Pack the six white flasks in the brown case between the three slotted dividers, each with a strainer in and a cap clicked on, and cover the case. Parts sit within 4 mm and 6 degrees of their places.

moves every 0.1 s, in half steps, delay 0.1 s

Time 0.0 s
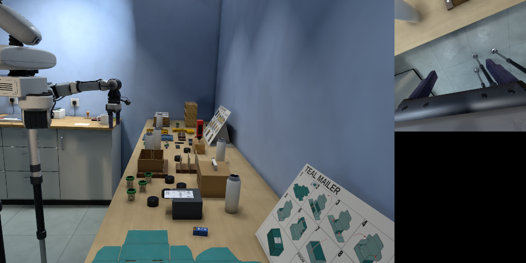C512 R387580642501600500497500400110e297536642

hold
B501502501
B503507502
B507514505
B510521507
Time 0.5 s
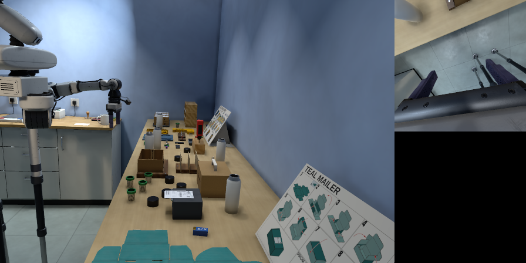C512 R388580645501600500498500400110e298536645

B513527510
B515533511
B517537513
B519540514
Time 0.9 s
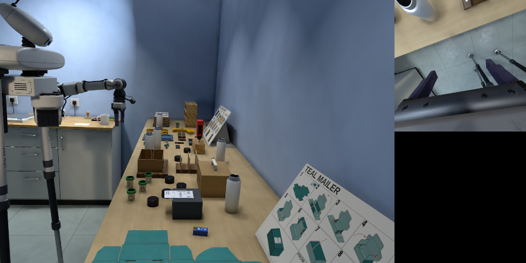C512 R391580662501600500501500400110e302536659

B520541515
B520542515
B519541515
B518539514
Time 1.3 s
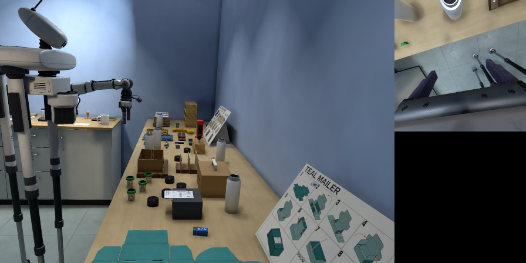C512 R396580685501600500505500400110e306536678

B516536512
B515531511
B512526509
B510520507
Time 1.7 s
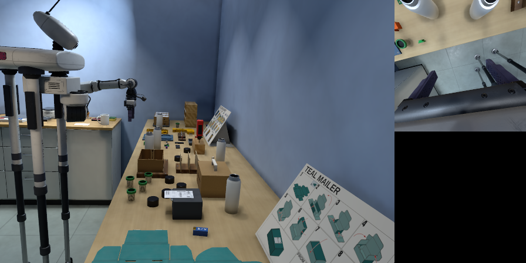C512 R398580703501600499509499400110e309536692

B506513505
B503506503
hold
hold
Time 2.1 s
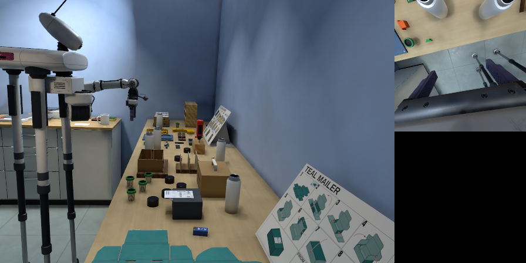C512 R398580708501600500509499400110e309536696

hold
hold
R515502486500494500460
R534502467500484500460
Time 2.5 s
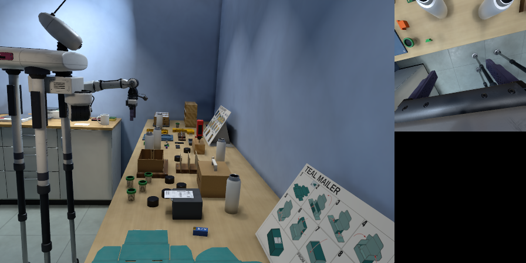C512 R399580706501600500511500401110e310536697

R559504448500476500460
R574504434500468500460e568472518
R581504425500464500460e579464515
R582504424500464500460e586466513
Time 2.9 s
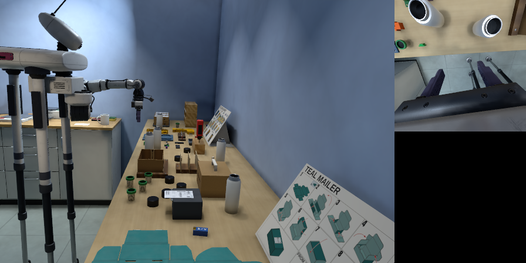C512 R414581693500600500532500405070e323531700

R584506424500464500460e591470511
R584506424500464500500e596478508
R584504424501464498500e601506512
R584504424501464498500e603510506
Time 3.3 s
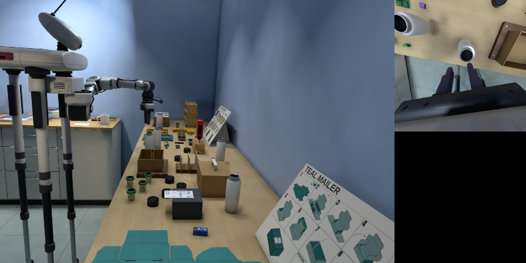C512 R431582677500600500556500417030e344527702

R584506424499464497500e603494494
R584506424498464499500e606502490
R584504424500464500500e609516487
R583506426500464500500
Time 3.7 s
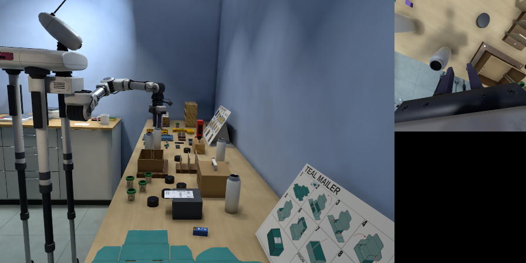C512 R448583661500600500576500434030e367528700

R583506426501464498500
R584504424501464498500
R584504424501464498500e596488451
R584504424501464498500e591488446
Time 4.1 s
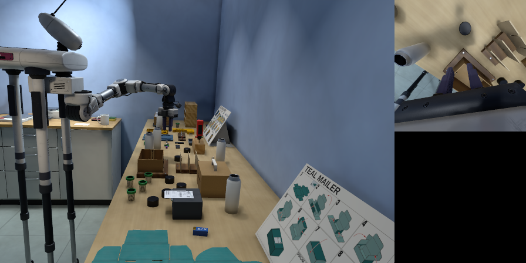C512 R466585645500600500590500457030e389527691

R583504426501464498500e589494441
R584506424501464498500e586502436
R584506424501464498500e582504430
R584506424501464498500e579510425
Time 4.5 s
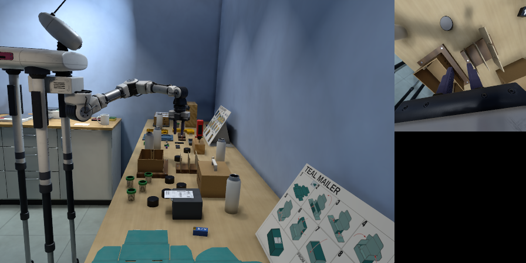C512 R483586628500600500598500482030e407527677

R583512426499464497500e574512421
R577522431499466497500
R559542450501474498500
R538558468501484498500
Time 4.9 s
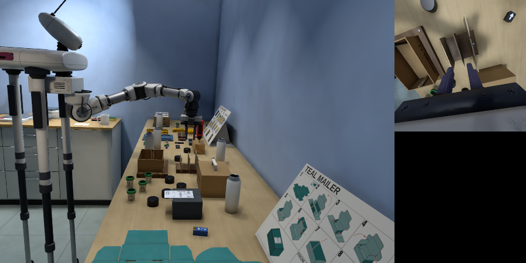C512 R498590614500600500600500505030e421531661

R519552487
R507532498
R500514500
R500506500500500500500
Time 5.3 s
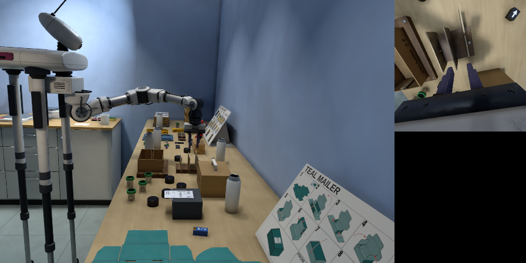C512 R501598612500600500600500508030e424536660

R500504500
hold
hold
hold
R510508514
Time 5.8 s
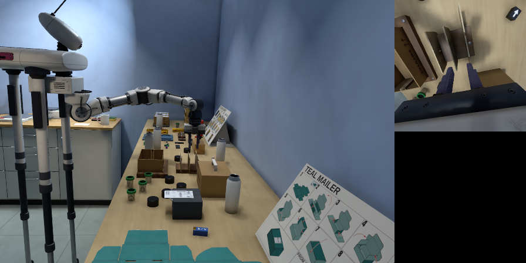C512 R501599612500600500600500509030e424536660

R520520528
R527536538500498500500e504520499
R527550540e507524498
R519558527500498500500
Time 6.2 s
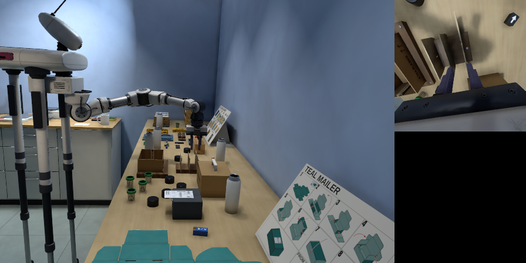C512 R505604618500600500600500509030e425540659

R507562511
R502550501
R500534500
R500516500
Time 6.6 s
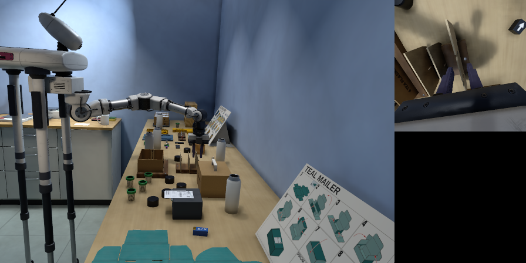C512 R507615620500600500600500510030e426546659

hold
R500500500
R500500500500500500470
hold
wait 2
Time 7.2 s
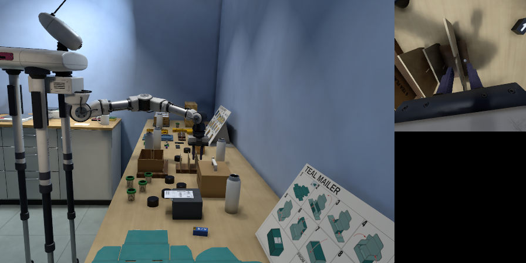C512 R507617620500600500600500510030e426547659

hold
hold
hold
hold
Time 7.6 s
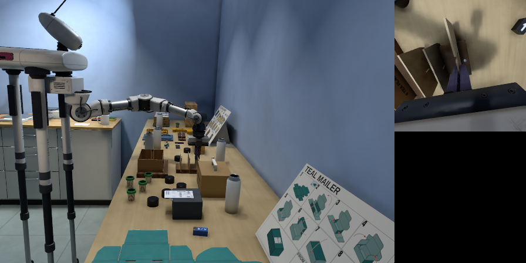C512 R507617620500600500600500510002e426547659

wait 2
R500478500
R500452500e494470500
R499418502e492454498
R496398501e490448497
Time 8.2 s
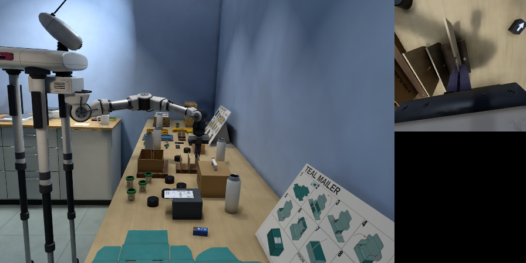C512 R507610620500600500600500510002e425541659

R482394498e484446505
R461406496e473446519
R429440492e457452543
R402474491e444466562
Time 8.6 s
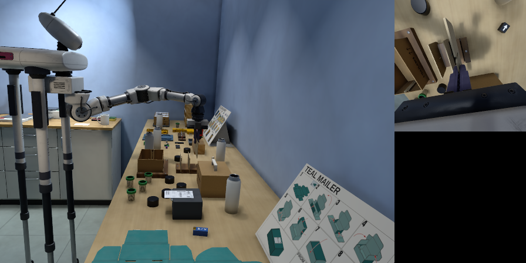C512 R501589620501600500600499510002e419530664

R388496489e440494573
R384500487
R384502487
R384500489
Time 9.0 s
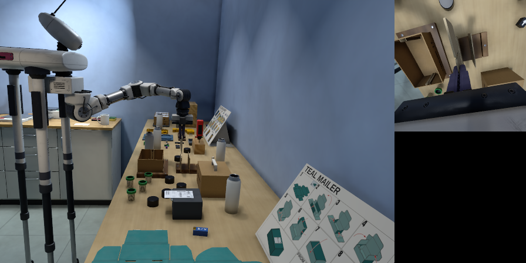C512 R478588618501600500600499510002e407528678

R384500489e440482543
R386502488e441480538
R399504488e451496534
R415506491e466524533
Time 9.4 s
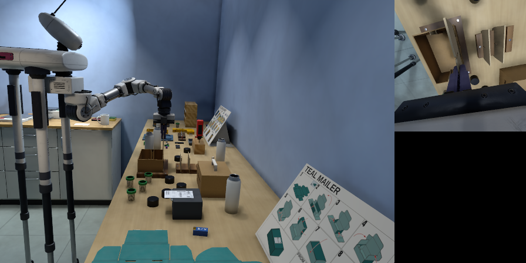C512 R454588616501600500600499510002e395524686

R447512493e484532524
R478516497
R496514499
R501508498
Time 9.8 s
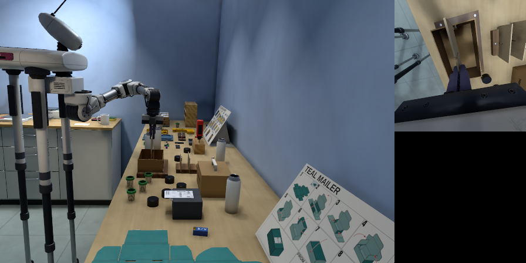C512 R445590615500600500600500510002e393529689

hold
hold
hold
R499514497
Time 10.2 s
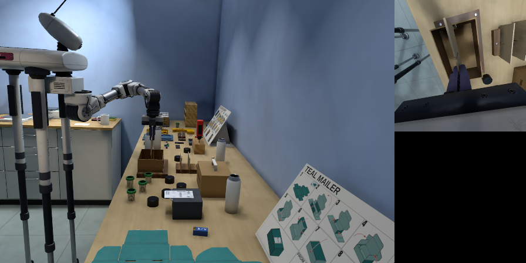C512 R445591615500600500600500510002e393529689

R499528497500502500500
R501534498
R501534498
R498542499
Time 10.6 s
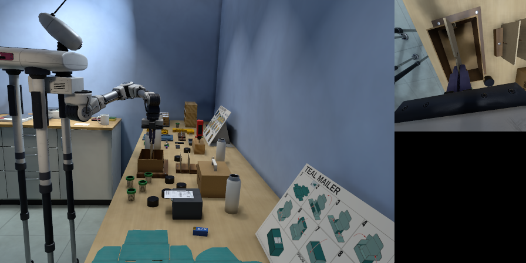C512 R445598614500600500600500509002e395532689

R498552499
R500558500e508522502
R502560501e511522499
R500556500
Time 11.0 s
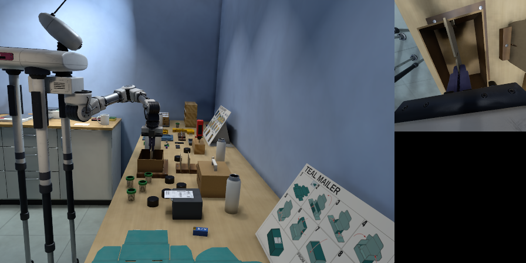C512 R445609614499600500600501509002e397537690

R500548500499500497500
R500536500
R500524500
R498512499
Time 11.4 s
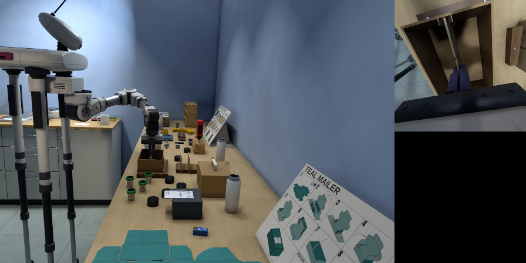C512 R445617614501600500600500509002e397542690

hold
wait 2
R500504500499500502514
hold
hold
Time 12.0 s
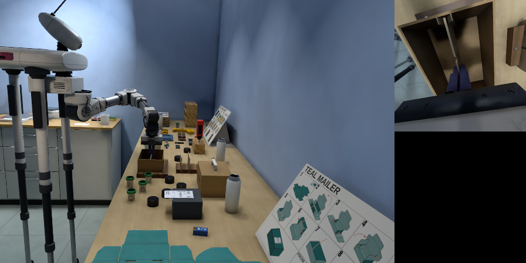C512 R445617614501600500600499509002e398542690

hold
hold
hold
R500498500
hold
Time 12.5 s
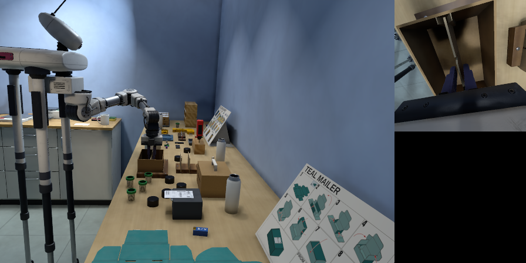C512 R445618614500600500600500509016e398542690

hold
R500480500
R502458501500500500514
R516434501e499466491
R537424502e507462484
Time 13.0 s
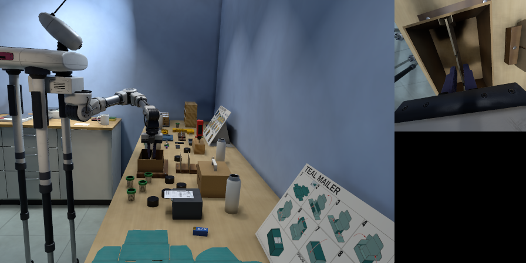C512 R445612614500600500600500509016e397538690

R568440503e525476475
R591466504e540494469
R604480504e551502460
R606482505
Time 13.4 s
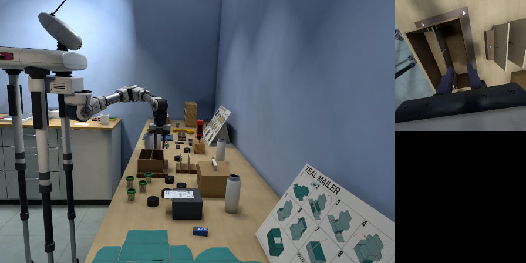C512 R460601615500600499600500509030e404535683

R606480505
R604482504501498498500
R591490504e545504454
R573500503e536504459
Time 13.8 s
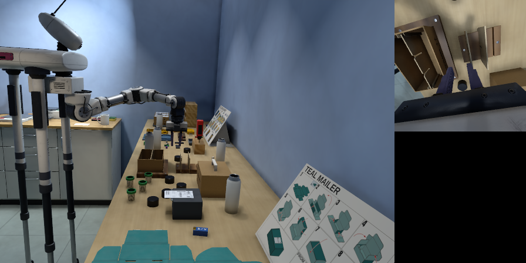C512 R482597616500600499600500510030e414537674

R544508502
R516514501
R502512501
R500508500
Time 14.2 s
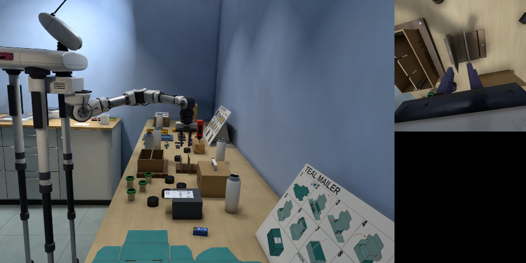C512 R490598616500600499600500510030e417539671

hold
hold
hold
R511510499
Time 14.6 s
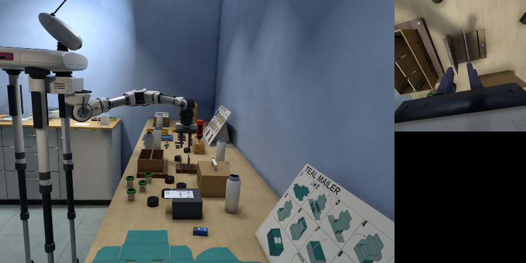C512 R490599616501600500600499510030e417539671

R521524499
R528542497
R531552495
R520558496e515526486
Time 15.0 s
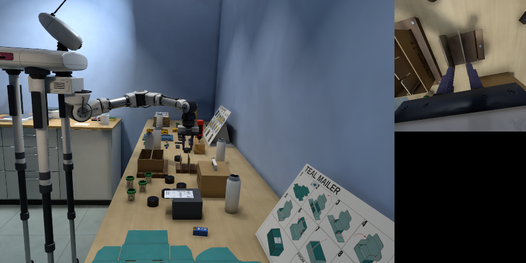C512 R494605615500600500600500510030e421544667

R507556498500500500500
R499544502
R499530502
R500514500
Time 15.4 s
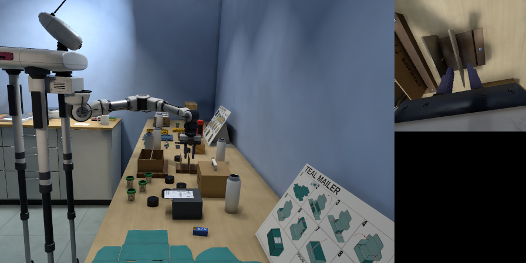C512 R496616615500600500600500510030e422548667

R500504500
hold
R500500500500500500470
hold
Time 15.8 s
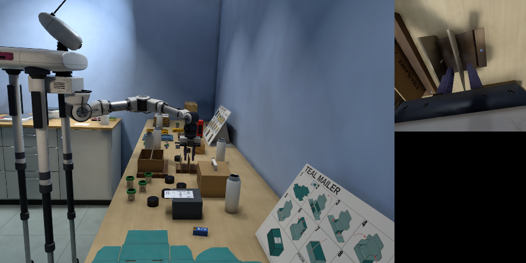C512 R496617615500600500600500510030e422549667

hold
hold
hold
hold
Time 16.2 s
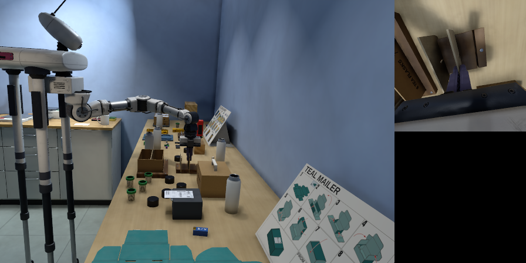C512 R496617615500600500600500510002e422549667

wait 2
R500478500
R502454501
R499422502e494458498
R498402499e493448496
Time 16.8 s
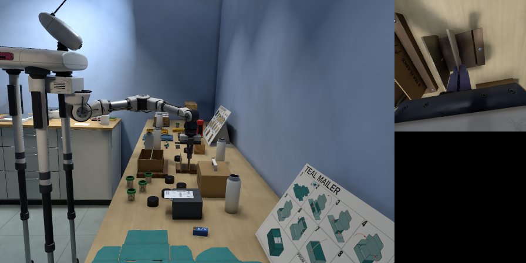C512 R496610615500600499600500510002e421544667

R492392499502506501500e491446495
R484402497500514500500e490452499
R472438495500524500500
R460474493499534502500
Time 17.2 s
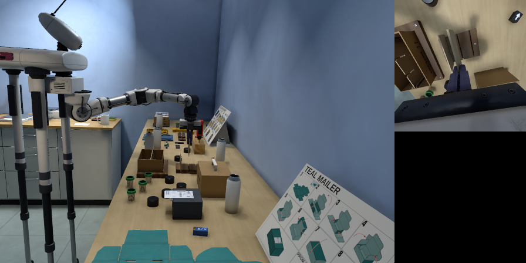C512 R493589614501600500600499500002e419535667

R454496493499538502500
R453500491500538500500
R453502491500538500500
R453502491499538502500e481496521
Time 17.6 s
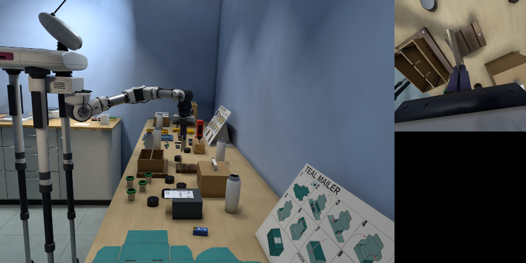C512 R483588613501600500596499472002e414535673

R454500493499538502500
R454500493502538501500
R453500491500538500500
R454500491499538502500
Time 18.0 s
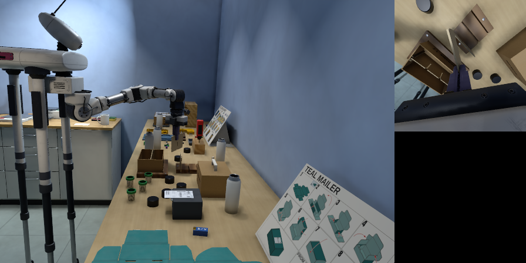C512 R473588611501600500585499447002e410535677

R454500493499540502500
R454500493499538502500
R453500491500538500500e482498515
R453500491502538501500
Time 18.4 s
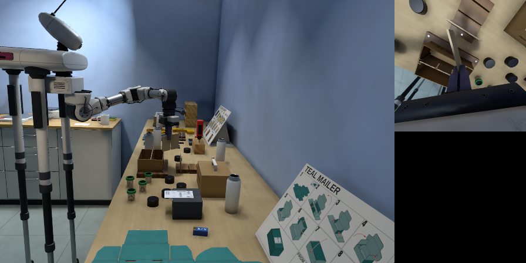C512 R464588610500600499569499428002e407536681

R453500491500538500500
R454500493499538502500
R454500493499538502500
R454500491499538502500
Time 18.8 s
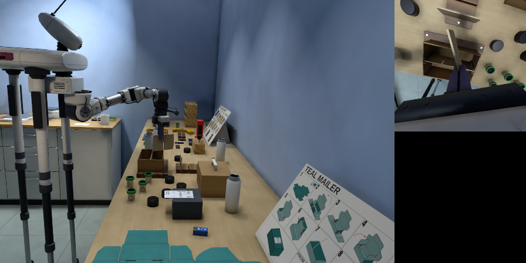C512 R454588608500600500546500411002e404537684

R454500491500538500500
R454500491500538500500e489502509
R458502493500534500500
R466506495499528502500
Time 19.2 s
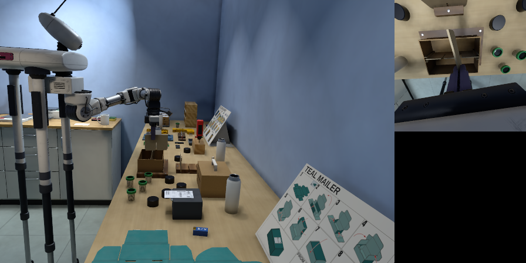C512 R445588607501600500520500402002e401538687

R480512498499516502500
R492516498
R498512499502502501500
R500508500
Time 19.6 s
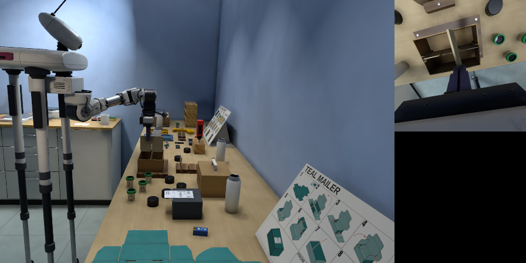C512 R441591606500600500510500400002e401541687

hold
hold
hold
R500512500
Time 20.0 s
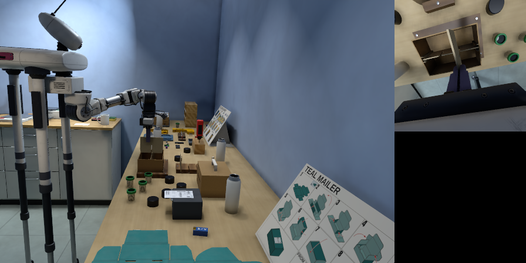C512 R441591606500600500509500400002e401541687

R498524499
R498532499
R498534499
R500542500498500499500e499518504
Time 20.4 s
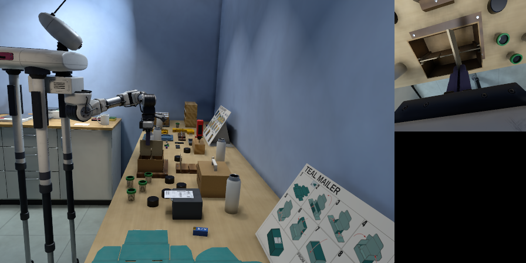C512 R441598606500600500509500400002e402544688

R500552500e499520504
R500558500
R500560500
R500554500
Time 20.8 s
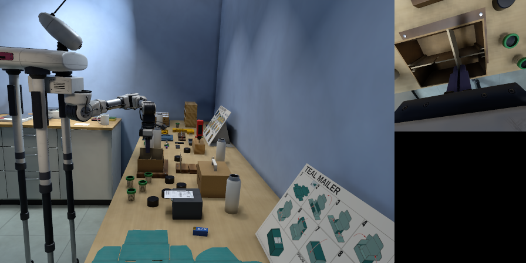C512 R441609606500600500509500400002e402549688

R500546500
R500534500
R498524499
R500512500
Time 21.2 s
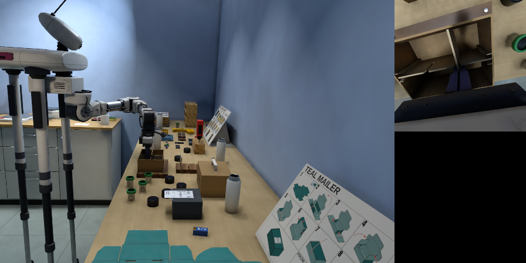C512 R441617606500600500509500400002e402554688

R500504500
hold
hold
R500502500500500500514
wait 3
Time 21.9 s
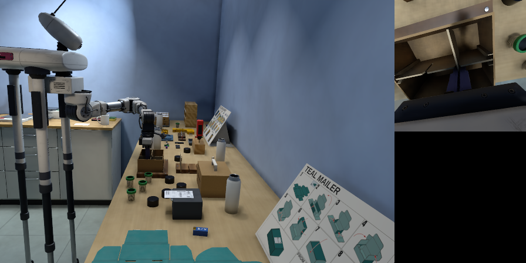C512 R441617606500600500509500400005e402554688

hold
hold
hold
hold
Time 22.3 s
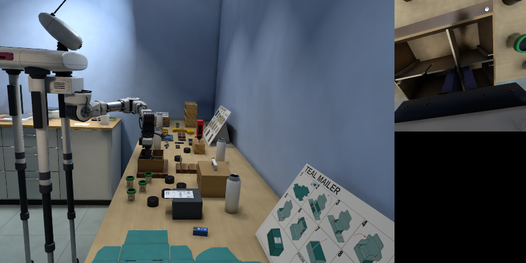C512 R441618606500600500509500400016e402554688

R500480500
R502456501500502500514e498472499
R510434503500508500500e499460496
R519428506502516501500
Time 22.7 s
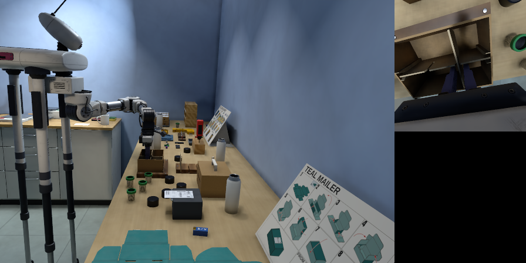C512 R441612606500600500508500400016e402549688

R529450509502526501500
R538478512499534502500
R542492514499538502500
R542494514500538500500
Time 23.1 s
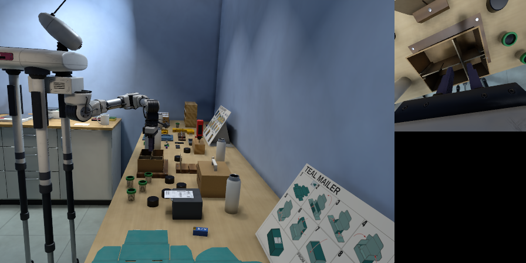C512 R448603608500600500488500401030e403548687

R542494514501538498500
R542494514500538500500e508500494
R542492514500538500500e512496489
R542492514500538500500
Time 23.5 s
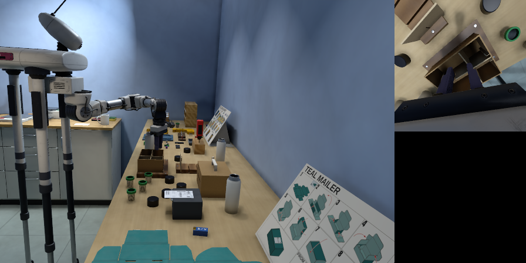C512 R456601611500600500461499408030e405548685

R542492514501538498500
R542494514501536498500
R542494514500536500500
R541494516500538500500
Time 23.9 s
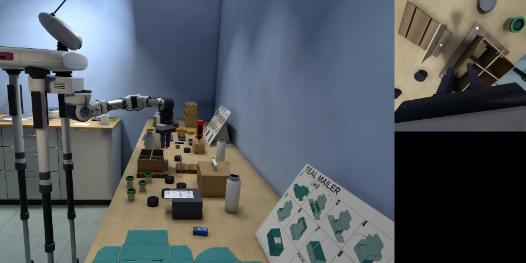C512 R465600614500600500437500422030e408549683

R541492516500538500500
R542492514500538500500e513494487
R542492512500538500500
R542494514501538498500
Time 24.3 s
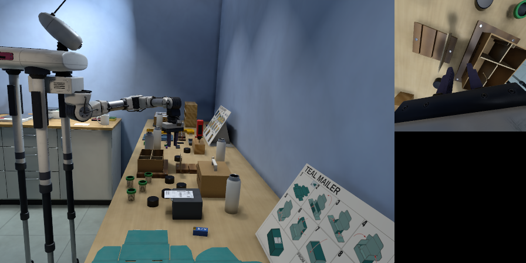C512 R474598617500600499418499443030e411549680

R542494514501538498500
R541492516500538500500
R542492514500538500500
R540494513500536500500e514494483
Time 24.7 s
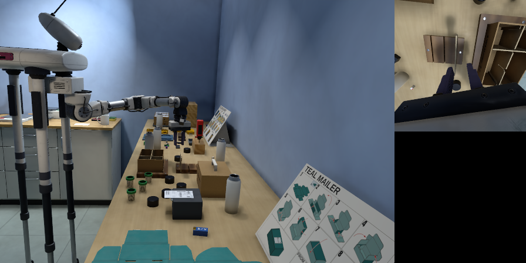C512 R483596620500600499405499468030e414550677

R537498510501532498500
R530504510501526498500
R517512506500516500500
R506516502
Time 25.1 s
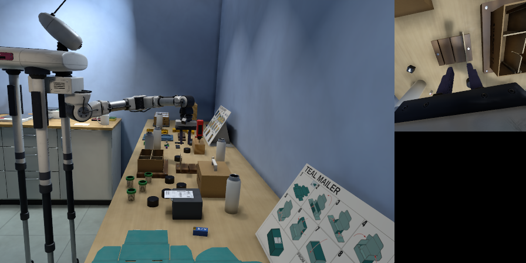C512 R490597622500600499401500489030e417550674

R502512501
R500508500
hold
hold
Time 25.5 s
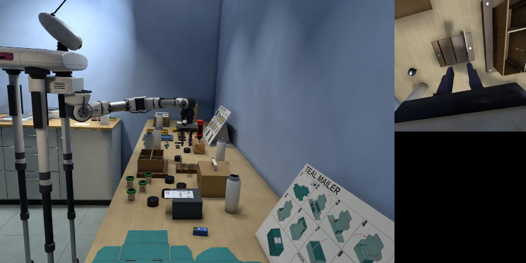C512 R490599622500600499401500490030e417551674

hold
R489510503
R478524503500502500500
R471540505
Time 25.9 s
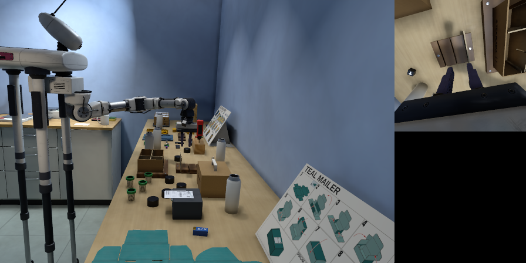C512 R488601622500600500400500490030e415552676

R471552505e480520523
R480558504
R491556501
R498544499
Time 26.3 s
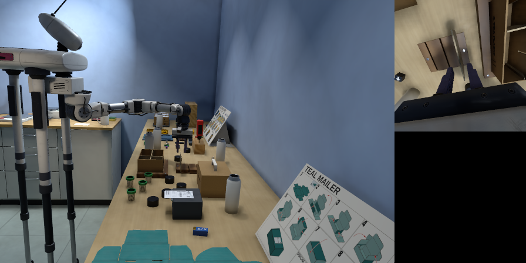C512 R484611623500600500400500490030e413557679

R501530498
R500516500
hold
R500500500
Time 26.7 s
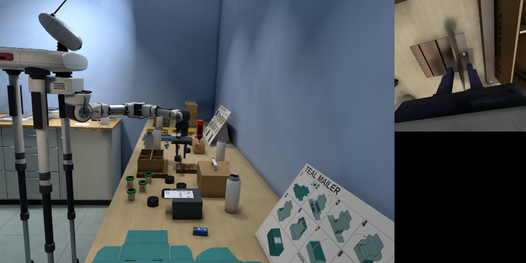C512 R484617623500600500400500490030e413560679

R500498500500500500470
hold
R500500500
hold
hold
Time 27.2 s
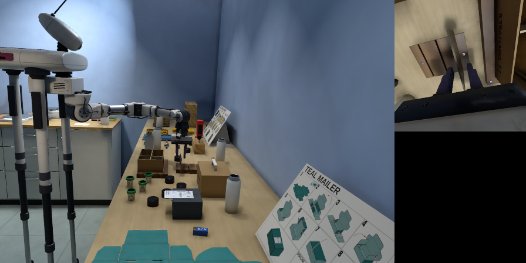C512 R484617623500600500400500490028e413560679

hold
hold
hold
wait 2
R500476500
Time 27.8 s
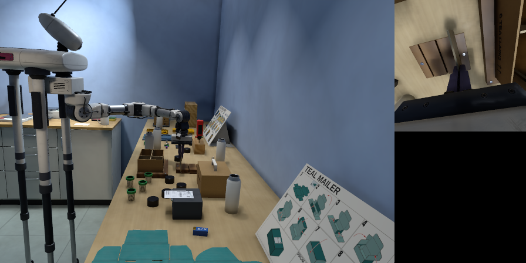C512 R484617623500600500400500490002e413560679

R500450500
R500418500e501452498
R497398501500496500500
R487396500500486500500
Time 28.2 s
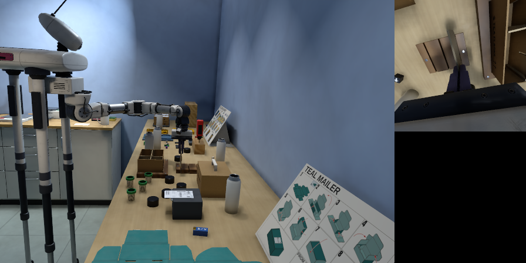C512 R484604623500600500400500490002e413552679

R475412498502476501500
R467444498502466501500e481466513
R462476500500462500500e477476518
R460494500500460500500
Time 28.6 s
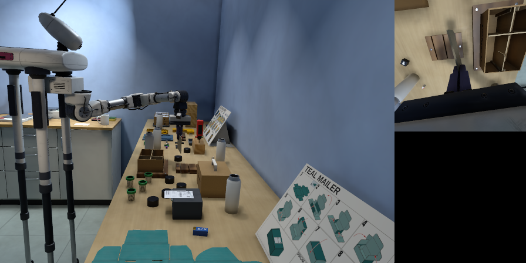C512 R478589623501600500404501471002e409544681

R461500498499460502500
R461500498499460502500
R460500500500460500500
R460500500500460500500
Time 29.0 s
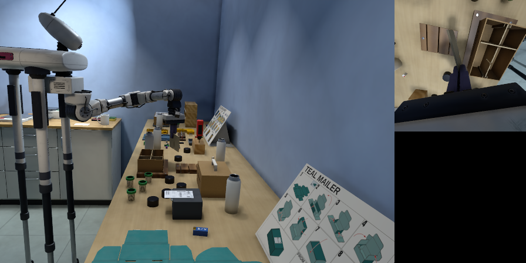C512 R470588623500600500417500445002e405544685

R461500498500460500500e475488517
R461502498500460500500
R460500500500460500500
R460500500497460501500
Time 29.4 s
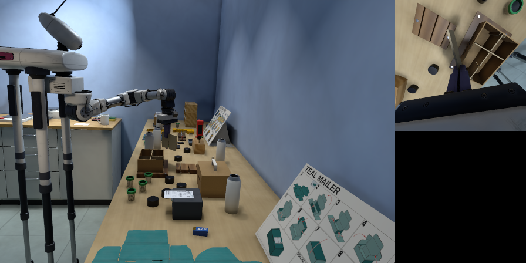C512 R462588622501600500437501423002e400542689

R461500498499460502500
R459500497500460500500e477486512
R461500498500460500500e475484513
R460500500500460500500e475486513
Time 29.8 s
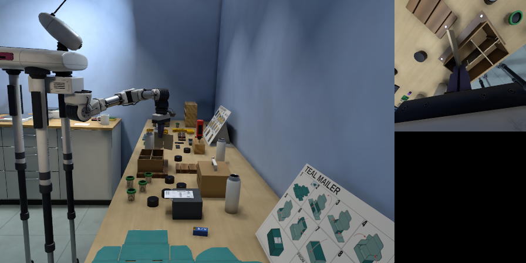C512 R453588622500600500462500408002e395540692

R460500500500460500500e475490513
R461500498500460500500e475488511
R461500498500462500500e476486509
R465500499500464500500e475488511
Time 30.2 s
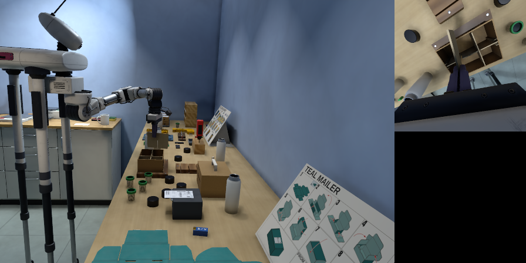C512 R445588622500600500490500400002e389537694

R471504499500470500500e480492508
R481512500499482502500e487498506
R492516499499492502500
R498514499
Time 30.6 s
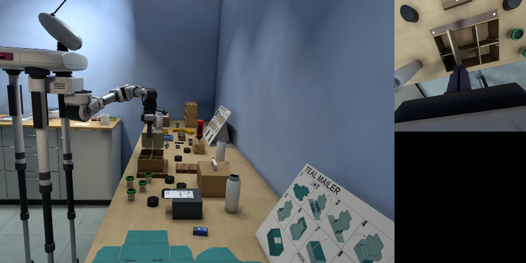C512 R440590622500600500508500400002e387536695

hold
R500502500
hold
hold
R500516500
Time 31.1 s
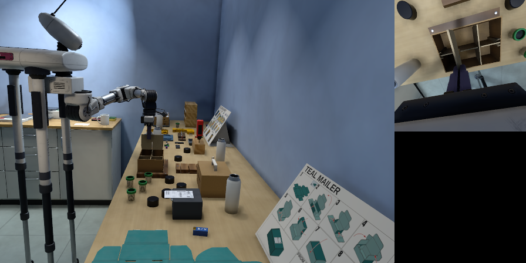C512 R439591622500600500509500400002e387537695

R500532500
R500538500
R500536500
R498542499
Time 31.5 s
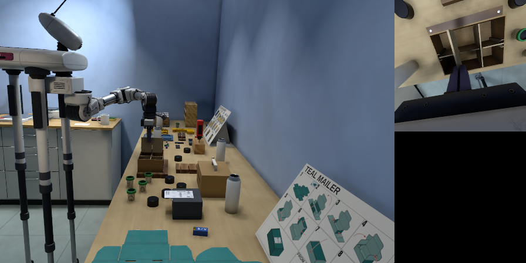C512 R440598622500600500509500400002e388541696

R500550500
R500558500e503524503
R500562500e503524503
R500558500e503526503
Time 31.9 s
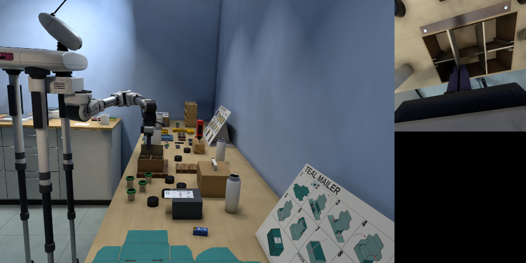C512 R439609622500600500509500400002e389546696

R500552500e504524501
R500538500
R500526500
hold
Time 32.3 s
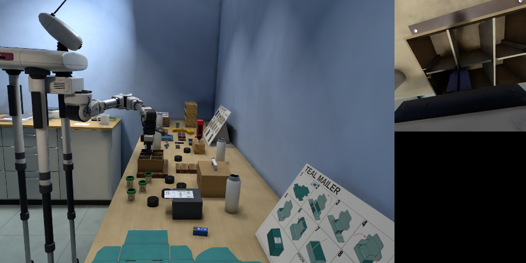C512 R439617622500600500509500400002e389549696

R500518500498500499500
hold
hold
R500518500500500500514
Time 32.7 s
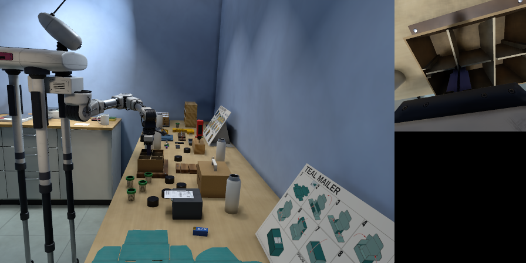C512 R439617622500600500509500400002e389550696

hold
hold
hold
hold
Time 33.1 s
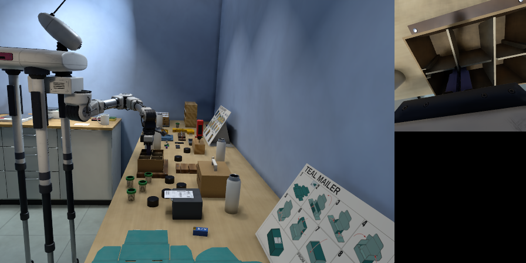C512 R440620622500600500509500400016e389551696

hold
hold
hold
R500480500
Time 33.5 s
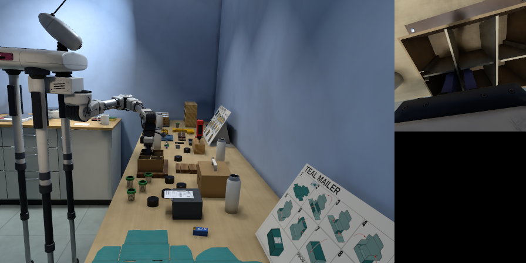C512 R439620622500600500509500400016e389551697

R500456500
R499428502
R500410506500502500500e488450498
R498402520500504500500
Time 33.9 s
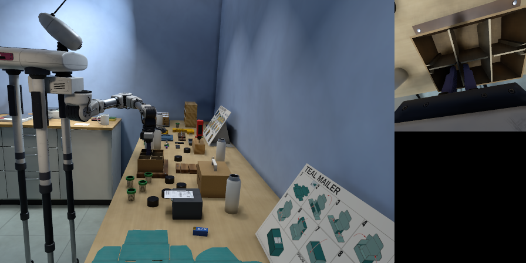C512 R439609622500600500509500400016e387544697

R495404536500510500540
R492420558499516502540
R488436576499520502540
R485458592500524500540
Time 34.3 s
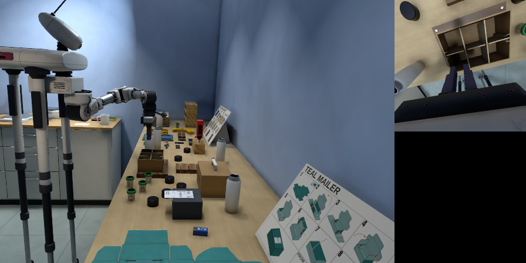C512 R438590631500600500500500400016e377539700

R484474600500526500540e420512525
R483486604502528501526e424514519
R483490604502528501500e422496513
R483492604500528500500e422484506
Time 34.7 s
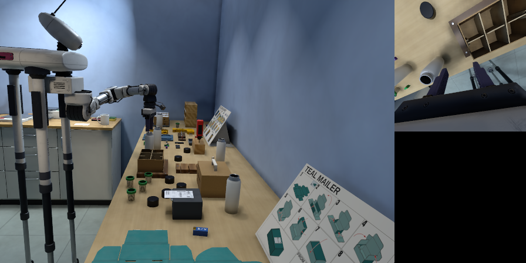C512 R435585652500600500481500402061e360541705

R483492604502526501500e433498505
R485496596502524501500e446512505
R488502582500522500500e456500500
R491512554499516502500e469490498
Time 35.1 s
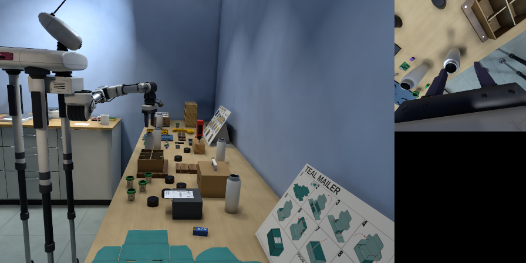C512 R432583673501600500463500407061e347541706

R494520523e484486497
R500516506
hold
hold
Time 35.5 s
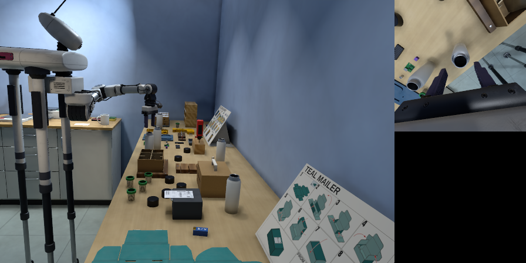C512 R431586678500600499458499409061e345539705

hold
R501514498
R501530498
R501546496
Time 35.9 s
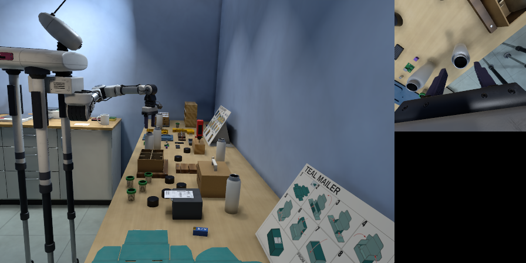C512 R431589678500600500458499409061e345541706

R501552498e499522504
R499544497
R500528500
R500512500
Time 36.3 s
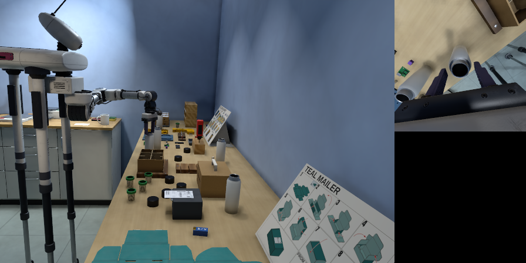C512 R431598678500600500458500409061e345545706

R500504500
hold
R500500500500500500460
R500500500500500500460
R500500500500500500460
hold
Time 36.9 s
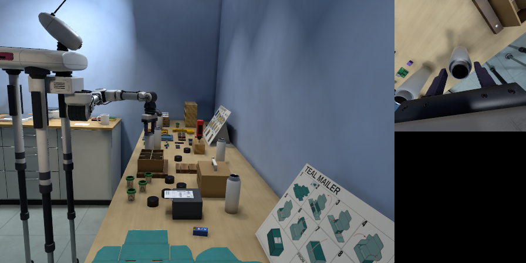C512 R431598678500600500458500409054e345545706

R500500500500500500460
R500500500500500500490
R500500500500500500490
R500500500500500500490
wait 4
R500480500
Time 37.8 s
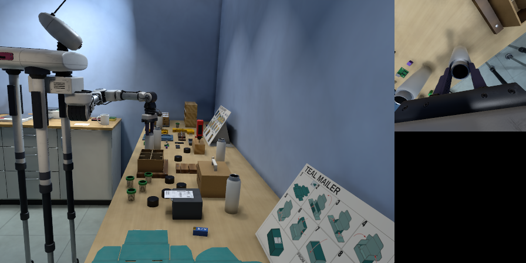C512 R431598678500600500458500409039e345545706

R500454500
R500424500e500460494
R500402500e501448490
R500390500e506444487
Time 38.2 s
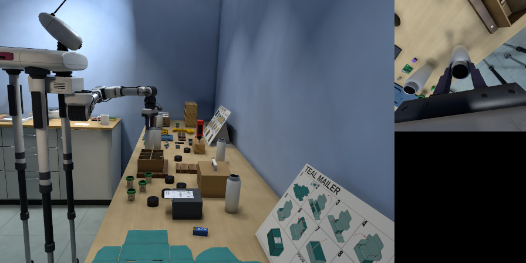C512 R431584678500600500458500409039e346538705

R501388496e509446486
R505392485501502498500e516446484
R511400468e527446481
R519416443502506501500e540448481
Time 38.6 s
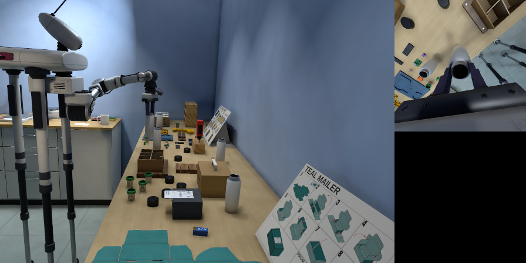C512 R432562674501600500457500410039e349527702

R525436424502508501500e553454479
R530462409500510500500e557462479
R531482399498510499500e562470478
R532494395500510500500e567474476
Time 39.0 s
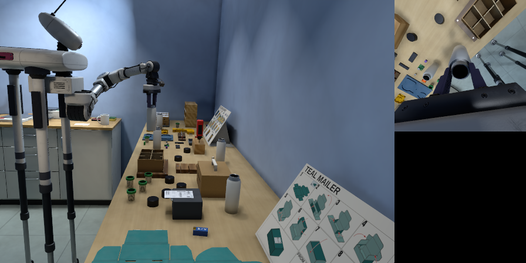C512 R438552656500600500451500413039e361518697

R532498395500510500500e570476472
R532498395500510500500e582494474
R532498395500510500500e593508473
R532500395498510499500e590502464
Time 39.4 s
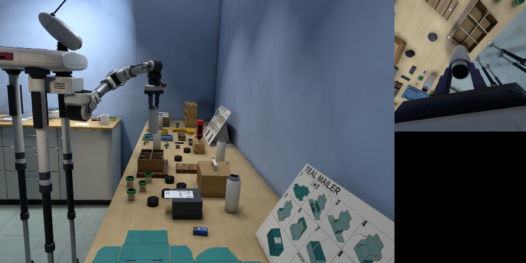C512 R444552633500600500445500416039e378516691

R532500397498510499500e582494455
R532502397501510498500e591510452
R533512399501510498500
R528538408500508500500
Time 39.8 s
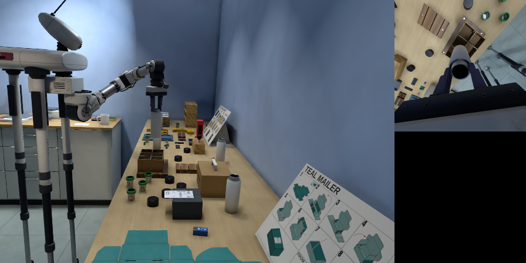C512 R451553611500600500439500421039e397517681

R523558423498508499500
R514568450
R508568475e521524494
R502550492500500500500e508514501
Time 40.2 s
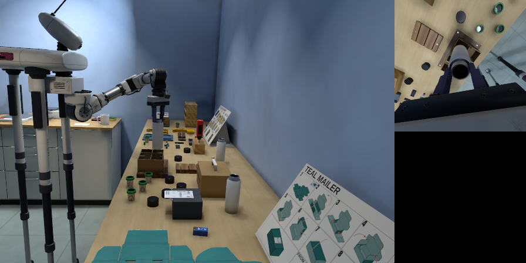C512 R454566600500600500436500423039e406522676

R501526498
R500510500
R500506500
hold
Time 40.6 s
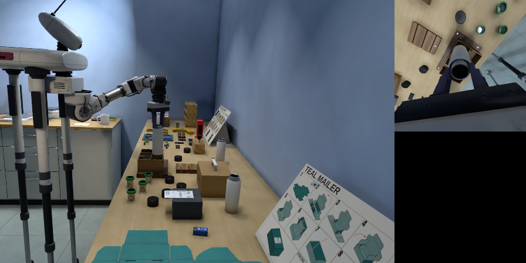C512 R454570599500600500436500423039e406523676

hold
hold
R496512501
R494524500
R496530501
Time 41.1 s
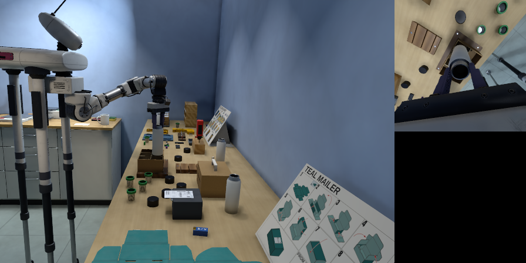C512 R454572599500600500436500423039e407525676

R498532499
R498544499e503514503
R500558500e505520504
R500568500e506528508
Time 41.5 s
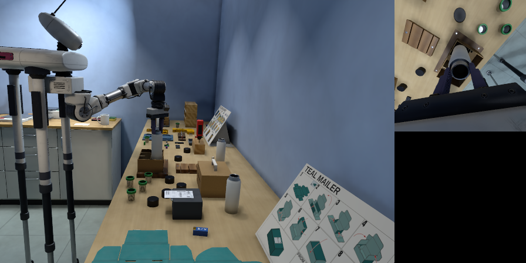C512 R453581599500600500436500423039e407528677

R498570499e509532505
R498556499e508526502
R498536499e506520502
R500516500e502506501
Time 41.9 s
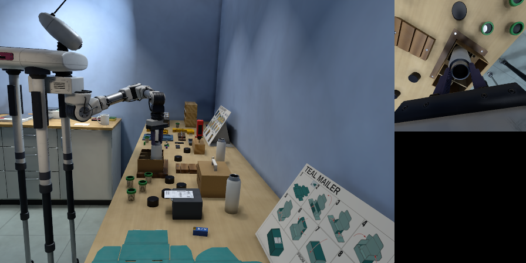C512 R453594599500600500436500423039e409534678

hold
hold
hold
hold
R500506500
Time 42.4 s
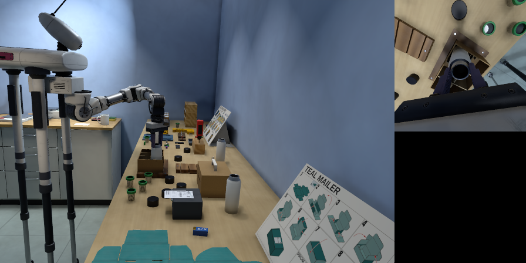C512 R453595599500600500436500423039e409534678

R502514501500502500510
hold
R500504500
hold
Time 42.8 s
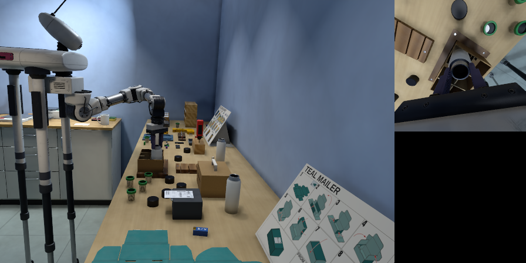C512 R454597599500600500436500423043e409535678

hold
hold
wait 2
R500478500
R499456504500498500512
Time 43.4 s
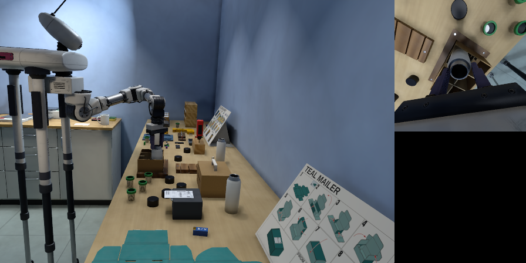C512 R453597599500600500436500423049e409534678

R497436522
R495432549e460472525
R491452579e440480543
R487482599e430502555
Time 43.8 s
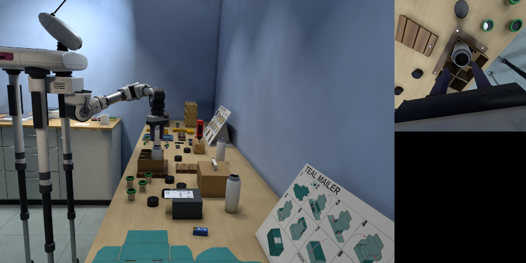C512 R453584606501600500436500423053e401530684

R484498608e422514559
R483500610e422516552
R483500610e422516546
R485500611e422514540
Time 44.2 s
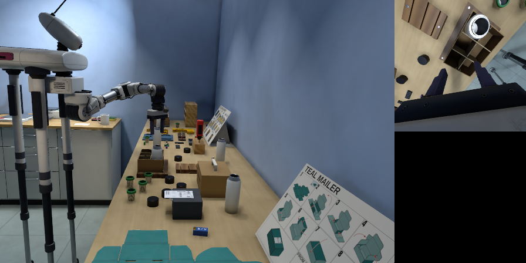C512 R450583629501600500436500423061e385533695

R484500613
R485498611
R483498610501502503500e433518524
R485500611e437514519
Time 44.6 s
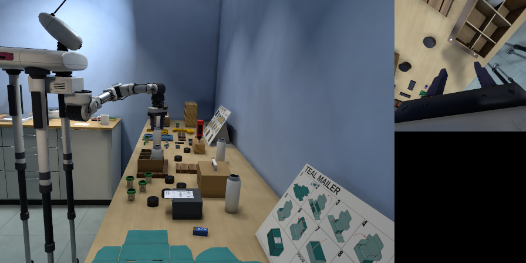C512 R446583652501600500436500423061e369537702

R485500611e441510514
R485500611e446512512
R485498611e451510509
R485498611e456508507
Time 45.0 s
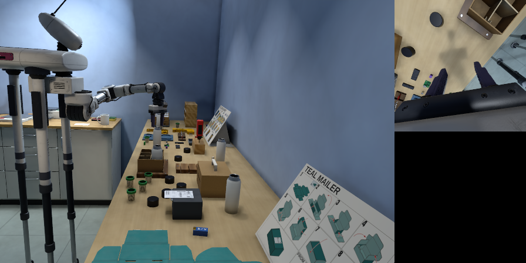C512 R443583676500600500436500424061e358540705

R483500610e463508505
R485500611e472508503
R485498611e476508503
R485500609500500500500e485504501
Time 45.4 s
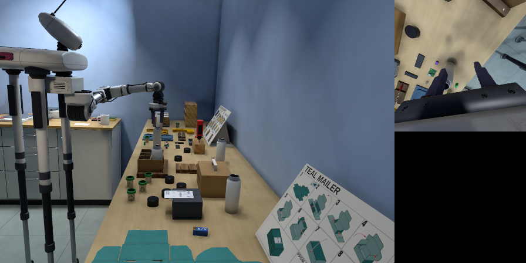C512 R440583700500600500436500423061e351541706

R485502603e489504501
R487506591e497506501
R492514558e499510502
R497522528e499510502
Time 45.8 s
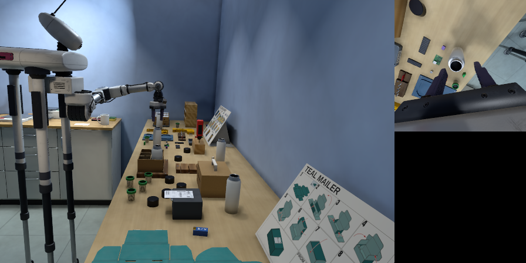C512 R438583720500600499436499423061e350543706

R499518508
hold
hold
hold
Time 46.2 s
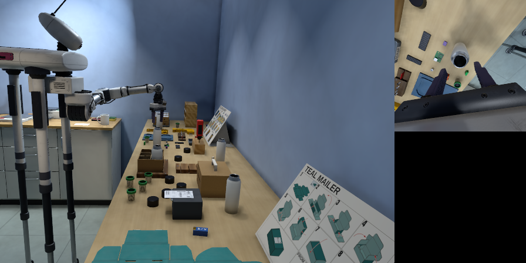C512 R437586722500600500436500423061e350544706

hold
hold
R501498498
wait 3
R502514501
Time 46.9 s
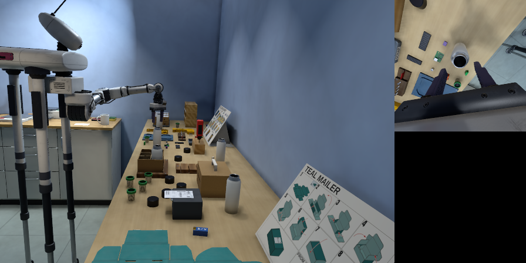C512 R437586722500600500436500423061e350544706

R503530499
R503546499
R501552498
R500544500
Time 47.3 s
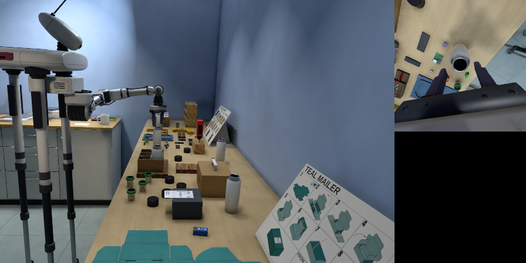C512 R438593722500600500436500423061e349549707

R500528500e496510501
R500514500
hold
R500500500
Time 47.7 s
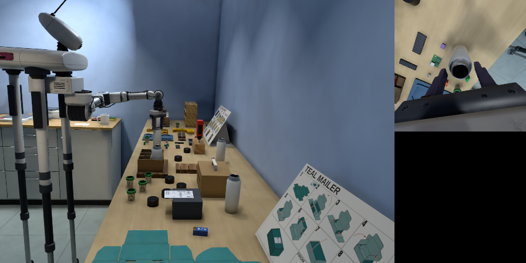C512 R438598721500600500436500423061e349550707

R500498500500500500460
R500500500500500500460
R500500500500500500460
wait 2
R500500500500500500460
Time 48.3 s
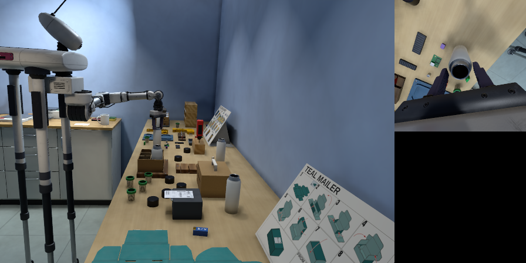C512 R438598722500600500436500423041e349550707

R500500500500500500490
R500500500500500500490
R500500500500500500490
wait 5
R500478500
R500452500
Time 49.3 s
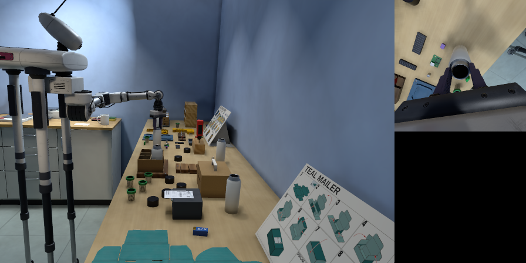C512 R438597722500600500436500423039e349550707

R500418500e504458495
R500396500e511436491
R500384500e507416484
R500384494e509416480
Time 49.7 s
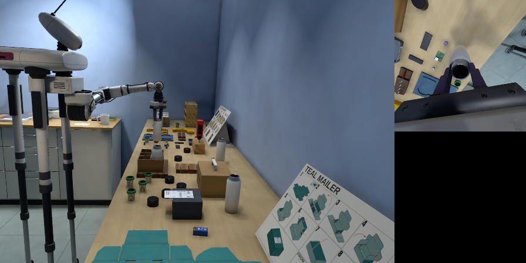C512 R438577721500600500436500424039e351537705

R497390478e506432481
R493398458e504444482
R491420432e490456484
R487442410e483464486
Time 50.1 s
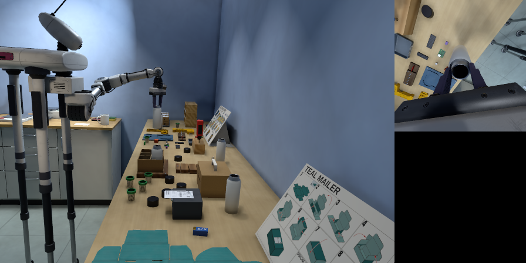C512 R437556713500600500436500424039e351525701

R484468396e480476491
R483486389e482482492
R484498388e489490496
R487500386
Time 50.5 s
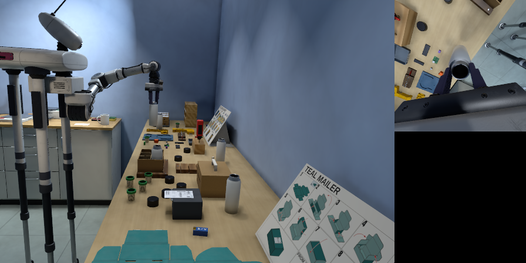C512 R433552690500600500436500424039e347521699

R491500386e513500500
R494500384e525506502
R495500385e530496497
R500500384e542492495
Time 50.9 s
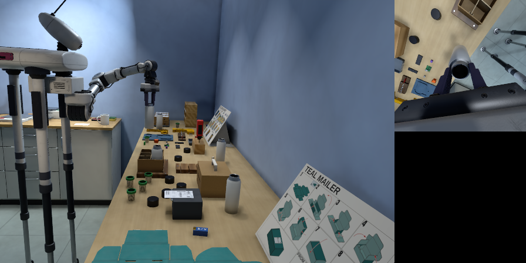C512 R431552666500600500436500424039e351520699

R504500384e556500495
R506502384500500500500e564494489
R508502385e564478479
R510500385
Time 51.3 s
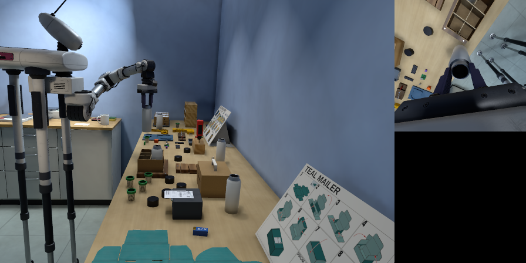C512 R432552639500600501436500423039e363517696

R514498385e587490472
R518500386e595496468
R522502387e603506462
R521508389e595500453
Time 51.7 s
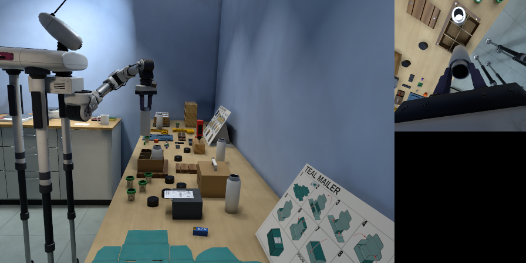C512 R435552618499600500436500423039e383515688

R519530397e593514455
R515552410499500497500e585530460
R510570438e560536477
R505572466e533528490
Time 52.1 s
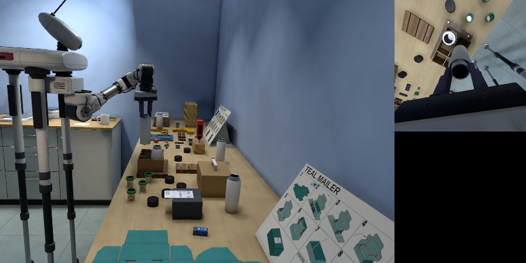C512 R438562599500600500436500423039e400520680

R502554488e515522501
R501530498e506512502
R500514500
R499506502
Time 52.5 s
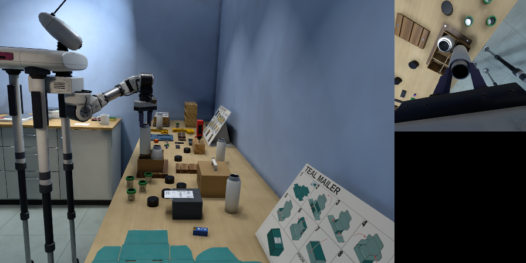C512 R438570598500600500436500423039e402523680

hold
hold
hold
R499512502
R497524501
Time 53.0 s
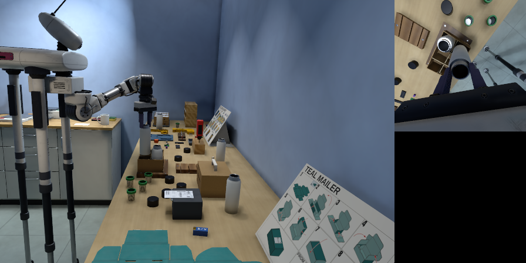C512 R438571598500600500436500423039e402523680

R497530501
R498532499
R500544500
R500558500e505520504
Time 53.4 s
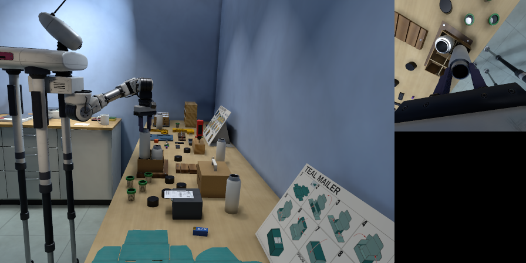C512 R438578598500600500436500423039e403527681

R498570499e507524504
R498570499e507524504
R498554499
R500534500
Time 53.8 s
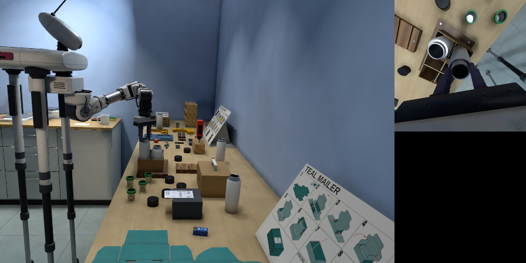C512 R438592598500600500436500423039e404532682

R500516500
hold
hold
hold
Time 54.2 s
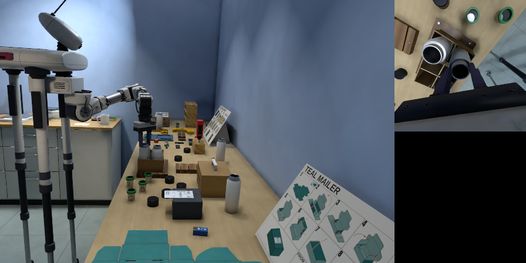C512 R438595598500600500436500423039e404533682

R499502502
R499506502
R499508502
R500508500500500500510
R500506500
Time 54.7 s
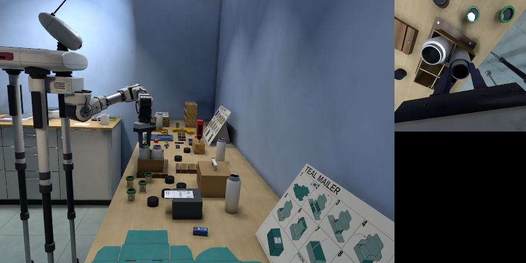C512 R438597598500600500436500423039e404534683

hold
hold
hold
hold
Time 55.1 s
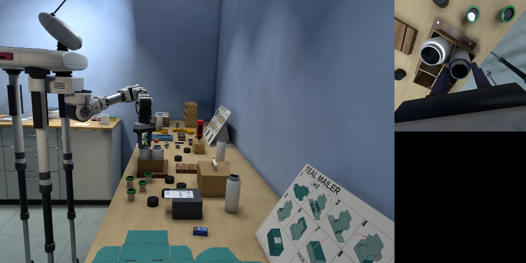C512 R438597598500600500436500423049e405534683

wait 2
R500478500
R501454496500500500512
R500436475
R501436446e529460455
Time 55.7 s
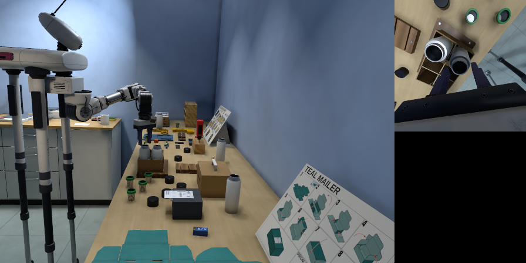C512 R438589596500600500436500423049e405531681

R503462415e550460430
R503490396e572494416
R501504387e583526407
R502508385e573518400
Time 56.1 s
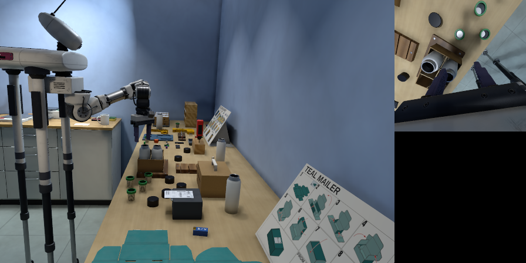C512 R438584576500600500436500423061e419529664

R500508384e559504395
R500506384e547496393
R502504385e540496391
R502508385e533500391
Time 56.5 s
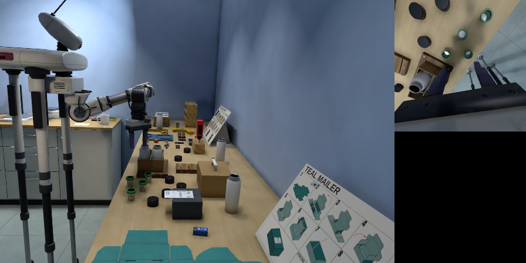C512 R438586548500600500436500423061e429529641

R501516387e527508391
R502530391e521516396
R501554406e517528409
R501578425e514540425
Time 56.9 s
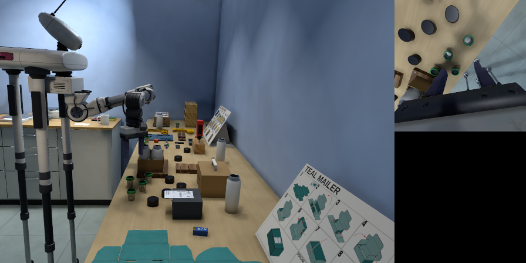C512 R438592529500600500436500423061e434532619

R502592450e512548451
R502592473e511550474
R501572492e508536490
R500548500
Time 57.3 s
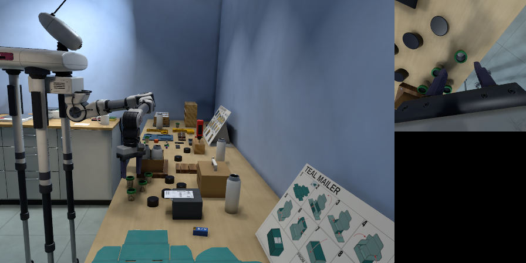C512 R438610522500600500436500423061e436541612

R500522500
hold
hold
hold
R501512498
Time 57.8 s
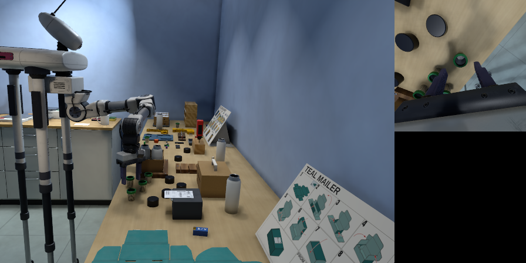C512 R438613522500600500436500423061e436543612

R503526497
R501540496
R501546498
R501540498e501514496
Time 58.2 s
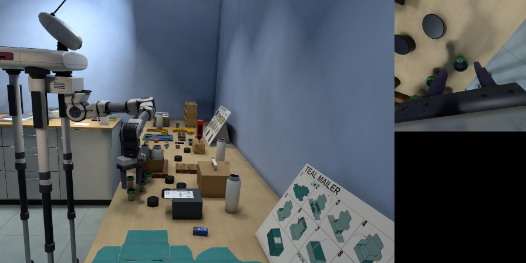C512 R438620521500600500436500423061e437547610

R500526500
hold
hold
R500500500
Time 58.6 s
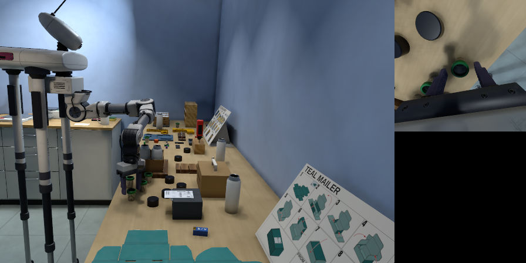C512 R438623521500600500436500423061e437548610

R500500500500500500460
R500500500500500500460
R500500500500500500460
hold
R500500500500500500460
R500500500500500500462
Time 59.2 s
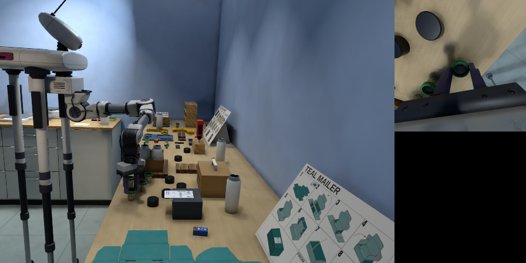C512 R438623521500600500436500423037e437548610

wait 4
R500480500
R500454500
R500424500
R502402501e492450506
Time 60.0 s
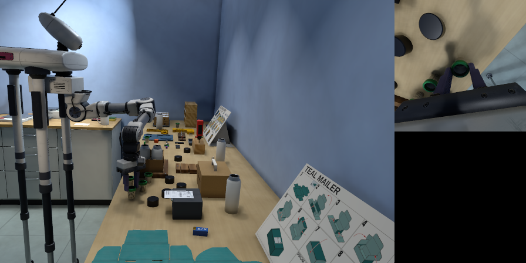C512 R438617521500600500436500423037e436544611

R502392501e489442507
R501390504e488444505
R503394518e488450517
R506400533e488454532
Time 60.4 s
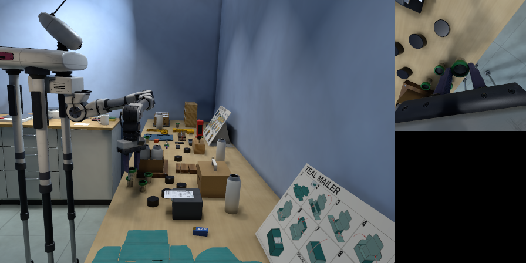C512 R438594522500600500436500423037e434532613

R512416559e486460554
R516434581e485466573
R517460596e485484590
R518478605e482490595
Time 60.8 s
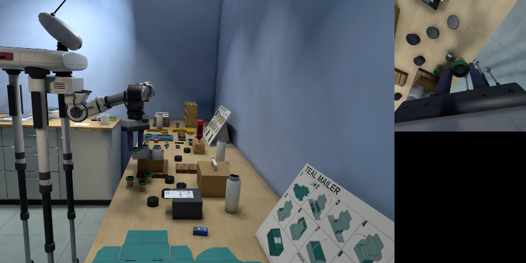C512 R441578535500600499436500423037e431526628

R520492607
R519494609
R519496609e470508593
R522496608e465508589
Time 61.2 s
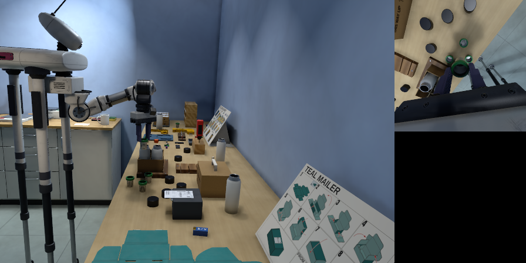C512 R445576558500600499436500423037e426527649

R520496607e459508586
R520496607e456512582
R519496609e451510579
R520496605e452512571
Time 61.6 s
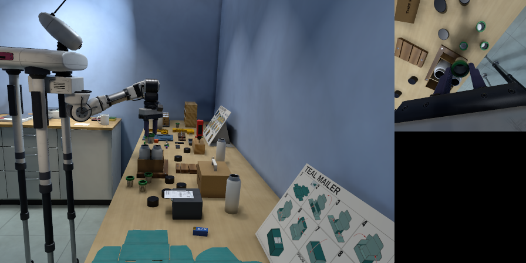C512 R450575581500600499436500423037e417529667

R516498594502500501500e458514558
R514502574e467514544
R509510545e479508525
R505514518
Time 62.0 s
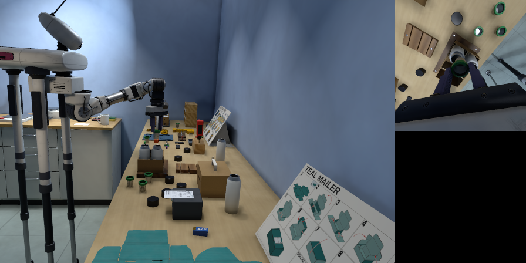C512 R453575599500600500436500423037e409532677

R501512503
hold
R500502500
hold
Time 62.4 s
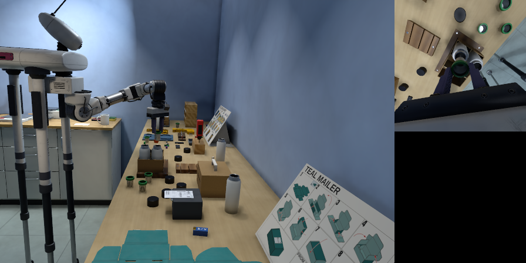C512 R454577600500600500436500424037e409532678

hold
R498514499
R498526499
R500534500
R500532500
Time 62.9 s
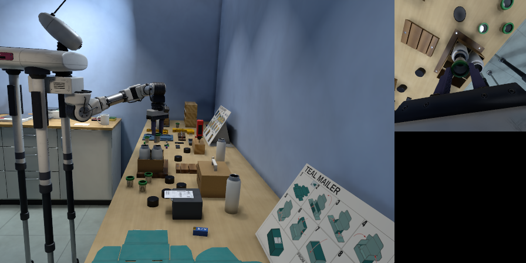C512 R453582600500600500436500423037e409535678

R498532499
R500532500
R500534500e501512503
R500536500e501512503
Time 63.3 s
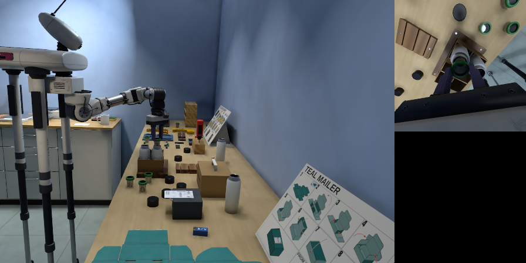C512 R453589600500600500436500423037e410538679

R500530500e501512503
R500520500e502510501
R500510500e499504502
hold
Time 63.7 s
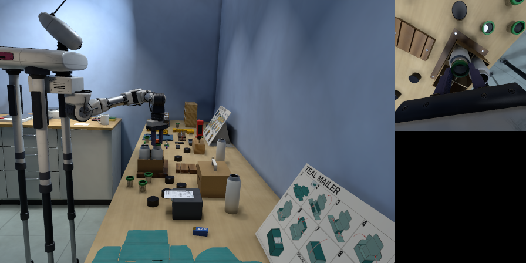C512 R453593600500600500436500423037e410540679

hold
hold
R500500500500500500511
hold
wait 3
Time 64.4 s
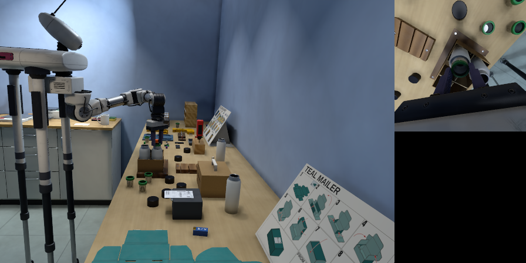C512 R453593600500600500436500423047e410540679

hold
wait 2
R500478500
R498456506500500500513
R490448537
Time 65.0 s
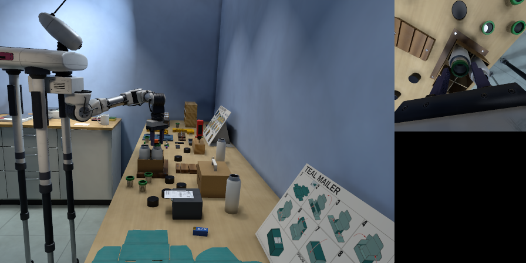C512 R453590600500600500436500423048e410538679

R481456572e446486543
R475474597e426496558
R472494606e416512563
R470504610e414520558
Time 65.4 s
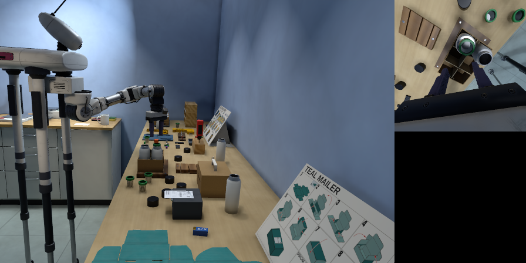C512 R449583615501600500436500423062e395538691

R472504611e411522553
R472502611e409518546
R470504612e402498537
R470504612e398482528
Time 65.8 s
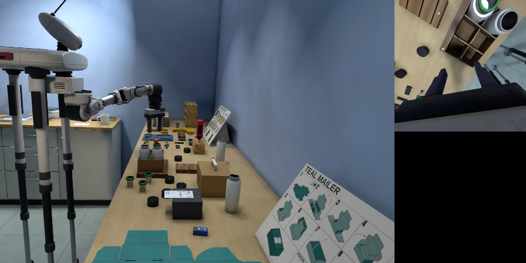C512 R443584642501600500436500424061e375541701

R470502612e405490521
R470502610499500502500e416512519
R470504610e422516514
R472504611e428508508
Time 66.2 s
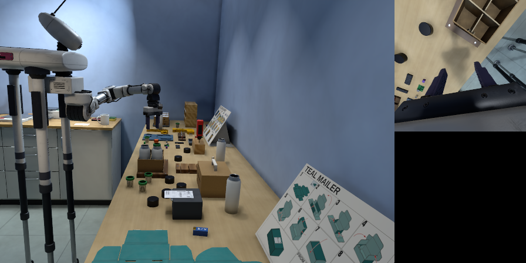C512 R438584663500600499435500424061e357542705

R470504610e426486501
R470502610e434484497
R470502612e442496498
R472504611e454512500
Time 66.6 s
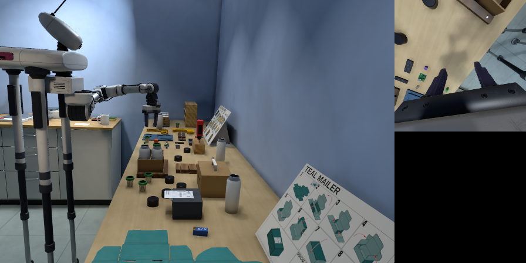C512 R432585686500600499435500424061e343540705

R472504611e465510499
R472504611e471510499
R470502612e477508499
R470504610e484508499
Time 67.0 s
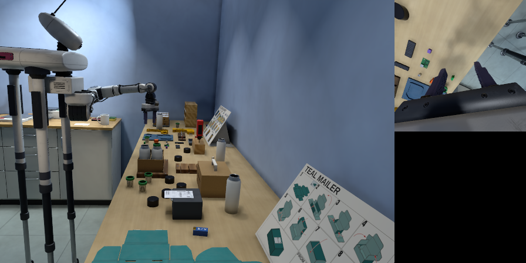C512 R426586710500600499435500424061e336543705

R472504611e492506499
R472504611e500502500
R472504611
R473512609
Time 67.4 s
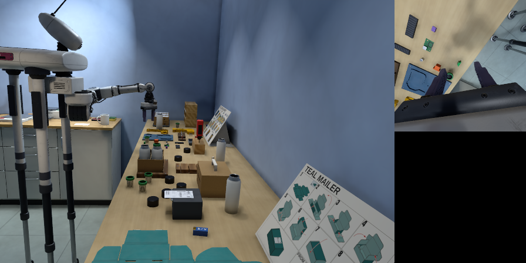C512 R420587734500600499436500424061e335544705

R474526605
R478552592e521524507
R482576574e515528505
R490590549
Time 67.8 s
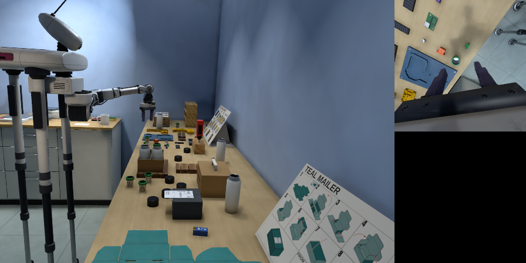C512 R415594754500600499436500424061e339549706

R495592528
R501572511
R501546503
R501522498
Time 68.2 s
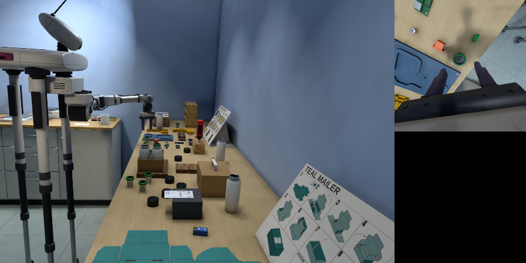C512 R413612760500600500436500424061e340557707

hold
hold
hold
R502512501
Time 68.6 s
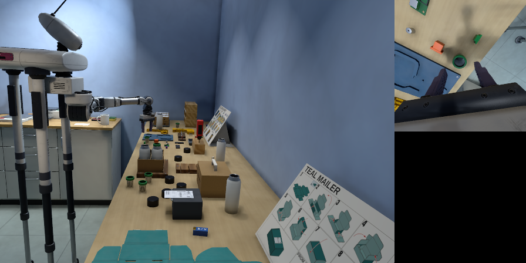C512 R413613760500600500436500423061e340558707

R501526503
R501542503e506514502
R502546501
R500538500
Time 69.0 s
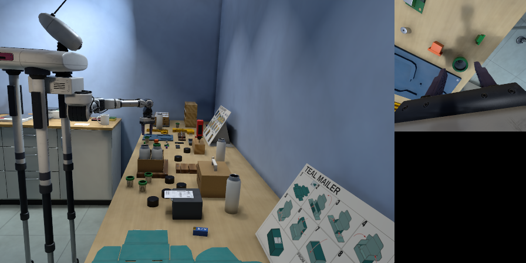C512 R414620760500600500436500423061e340561707

R500526500
R500512500
hold
hold
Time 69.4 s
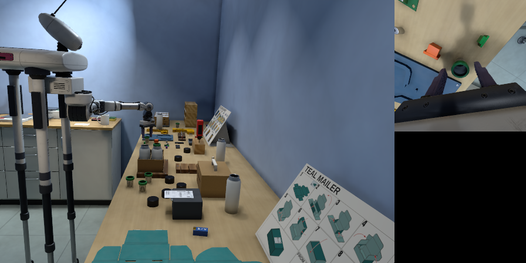C512 R414624760500600500436500423061e340563707

R500500500500500500460
R500500500500500500460
R500500500500500500460
hold
R500500500500500500460
R500500500500500500490
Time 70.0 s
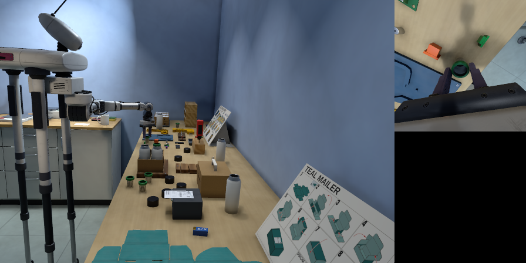C512 R414624760500600500436500423038e340563707

R500500500500500500490
R500500500500500500490
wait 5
R500478500
R500454500
R499422502
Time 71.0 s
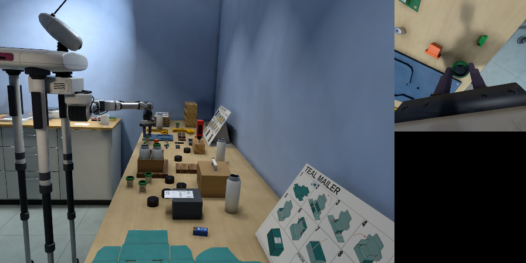C512 R414619760500600500436500423037e340561707

R500402500e506446502
R501390498e508438501
R502390494e506438496
R504394482
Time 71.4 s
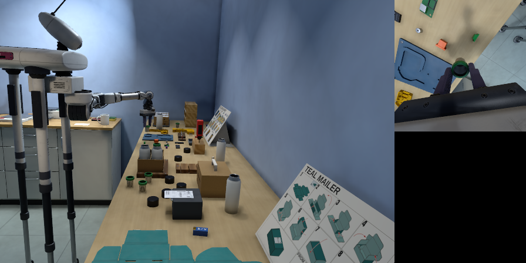C512 R414597759500600500436501423037e341549707

R505398464
R509416440
R512438418e475466492
R515464404e473474493
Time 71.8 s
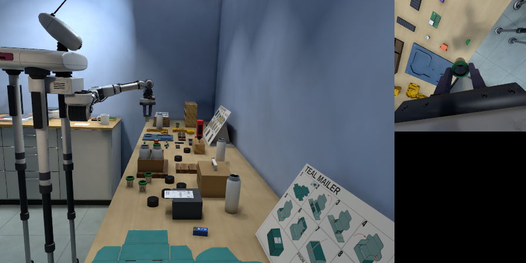C512 R416579748500600501436501424037e338541705

R518482394e472462489
R517494390e477466488
R518498388e484476491
R517500390e491488495
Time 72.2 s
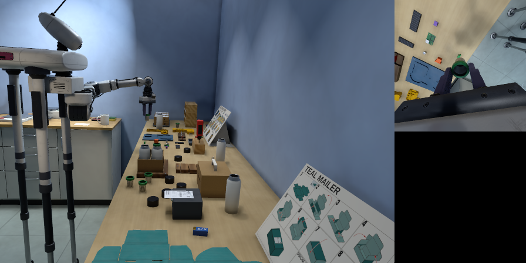C512 R419576725500600501436501424037e332534703

R519500390e499490497
R517500390e505488497
R518498388e509490499
R520498389e517486499
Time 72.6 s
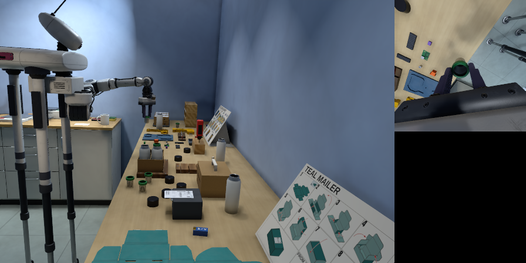C512 R422576702500600501436500424037e333531702

R520498389e525486500
R520500389
R519500390
R519498390
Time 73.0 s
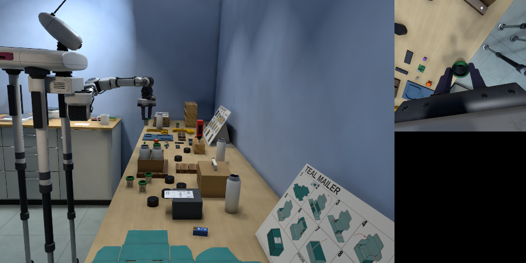C512 R426576679500600500436500424037e339529702

R519498390
R517498390
R517498390e564474489
R519498390e573482488
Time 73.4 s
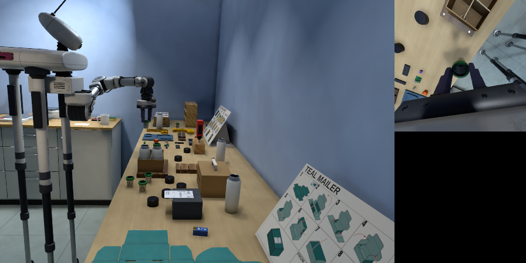C512 R429575655500600500436500424037e352525701

R519498390e584492487
R519498390e596512489
R519496390e597502479
R518498392e597494468
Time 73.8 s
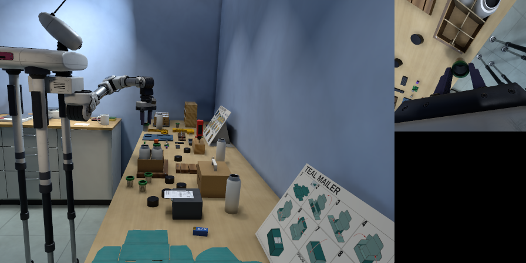C512 R433575632500600500436500424037e371524697

R516498392e603504462
R517498390e603504454
R518498392e596494445
R516500406501500498500e588508449
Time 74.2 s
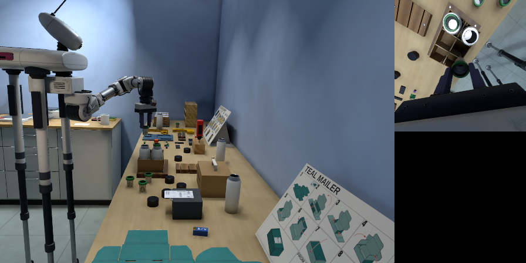C512 R436574609499600500436500424037e392523687

R512504424e573518457
R509512454e544516474
R504514482
R501510498
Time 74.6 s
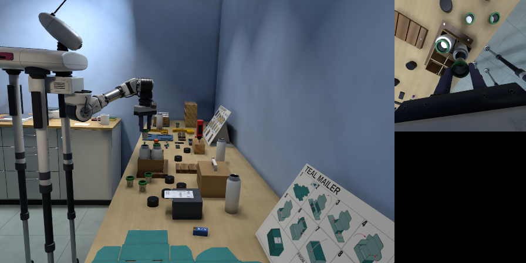C512 R438576598500600500436500424037e403526681

R500506500
hold
hold
hold
R497514501
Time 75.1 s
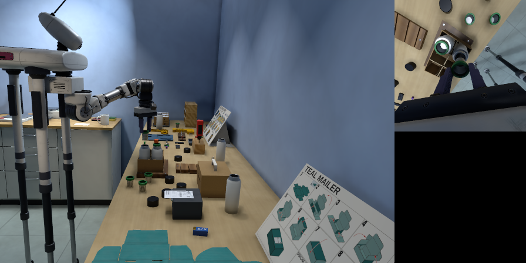C512 R438577598500600500436500424037e403526681

R498526499
R500534500
R500534500
R500532500
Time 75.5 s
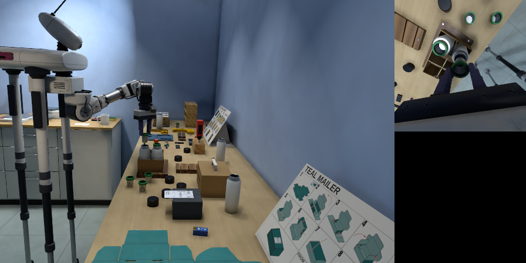C512 R438582598500600500436500423037e403530682

R500532500
R498534499e501510503
R498536499e501510503
R500528500e501508503
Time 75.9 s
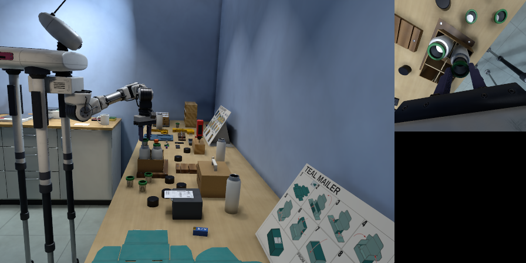C512 R438590598500600500436500424037e404532682

R500520500
R500510500
hold
hold
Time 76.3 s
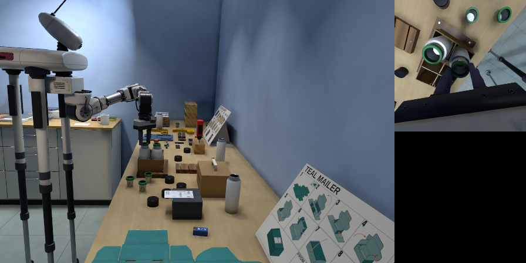C512 R438593598500600500436500423037e404533682

R500500500500500500512
hold
hold
hold
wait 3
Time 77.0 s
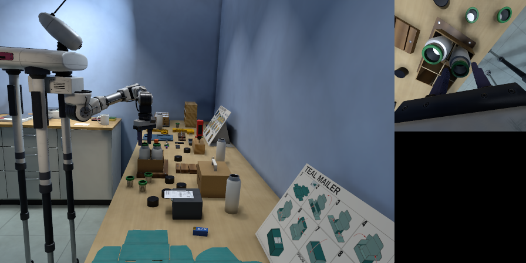C512 R438593598500600500436500424049e404533682

hold
R500478500
R503458499500502500521
R516450490500512500500
R532458481500524500500
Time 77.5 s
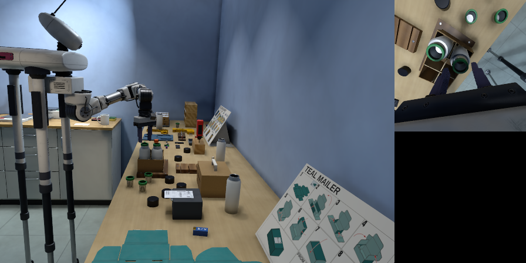C512 R439586598500600500433500426049e405531681

R541478471499534502500
R546496469500538500500e538508466
R546506469500538500500e537508464
R546506469500538500500
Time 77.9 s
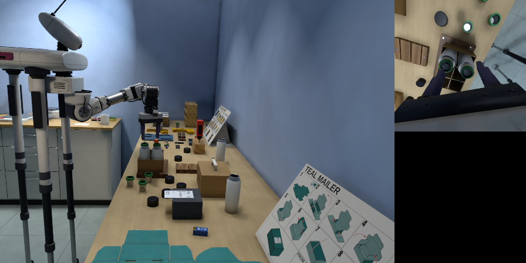C512 R448584591500600500416500446070e412532674

R546506469500540500500
R546506469500540500500
R546506469500538500500
R548506469501538498500
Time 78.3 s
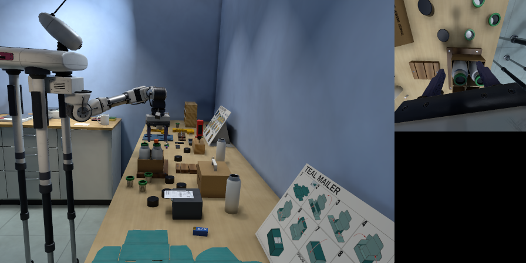C512 R458585585499600500404499472070e420536666

R546508469499538497500e527508463
R546512469498538499500
R545528471500538500500
R543548470500538500500
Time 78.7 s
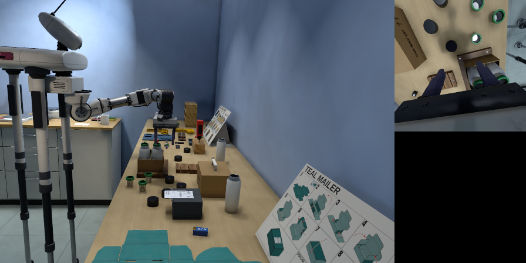C512 R467588578499600500400499500070e426539658

R535576476501530498500
R526596483501520498500e513546485
R513602492498512499500e508546494
R505594497e504544501
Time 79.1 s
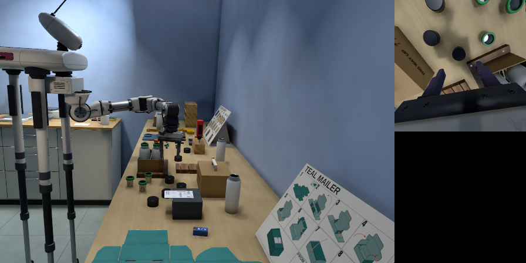C512 R473607574499600500401499517070e429549653

R500570500
R498544499501500498500
R500520500
hold
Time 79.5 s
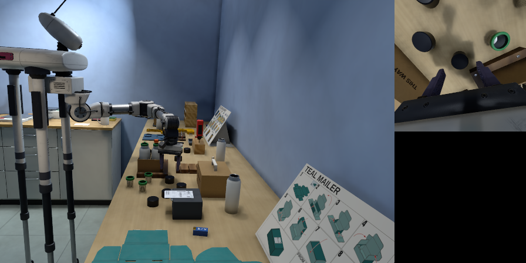C512 R473617574500600500401500517070e430554653

R500500500
hold
R500502500
R502516501
R502532501
R501548498
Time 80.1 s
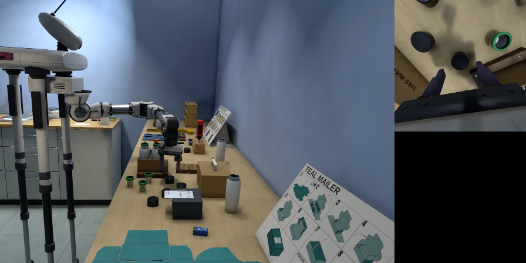C512 R473621574500600500401500517070e430557653

R501554498
R500548500e501520496
R500532500
hold
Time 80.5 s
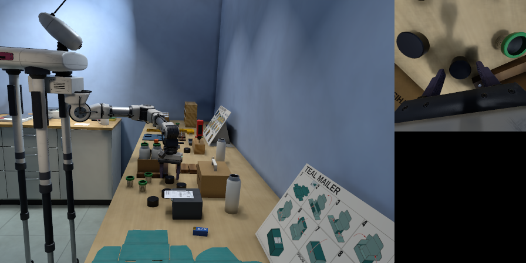C512 R474630574500600500401500517070e430561653

R500504500
hold
R500500500500500500460
R500500500500500500460
R500500500500500500460
hold
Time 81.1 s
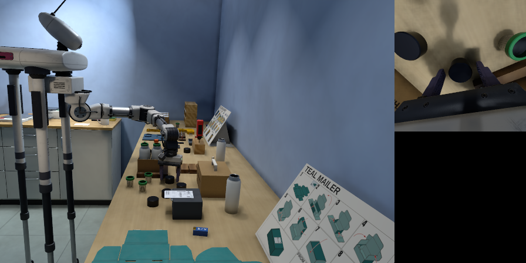C512 R474631574500600500401500517069e430561653

hold
R500500500500500500460
R500500500500500500490
R500500500500500500490
R500500500500500500490
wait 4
R500480500
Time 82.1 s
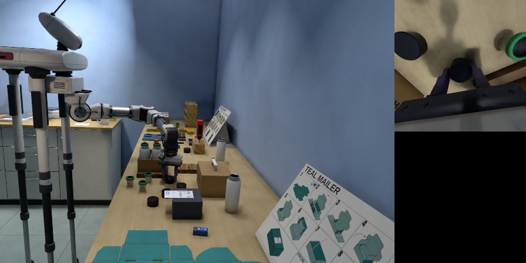C512 R474631574500600500401500517047e430561653

R500454500
R500422500
R500402500e500450500
R499392502e498442499
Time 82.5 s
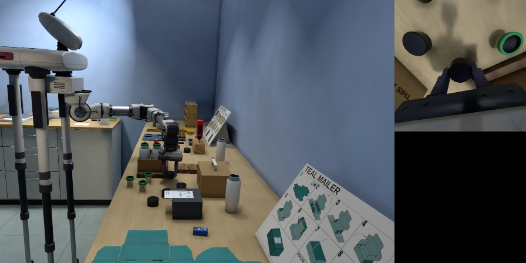C512 R473619574500600500401500517047e430555653

R497390503e496442499
R486394510499506502500e489444509
R475396517499512502500
R457410530500518500500
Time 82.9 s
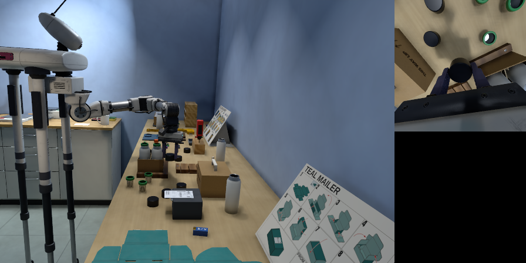C512 R472596575500600499402500520047e427543656

R438424541502526501500
R424444551502532501500e460478558
R417460555501534503500e453486567
R411472559499536502500e448496569
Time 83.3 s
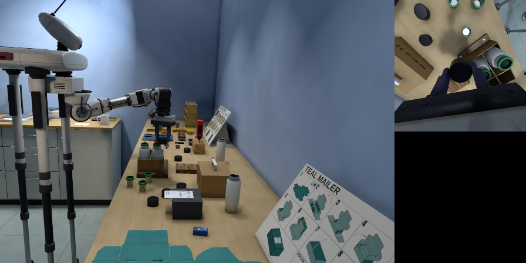C512 R458582584501600500408501539047e419538667

R411480559499536502500e440486567
R422488552499534502500e436472559
R436492542501528503500e447480548
R460504525501516503500
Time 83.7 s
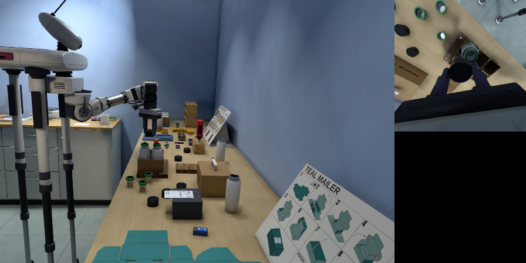C512 R441577596501600500420501560047e407534680

R484512510499506502500
R497512501
R500508500
hold
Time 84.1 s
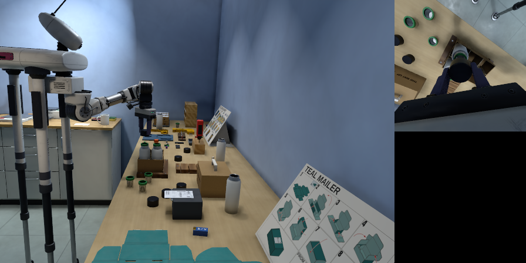C512 R438579598500600500423500564047e406536682

hold
hold
R500516500
R500534500
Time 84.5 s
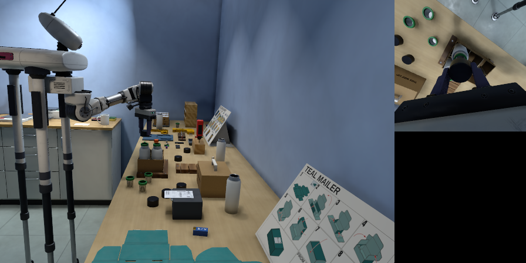C512 R438582598500600500423500564047e406536682

R500544500
R500544500
R500542500e501516503
R500538500e499510502
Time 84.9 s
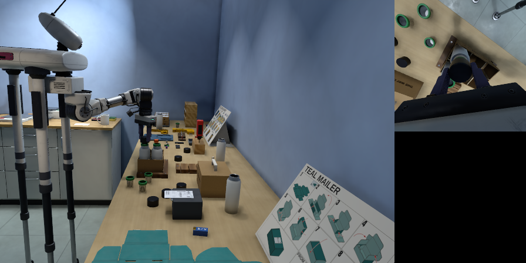C512 R438590598500600500423500564047e407541683

R500536500
R500536500
R500532500
R500528500
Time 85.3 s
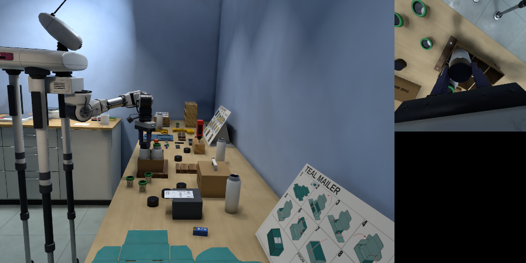C512 R438595598501600500423501564047e407544683

R500528500
R500526500
R500510500
R500498500
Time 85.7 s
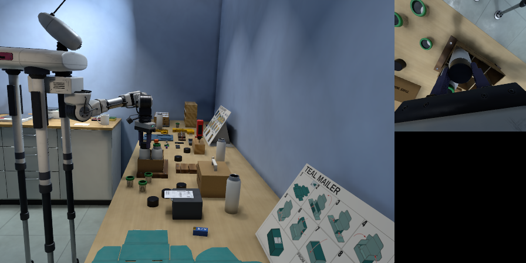C512 R438596598500600500423500564047e407544683

R500488500
R498480499
R498482499
hold
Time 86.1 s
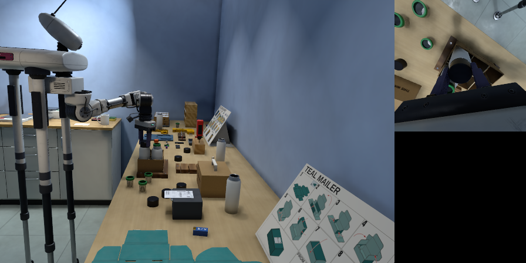C512 R438594598500600500423500564047e407543683

hold
R500496500
R500498500
R500504500
R500512500e500500500
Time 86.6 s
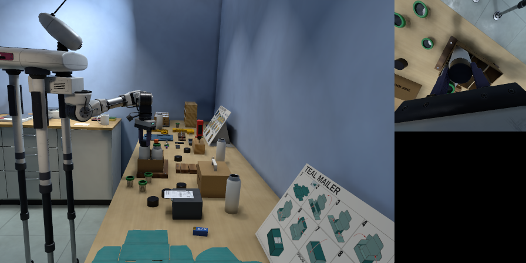C512 R438593598500600500423500564047e407543683

R500512500e500500500
R500512500500500500510
hold
hold
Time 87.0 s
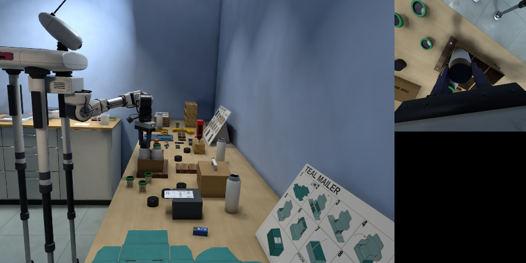C512 R438596598500600500423500564047e407544683

hold
hold
hold
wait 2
R500480500
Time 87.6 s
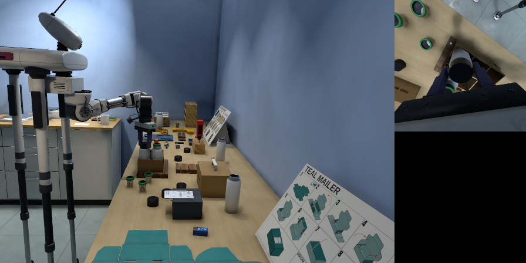C512 R438596598500600500423500564057e407544683

R504456499500498500513
R520446483501488498500e513464479
R541450465500478500500e530460459
R556470451500468500500e543468445
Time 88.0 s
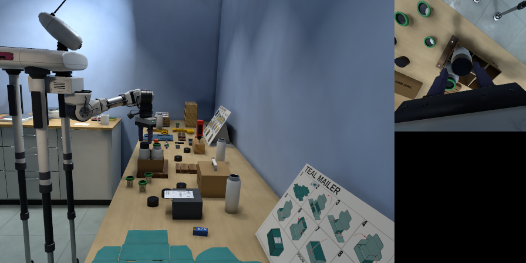C512 R440587596500600500419500559063e410538679

R564492445500462500500e550482438
R567504444500460500500e548486436
R567504442501462498500
R567504442501462498500
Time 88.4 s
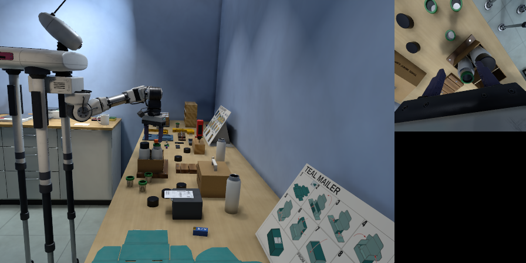C512 R454585584499600500407499535070e420534665

R567504442501460498500
R567506442499460497500
R567506442499460497500e534498427
R567506442500460500500e532498422
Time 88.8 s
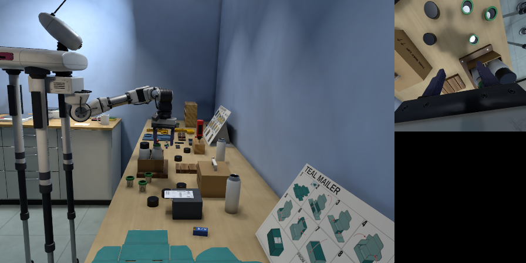C512 R469586570500600500400500504070e428534650

R567510442500460500500e527500423
R567526442499462497500
R564546445499464497500
R552574456501470498500
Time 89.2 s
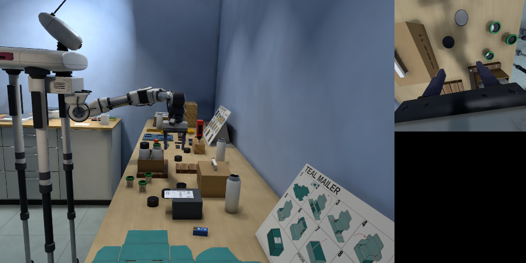C512 R481590559499600500402499479070e434537634

R537596470501478498500e515546461
R520606485501488498500e510550482
R508598494e509550492
R503574499e504538499
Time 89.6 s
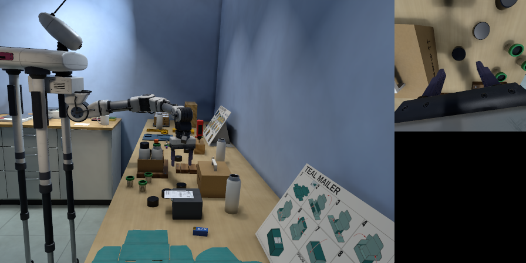C512 R488609554499600500406500466070e436547627

R502546501e501522503
R499522502e501512503
Re499500504
hold
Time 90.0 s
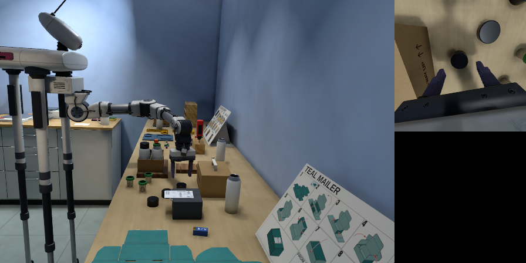C512 R488617554500600500406500466070e437550627

R500500500
R501502498
R501516498
R503532499
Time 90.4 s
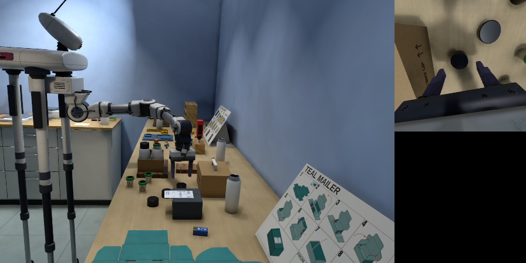C512 R488618554500600500406500466070e437551627

R503548499
R503554499
R501546498
R500532500
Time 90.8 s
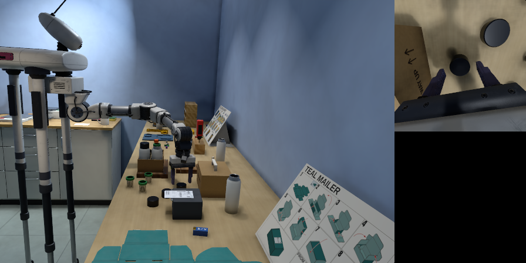C512 R489628554500600500406500466070e437557626

R500516500
hold
hold
R501498498500500500460
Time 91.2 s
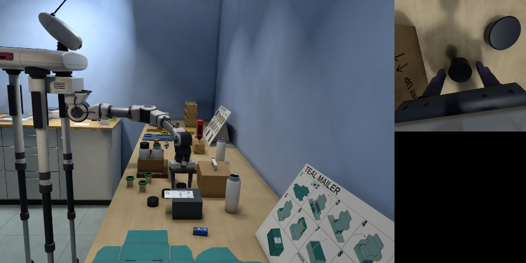C512 R489631553500600500406500466070e437558626

R500500500500500500460
R500500500500500500460
hold
R500500500500500500460
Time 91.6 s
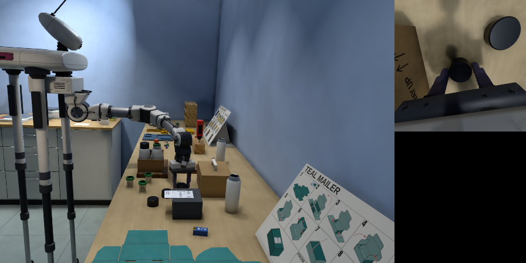C512 R489631553500600500406500466047e437558626

R500500500500500500490
R500500500500500500490
R500500500500500500490
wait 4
R500478500
R500452500e499468502
R500420500e499454502
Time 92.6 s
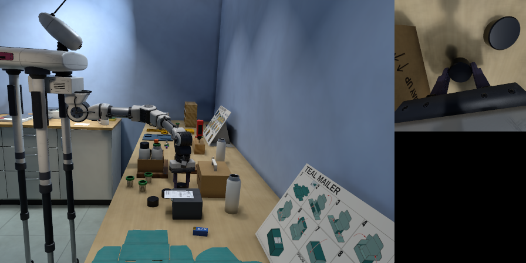C512 R489628553500600500406500466046e437555626

R500400500e494446506
R499390502e495446503
R496390505500498500500e492444504
R489390515500494500500e489442515
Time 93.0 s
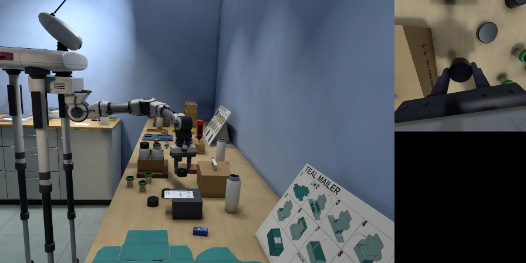C512 R489607554500600500406500466046e436544627

R478396529500490500500e483442532
R464412547499484502500
R452430564499480502500
R441452578499476502500
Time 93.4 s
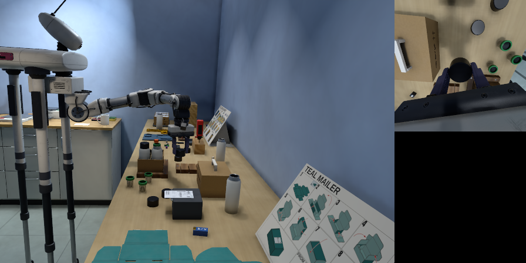C512 R483587561500600500409500458046e431533638

R434468586502472501500e456466595
R431480589501470503500e448468595
R431482589499470502500e442472593
R431484589499472502500e437480591
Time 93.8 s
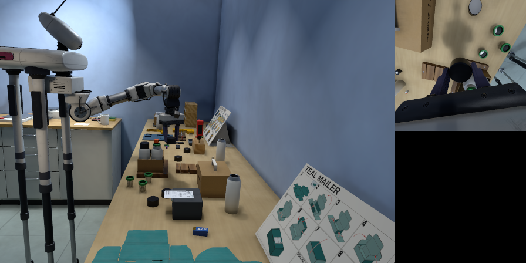C512 R470580579500600500420500440046e421526659

R434486588499472502500e438496587
R439490577499474502500e450522576
R450494564499478502500
R471506539502486501500
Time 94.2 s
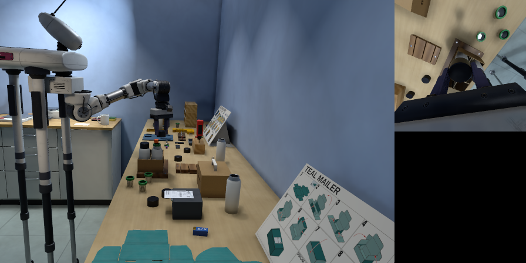C512 R457577596500600499432500426046e409528675

R488514517
R497514503
R500508500
hold
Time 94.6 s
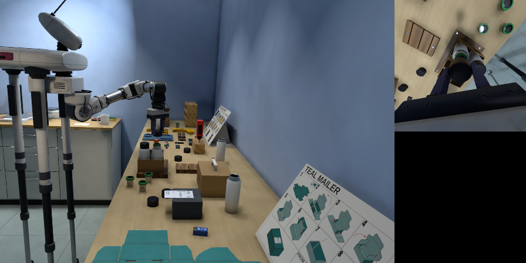C512 R454579600500600500436500423046e408529677

hold
hold
R500518500
R498534499
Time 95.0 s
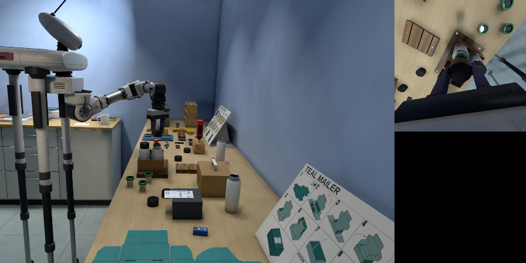C512 R454580600500600500436500423046e408529677

R499544497
R499544497e503516505
R498542499e503518505
R497540501e503518503
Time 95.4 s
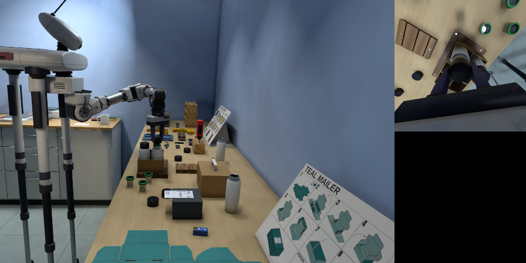C512 R453590599500600500436500423046e409533678

R500538500e503518503
R500538500e503516503
R500546500e503520505
R500550500
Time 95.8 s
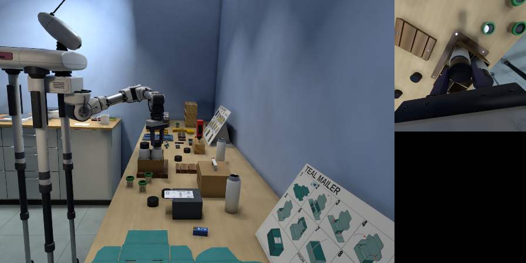C512 R453596599501600501436501423046e410536678

R501524498497500501500
R498518499
R500506500
R500494500
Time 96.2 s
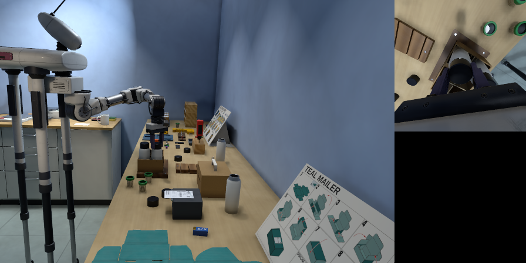C512 R454597599500600500436500423046e410537679

R500484500
R498476499
R500480500
hold
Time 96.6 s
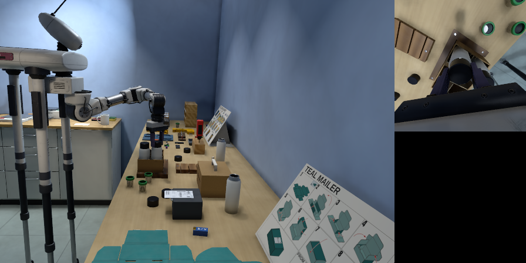C512 R453594599500600500436500423046e409536679

hold
hold
R500504500
R500512500
R500516500
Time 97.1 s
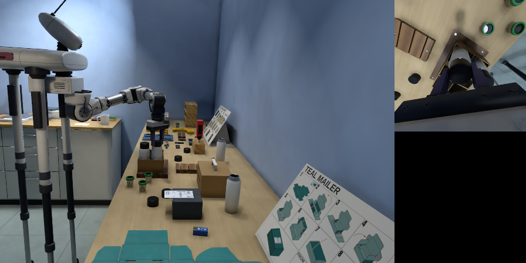C512 R454594599500600500436500423046e409536679

R500516500500500500511
hold
hold
hold
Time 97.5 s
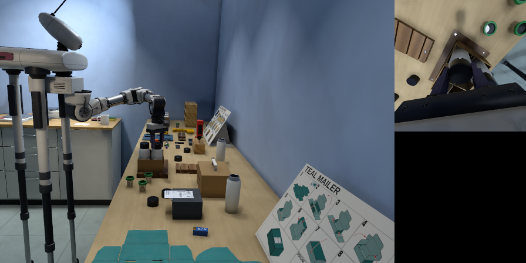C512 R454597599500600500436500423046e410537679

hold
hold
hold
hold
R500478500e497482497
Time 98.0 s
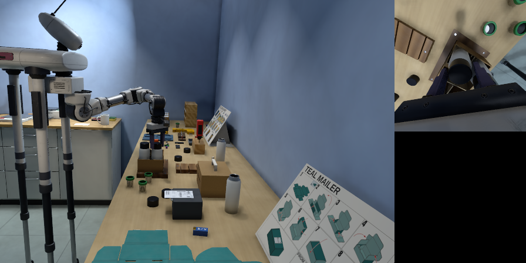C512 R454596599500600500436500423057e410537679

R500454500e496472494
R500428500e494466494
R500416500e492462491
R500430500e494468492
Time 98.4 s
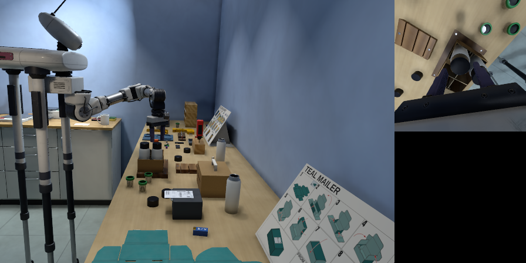C512 R454583599500600500436500423057e408531678

R500456500e498482493
R500480500e499490496
hold
hold
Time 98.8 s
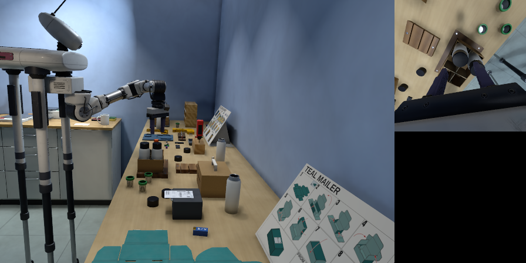C512 R454577599500600500436500423057e408528677

hold
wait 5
B502504500
B505509500
B509514500
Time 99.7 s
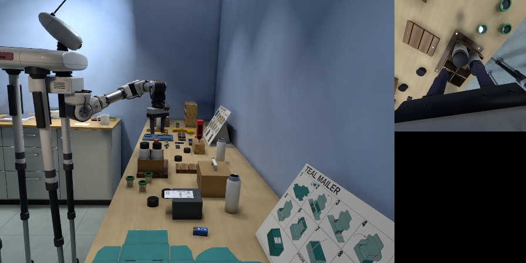C512 R454577600500600500436500423057e408528679

R501502503 B511518500
B514523500
B516527500
B518531500
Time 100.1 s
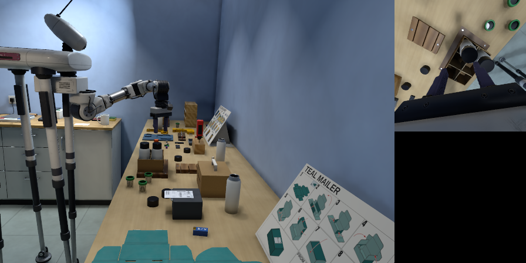C512 R458577609500600500436500423057e413528688

B520534500
B522537500
B524539500
B525541500
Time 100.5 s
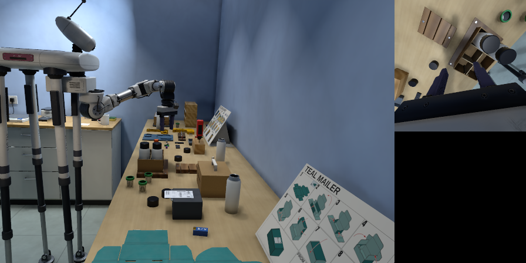C512 R465577624500600500436500423057e421528704

B526543500
B526545500
B527545500
B527545500
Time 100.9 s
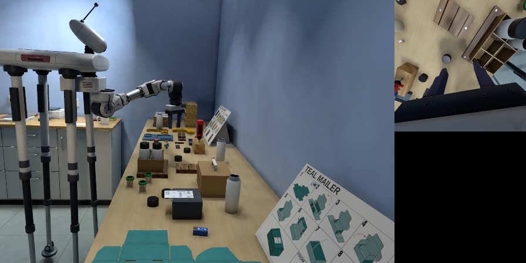C512 R475577644500600500436500423057e430528724

B526544500
B526544499
B525542499
B524540500
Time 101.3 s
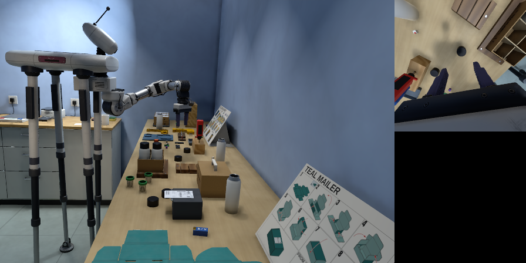C512 R484577663500600500436500423057e439528743

B522537500
B521535500
B519532500
B516528500
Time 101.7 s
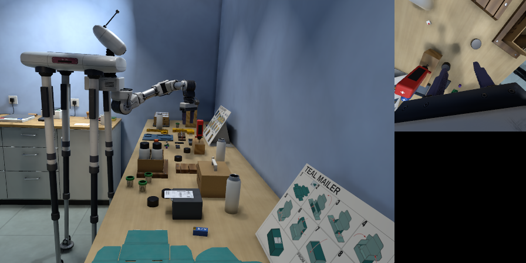C512 R492577679500600500436500423057e447528759

B514523500
B512519500
B509515500
B506511500
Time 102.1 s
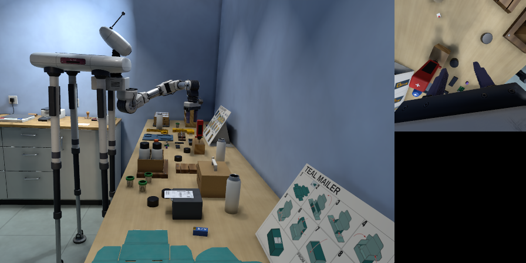C512 R497577689500600500436500423057e451528768

hold
hold
hold
hold
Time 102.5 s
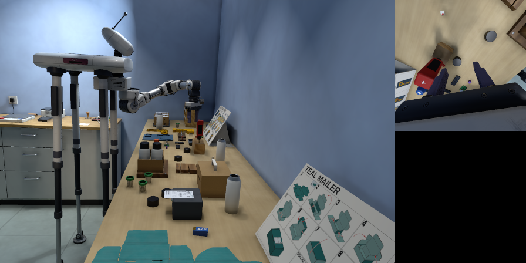C512 R498577691500600500436500423057e452528769

hold
R514502490500504500504
R533504477500510500500
R557506462500518500500
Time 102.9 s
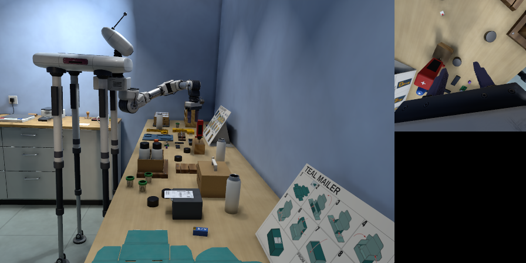C512 R499578690500600500434500425057e454529767

R573508450500524500500
R581510444500528500500e557510428
R584510441501528498500
R584510441501528498500
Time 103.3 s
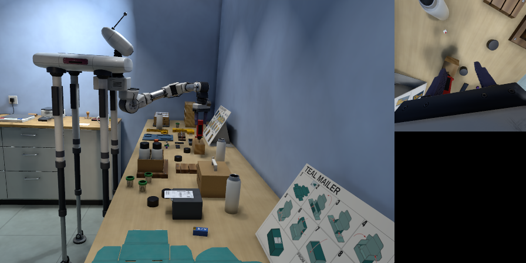C512 R515579679500600500422499437061e466531752

R584510441500526500500
R584510441501526498500
R584510443501528498500e537512405
R576514449501526498500e529510411
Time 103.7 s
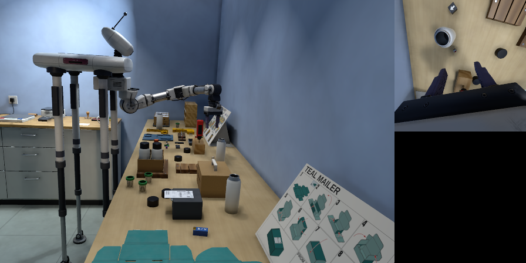C512 R532581667499600500411500454061e475536733

R565516456499520497500
R541520471499512497500
R519522487501506498500
R507514498
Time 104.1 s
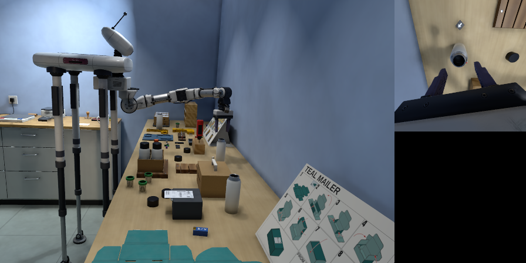C512 R543585659500600500406500465061e479539721

hold
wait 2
R500500500
R500502500
R499514502
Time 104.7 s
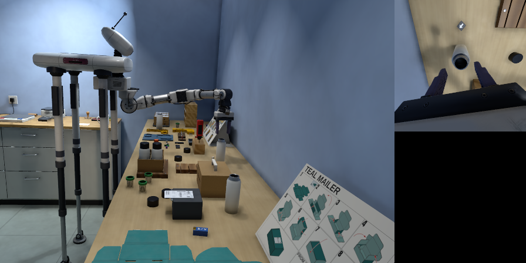C512 R544586659500600500406500466061e479539721

R497530503
R496544505
R497552503
R499542502e499514508
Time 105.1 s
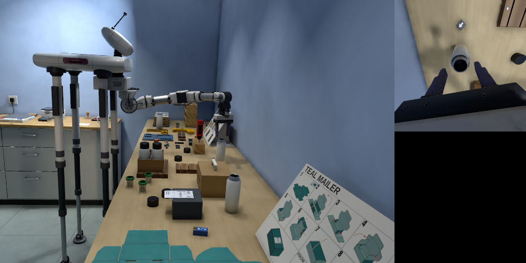C512 R543593660500600500406500465061e479543724

R500528500
R500512500
hold
hold
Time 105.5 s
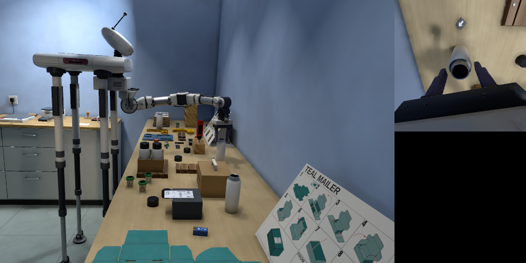C512 R543599660500600500406500466061e479544724

R500500500498500499460
R500500500498500499460
R500500500500500500460
hold
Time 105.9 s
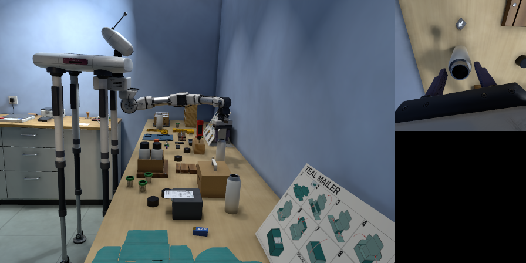C512 R543599660500600500406500466052e479545724

R500500500500500500460
R500500500500500500490
R500500500500500500490
R500500500500500500490
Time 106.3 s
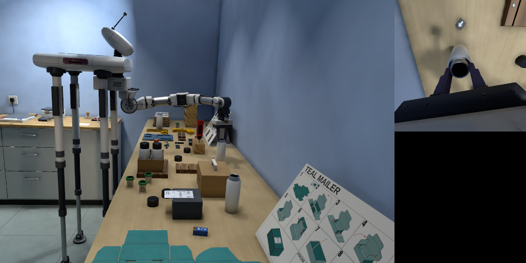C512 R543598660500600500406500466038e479545724

R500500500500500500490
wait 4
R500478500
R500452500
R500418500
R500396500e493448483
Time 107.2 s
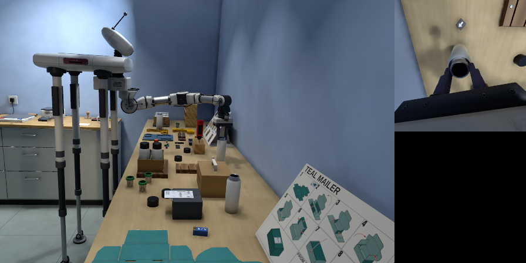C512 R543592660500600500406500466038e479541723

R498382499e490440478
R494384498500502500500e487442477
R478390495500506500500e487446483
R459398489501512498500e484450497
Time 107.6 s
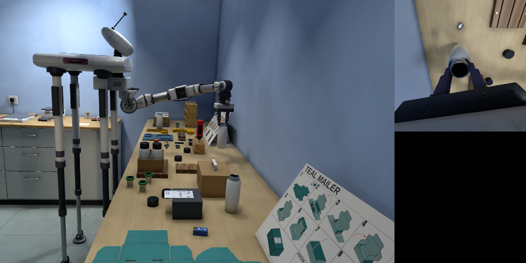C512 R542568660500600499406500467038e476529719

R435418481501518498500e482458515
R413442476500524500500e482466528
R400468472501528503500e484480535
R392486469501530503500e487486534
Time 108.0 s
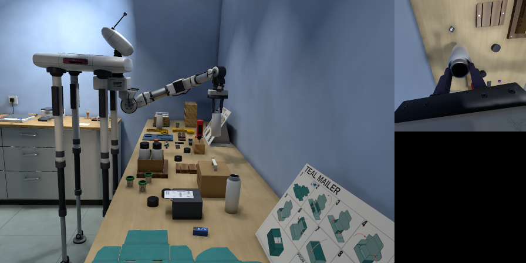C512 R527553655501600500402501481038e473521724

R391496467500530500500e490492530
R388500468499530502500e492494525
R388502468499532502500e495498515
R388502468499532502500e496496507
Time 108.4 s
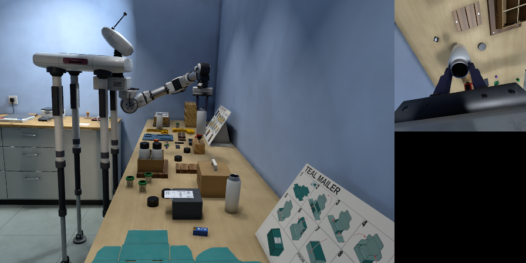C512 R501552648501600500400501506038e471520730

R389500466499530502500e496494499
R389500466499530502500e499492491
R389500466500532500500e501494485
R389500466500532500500e503494478
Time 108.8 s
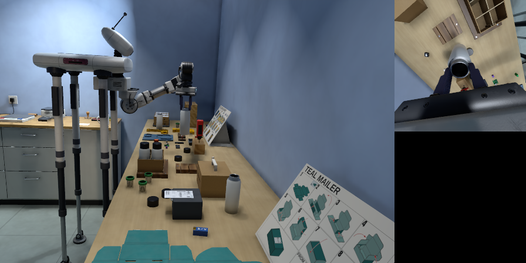C512 R478552641501600500404501528038e470518728

R389500466499530502500e504492470
R389502466499530502500e504490463
R389504466499530502500e504490457
R391508467500530500500e503492451
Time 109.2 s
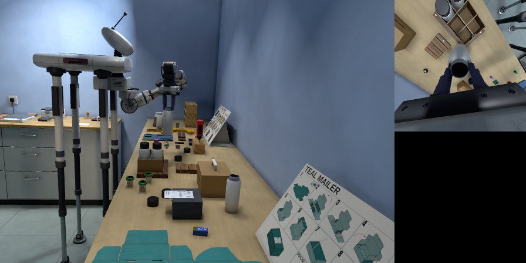C512 R457552636501600500411501546038e471516721

R399530469500528500500e506500449
R412554473499526502500e517528447
R440570483499518502500e528554454
R468574489499510502500
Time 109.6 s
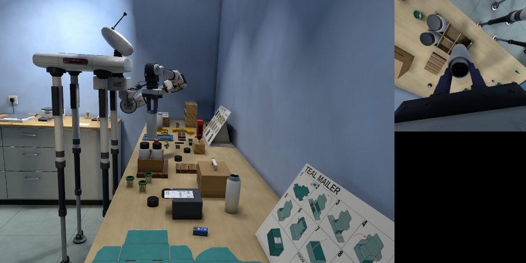C512 R437560630501600500422501563038e474521710

R487556496
R496532499
R500514500
hold
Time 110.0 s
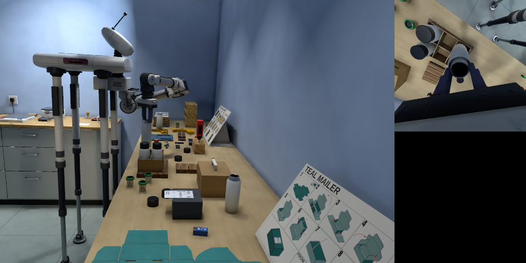C512 R435571629500600499424501565038e476526709

hold
R500500500
hold
hold
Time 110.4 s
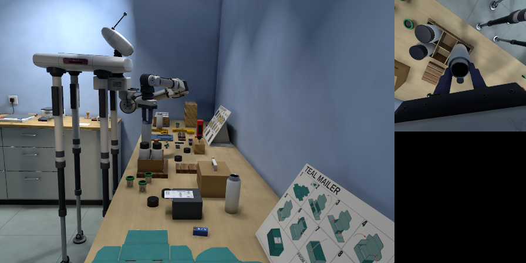C512 R435571629500600500424500564038e476526709

R500510506
R503522511
R503530509
R501532503
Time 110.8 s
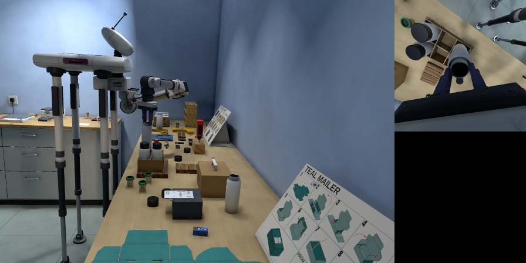C512 R435575631500600499424501564038e477528711

R500544500e504514499
R500558500e506520500
R499568502e508528501
R499570502e508532496
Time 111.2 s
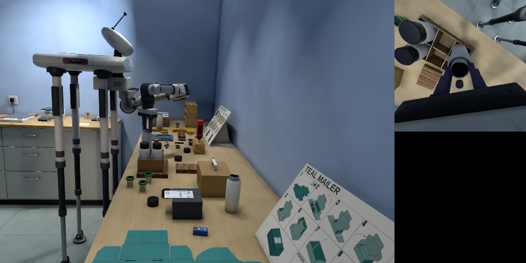C512 R435587631500600500423501564038e478533710

R500556500e507526498
R500536500e503516497
R500516500
hold
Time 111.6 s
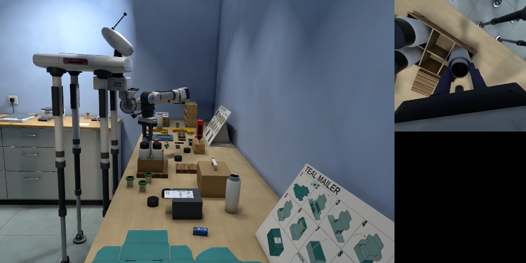C512 R435596631500600500423500564038e479537710

hold
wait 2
R500506500
R502514501500500500511
R502512501
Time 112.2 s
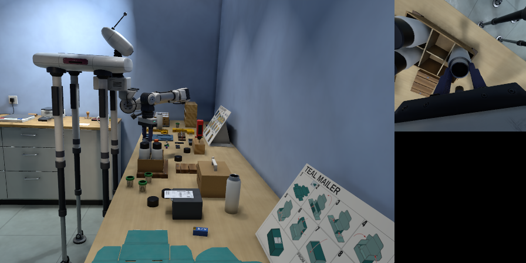C512 R435597631500600500423501564038e479538710

R500504500
hold
hold
hold
R500478500
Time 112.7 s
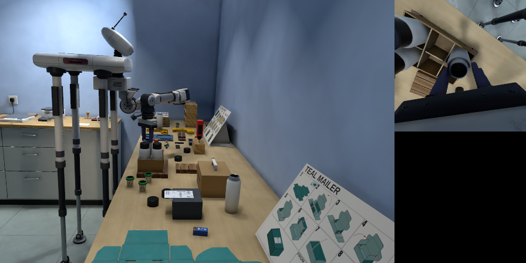C512 R435598631500600499423501564049e479538710

R499454497500502500512
R497438476500508500500
R495438450502514501500e491468449
R493460418502524501500e489478417
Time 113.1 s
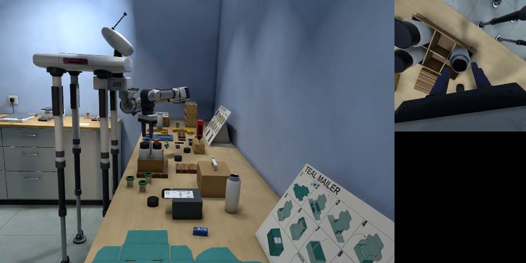C512 R435588627500600499426501567055e478533705

R492488396500532500500e487498397
R490504387500534500500e483512389
R489506385500534500500e478514392
R489506385498534499500e472516394
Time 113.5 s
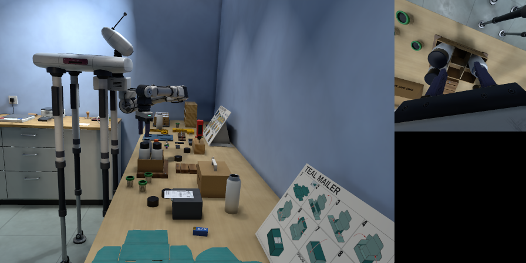C512 R433585606500600501442499582061e474534683

R489506385498534499500e465514400
R491508386498534499500e458512402
R491510386498534499500e451514404
R490518387498534499500e446518407
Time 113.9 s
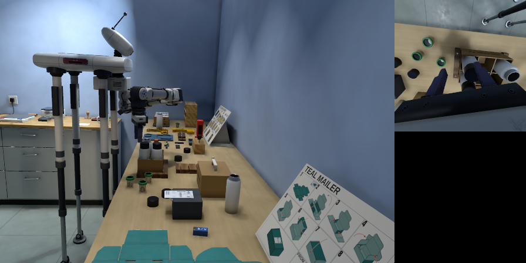C512 R430586582500600500464499593061e466537662

R491534392499534497500
R492558407499528497500
R494580427498522499500
R497594451498514499500e475546467
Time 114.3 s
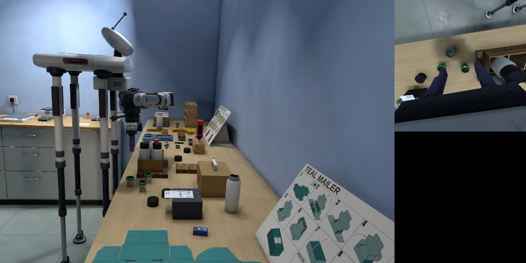C512 R428595561500600501486499599061e455544646

R500594473498508499500
R501574490
R501548498
R500522500
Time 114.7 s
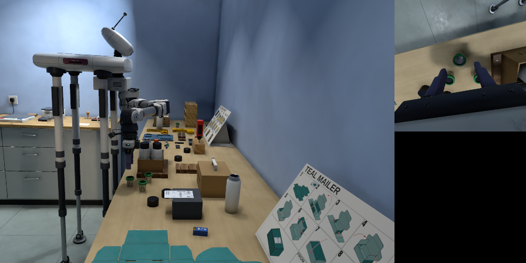C512 R428611556500600500491500600061e453552643

hold
hold
R501512498
R503526499
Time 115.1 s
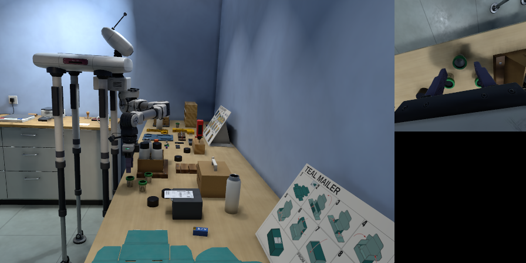C512 R428614556500600500491500600061e453553643

R503542499
R503546499e499520497
R501538498e499514497
R501524498
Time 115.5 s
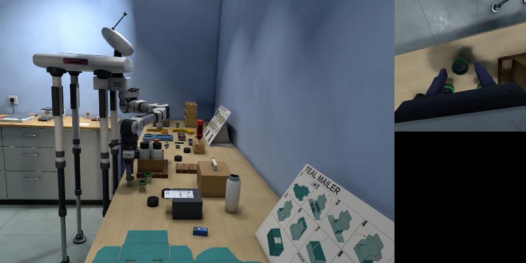C512 R428622556500600500491500600061e453557643

R500512500
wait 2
R502500501500500500460
R500500500500500500460
R500500500500500500460
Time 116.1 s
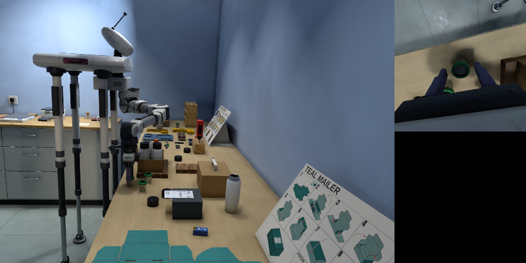C512 R428624556500600500491500600061e453558643

hold
R500500500500500500460
R500500500500500500490
R500500500500500500490
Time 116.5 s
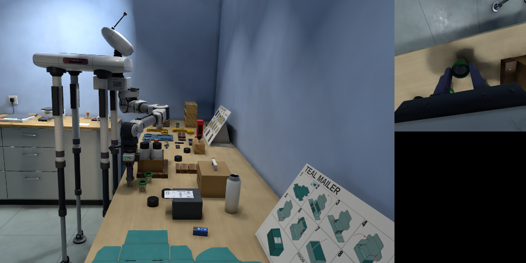C512 R428624556500600500491500600038e453558643

R500500500500500500490
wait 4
R500478500
R500450500
R500418500e499454502
R500398500
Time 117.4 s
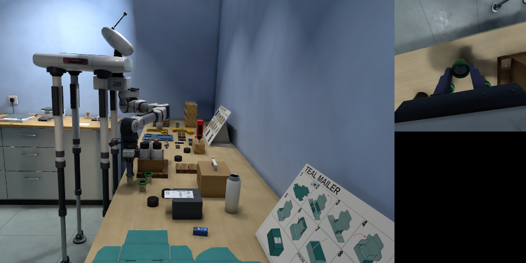C512 R428614556500600500491500600038e453553643

R499386502
R500386506500502500500e496444505
R503390524500508500500e506444515
R505398544502514501500e517446531
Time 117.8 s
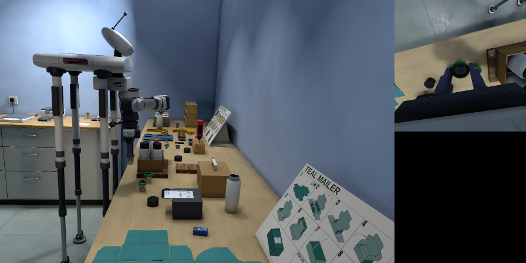C512 R428591558500600499493501600038e453541645

R505418569502520501500e534454551
R507440589502528501500
R510466604502532501500
R510482613502534501500e559494591
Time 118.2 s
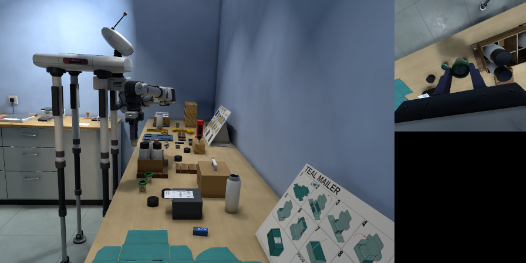C512 R430577578501600499515501599038e462534658

R508492616502534501500e555498596
R508496616502536501500e549502596
R509498614502536501500e544512596
R509498614502536501500e536510596
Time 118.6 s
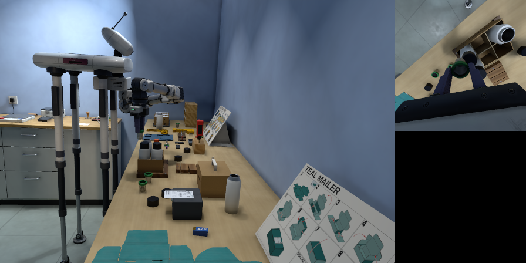C512 R432575599501600499537501593038e473535678

R508496616502534501500e527496604
R509496614502534501500e518484611
R508498604501532503500e512494599
R506502586503526503500e510510579
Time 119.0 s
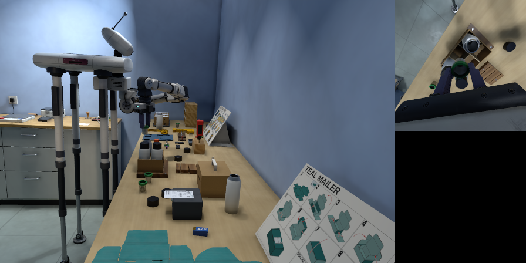C512 R434575623501600499558500581038e478533700

R503510554502516501500
R501516521502508501500
R501514504
R500508500
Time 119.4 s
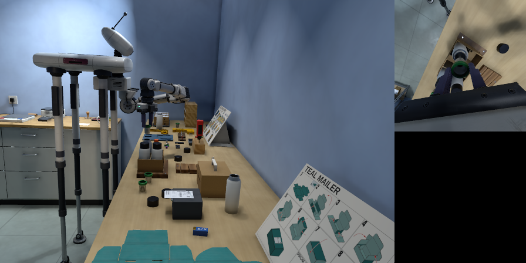C512 R435577630500600500564500577038e479536707

hold
hold
hold
R501514498
R501528498
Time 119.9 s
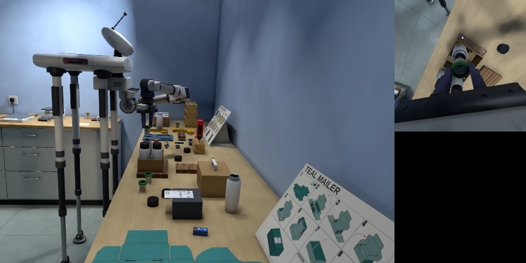C512 R435577630500600500564500577038e479537707

R501534498
R500534500
R500532500
R502532501e503512505
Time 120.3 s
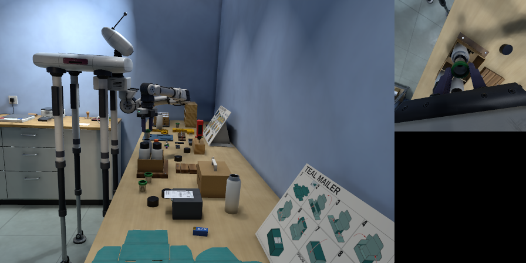C512 R435585629500600500564500577038e480541706

R500534500e503510505
R500536500
R500530500
R500520500
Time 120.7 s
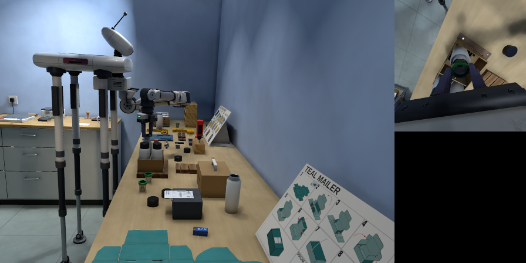C512 R435592629500600500564500577038e480544707

R500510500
hold
hold
hold
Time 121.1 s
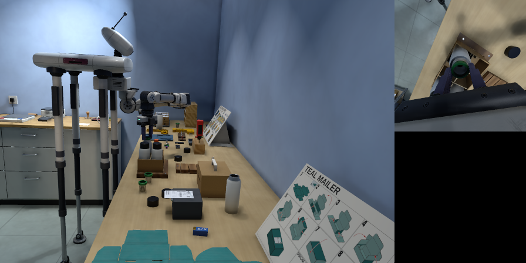C512 R435594629500600500564500577038e481544707

R500500500500500500511
hold
hold
hold
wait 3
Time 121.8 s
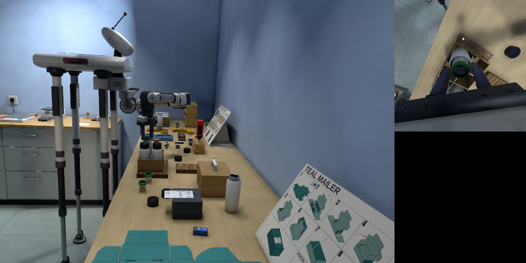C512 R435594629500600500564500577049e481545707

hold
R500480500
R503462503500500500521
R524452518
R548456534e496484558
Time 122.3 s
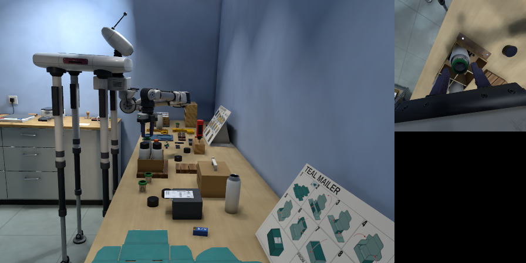C512 R437587631500600500564500577049e480542709

R569474552e494494584
R579496560e486488601
R585508563e480490601
R585510561e480506588
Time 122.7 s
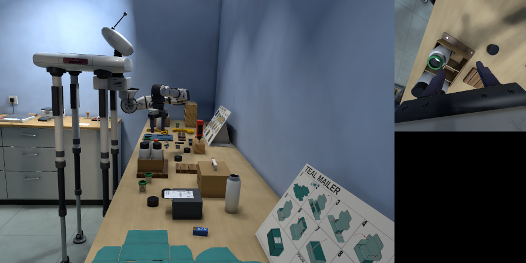C512 R453585642500600500564500577070e478540728

R583514561e481524578
R581522560e480532573
R576540556e480536567
R566558549e482542555
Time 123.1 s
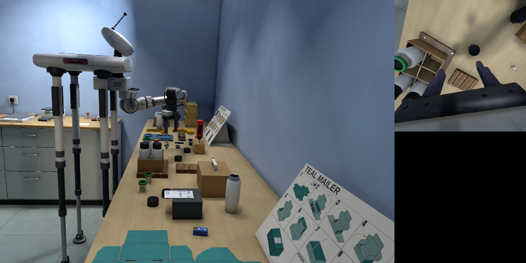C512 R470590655500600500564500577070e474546744

R550578535e486546542
R532590523e489550526
R517592512e495546515
R506584506
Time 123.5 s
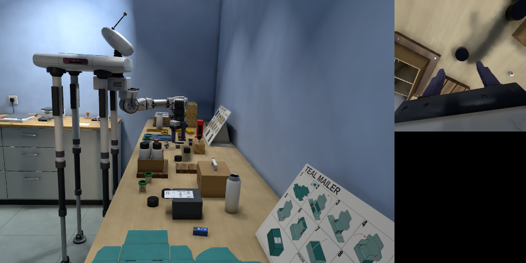C512 R478608660500600500564500577070e471557750

R502560501
R498540499
R500518500
hold
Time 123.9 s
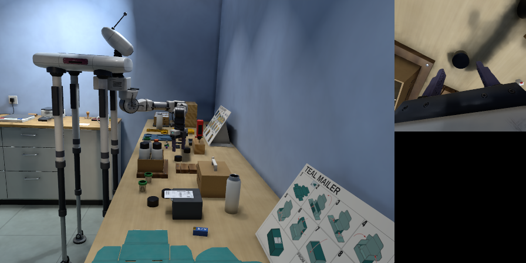C512 R478617661500600500564500577070e471562751

hold
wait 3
R500498500
hold
hold
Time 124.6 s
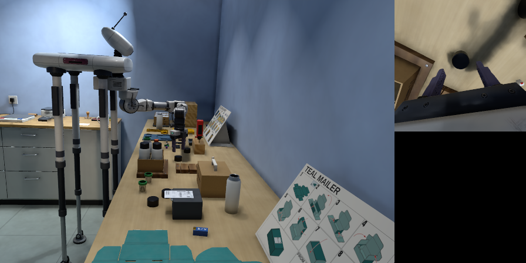C512 R478617661500600500564500577070e471562751

hold
R500516500
R500534500
R500552500
R499558502e496524505
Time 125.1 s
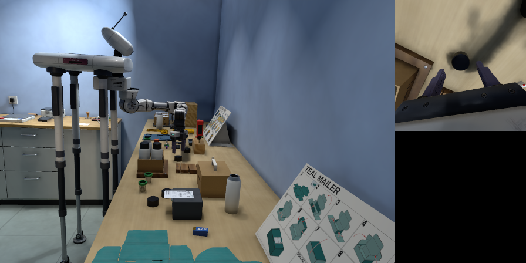C512 R478622660500600500564500577070e471565751

R501548503
R500530500
R500514500
R500506500
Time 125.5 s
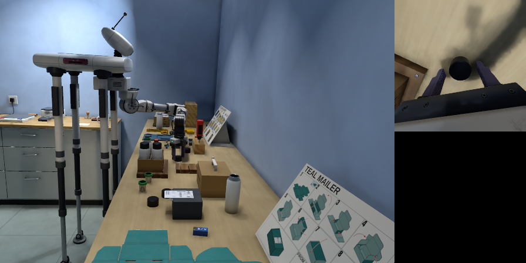C512 R478631661500600500564500577070e470568751

hold
R500500500500500500460
R500500500500500500460
R500500500500500500460
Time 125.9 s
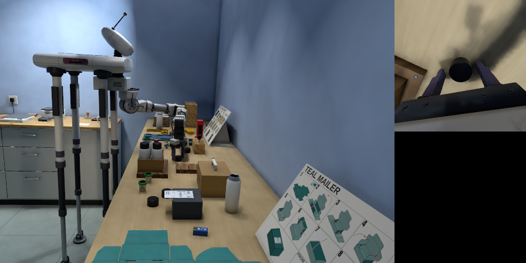C512 R478631661500600500564500577068e470568751

R500500500500500500460
R500500500500500500460
R500500500500500500490
R500500500500500500490
R500500500500500500490
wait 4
R500478500
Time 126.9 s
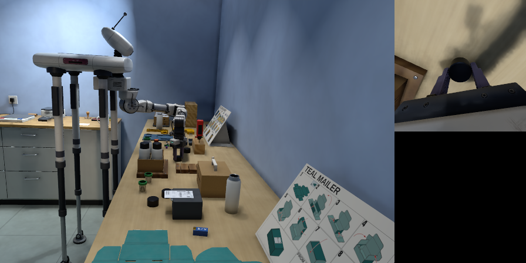C512 R478631661500600500564500577046e470568751

R500454500
R500426500
R500406500e503452503
R500394500e505442497
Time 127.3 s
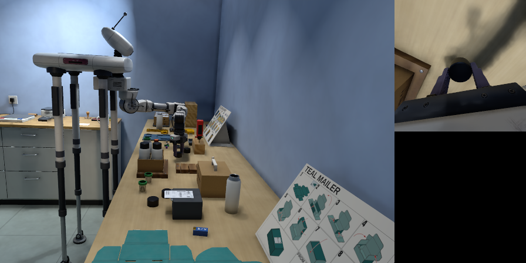C512 R478620661501600500564500577046e471561751

R497392497
R489394490
R476398482e507442477
R459412470e511442466
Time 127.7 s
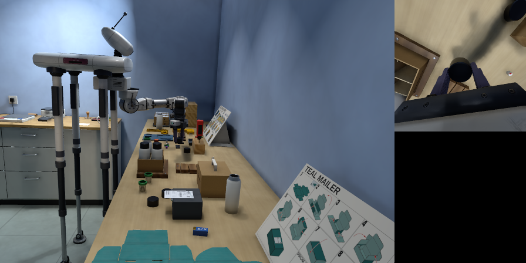C512 R477597659500600500564500577046e472550748

R442426458e509428459
R429446447e507418447
R421462440e510436438
R415474437e514458425
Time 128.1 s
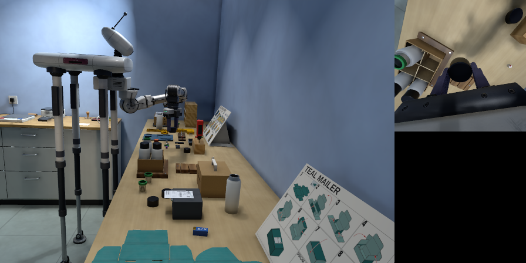C512 R464582650501600500564499577046e474535737

R414480436e514468418
R414484436e516482413
R417484437
R428490445
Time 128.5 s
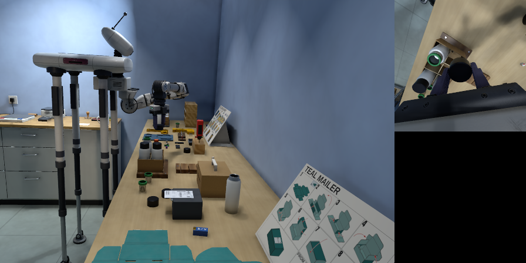C512 R443578635500600500564500577046e477530719

R443496456
R466504474
R487510489
R496510499
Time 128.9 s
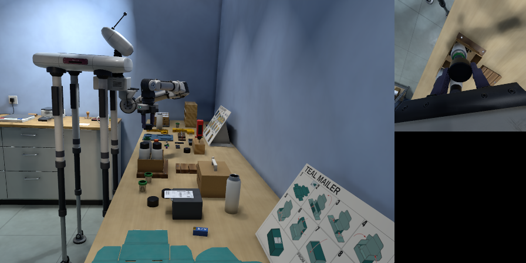C512 R435578629500600500564500577046e477528709

R500506500
hold
R502502501
hold
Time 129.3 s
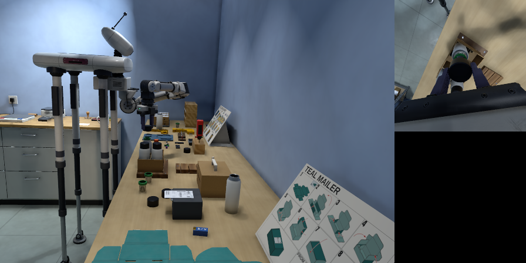C512 R435579629500600500564500577046e477529709

hold
R498516499
R498534499e504510501
R500544500e504512501
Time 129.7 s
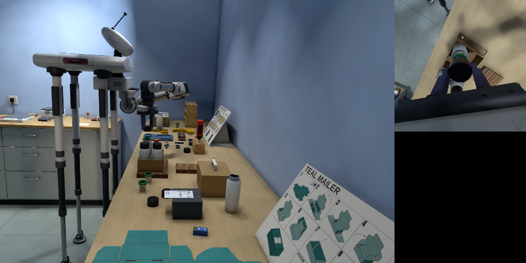C512 R435581629500600500564500577046e477530709

R500544500
R500542500
R500540500
R500538500
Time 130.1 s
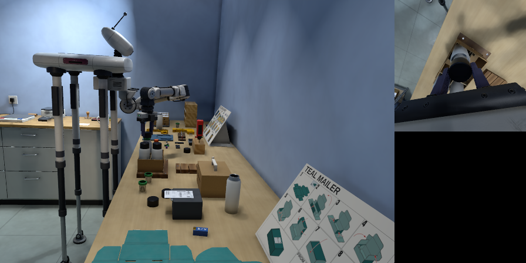C512 R435591629500600500564500577046e478534709

R500538500
R500532500498500499500e502510501
R500530500
R500530500
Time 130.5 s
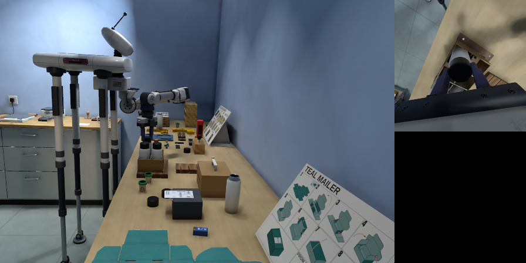C512 R435596629501600499564500577046e479535709

R500524500
R500512500501502503490
R502500501501502503490
R500490500502500501490
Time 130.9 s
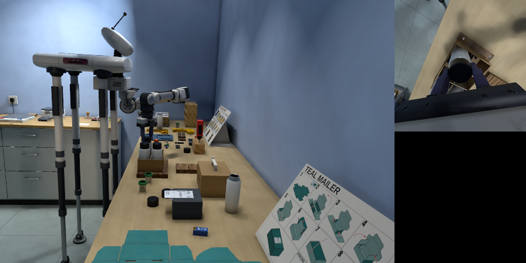C512 R435596629500600499564500577046e479536709

R500482500500500500500
R500482500
hold
hold
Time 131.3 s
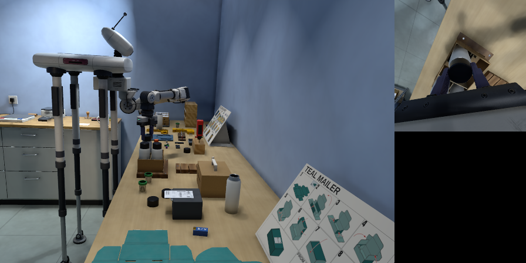C512 R435594629500600500564500577046e479535709

hold
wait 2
R497504501
R497510501
R499514502
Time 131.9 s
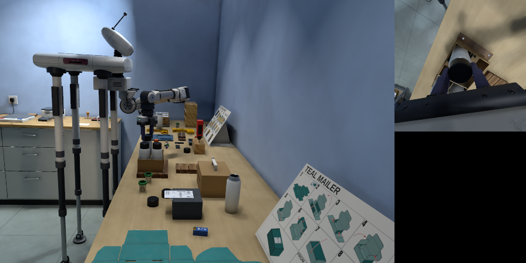C512 R435594629500600499564500577046e479536709

R500512500500500500511
R500506500
hold
R500502500
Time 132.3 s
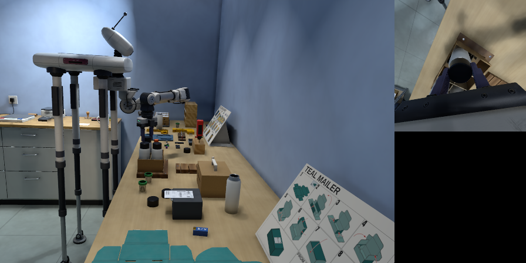C512 R435596629500600500564500577056e479536709

hold
hold
R500480500e496484501
R500460500e494476504
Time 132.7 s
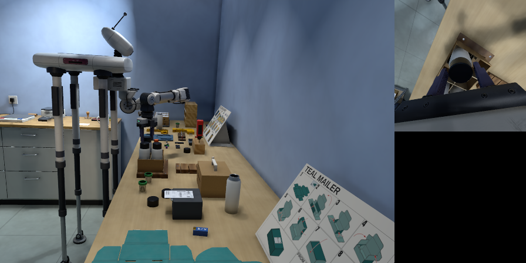C512 R435595629500600499564500577057e479535709

R500454500e494476504
R500464500
R500480500
hold
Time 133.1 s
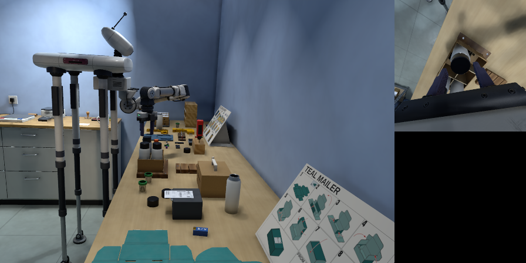C512 R435587630500600499564500577057e478532710

hold
R500500500
hold
B500504505
B501510513
B502519522
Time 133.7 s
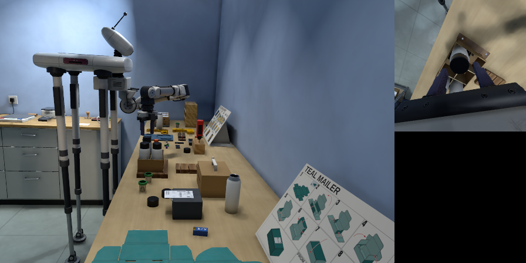C512 R436587632500600500563500578057e478532713

B503526530
B503532537
B503536543
B504539546
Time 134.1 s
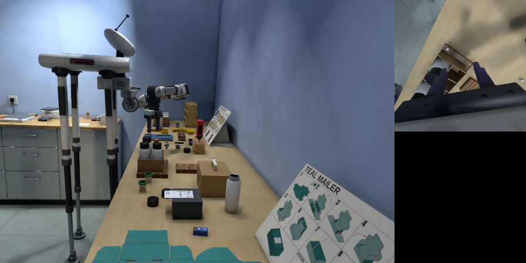C512 R443587657500600500555500584057e476532741

B504540547
B504540547
B503538545
B503534541
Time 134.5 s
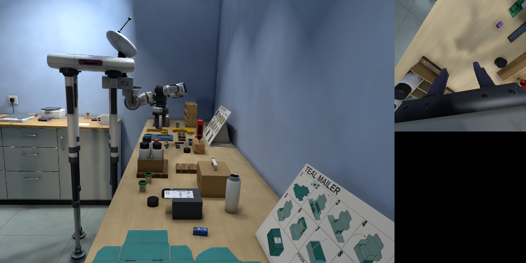C512 R448587689500600499543500590057e469532778

B502529534
B502522527
B502515518
B501507509
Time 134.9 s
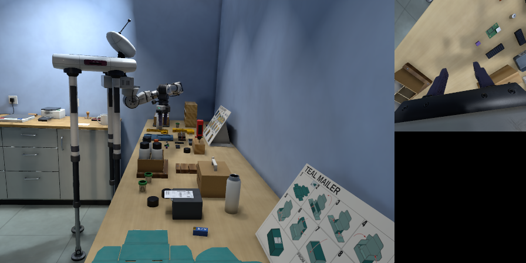C512 R448587709501600499535500594057e462532799

hold
hold
hold
hold
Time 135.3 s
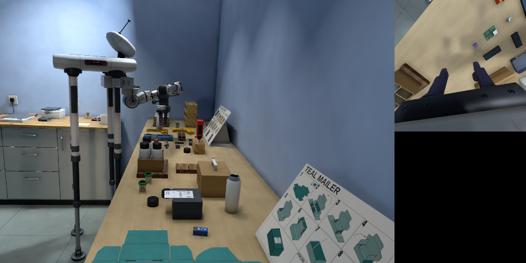C512 R448587710501600500535500594057e462532799

R499500523500496500504
R497500547500492500500
R495498578500484500500e463504582
R495496599500480500500e445506604
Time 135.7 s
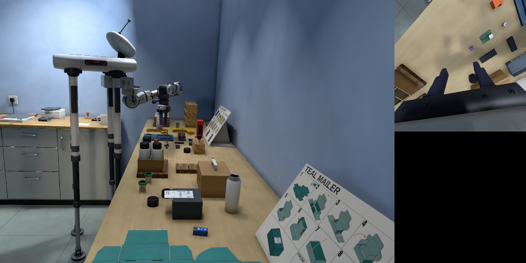C512 R448587719501600500529500596061e458532809

R495498612500478500500e429510614
R494498614500480500500e419518612
R494498614500480500500e408522607
R495498612501478503500e403528599
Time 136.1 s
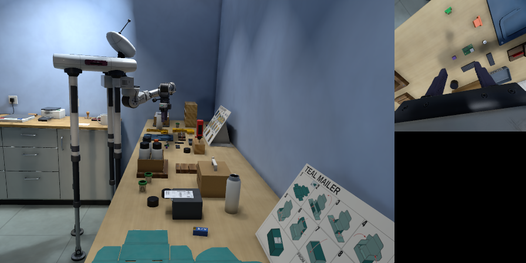C512 R447587743501600499514501599061e441536833

R495498612501478503500e392530591
R495498612502478501500e385532582
R492498613502478501500e378534572
R492498613502478501500e365512559
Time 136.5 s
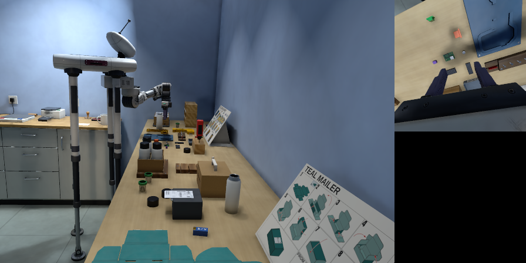C512 R446586766501600499498501600061e417543851

R491498613500480500500e355498543
R489496612502480501500e359498532
R487498611502478501500e360490517
R487498611500478500500e365496507
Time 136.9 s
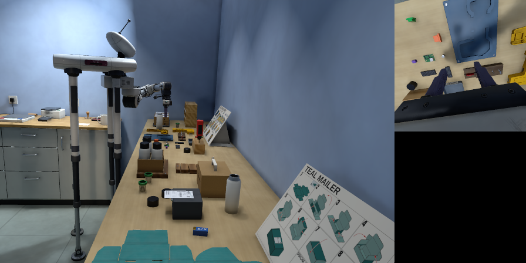C512 R444586790501600499482501598061e387543859

R484498613500478500500e373490494
R482498612500478500500e385486486
R480498611502478501500e401492482
R477498610502478501500e417514483
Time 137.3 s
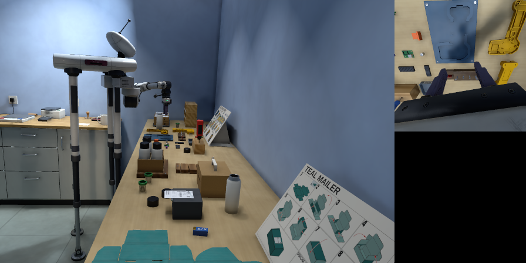C512 R441585814501600499467501594061e362542857

R475498610502478501500e425498478
R475498610502480501500e429478473
R473496609502480501500e441482474
R473496609500478500500e454500481
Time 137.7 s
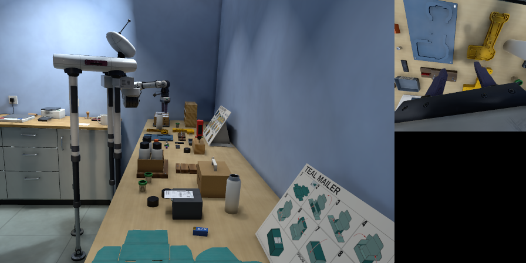C512 R435585837501600499453501588061e347540852

R471498608500478500500e464510486
R471498608500478500500e474508489
R471498608502478501500e482504492
R471498608502478501500e489502494
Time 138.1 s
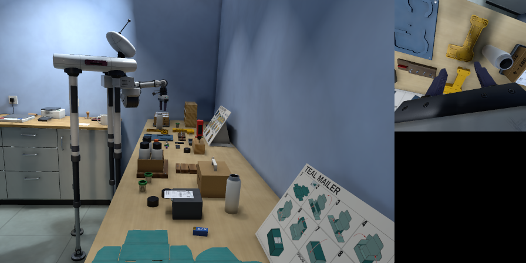C512 R429584860501600499439501579061e341542850

R471498608502478501500e496504499
R472498606502480501500e502500501
R473502601502480501500e509502505
R479504590502482501500e513500506
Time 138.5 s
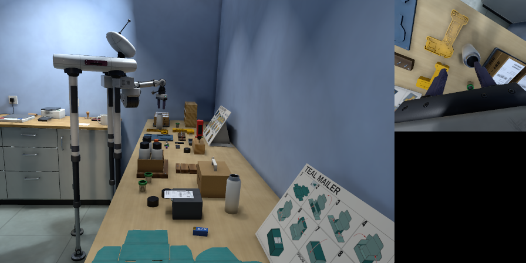C512 R423584883501600499428501569061e341543850

R487514559500488500500
R495522528
R499516508
R502506501502500501500
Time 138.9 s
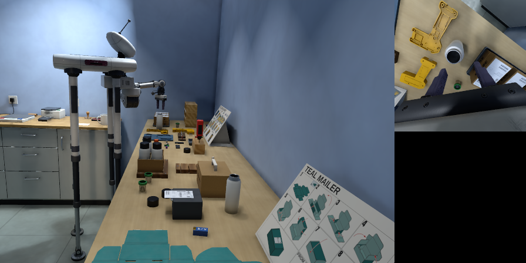C512 R421587891501600499424501565061e342544851

hold
hold
hold
hold
R500508487
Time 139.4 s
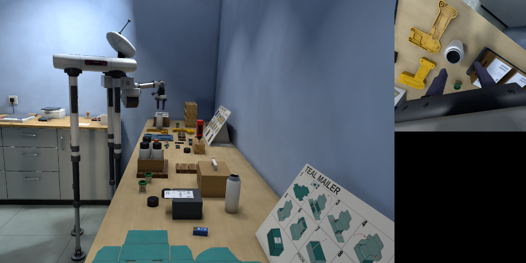C512 R421587891500600500424500565061e342544851

R499520472
R497536470
R497546478
R500544487e489518496
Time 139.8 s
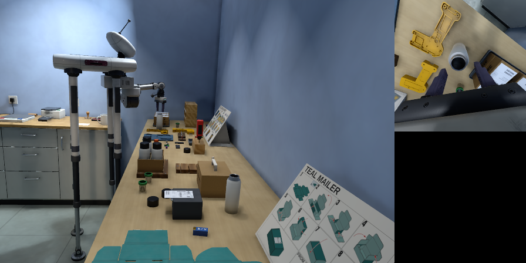C512 R421595885500600500424500565061e339548850

R501532496
R501514498
R500504500
hold
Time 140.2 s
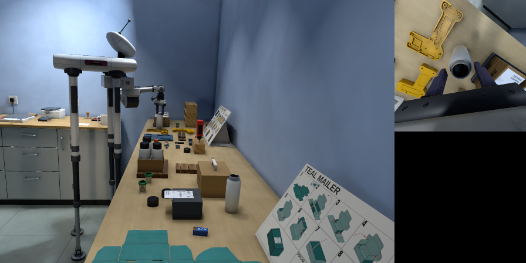C512 R421598885500600500424500565061e338550850

R500500500500500500460
R500500500500500500460
R500500500500500500460
hold
R500500500500500500460
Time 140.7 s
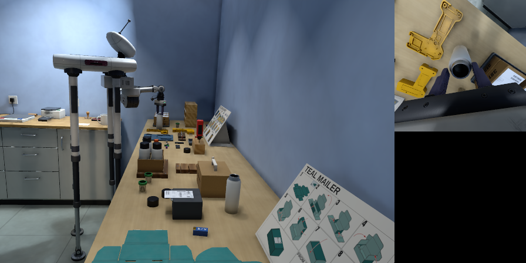C512 R421598885500600500424500565039e338550850

R500500500500500500461
hold
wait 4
R500480500
R500454500
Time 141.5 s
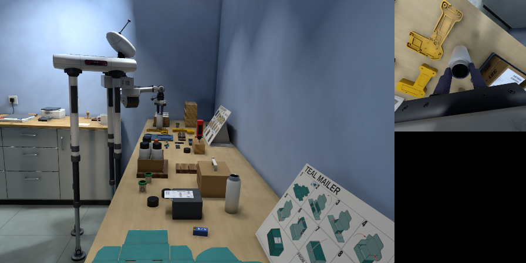C512 R421597885500600499424501565039e338549850

R500422500e505460497
R500402500e508448496
R498390499e512442495
R502390494e515444494
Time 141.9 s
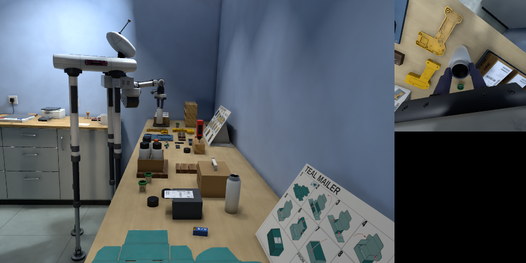C512 R421578885500600500424501565039e340540849

R506394481500504500500e515444492
R510400463500506500500e513450492
R514420444500510500500e508458490
R519446435500512500500e505470491
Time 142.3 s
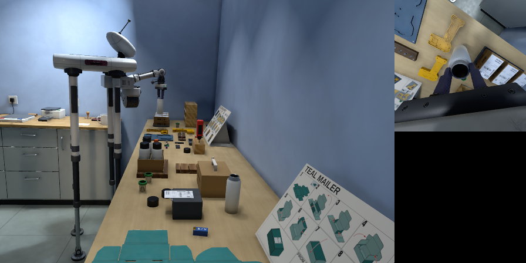C512 R423558878501600500427501568039e343529847

R515468446500510500500
R512482464500506500500
R506492483
hold
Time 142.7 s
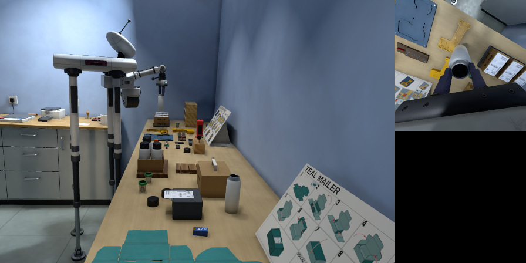C512 R425553869500600500431500572039e343527847

hold
hold
hold
R503498478500504500500
R509496453500510500500e497494497
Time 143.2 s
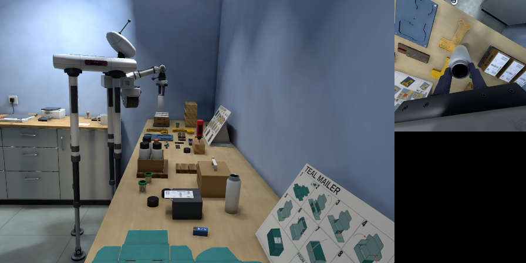C512 R425553868501600500431501573039e343527847

R515494421500514500500e497490495
R520496399500518500500e501488496
R522498387500520500500e507488498
R523498385500520500500e515484501
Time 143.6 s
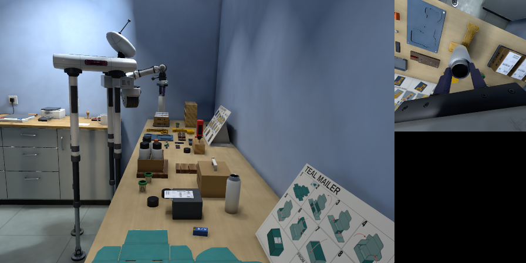C512 R429553848501600500441500581039e344524846

R523498385498520499500e522482503
R523498385498520499500e528478503
R523498385498520499500
R523498385500522500500e558490517
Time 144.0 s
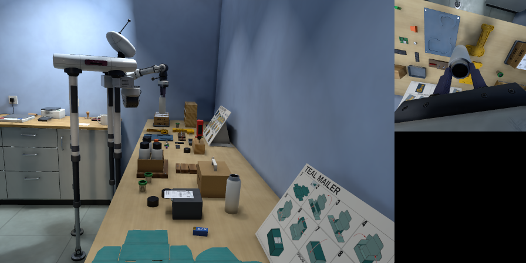C512 R434552824501600500453501588039e349520846

R523496385500522500500e571492521
R525498386500520500500e576478512
R525498386498520499500e589478510
R523498385498520499500e603482508
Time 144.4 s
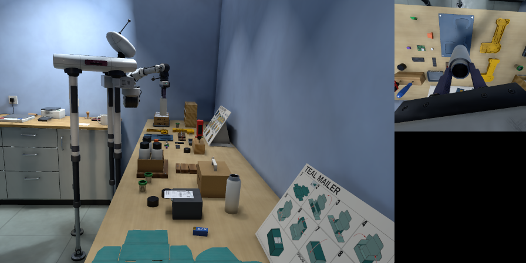C512 R438552800501600500467500594039e365517849

R523498385498520499500e617486502
R523498385500522500500e630488496
R523496383500522500500e647496489
R521496383498520499500e655502475
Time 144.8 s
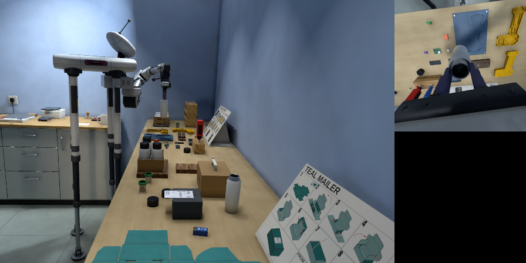C512 R442552776501600500482500598039e392514848

R519498384498520499500e654504460
R517498384500520500500e657510444
R515498383500520500500e644502427
R515498383498520499500e627498415
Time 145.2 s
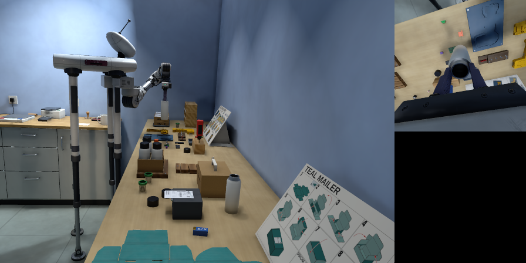C512 R445552752500600500496500600039e424515837

R513498384498522499500e615500407
R511498384498522499500e612512396
R509498383500520500500e593502389
R509498383500520500500e580502385
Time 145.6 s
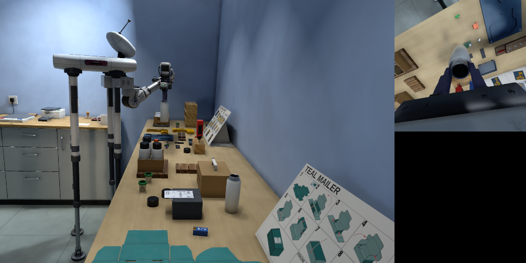C512 R447551727500600500512500599039e446515815

R506498384498520499500e570510382
R504498384498520499500e555506383
R504498384498520499500e536494383
R504498384499520497500e523488385
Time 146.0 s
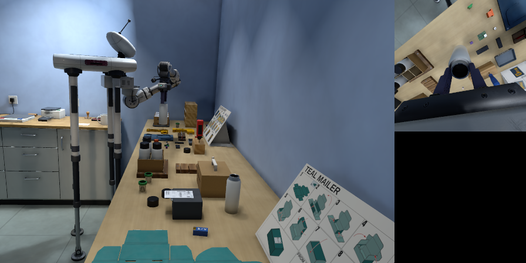C512 R448551703500600500526500597039e458515790

R504498384499520497500e516494385
R506498384500522500500e508496385
R506498384500522500500e501500387
R506498384498520499500e495502387
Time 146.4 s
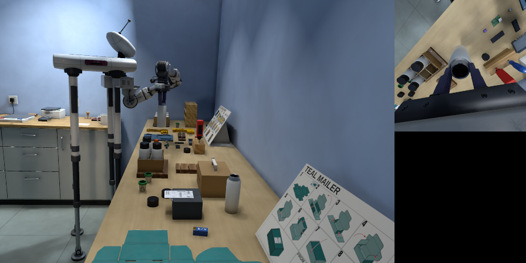C512 R448551675500600500542500591039e460514765

R504498384498520499500e489508387
R506498384498520499500e480510386
R507498382498520499500e470512385
R506498384498520499500e462512384
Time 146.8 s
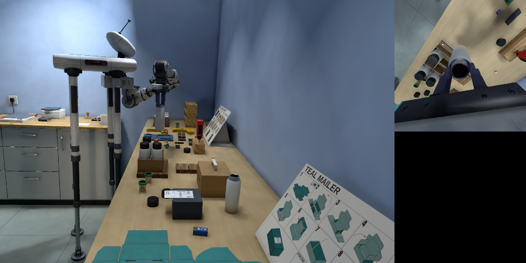C512 R448551653500600500553500585039e455517740

R506498391499520497500e454514388
R507498401499518497500e448512395
R507498427498512499500
R507498454498508499500
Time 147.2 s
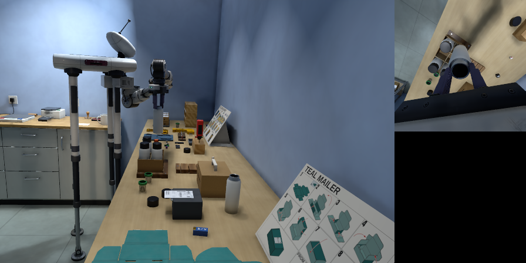C512 R449551633500600500563500577039e445519719

R507498479
hold
hold
hold
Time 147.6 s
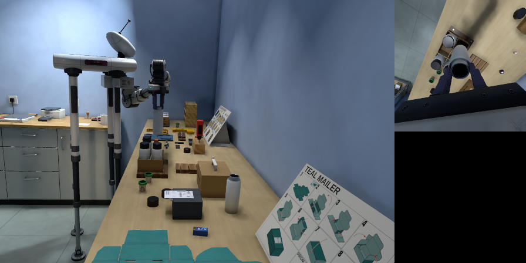C512 R449551630500600499565500576039e443520717

R501514503
R503534503
R504560501502500501500
R502576501e523530512
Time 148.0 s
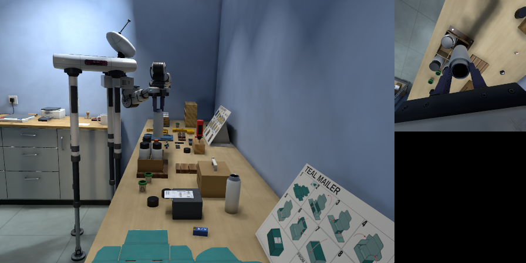C512 R450558631501600500565500576039e446524718

R500572500e521526513
R501554503e516520509
R500532500
R500516500
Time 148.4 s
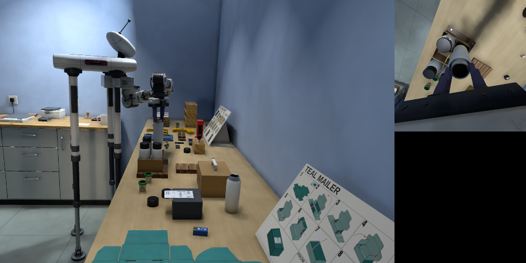C512 R450570631500600500565500576039e450528720

R500506500
hold
R500500500
hold
hold
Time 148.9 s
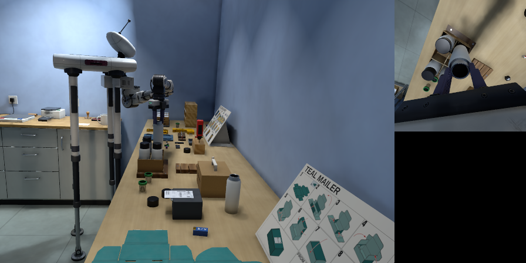C512 R450571631500600500565500576039e450529720

hold
R500512500
R501524498
R501530498
R500532500
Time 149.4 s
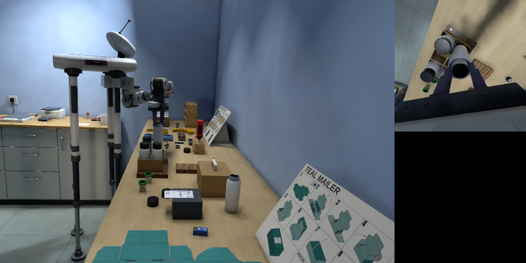C512 R450575630500600500565500576039e451531720

R500544500e509518505
R500558500e511522506
R500568500e512530508
R500570500e511532504
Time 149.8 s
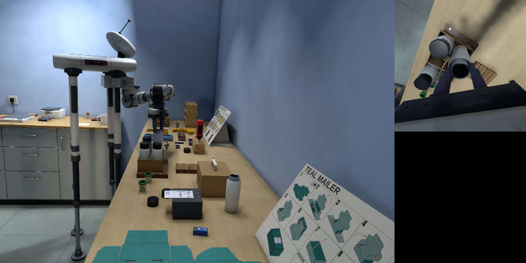C512 R450589630500600500565500576039e453536721

R498556499e508526502
R500534500
R499516502
hold
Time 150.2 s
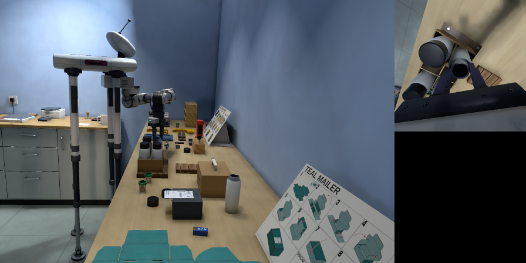C512 R450595630500600500565500576039e454540721

hold
hold
R501506498
R501514498500500500510
R500512500
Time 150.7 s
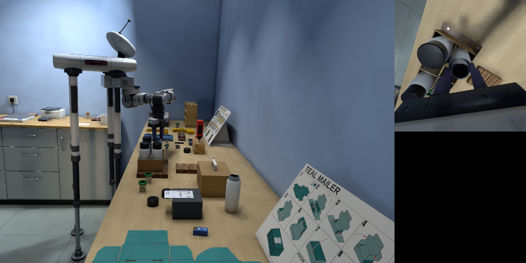C512 R450597630500600500565500576039e454541721

hold
hold
hold
hold
R500480500
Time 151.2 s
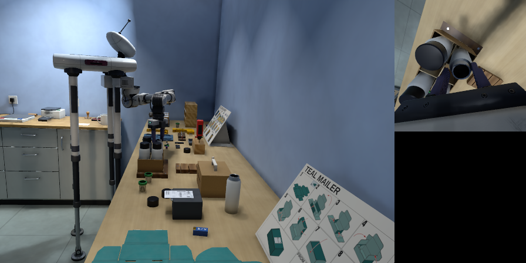C512 R450597630500600500565500576049e454541721

R500458506500500500512
R501436528500492500500e507462530
R503430556500484500500e518452554
R502448583500476500500e531460579
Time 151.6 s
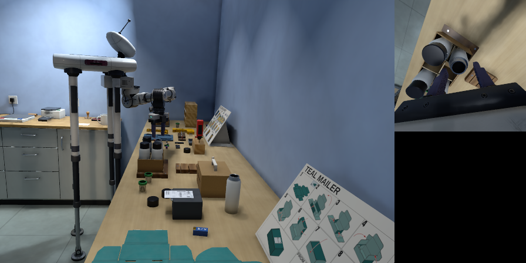C512 R450586636501600500560500580061e456534726

R501478599500472500500e536474596
R503494606500468500500e534478604
R503498608499468502500e527482604
R503496602499470502500e520484599
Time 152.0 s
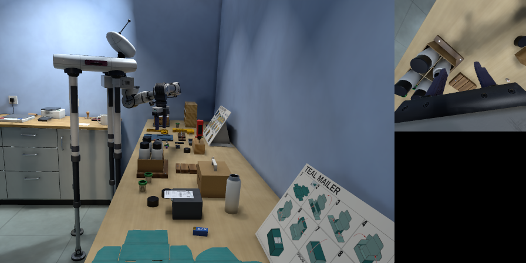C512 R451582657501600499542500591061e463529748

R502498591501474503500e513488588
R501498568502480501500
R501498542502488501500
R500500519
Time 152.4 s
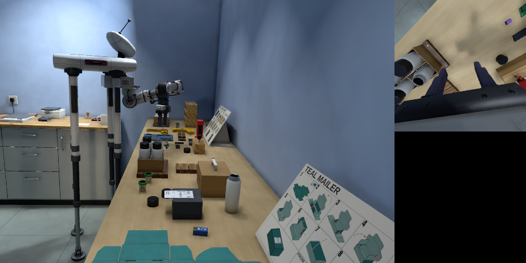C512 R452582672501600499528500596061e465527762

hold
hold
R500500500
R501500504500498500500
R501500521500492500500
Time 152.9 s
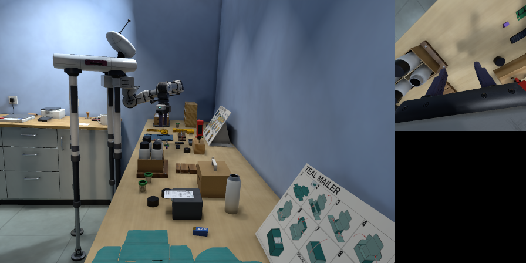C512 R452582673500600500528500596061e465527763

R502498545500486500500
R502496577500478500500
R503496600500472500500e499514599
R504496611500468500500e494520609
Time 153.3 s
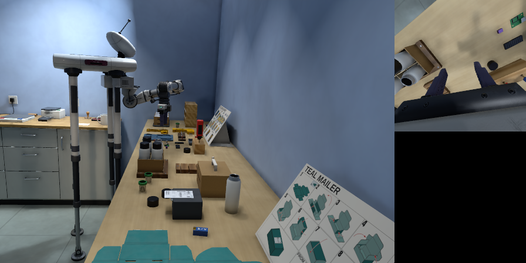C512 R452581685501600500515500599061e465528777

R503496613500468500500e482510612
R503496613500468500500e471500615
R503496613501468503500e463502614
R503496613501468503500e453502613
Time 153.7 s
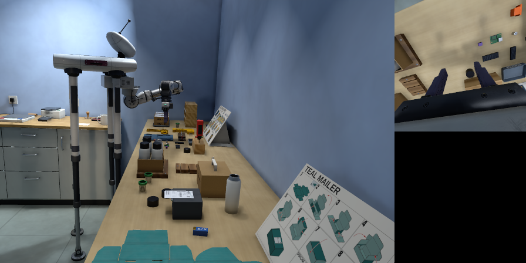C512 R453581708501600499492501600061e460529802

R503496613502468501500e444504614
R501496614502466501500e435508609
R501494612502466501500e428510605
R503494613500468500500e413502600
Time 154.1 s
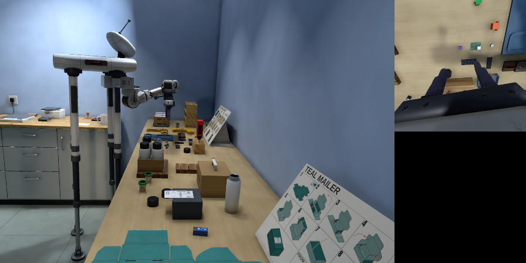C512 R454580735501600500465501594061e447531825

R503496613500468500500e402498594
R503496613502468501500e401506585
R503496613501468503500e400516575
R504496611501468503500e400522568
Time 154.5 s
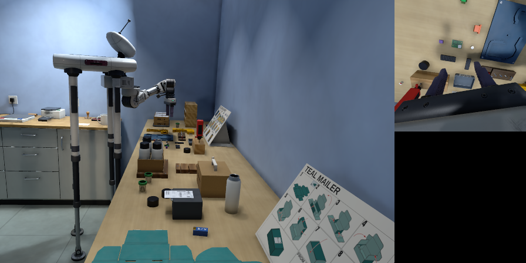C512 R455579759500600499445501583061e426532844

R503496613500468500500e397524557
R504496611500468500500e398522549
R503496613502466501500e393504537
R503496613502466501500e399500526
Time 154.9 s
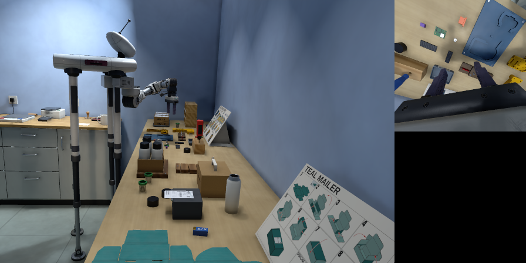C512 R456578782500600499426501568061e404536855

R504494611502468501500e400486516
R504494611500468500500e403476506
R503496613502468501500e417484502
R501496612502468501500e432502503
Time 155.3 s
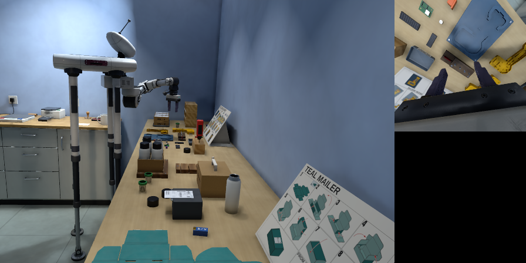C512 R457577803500600499414501551061e384534857

R504496611500468500500e445508501
R504496611501468498500e454508500
R504496611503468499500e462508500
R504496611502466501500e471502499
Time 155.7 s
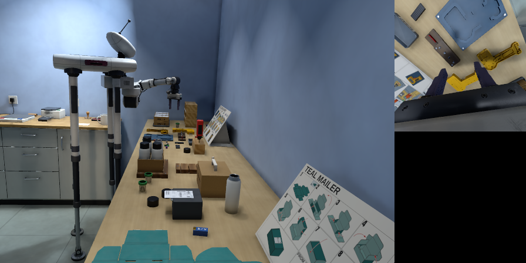C512 R458576827501600499404501529061e373536857

R504496611502468501500e482500498
R503496613502468501500e488500498
R503496613500468500500e496498499
R506496611500468500500e500500500
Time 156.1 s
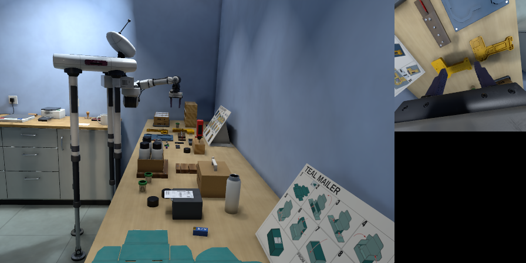C512 R459575850500600499400500506061e370536857

R506496611502468501500e510498501
R506496611503468499500e516498501
R506496611503468499500e523496501
R506496611502466501500e533500502
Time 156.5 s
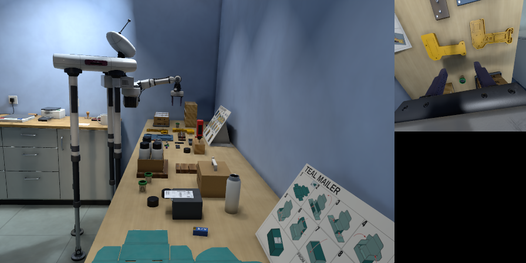C512 R460574874500600499402500482061e374536857

R506494611502466501500e542496501
R506496609502468501500e551496500
R506496609502470501500e559498498
R506494605503470499500e568500499
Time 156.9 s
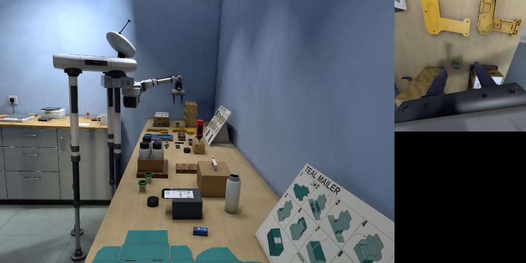C512 R460573897500600499409499459061e384535857

R508496593503472499500e571498494
R505502567502480501500
R507504538502490501500
R505504516503496499500
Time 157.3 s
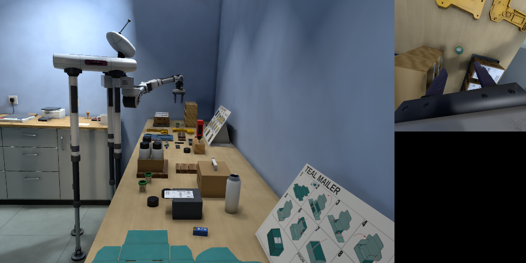C512 R461573915500600499417499444061e396536856

hold
hold
hold
hold
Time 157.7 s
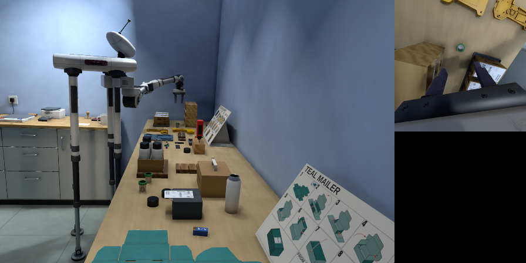C512 R461573916501600500418500443061e396536856

hold
R503500499
hold
hold
hold
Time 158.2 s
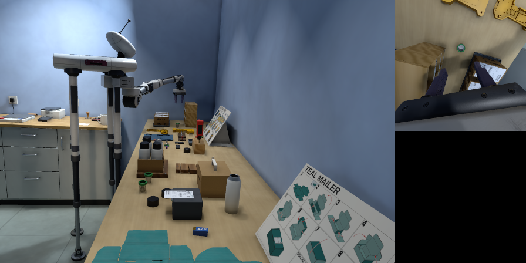C512 R462573916501600500418500443061e397536856

R500520500
R501542498
R499572497
R496592499e477542513
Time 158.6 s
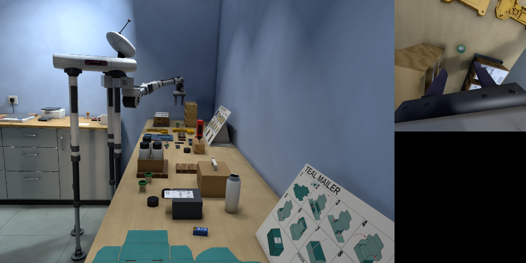C512 R462582915501600500418500443061e394540858

R497604497e475546511
R499602496e479546508
R499596497
R499584497
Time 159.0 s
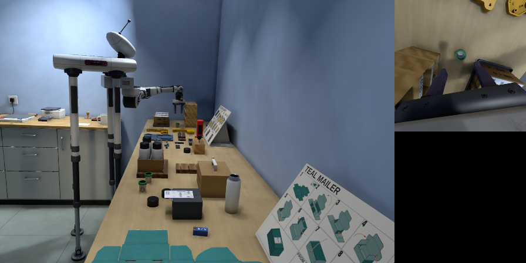C512 R461603915500600500418500443061e390550859

R499562497
R498538499
R498516499
R500506500
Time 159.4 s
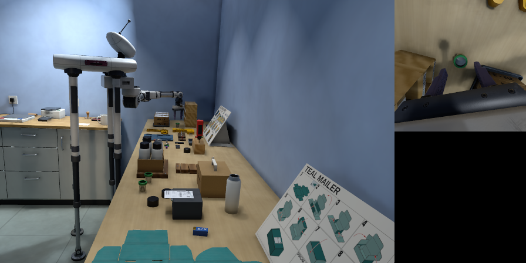C512 R461612915501600500418500443061e389555860

hold
hold
R500512500
R500526500
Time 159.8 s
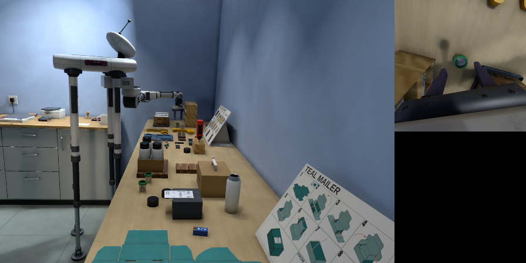C512 R461614915501600500418500443061e389556860

R499542502
R499546502e504518501
R498540499
R500524500
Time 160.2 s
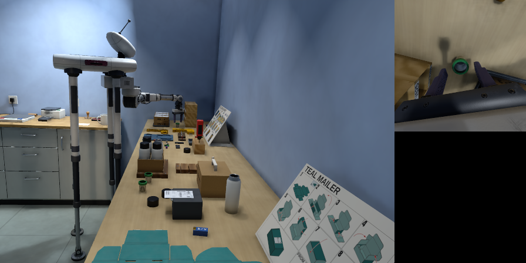C512 R461622915501600500418500443061e389560860

R500512500
R500504500
hold
R500500500500500500460
R500500500500500500460
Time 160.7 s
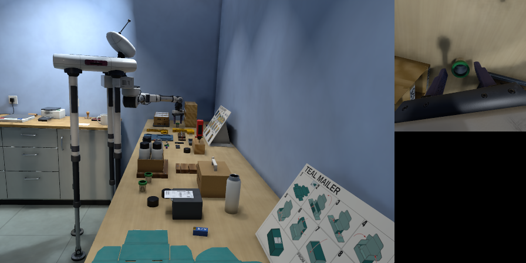C512 R461623915501600500418500443061e389561860

R500500500500500500460
R500500500500500500460
R500500500500500500460
R500500500500500500490
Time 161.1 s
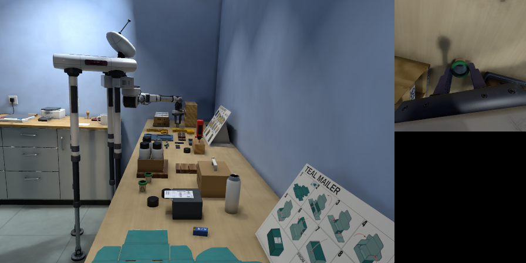C512 R461623915501600500418500443038e389561860

R500500500500500500490
R500500500500500500490
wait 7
R498500499
hold
hold
hold
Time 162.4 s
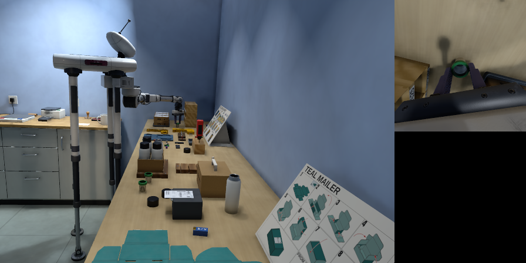C512 R461623915501600500418500443038e389561860

R500478500
R500454500
R499420502
R499398502e506446500
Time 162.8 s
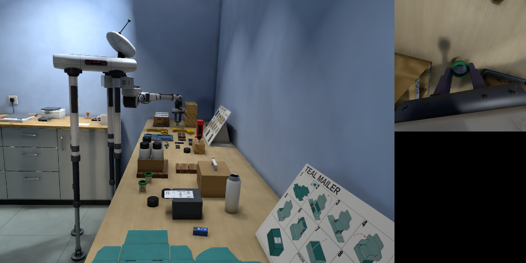C512 R461612915501600500418501443038e388557860

R501388498e509438499
R501388490e506438496
R500394475
R498402455499498502500
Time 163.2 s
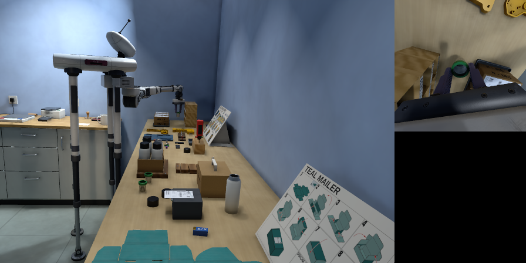C512 R461591913501600500418501443038e388544859

R498420430
R496442410500498500500e451468497
R496468396498496499500e445476495
R496486389e451484495
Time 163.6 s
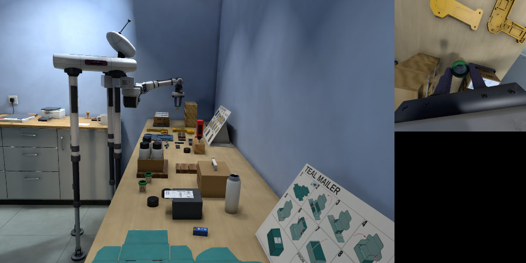C512 R460578895500600501419501441038e379537858

R497496386e459490495
R497498387498498499500
R497500392498496499500
R498500403
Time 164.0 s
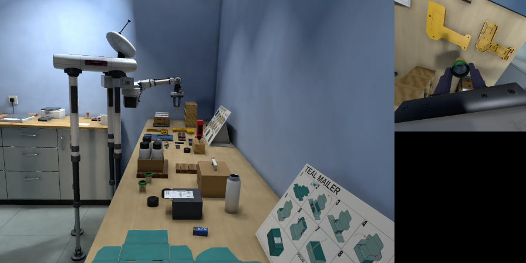C512 R459577872501600501420501440038e371535857

R498502428497498501500e490492497
R500502456
R501502479
hold
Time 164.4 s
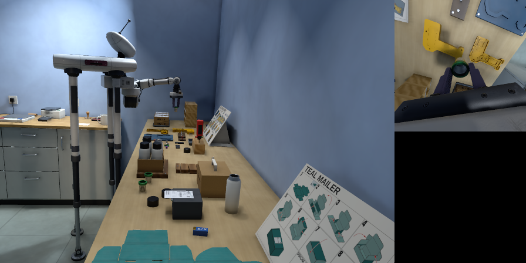C512 R459577861500600500421500439038e370534857

hold
R500500500
R499500496
R499500479
R498498455500498500500
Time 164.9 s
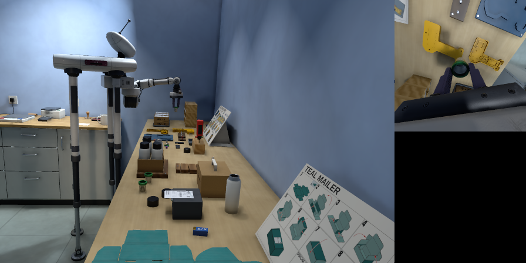C512 R459577860500600499421500439038e369534857

R500498424e497488497
R499498399500496500500e501484496
R497498387e508482496
R497498386500498500500e514482496
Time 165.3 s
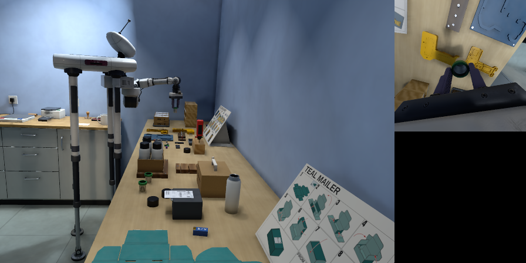C512 R458577843500600500422500437038e370531856

R497498386498498499500e520480496
R497498386498496499500e527478496
R497498386e537476495
R497498386500496500500e547472492
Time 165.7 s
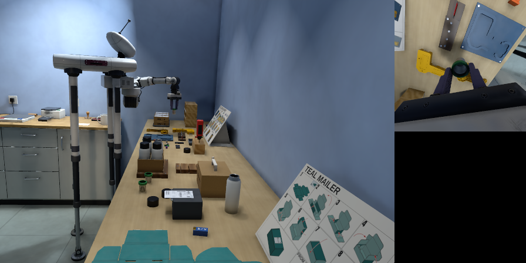C512 R457576819500600500423501436038e375526855

R497500386e560488496
R499498386498498499500e574504499
R499498386498498499500e582500495
R497498386498496499500e594504491
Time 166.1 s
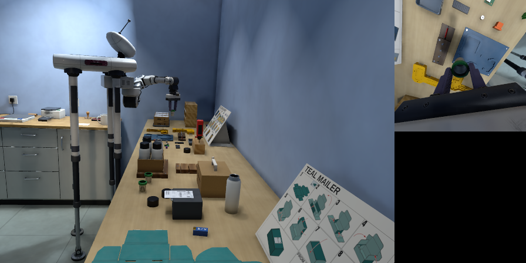C512 R456576795501600500425501434038e390524853

R497498386e600500482
R499498386497498501500e612508473
R499498388500496500500e612498461
R497498387e617504452
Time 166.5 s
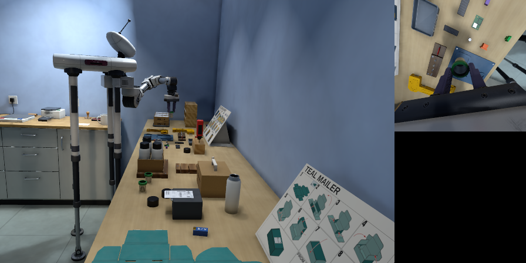C512 R455576768500600500427500432038e413525847

R497498386498498499500e614498440
R497498386498498499500e615508430
R499500388498496499500e603496418
R499500388e597500410
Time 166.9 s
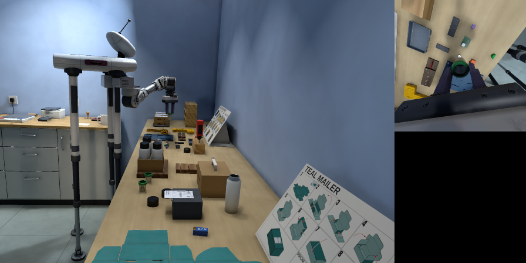C512 R454576747500600500428500431038e436524832

R497498386498498499500e593502402
R497498386498498499500e582500396
R499498388500496500500e576510388
R499498388e566512389
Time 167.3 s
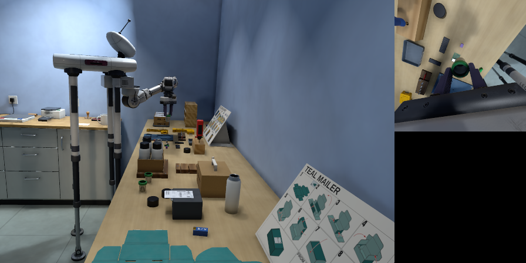C512 R454575723500600500429500429038e454525810

R497498387498498499500e547498387
R497498386498498499500e532484388
R497498386498496499500e533504387
R499498386e532522384
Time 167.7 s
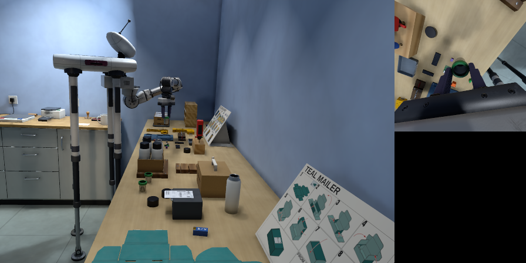C512 R453575699500600500431500428038e463525786

R499500388498496499500
R499498388
R499498388499498497500
R499498388499498497500
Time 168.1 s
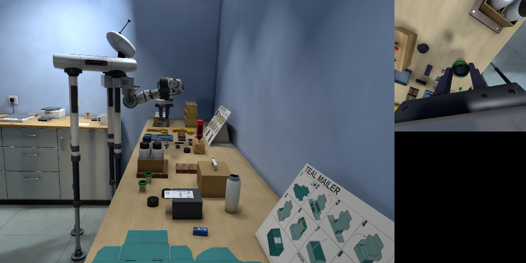C512 R452575675499600500432500426038e465527761

R499498386498496499500e479498390
R499498386e472498392
R499496386498498499500
R499498388499498497500
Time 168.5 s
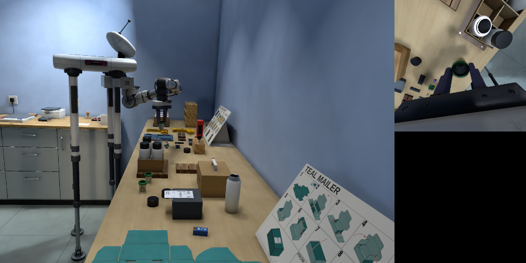C512 R451574651499600500434500425038e459528738

R499502401499498497500
R501504420499498497500
R503508451498498499500
R504512480e490502484
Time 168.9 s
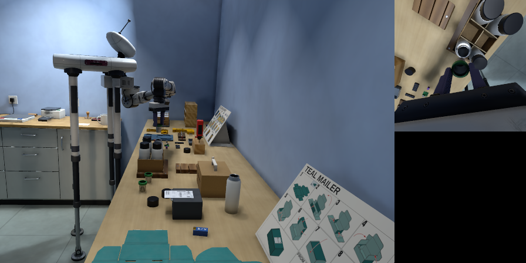C512 R450575632500600500435500424038e451531721

R503512497
R502506501
hold
hold
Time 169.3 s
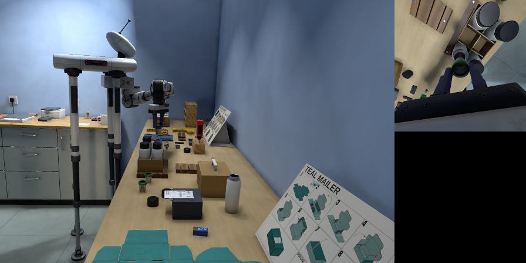C512 R450577631500600500436500424038e451531721

hold
R502514501
R502526501
R500534500
R500532500
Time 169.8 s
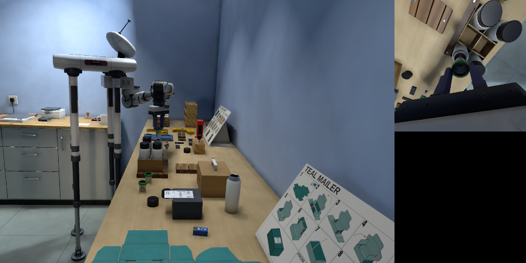C512 R450580631500600500436500424038e452533721

R500532500
R500532500
R500536500
R500536500e504510501
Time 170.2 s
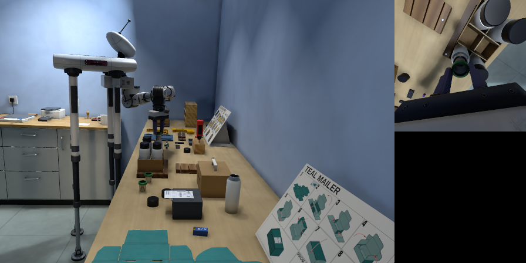C512 R450587631500600500435500424038e454537721

R500530500
R500520500
R500510500
hold
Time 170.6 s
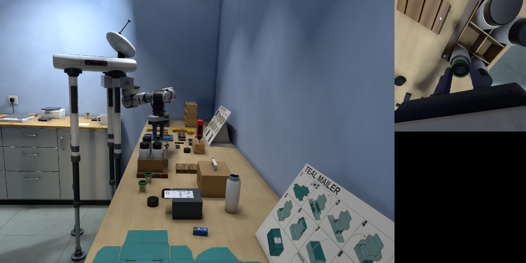C512 R450593631500600500436500424038e454538721

hold
hold
R500500500500500500511
hold
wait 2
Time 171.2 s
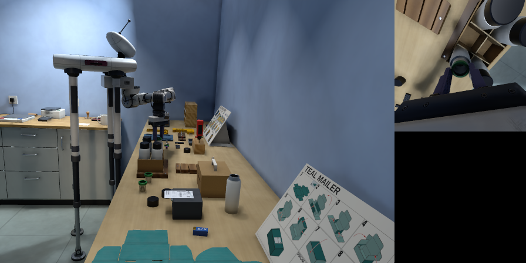C512 R450593631500600500436500424049e454538721

hold
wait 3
R500480500
R503460505500500500521
R514450528500498500500
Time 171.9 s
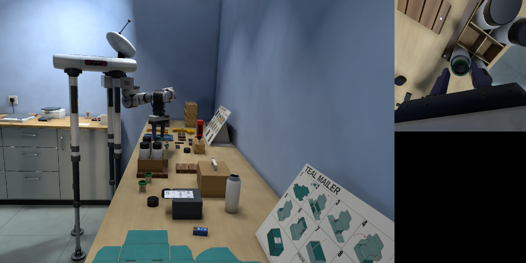C512 R450589631500600500435500424049e454537722

R530454556500494500500
R541472581500492500500e535474581
R545494593500490500500e538482590
R547506595500490500500e536494596
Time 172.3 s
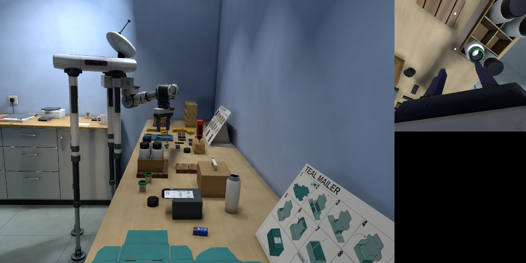C512 R458583646501600499440500420070e460532737

R547508595501490503500e529498592
R549506596502490501500e522498593
R549506596502492501500e518498594
R548506598500492500500e513500595
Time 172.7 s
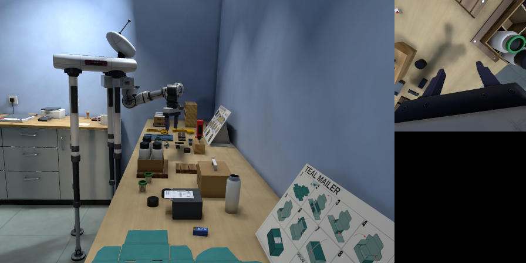C512 R469585666501600500445500416070e466532757

R546506597500490500500e508500593
R547506595502490501500e502504591
R549506596502490501500e497504585
R549506596502490501500e493504586
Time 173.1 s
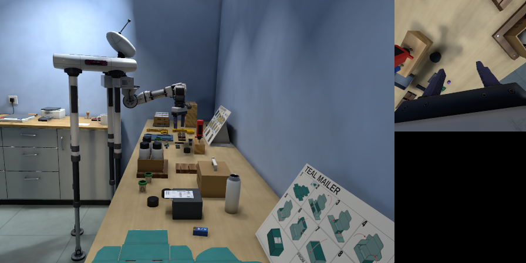C512 R479586686501600500451500413070e467532776

R547506595500490500500e490506583
R544514586500492500500e488510574
R535522573502494501500e489512560
R523526545502496501500e493510535
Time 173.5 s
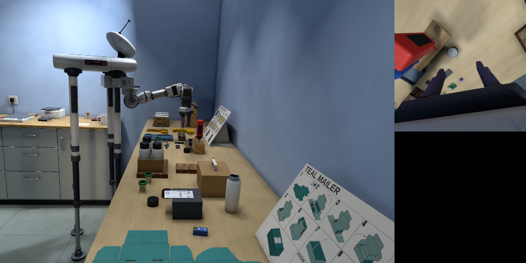C512 R488589704500600500457500410070e465534792

R510526520
R503518505
hold
hold
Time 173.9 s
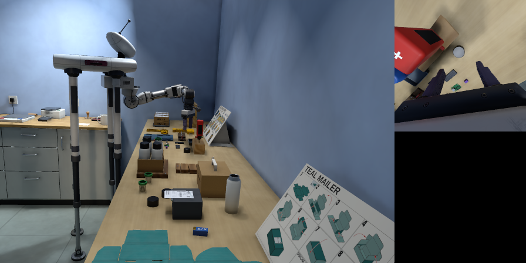C512 R490592707500600500457500409070e464536794

hold
hold
R500516500
R500536500
R501564503
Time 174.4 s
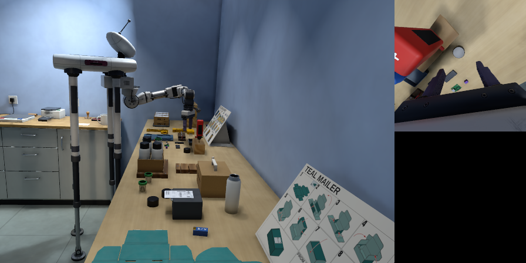C512 R490596707500600500457500409070e465538794

R503582505e507538504
R503584505e506534502
R501574503
R499554502
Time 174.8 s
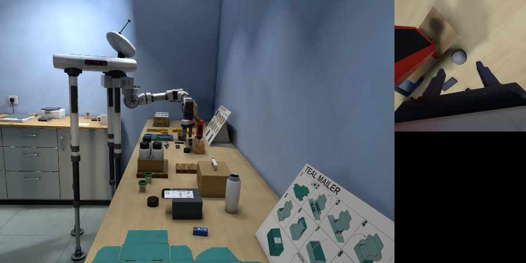C512 R490612708500600500458500409070e466545795

R499534502
R499516502
hold
hold
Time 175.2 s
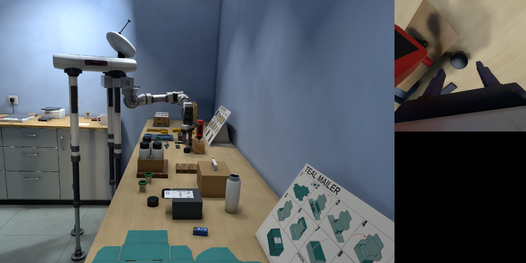C512 R490617708500600500458500409070e466548795

hold
R500516500
R499534502
R499552504e501522503
R499556504e501526503
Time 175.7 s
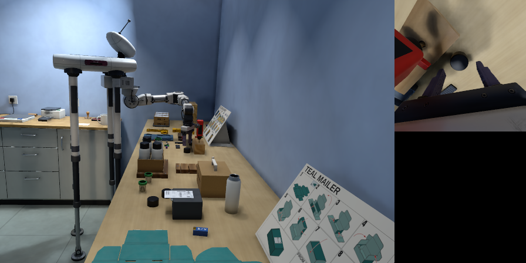C512 R490622708500600500458500409070e467551795

R497548501e501522498
R498532499e503516499
R500516500e501506498
hold
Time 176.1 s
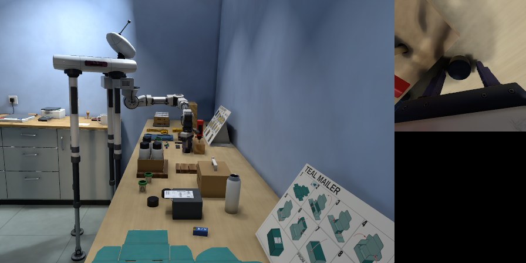C512 R490630709500600500458500409070e467554795

hold
R500498500500500500460
R500500500499500502460
R500500500499500502460
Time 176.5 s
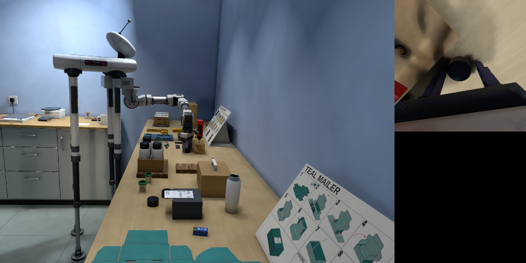C512 R490631709500600500458500409070e467555795

R500500500500500500500
R500500500500500500460
R500500500500500500490
R500500500500500500490
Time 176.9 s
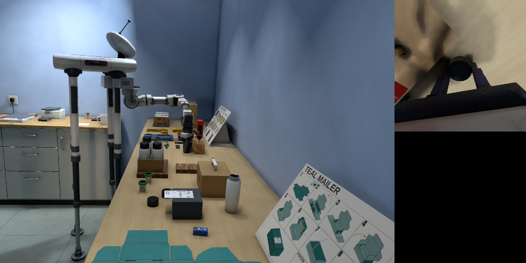C512 R490631709500600500458500409047e467555795

R500500500500500500490
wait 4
R500478500
R500450500
R500418500
R500396500e494446506
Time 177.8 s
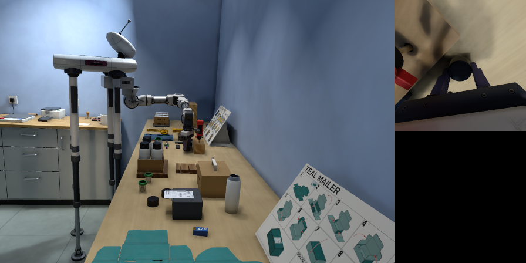C512 R490624709500600500458500409047e467551796

R501384498e492434499
R497384495e491436495
R490392480500502500500
R481398462500504500500
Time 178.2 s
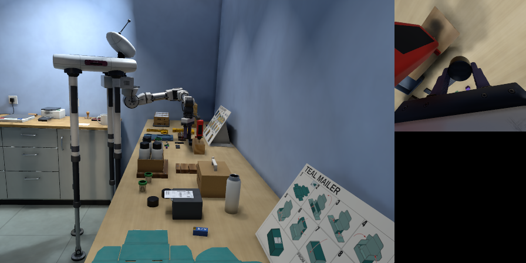C512 R489597707500600499457499410047e465538795

R470416438500506500500
R462436418500508500500e507464427
R453460405500508500500e507472414
R449478399500510500500e507484408
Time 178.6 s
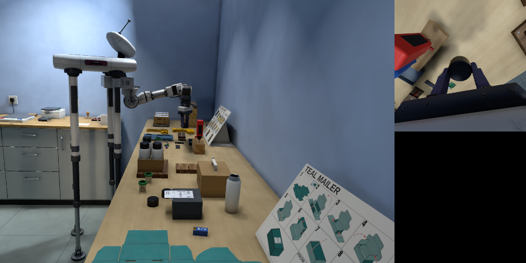C512 R482584694500600500453500412047e466531780

R447488397500510500500e504494404
R449488397500510500500e498494403
R447488397500510500500e492496401
R447488397498510499500e488496401
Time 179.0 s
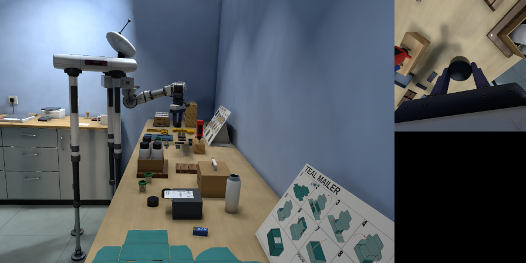C512 R471581672500600500447500415047e466529760

R447490397498510499500e482498401
R449490397498510499500e474500399
R449490397500510500500e466502396
R449488397498510499500e460502397
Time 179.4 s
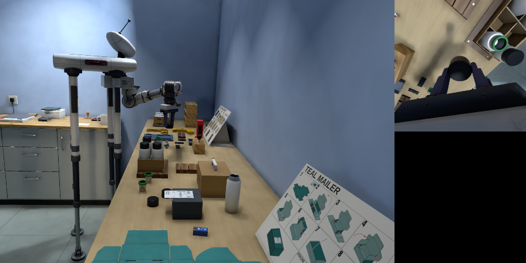C512 R460578651500600500441500419047e460529738

R453492407499508497500
R460496422499508497500
R476506452
R490514480
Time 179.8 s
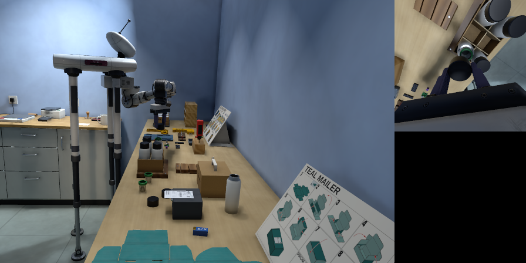C512 R450577632500600500436500423047e452531722

R499512496
R501506498
R500504500
R500502500
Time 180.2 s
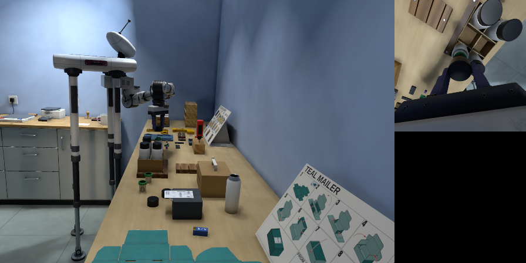C512 R450579631501600500436500423047e452532721

hold
hold
R500518500
R500534500
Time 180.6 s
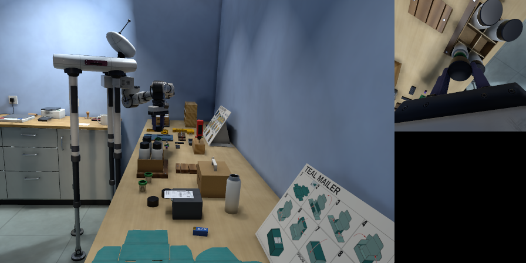C512 R450580631501600500436500423047e452532721

R499544502e508516502
R499544502e508516502
R498542499499500502500e506516502
R500540500
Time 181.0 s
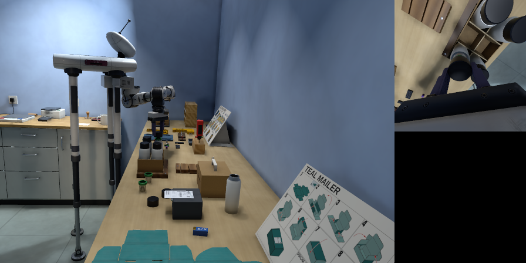C512 R449590631500600500436500423047e454536722

R500538500
R500536500
R500542500
R502540501
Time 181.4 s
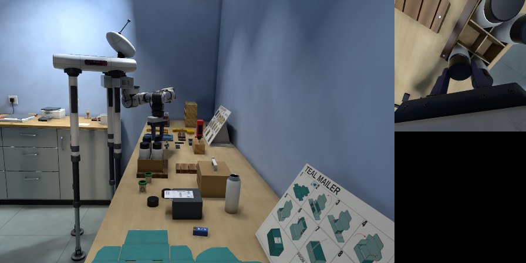C512 R449595631500600499436500423047e455539722

R500534500
hold
R500508500
R499496502
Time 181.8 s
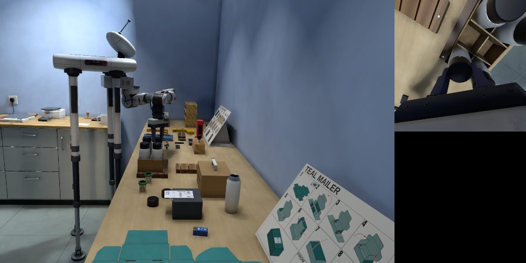C512 R449596631500600499436499423046e455540722

R500486500
R500478500
R498480499
hold
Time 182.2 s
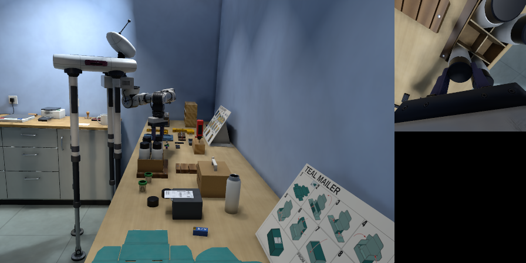C512 R449594631500600500436499423046e455539722

hold
R500496500
R500498500
R500506500e499494497
R500514500
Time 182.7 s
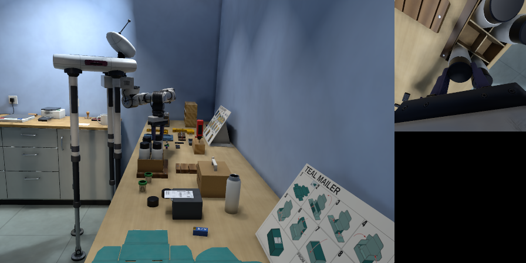C512 R449593631500600500436499423046e454539722

R500514500
R500514500500500500510
R500508500
hold
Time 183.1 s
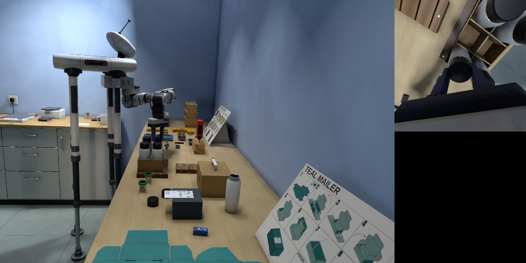C512 R449596631500600500436500423046e455539722

hold
hold
hold
hold
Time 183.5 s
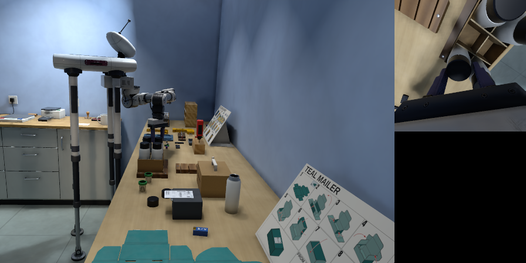C512 R449597631500600500436500423056e455540722

hold
R500498500
R500490500
R500478500
R500464500
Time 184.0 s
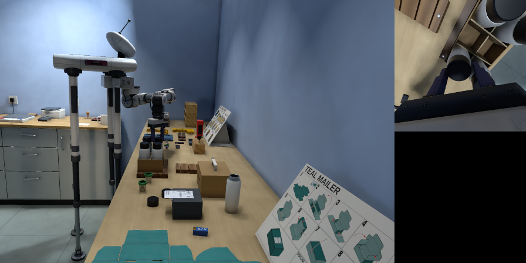C512 R449595631500600500436500423056e455539722

R500458500
R500466500
R500478500
R500490500
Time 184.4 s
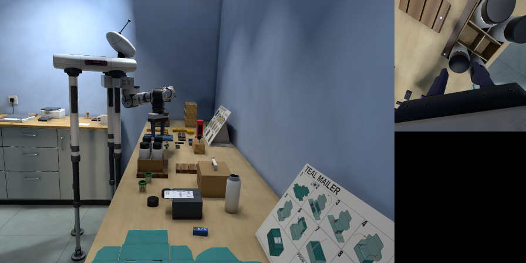C512 R449588631500600500436500423056e454536722

hold
R500500500
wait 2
B500499500
B499497500
B498495500
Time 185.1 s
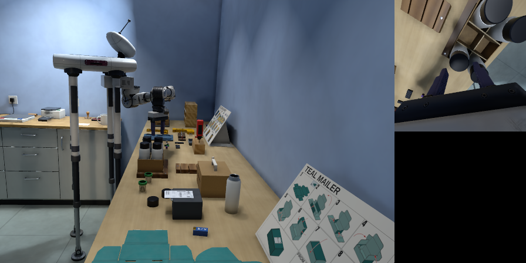C512 R449587631500600500436500423056e454536721

B498494500
B497493500
B496491500
B496489500
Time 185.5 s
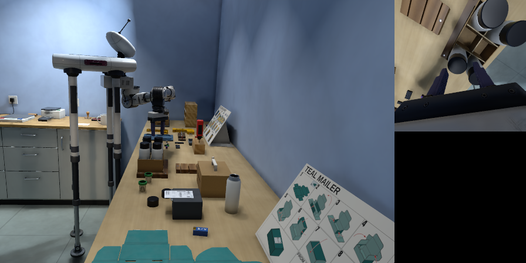C512 R450587628500600500436500423056e454536718

B496487500
B495486500
B494484500
B493482500
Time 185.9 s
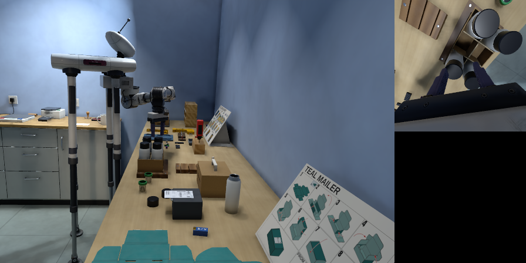C512 R450587622500600500436500423056e454536712

B493481500
B492479500
B492478500
B491476500
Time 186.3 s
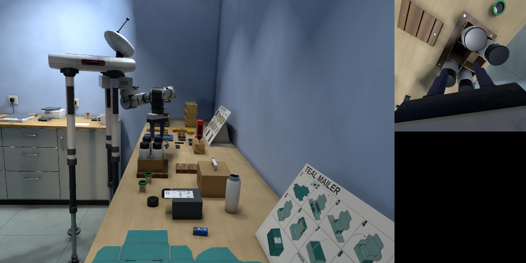C512 R451587613500600500436500423056e455536702

B491475500
B490473500
B490472500
B489470500
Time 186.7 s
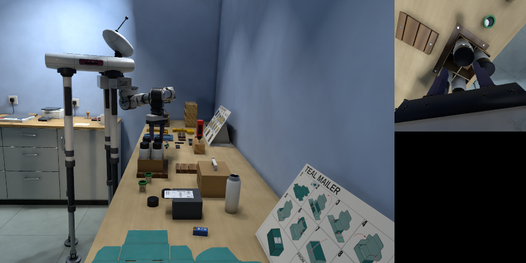C512 R452587602500600500436500423056e456536691

B488469500
B488468500
B488467500
B487465500
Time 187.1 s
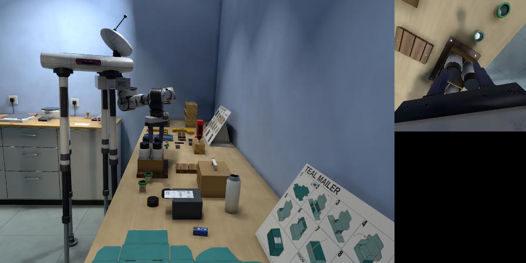C512 R453587586500600500436500423056e457536676

B486464500
B486463500
B486462500
B486460500
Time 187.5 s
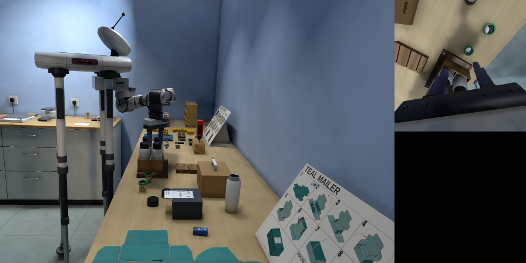C512 R454587572500600500436500423056e459536660

B485459500
B485459500
B484458500
B484457500
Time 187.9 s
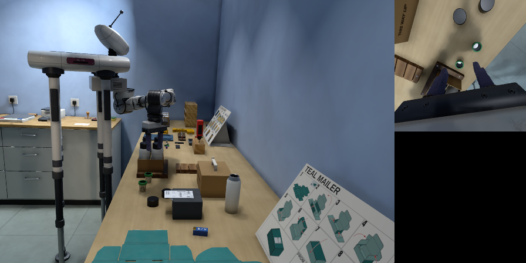C512 R456587553500600500436500423056e460536641

B484456500
B484456500
B483455500
B483454500
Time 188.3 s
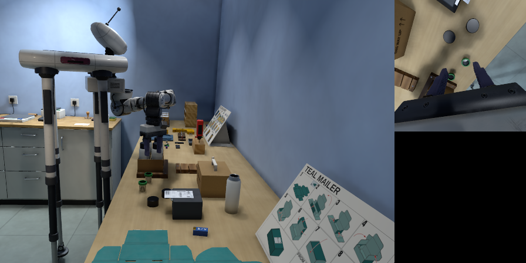C512 R457587534500600500436500423056e462536621

B483454500
B483453500
B482453500
B482452500
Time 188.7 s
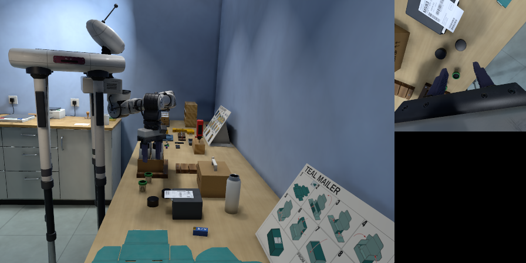C512 R459587513500600500436500423056e463536600

B482452499
B482452500
B482452500
B482452500
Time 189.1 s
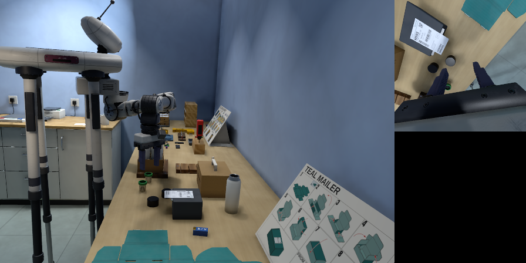C512 R461587491500600500436500423056e465536579

B482451500
B482451500
B482451500
B482452500
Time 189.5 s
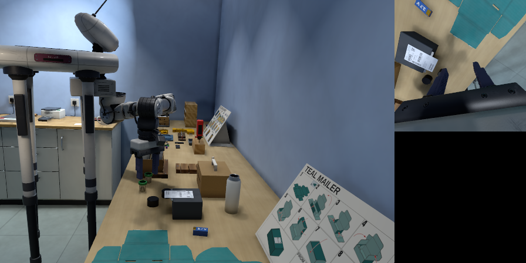C512 R462587469500600500436500423056e467536557

B483452500
B483452500
B482452500
B482453500
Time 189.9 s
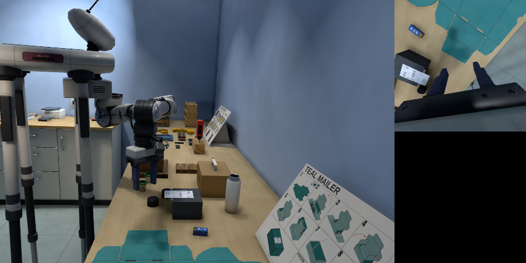C512 R464587448500600500436500423056e469536535

B483453500
B483454500
B483454500
B483455500
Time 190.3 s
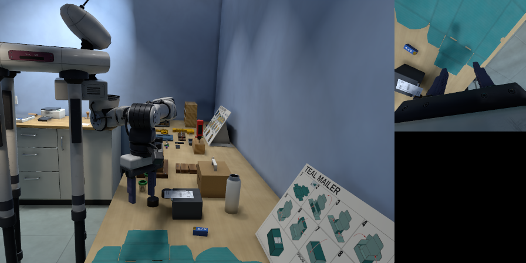C512 R466587427500600500436500423056e470536514

B483455500
B484456500
B484457500
B485458500
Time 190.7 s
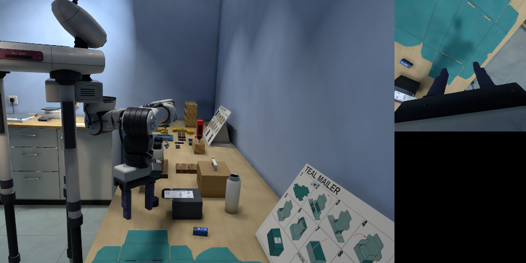C512 R467587407500600500436500423056e472536495

B485459500
B485459500
B485460500
B486462500
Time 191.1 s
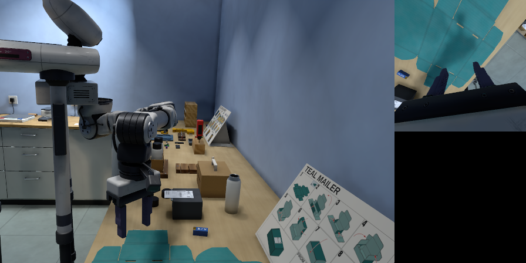C512 R469587388500600500436500423056e473536476

B486463500
B486464500
B487465500
B488466500
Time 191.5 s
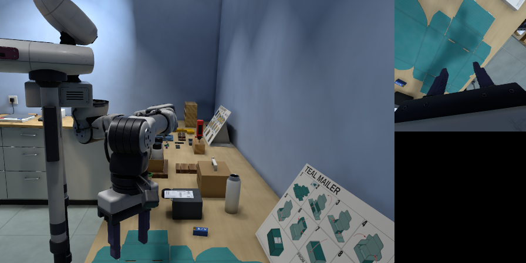C512 R470587370500600500436500423056e475536460

B488467500
B488469500
B489470500
B490471500
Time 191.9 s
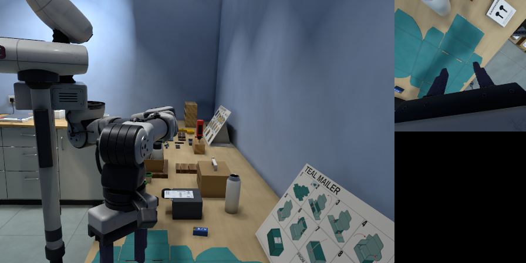C512 R471587357500600500436500423056e476536446

B490473500
B490475500
B491476500
B492477500
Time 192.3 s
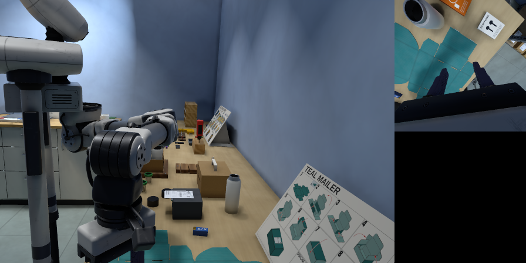C512 R472587345500600500436500423056e477536434

B492479500
B493481500
B493482500
B494484500
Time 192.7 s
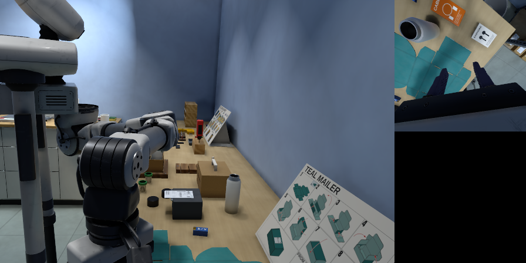C512 R473587336500600500436500423056e477536425

B495485500
B495487500
B496489500
B496491500
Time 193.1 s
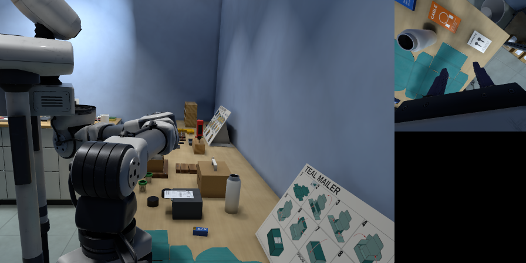C512 R474587329500600500436500423056e478536419

B497492500
B498493500
B499495500
hold
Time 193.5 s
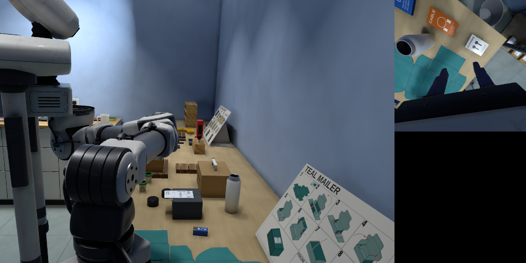C512 R474587326500600500436500423056e478536416

hold
hold
hold
hold
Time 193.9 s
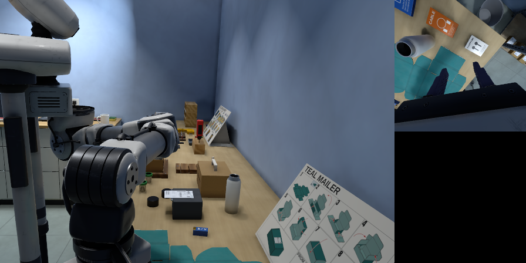C512 R474587326500600500436500423056e478536416

R506500521500500500505
R515498545
R526498574
R535498593e541490593
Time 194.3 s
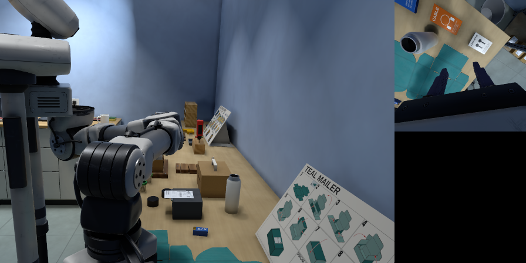C512 R477587334500600499436500423061e483535425

R537498605e539488607
R537498607e531490605
R537498607e525494605
R537498607e518496605
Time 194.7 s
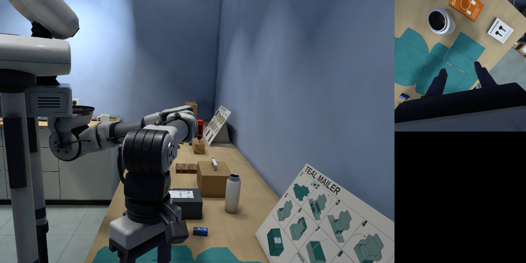C512 R485586356500600499436499423061e490533447

R537496607e512498605
R537498607e505500607
R537498607e497498604
R537498607
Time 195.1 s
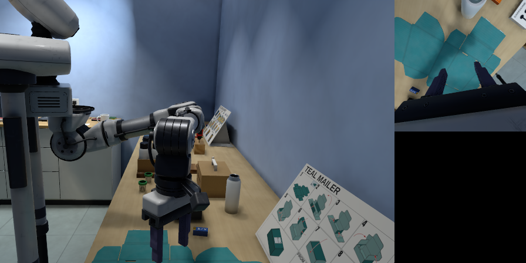C512 R493586379500600499436499423061e492533470

R537498607
R537498607
R537498605e475504595
R537498605e470504591
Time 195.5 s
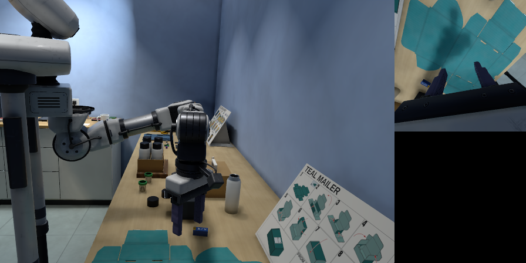C512 R501585401500600499436499423061e488534491

R537498607e467508588
R537498607e465512581
R537498605e460508577
R537498605e457508572
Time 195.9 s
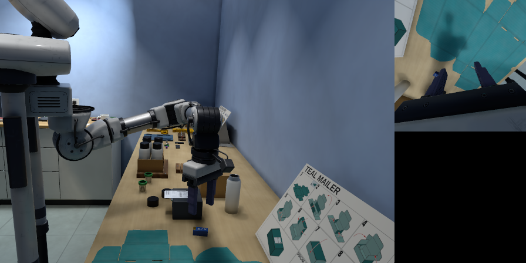C512 R509585423500600499436500423061e481536509

R537498607502498501500e457510568
R537498607e457512562
R537498605e457510555
R537498605e456508551
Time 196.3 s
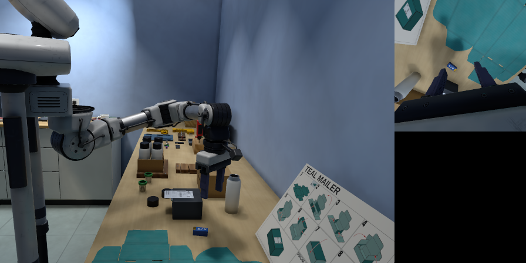C512 R517585446500600500436500423061e471539523

R537498607e458508545
R537498607e459510541
R537498605500500500500e464508534
R537498605e467506529
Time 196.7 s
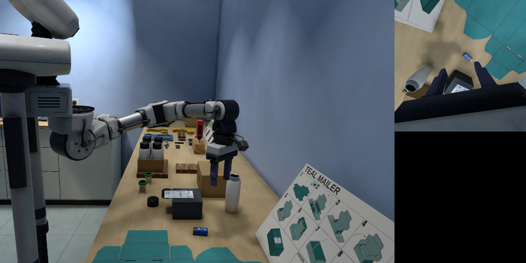C512 R525584468500600499436499423061e463541532

R535498604e471504524
R535498604
R537498607
R537498605
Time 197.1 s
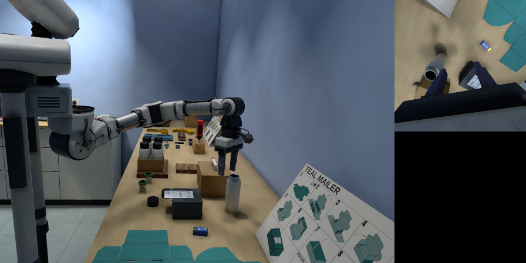C512 R533584490500600499436499423061e457543537

R535500600
R530504588502500501500e495496503
R519514557
R510522526
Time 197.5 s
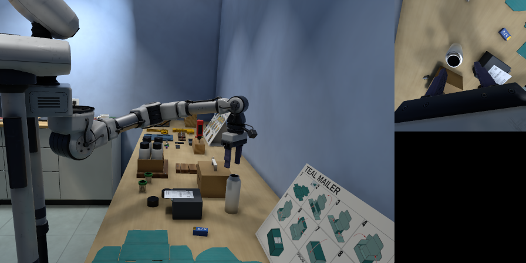C512 R540585508499600499436499423061e456543538

R504518508
hold
hold
hold
hold
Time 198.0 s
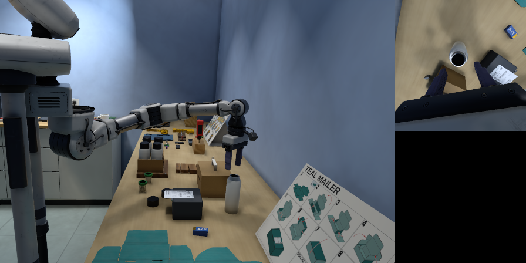C512 R540587509500600500436500423061e456544538

R505512497
R510526495
R512542495
R509550497
R505542497
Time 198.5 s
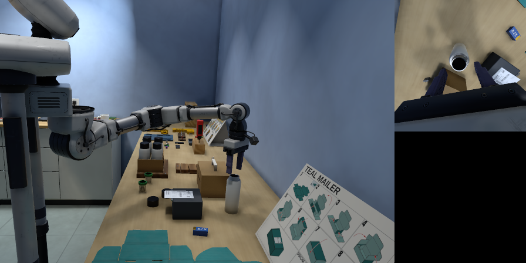C512 R542593508500600500436500423061e458549537

R501528498
hold
hold
R500500500
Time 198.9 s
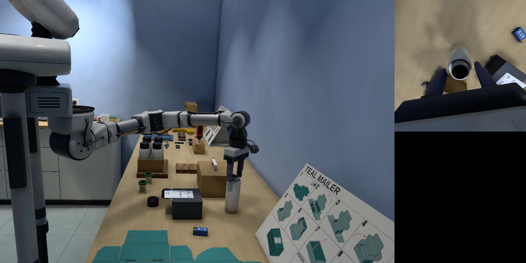C512 R542598508500600500436500423061e457551538

R500500500500500500460
R500500500500500500460
R500500500500500500460
hold
R501500498500500500460
R501500498500500500460
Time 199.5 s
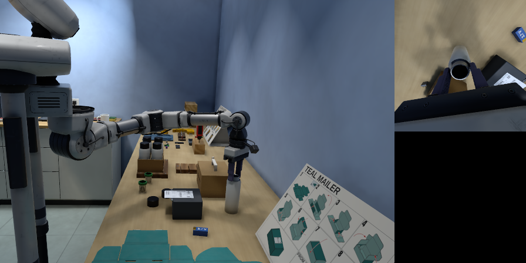C512 R542598508500600500436500423039e458551538

R500500500500500500490
R500500500498500499490
R500500500498500499490
R500500500500500500500
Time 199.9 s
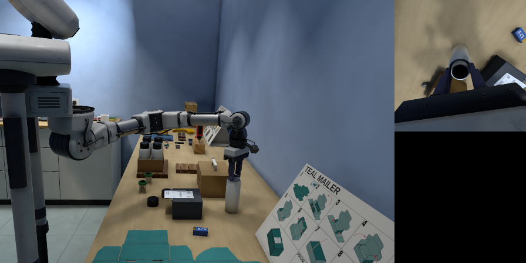C512 R542598508500600499436499423038e457551538

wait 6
R499500502
hold
hold
hold
R500478500e501482498
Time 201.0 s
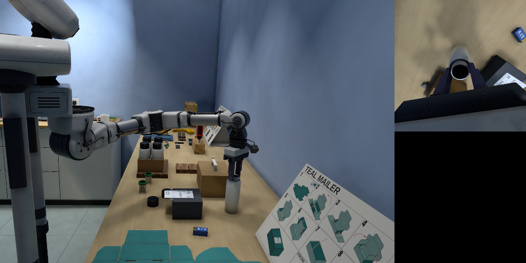C512 R542598508500600500436499423038e457551538

R500452500e504468495
R500418500e505456491
R499398502e504450489
R499386502e501430484
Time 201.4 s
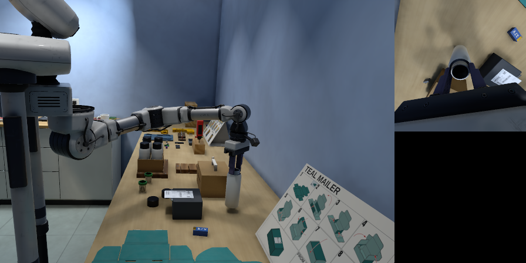C512 R542587508500600500436499423038e458543536

R496386505e496416480
R484390516e485426487
R469398530e473444498
R450418549e455462515
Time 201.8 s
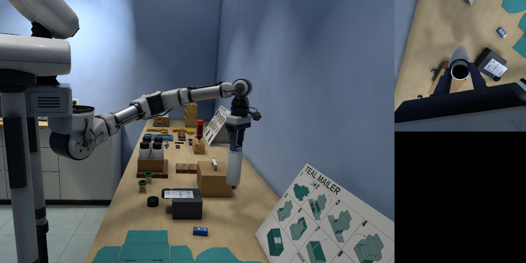C512 R540563510500600500436500423038e455528534

R437440564e441476527
R426466573e427488537
R420486577e422498540
R420496579e418506538
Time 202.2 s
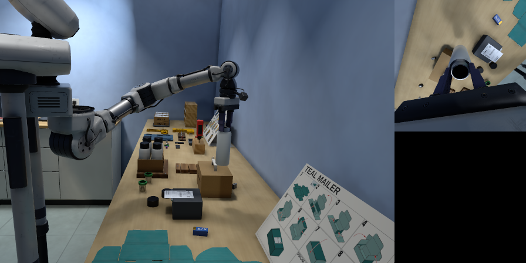C512 R526552524500600500436500423038e440525541

R420498579e419508535
R418498578e417504528
R418498578e413484516
R420498579e415484510
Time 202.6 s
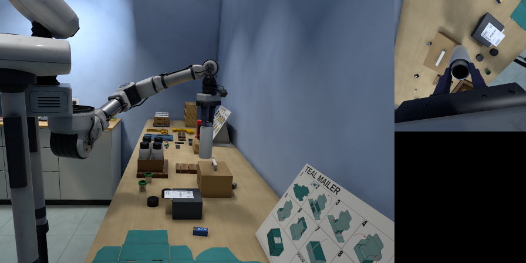C512 R507552543500600500436500423038e422525547

R420496579e421494510
R420498579e427508510
R419498581e432510507
R418498578e437510505
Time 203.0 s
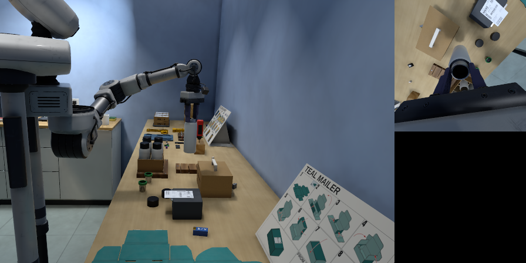C512 R493552558500600500436500423038e406525549

R418498578499500502500e437492494
R420498579e439480486
R420498579e445488488
R418498578e453504495
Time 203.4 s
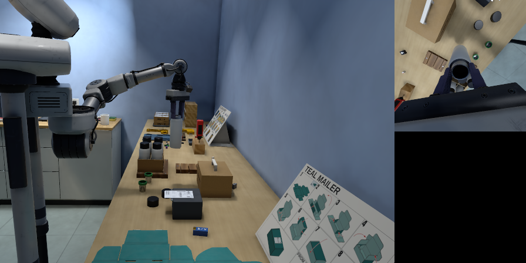C512 R476552575500600499436499423038e394524548

R418498578e461510498
R420498579e466506495
R420498579e474504496
R420498579e480504498
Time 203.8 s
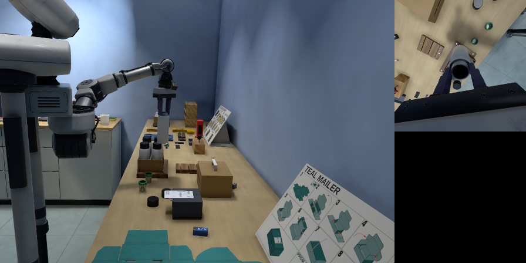C512 R459552592500600499436499423038e386525547

R420498577e486504498
R423498574e494502500
R431498568e502500501
R450498549
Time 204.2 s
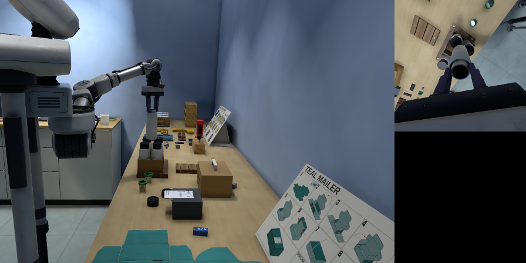C512 R442551608500600500436500423038e385526547

R469498530
R485498514
hold
hold
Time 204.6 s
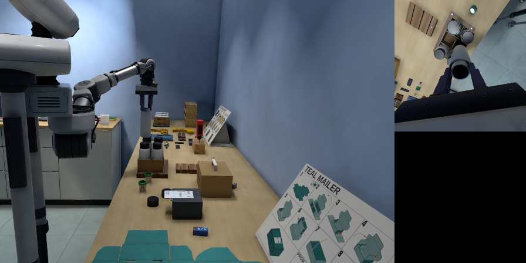C512 R436551614500600500436500423038e385526547

hold
R506512500
R512530502
R510556503
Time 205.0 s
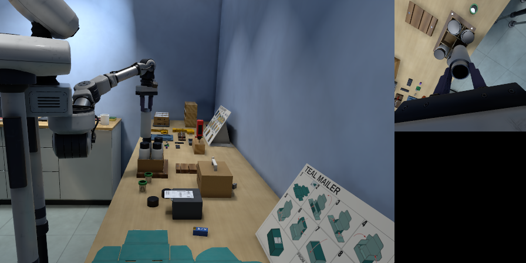C512 R437554614500600500436500423038e385528548

R504574501e477536505
R498572499e474530502
R499554497
R501532498
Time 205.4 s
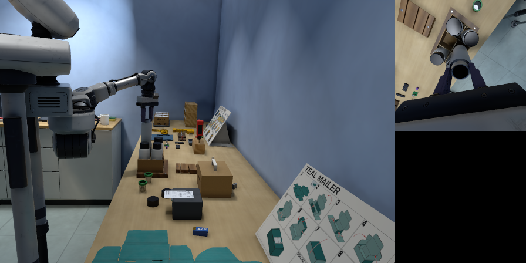C512 R438568614500600500436500423038e380535549

R500516500
R500508500
R500504500
hold
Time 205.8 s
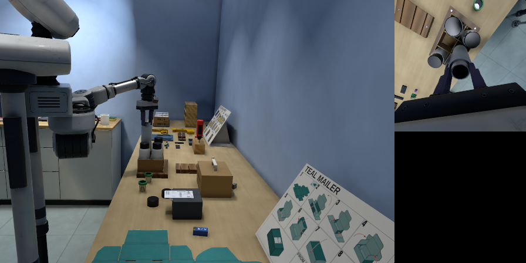C512 R438571614500600500436500423038e380536549

hold
R500512500
R497524501
R497532501
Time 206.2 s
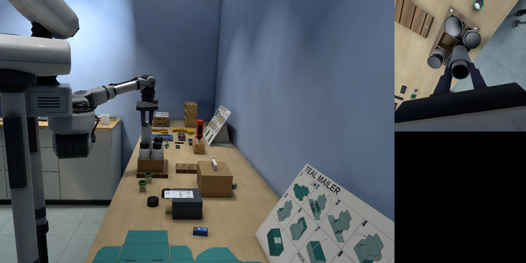C512 R437574615500600500436500423038e379538549

R498532499
R501544498
R500558500e487528500
R500570500e485532499
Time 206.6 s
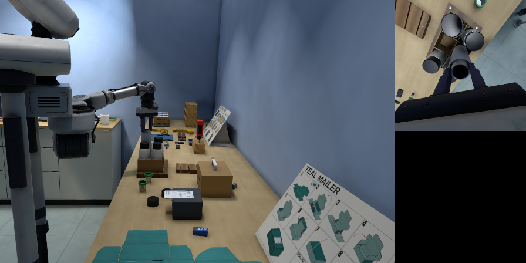C512 R438583614500600500436500423038e377543549

R498570499e487532500
R500554500
R500534500
R501516498
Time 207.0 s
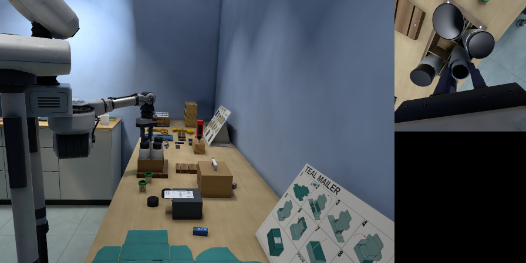C512 R437595614500600500436500423038e376548550

hold
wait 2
R499502502
R499506504
R499510504
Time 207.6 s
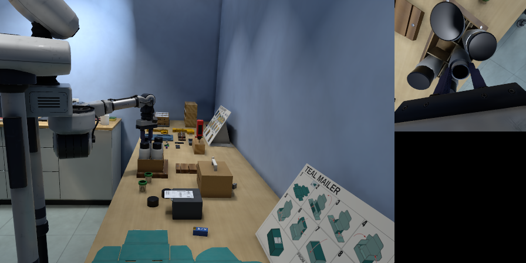C512 R437596615500600500436500423038e375549550

R499508502500500500510
R500504500
R500502500
hold
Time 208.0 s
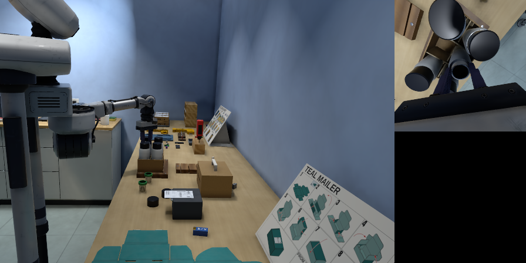C512 R437597615500600500436500423047e376550550

hold
hold
R500480500
R502460494500500500513
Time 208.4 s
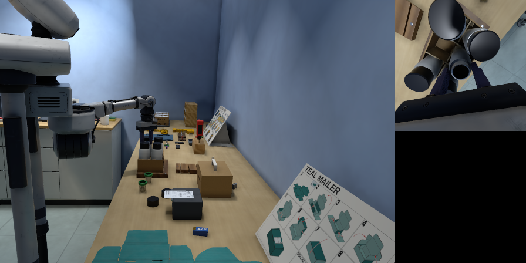C512 R437596615500600500436500423048e376550550

R507438473e492466493
R514432446e479464487
R522450421e470474484
R525480403e465490484
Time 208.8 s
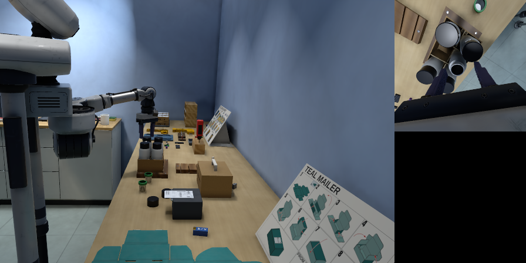C512 R440584605500600500436500423061e372543548

R528498395e465498484
R528500395e471500486
R526500401e477498488
R522500413e485500493
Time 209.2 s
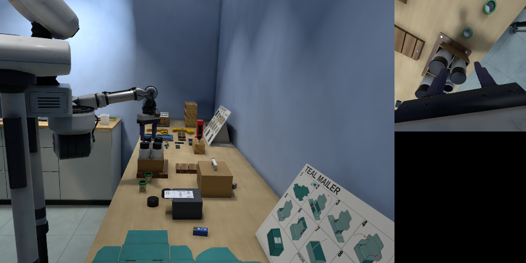C512 R446584581499600501436500423061e365543545

R517502436e489498494
R511502459
R506500481
hold
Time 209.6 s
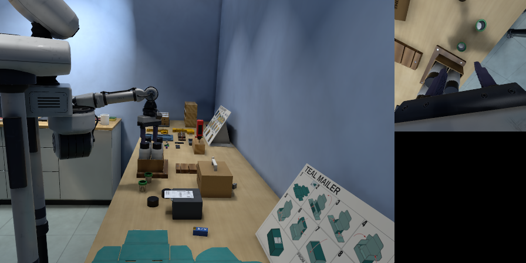C512 R448584574499600500436500423061e364542544

hold
hold
R505500478
R512500456
R520500427
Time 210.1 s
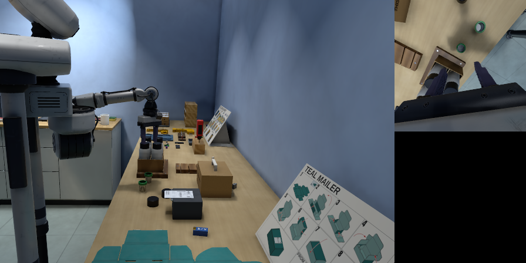C512 R448584571500600500436499423061e364542544

R525500405e503490499
R528500394e504488501
R529498392e511484504
R530500390e521482507
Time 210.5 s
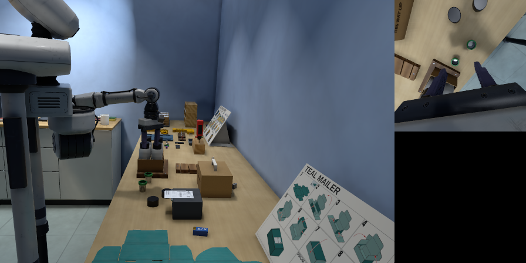C512 R453584551499600500436500423061e365540544

R527500391e529482509
R529498392498502499500e536480512
R529500392e544480514
R530500390e554474515
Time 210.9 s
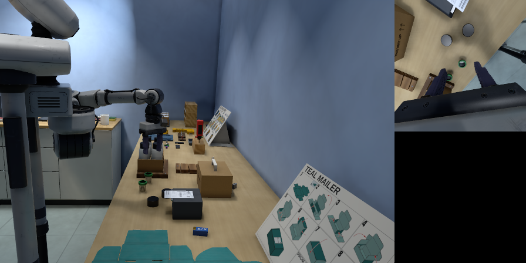C512 R459583528499600500436500423061e373536546

R530498390e565468515
R530500390e574464512
R529500392e584462508
R531500392e597466506
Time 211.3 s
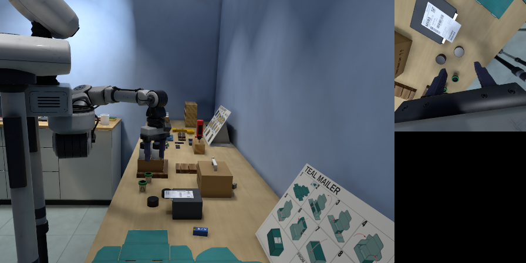C512 R465584505499600500436499424061e388528548

R532498390499500497500e615490510
R532498390e627502506
R532500390e638508497
R529500392e638500482
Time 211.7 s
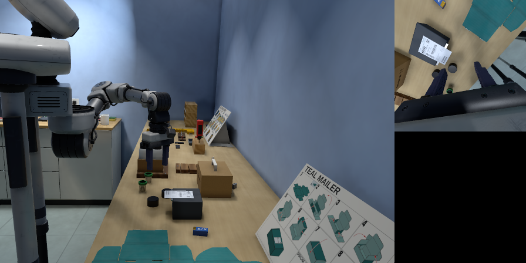C512 R471583482500600500436500423061e414526549

R529500392e644508471
R529498392e639498455
R529500392e634500443
R529500392e629504433
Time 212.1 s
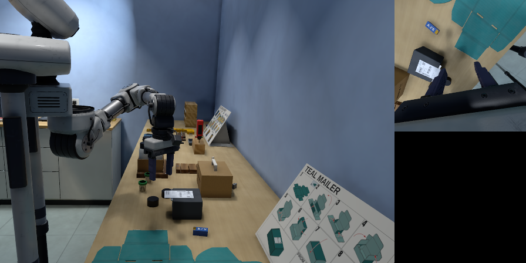C512 R477583459500600500436500423061e443526540

R529500392e620502423
R529498392e614512415
R529498392e603512410
R529500392e586496404
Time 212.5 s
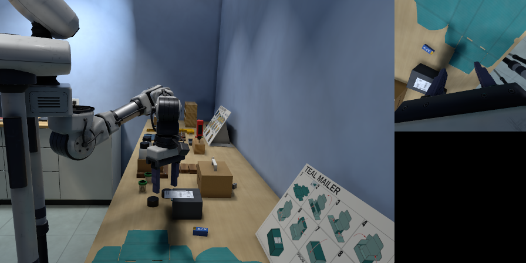C512 R482583436499600500436499423061e468528522

R529500392
R529498392e570510401
R529498392e568526396
R530502394
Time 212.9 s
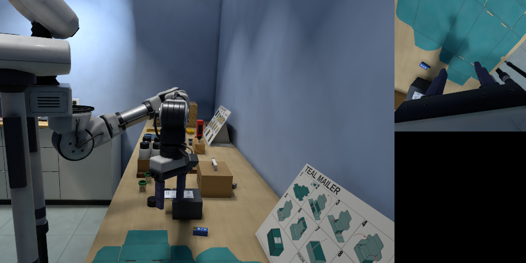C512 R488583413499600500436499424061e483529500

R528500394
R529500392
R529498392e523498392
R531500392e515496391
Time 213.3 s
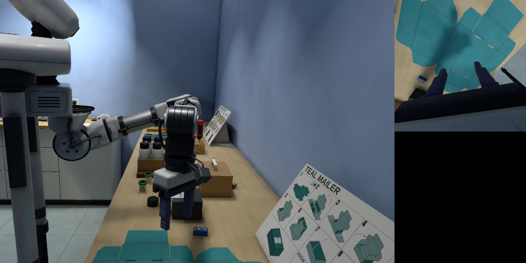C512 R494583390499600500436499423061e490530477

R531498392
R531498392
R531500392
R531500392e488506389
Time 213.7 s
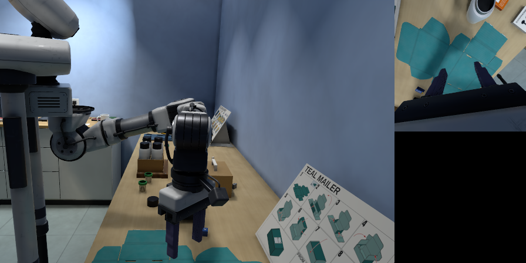C512 R499583367499600500436499423061e491532454

R530500394
R528500400
R525506411
R519514443
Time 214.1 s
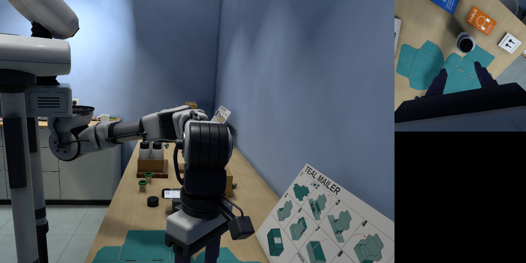C512 R505583345499600500436499423061e486535431

R511522474
R508516494499500497500
hold
hold
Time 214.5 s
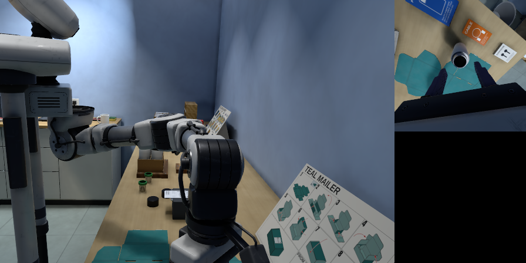C512 R507586340500600500436499423061e485537427

hold
R500514500e501500503
R498530499e503506503
R498544499
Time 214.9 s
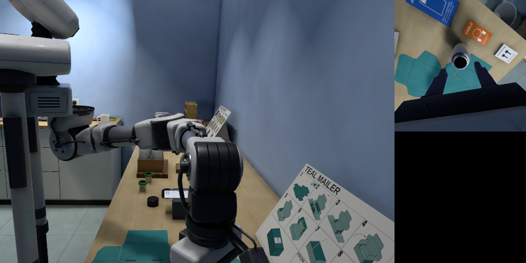C512 R506589339500600499436500424061e485538427

R500550500
R500542500
R500528500
hold
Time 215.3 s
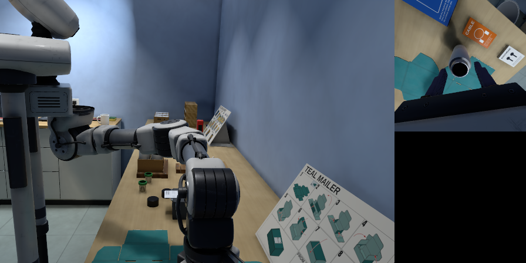C512 R506598339500600499436499424061e486542428

hold
R500500500
R500500500500500500460
R500500500500500500460
R500500500500500500460
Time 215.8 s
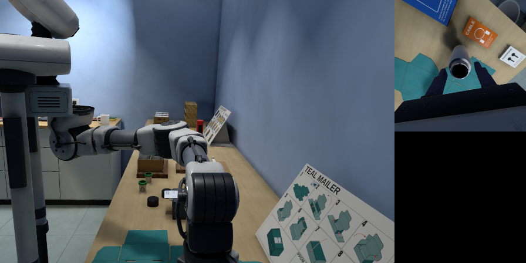C512 R506598339500600499436500423055e486542428

R500500500500500500460
R500500500500500500460
hold
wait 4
R500478500
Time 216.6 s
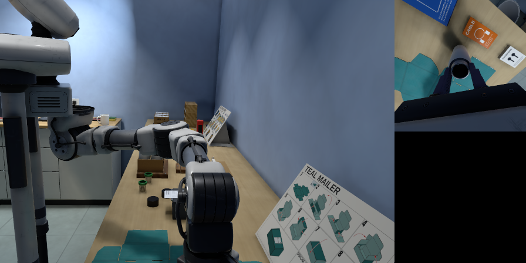C512 R506598339500600499436499423039e486542428

R500452500
R500418500e488456492
R500396500e482446490
R500384500e478444484
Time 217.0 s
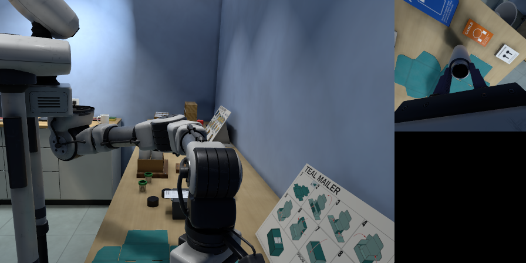C512 R506580339500600499436499424039e484535427

R497386501e476450482
R499386502e472450476
R499386502e466452474
R506388508e464452474
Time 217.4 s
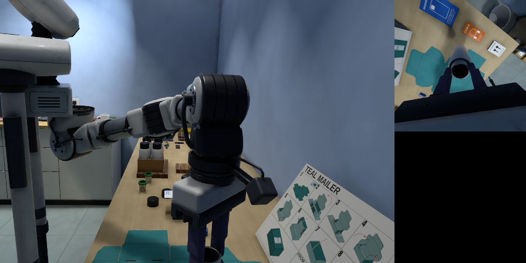C512 R506559340500600500435499424039e478524423

R515392520
R532412544
R549438569
R563468584
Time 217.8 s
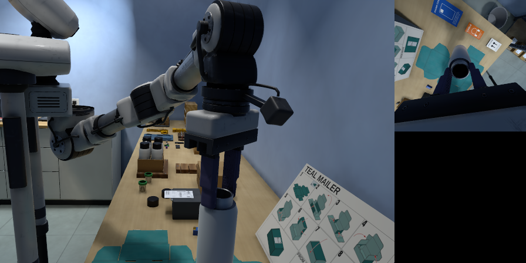C512 R512541348500600499435499424039e474517423

R568488589e528490564
R567498591e529494566
R566500593502500501500e524496562
R566500593e519500557
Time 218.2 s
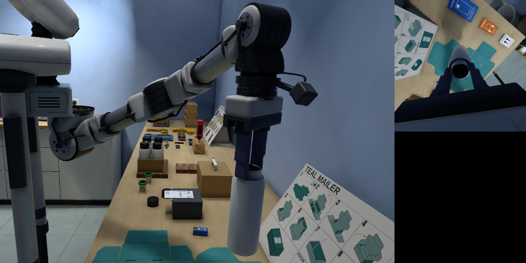C512 R527539367500600499435499424039e480516437

R567500591e515502551
R564500593e513502551
R559500597
R551498601
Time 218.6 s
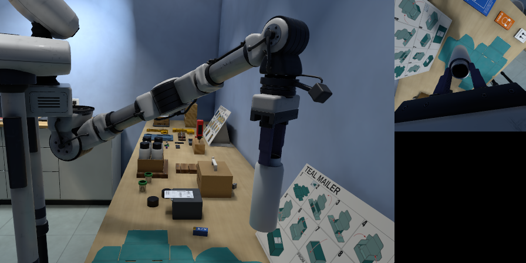C512 R541539387500600500435500424039e484516448

R546498603
R539500605
R530500607e502496577
R521498610e495494585
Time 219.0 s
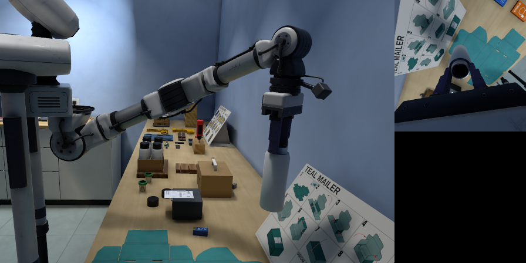C512 R549540409500600500435500424039e485516463

R511498613e492494588
R503500613e487498591
R497498613e483498589
R491498606e478498586
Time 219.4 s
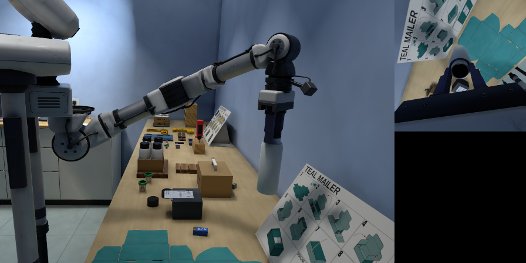C512 R551539433500600500435500424039e483516482

R486500594e476498579
R488500570e481500557
R492498544e487500534
R496498520e494500513
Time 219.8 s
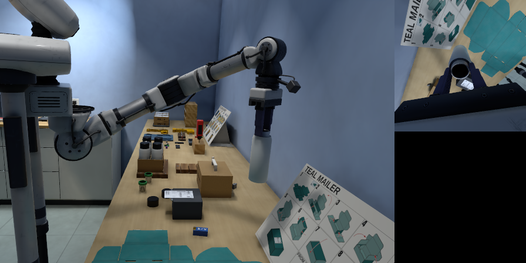C512 R549539448500600500435500424039e479516495

Re497498503
hold
hold
R495500522
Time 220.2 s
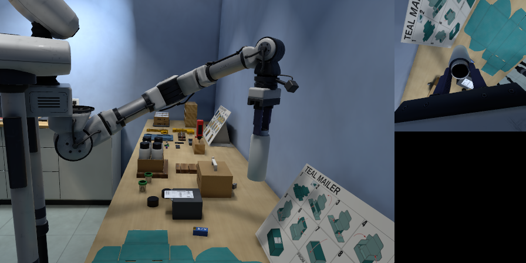C512 R549539449500600500435500424039e479515495

R489500547
R481500578
R475498597e461500569
R473498609e454498571
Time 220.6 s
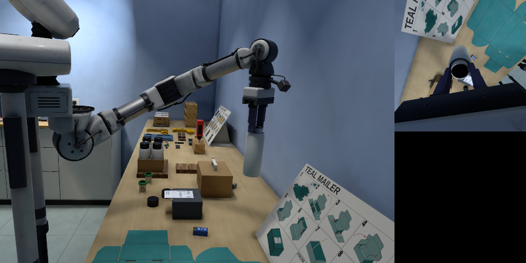C512 R545540464500600500435500424039e473516507

R473498609499500502500e451500566
R473500609e455504561
R473500609e454506557
R471498608e454508552
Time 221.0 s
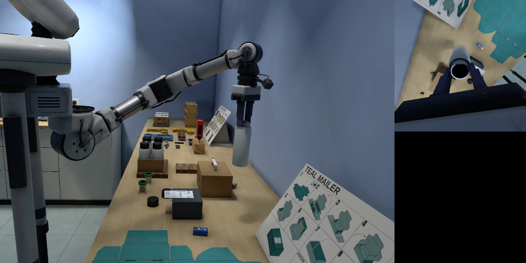C512 R540540487500600500435500424039e464517520

R471498608e455508548
R473500609e457506543
R475500610e456506538
R473498609e460506533
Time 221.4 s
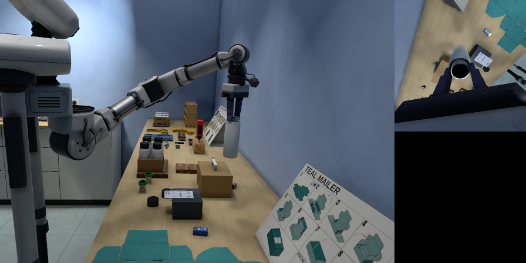C512 R534540510500600500435500424039e454518530

R473498609e463506528
R473500609e467506525
R473500609e472506520
R473498609e478504516
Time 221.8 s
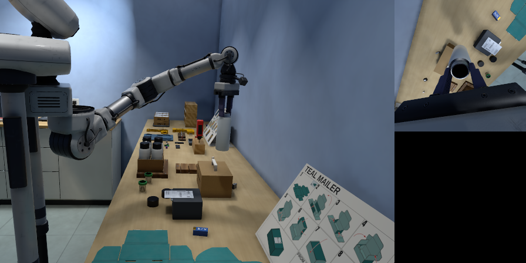C512 R529540533500600500435500424039e447520535

R471498608e479502512
R469498608e484498510
R467500607e487500508
R463500606e489502507
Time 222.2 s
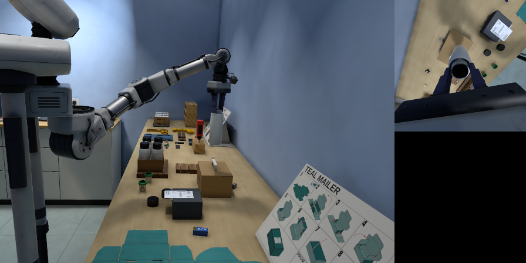C512 R523540556500600500435500424039e443520537

R456500603e489500507
R447498598e485498508
R440498594e480498508
R431498589500500500500e475498511
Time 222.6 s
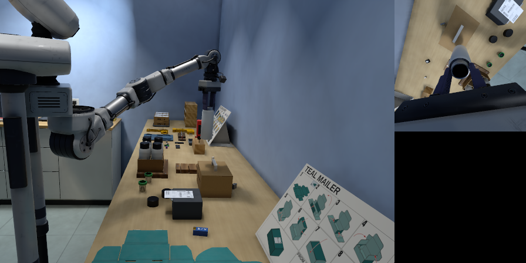C512 R512540577500600500435500424039e440520539

R425498583e471498512
R418498576e462498515
R412500570e454500519
R406500562e445498520
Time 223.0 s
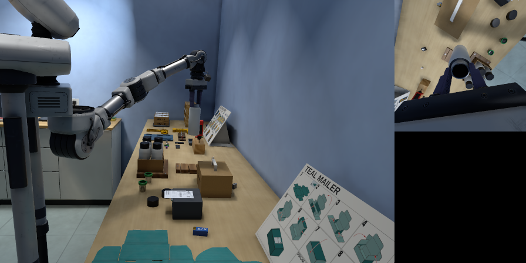C512 R495540594500600500435500424039e432520542

R402500556
R401498552
R398498547
R398502547
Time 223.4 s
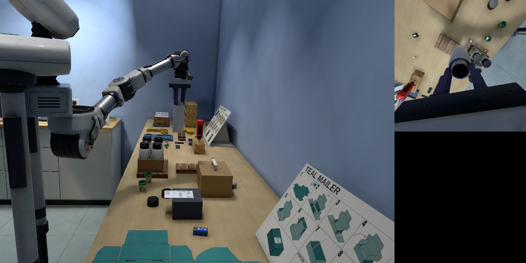C512 R475540606500600500435500424039e419521546

R399508545e441500508
R409532542e436510511
R424558534
R453586521
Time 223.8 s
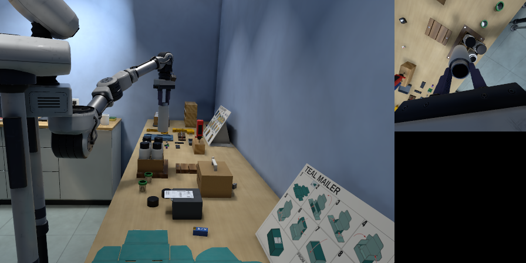C512 R456546615500600500435500424039e405524549

R478600510
R495596503e458550514
R498580499e470538509
R501554498e482526505
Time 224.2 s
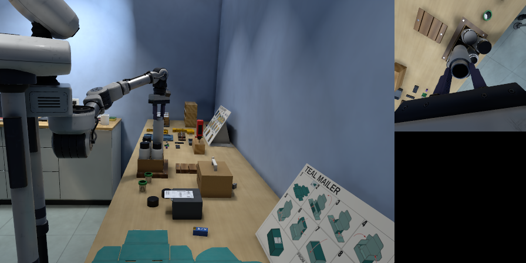C512 R453566616500600500435500424039e395534551

R501530498
R500512500
R500506500
hold
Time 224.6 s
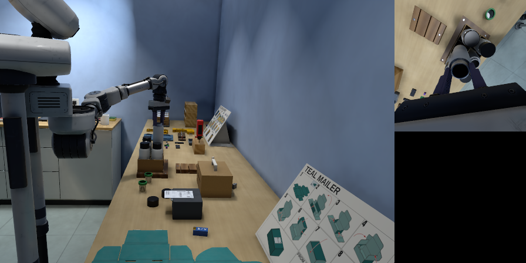C512 R453571616500600500435500424039e394537552

hold
hold
R499510497
R499524497
R498530499
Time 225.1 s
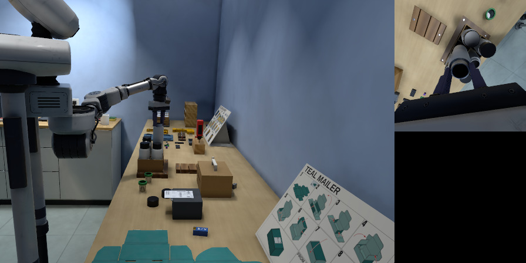C512 R453572616500600500435500424039e393538552

R500530500
R500544500
R500560500e490526505
R498570499e486532504
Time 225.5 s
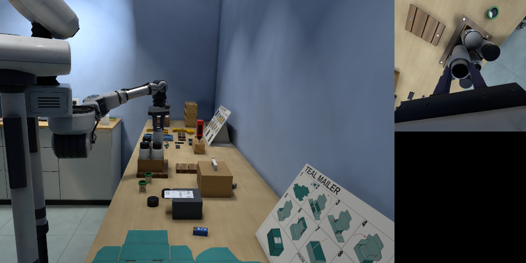C512 R453581616500600500435500424039e391543553

R500570500e487536502
R501556498e489530501
R500534500e496516501
R500514500
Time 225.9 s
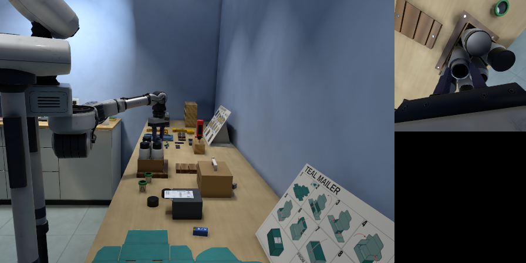C512 R453594616500600500435500424039e388549553

hold
hold
hold
R499502502
R499506504
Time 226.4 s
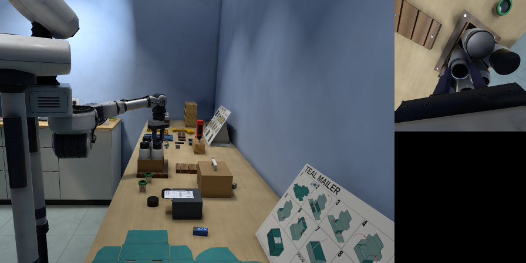C512 R453595616500600500435500424039e388550553

R499510502
R500510500500500500510
hold
hold
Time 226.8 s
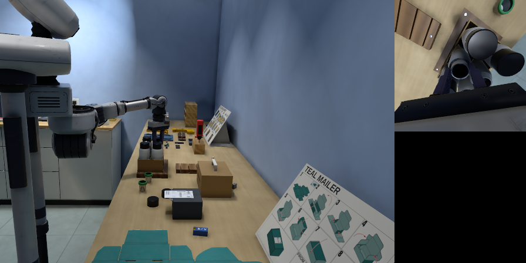C512 R453597616500600500435500424046e389551553

hold
hold
hold
R500480500
R501458498500500500512
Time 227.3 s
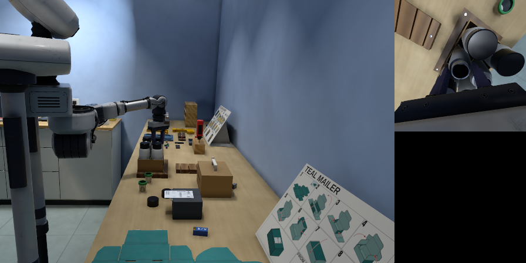C512 R453596616500600500435500424049e389550553

R499438485500492500500
R497434470500484500500e484462493
R493456449500474500500
R495486433500466500500
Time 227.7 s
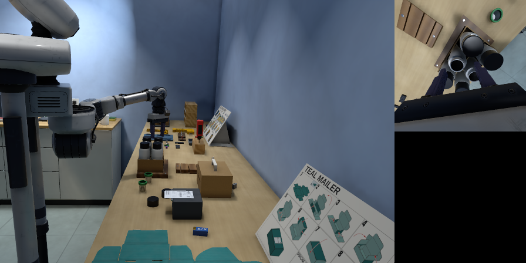C512 R452584610500600500444500417061e385544552

R493506426500462500500
R495508425498462499500e451502484
R493508424498462499500
R493506426498462499500
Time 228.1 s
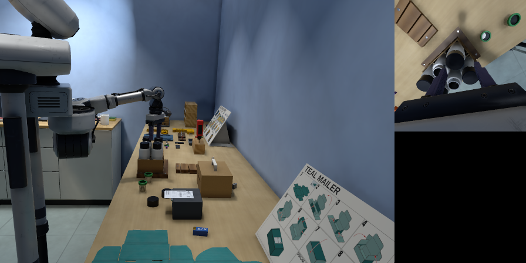C512 R451585594500600500469500405061e374545549

R493508426498464499500
R495510425500464500500
R495516425499462502500e467500485
R494528429497464501500e469504486
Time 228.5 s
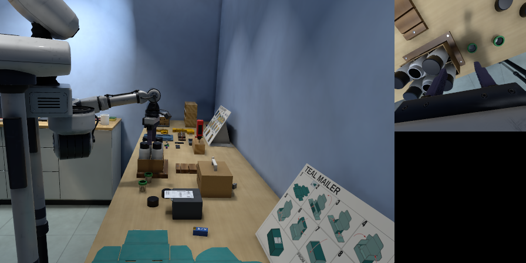C512 R449587579500600501495501400061e366545546

R494558448498474499500e472522489
R499588470498486499500e482546496
R500598487498494499500e492548499
R499590496
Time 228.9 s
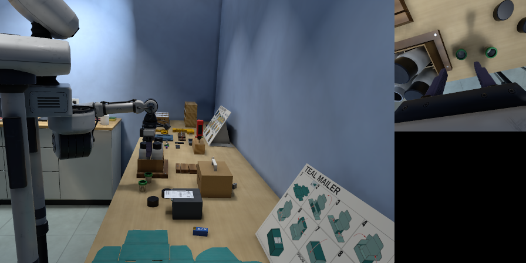C512 R448603571500600500508500400061e362552544

R498566499
R500540500
R500518500
hold
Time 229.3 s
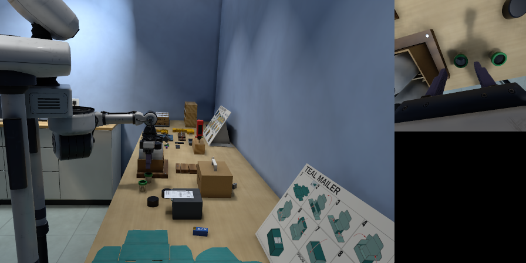C512 R448613571500600500509500400061e362558544

R500500500
hold
R500502500
R500512500
R501526498
R501538498
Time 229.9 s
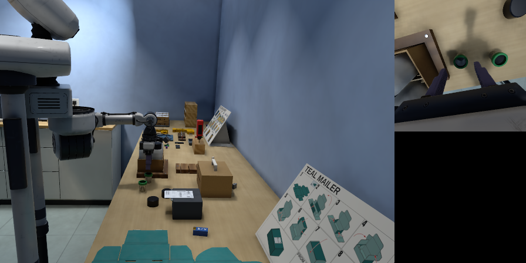C512 R448615571500600500509500400061e362560544

R501546498
R501538498e504512501
R500524500
R500510500
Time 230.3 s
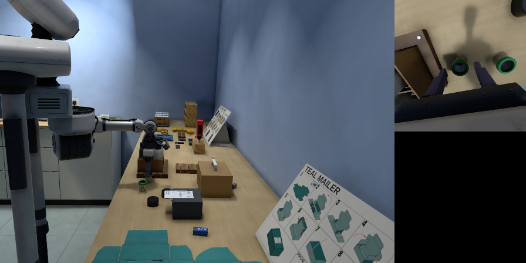C512 R448623571500600500509500400061e362563544

R500504500
hold
R500500500500500500460
R500500500500500500460
R500500500500500500460
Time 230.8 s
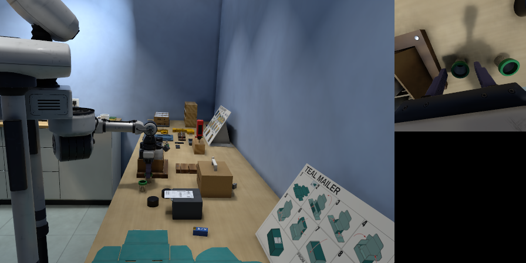C512 R448624571500600500509500400061e362563544

hold
R500500500500500500460
R500500500500500500490
R500500500500500500490
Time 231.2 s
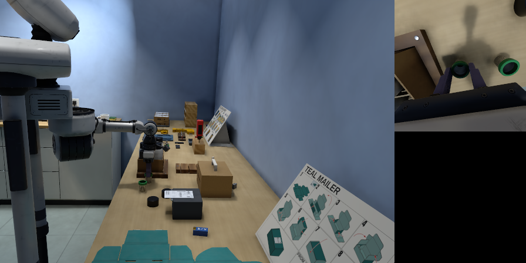C512 R448624571500600500509500400038e362563544

R500500500500500500490
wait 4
R500476500
R500450500
R500418500
R499398502e506448502
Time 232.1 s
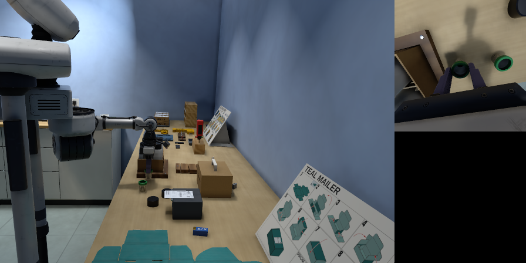C512 R448611571500600500509500400038e362559544

R501386504e504434499
R500384506500502500500
R501388517500510500500
R504394533499518502500e521430499
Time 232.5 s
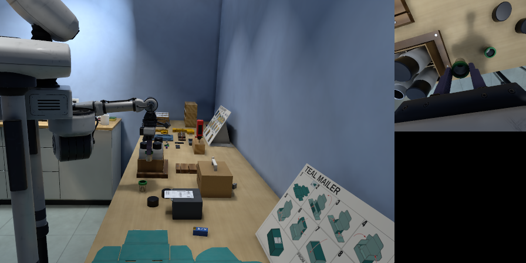C512 R448590572500600500506500400038e364547544

R505416554499526502500e535430503
R506440571500534500500e537456508
R506468580500540500500e541488516
R507486582500540500500e544502519
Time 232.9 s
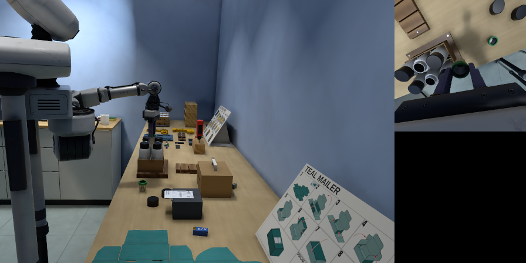C512 R450576586500600499482499402038e371537546

R507496582502540501500e546506519
R507496582502540501500e549504518
R507496580502540501500e553504517
R507498580500540500500e556504514
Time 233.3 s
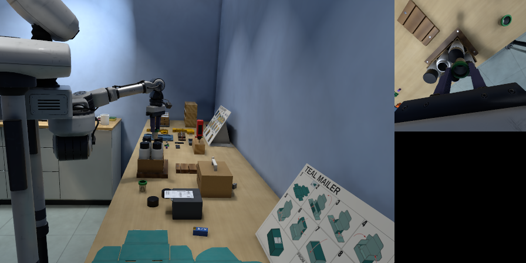C512 R452574605500600499451499413038e382538550

R506500573500536500500e555504512
R503502562502530501500e549502510
R502510539502518501500e530504506
R503516518502508501500
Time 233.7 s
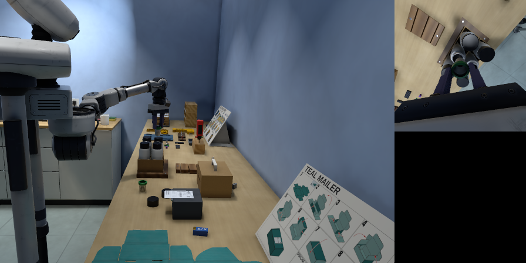C512 R453575615500600499436499423038e393538552

R500516506
R499510502
hold
hold
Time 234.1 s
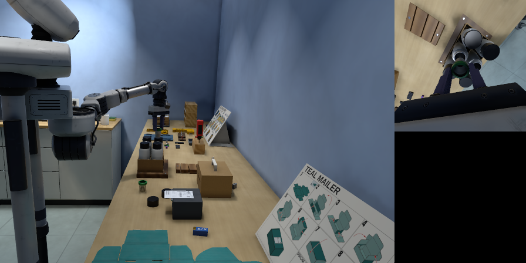C512 R453577616499600500436499423038e393539552

hold
R500514500
R500528500
R502534501
R502534501
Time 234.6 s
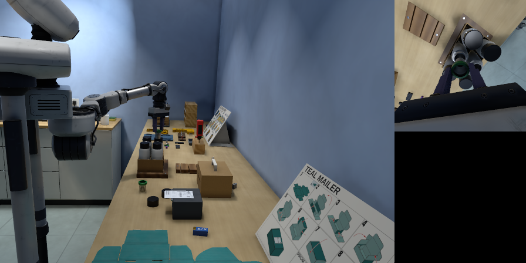C512 R453581616500600500436499423038e392542552

R500532500
R500532500
R500536500
R500538500e490514499
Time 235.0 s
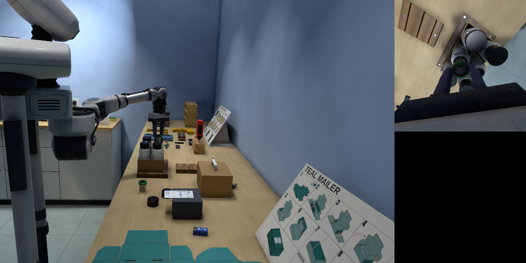C512 R453589616500600500436499423038e390546553

R500530500
R500520500
R500510500
R500504500
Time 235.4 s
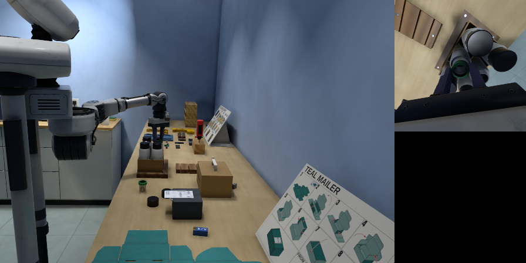C512 R453594616500600500436499423038e390548553

hold
hold
R500500500501502498511
hold
R498500499500500500500
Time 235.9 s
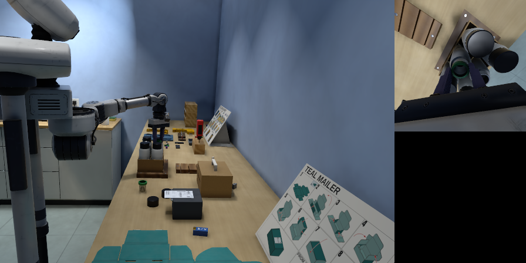C512 R453594616500600500435500424038e389548553

hold
hold
hold
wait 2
R500480500
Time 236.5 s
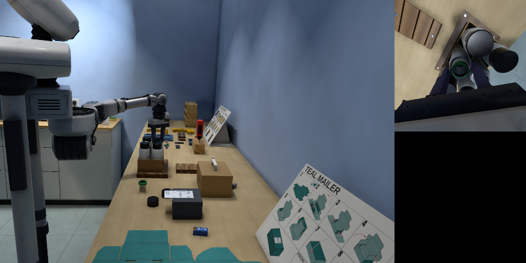C512 R453594616500600500435500424049e389548553

R499460496500500500512
R497450470
R495456439e456474486
R493472413e439484482
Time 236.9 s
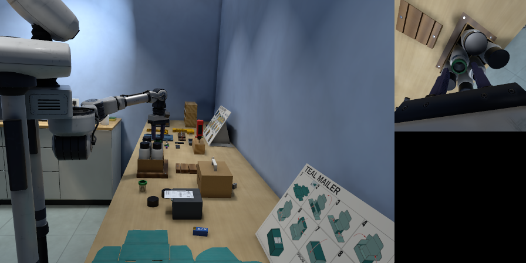C512 R452586612500600500435500424061e385543551

R491492398e433496480
R491506392e433502478
R490508389e440504478
R490508389e446506478
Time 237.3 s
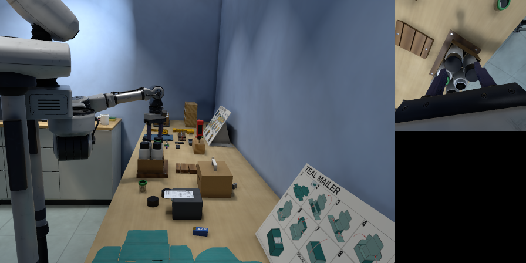C512 R450584591500600501435500424061e371543547

R489508391e451502478
R491510392e456504479
R491512392e462506481
R492524394e466510483
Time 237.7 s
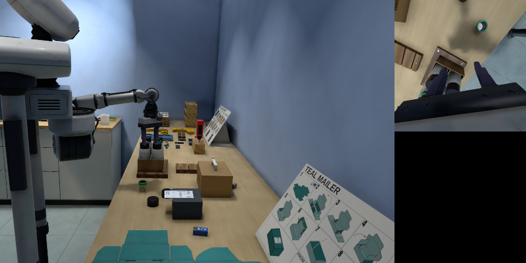C512 R448586569500600501435500424061e362544543

R492540401e470512484
R494562416
R494580435
R497588459
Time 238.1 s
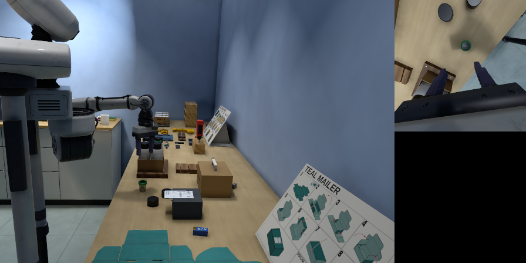C512 R446596550500600500436500424061e356549540

R499584479e492538499
R501564492
R499540496
R501518498
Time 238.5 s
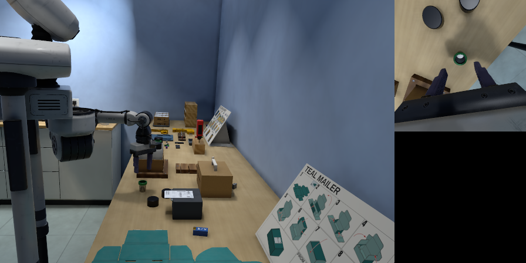C512 R446611545500600500436499424061e356555540

R500506500
hold
hold
R500512500
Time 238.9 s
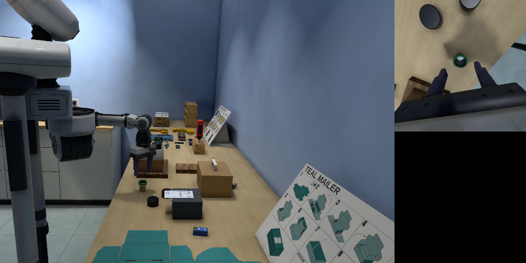C512 R446613545500600500436499424061e356556540

R500526500
R501540498
R501546498
R503538499
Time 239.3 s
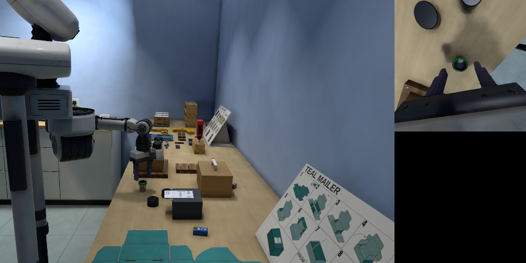C512 R446620545499600500436499424061e356560540

R502524501
R500512500
hold
hold
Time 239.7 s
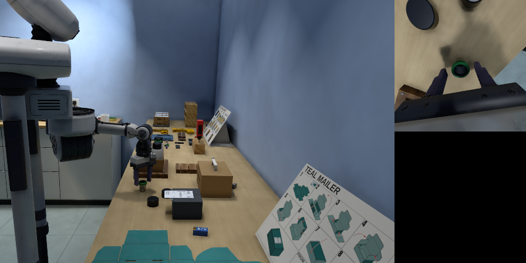C512 R446624545499600500436499424061e356562541

R500500500501500498460
R500500500501500498460
R500500500500500500460
hold
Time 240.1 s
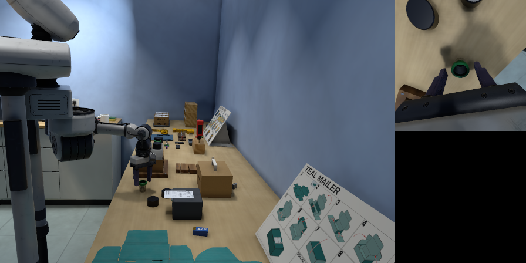C512 R446624545500600500436500424061e356562540

hold
R500500500500500500460
R500498500500500500462
hold
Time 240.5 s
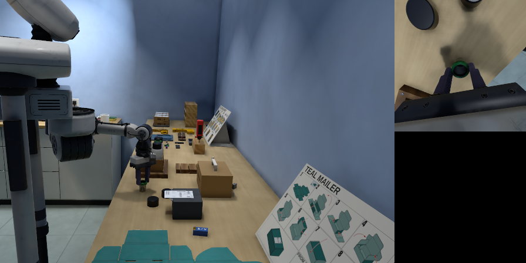C512 R446624545500600500436500424037e356562540

R500500500
hold
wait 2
R500478500
R500454500e497472501
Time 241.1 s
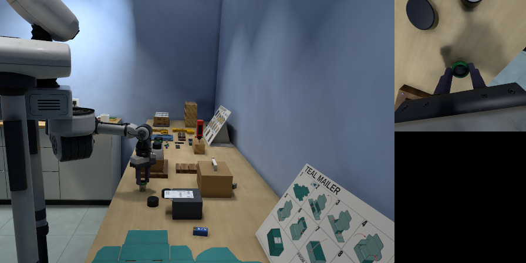C512 R446622545500600500436500424037e356561540

R500422500
R499402502
R499390502e505442497
R498390506e506438496
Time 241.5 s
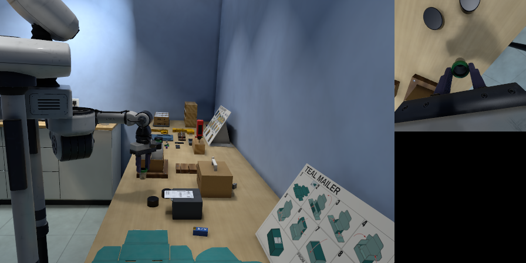C512 R446603545500600500435500424037e356551540

R498392518e508444496
R495398536e508450496
R490416562e506432487
R489436585e509442490
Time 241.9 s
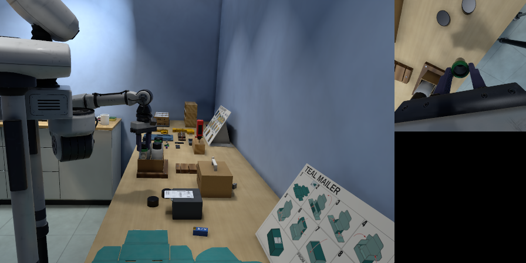C512 R445582553500600500435500424037e357539539

R487460599e515472501
R486480607e518496510
R485490611e524504516
R484494613e529508520
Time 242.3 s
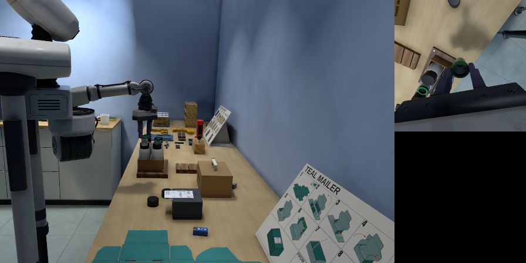C512 R442576574500600499435499424037e361536540

R484496613e535506522
R484498613e541502522
R485498611e547502524
R485498609e551502523
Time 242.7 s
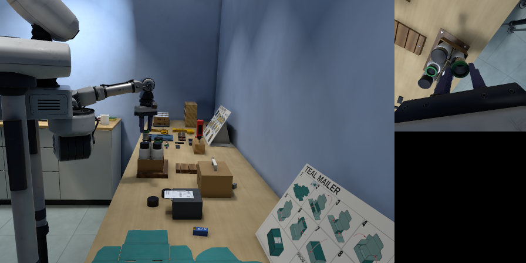C512 R439575598500600499435499424037e369537545

R487500599e555502524
R488504580e548506520
R495510549e530506512
R498516520
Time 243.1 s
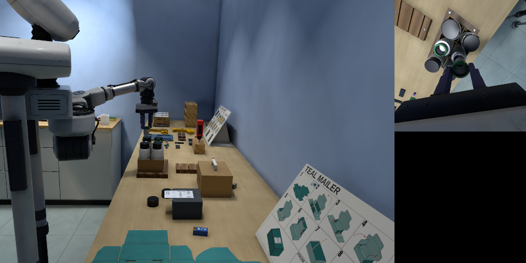C512 R437575614501600499435500424037e379537548

R499514504
R500508500
R500504500
hold
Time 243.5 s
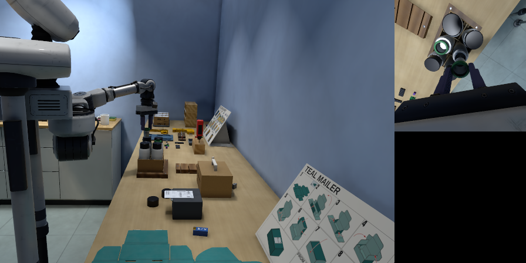C512 R437577615500600500435500424037e379538549

hold
hold
R500514500
R499526502
R497534501
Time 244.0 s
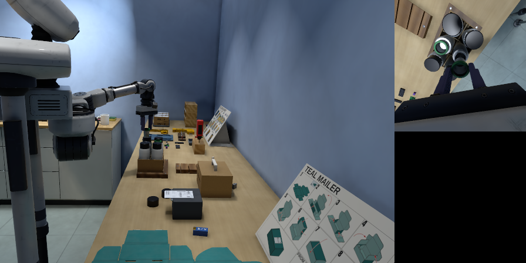C512 R437579615500600500435500424037e378540549

R500532500
R500532500
R500532500
R500534500e494510500
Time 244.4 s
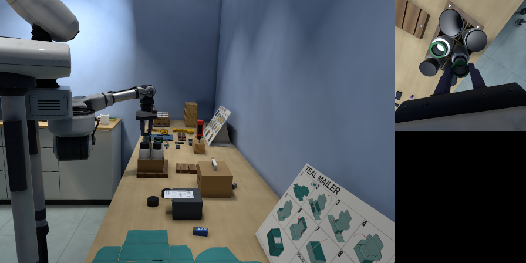C512 R437586615500600500435500424037e377544549

R500536500
R500530500
R500522500
R500510500
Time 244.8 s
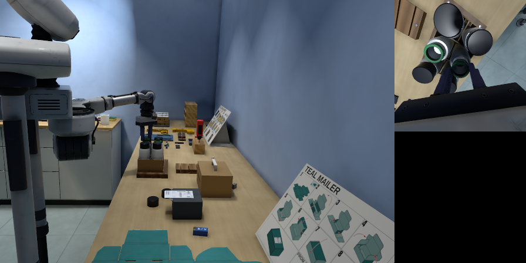C512 R437593615500600500435500424037e376546549

hold
hold
R500500500500500500512
hold
hold
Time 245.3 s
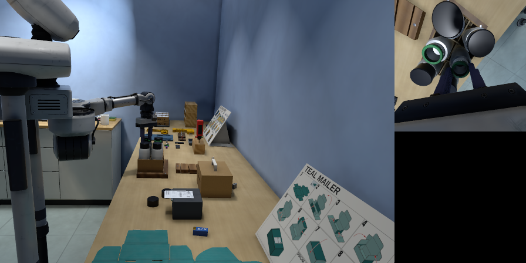C512 R437594615500600500435500424037e376547549

hold
hold
hold
R500480500
R501460496500500500521
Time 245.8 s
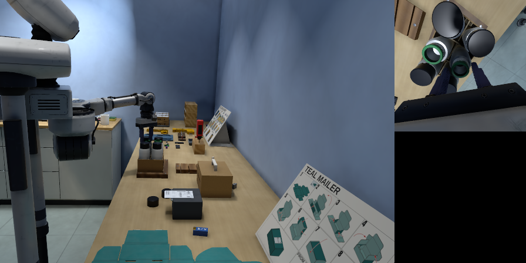C512 R437593615500600500435500424049e376546549

R513450473500506500500
R527454444500510500500e488474492
R538472422500514500500e477478486
R544492409500518500500e477490488
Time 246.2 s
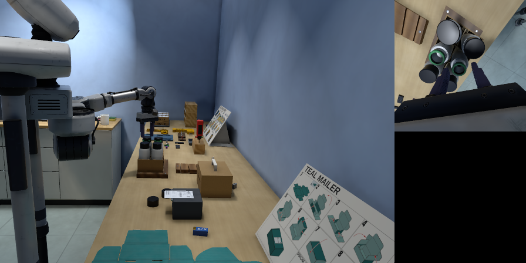C512 R442583605500600500431501428068e373541547

R546504404498518499500e482498492
R547508402498518499500e490502497
R547506402498518499500e496500499
R546506404498518499500e502500501
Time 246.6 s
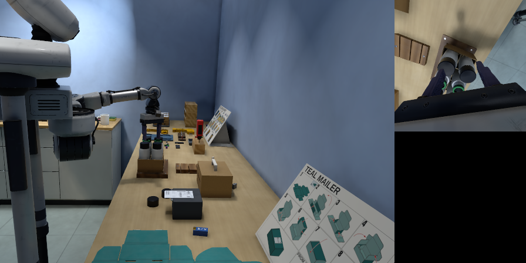C512 R450584587500600500423500437070e370541546

R546506404498518499500e508498502
R549506402500520500500e515502507
R549504402500520500500e520500509
R546506404498518499500e524500510
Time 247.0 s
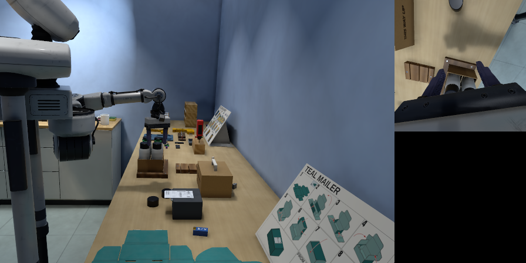C512 R460585566500600501415500448070e373541547

R546512404498518499500e532498511
R546518405498518499500e538500512
R543536413500516500500e537508514
R538554422498514499500e541520516
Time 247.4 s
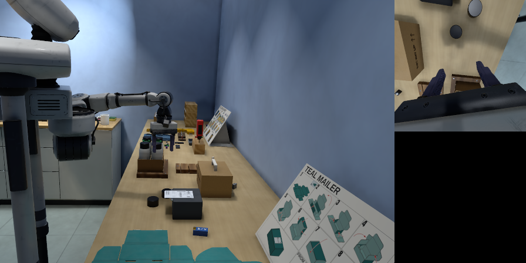C512 R469588546500600500409500459070e380541550

R527576442498510499500e533536515
R519590460498508499500e525542512
R509594478e514544509
R503586490500502500500e506540506
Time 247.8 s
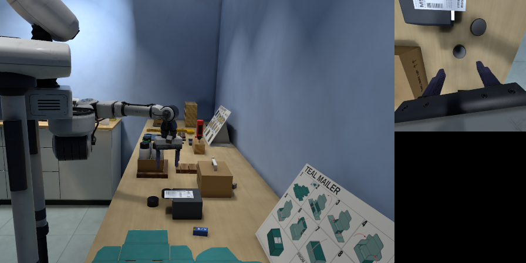C512 R475605535500600500406500466070e386549552

R501564498
R500540500
R499518502
hold
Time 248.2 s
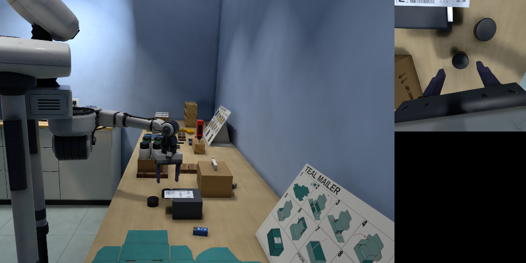C512 R475617534500600500406500466070e386554553

R500500500
hold
R500502500
R499516502
R499534502
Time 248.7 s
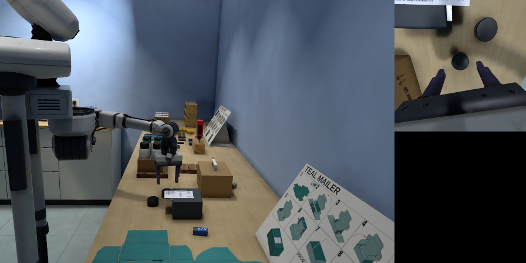C512 R475619535500600500406500466070e386554553

R500548500
R500554500
R500546500e502520501
R500532500e502508501
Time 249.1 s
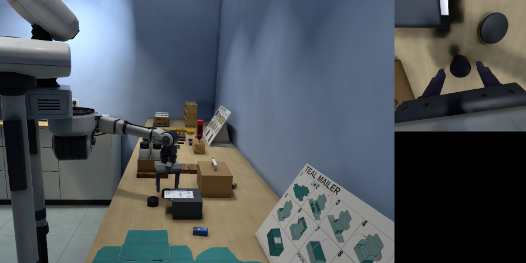C512 R475629535500600500406500466070e387560553

R500516500
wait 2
R500500500500500500460
R500500500500500500460
R500500500500500500460
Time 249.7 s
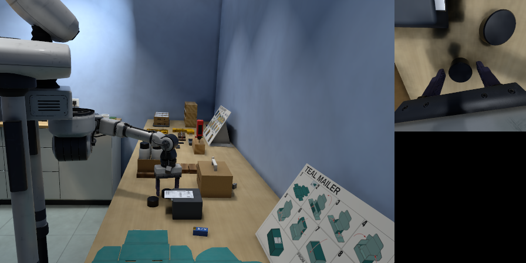C512 R475631535500600500406500466070e387560553

hold
R500500500500500500460
R500500500500500500460
R500500500500500500490
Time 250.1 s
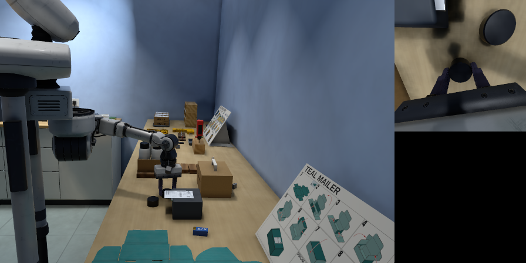C512 R475631535500600500406500466046e387560553

R500500500500500500490
R500500500500500500490
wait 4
R500480500
R500456500
R500426500
R499404502e497450497
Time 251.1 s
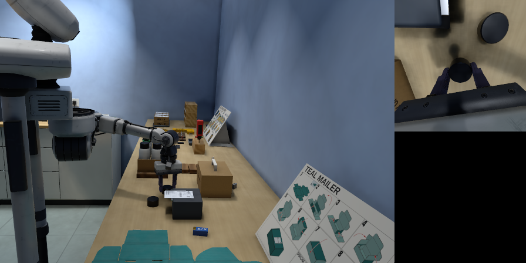C512 R475622535500600500406500466046e386556553

R499392502e497440495
R499392504
R493396515500498500500
R486400529500494500500e483454488
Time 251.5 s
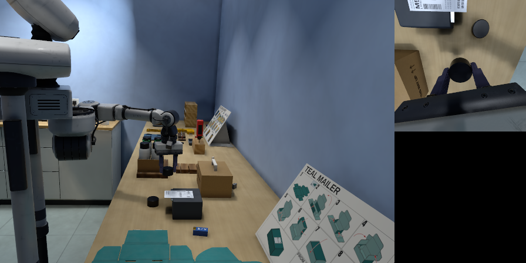C512 R474600536500600500406500466046e385545552

R476412549499490502500e475458486
R468428565499486502500e467470485
R461452582500484500500e463488486
R455470593500482500500e463494486
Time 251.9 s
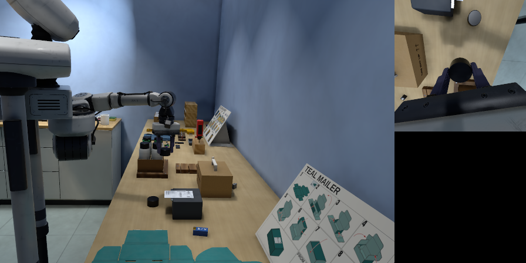C512 R468584549500600500410500457046e378539549

R454482596500482500500e468496488
R453488598500482500500e474498489
R453492598502482501500e479504493
R453492598502482501500e485504495
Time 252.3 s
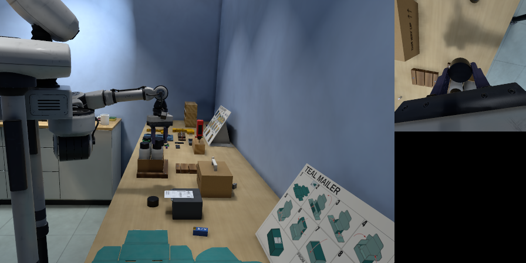C512 R457581572500600499417500444046e372539547

R454490596502482501500e494500498
R452490596502482501500e497494497
R452490596502480501500e504496501
R453490598502480501500e510498503
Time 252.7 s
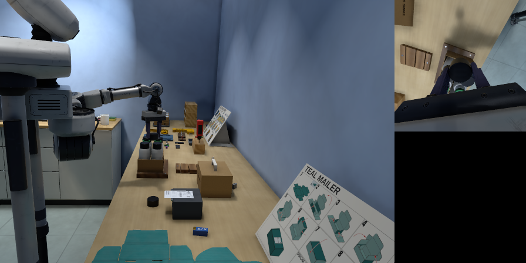C512 R448579590500600500424500435046e372539546

R455492599500482500500e519496506
R456492595500484500500
R461494582502484501500
R470500566502486501500
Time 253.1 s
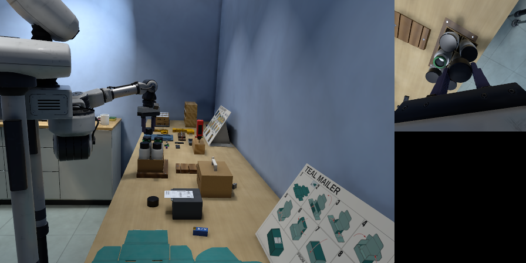C512 R439577610500600499433500426046e376539548

R483508539
R495514515
R499512502502500501500
R500506500
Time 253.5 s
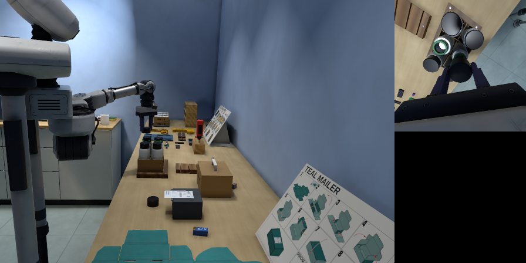C512 R437579615500600500435500424046e378540549

hold
hold
hold
R503518499
R503534499e494512500
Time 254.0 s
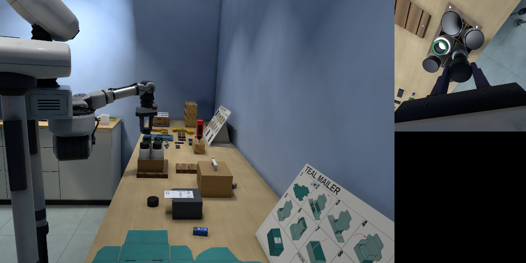C512 R437580615500600500436500424046e378541549

R502544501e492516499
R502542501e495518503
R501542498e493520502
R501540498
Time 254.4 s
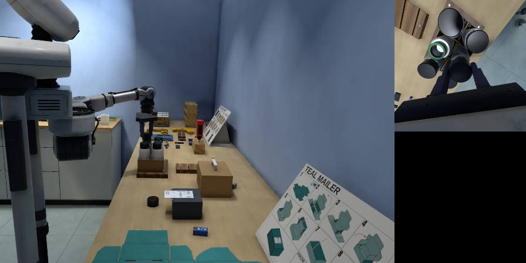C512 R437589615500600500436500424046e377545549

R500538500
R500536500
R500542500
R499532502
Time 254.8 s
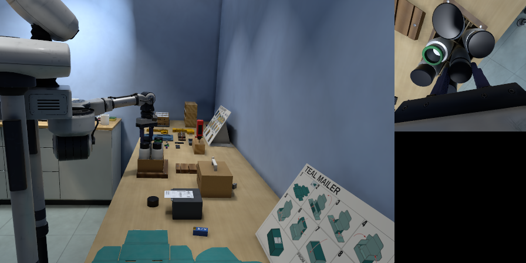C512 R438595615500600500436500424047e376548549

R500530500
R500526500
R499516502
R499502502
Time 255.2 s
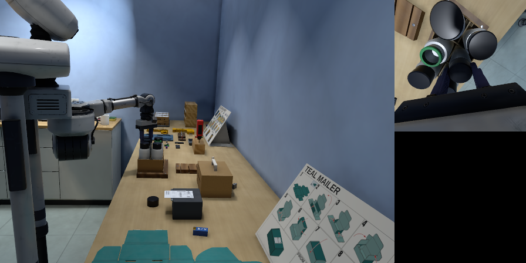C512 R437596615501600501436501423046e375549549

R500492500
R500484500e503484499
R500484500
R500490500
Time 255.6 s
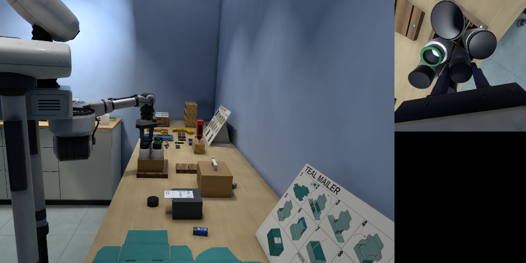C512 R437594615500600500436500424046e376547549

hold
hold
R500504500
R501510498
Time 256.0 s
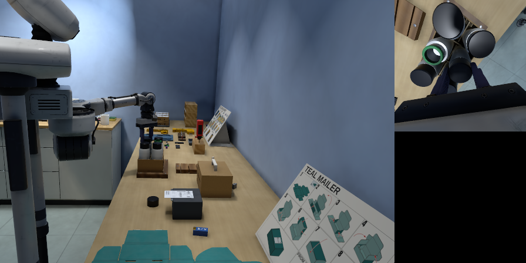C512 R437594615500600500436500424046e376547549

R501512498
R498510499500500500511
hold
hold
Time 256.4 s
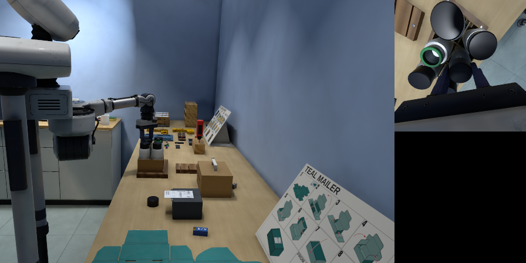C512 R437596615500600500435500424046e375548549

hold
hold
hold
R500476500
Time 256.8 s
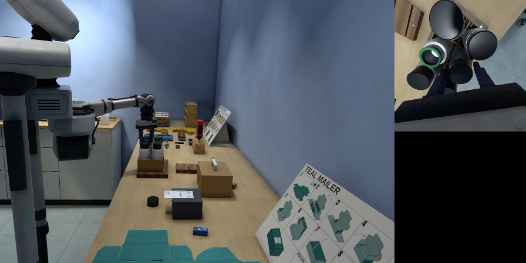C512 R437596615500600500436500424057e375548549

R501454496500500500513
R509444471500498500500
R517450442500496500500e479468487
R522470414500494500500e466474483
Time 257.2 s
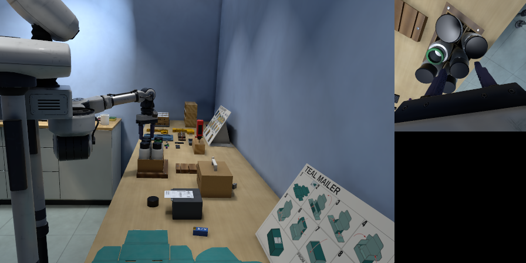C512 R439586609500600500437500423070e374543548

R525492397500492500500e458488480
R528502387500492500500e460496481
R531504386498492499500e470494484
R531504386498492499500
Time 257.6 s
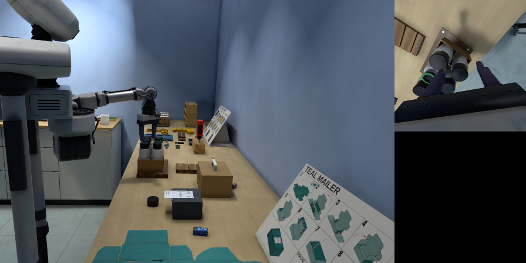C512 R445585583500600501442500419070e365541544

R531504386498490499500
R529504385498490499500e490492492
R529504385498492499500e496486494
R529504385498492499500e503484497
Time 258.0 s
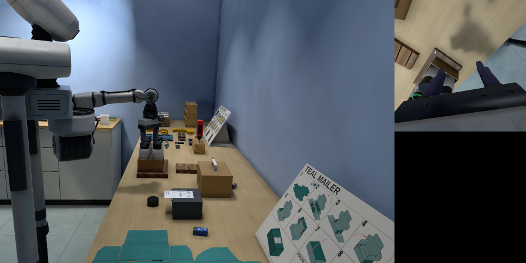C512 R450586562500600501447501415070e363539542

R531504386498492499500e512486502
R531504386498492499500e520482504
R531504386498492499500
R531504386498492499500
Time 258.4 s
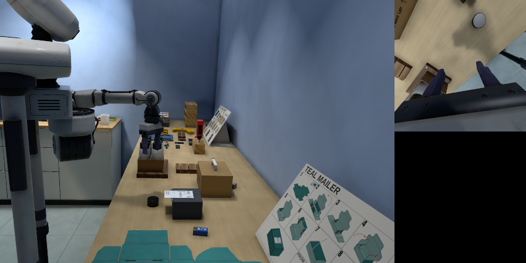C512 R456586539500600501452500412070e366535543

R530506388498492499500e544476512
R528516394498492499500e551474512
R523534409500494500500e552484515
R516568444498496499500e538512519
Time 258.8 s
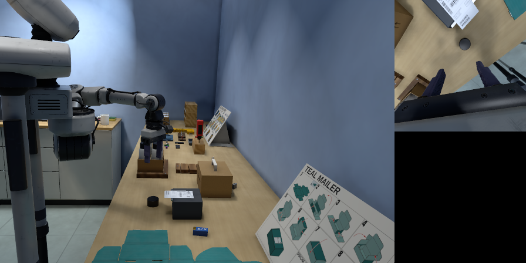C512 R462590517500600501457500410070e376530545

R507598479e521538519
R501608496e511548518
R501600498e514544515
R501574498
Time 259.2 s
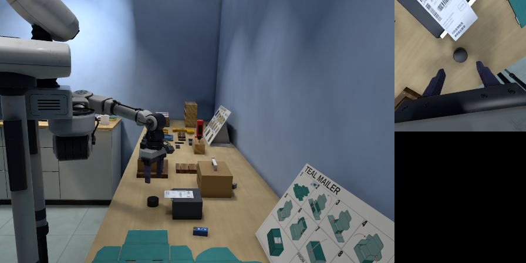C512 R462611514500600500458499409070e380539549

R500546500
R500520500
R500506500
hold
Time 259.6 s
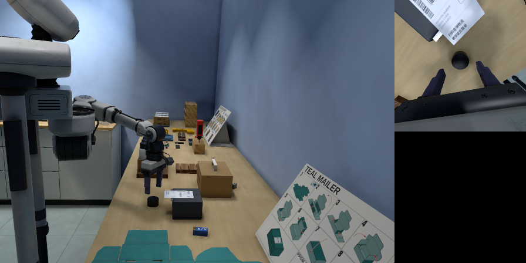C512 R462617514500600500458500409070e381542550

hold
R499516502
R500534500
R500550500
R500556500
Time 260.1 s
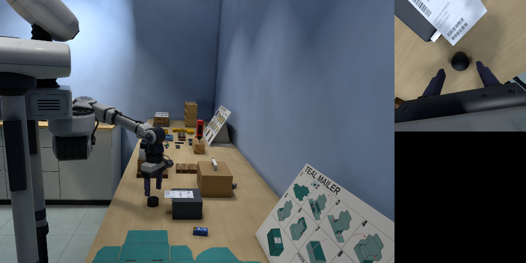C512 R462622514500600500458500409070e382546551

R500548500e506520506
R501532498
R500514500
hold
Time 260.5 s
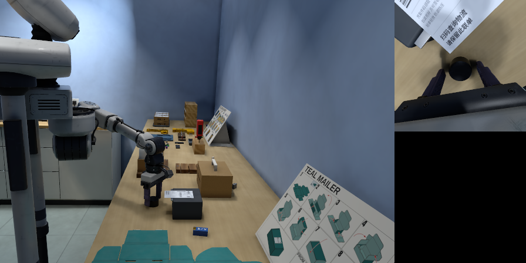C512 R462631514500600500458500409070e384549552

hold
R500500500500500500460
R500500500500500500460
R500500500500500500460
R500500500500500500460
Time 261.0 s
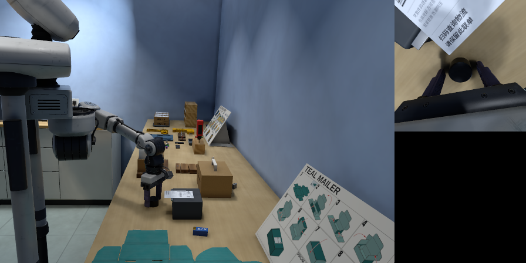C512 R462631514500600500458500409060e384549552

R500500500500500500460
R500500500500500500490
R500500500500500500490
R500500500500500500490
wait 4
R500480500
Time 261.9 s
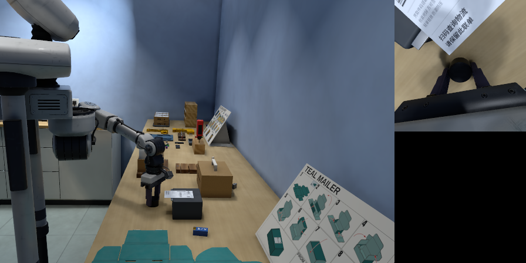C512 R462631514500600500458500409046e384549552

R500454500
R500424500
R500404500
R499394502e483442482
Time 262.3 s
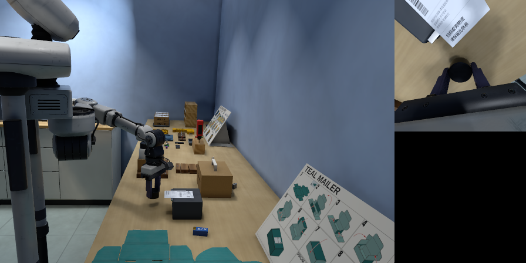C512 R462617514500600500458500409046e381542550

R498392506e479444481
R499392516500502500500e479456481
R498398533e475466481
R494414557499504502500e472478482
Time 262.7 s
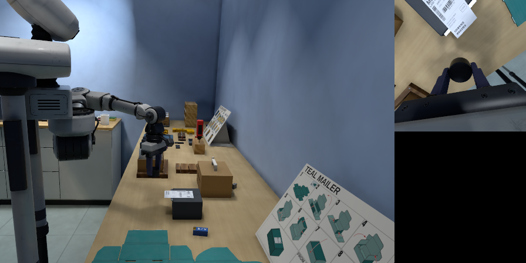C512 R462594517501600500457500410046e376532546

R492430577499506502500e471488484
R490452596500506500500e474504489
R491470604500506500500e478512495
R489486610500508500500e485518499
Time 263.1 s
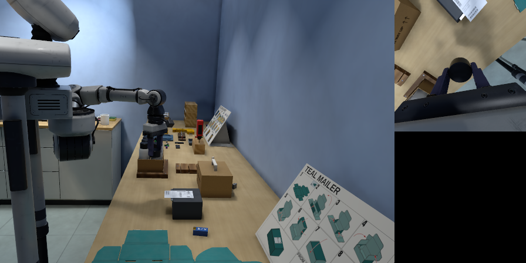C512 R460583536500600499453500412046e370532544

R489490610502508501500e493516502
R489492610502508501500e499512504
R487492609502508501500e504512506
R489494610502508501500e510510508
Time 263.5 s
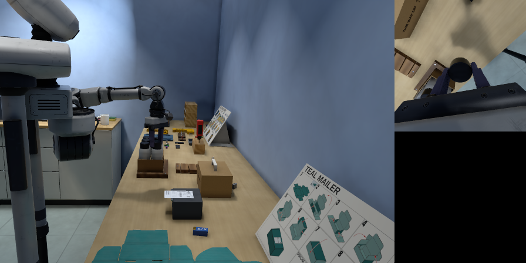C512 R458581559500600499447499415046e370535544

R489494610502508501500e518508510
R489492610502508501500e523506512
R489492612502508501500e529508514
R489492612502508501500e536504514
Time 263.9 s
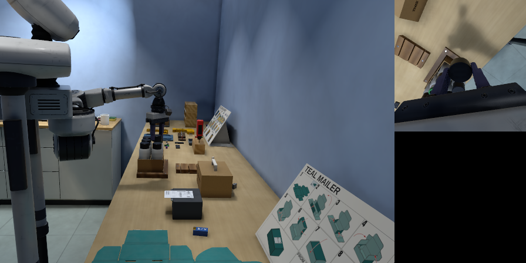C512 R456579582500600499442499418046e374537547

R489492612502508501500e540502513
R489492610502508501500e551500517
R492492609502508501500e556500514
R492496596502506501500e558502515
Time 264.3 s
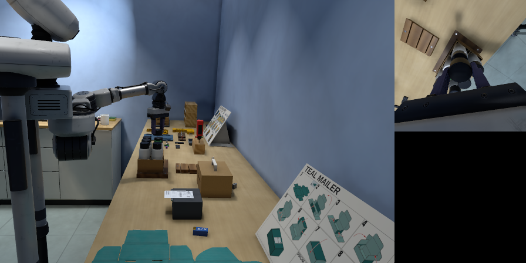C512 R454577605500600499438499422046e385537550

R494502578502506501500e551504510
R498508546
R500514519
R501512504
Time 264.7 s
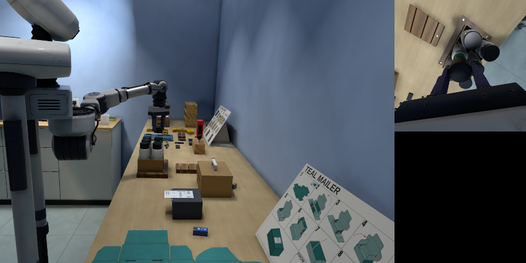C512 R453578616500600499435499424046e392538552

R500508500
hold
hold
hold
R499516502
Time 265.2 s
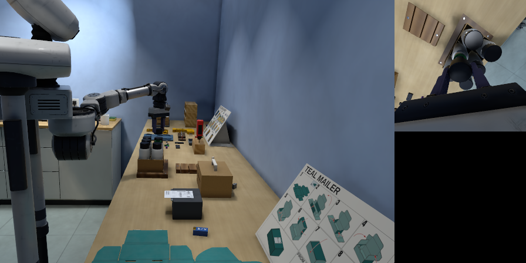C512 R453579616500600500436500424046e392539552

R499534502
R499546502
R500544500
R501542498
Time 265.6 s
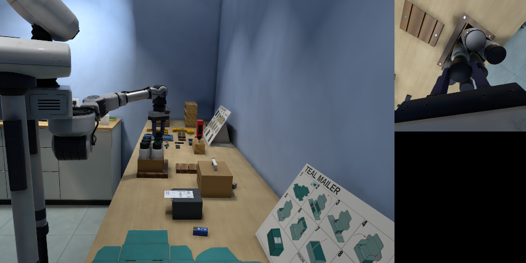C512 R453587616500600500436500423046e390544553

R502540501e494514500
R500540500
R500536500
R502546501501500498500
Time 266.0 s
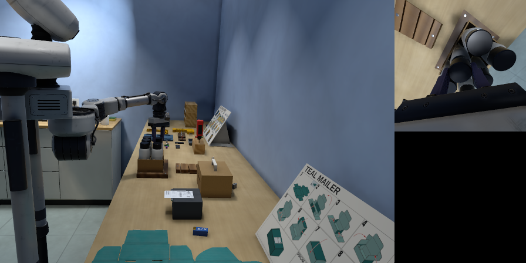C512 R453592616499600500436499424047e390546553

R501552503
R501546504
R497514501
R499502502
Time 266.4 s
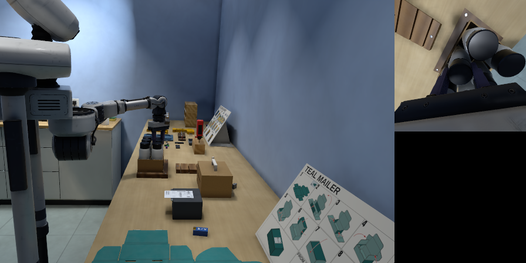C512 R453597616501600500436500423047e388549553

R499490502
R499480502
R500472500
R498480499
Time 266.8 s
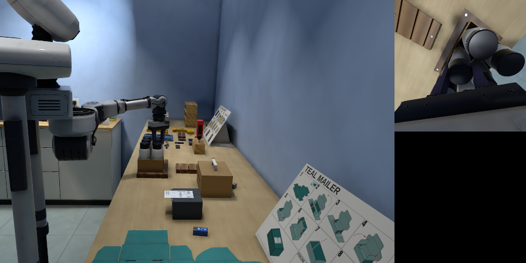C512 R453595616500600500436500424047e389547553

hold
R499496502
hold
hold
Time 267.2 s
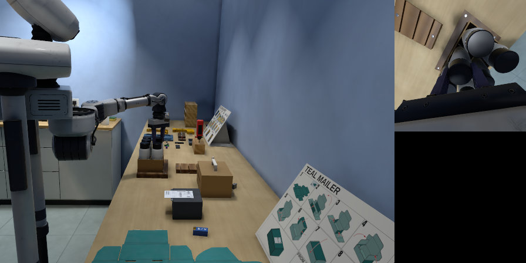C512 R453594616501600500436500423047e389547553

hold
R498508499
R498516499e499500502
R500520500
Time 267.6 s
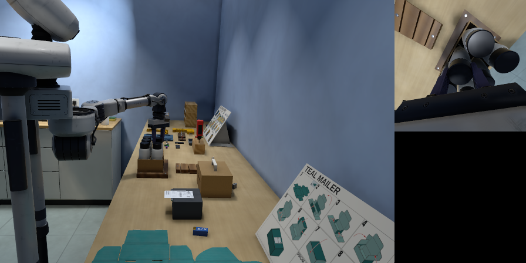C512 R453595616501600500436500424047e389547553

R500516500499500502510
R500510500
hold
hold
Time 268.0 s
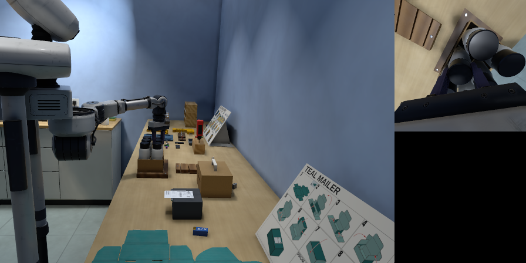C512 R453597616500600499436500424047e389548553

hold
R500500500
R500500500
hold
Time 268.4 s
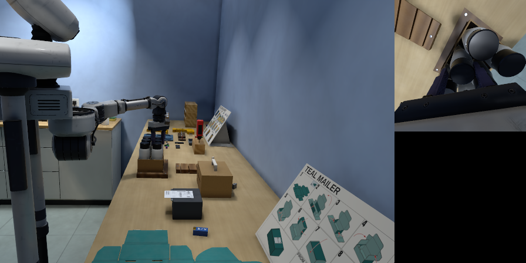C512 R453598616500600500436500424057e389548553

hold
R500496500
R500478500
R503458497500502500484
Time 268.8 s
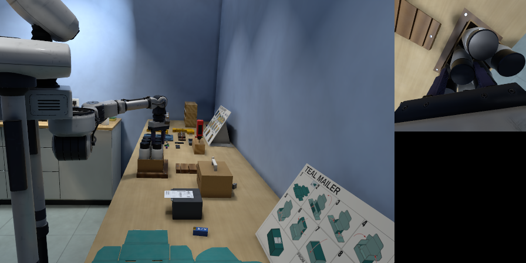C512 R453595616500600500436500424057e389547553

R521444480500508500500
R543442459500514500500e510466495
R565458441500522500500e516472497
R579478431500528500500e525488502
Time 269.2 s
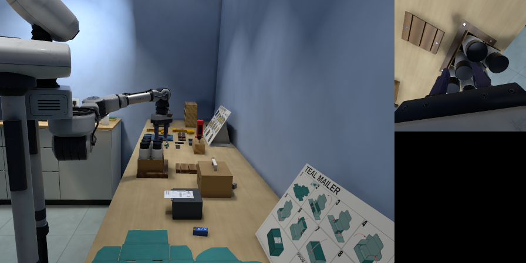C512 R461585609500600500428500430041e392541552

R586490429500530500500e532498504
R587492432500528500500e539492502
R590490437498528499500
R593490440498530499500
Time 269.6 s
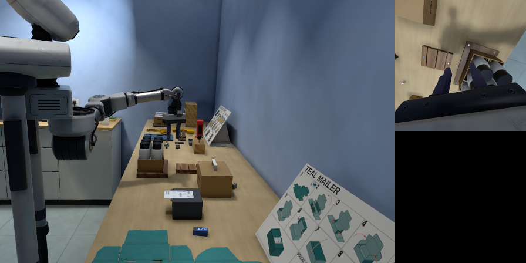C512 R479583594500600500415500447041e400540553

R596490443500530500500
R598492446500528500500e575490495
R600490451500528500500
R601490455500530500500
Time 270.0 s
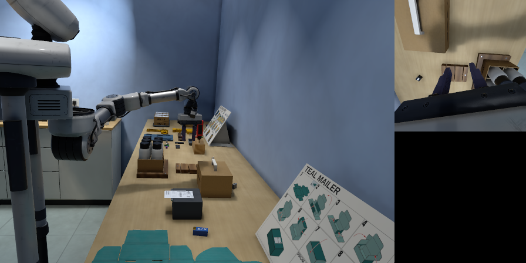C512 R500581582500600500406500466041e416539552

R602492458500530500500
R603494462501528498500
R592498469501524498500e585498473
R573504476500520500500e572498473
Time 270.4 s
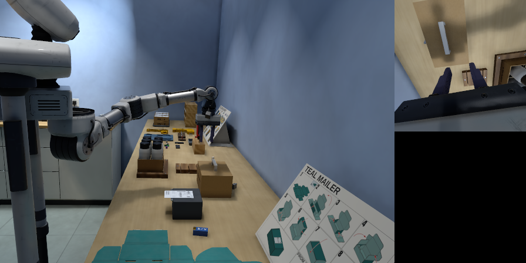C512 R520580574500600500401500486041e436539547

R542510486
R516514495501504498500
R502512501
R499506502
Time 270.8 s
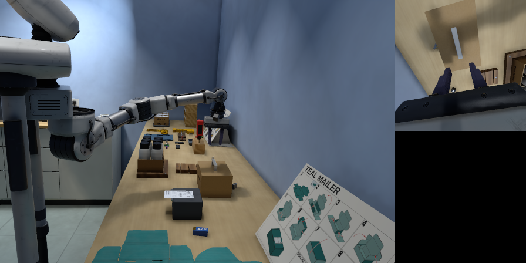C512 R526582572500600500400500491041e441540545

hold
hold
hold
R501516485
R502536469
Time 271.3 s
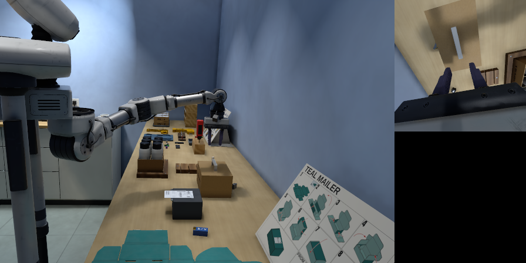C512 R526582572500600500400500491041e441541546

R502558454500502500500
R503570451e486530512
R501574465e491528510
R501570484
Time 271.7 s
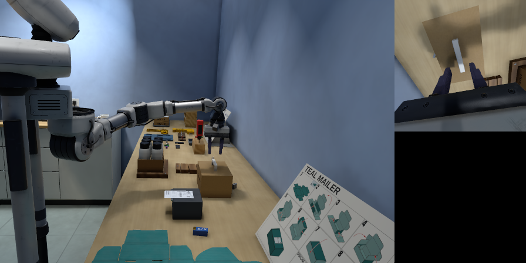C512 R527595563500600500400500492041e437547548

R499558496
R500540500
R500520500
hold
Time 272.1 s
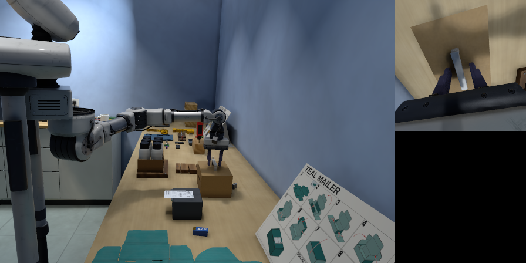C512 R527606562500600500400500492041e437552549

hold
R500500500500500500460
hold
hold
hold
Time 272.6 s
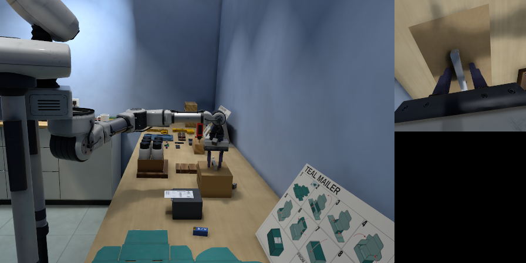C512 R527606562500600500400500492031e437552549

hold
hold
hold
hold
R499478502
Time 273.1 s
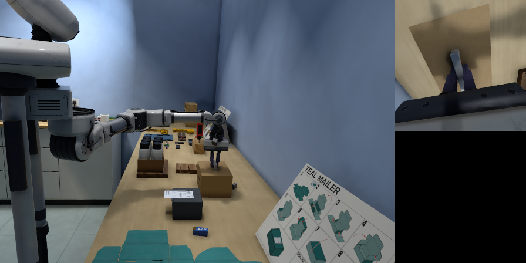C512 R527606562500600500400500492013e437552549

R499452502
R500422500e506456494
R501400498e506446489
R500388500e513440485
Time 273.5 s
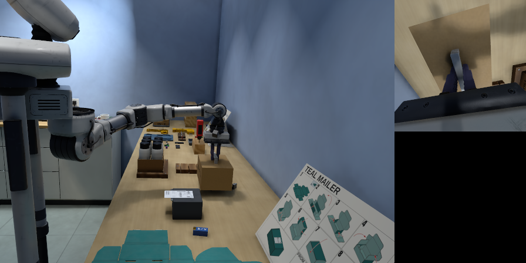C512 R526591562500600500400500492013e438544548

R495388503
R484392510
R468400521
R446418535e468460500
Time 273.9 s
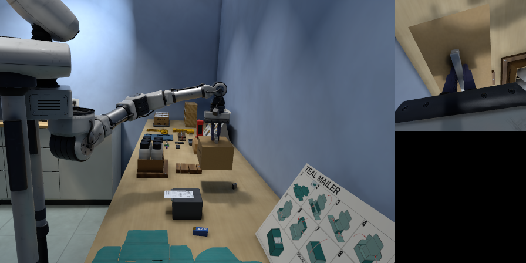C512 R523569564501600500400501492013e438534545

R428438546e449466507
R415462554e434480514
R410480557e429492517
R407494560499500502500e427498516
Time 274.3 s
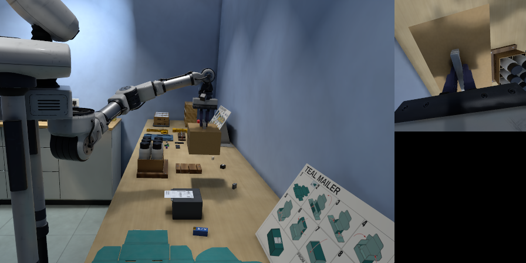C512 R506559575501600500400501492013e425529548

R407498560e431502513
R407498560e432502509
R407498560e435504506
R407498560e438502503
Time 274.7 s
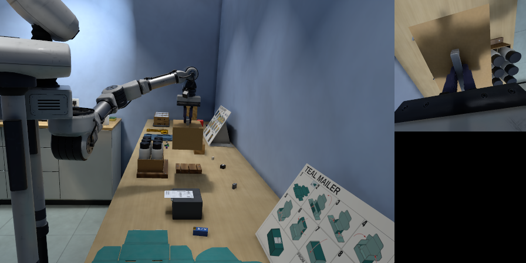C512 R484559590500600500400500492013e410530550

R405500559e441502502
R407498560e446502499
R407498560e454504500
R407498558e457500496
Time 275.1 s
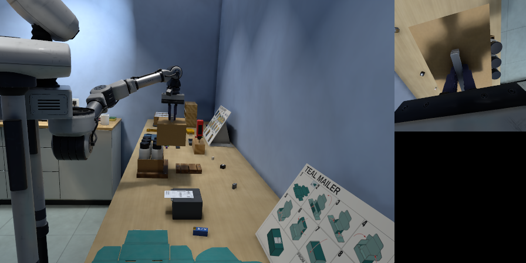C512 R467559601500600500400500492013e399530550

R407498558
R412496556
R421500550
R446506535
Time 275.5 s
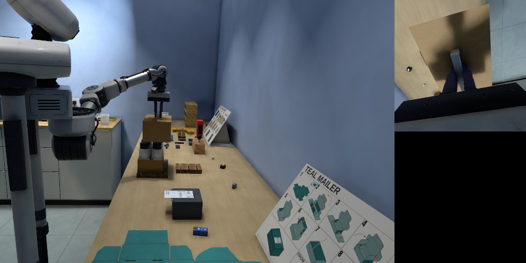C512 R449559613500600500400500492013e392531550

R471512518
R489510507
hold
hold
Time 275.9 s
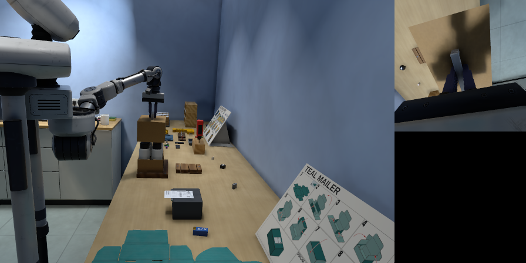C512 R445560615500600501400500492013e390532550

hold
R503518499
R506540500497500501500e497514503
R509568505496500505500e504524508
R511582510493500508500e518532510
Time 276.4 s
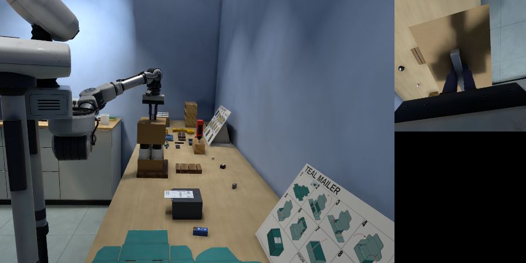C512 R446566615499600499400499492013e390535551

R510576509494500506500
R508556507496500505500
R503538503
R503524499
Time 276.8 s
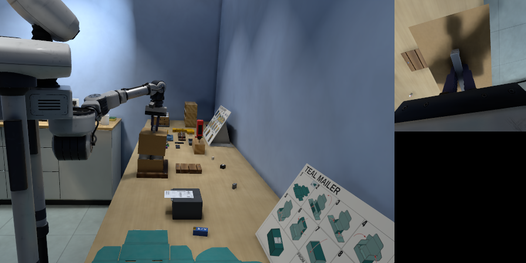C512 R448580617494600496401494492013e393541553

R502514494
R503504490
R504502489503500499500
R503502490504500499500
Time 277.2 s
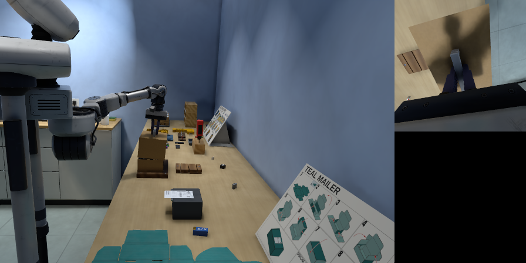C512 R448583616494600497401494492013e391543552

R502502494504500501500
R501502496502500501500
R494500498
R488500498501500498500
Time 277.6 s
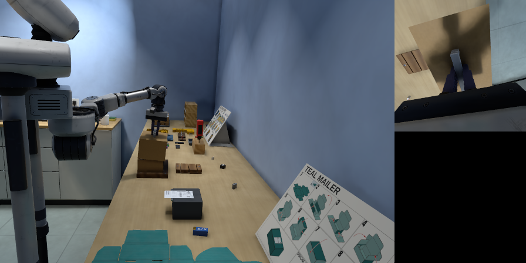C512 R448584615493600500401493492013e389543552

R485504499500500494500
R487508500501500492500
R491512501501500492500
R496514501500500494500
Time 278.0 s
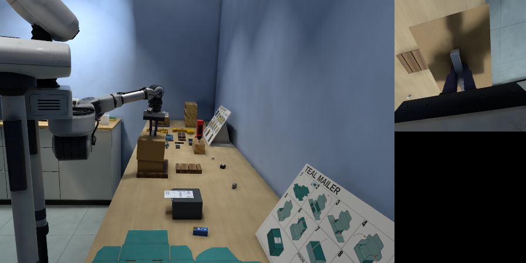C512 R445585615497600500400497492013e384545551

R499516502
R502518501501500498500
hold
hold
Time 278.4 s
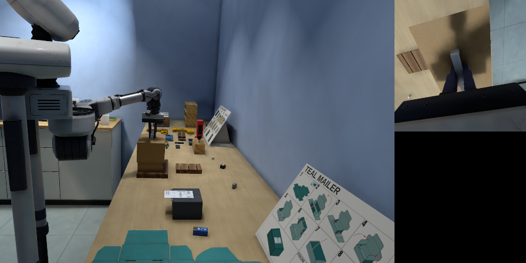C512 R445588615500600500400500491013e383547551

R502502501
hold
R500502500500500500527
hold
hold
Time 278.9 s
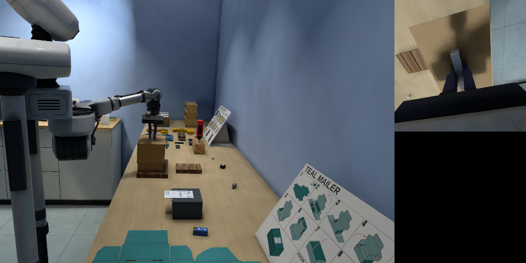C512 R445588615500600500400500491013e383547551

hold
hold
hold
R500496500
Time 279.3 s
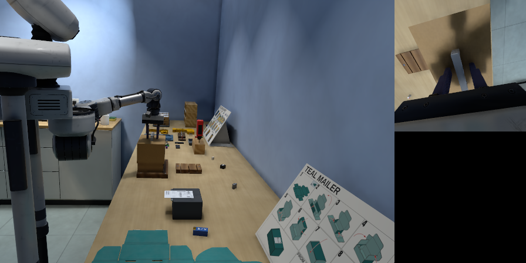C512 R445589615500600500400500491040e383547552

R500482500e503484499
R500464500e505476497
R500438500e513464498
R500418500e521456499
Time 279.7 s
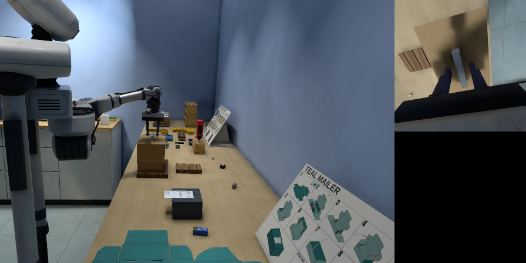C512 R445582615500600500400500491040e384543551

R500412500e521454494
R500422500
R502446501
R500466500
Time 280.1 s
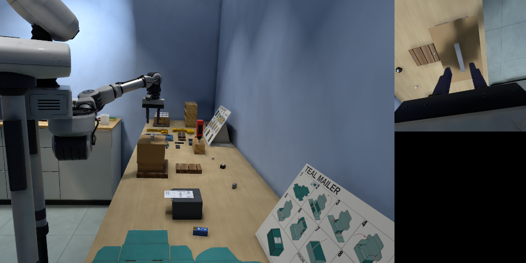C512 R445566615500600500400500491040e388535550

R500486500
hold
R500500500
hold
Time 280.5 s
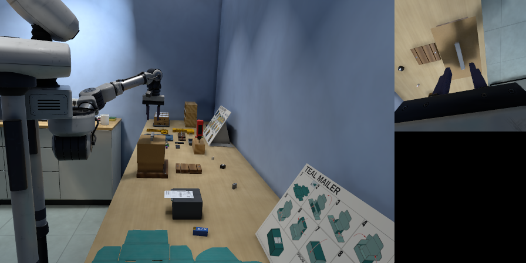C512 R445564615500600500400500491040e389534550

hold
hold
hold
hold
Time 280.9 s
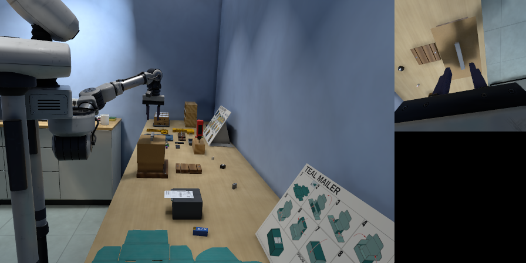C512 R445564615500600500400500491040e389534550

hold
hold
hold
hold
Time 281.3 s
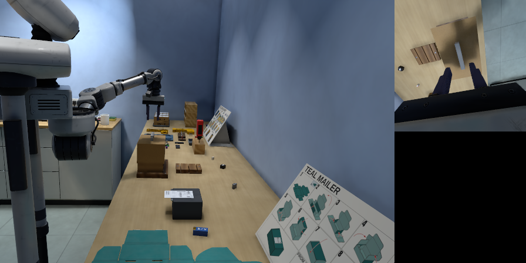C512 R445564615500600500400500491040e389534550

done
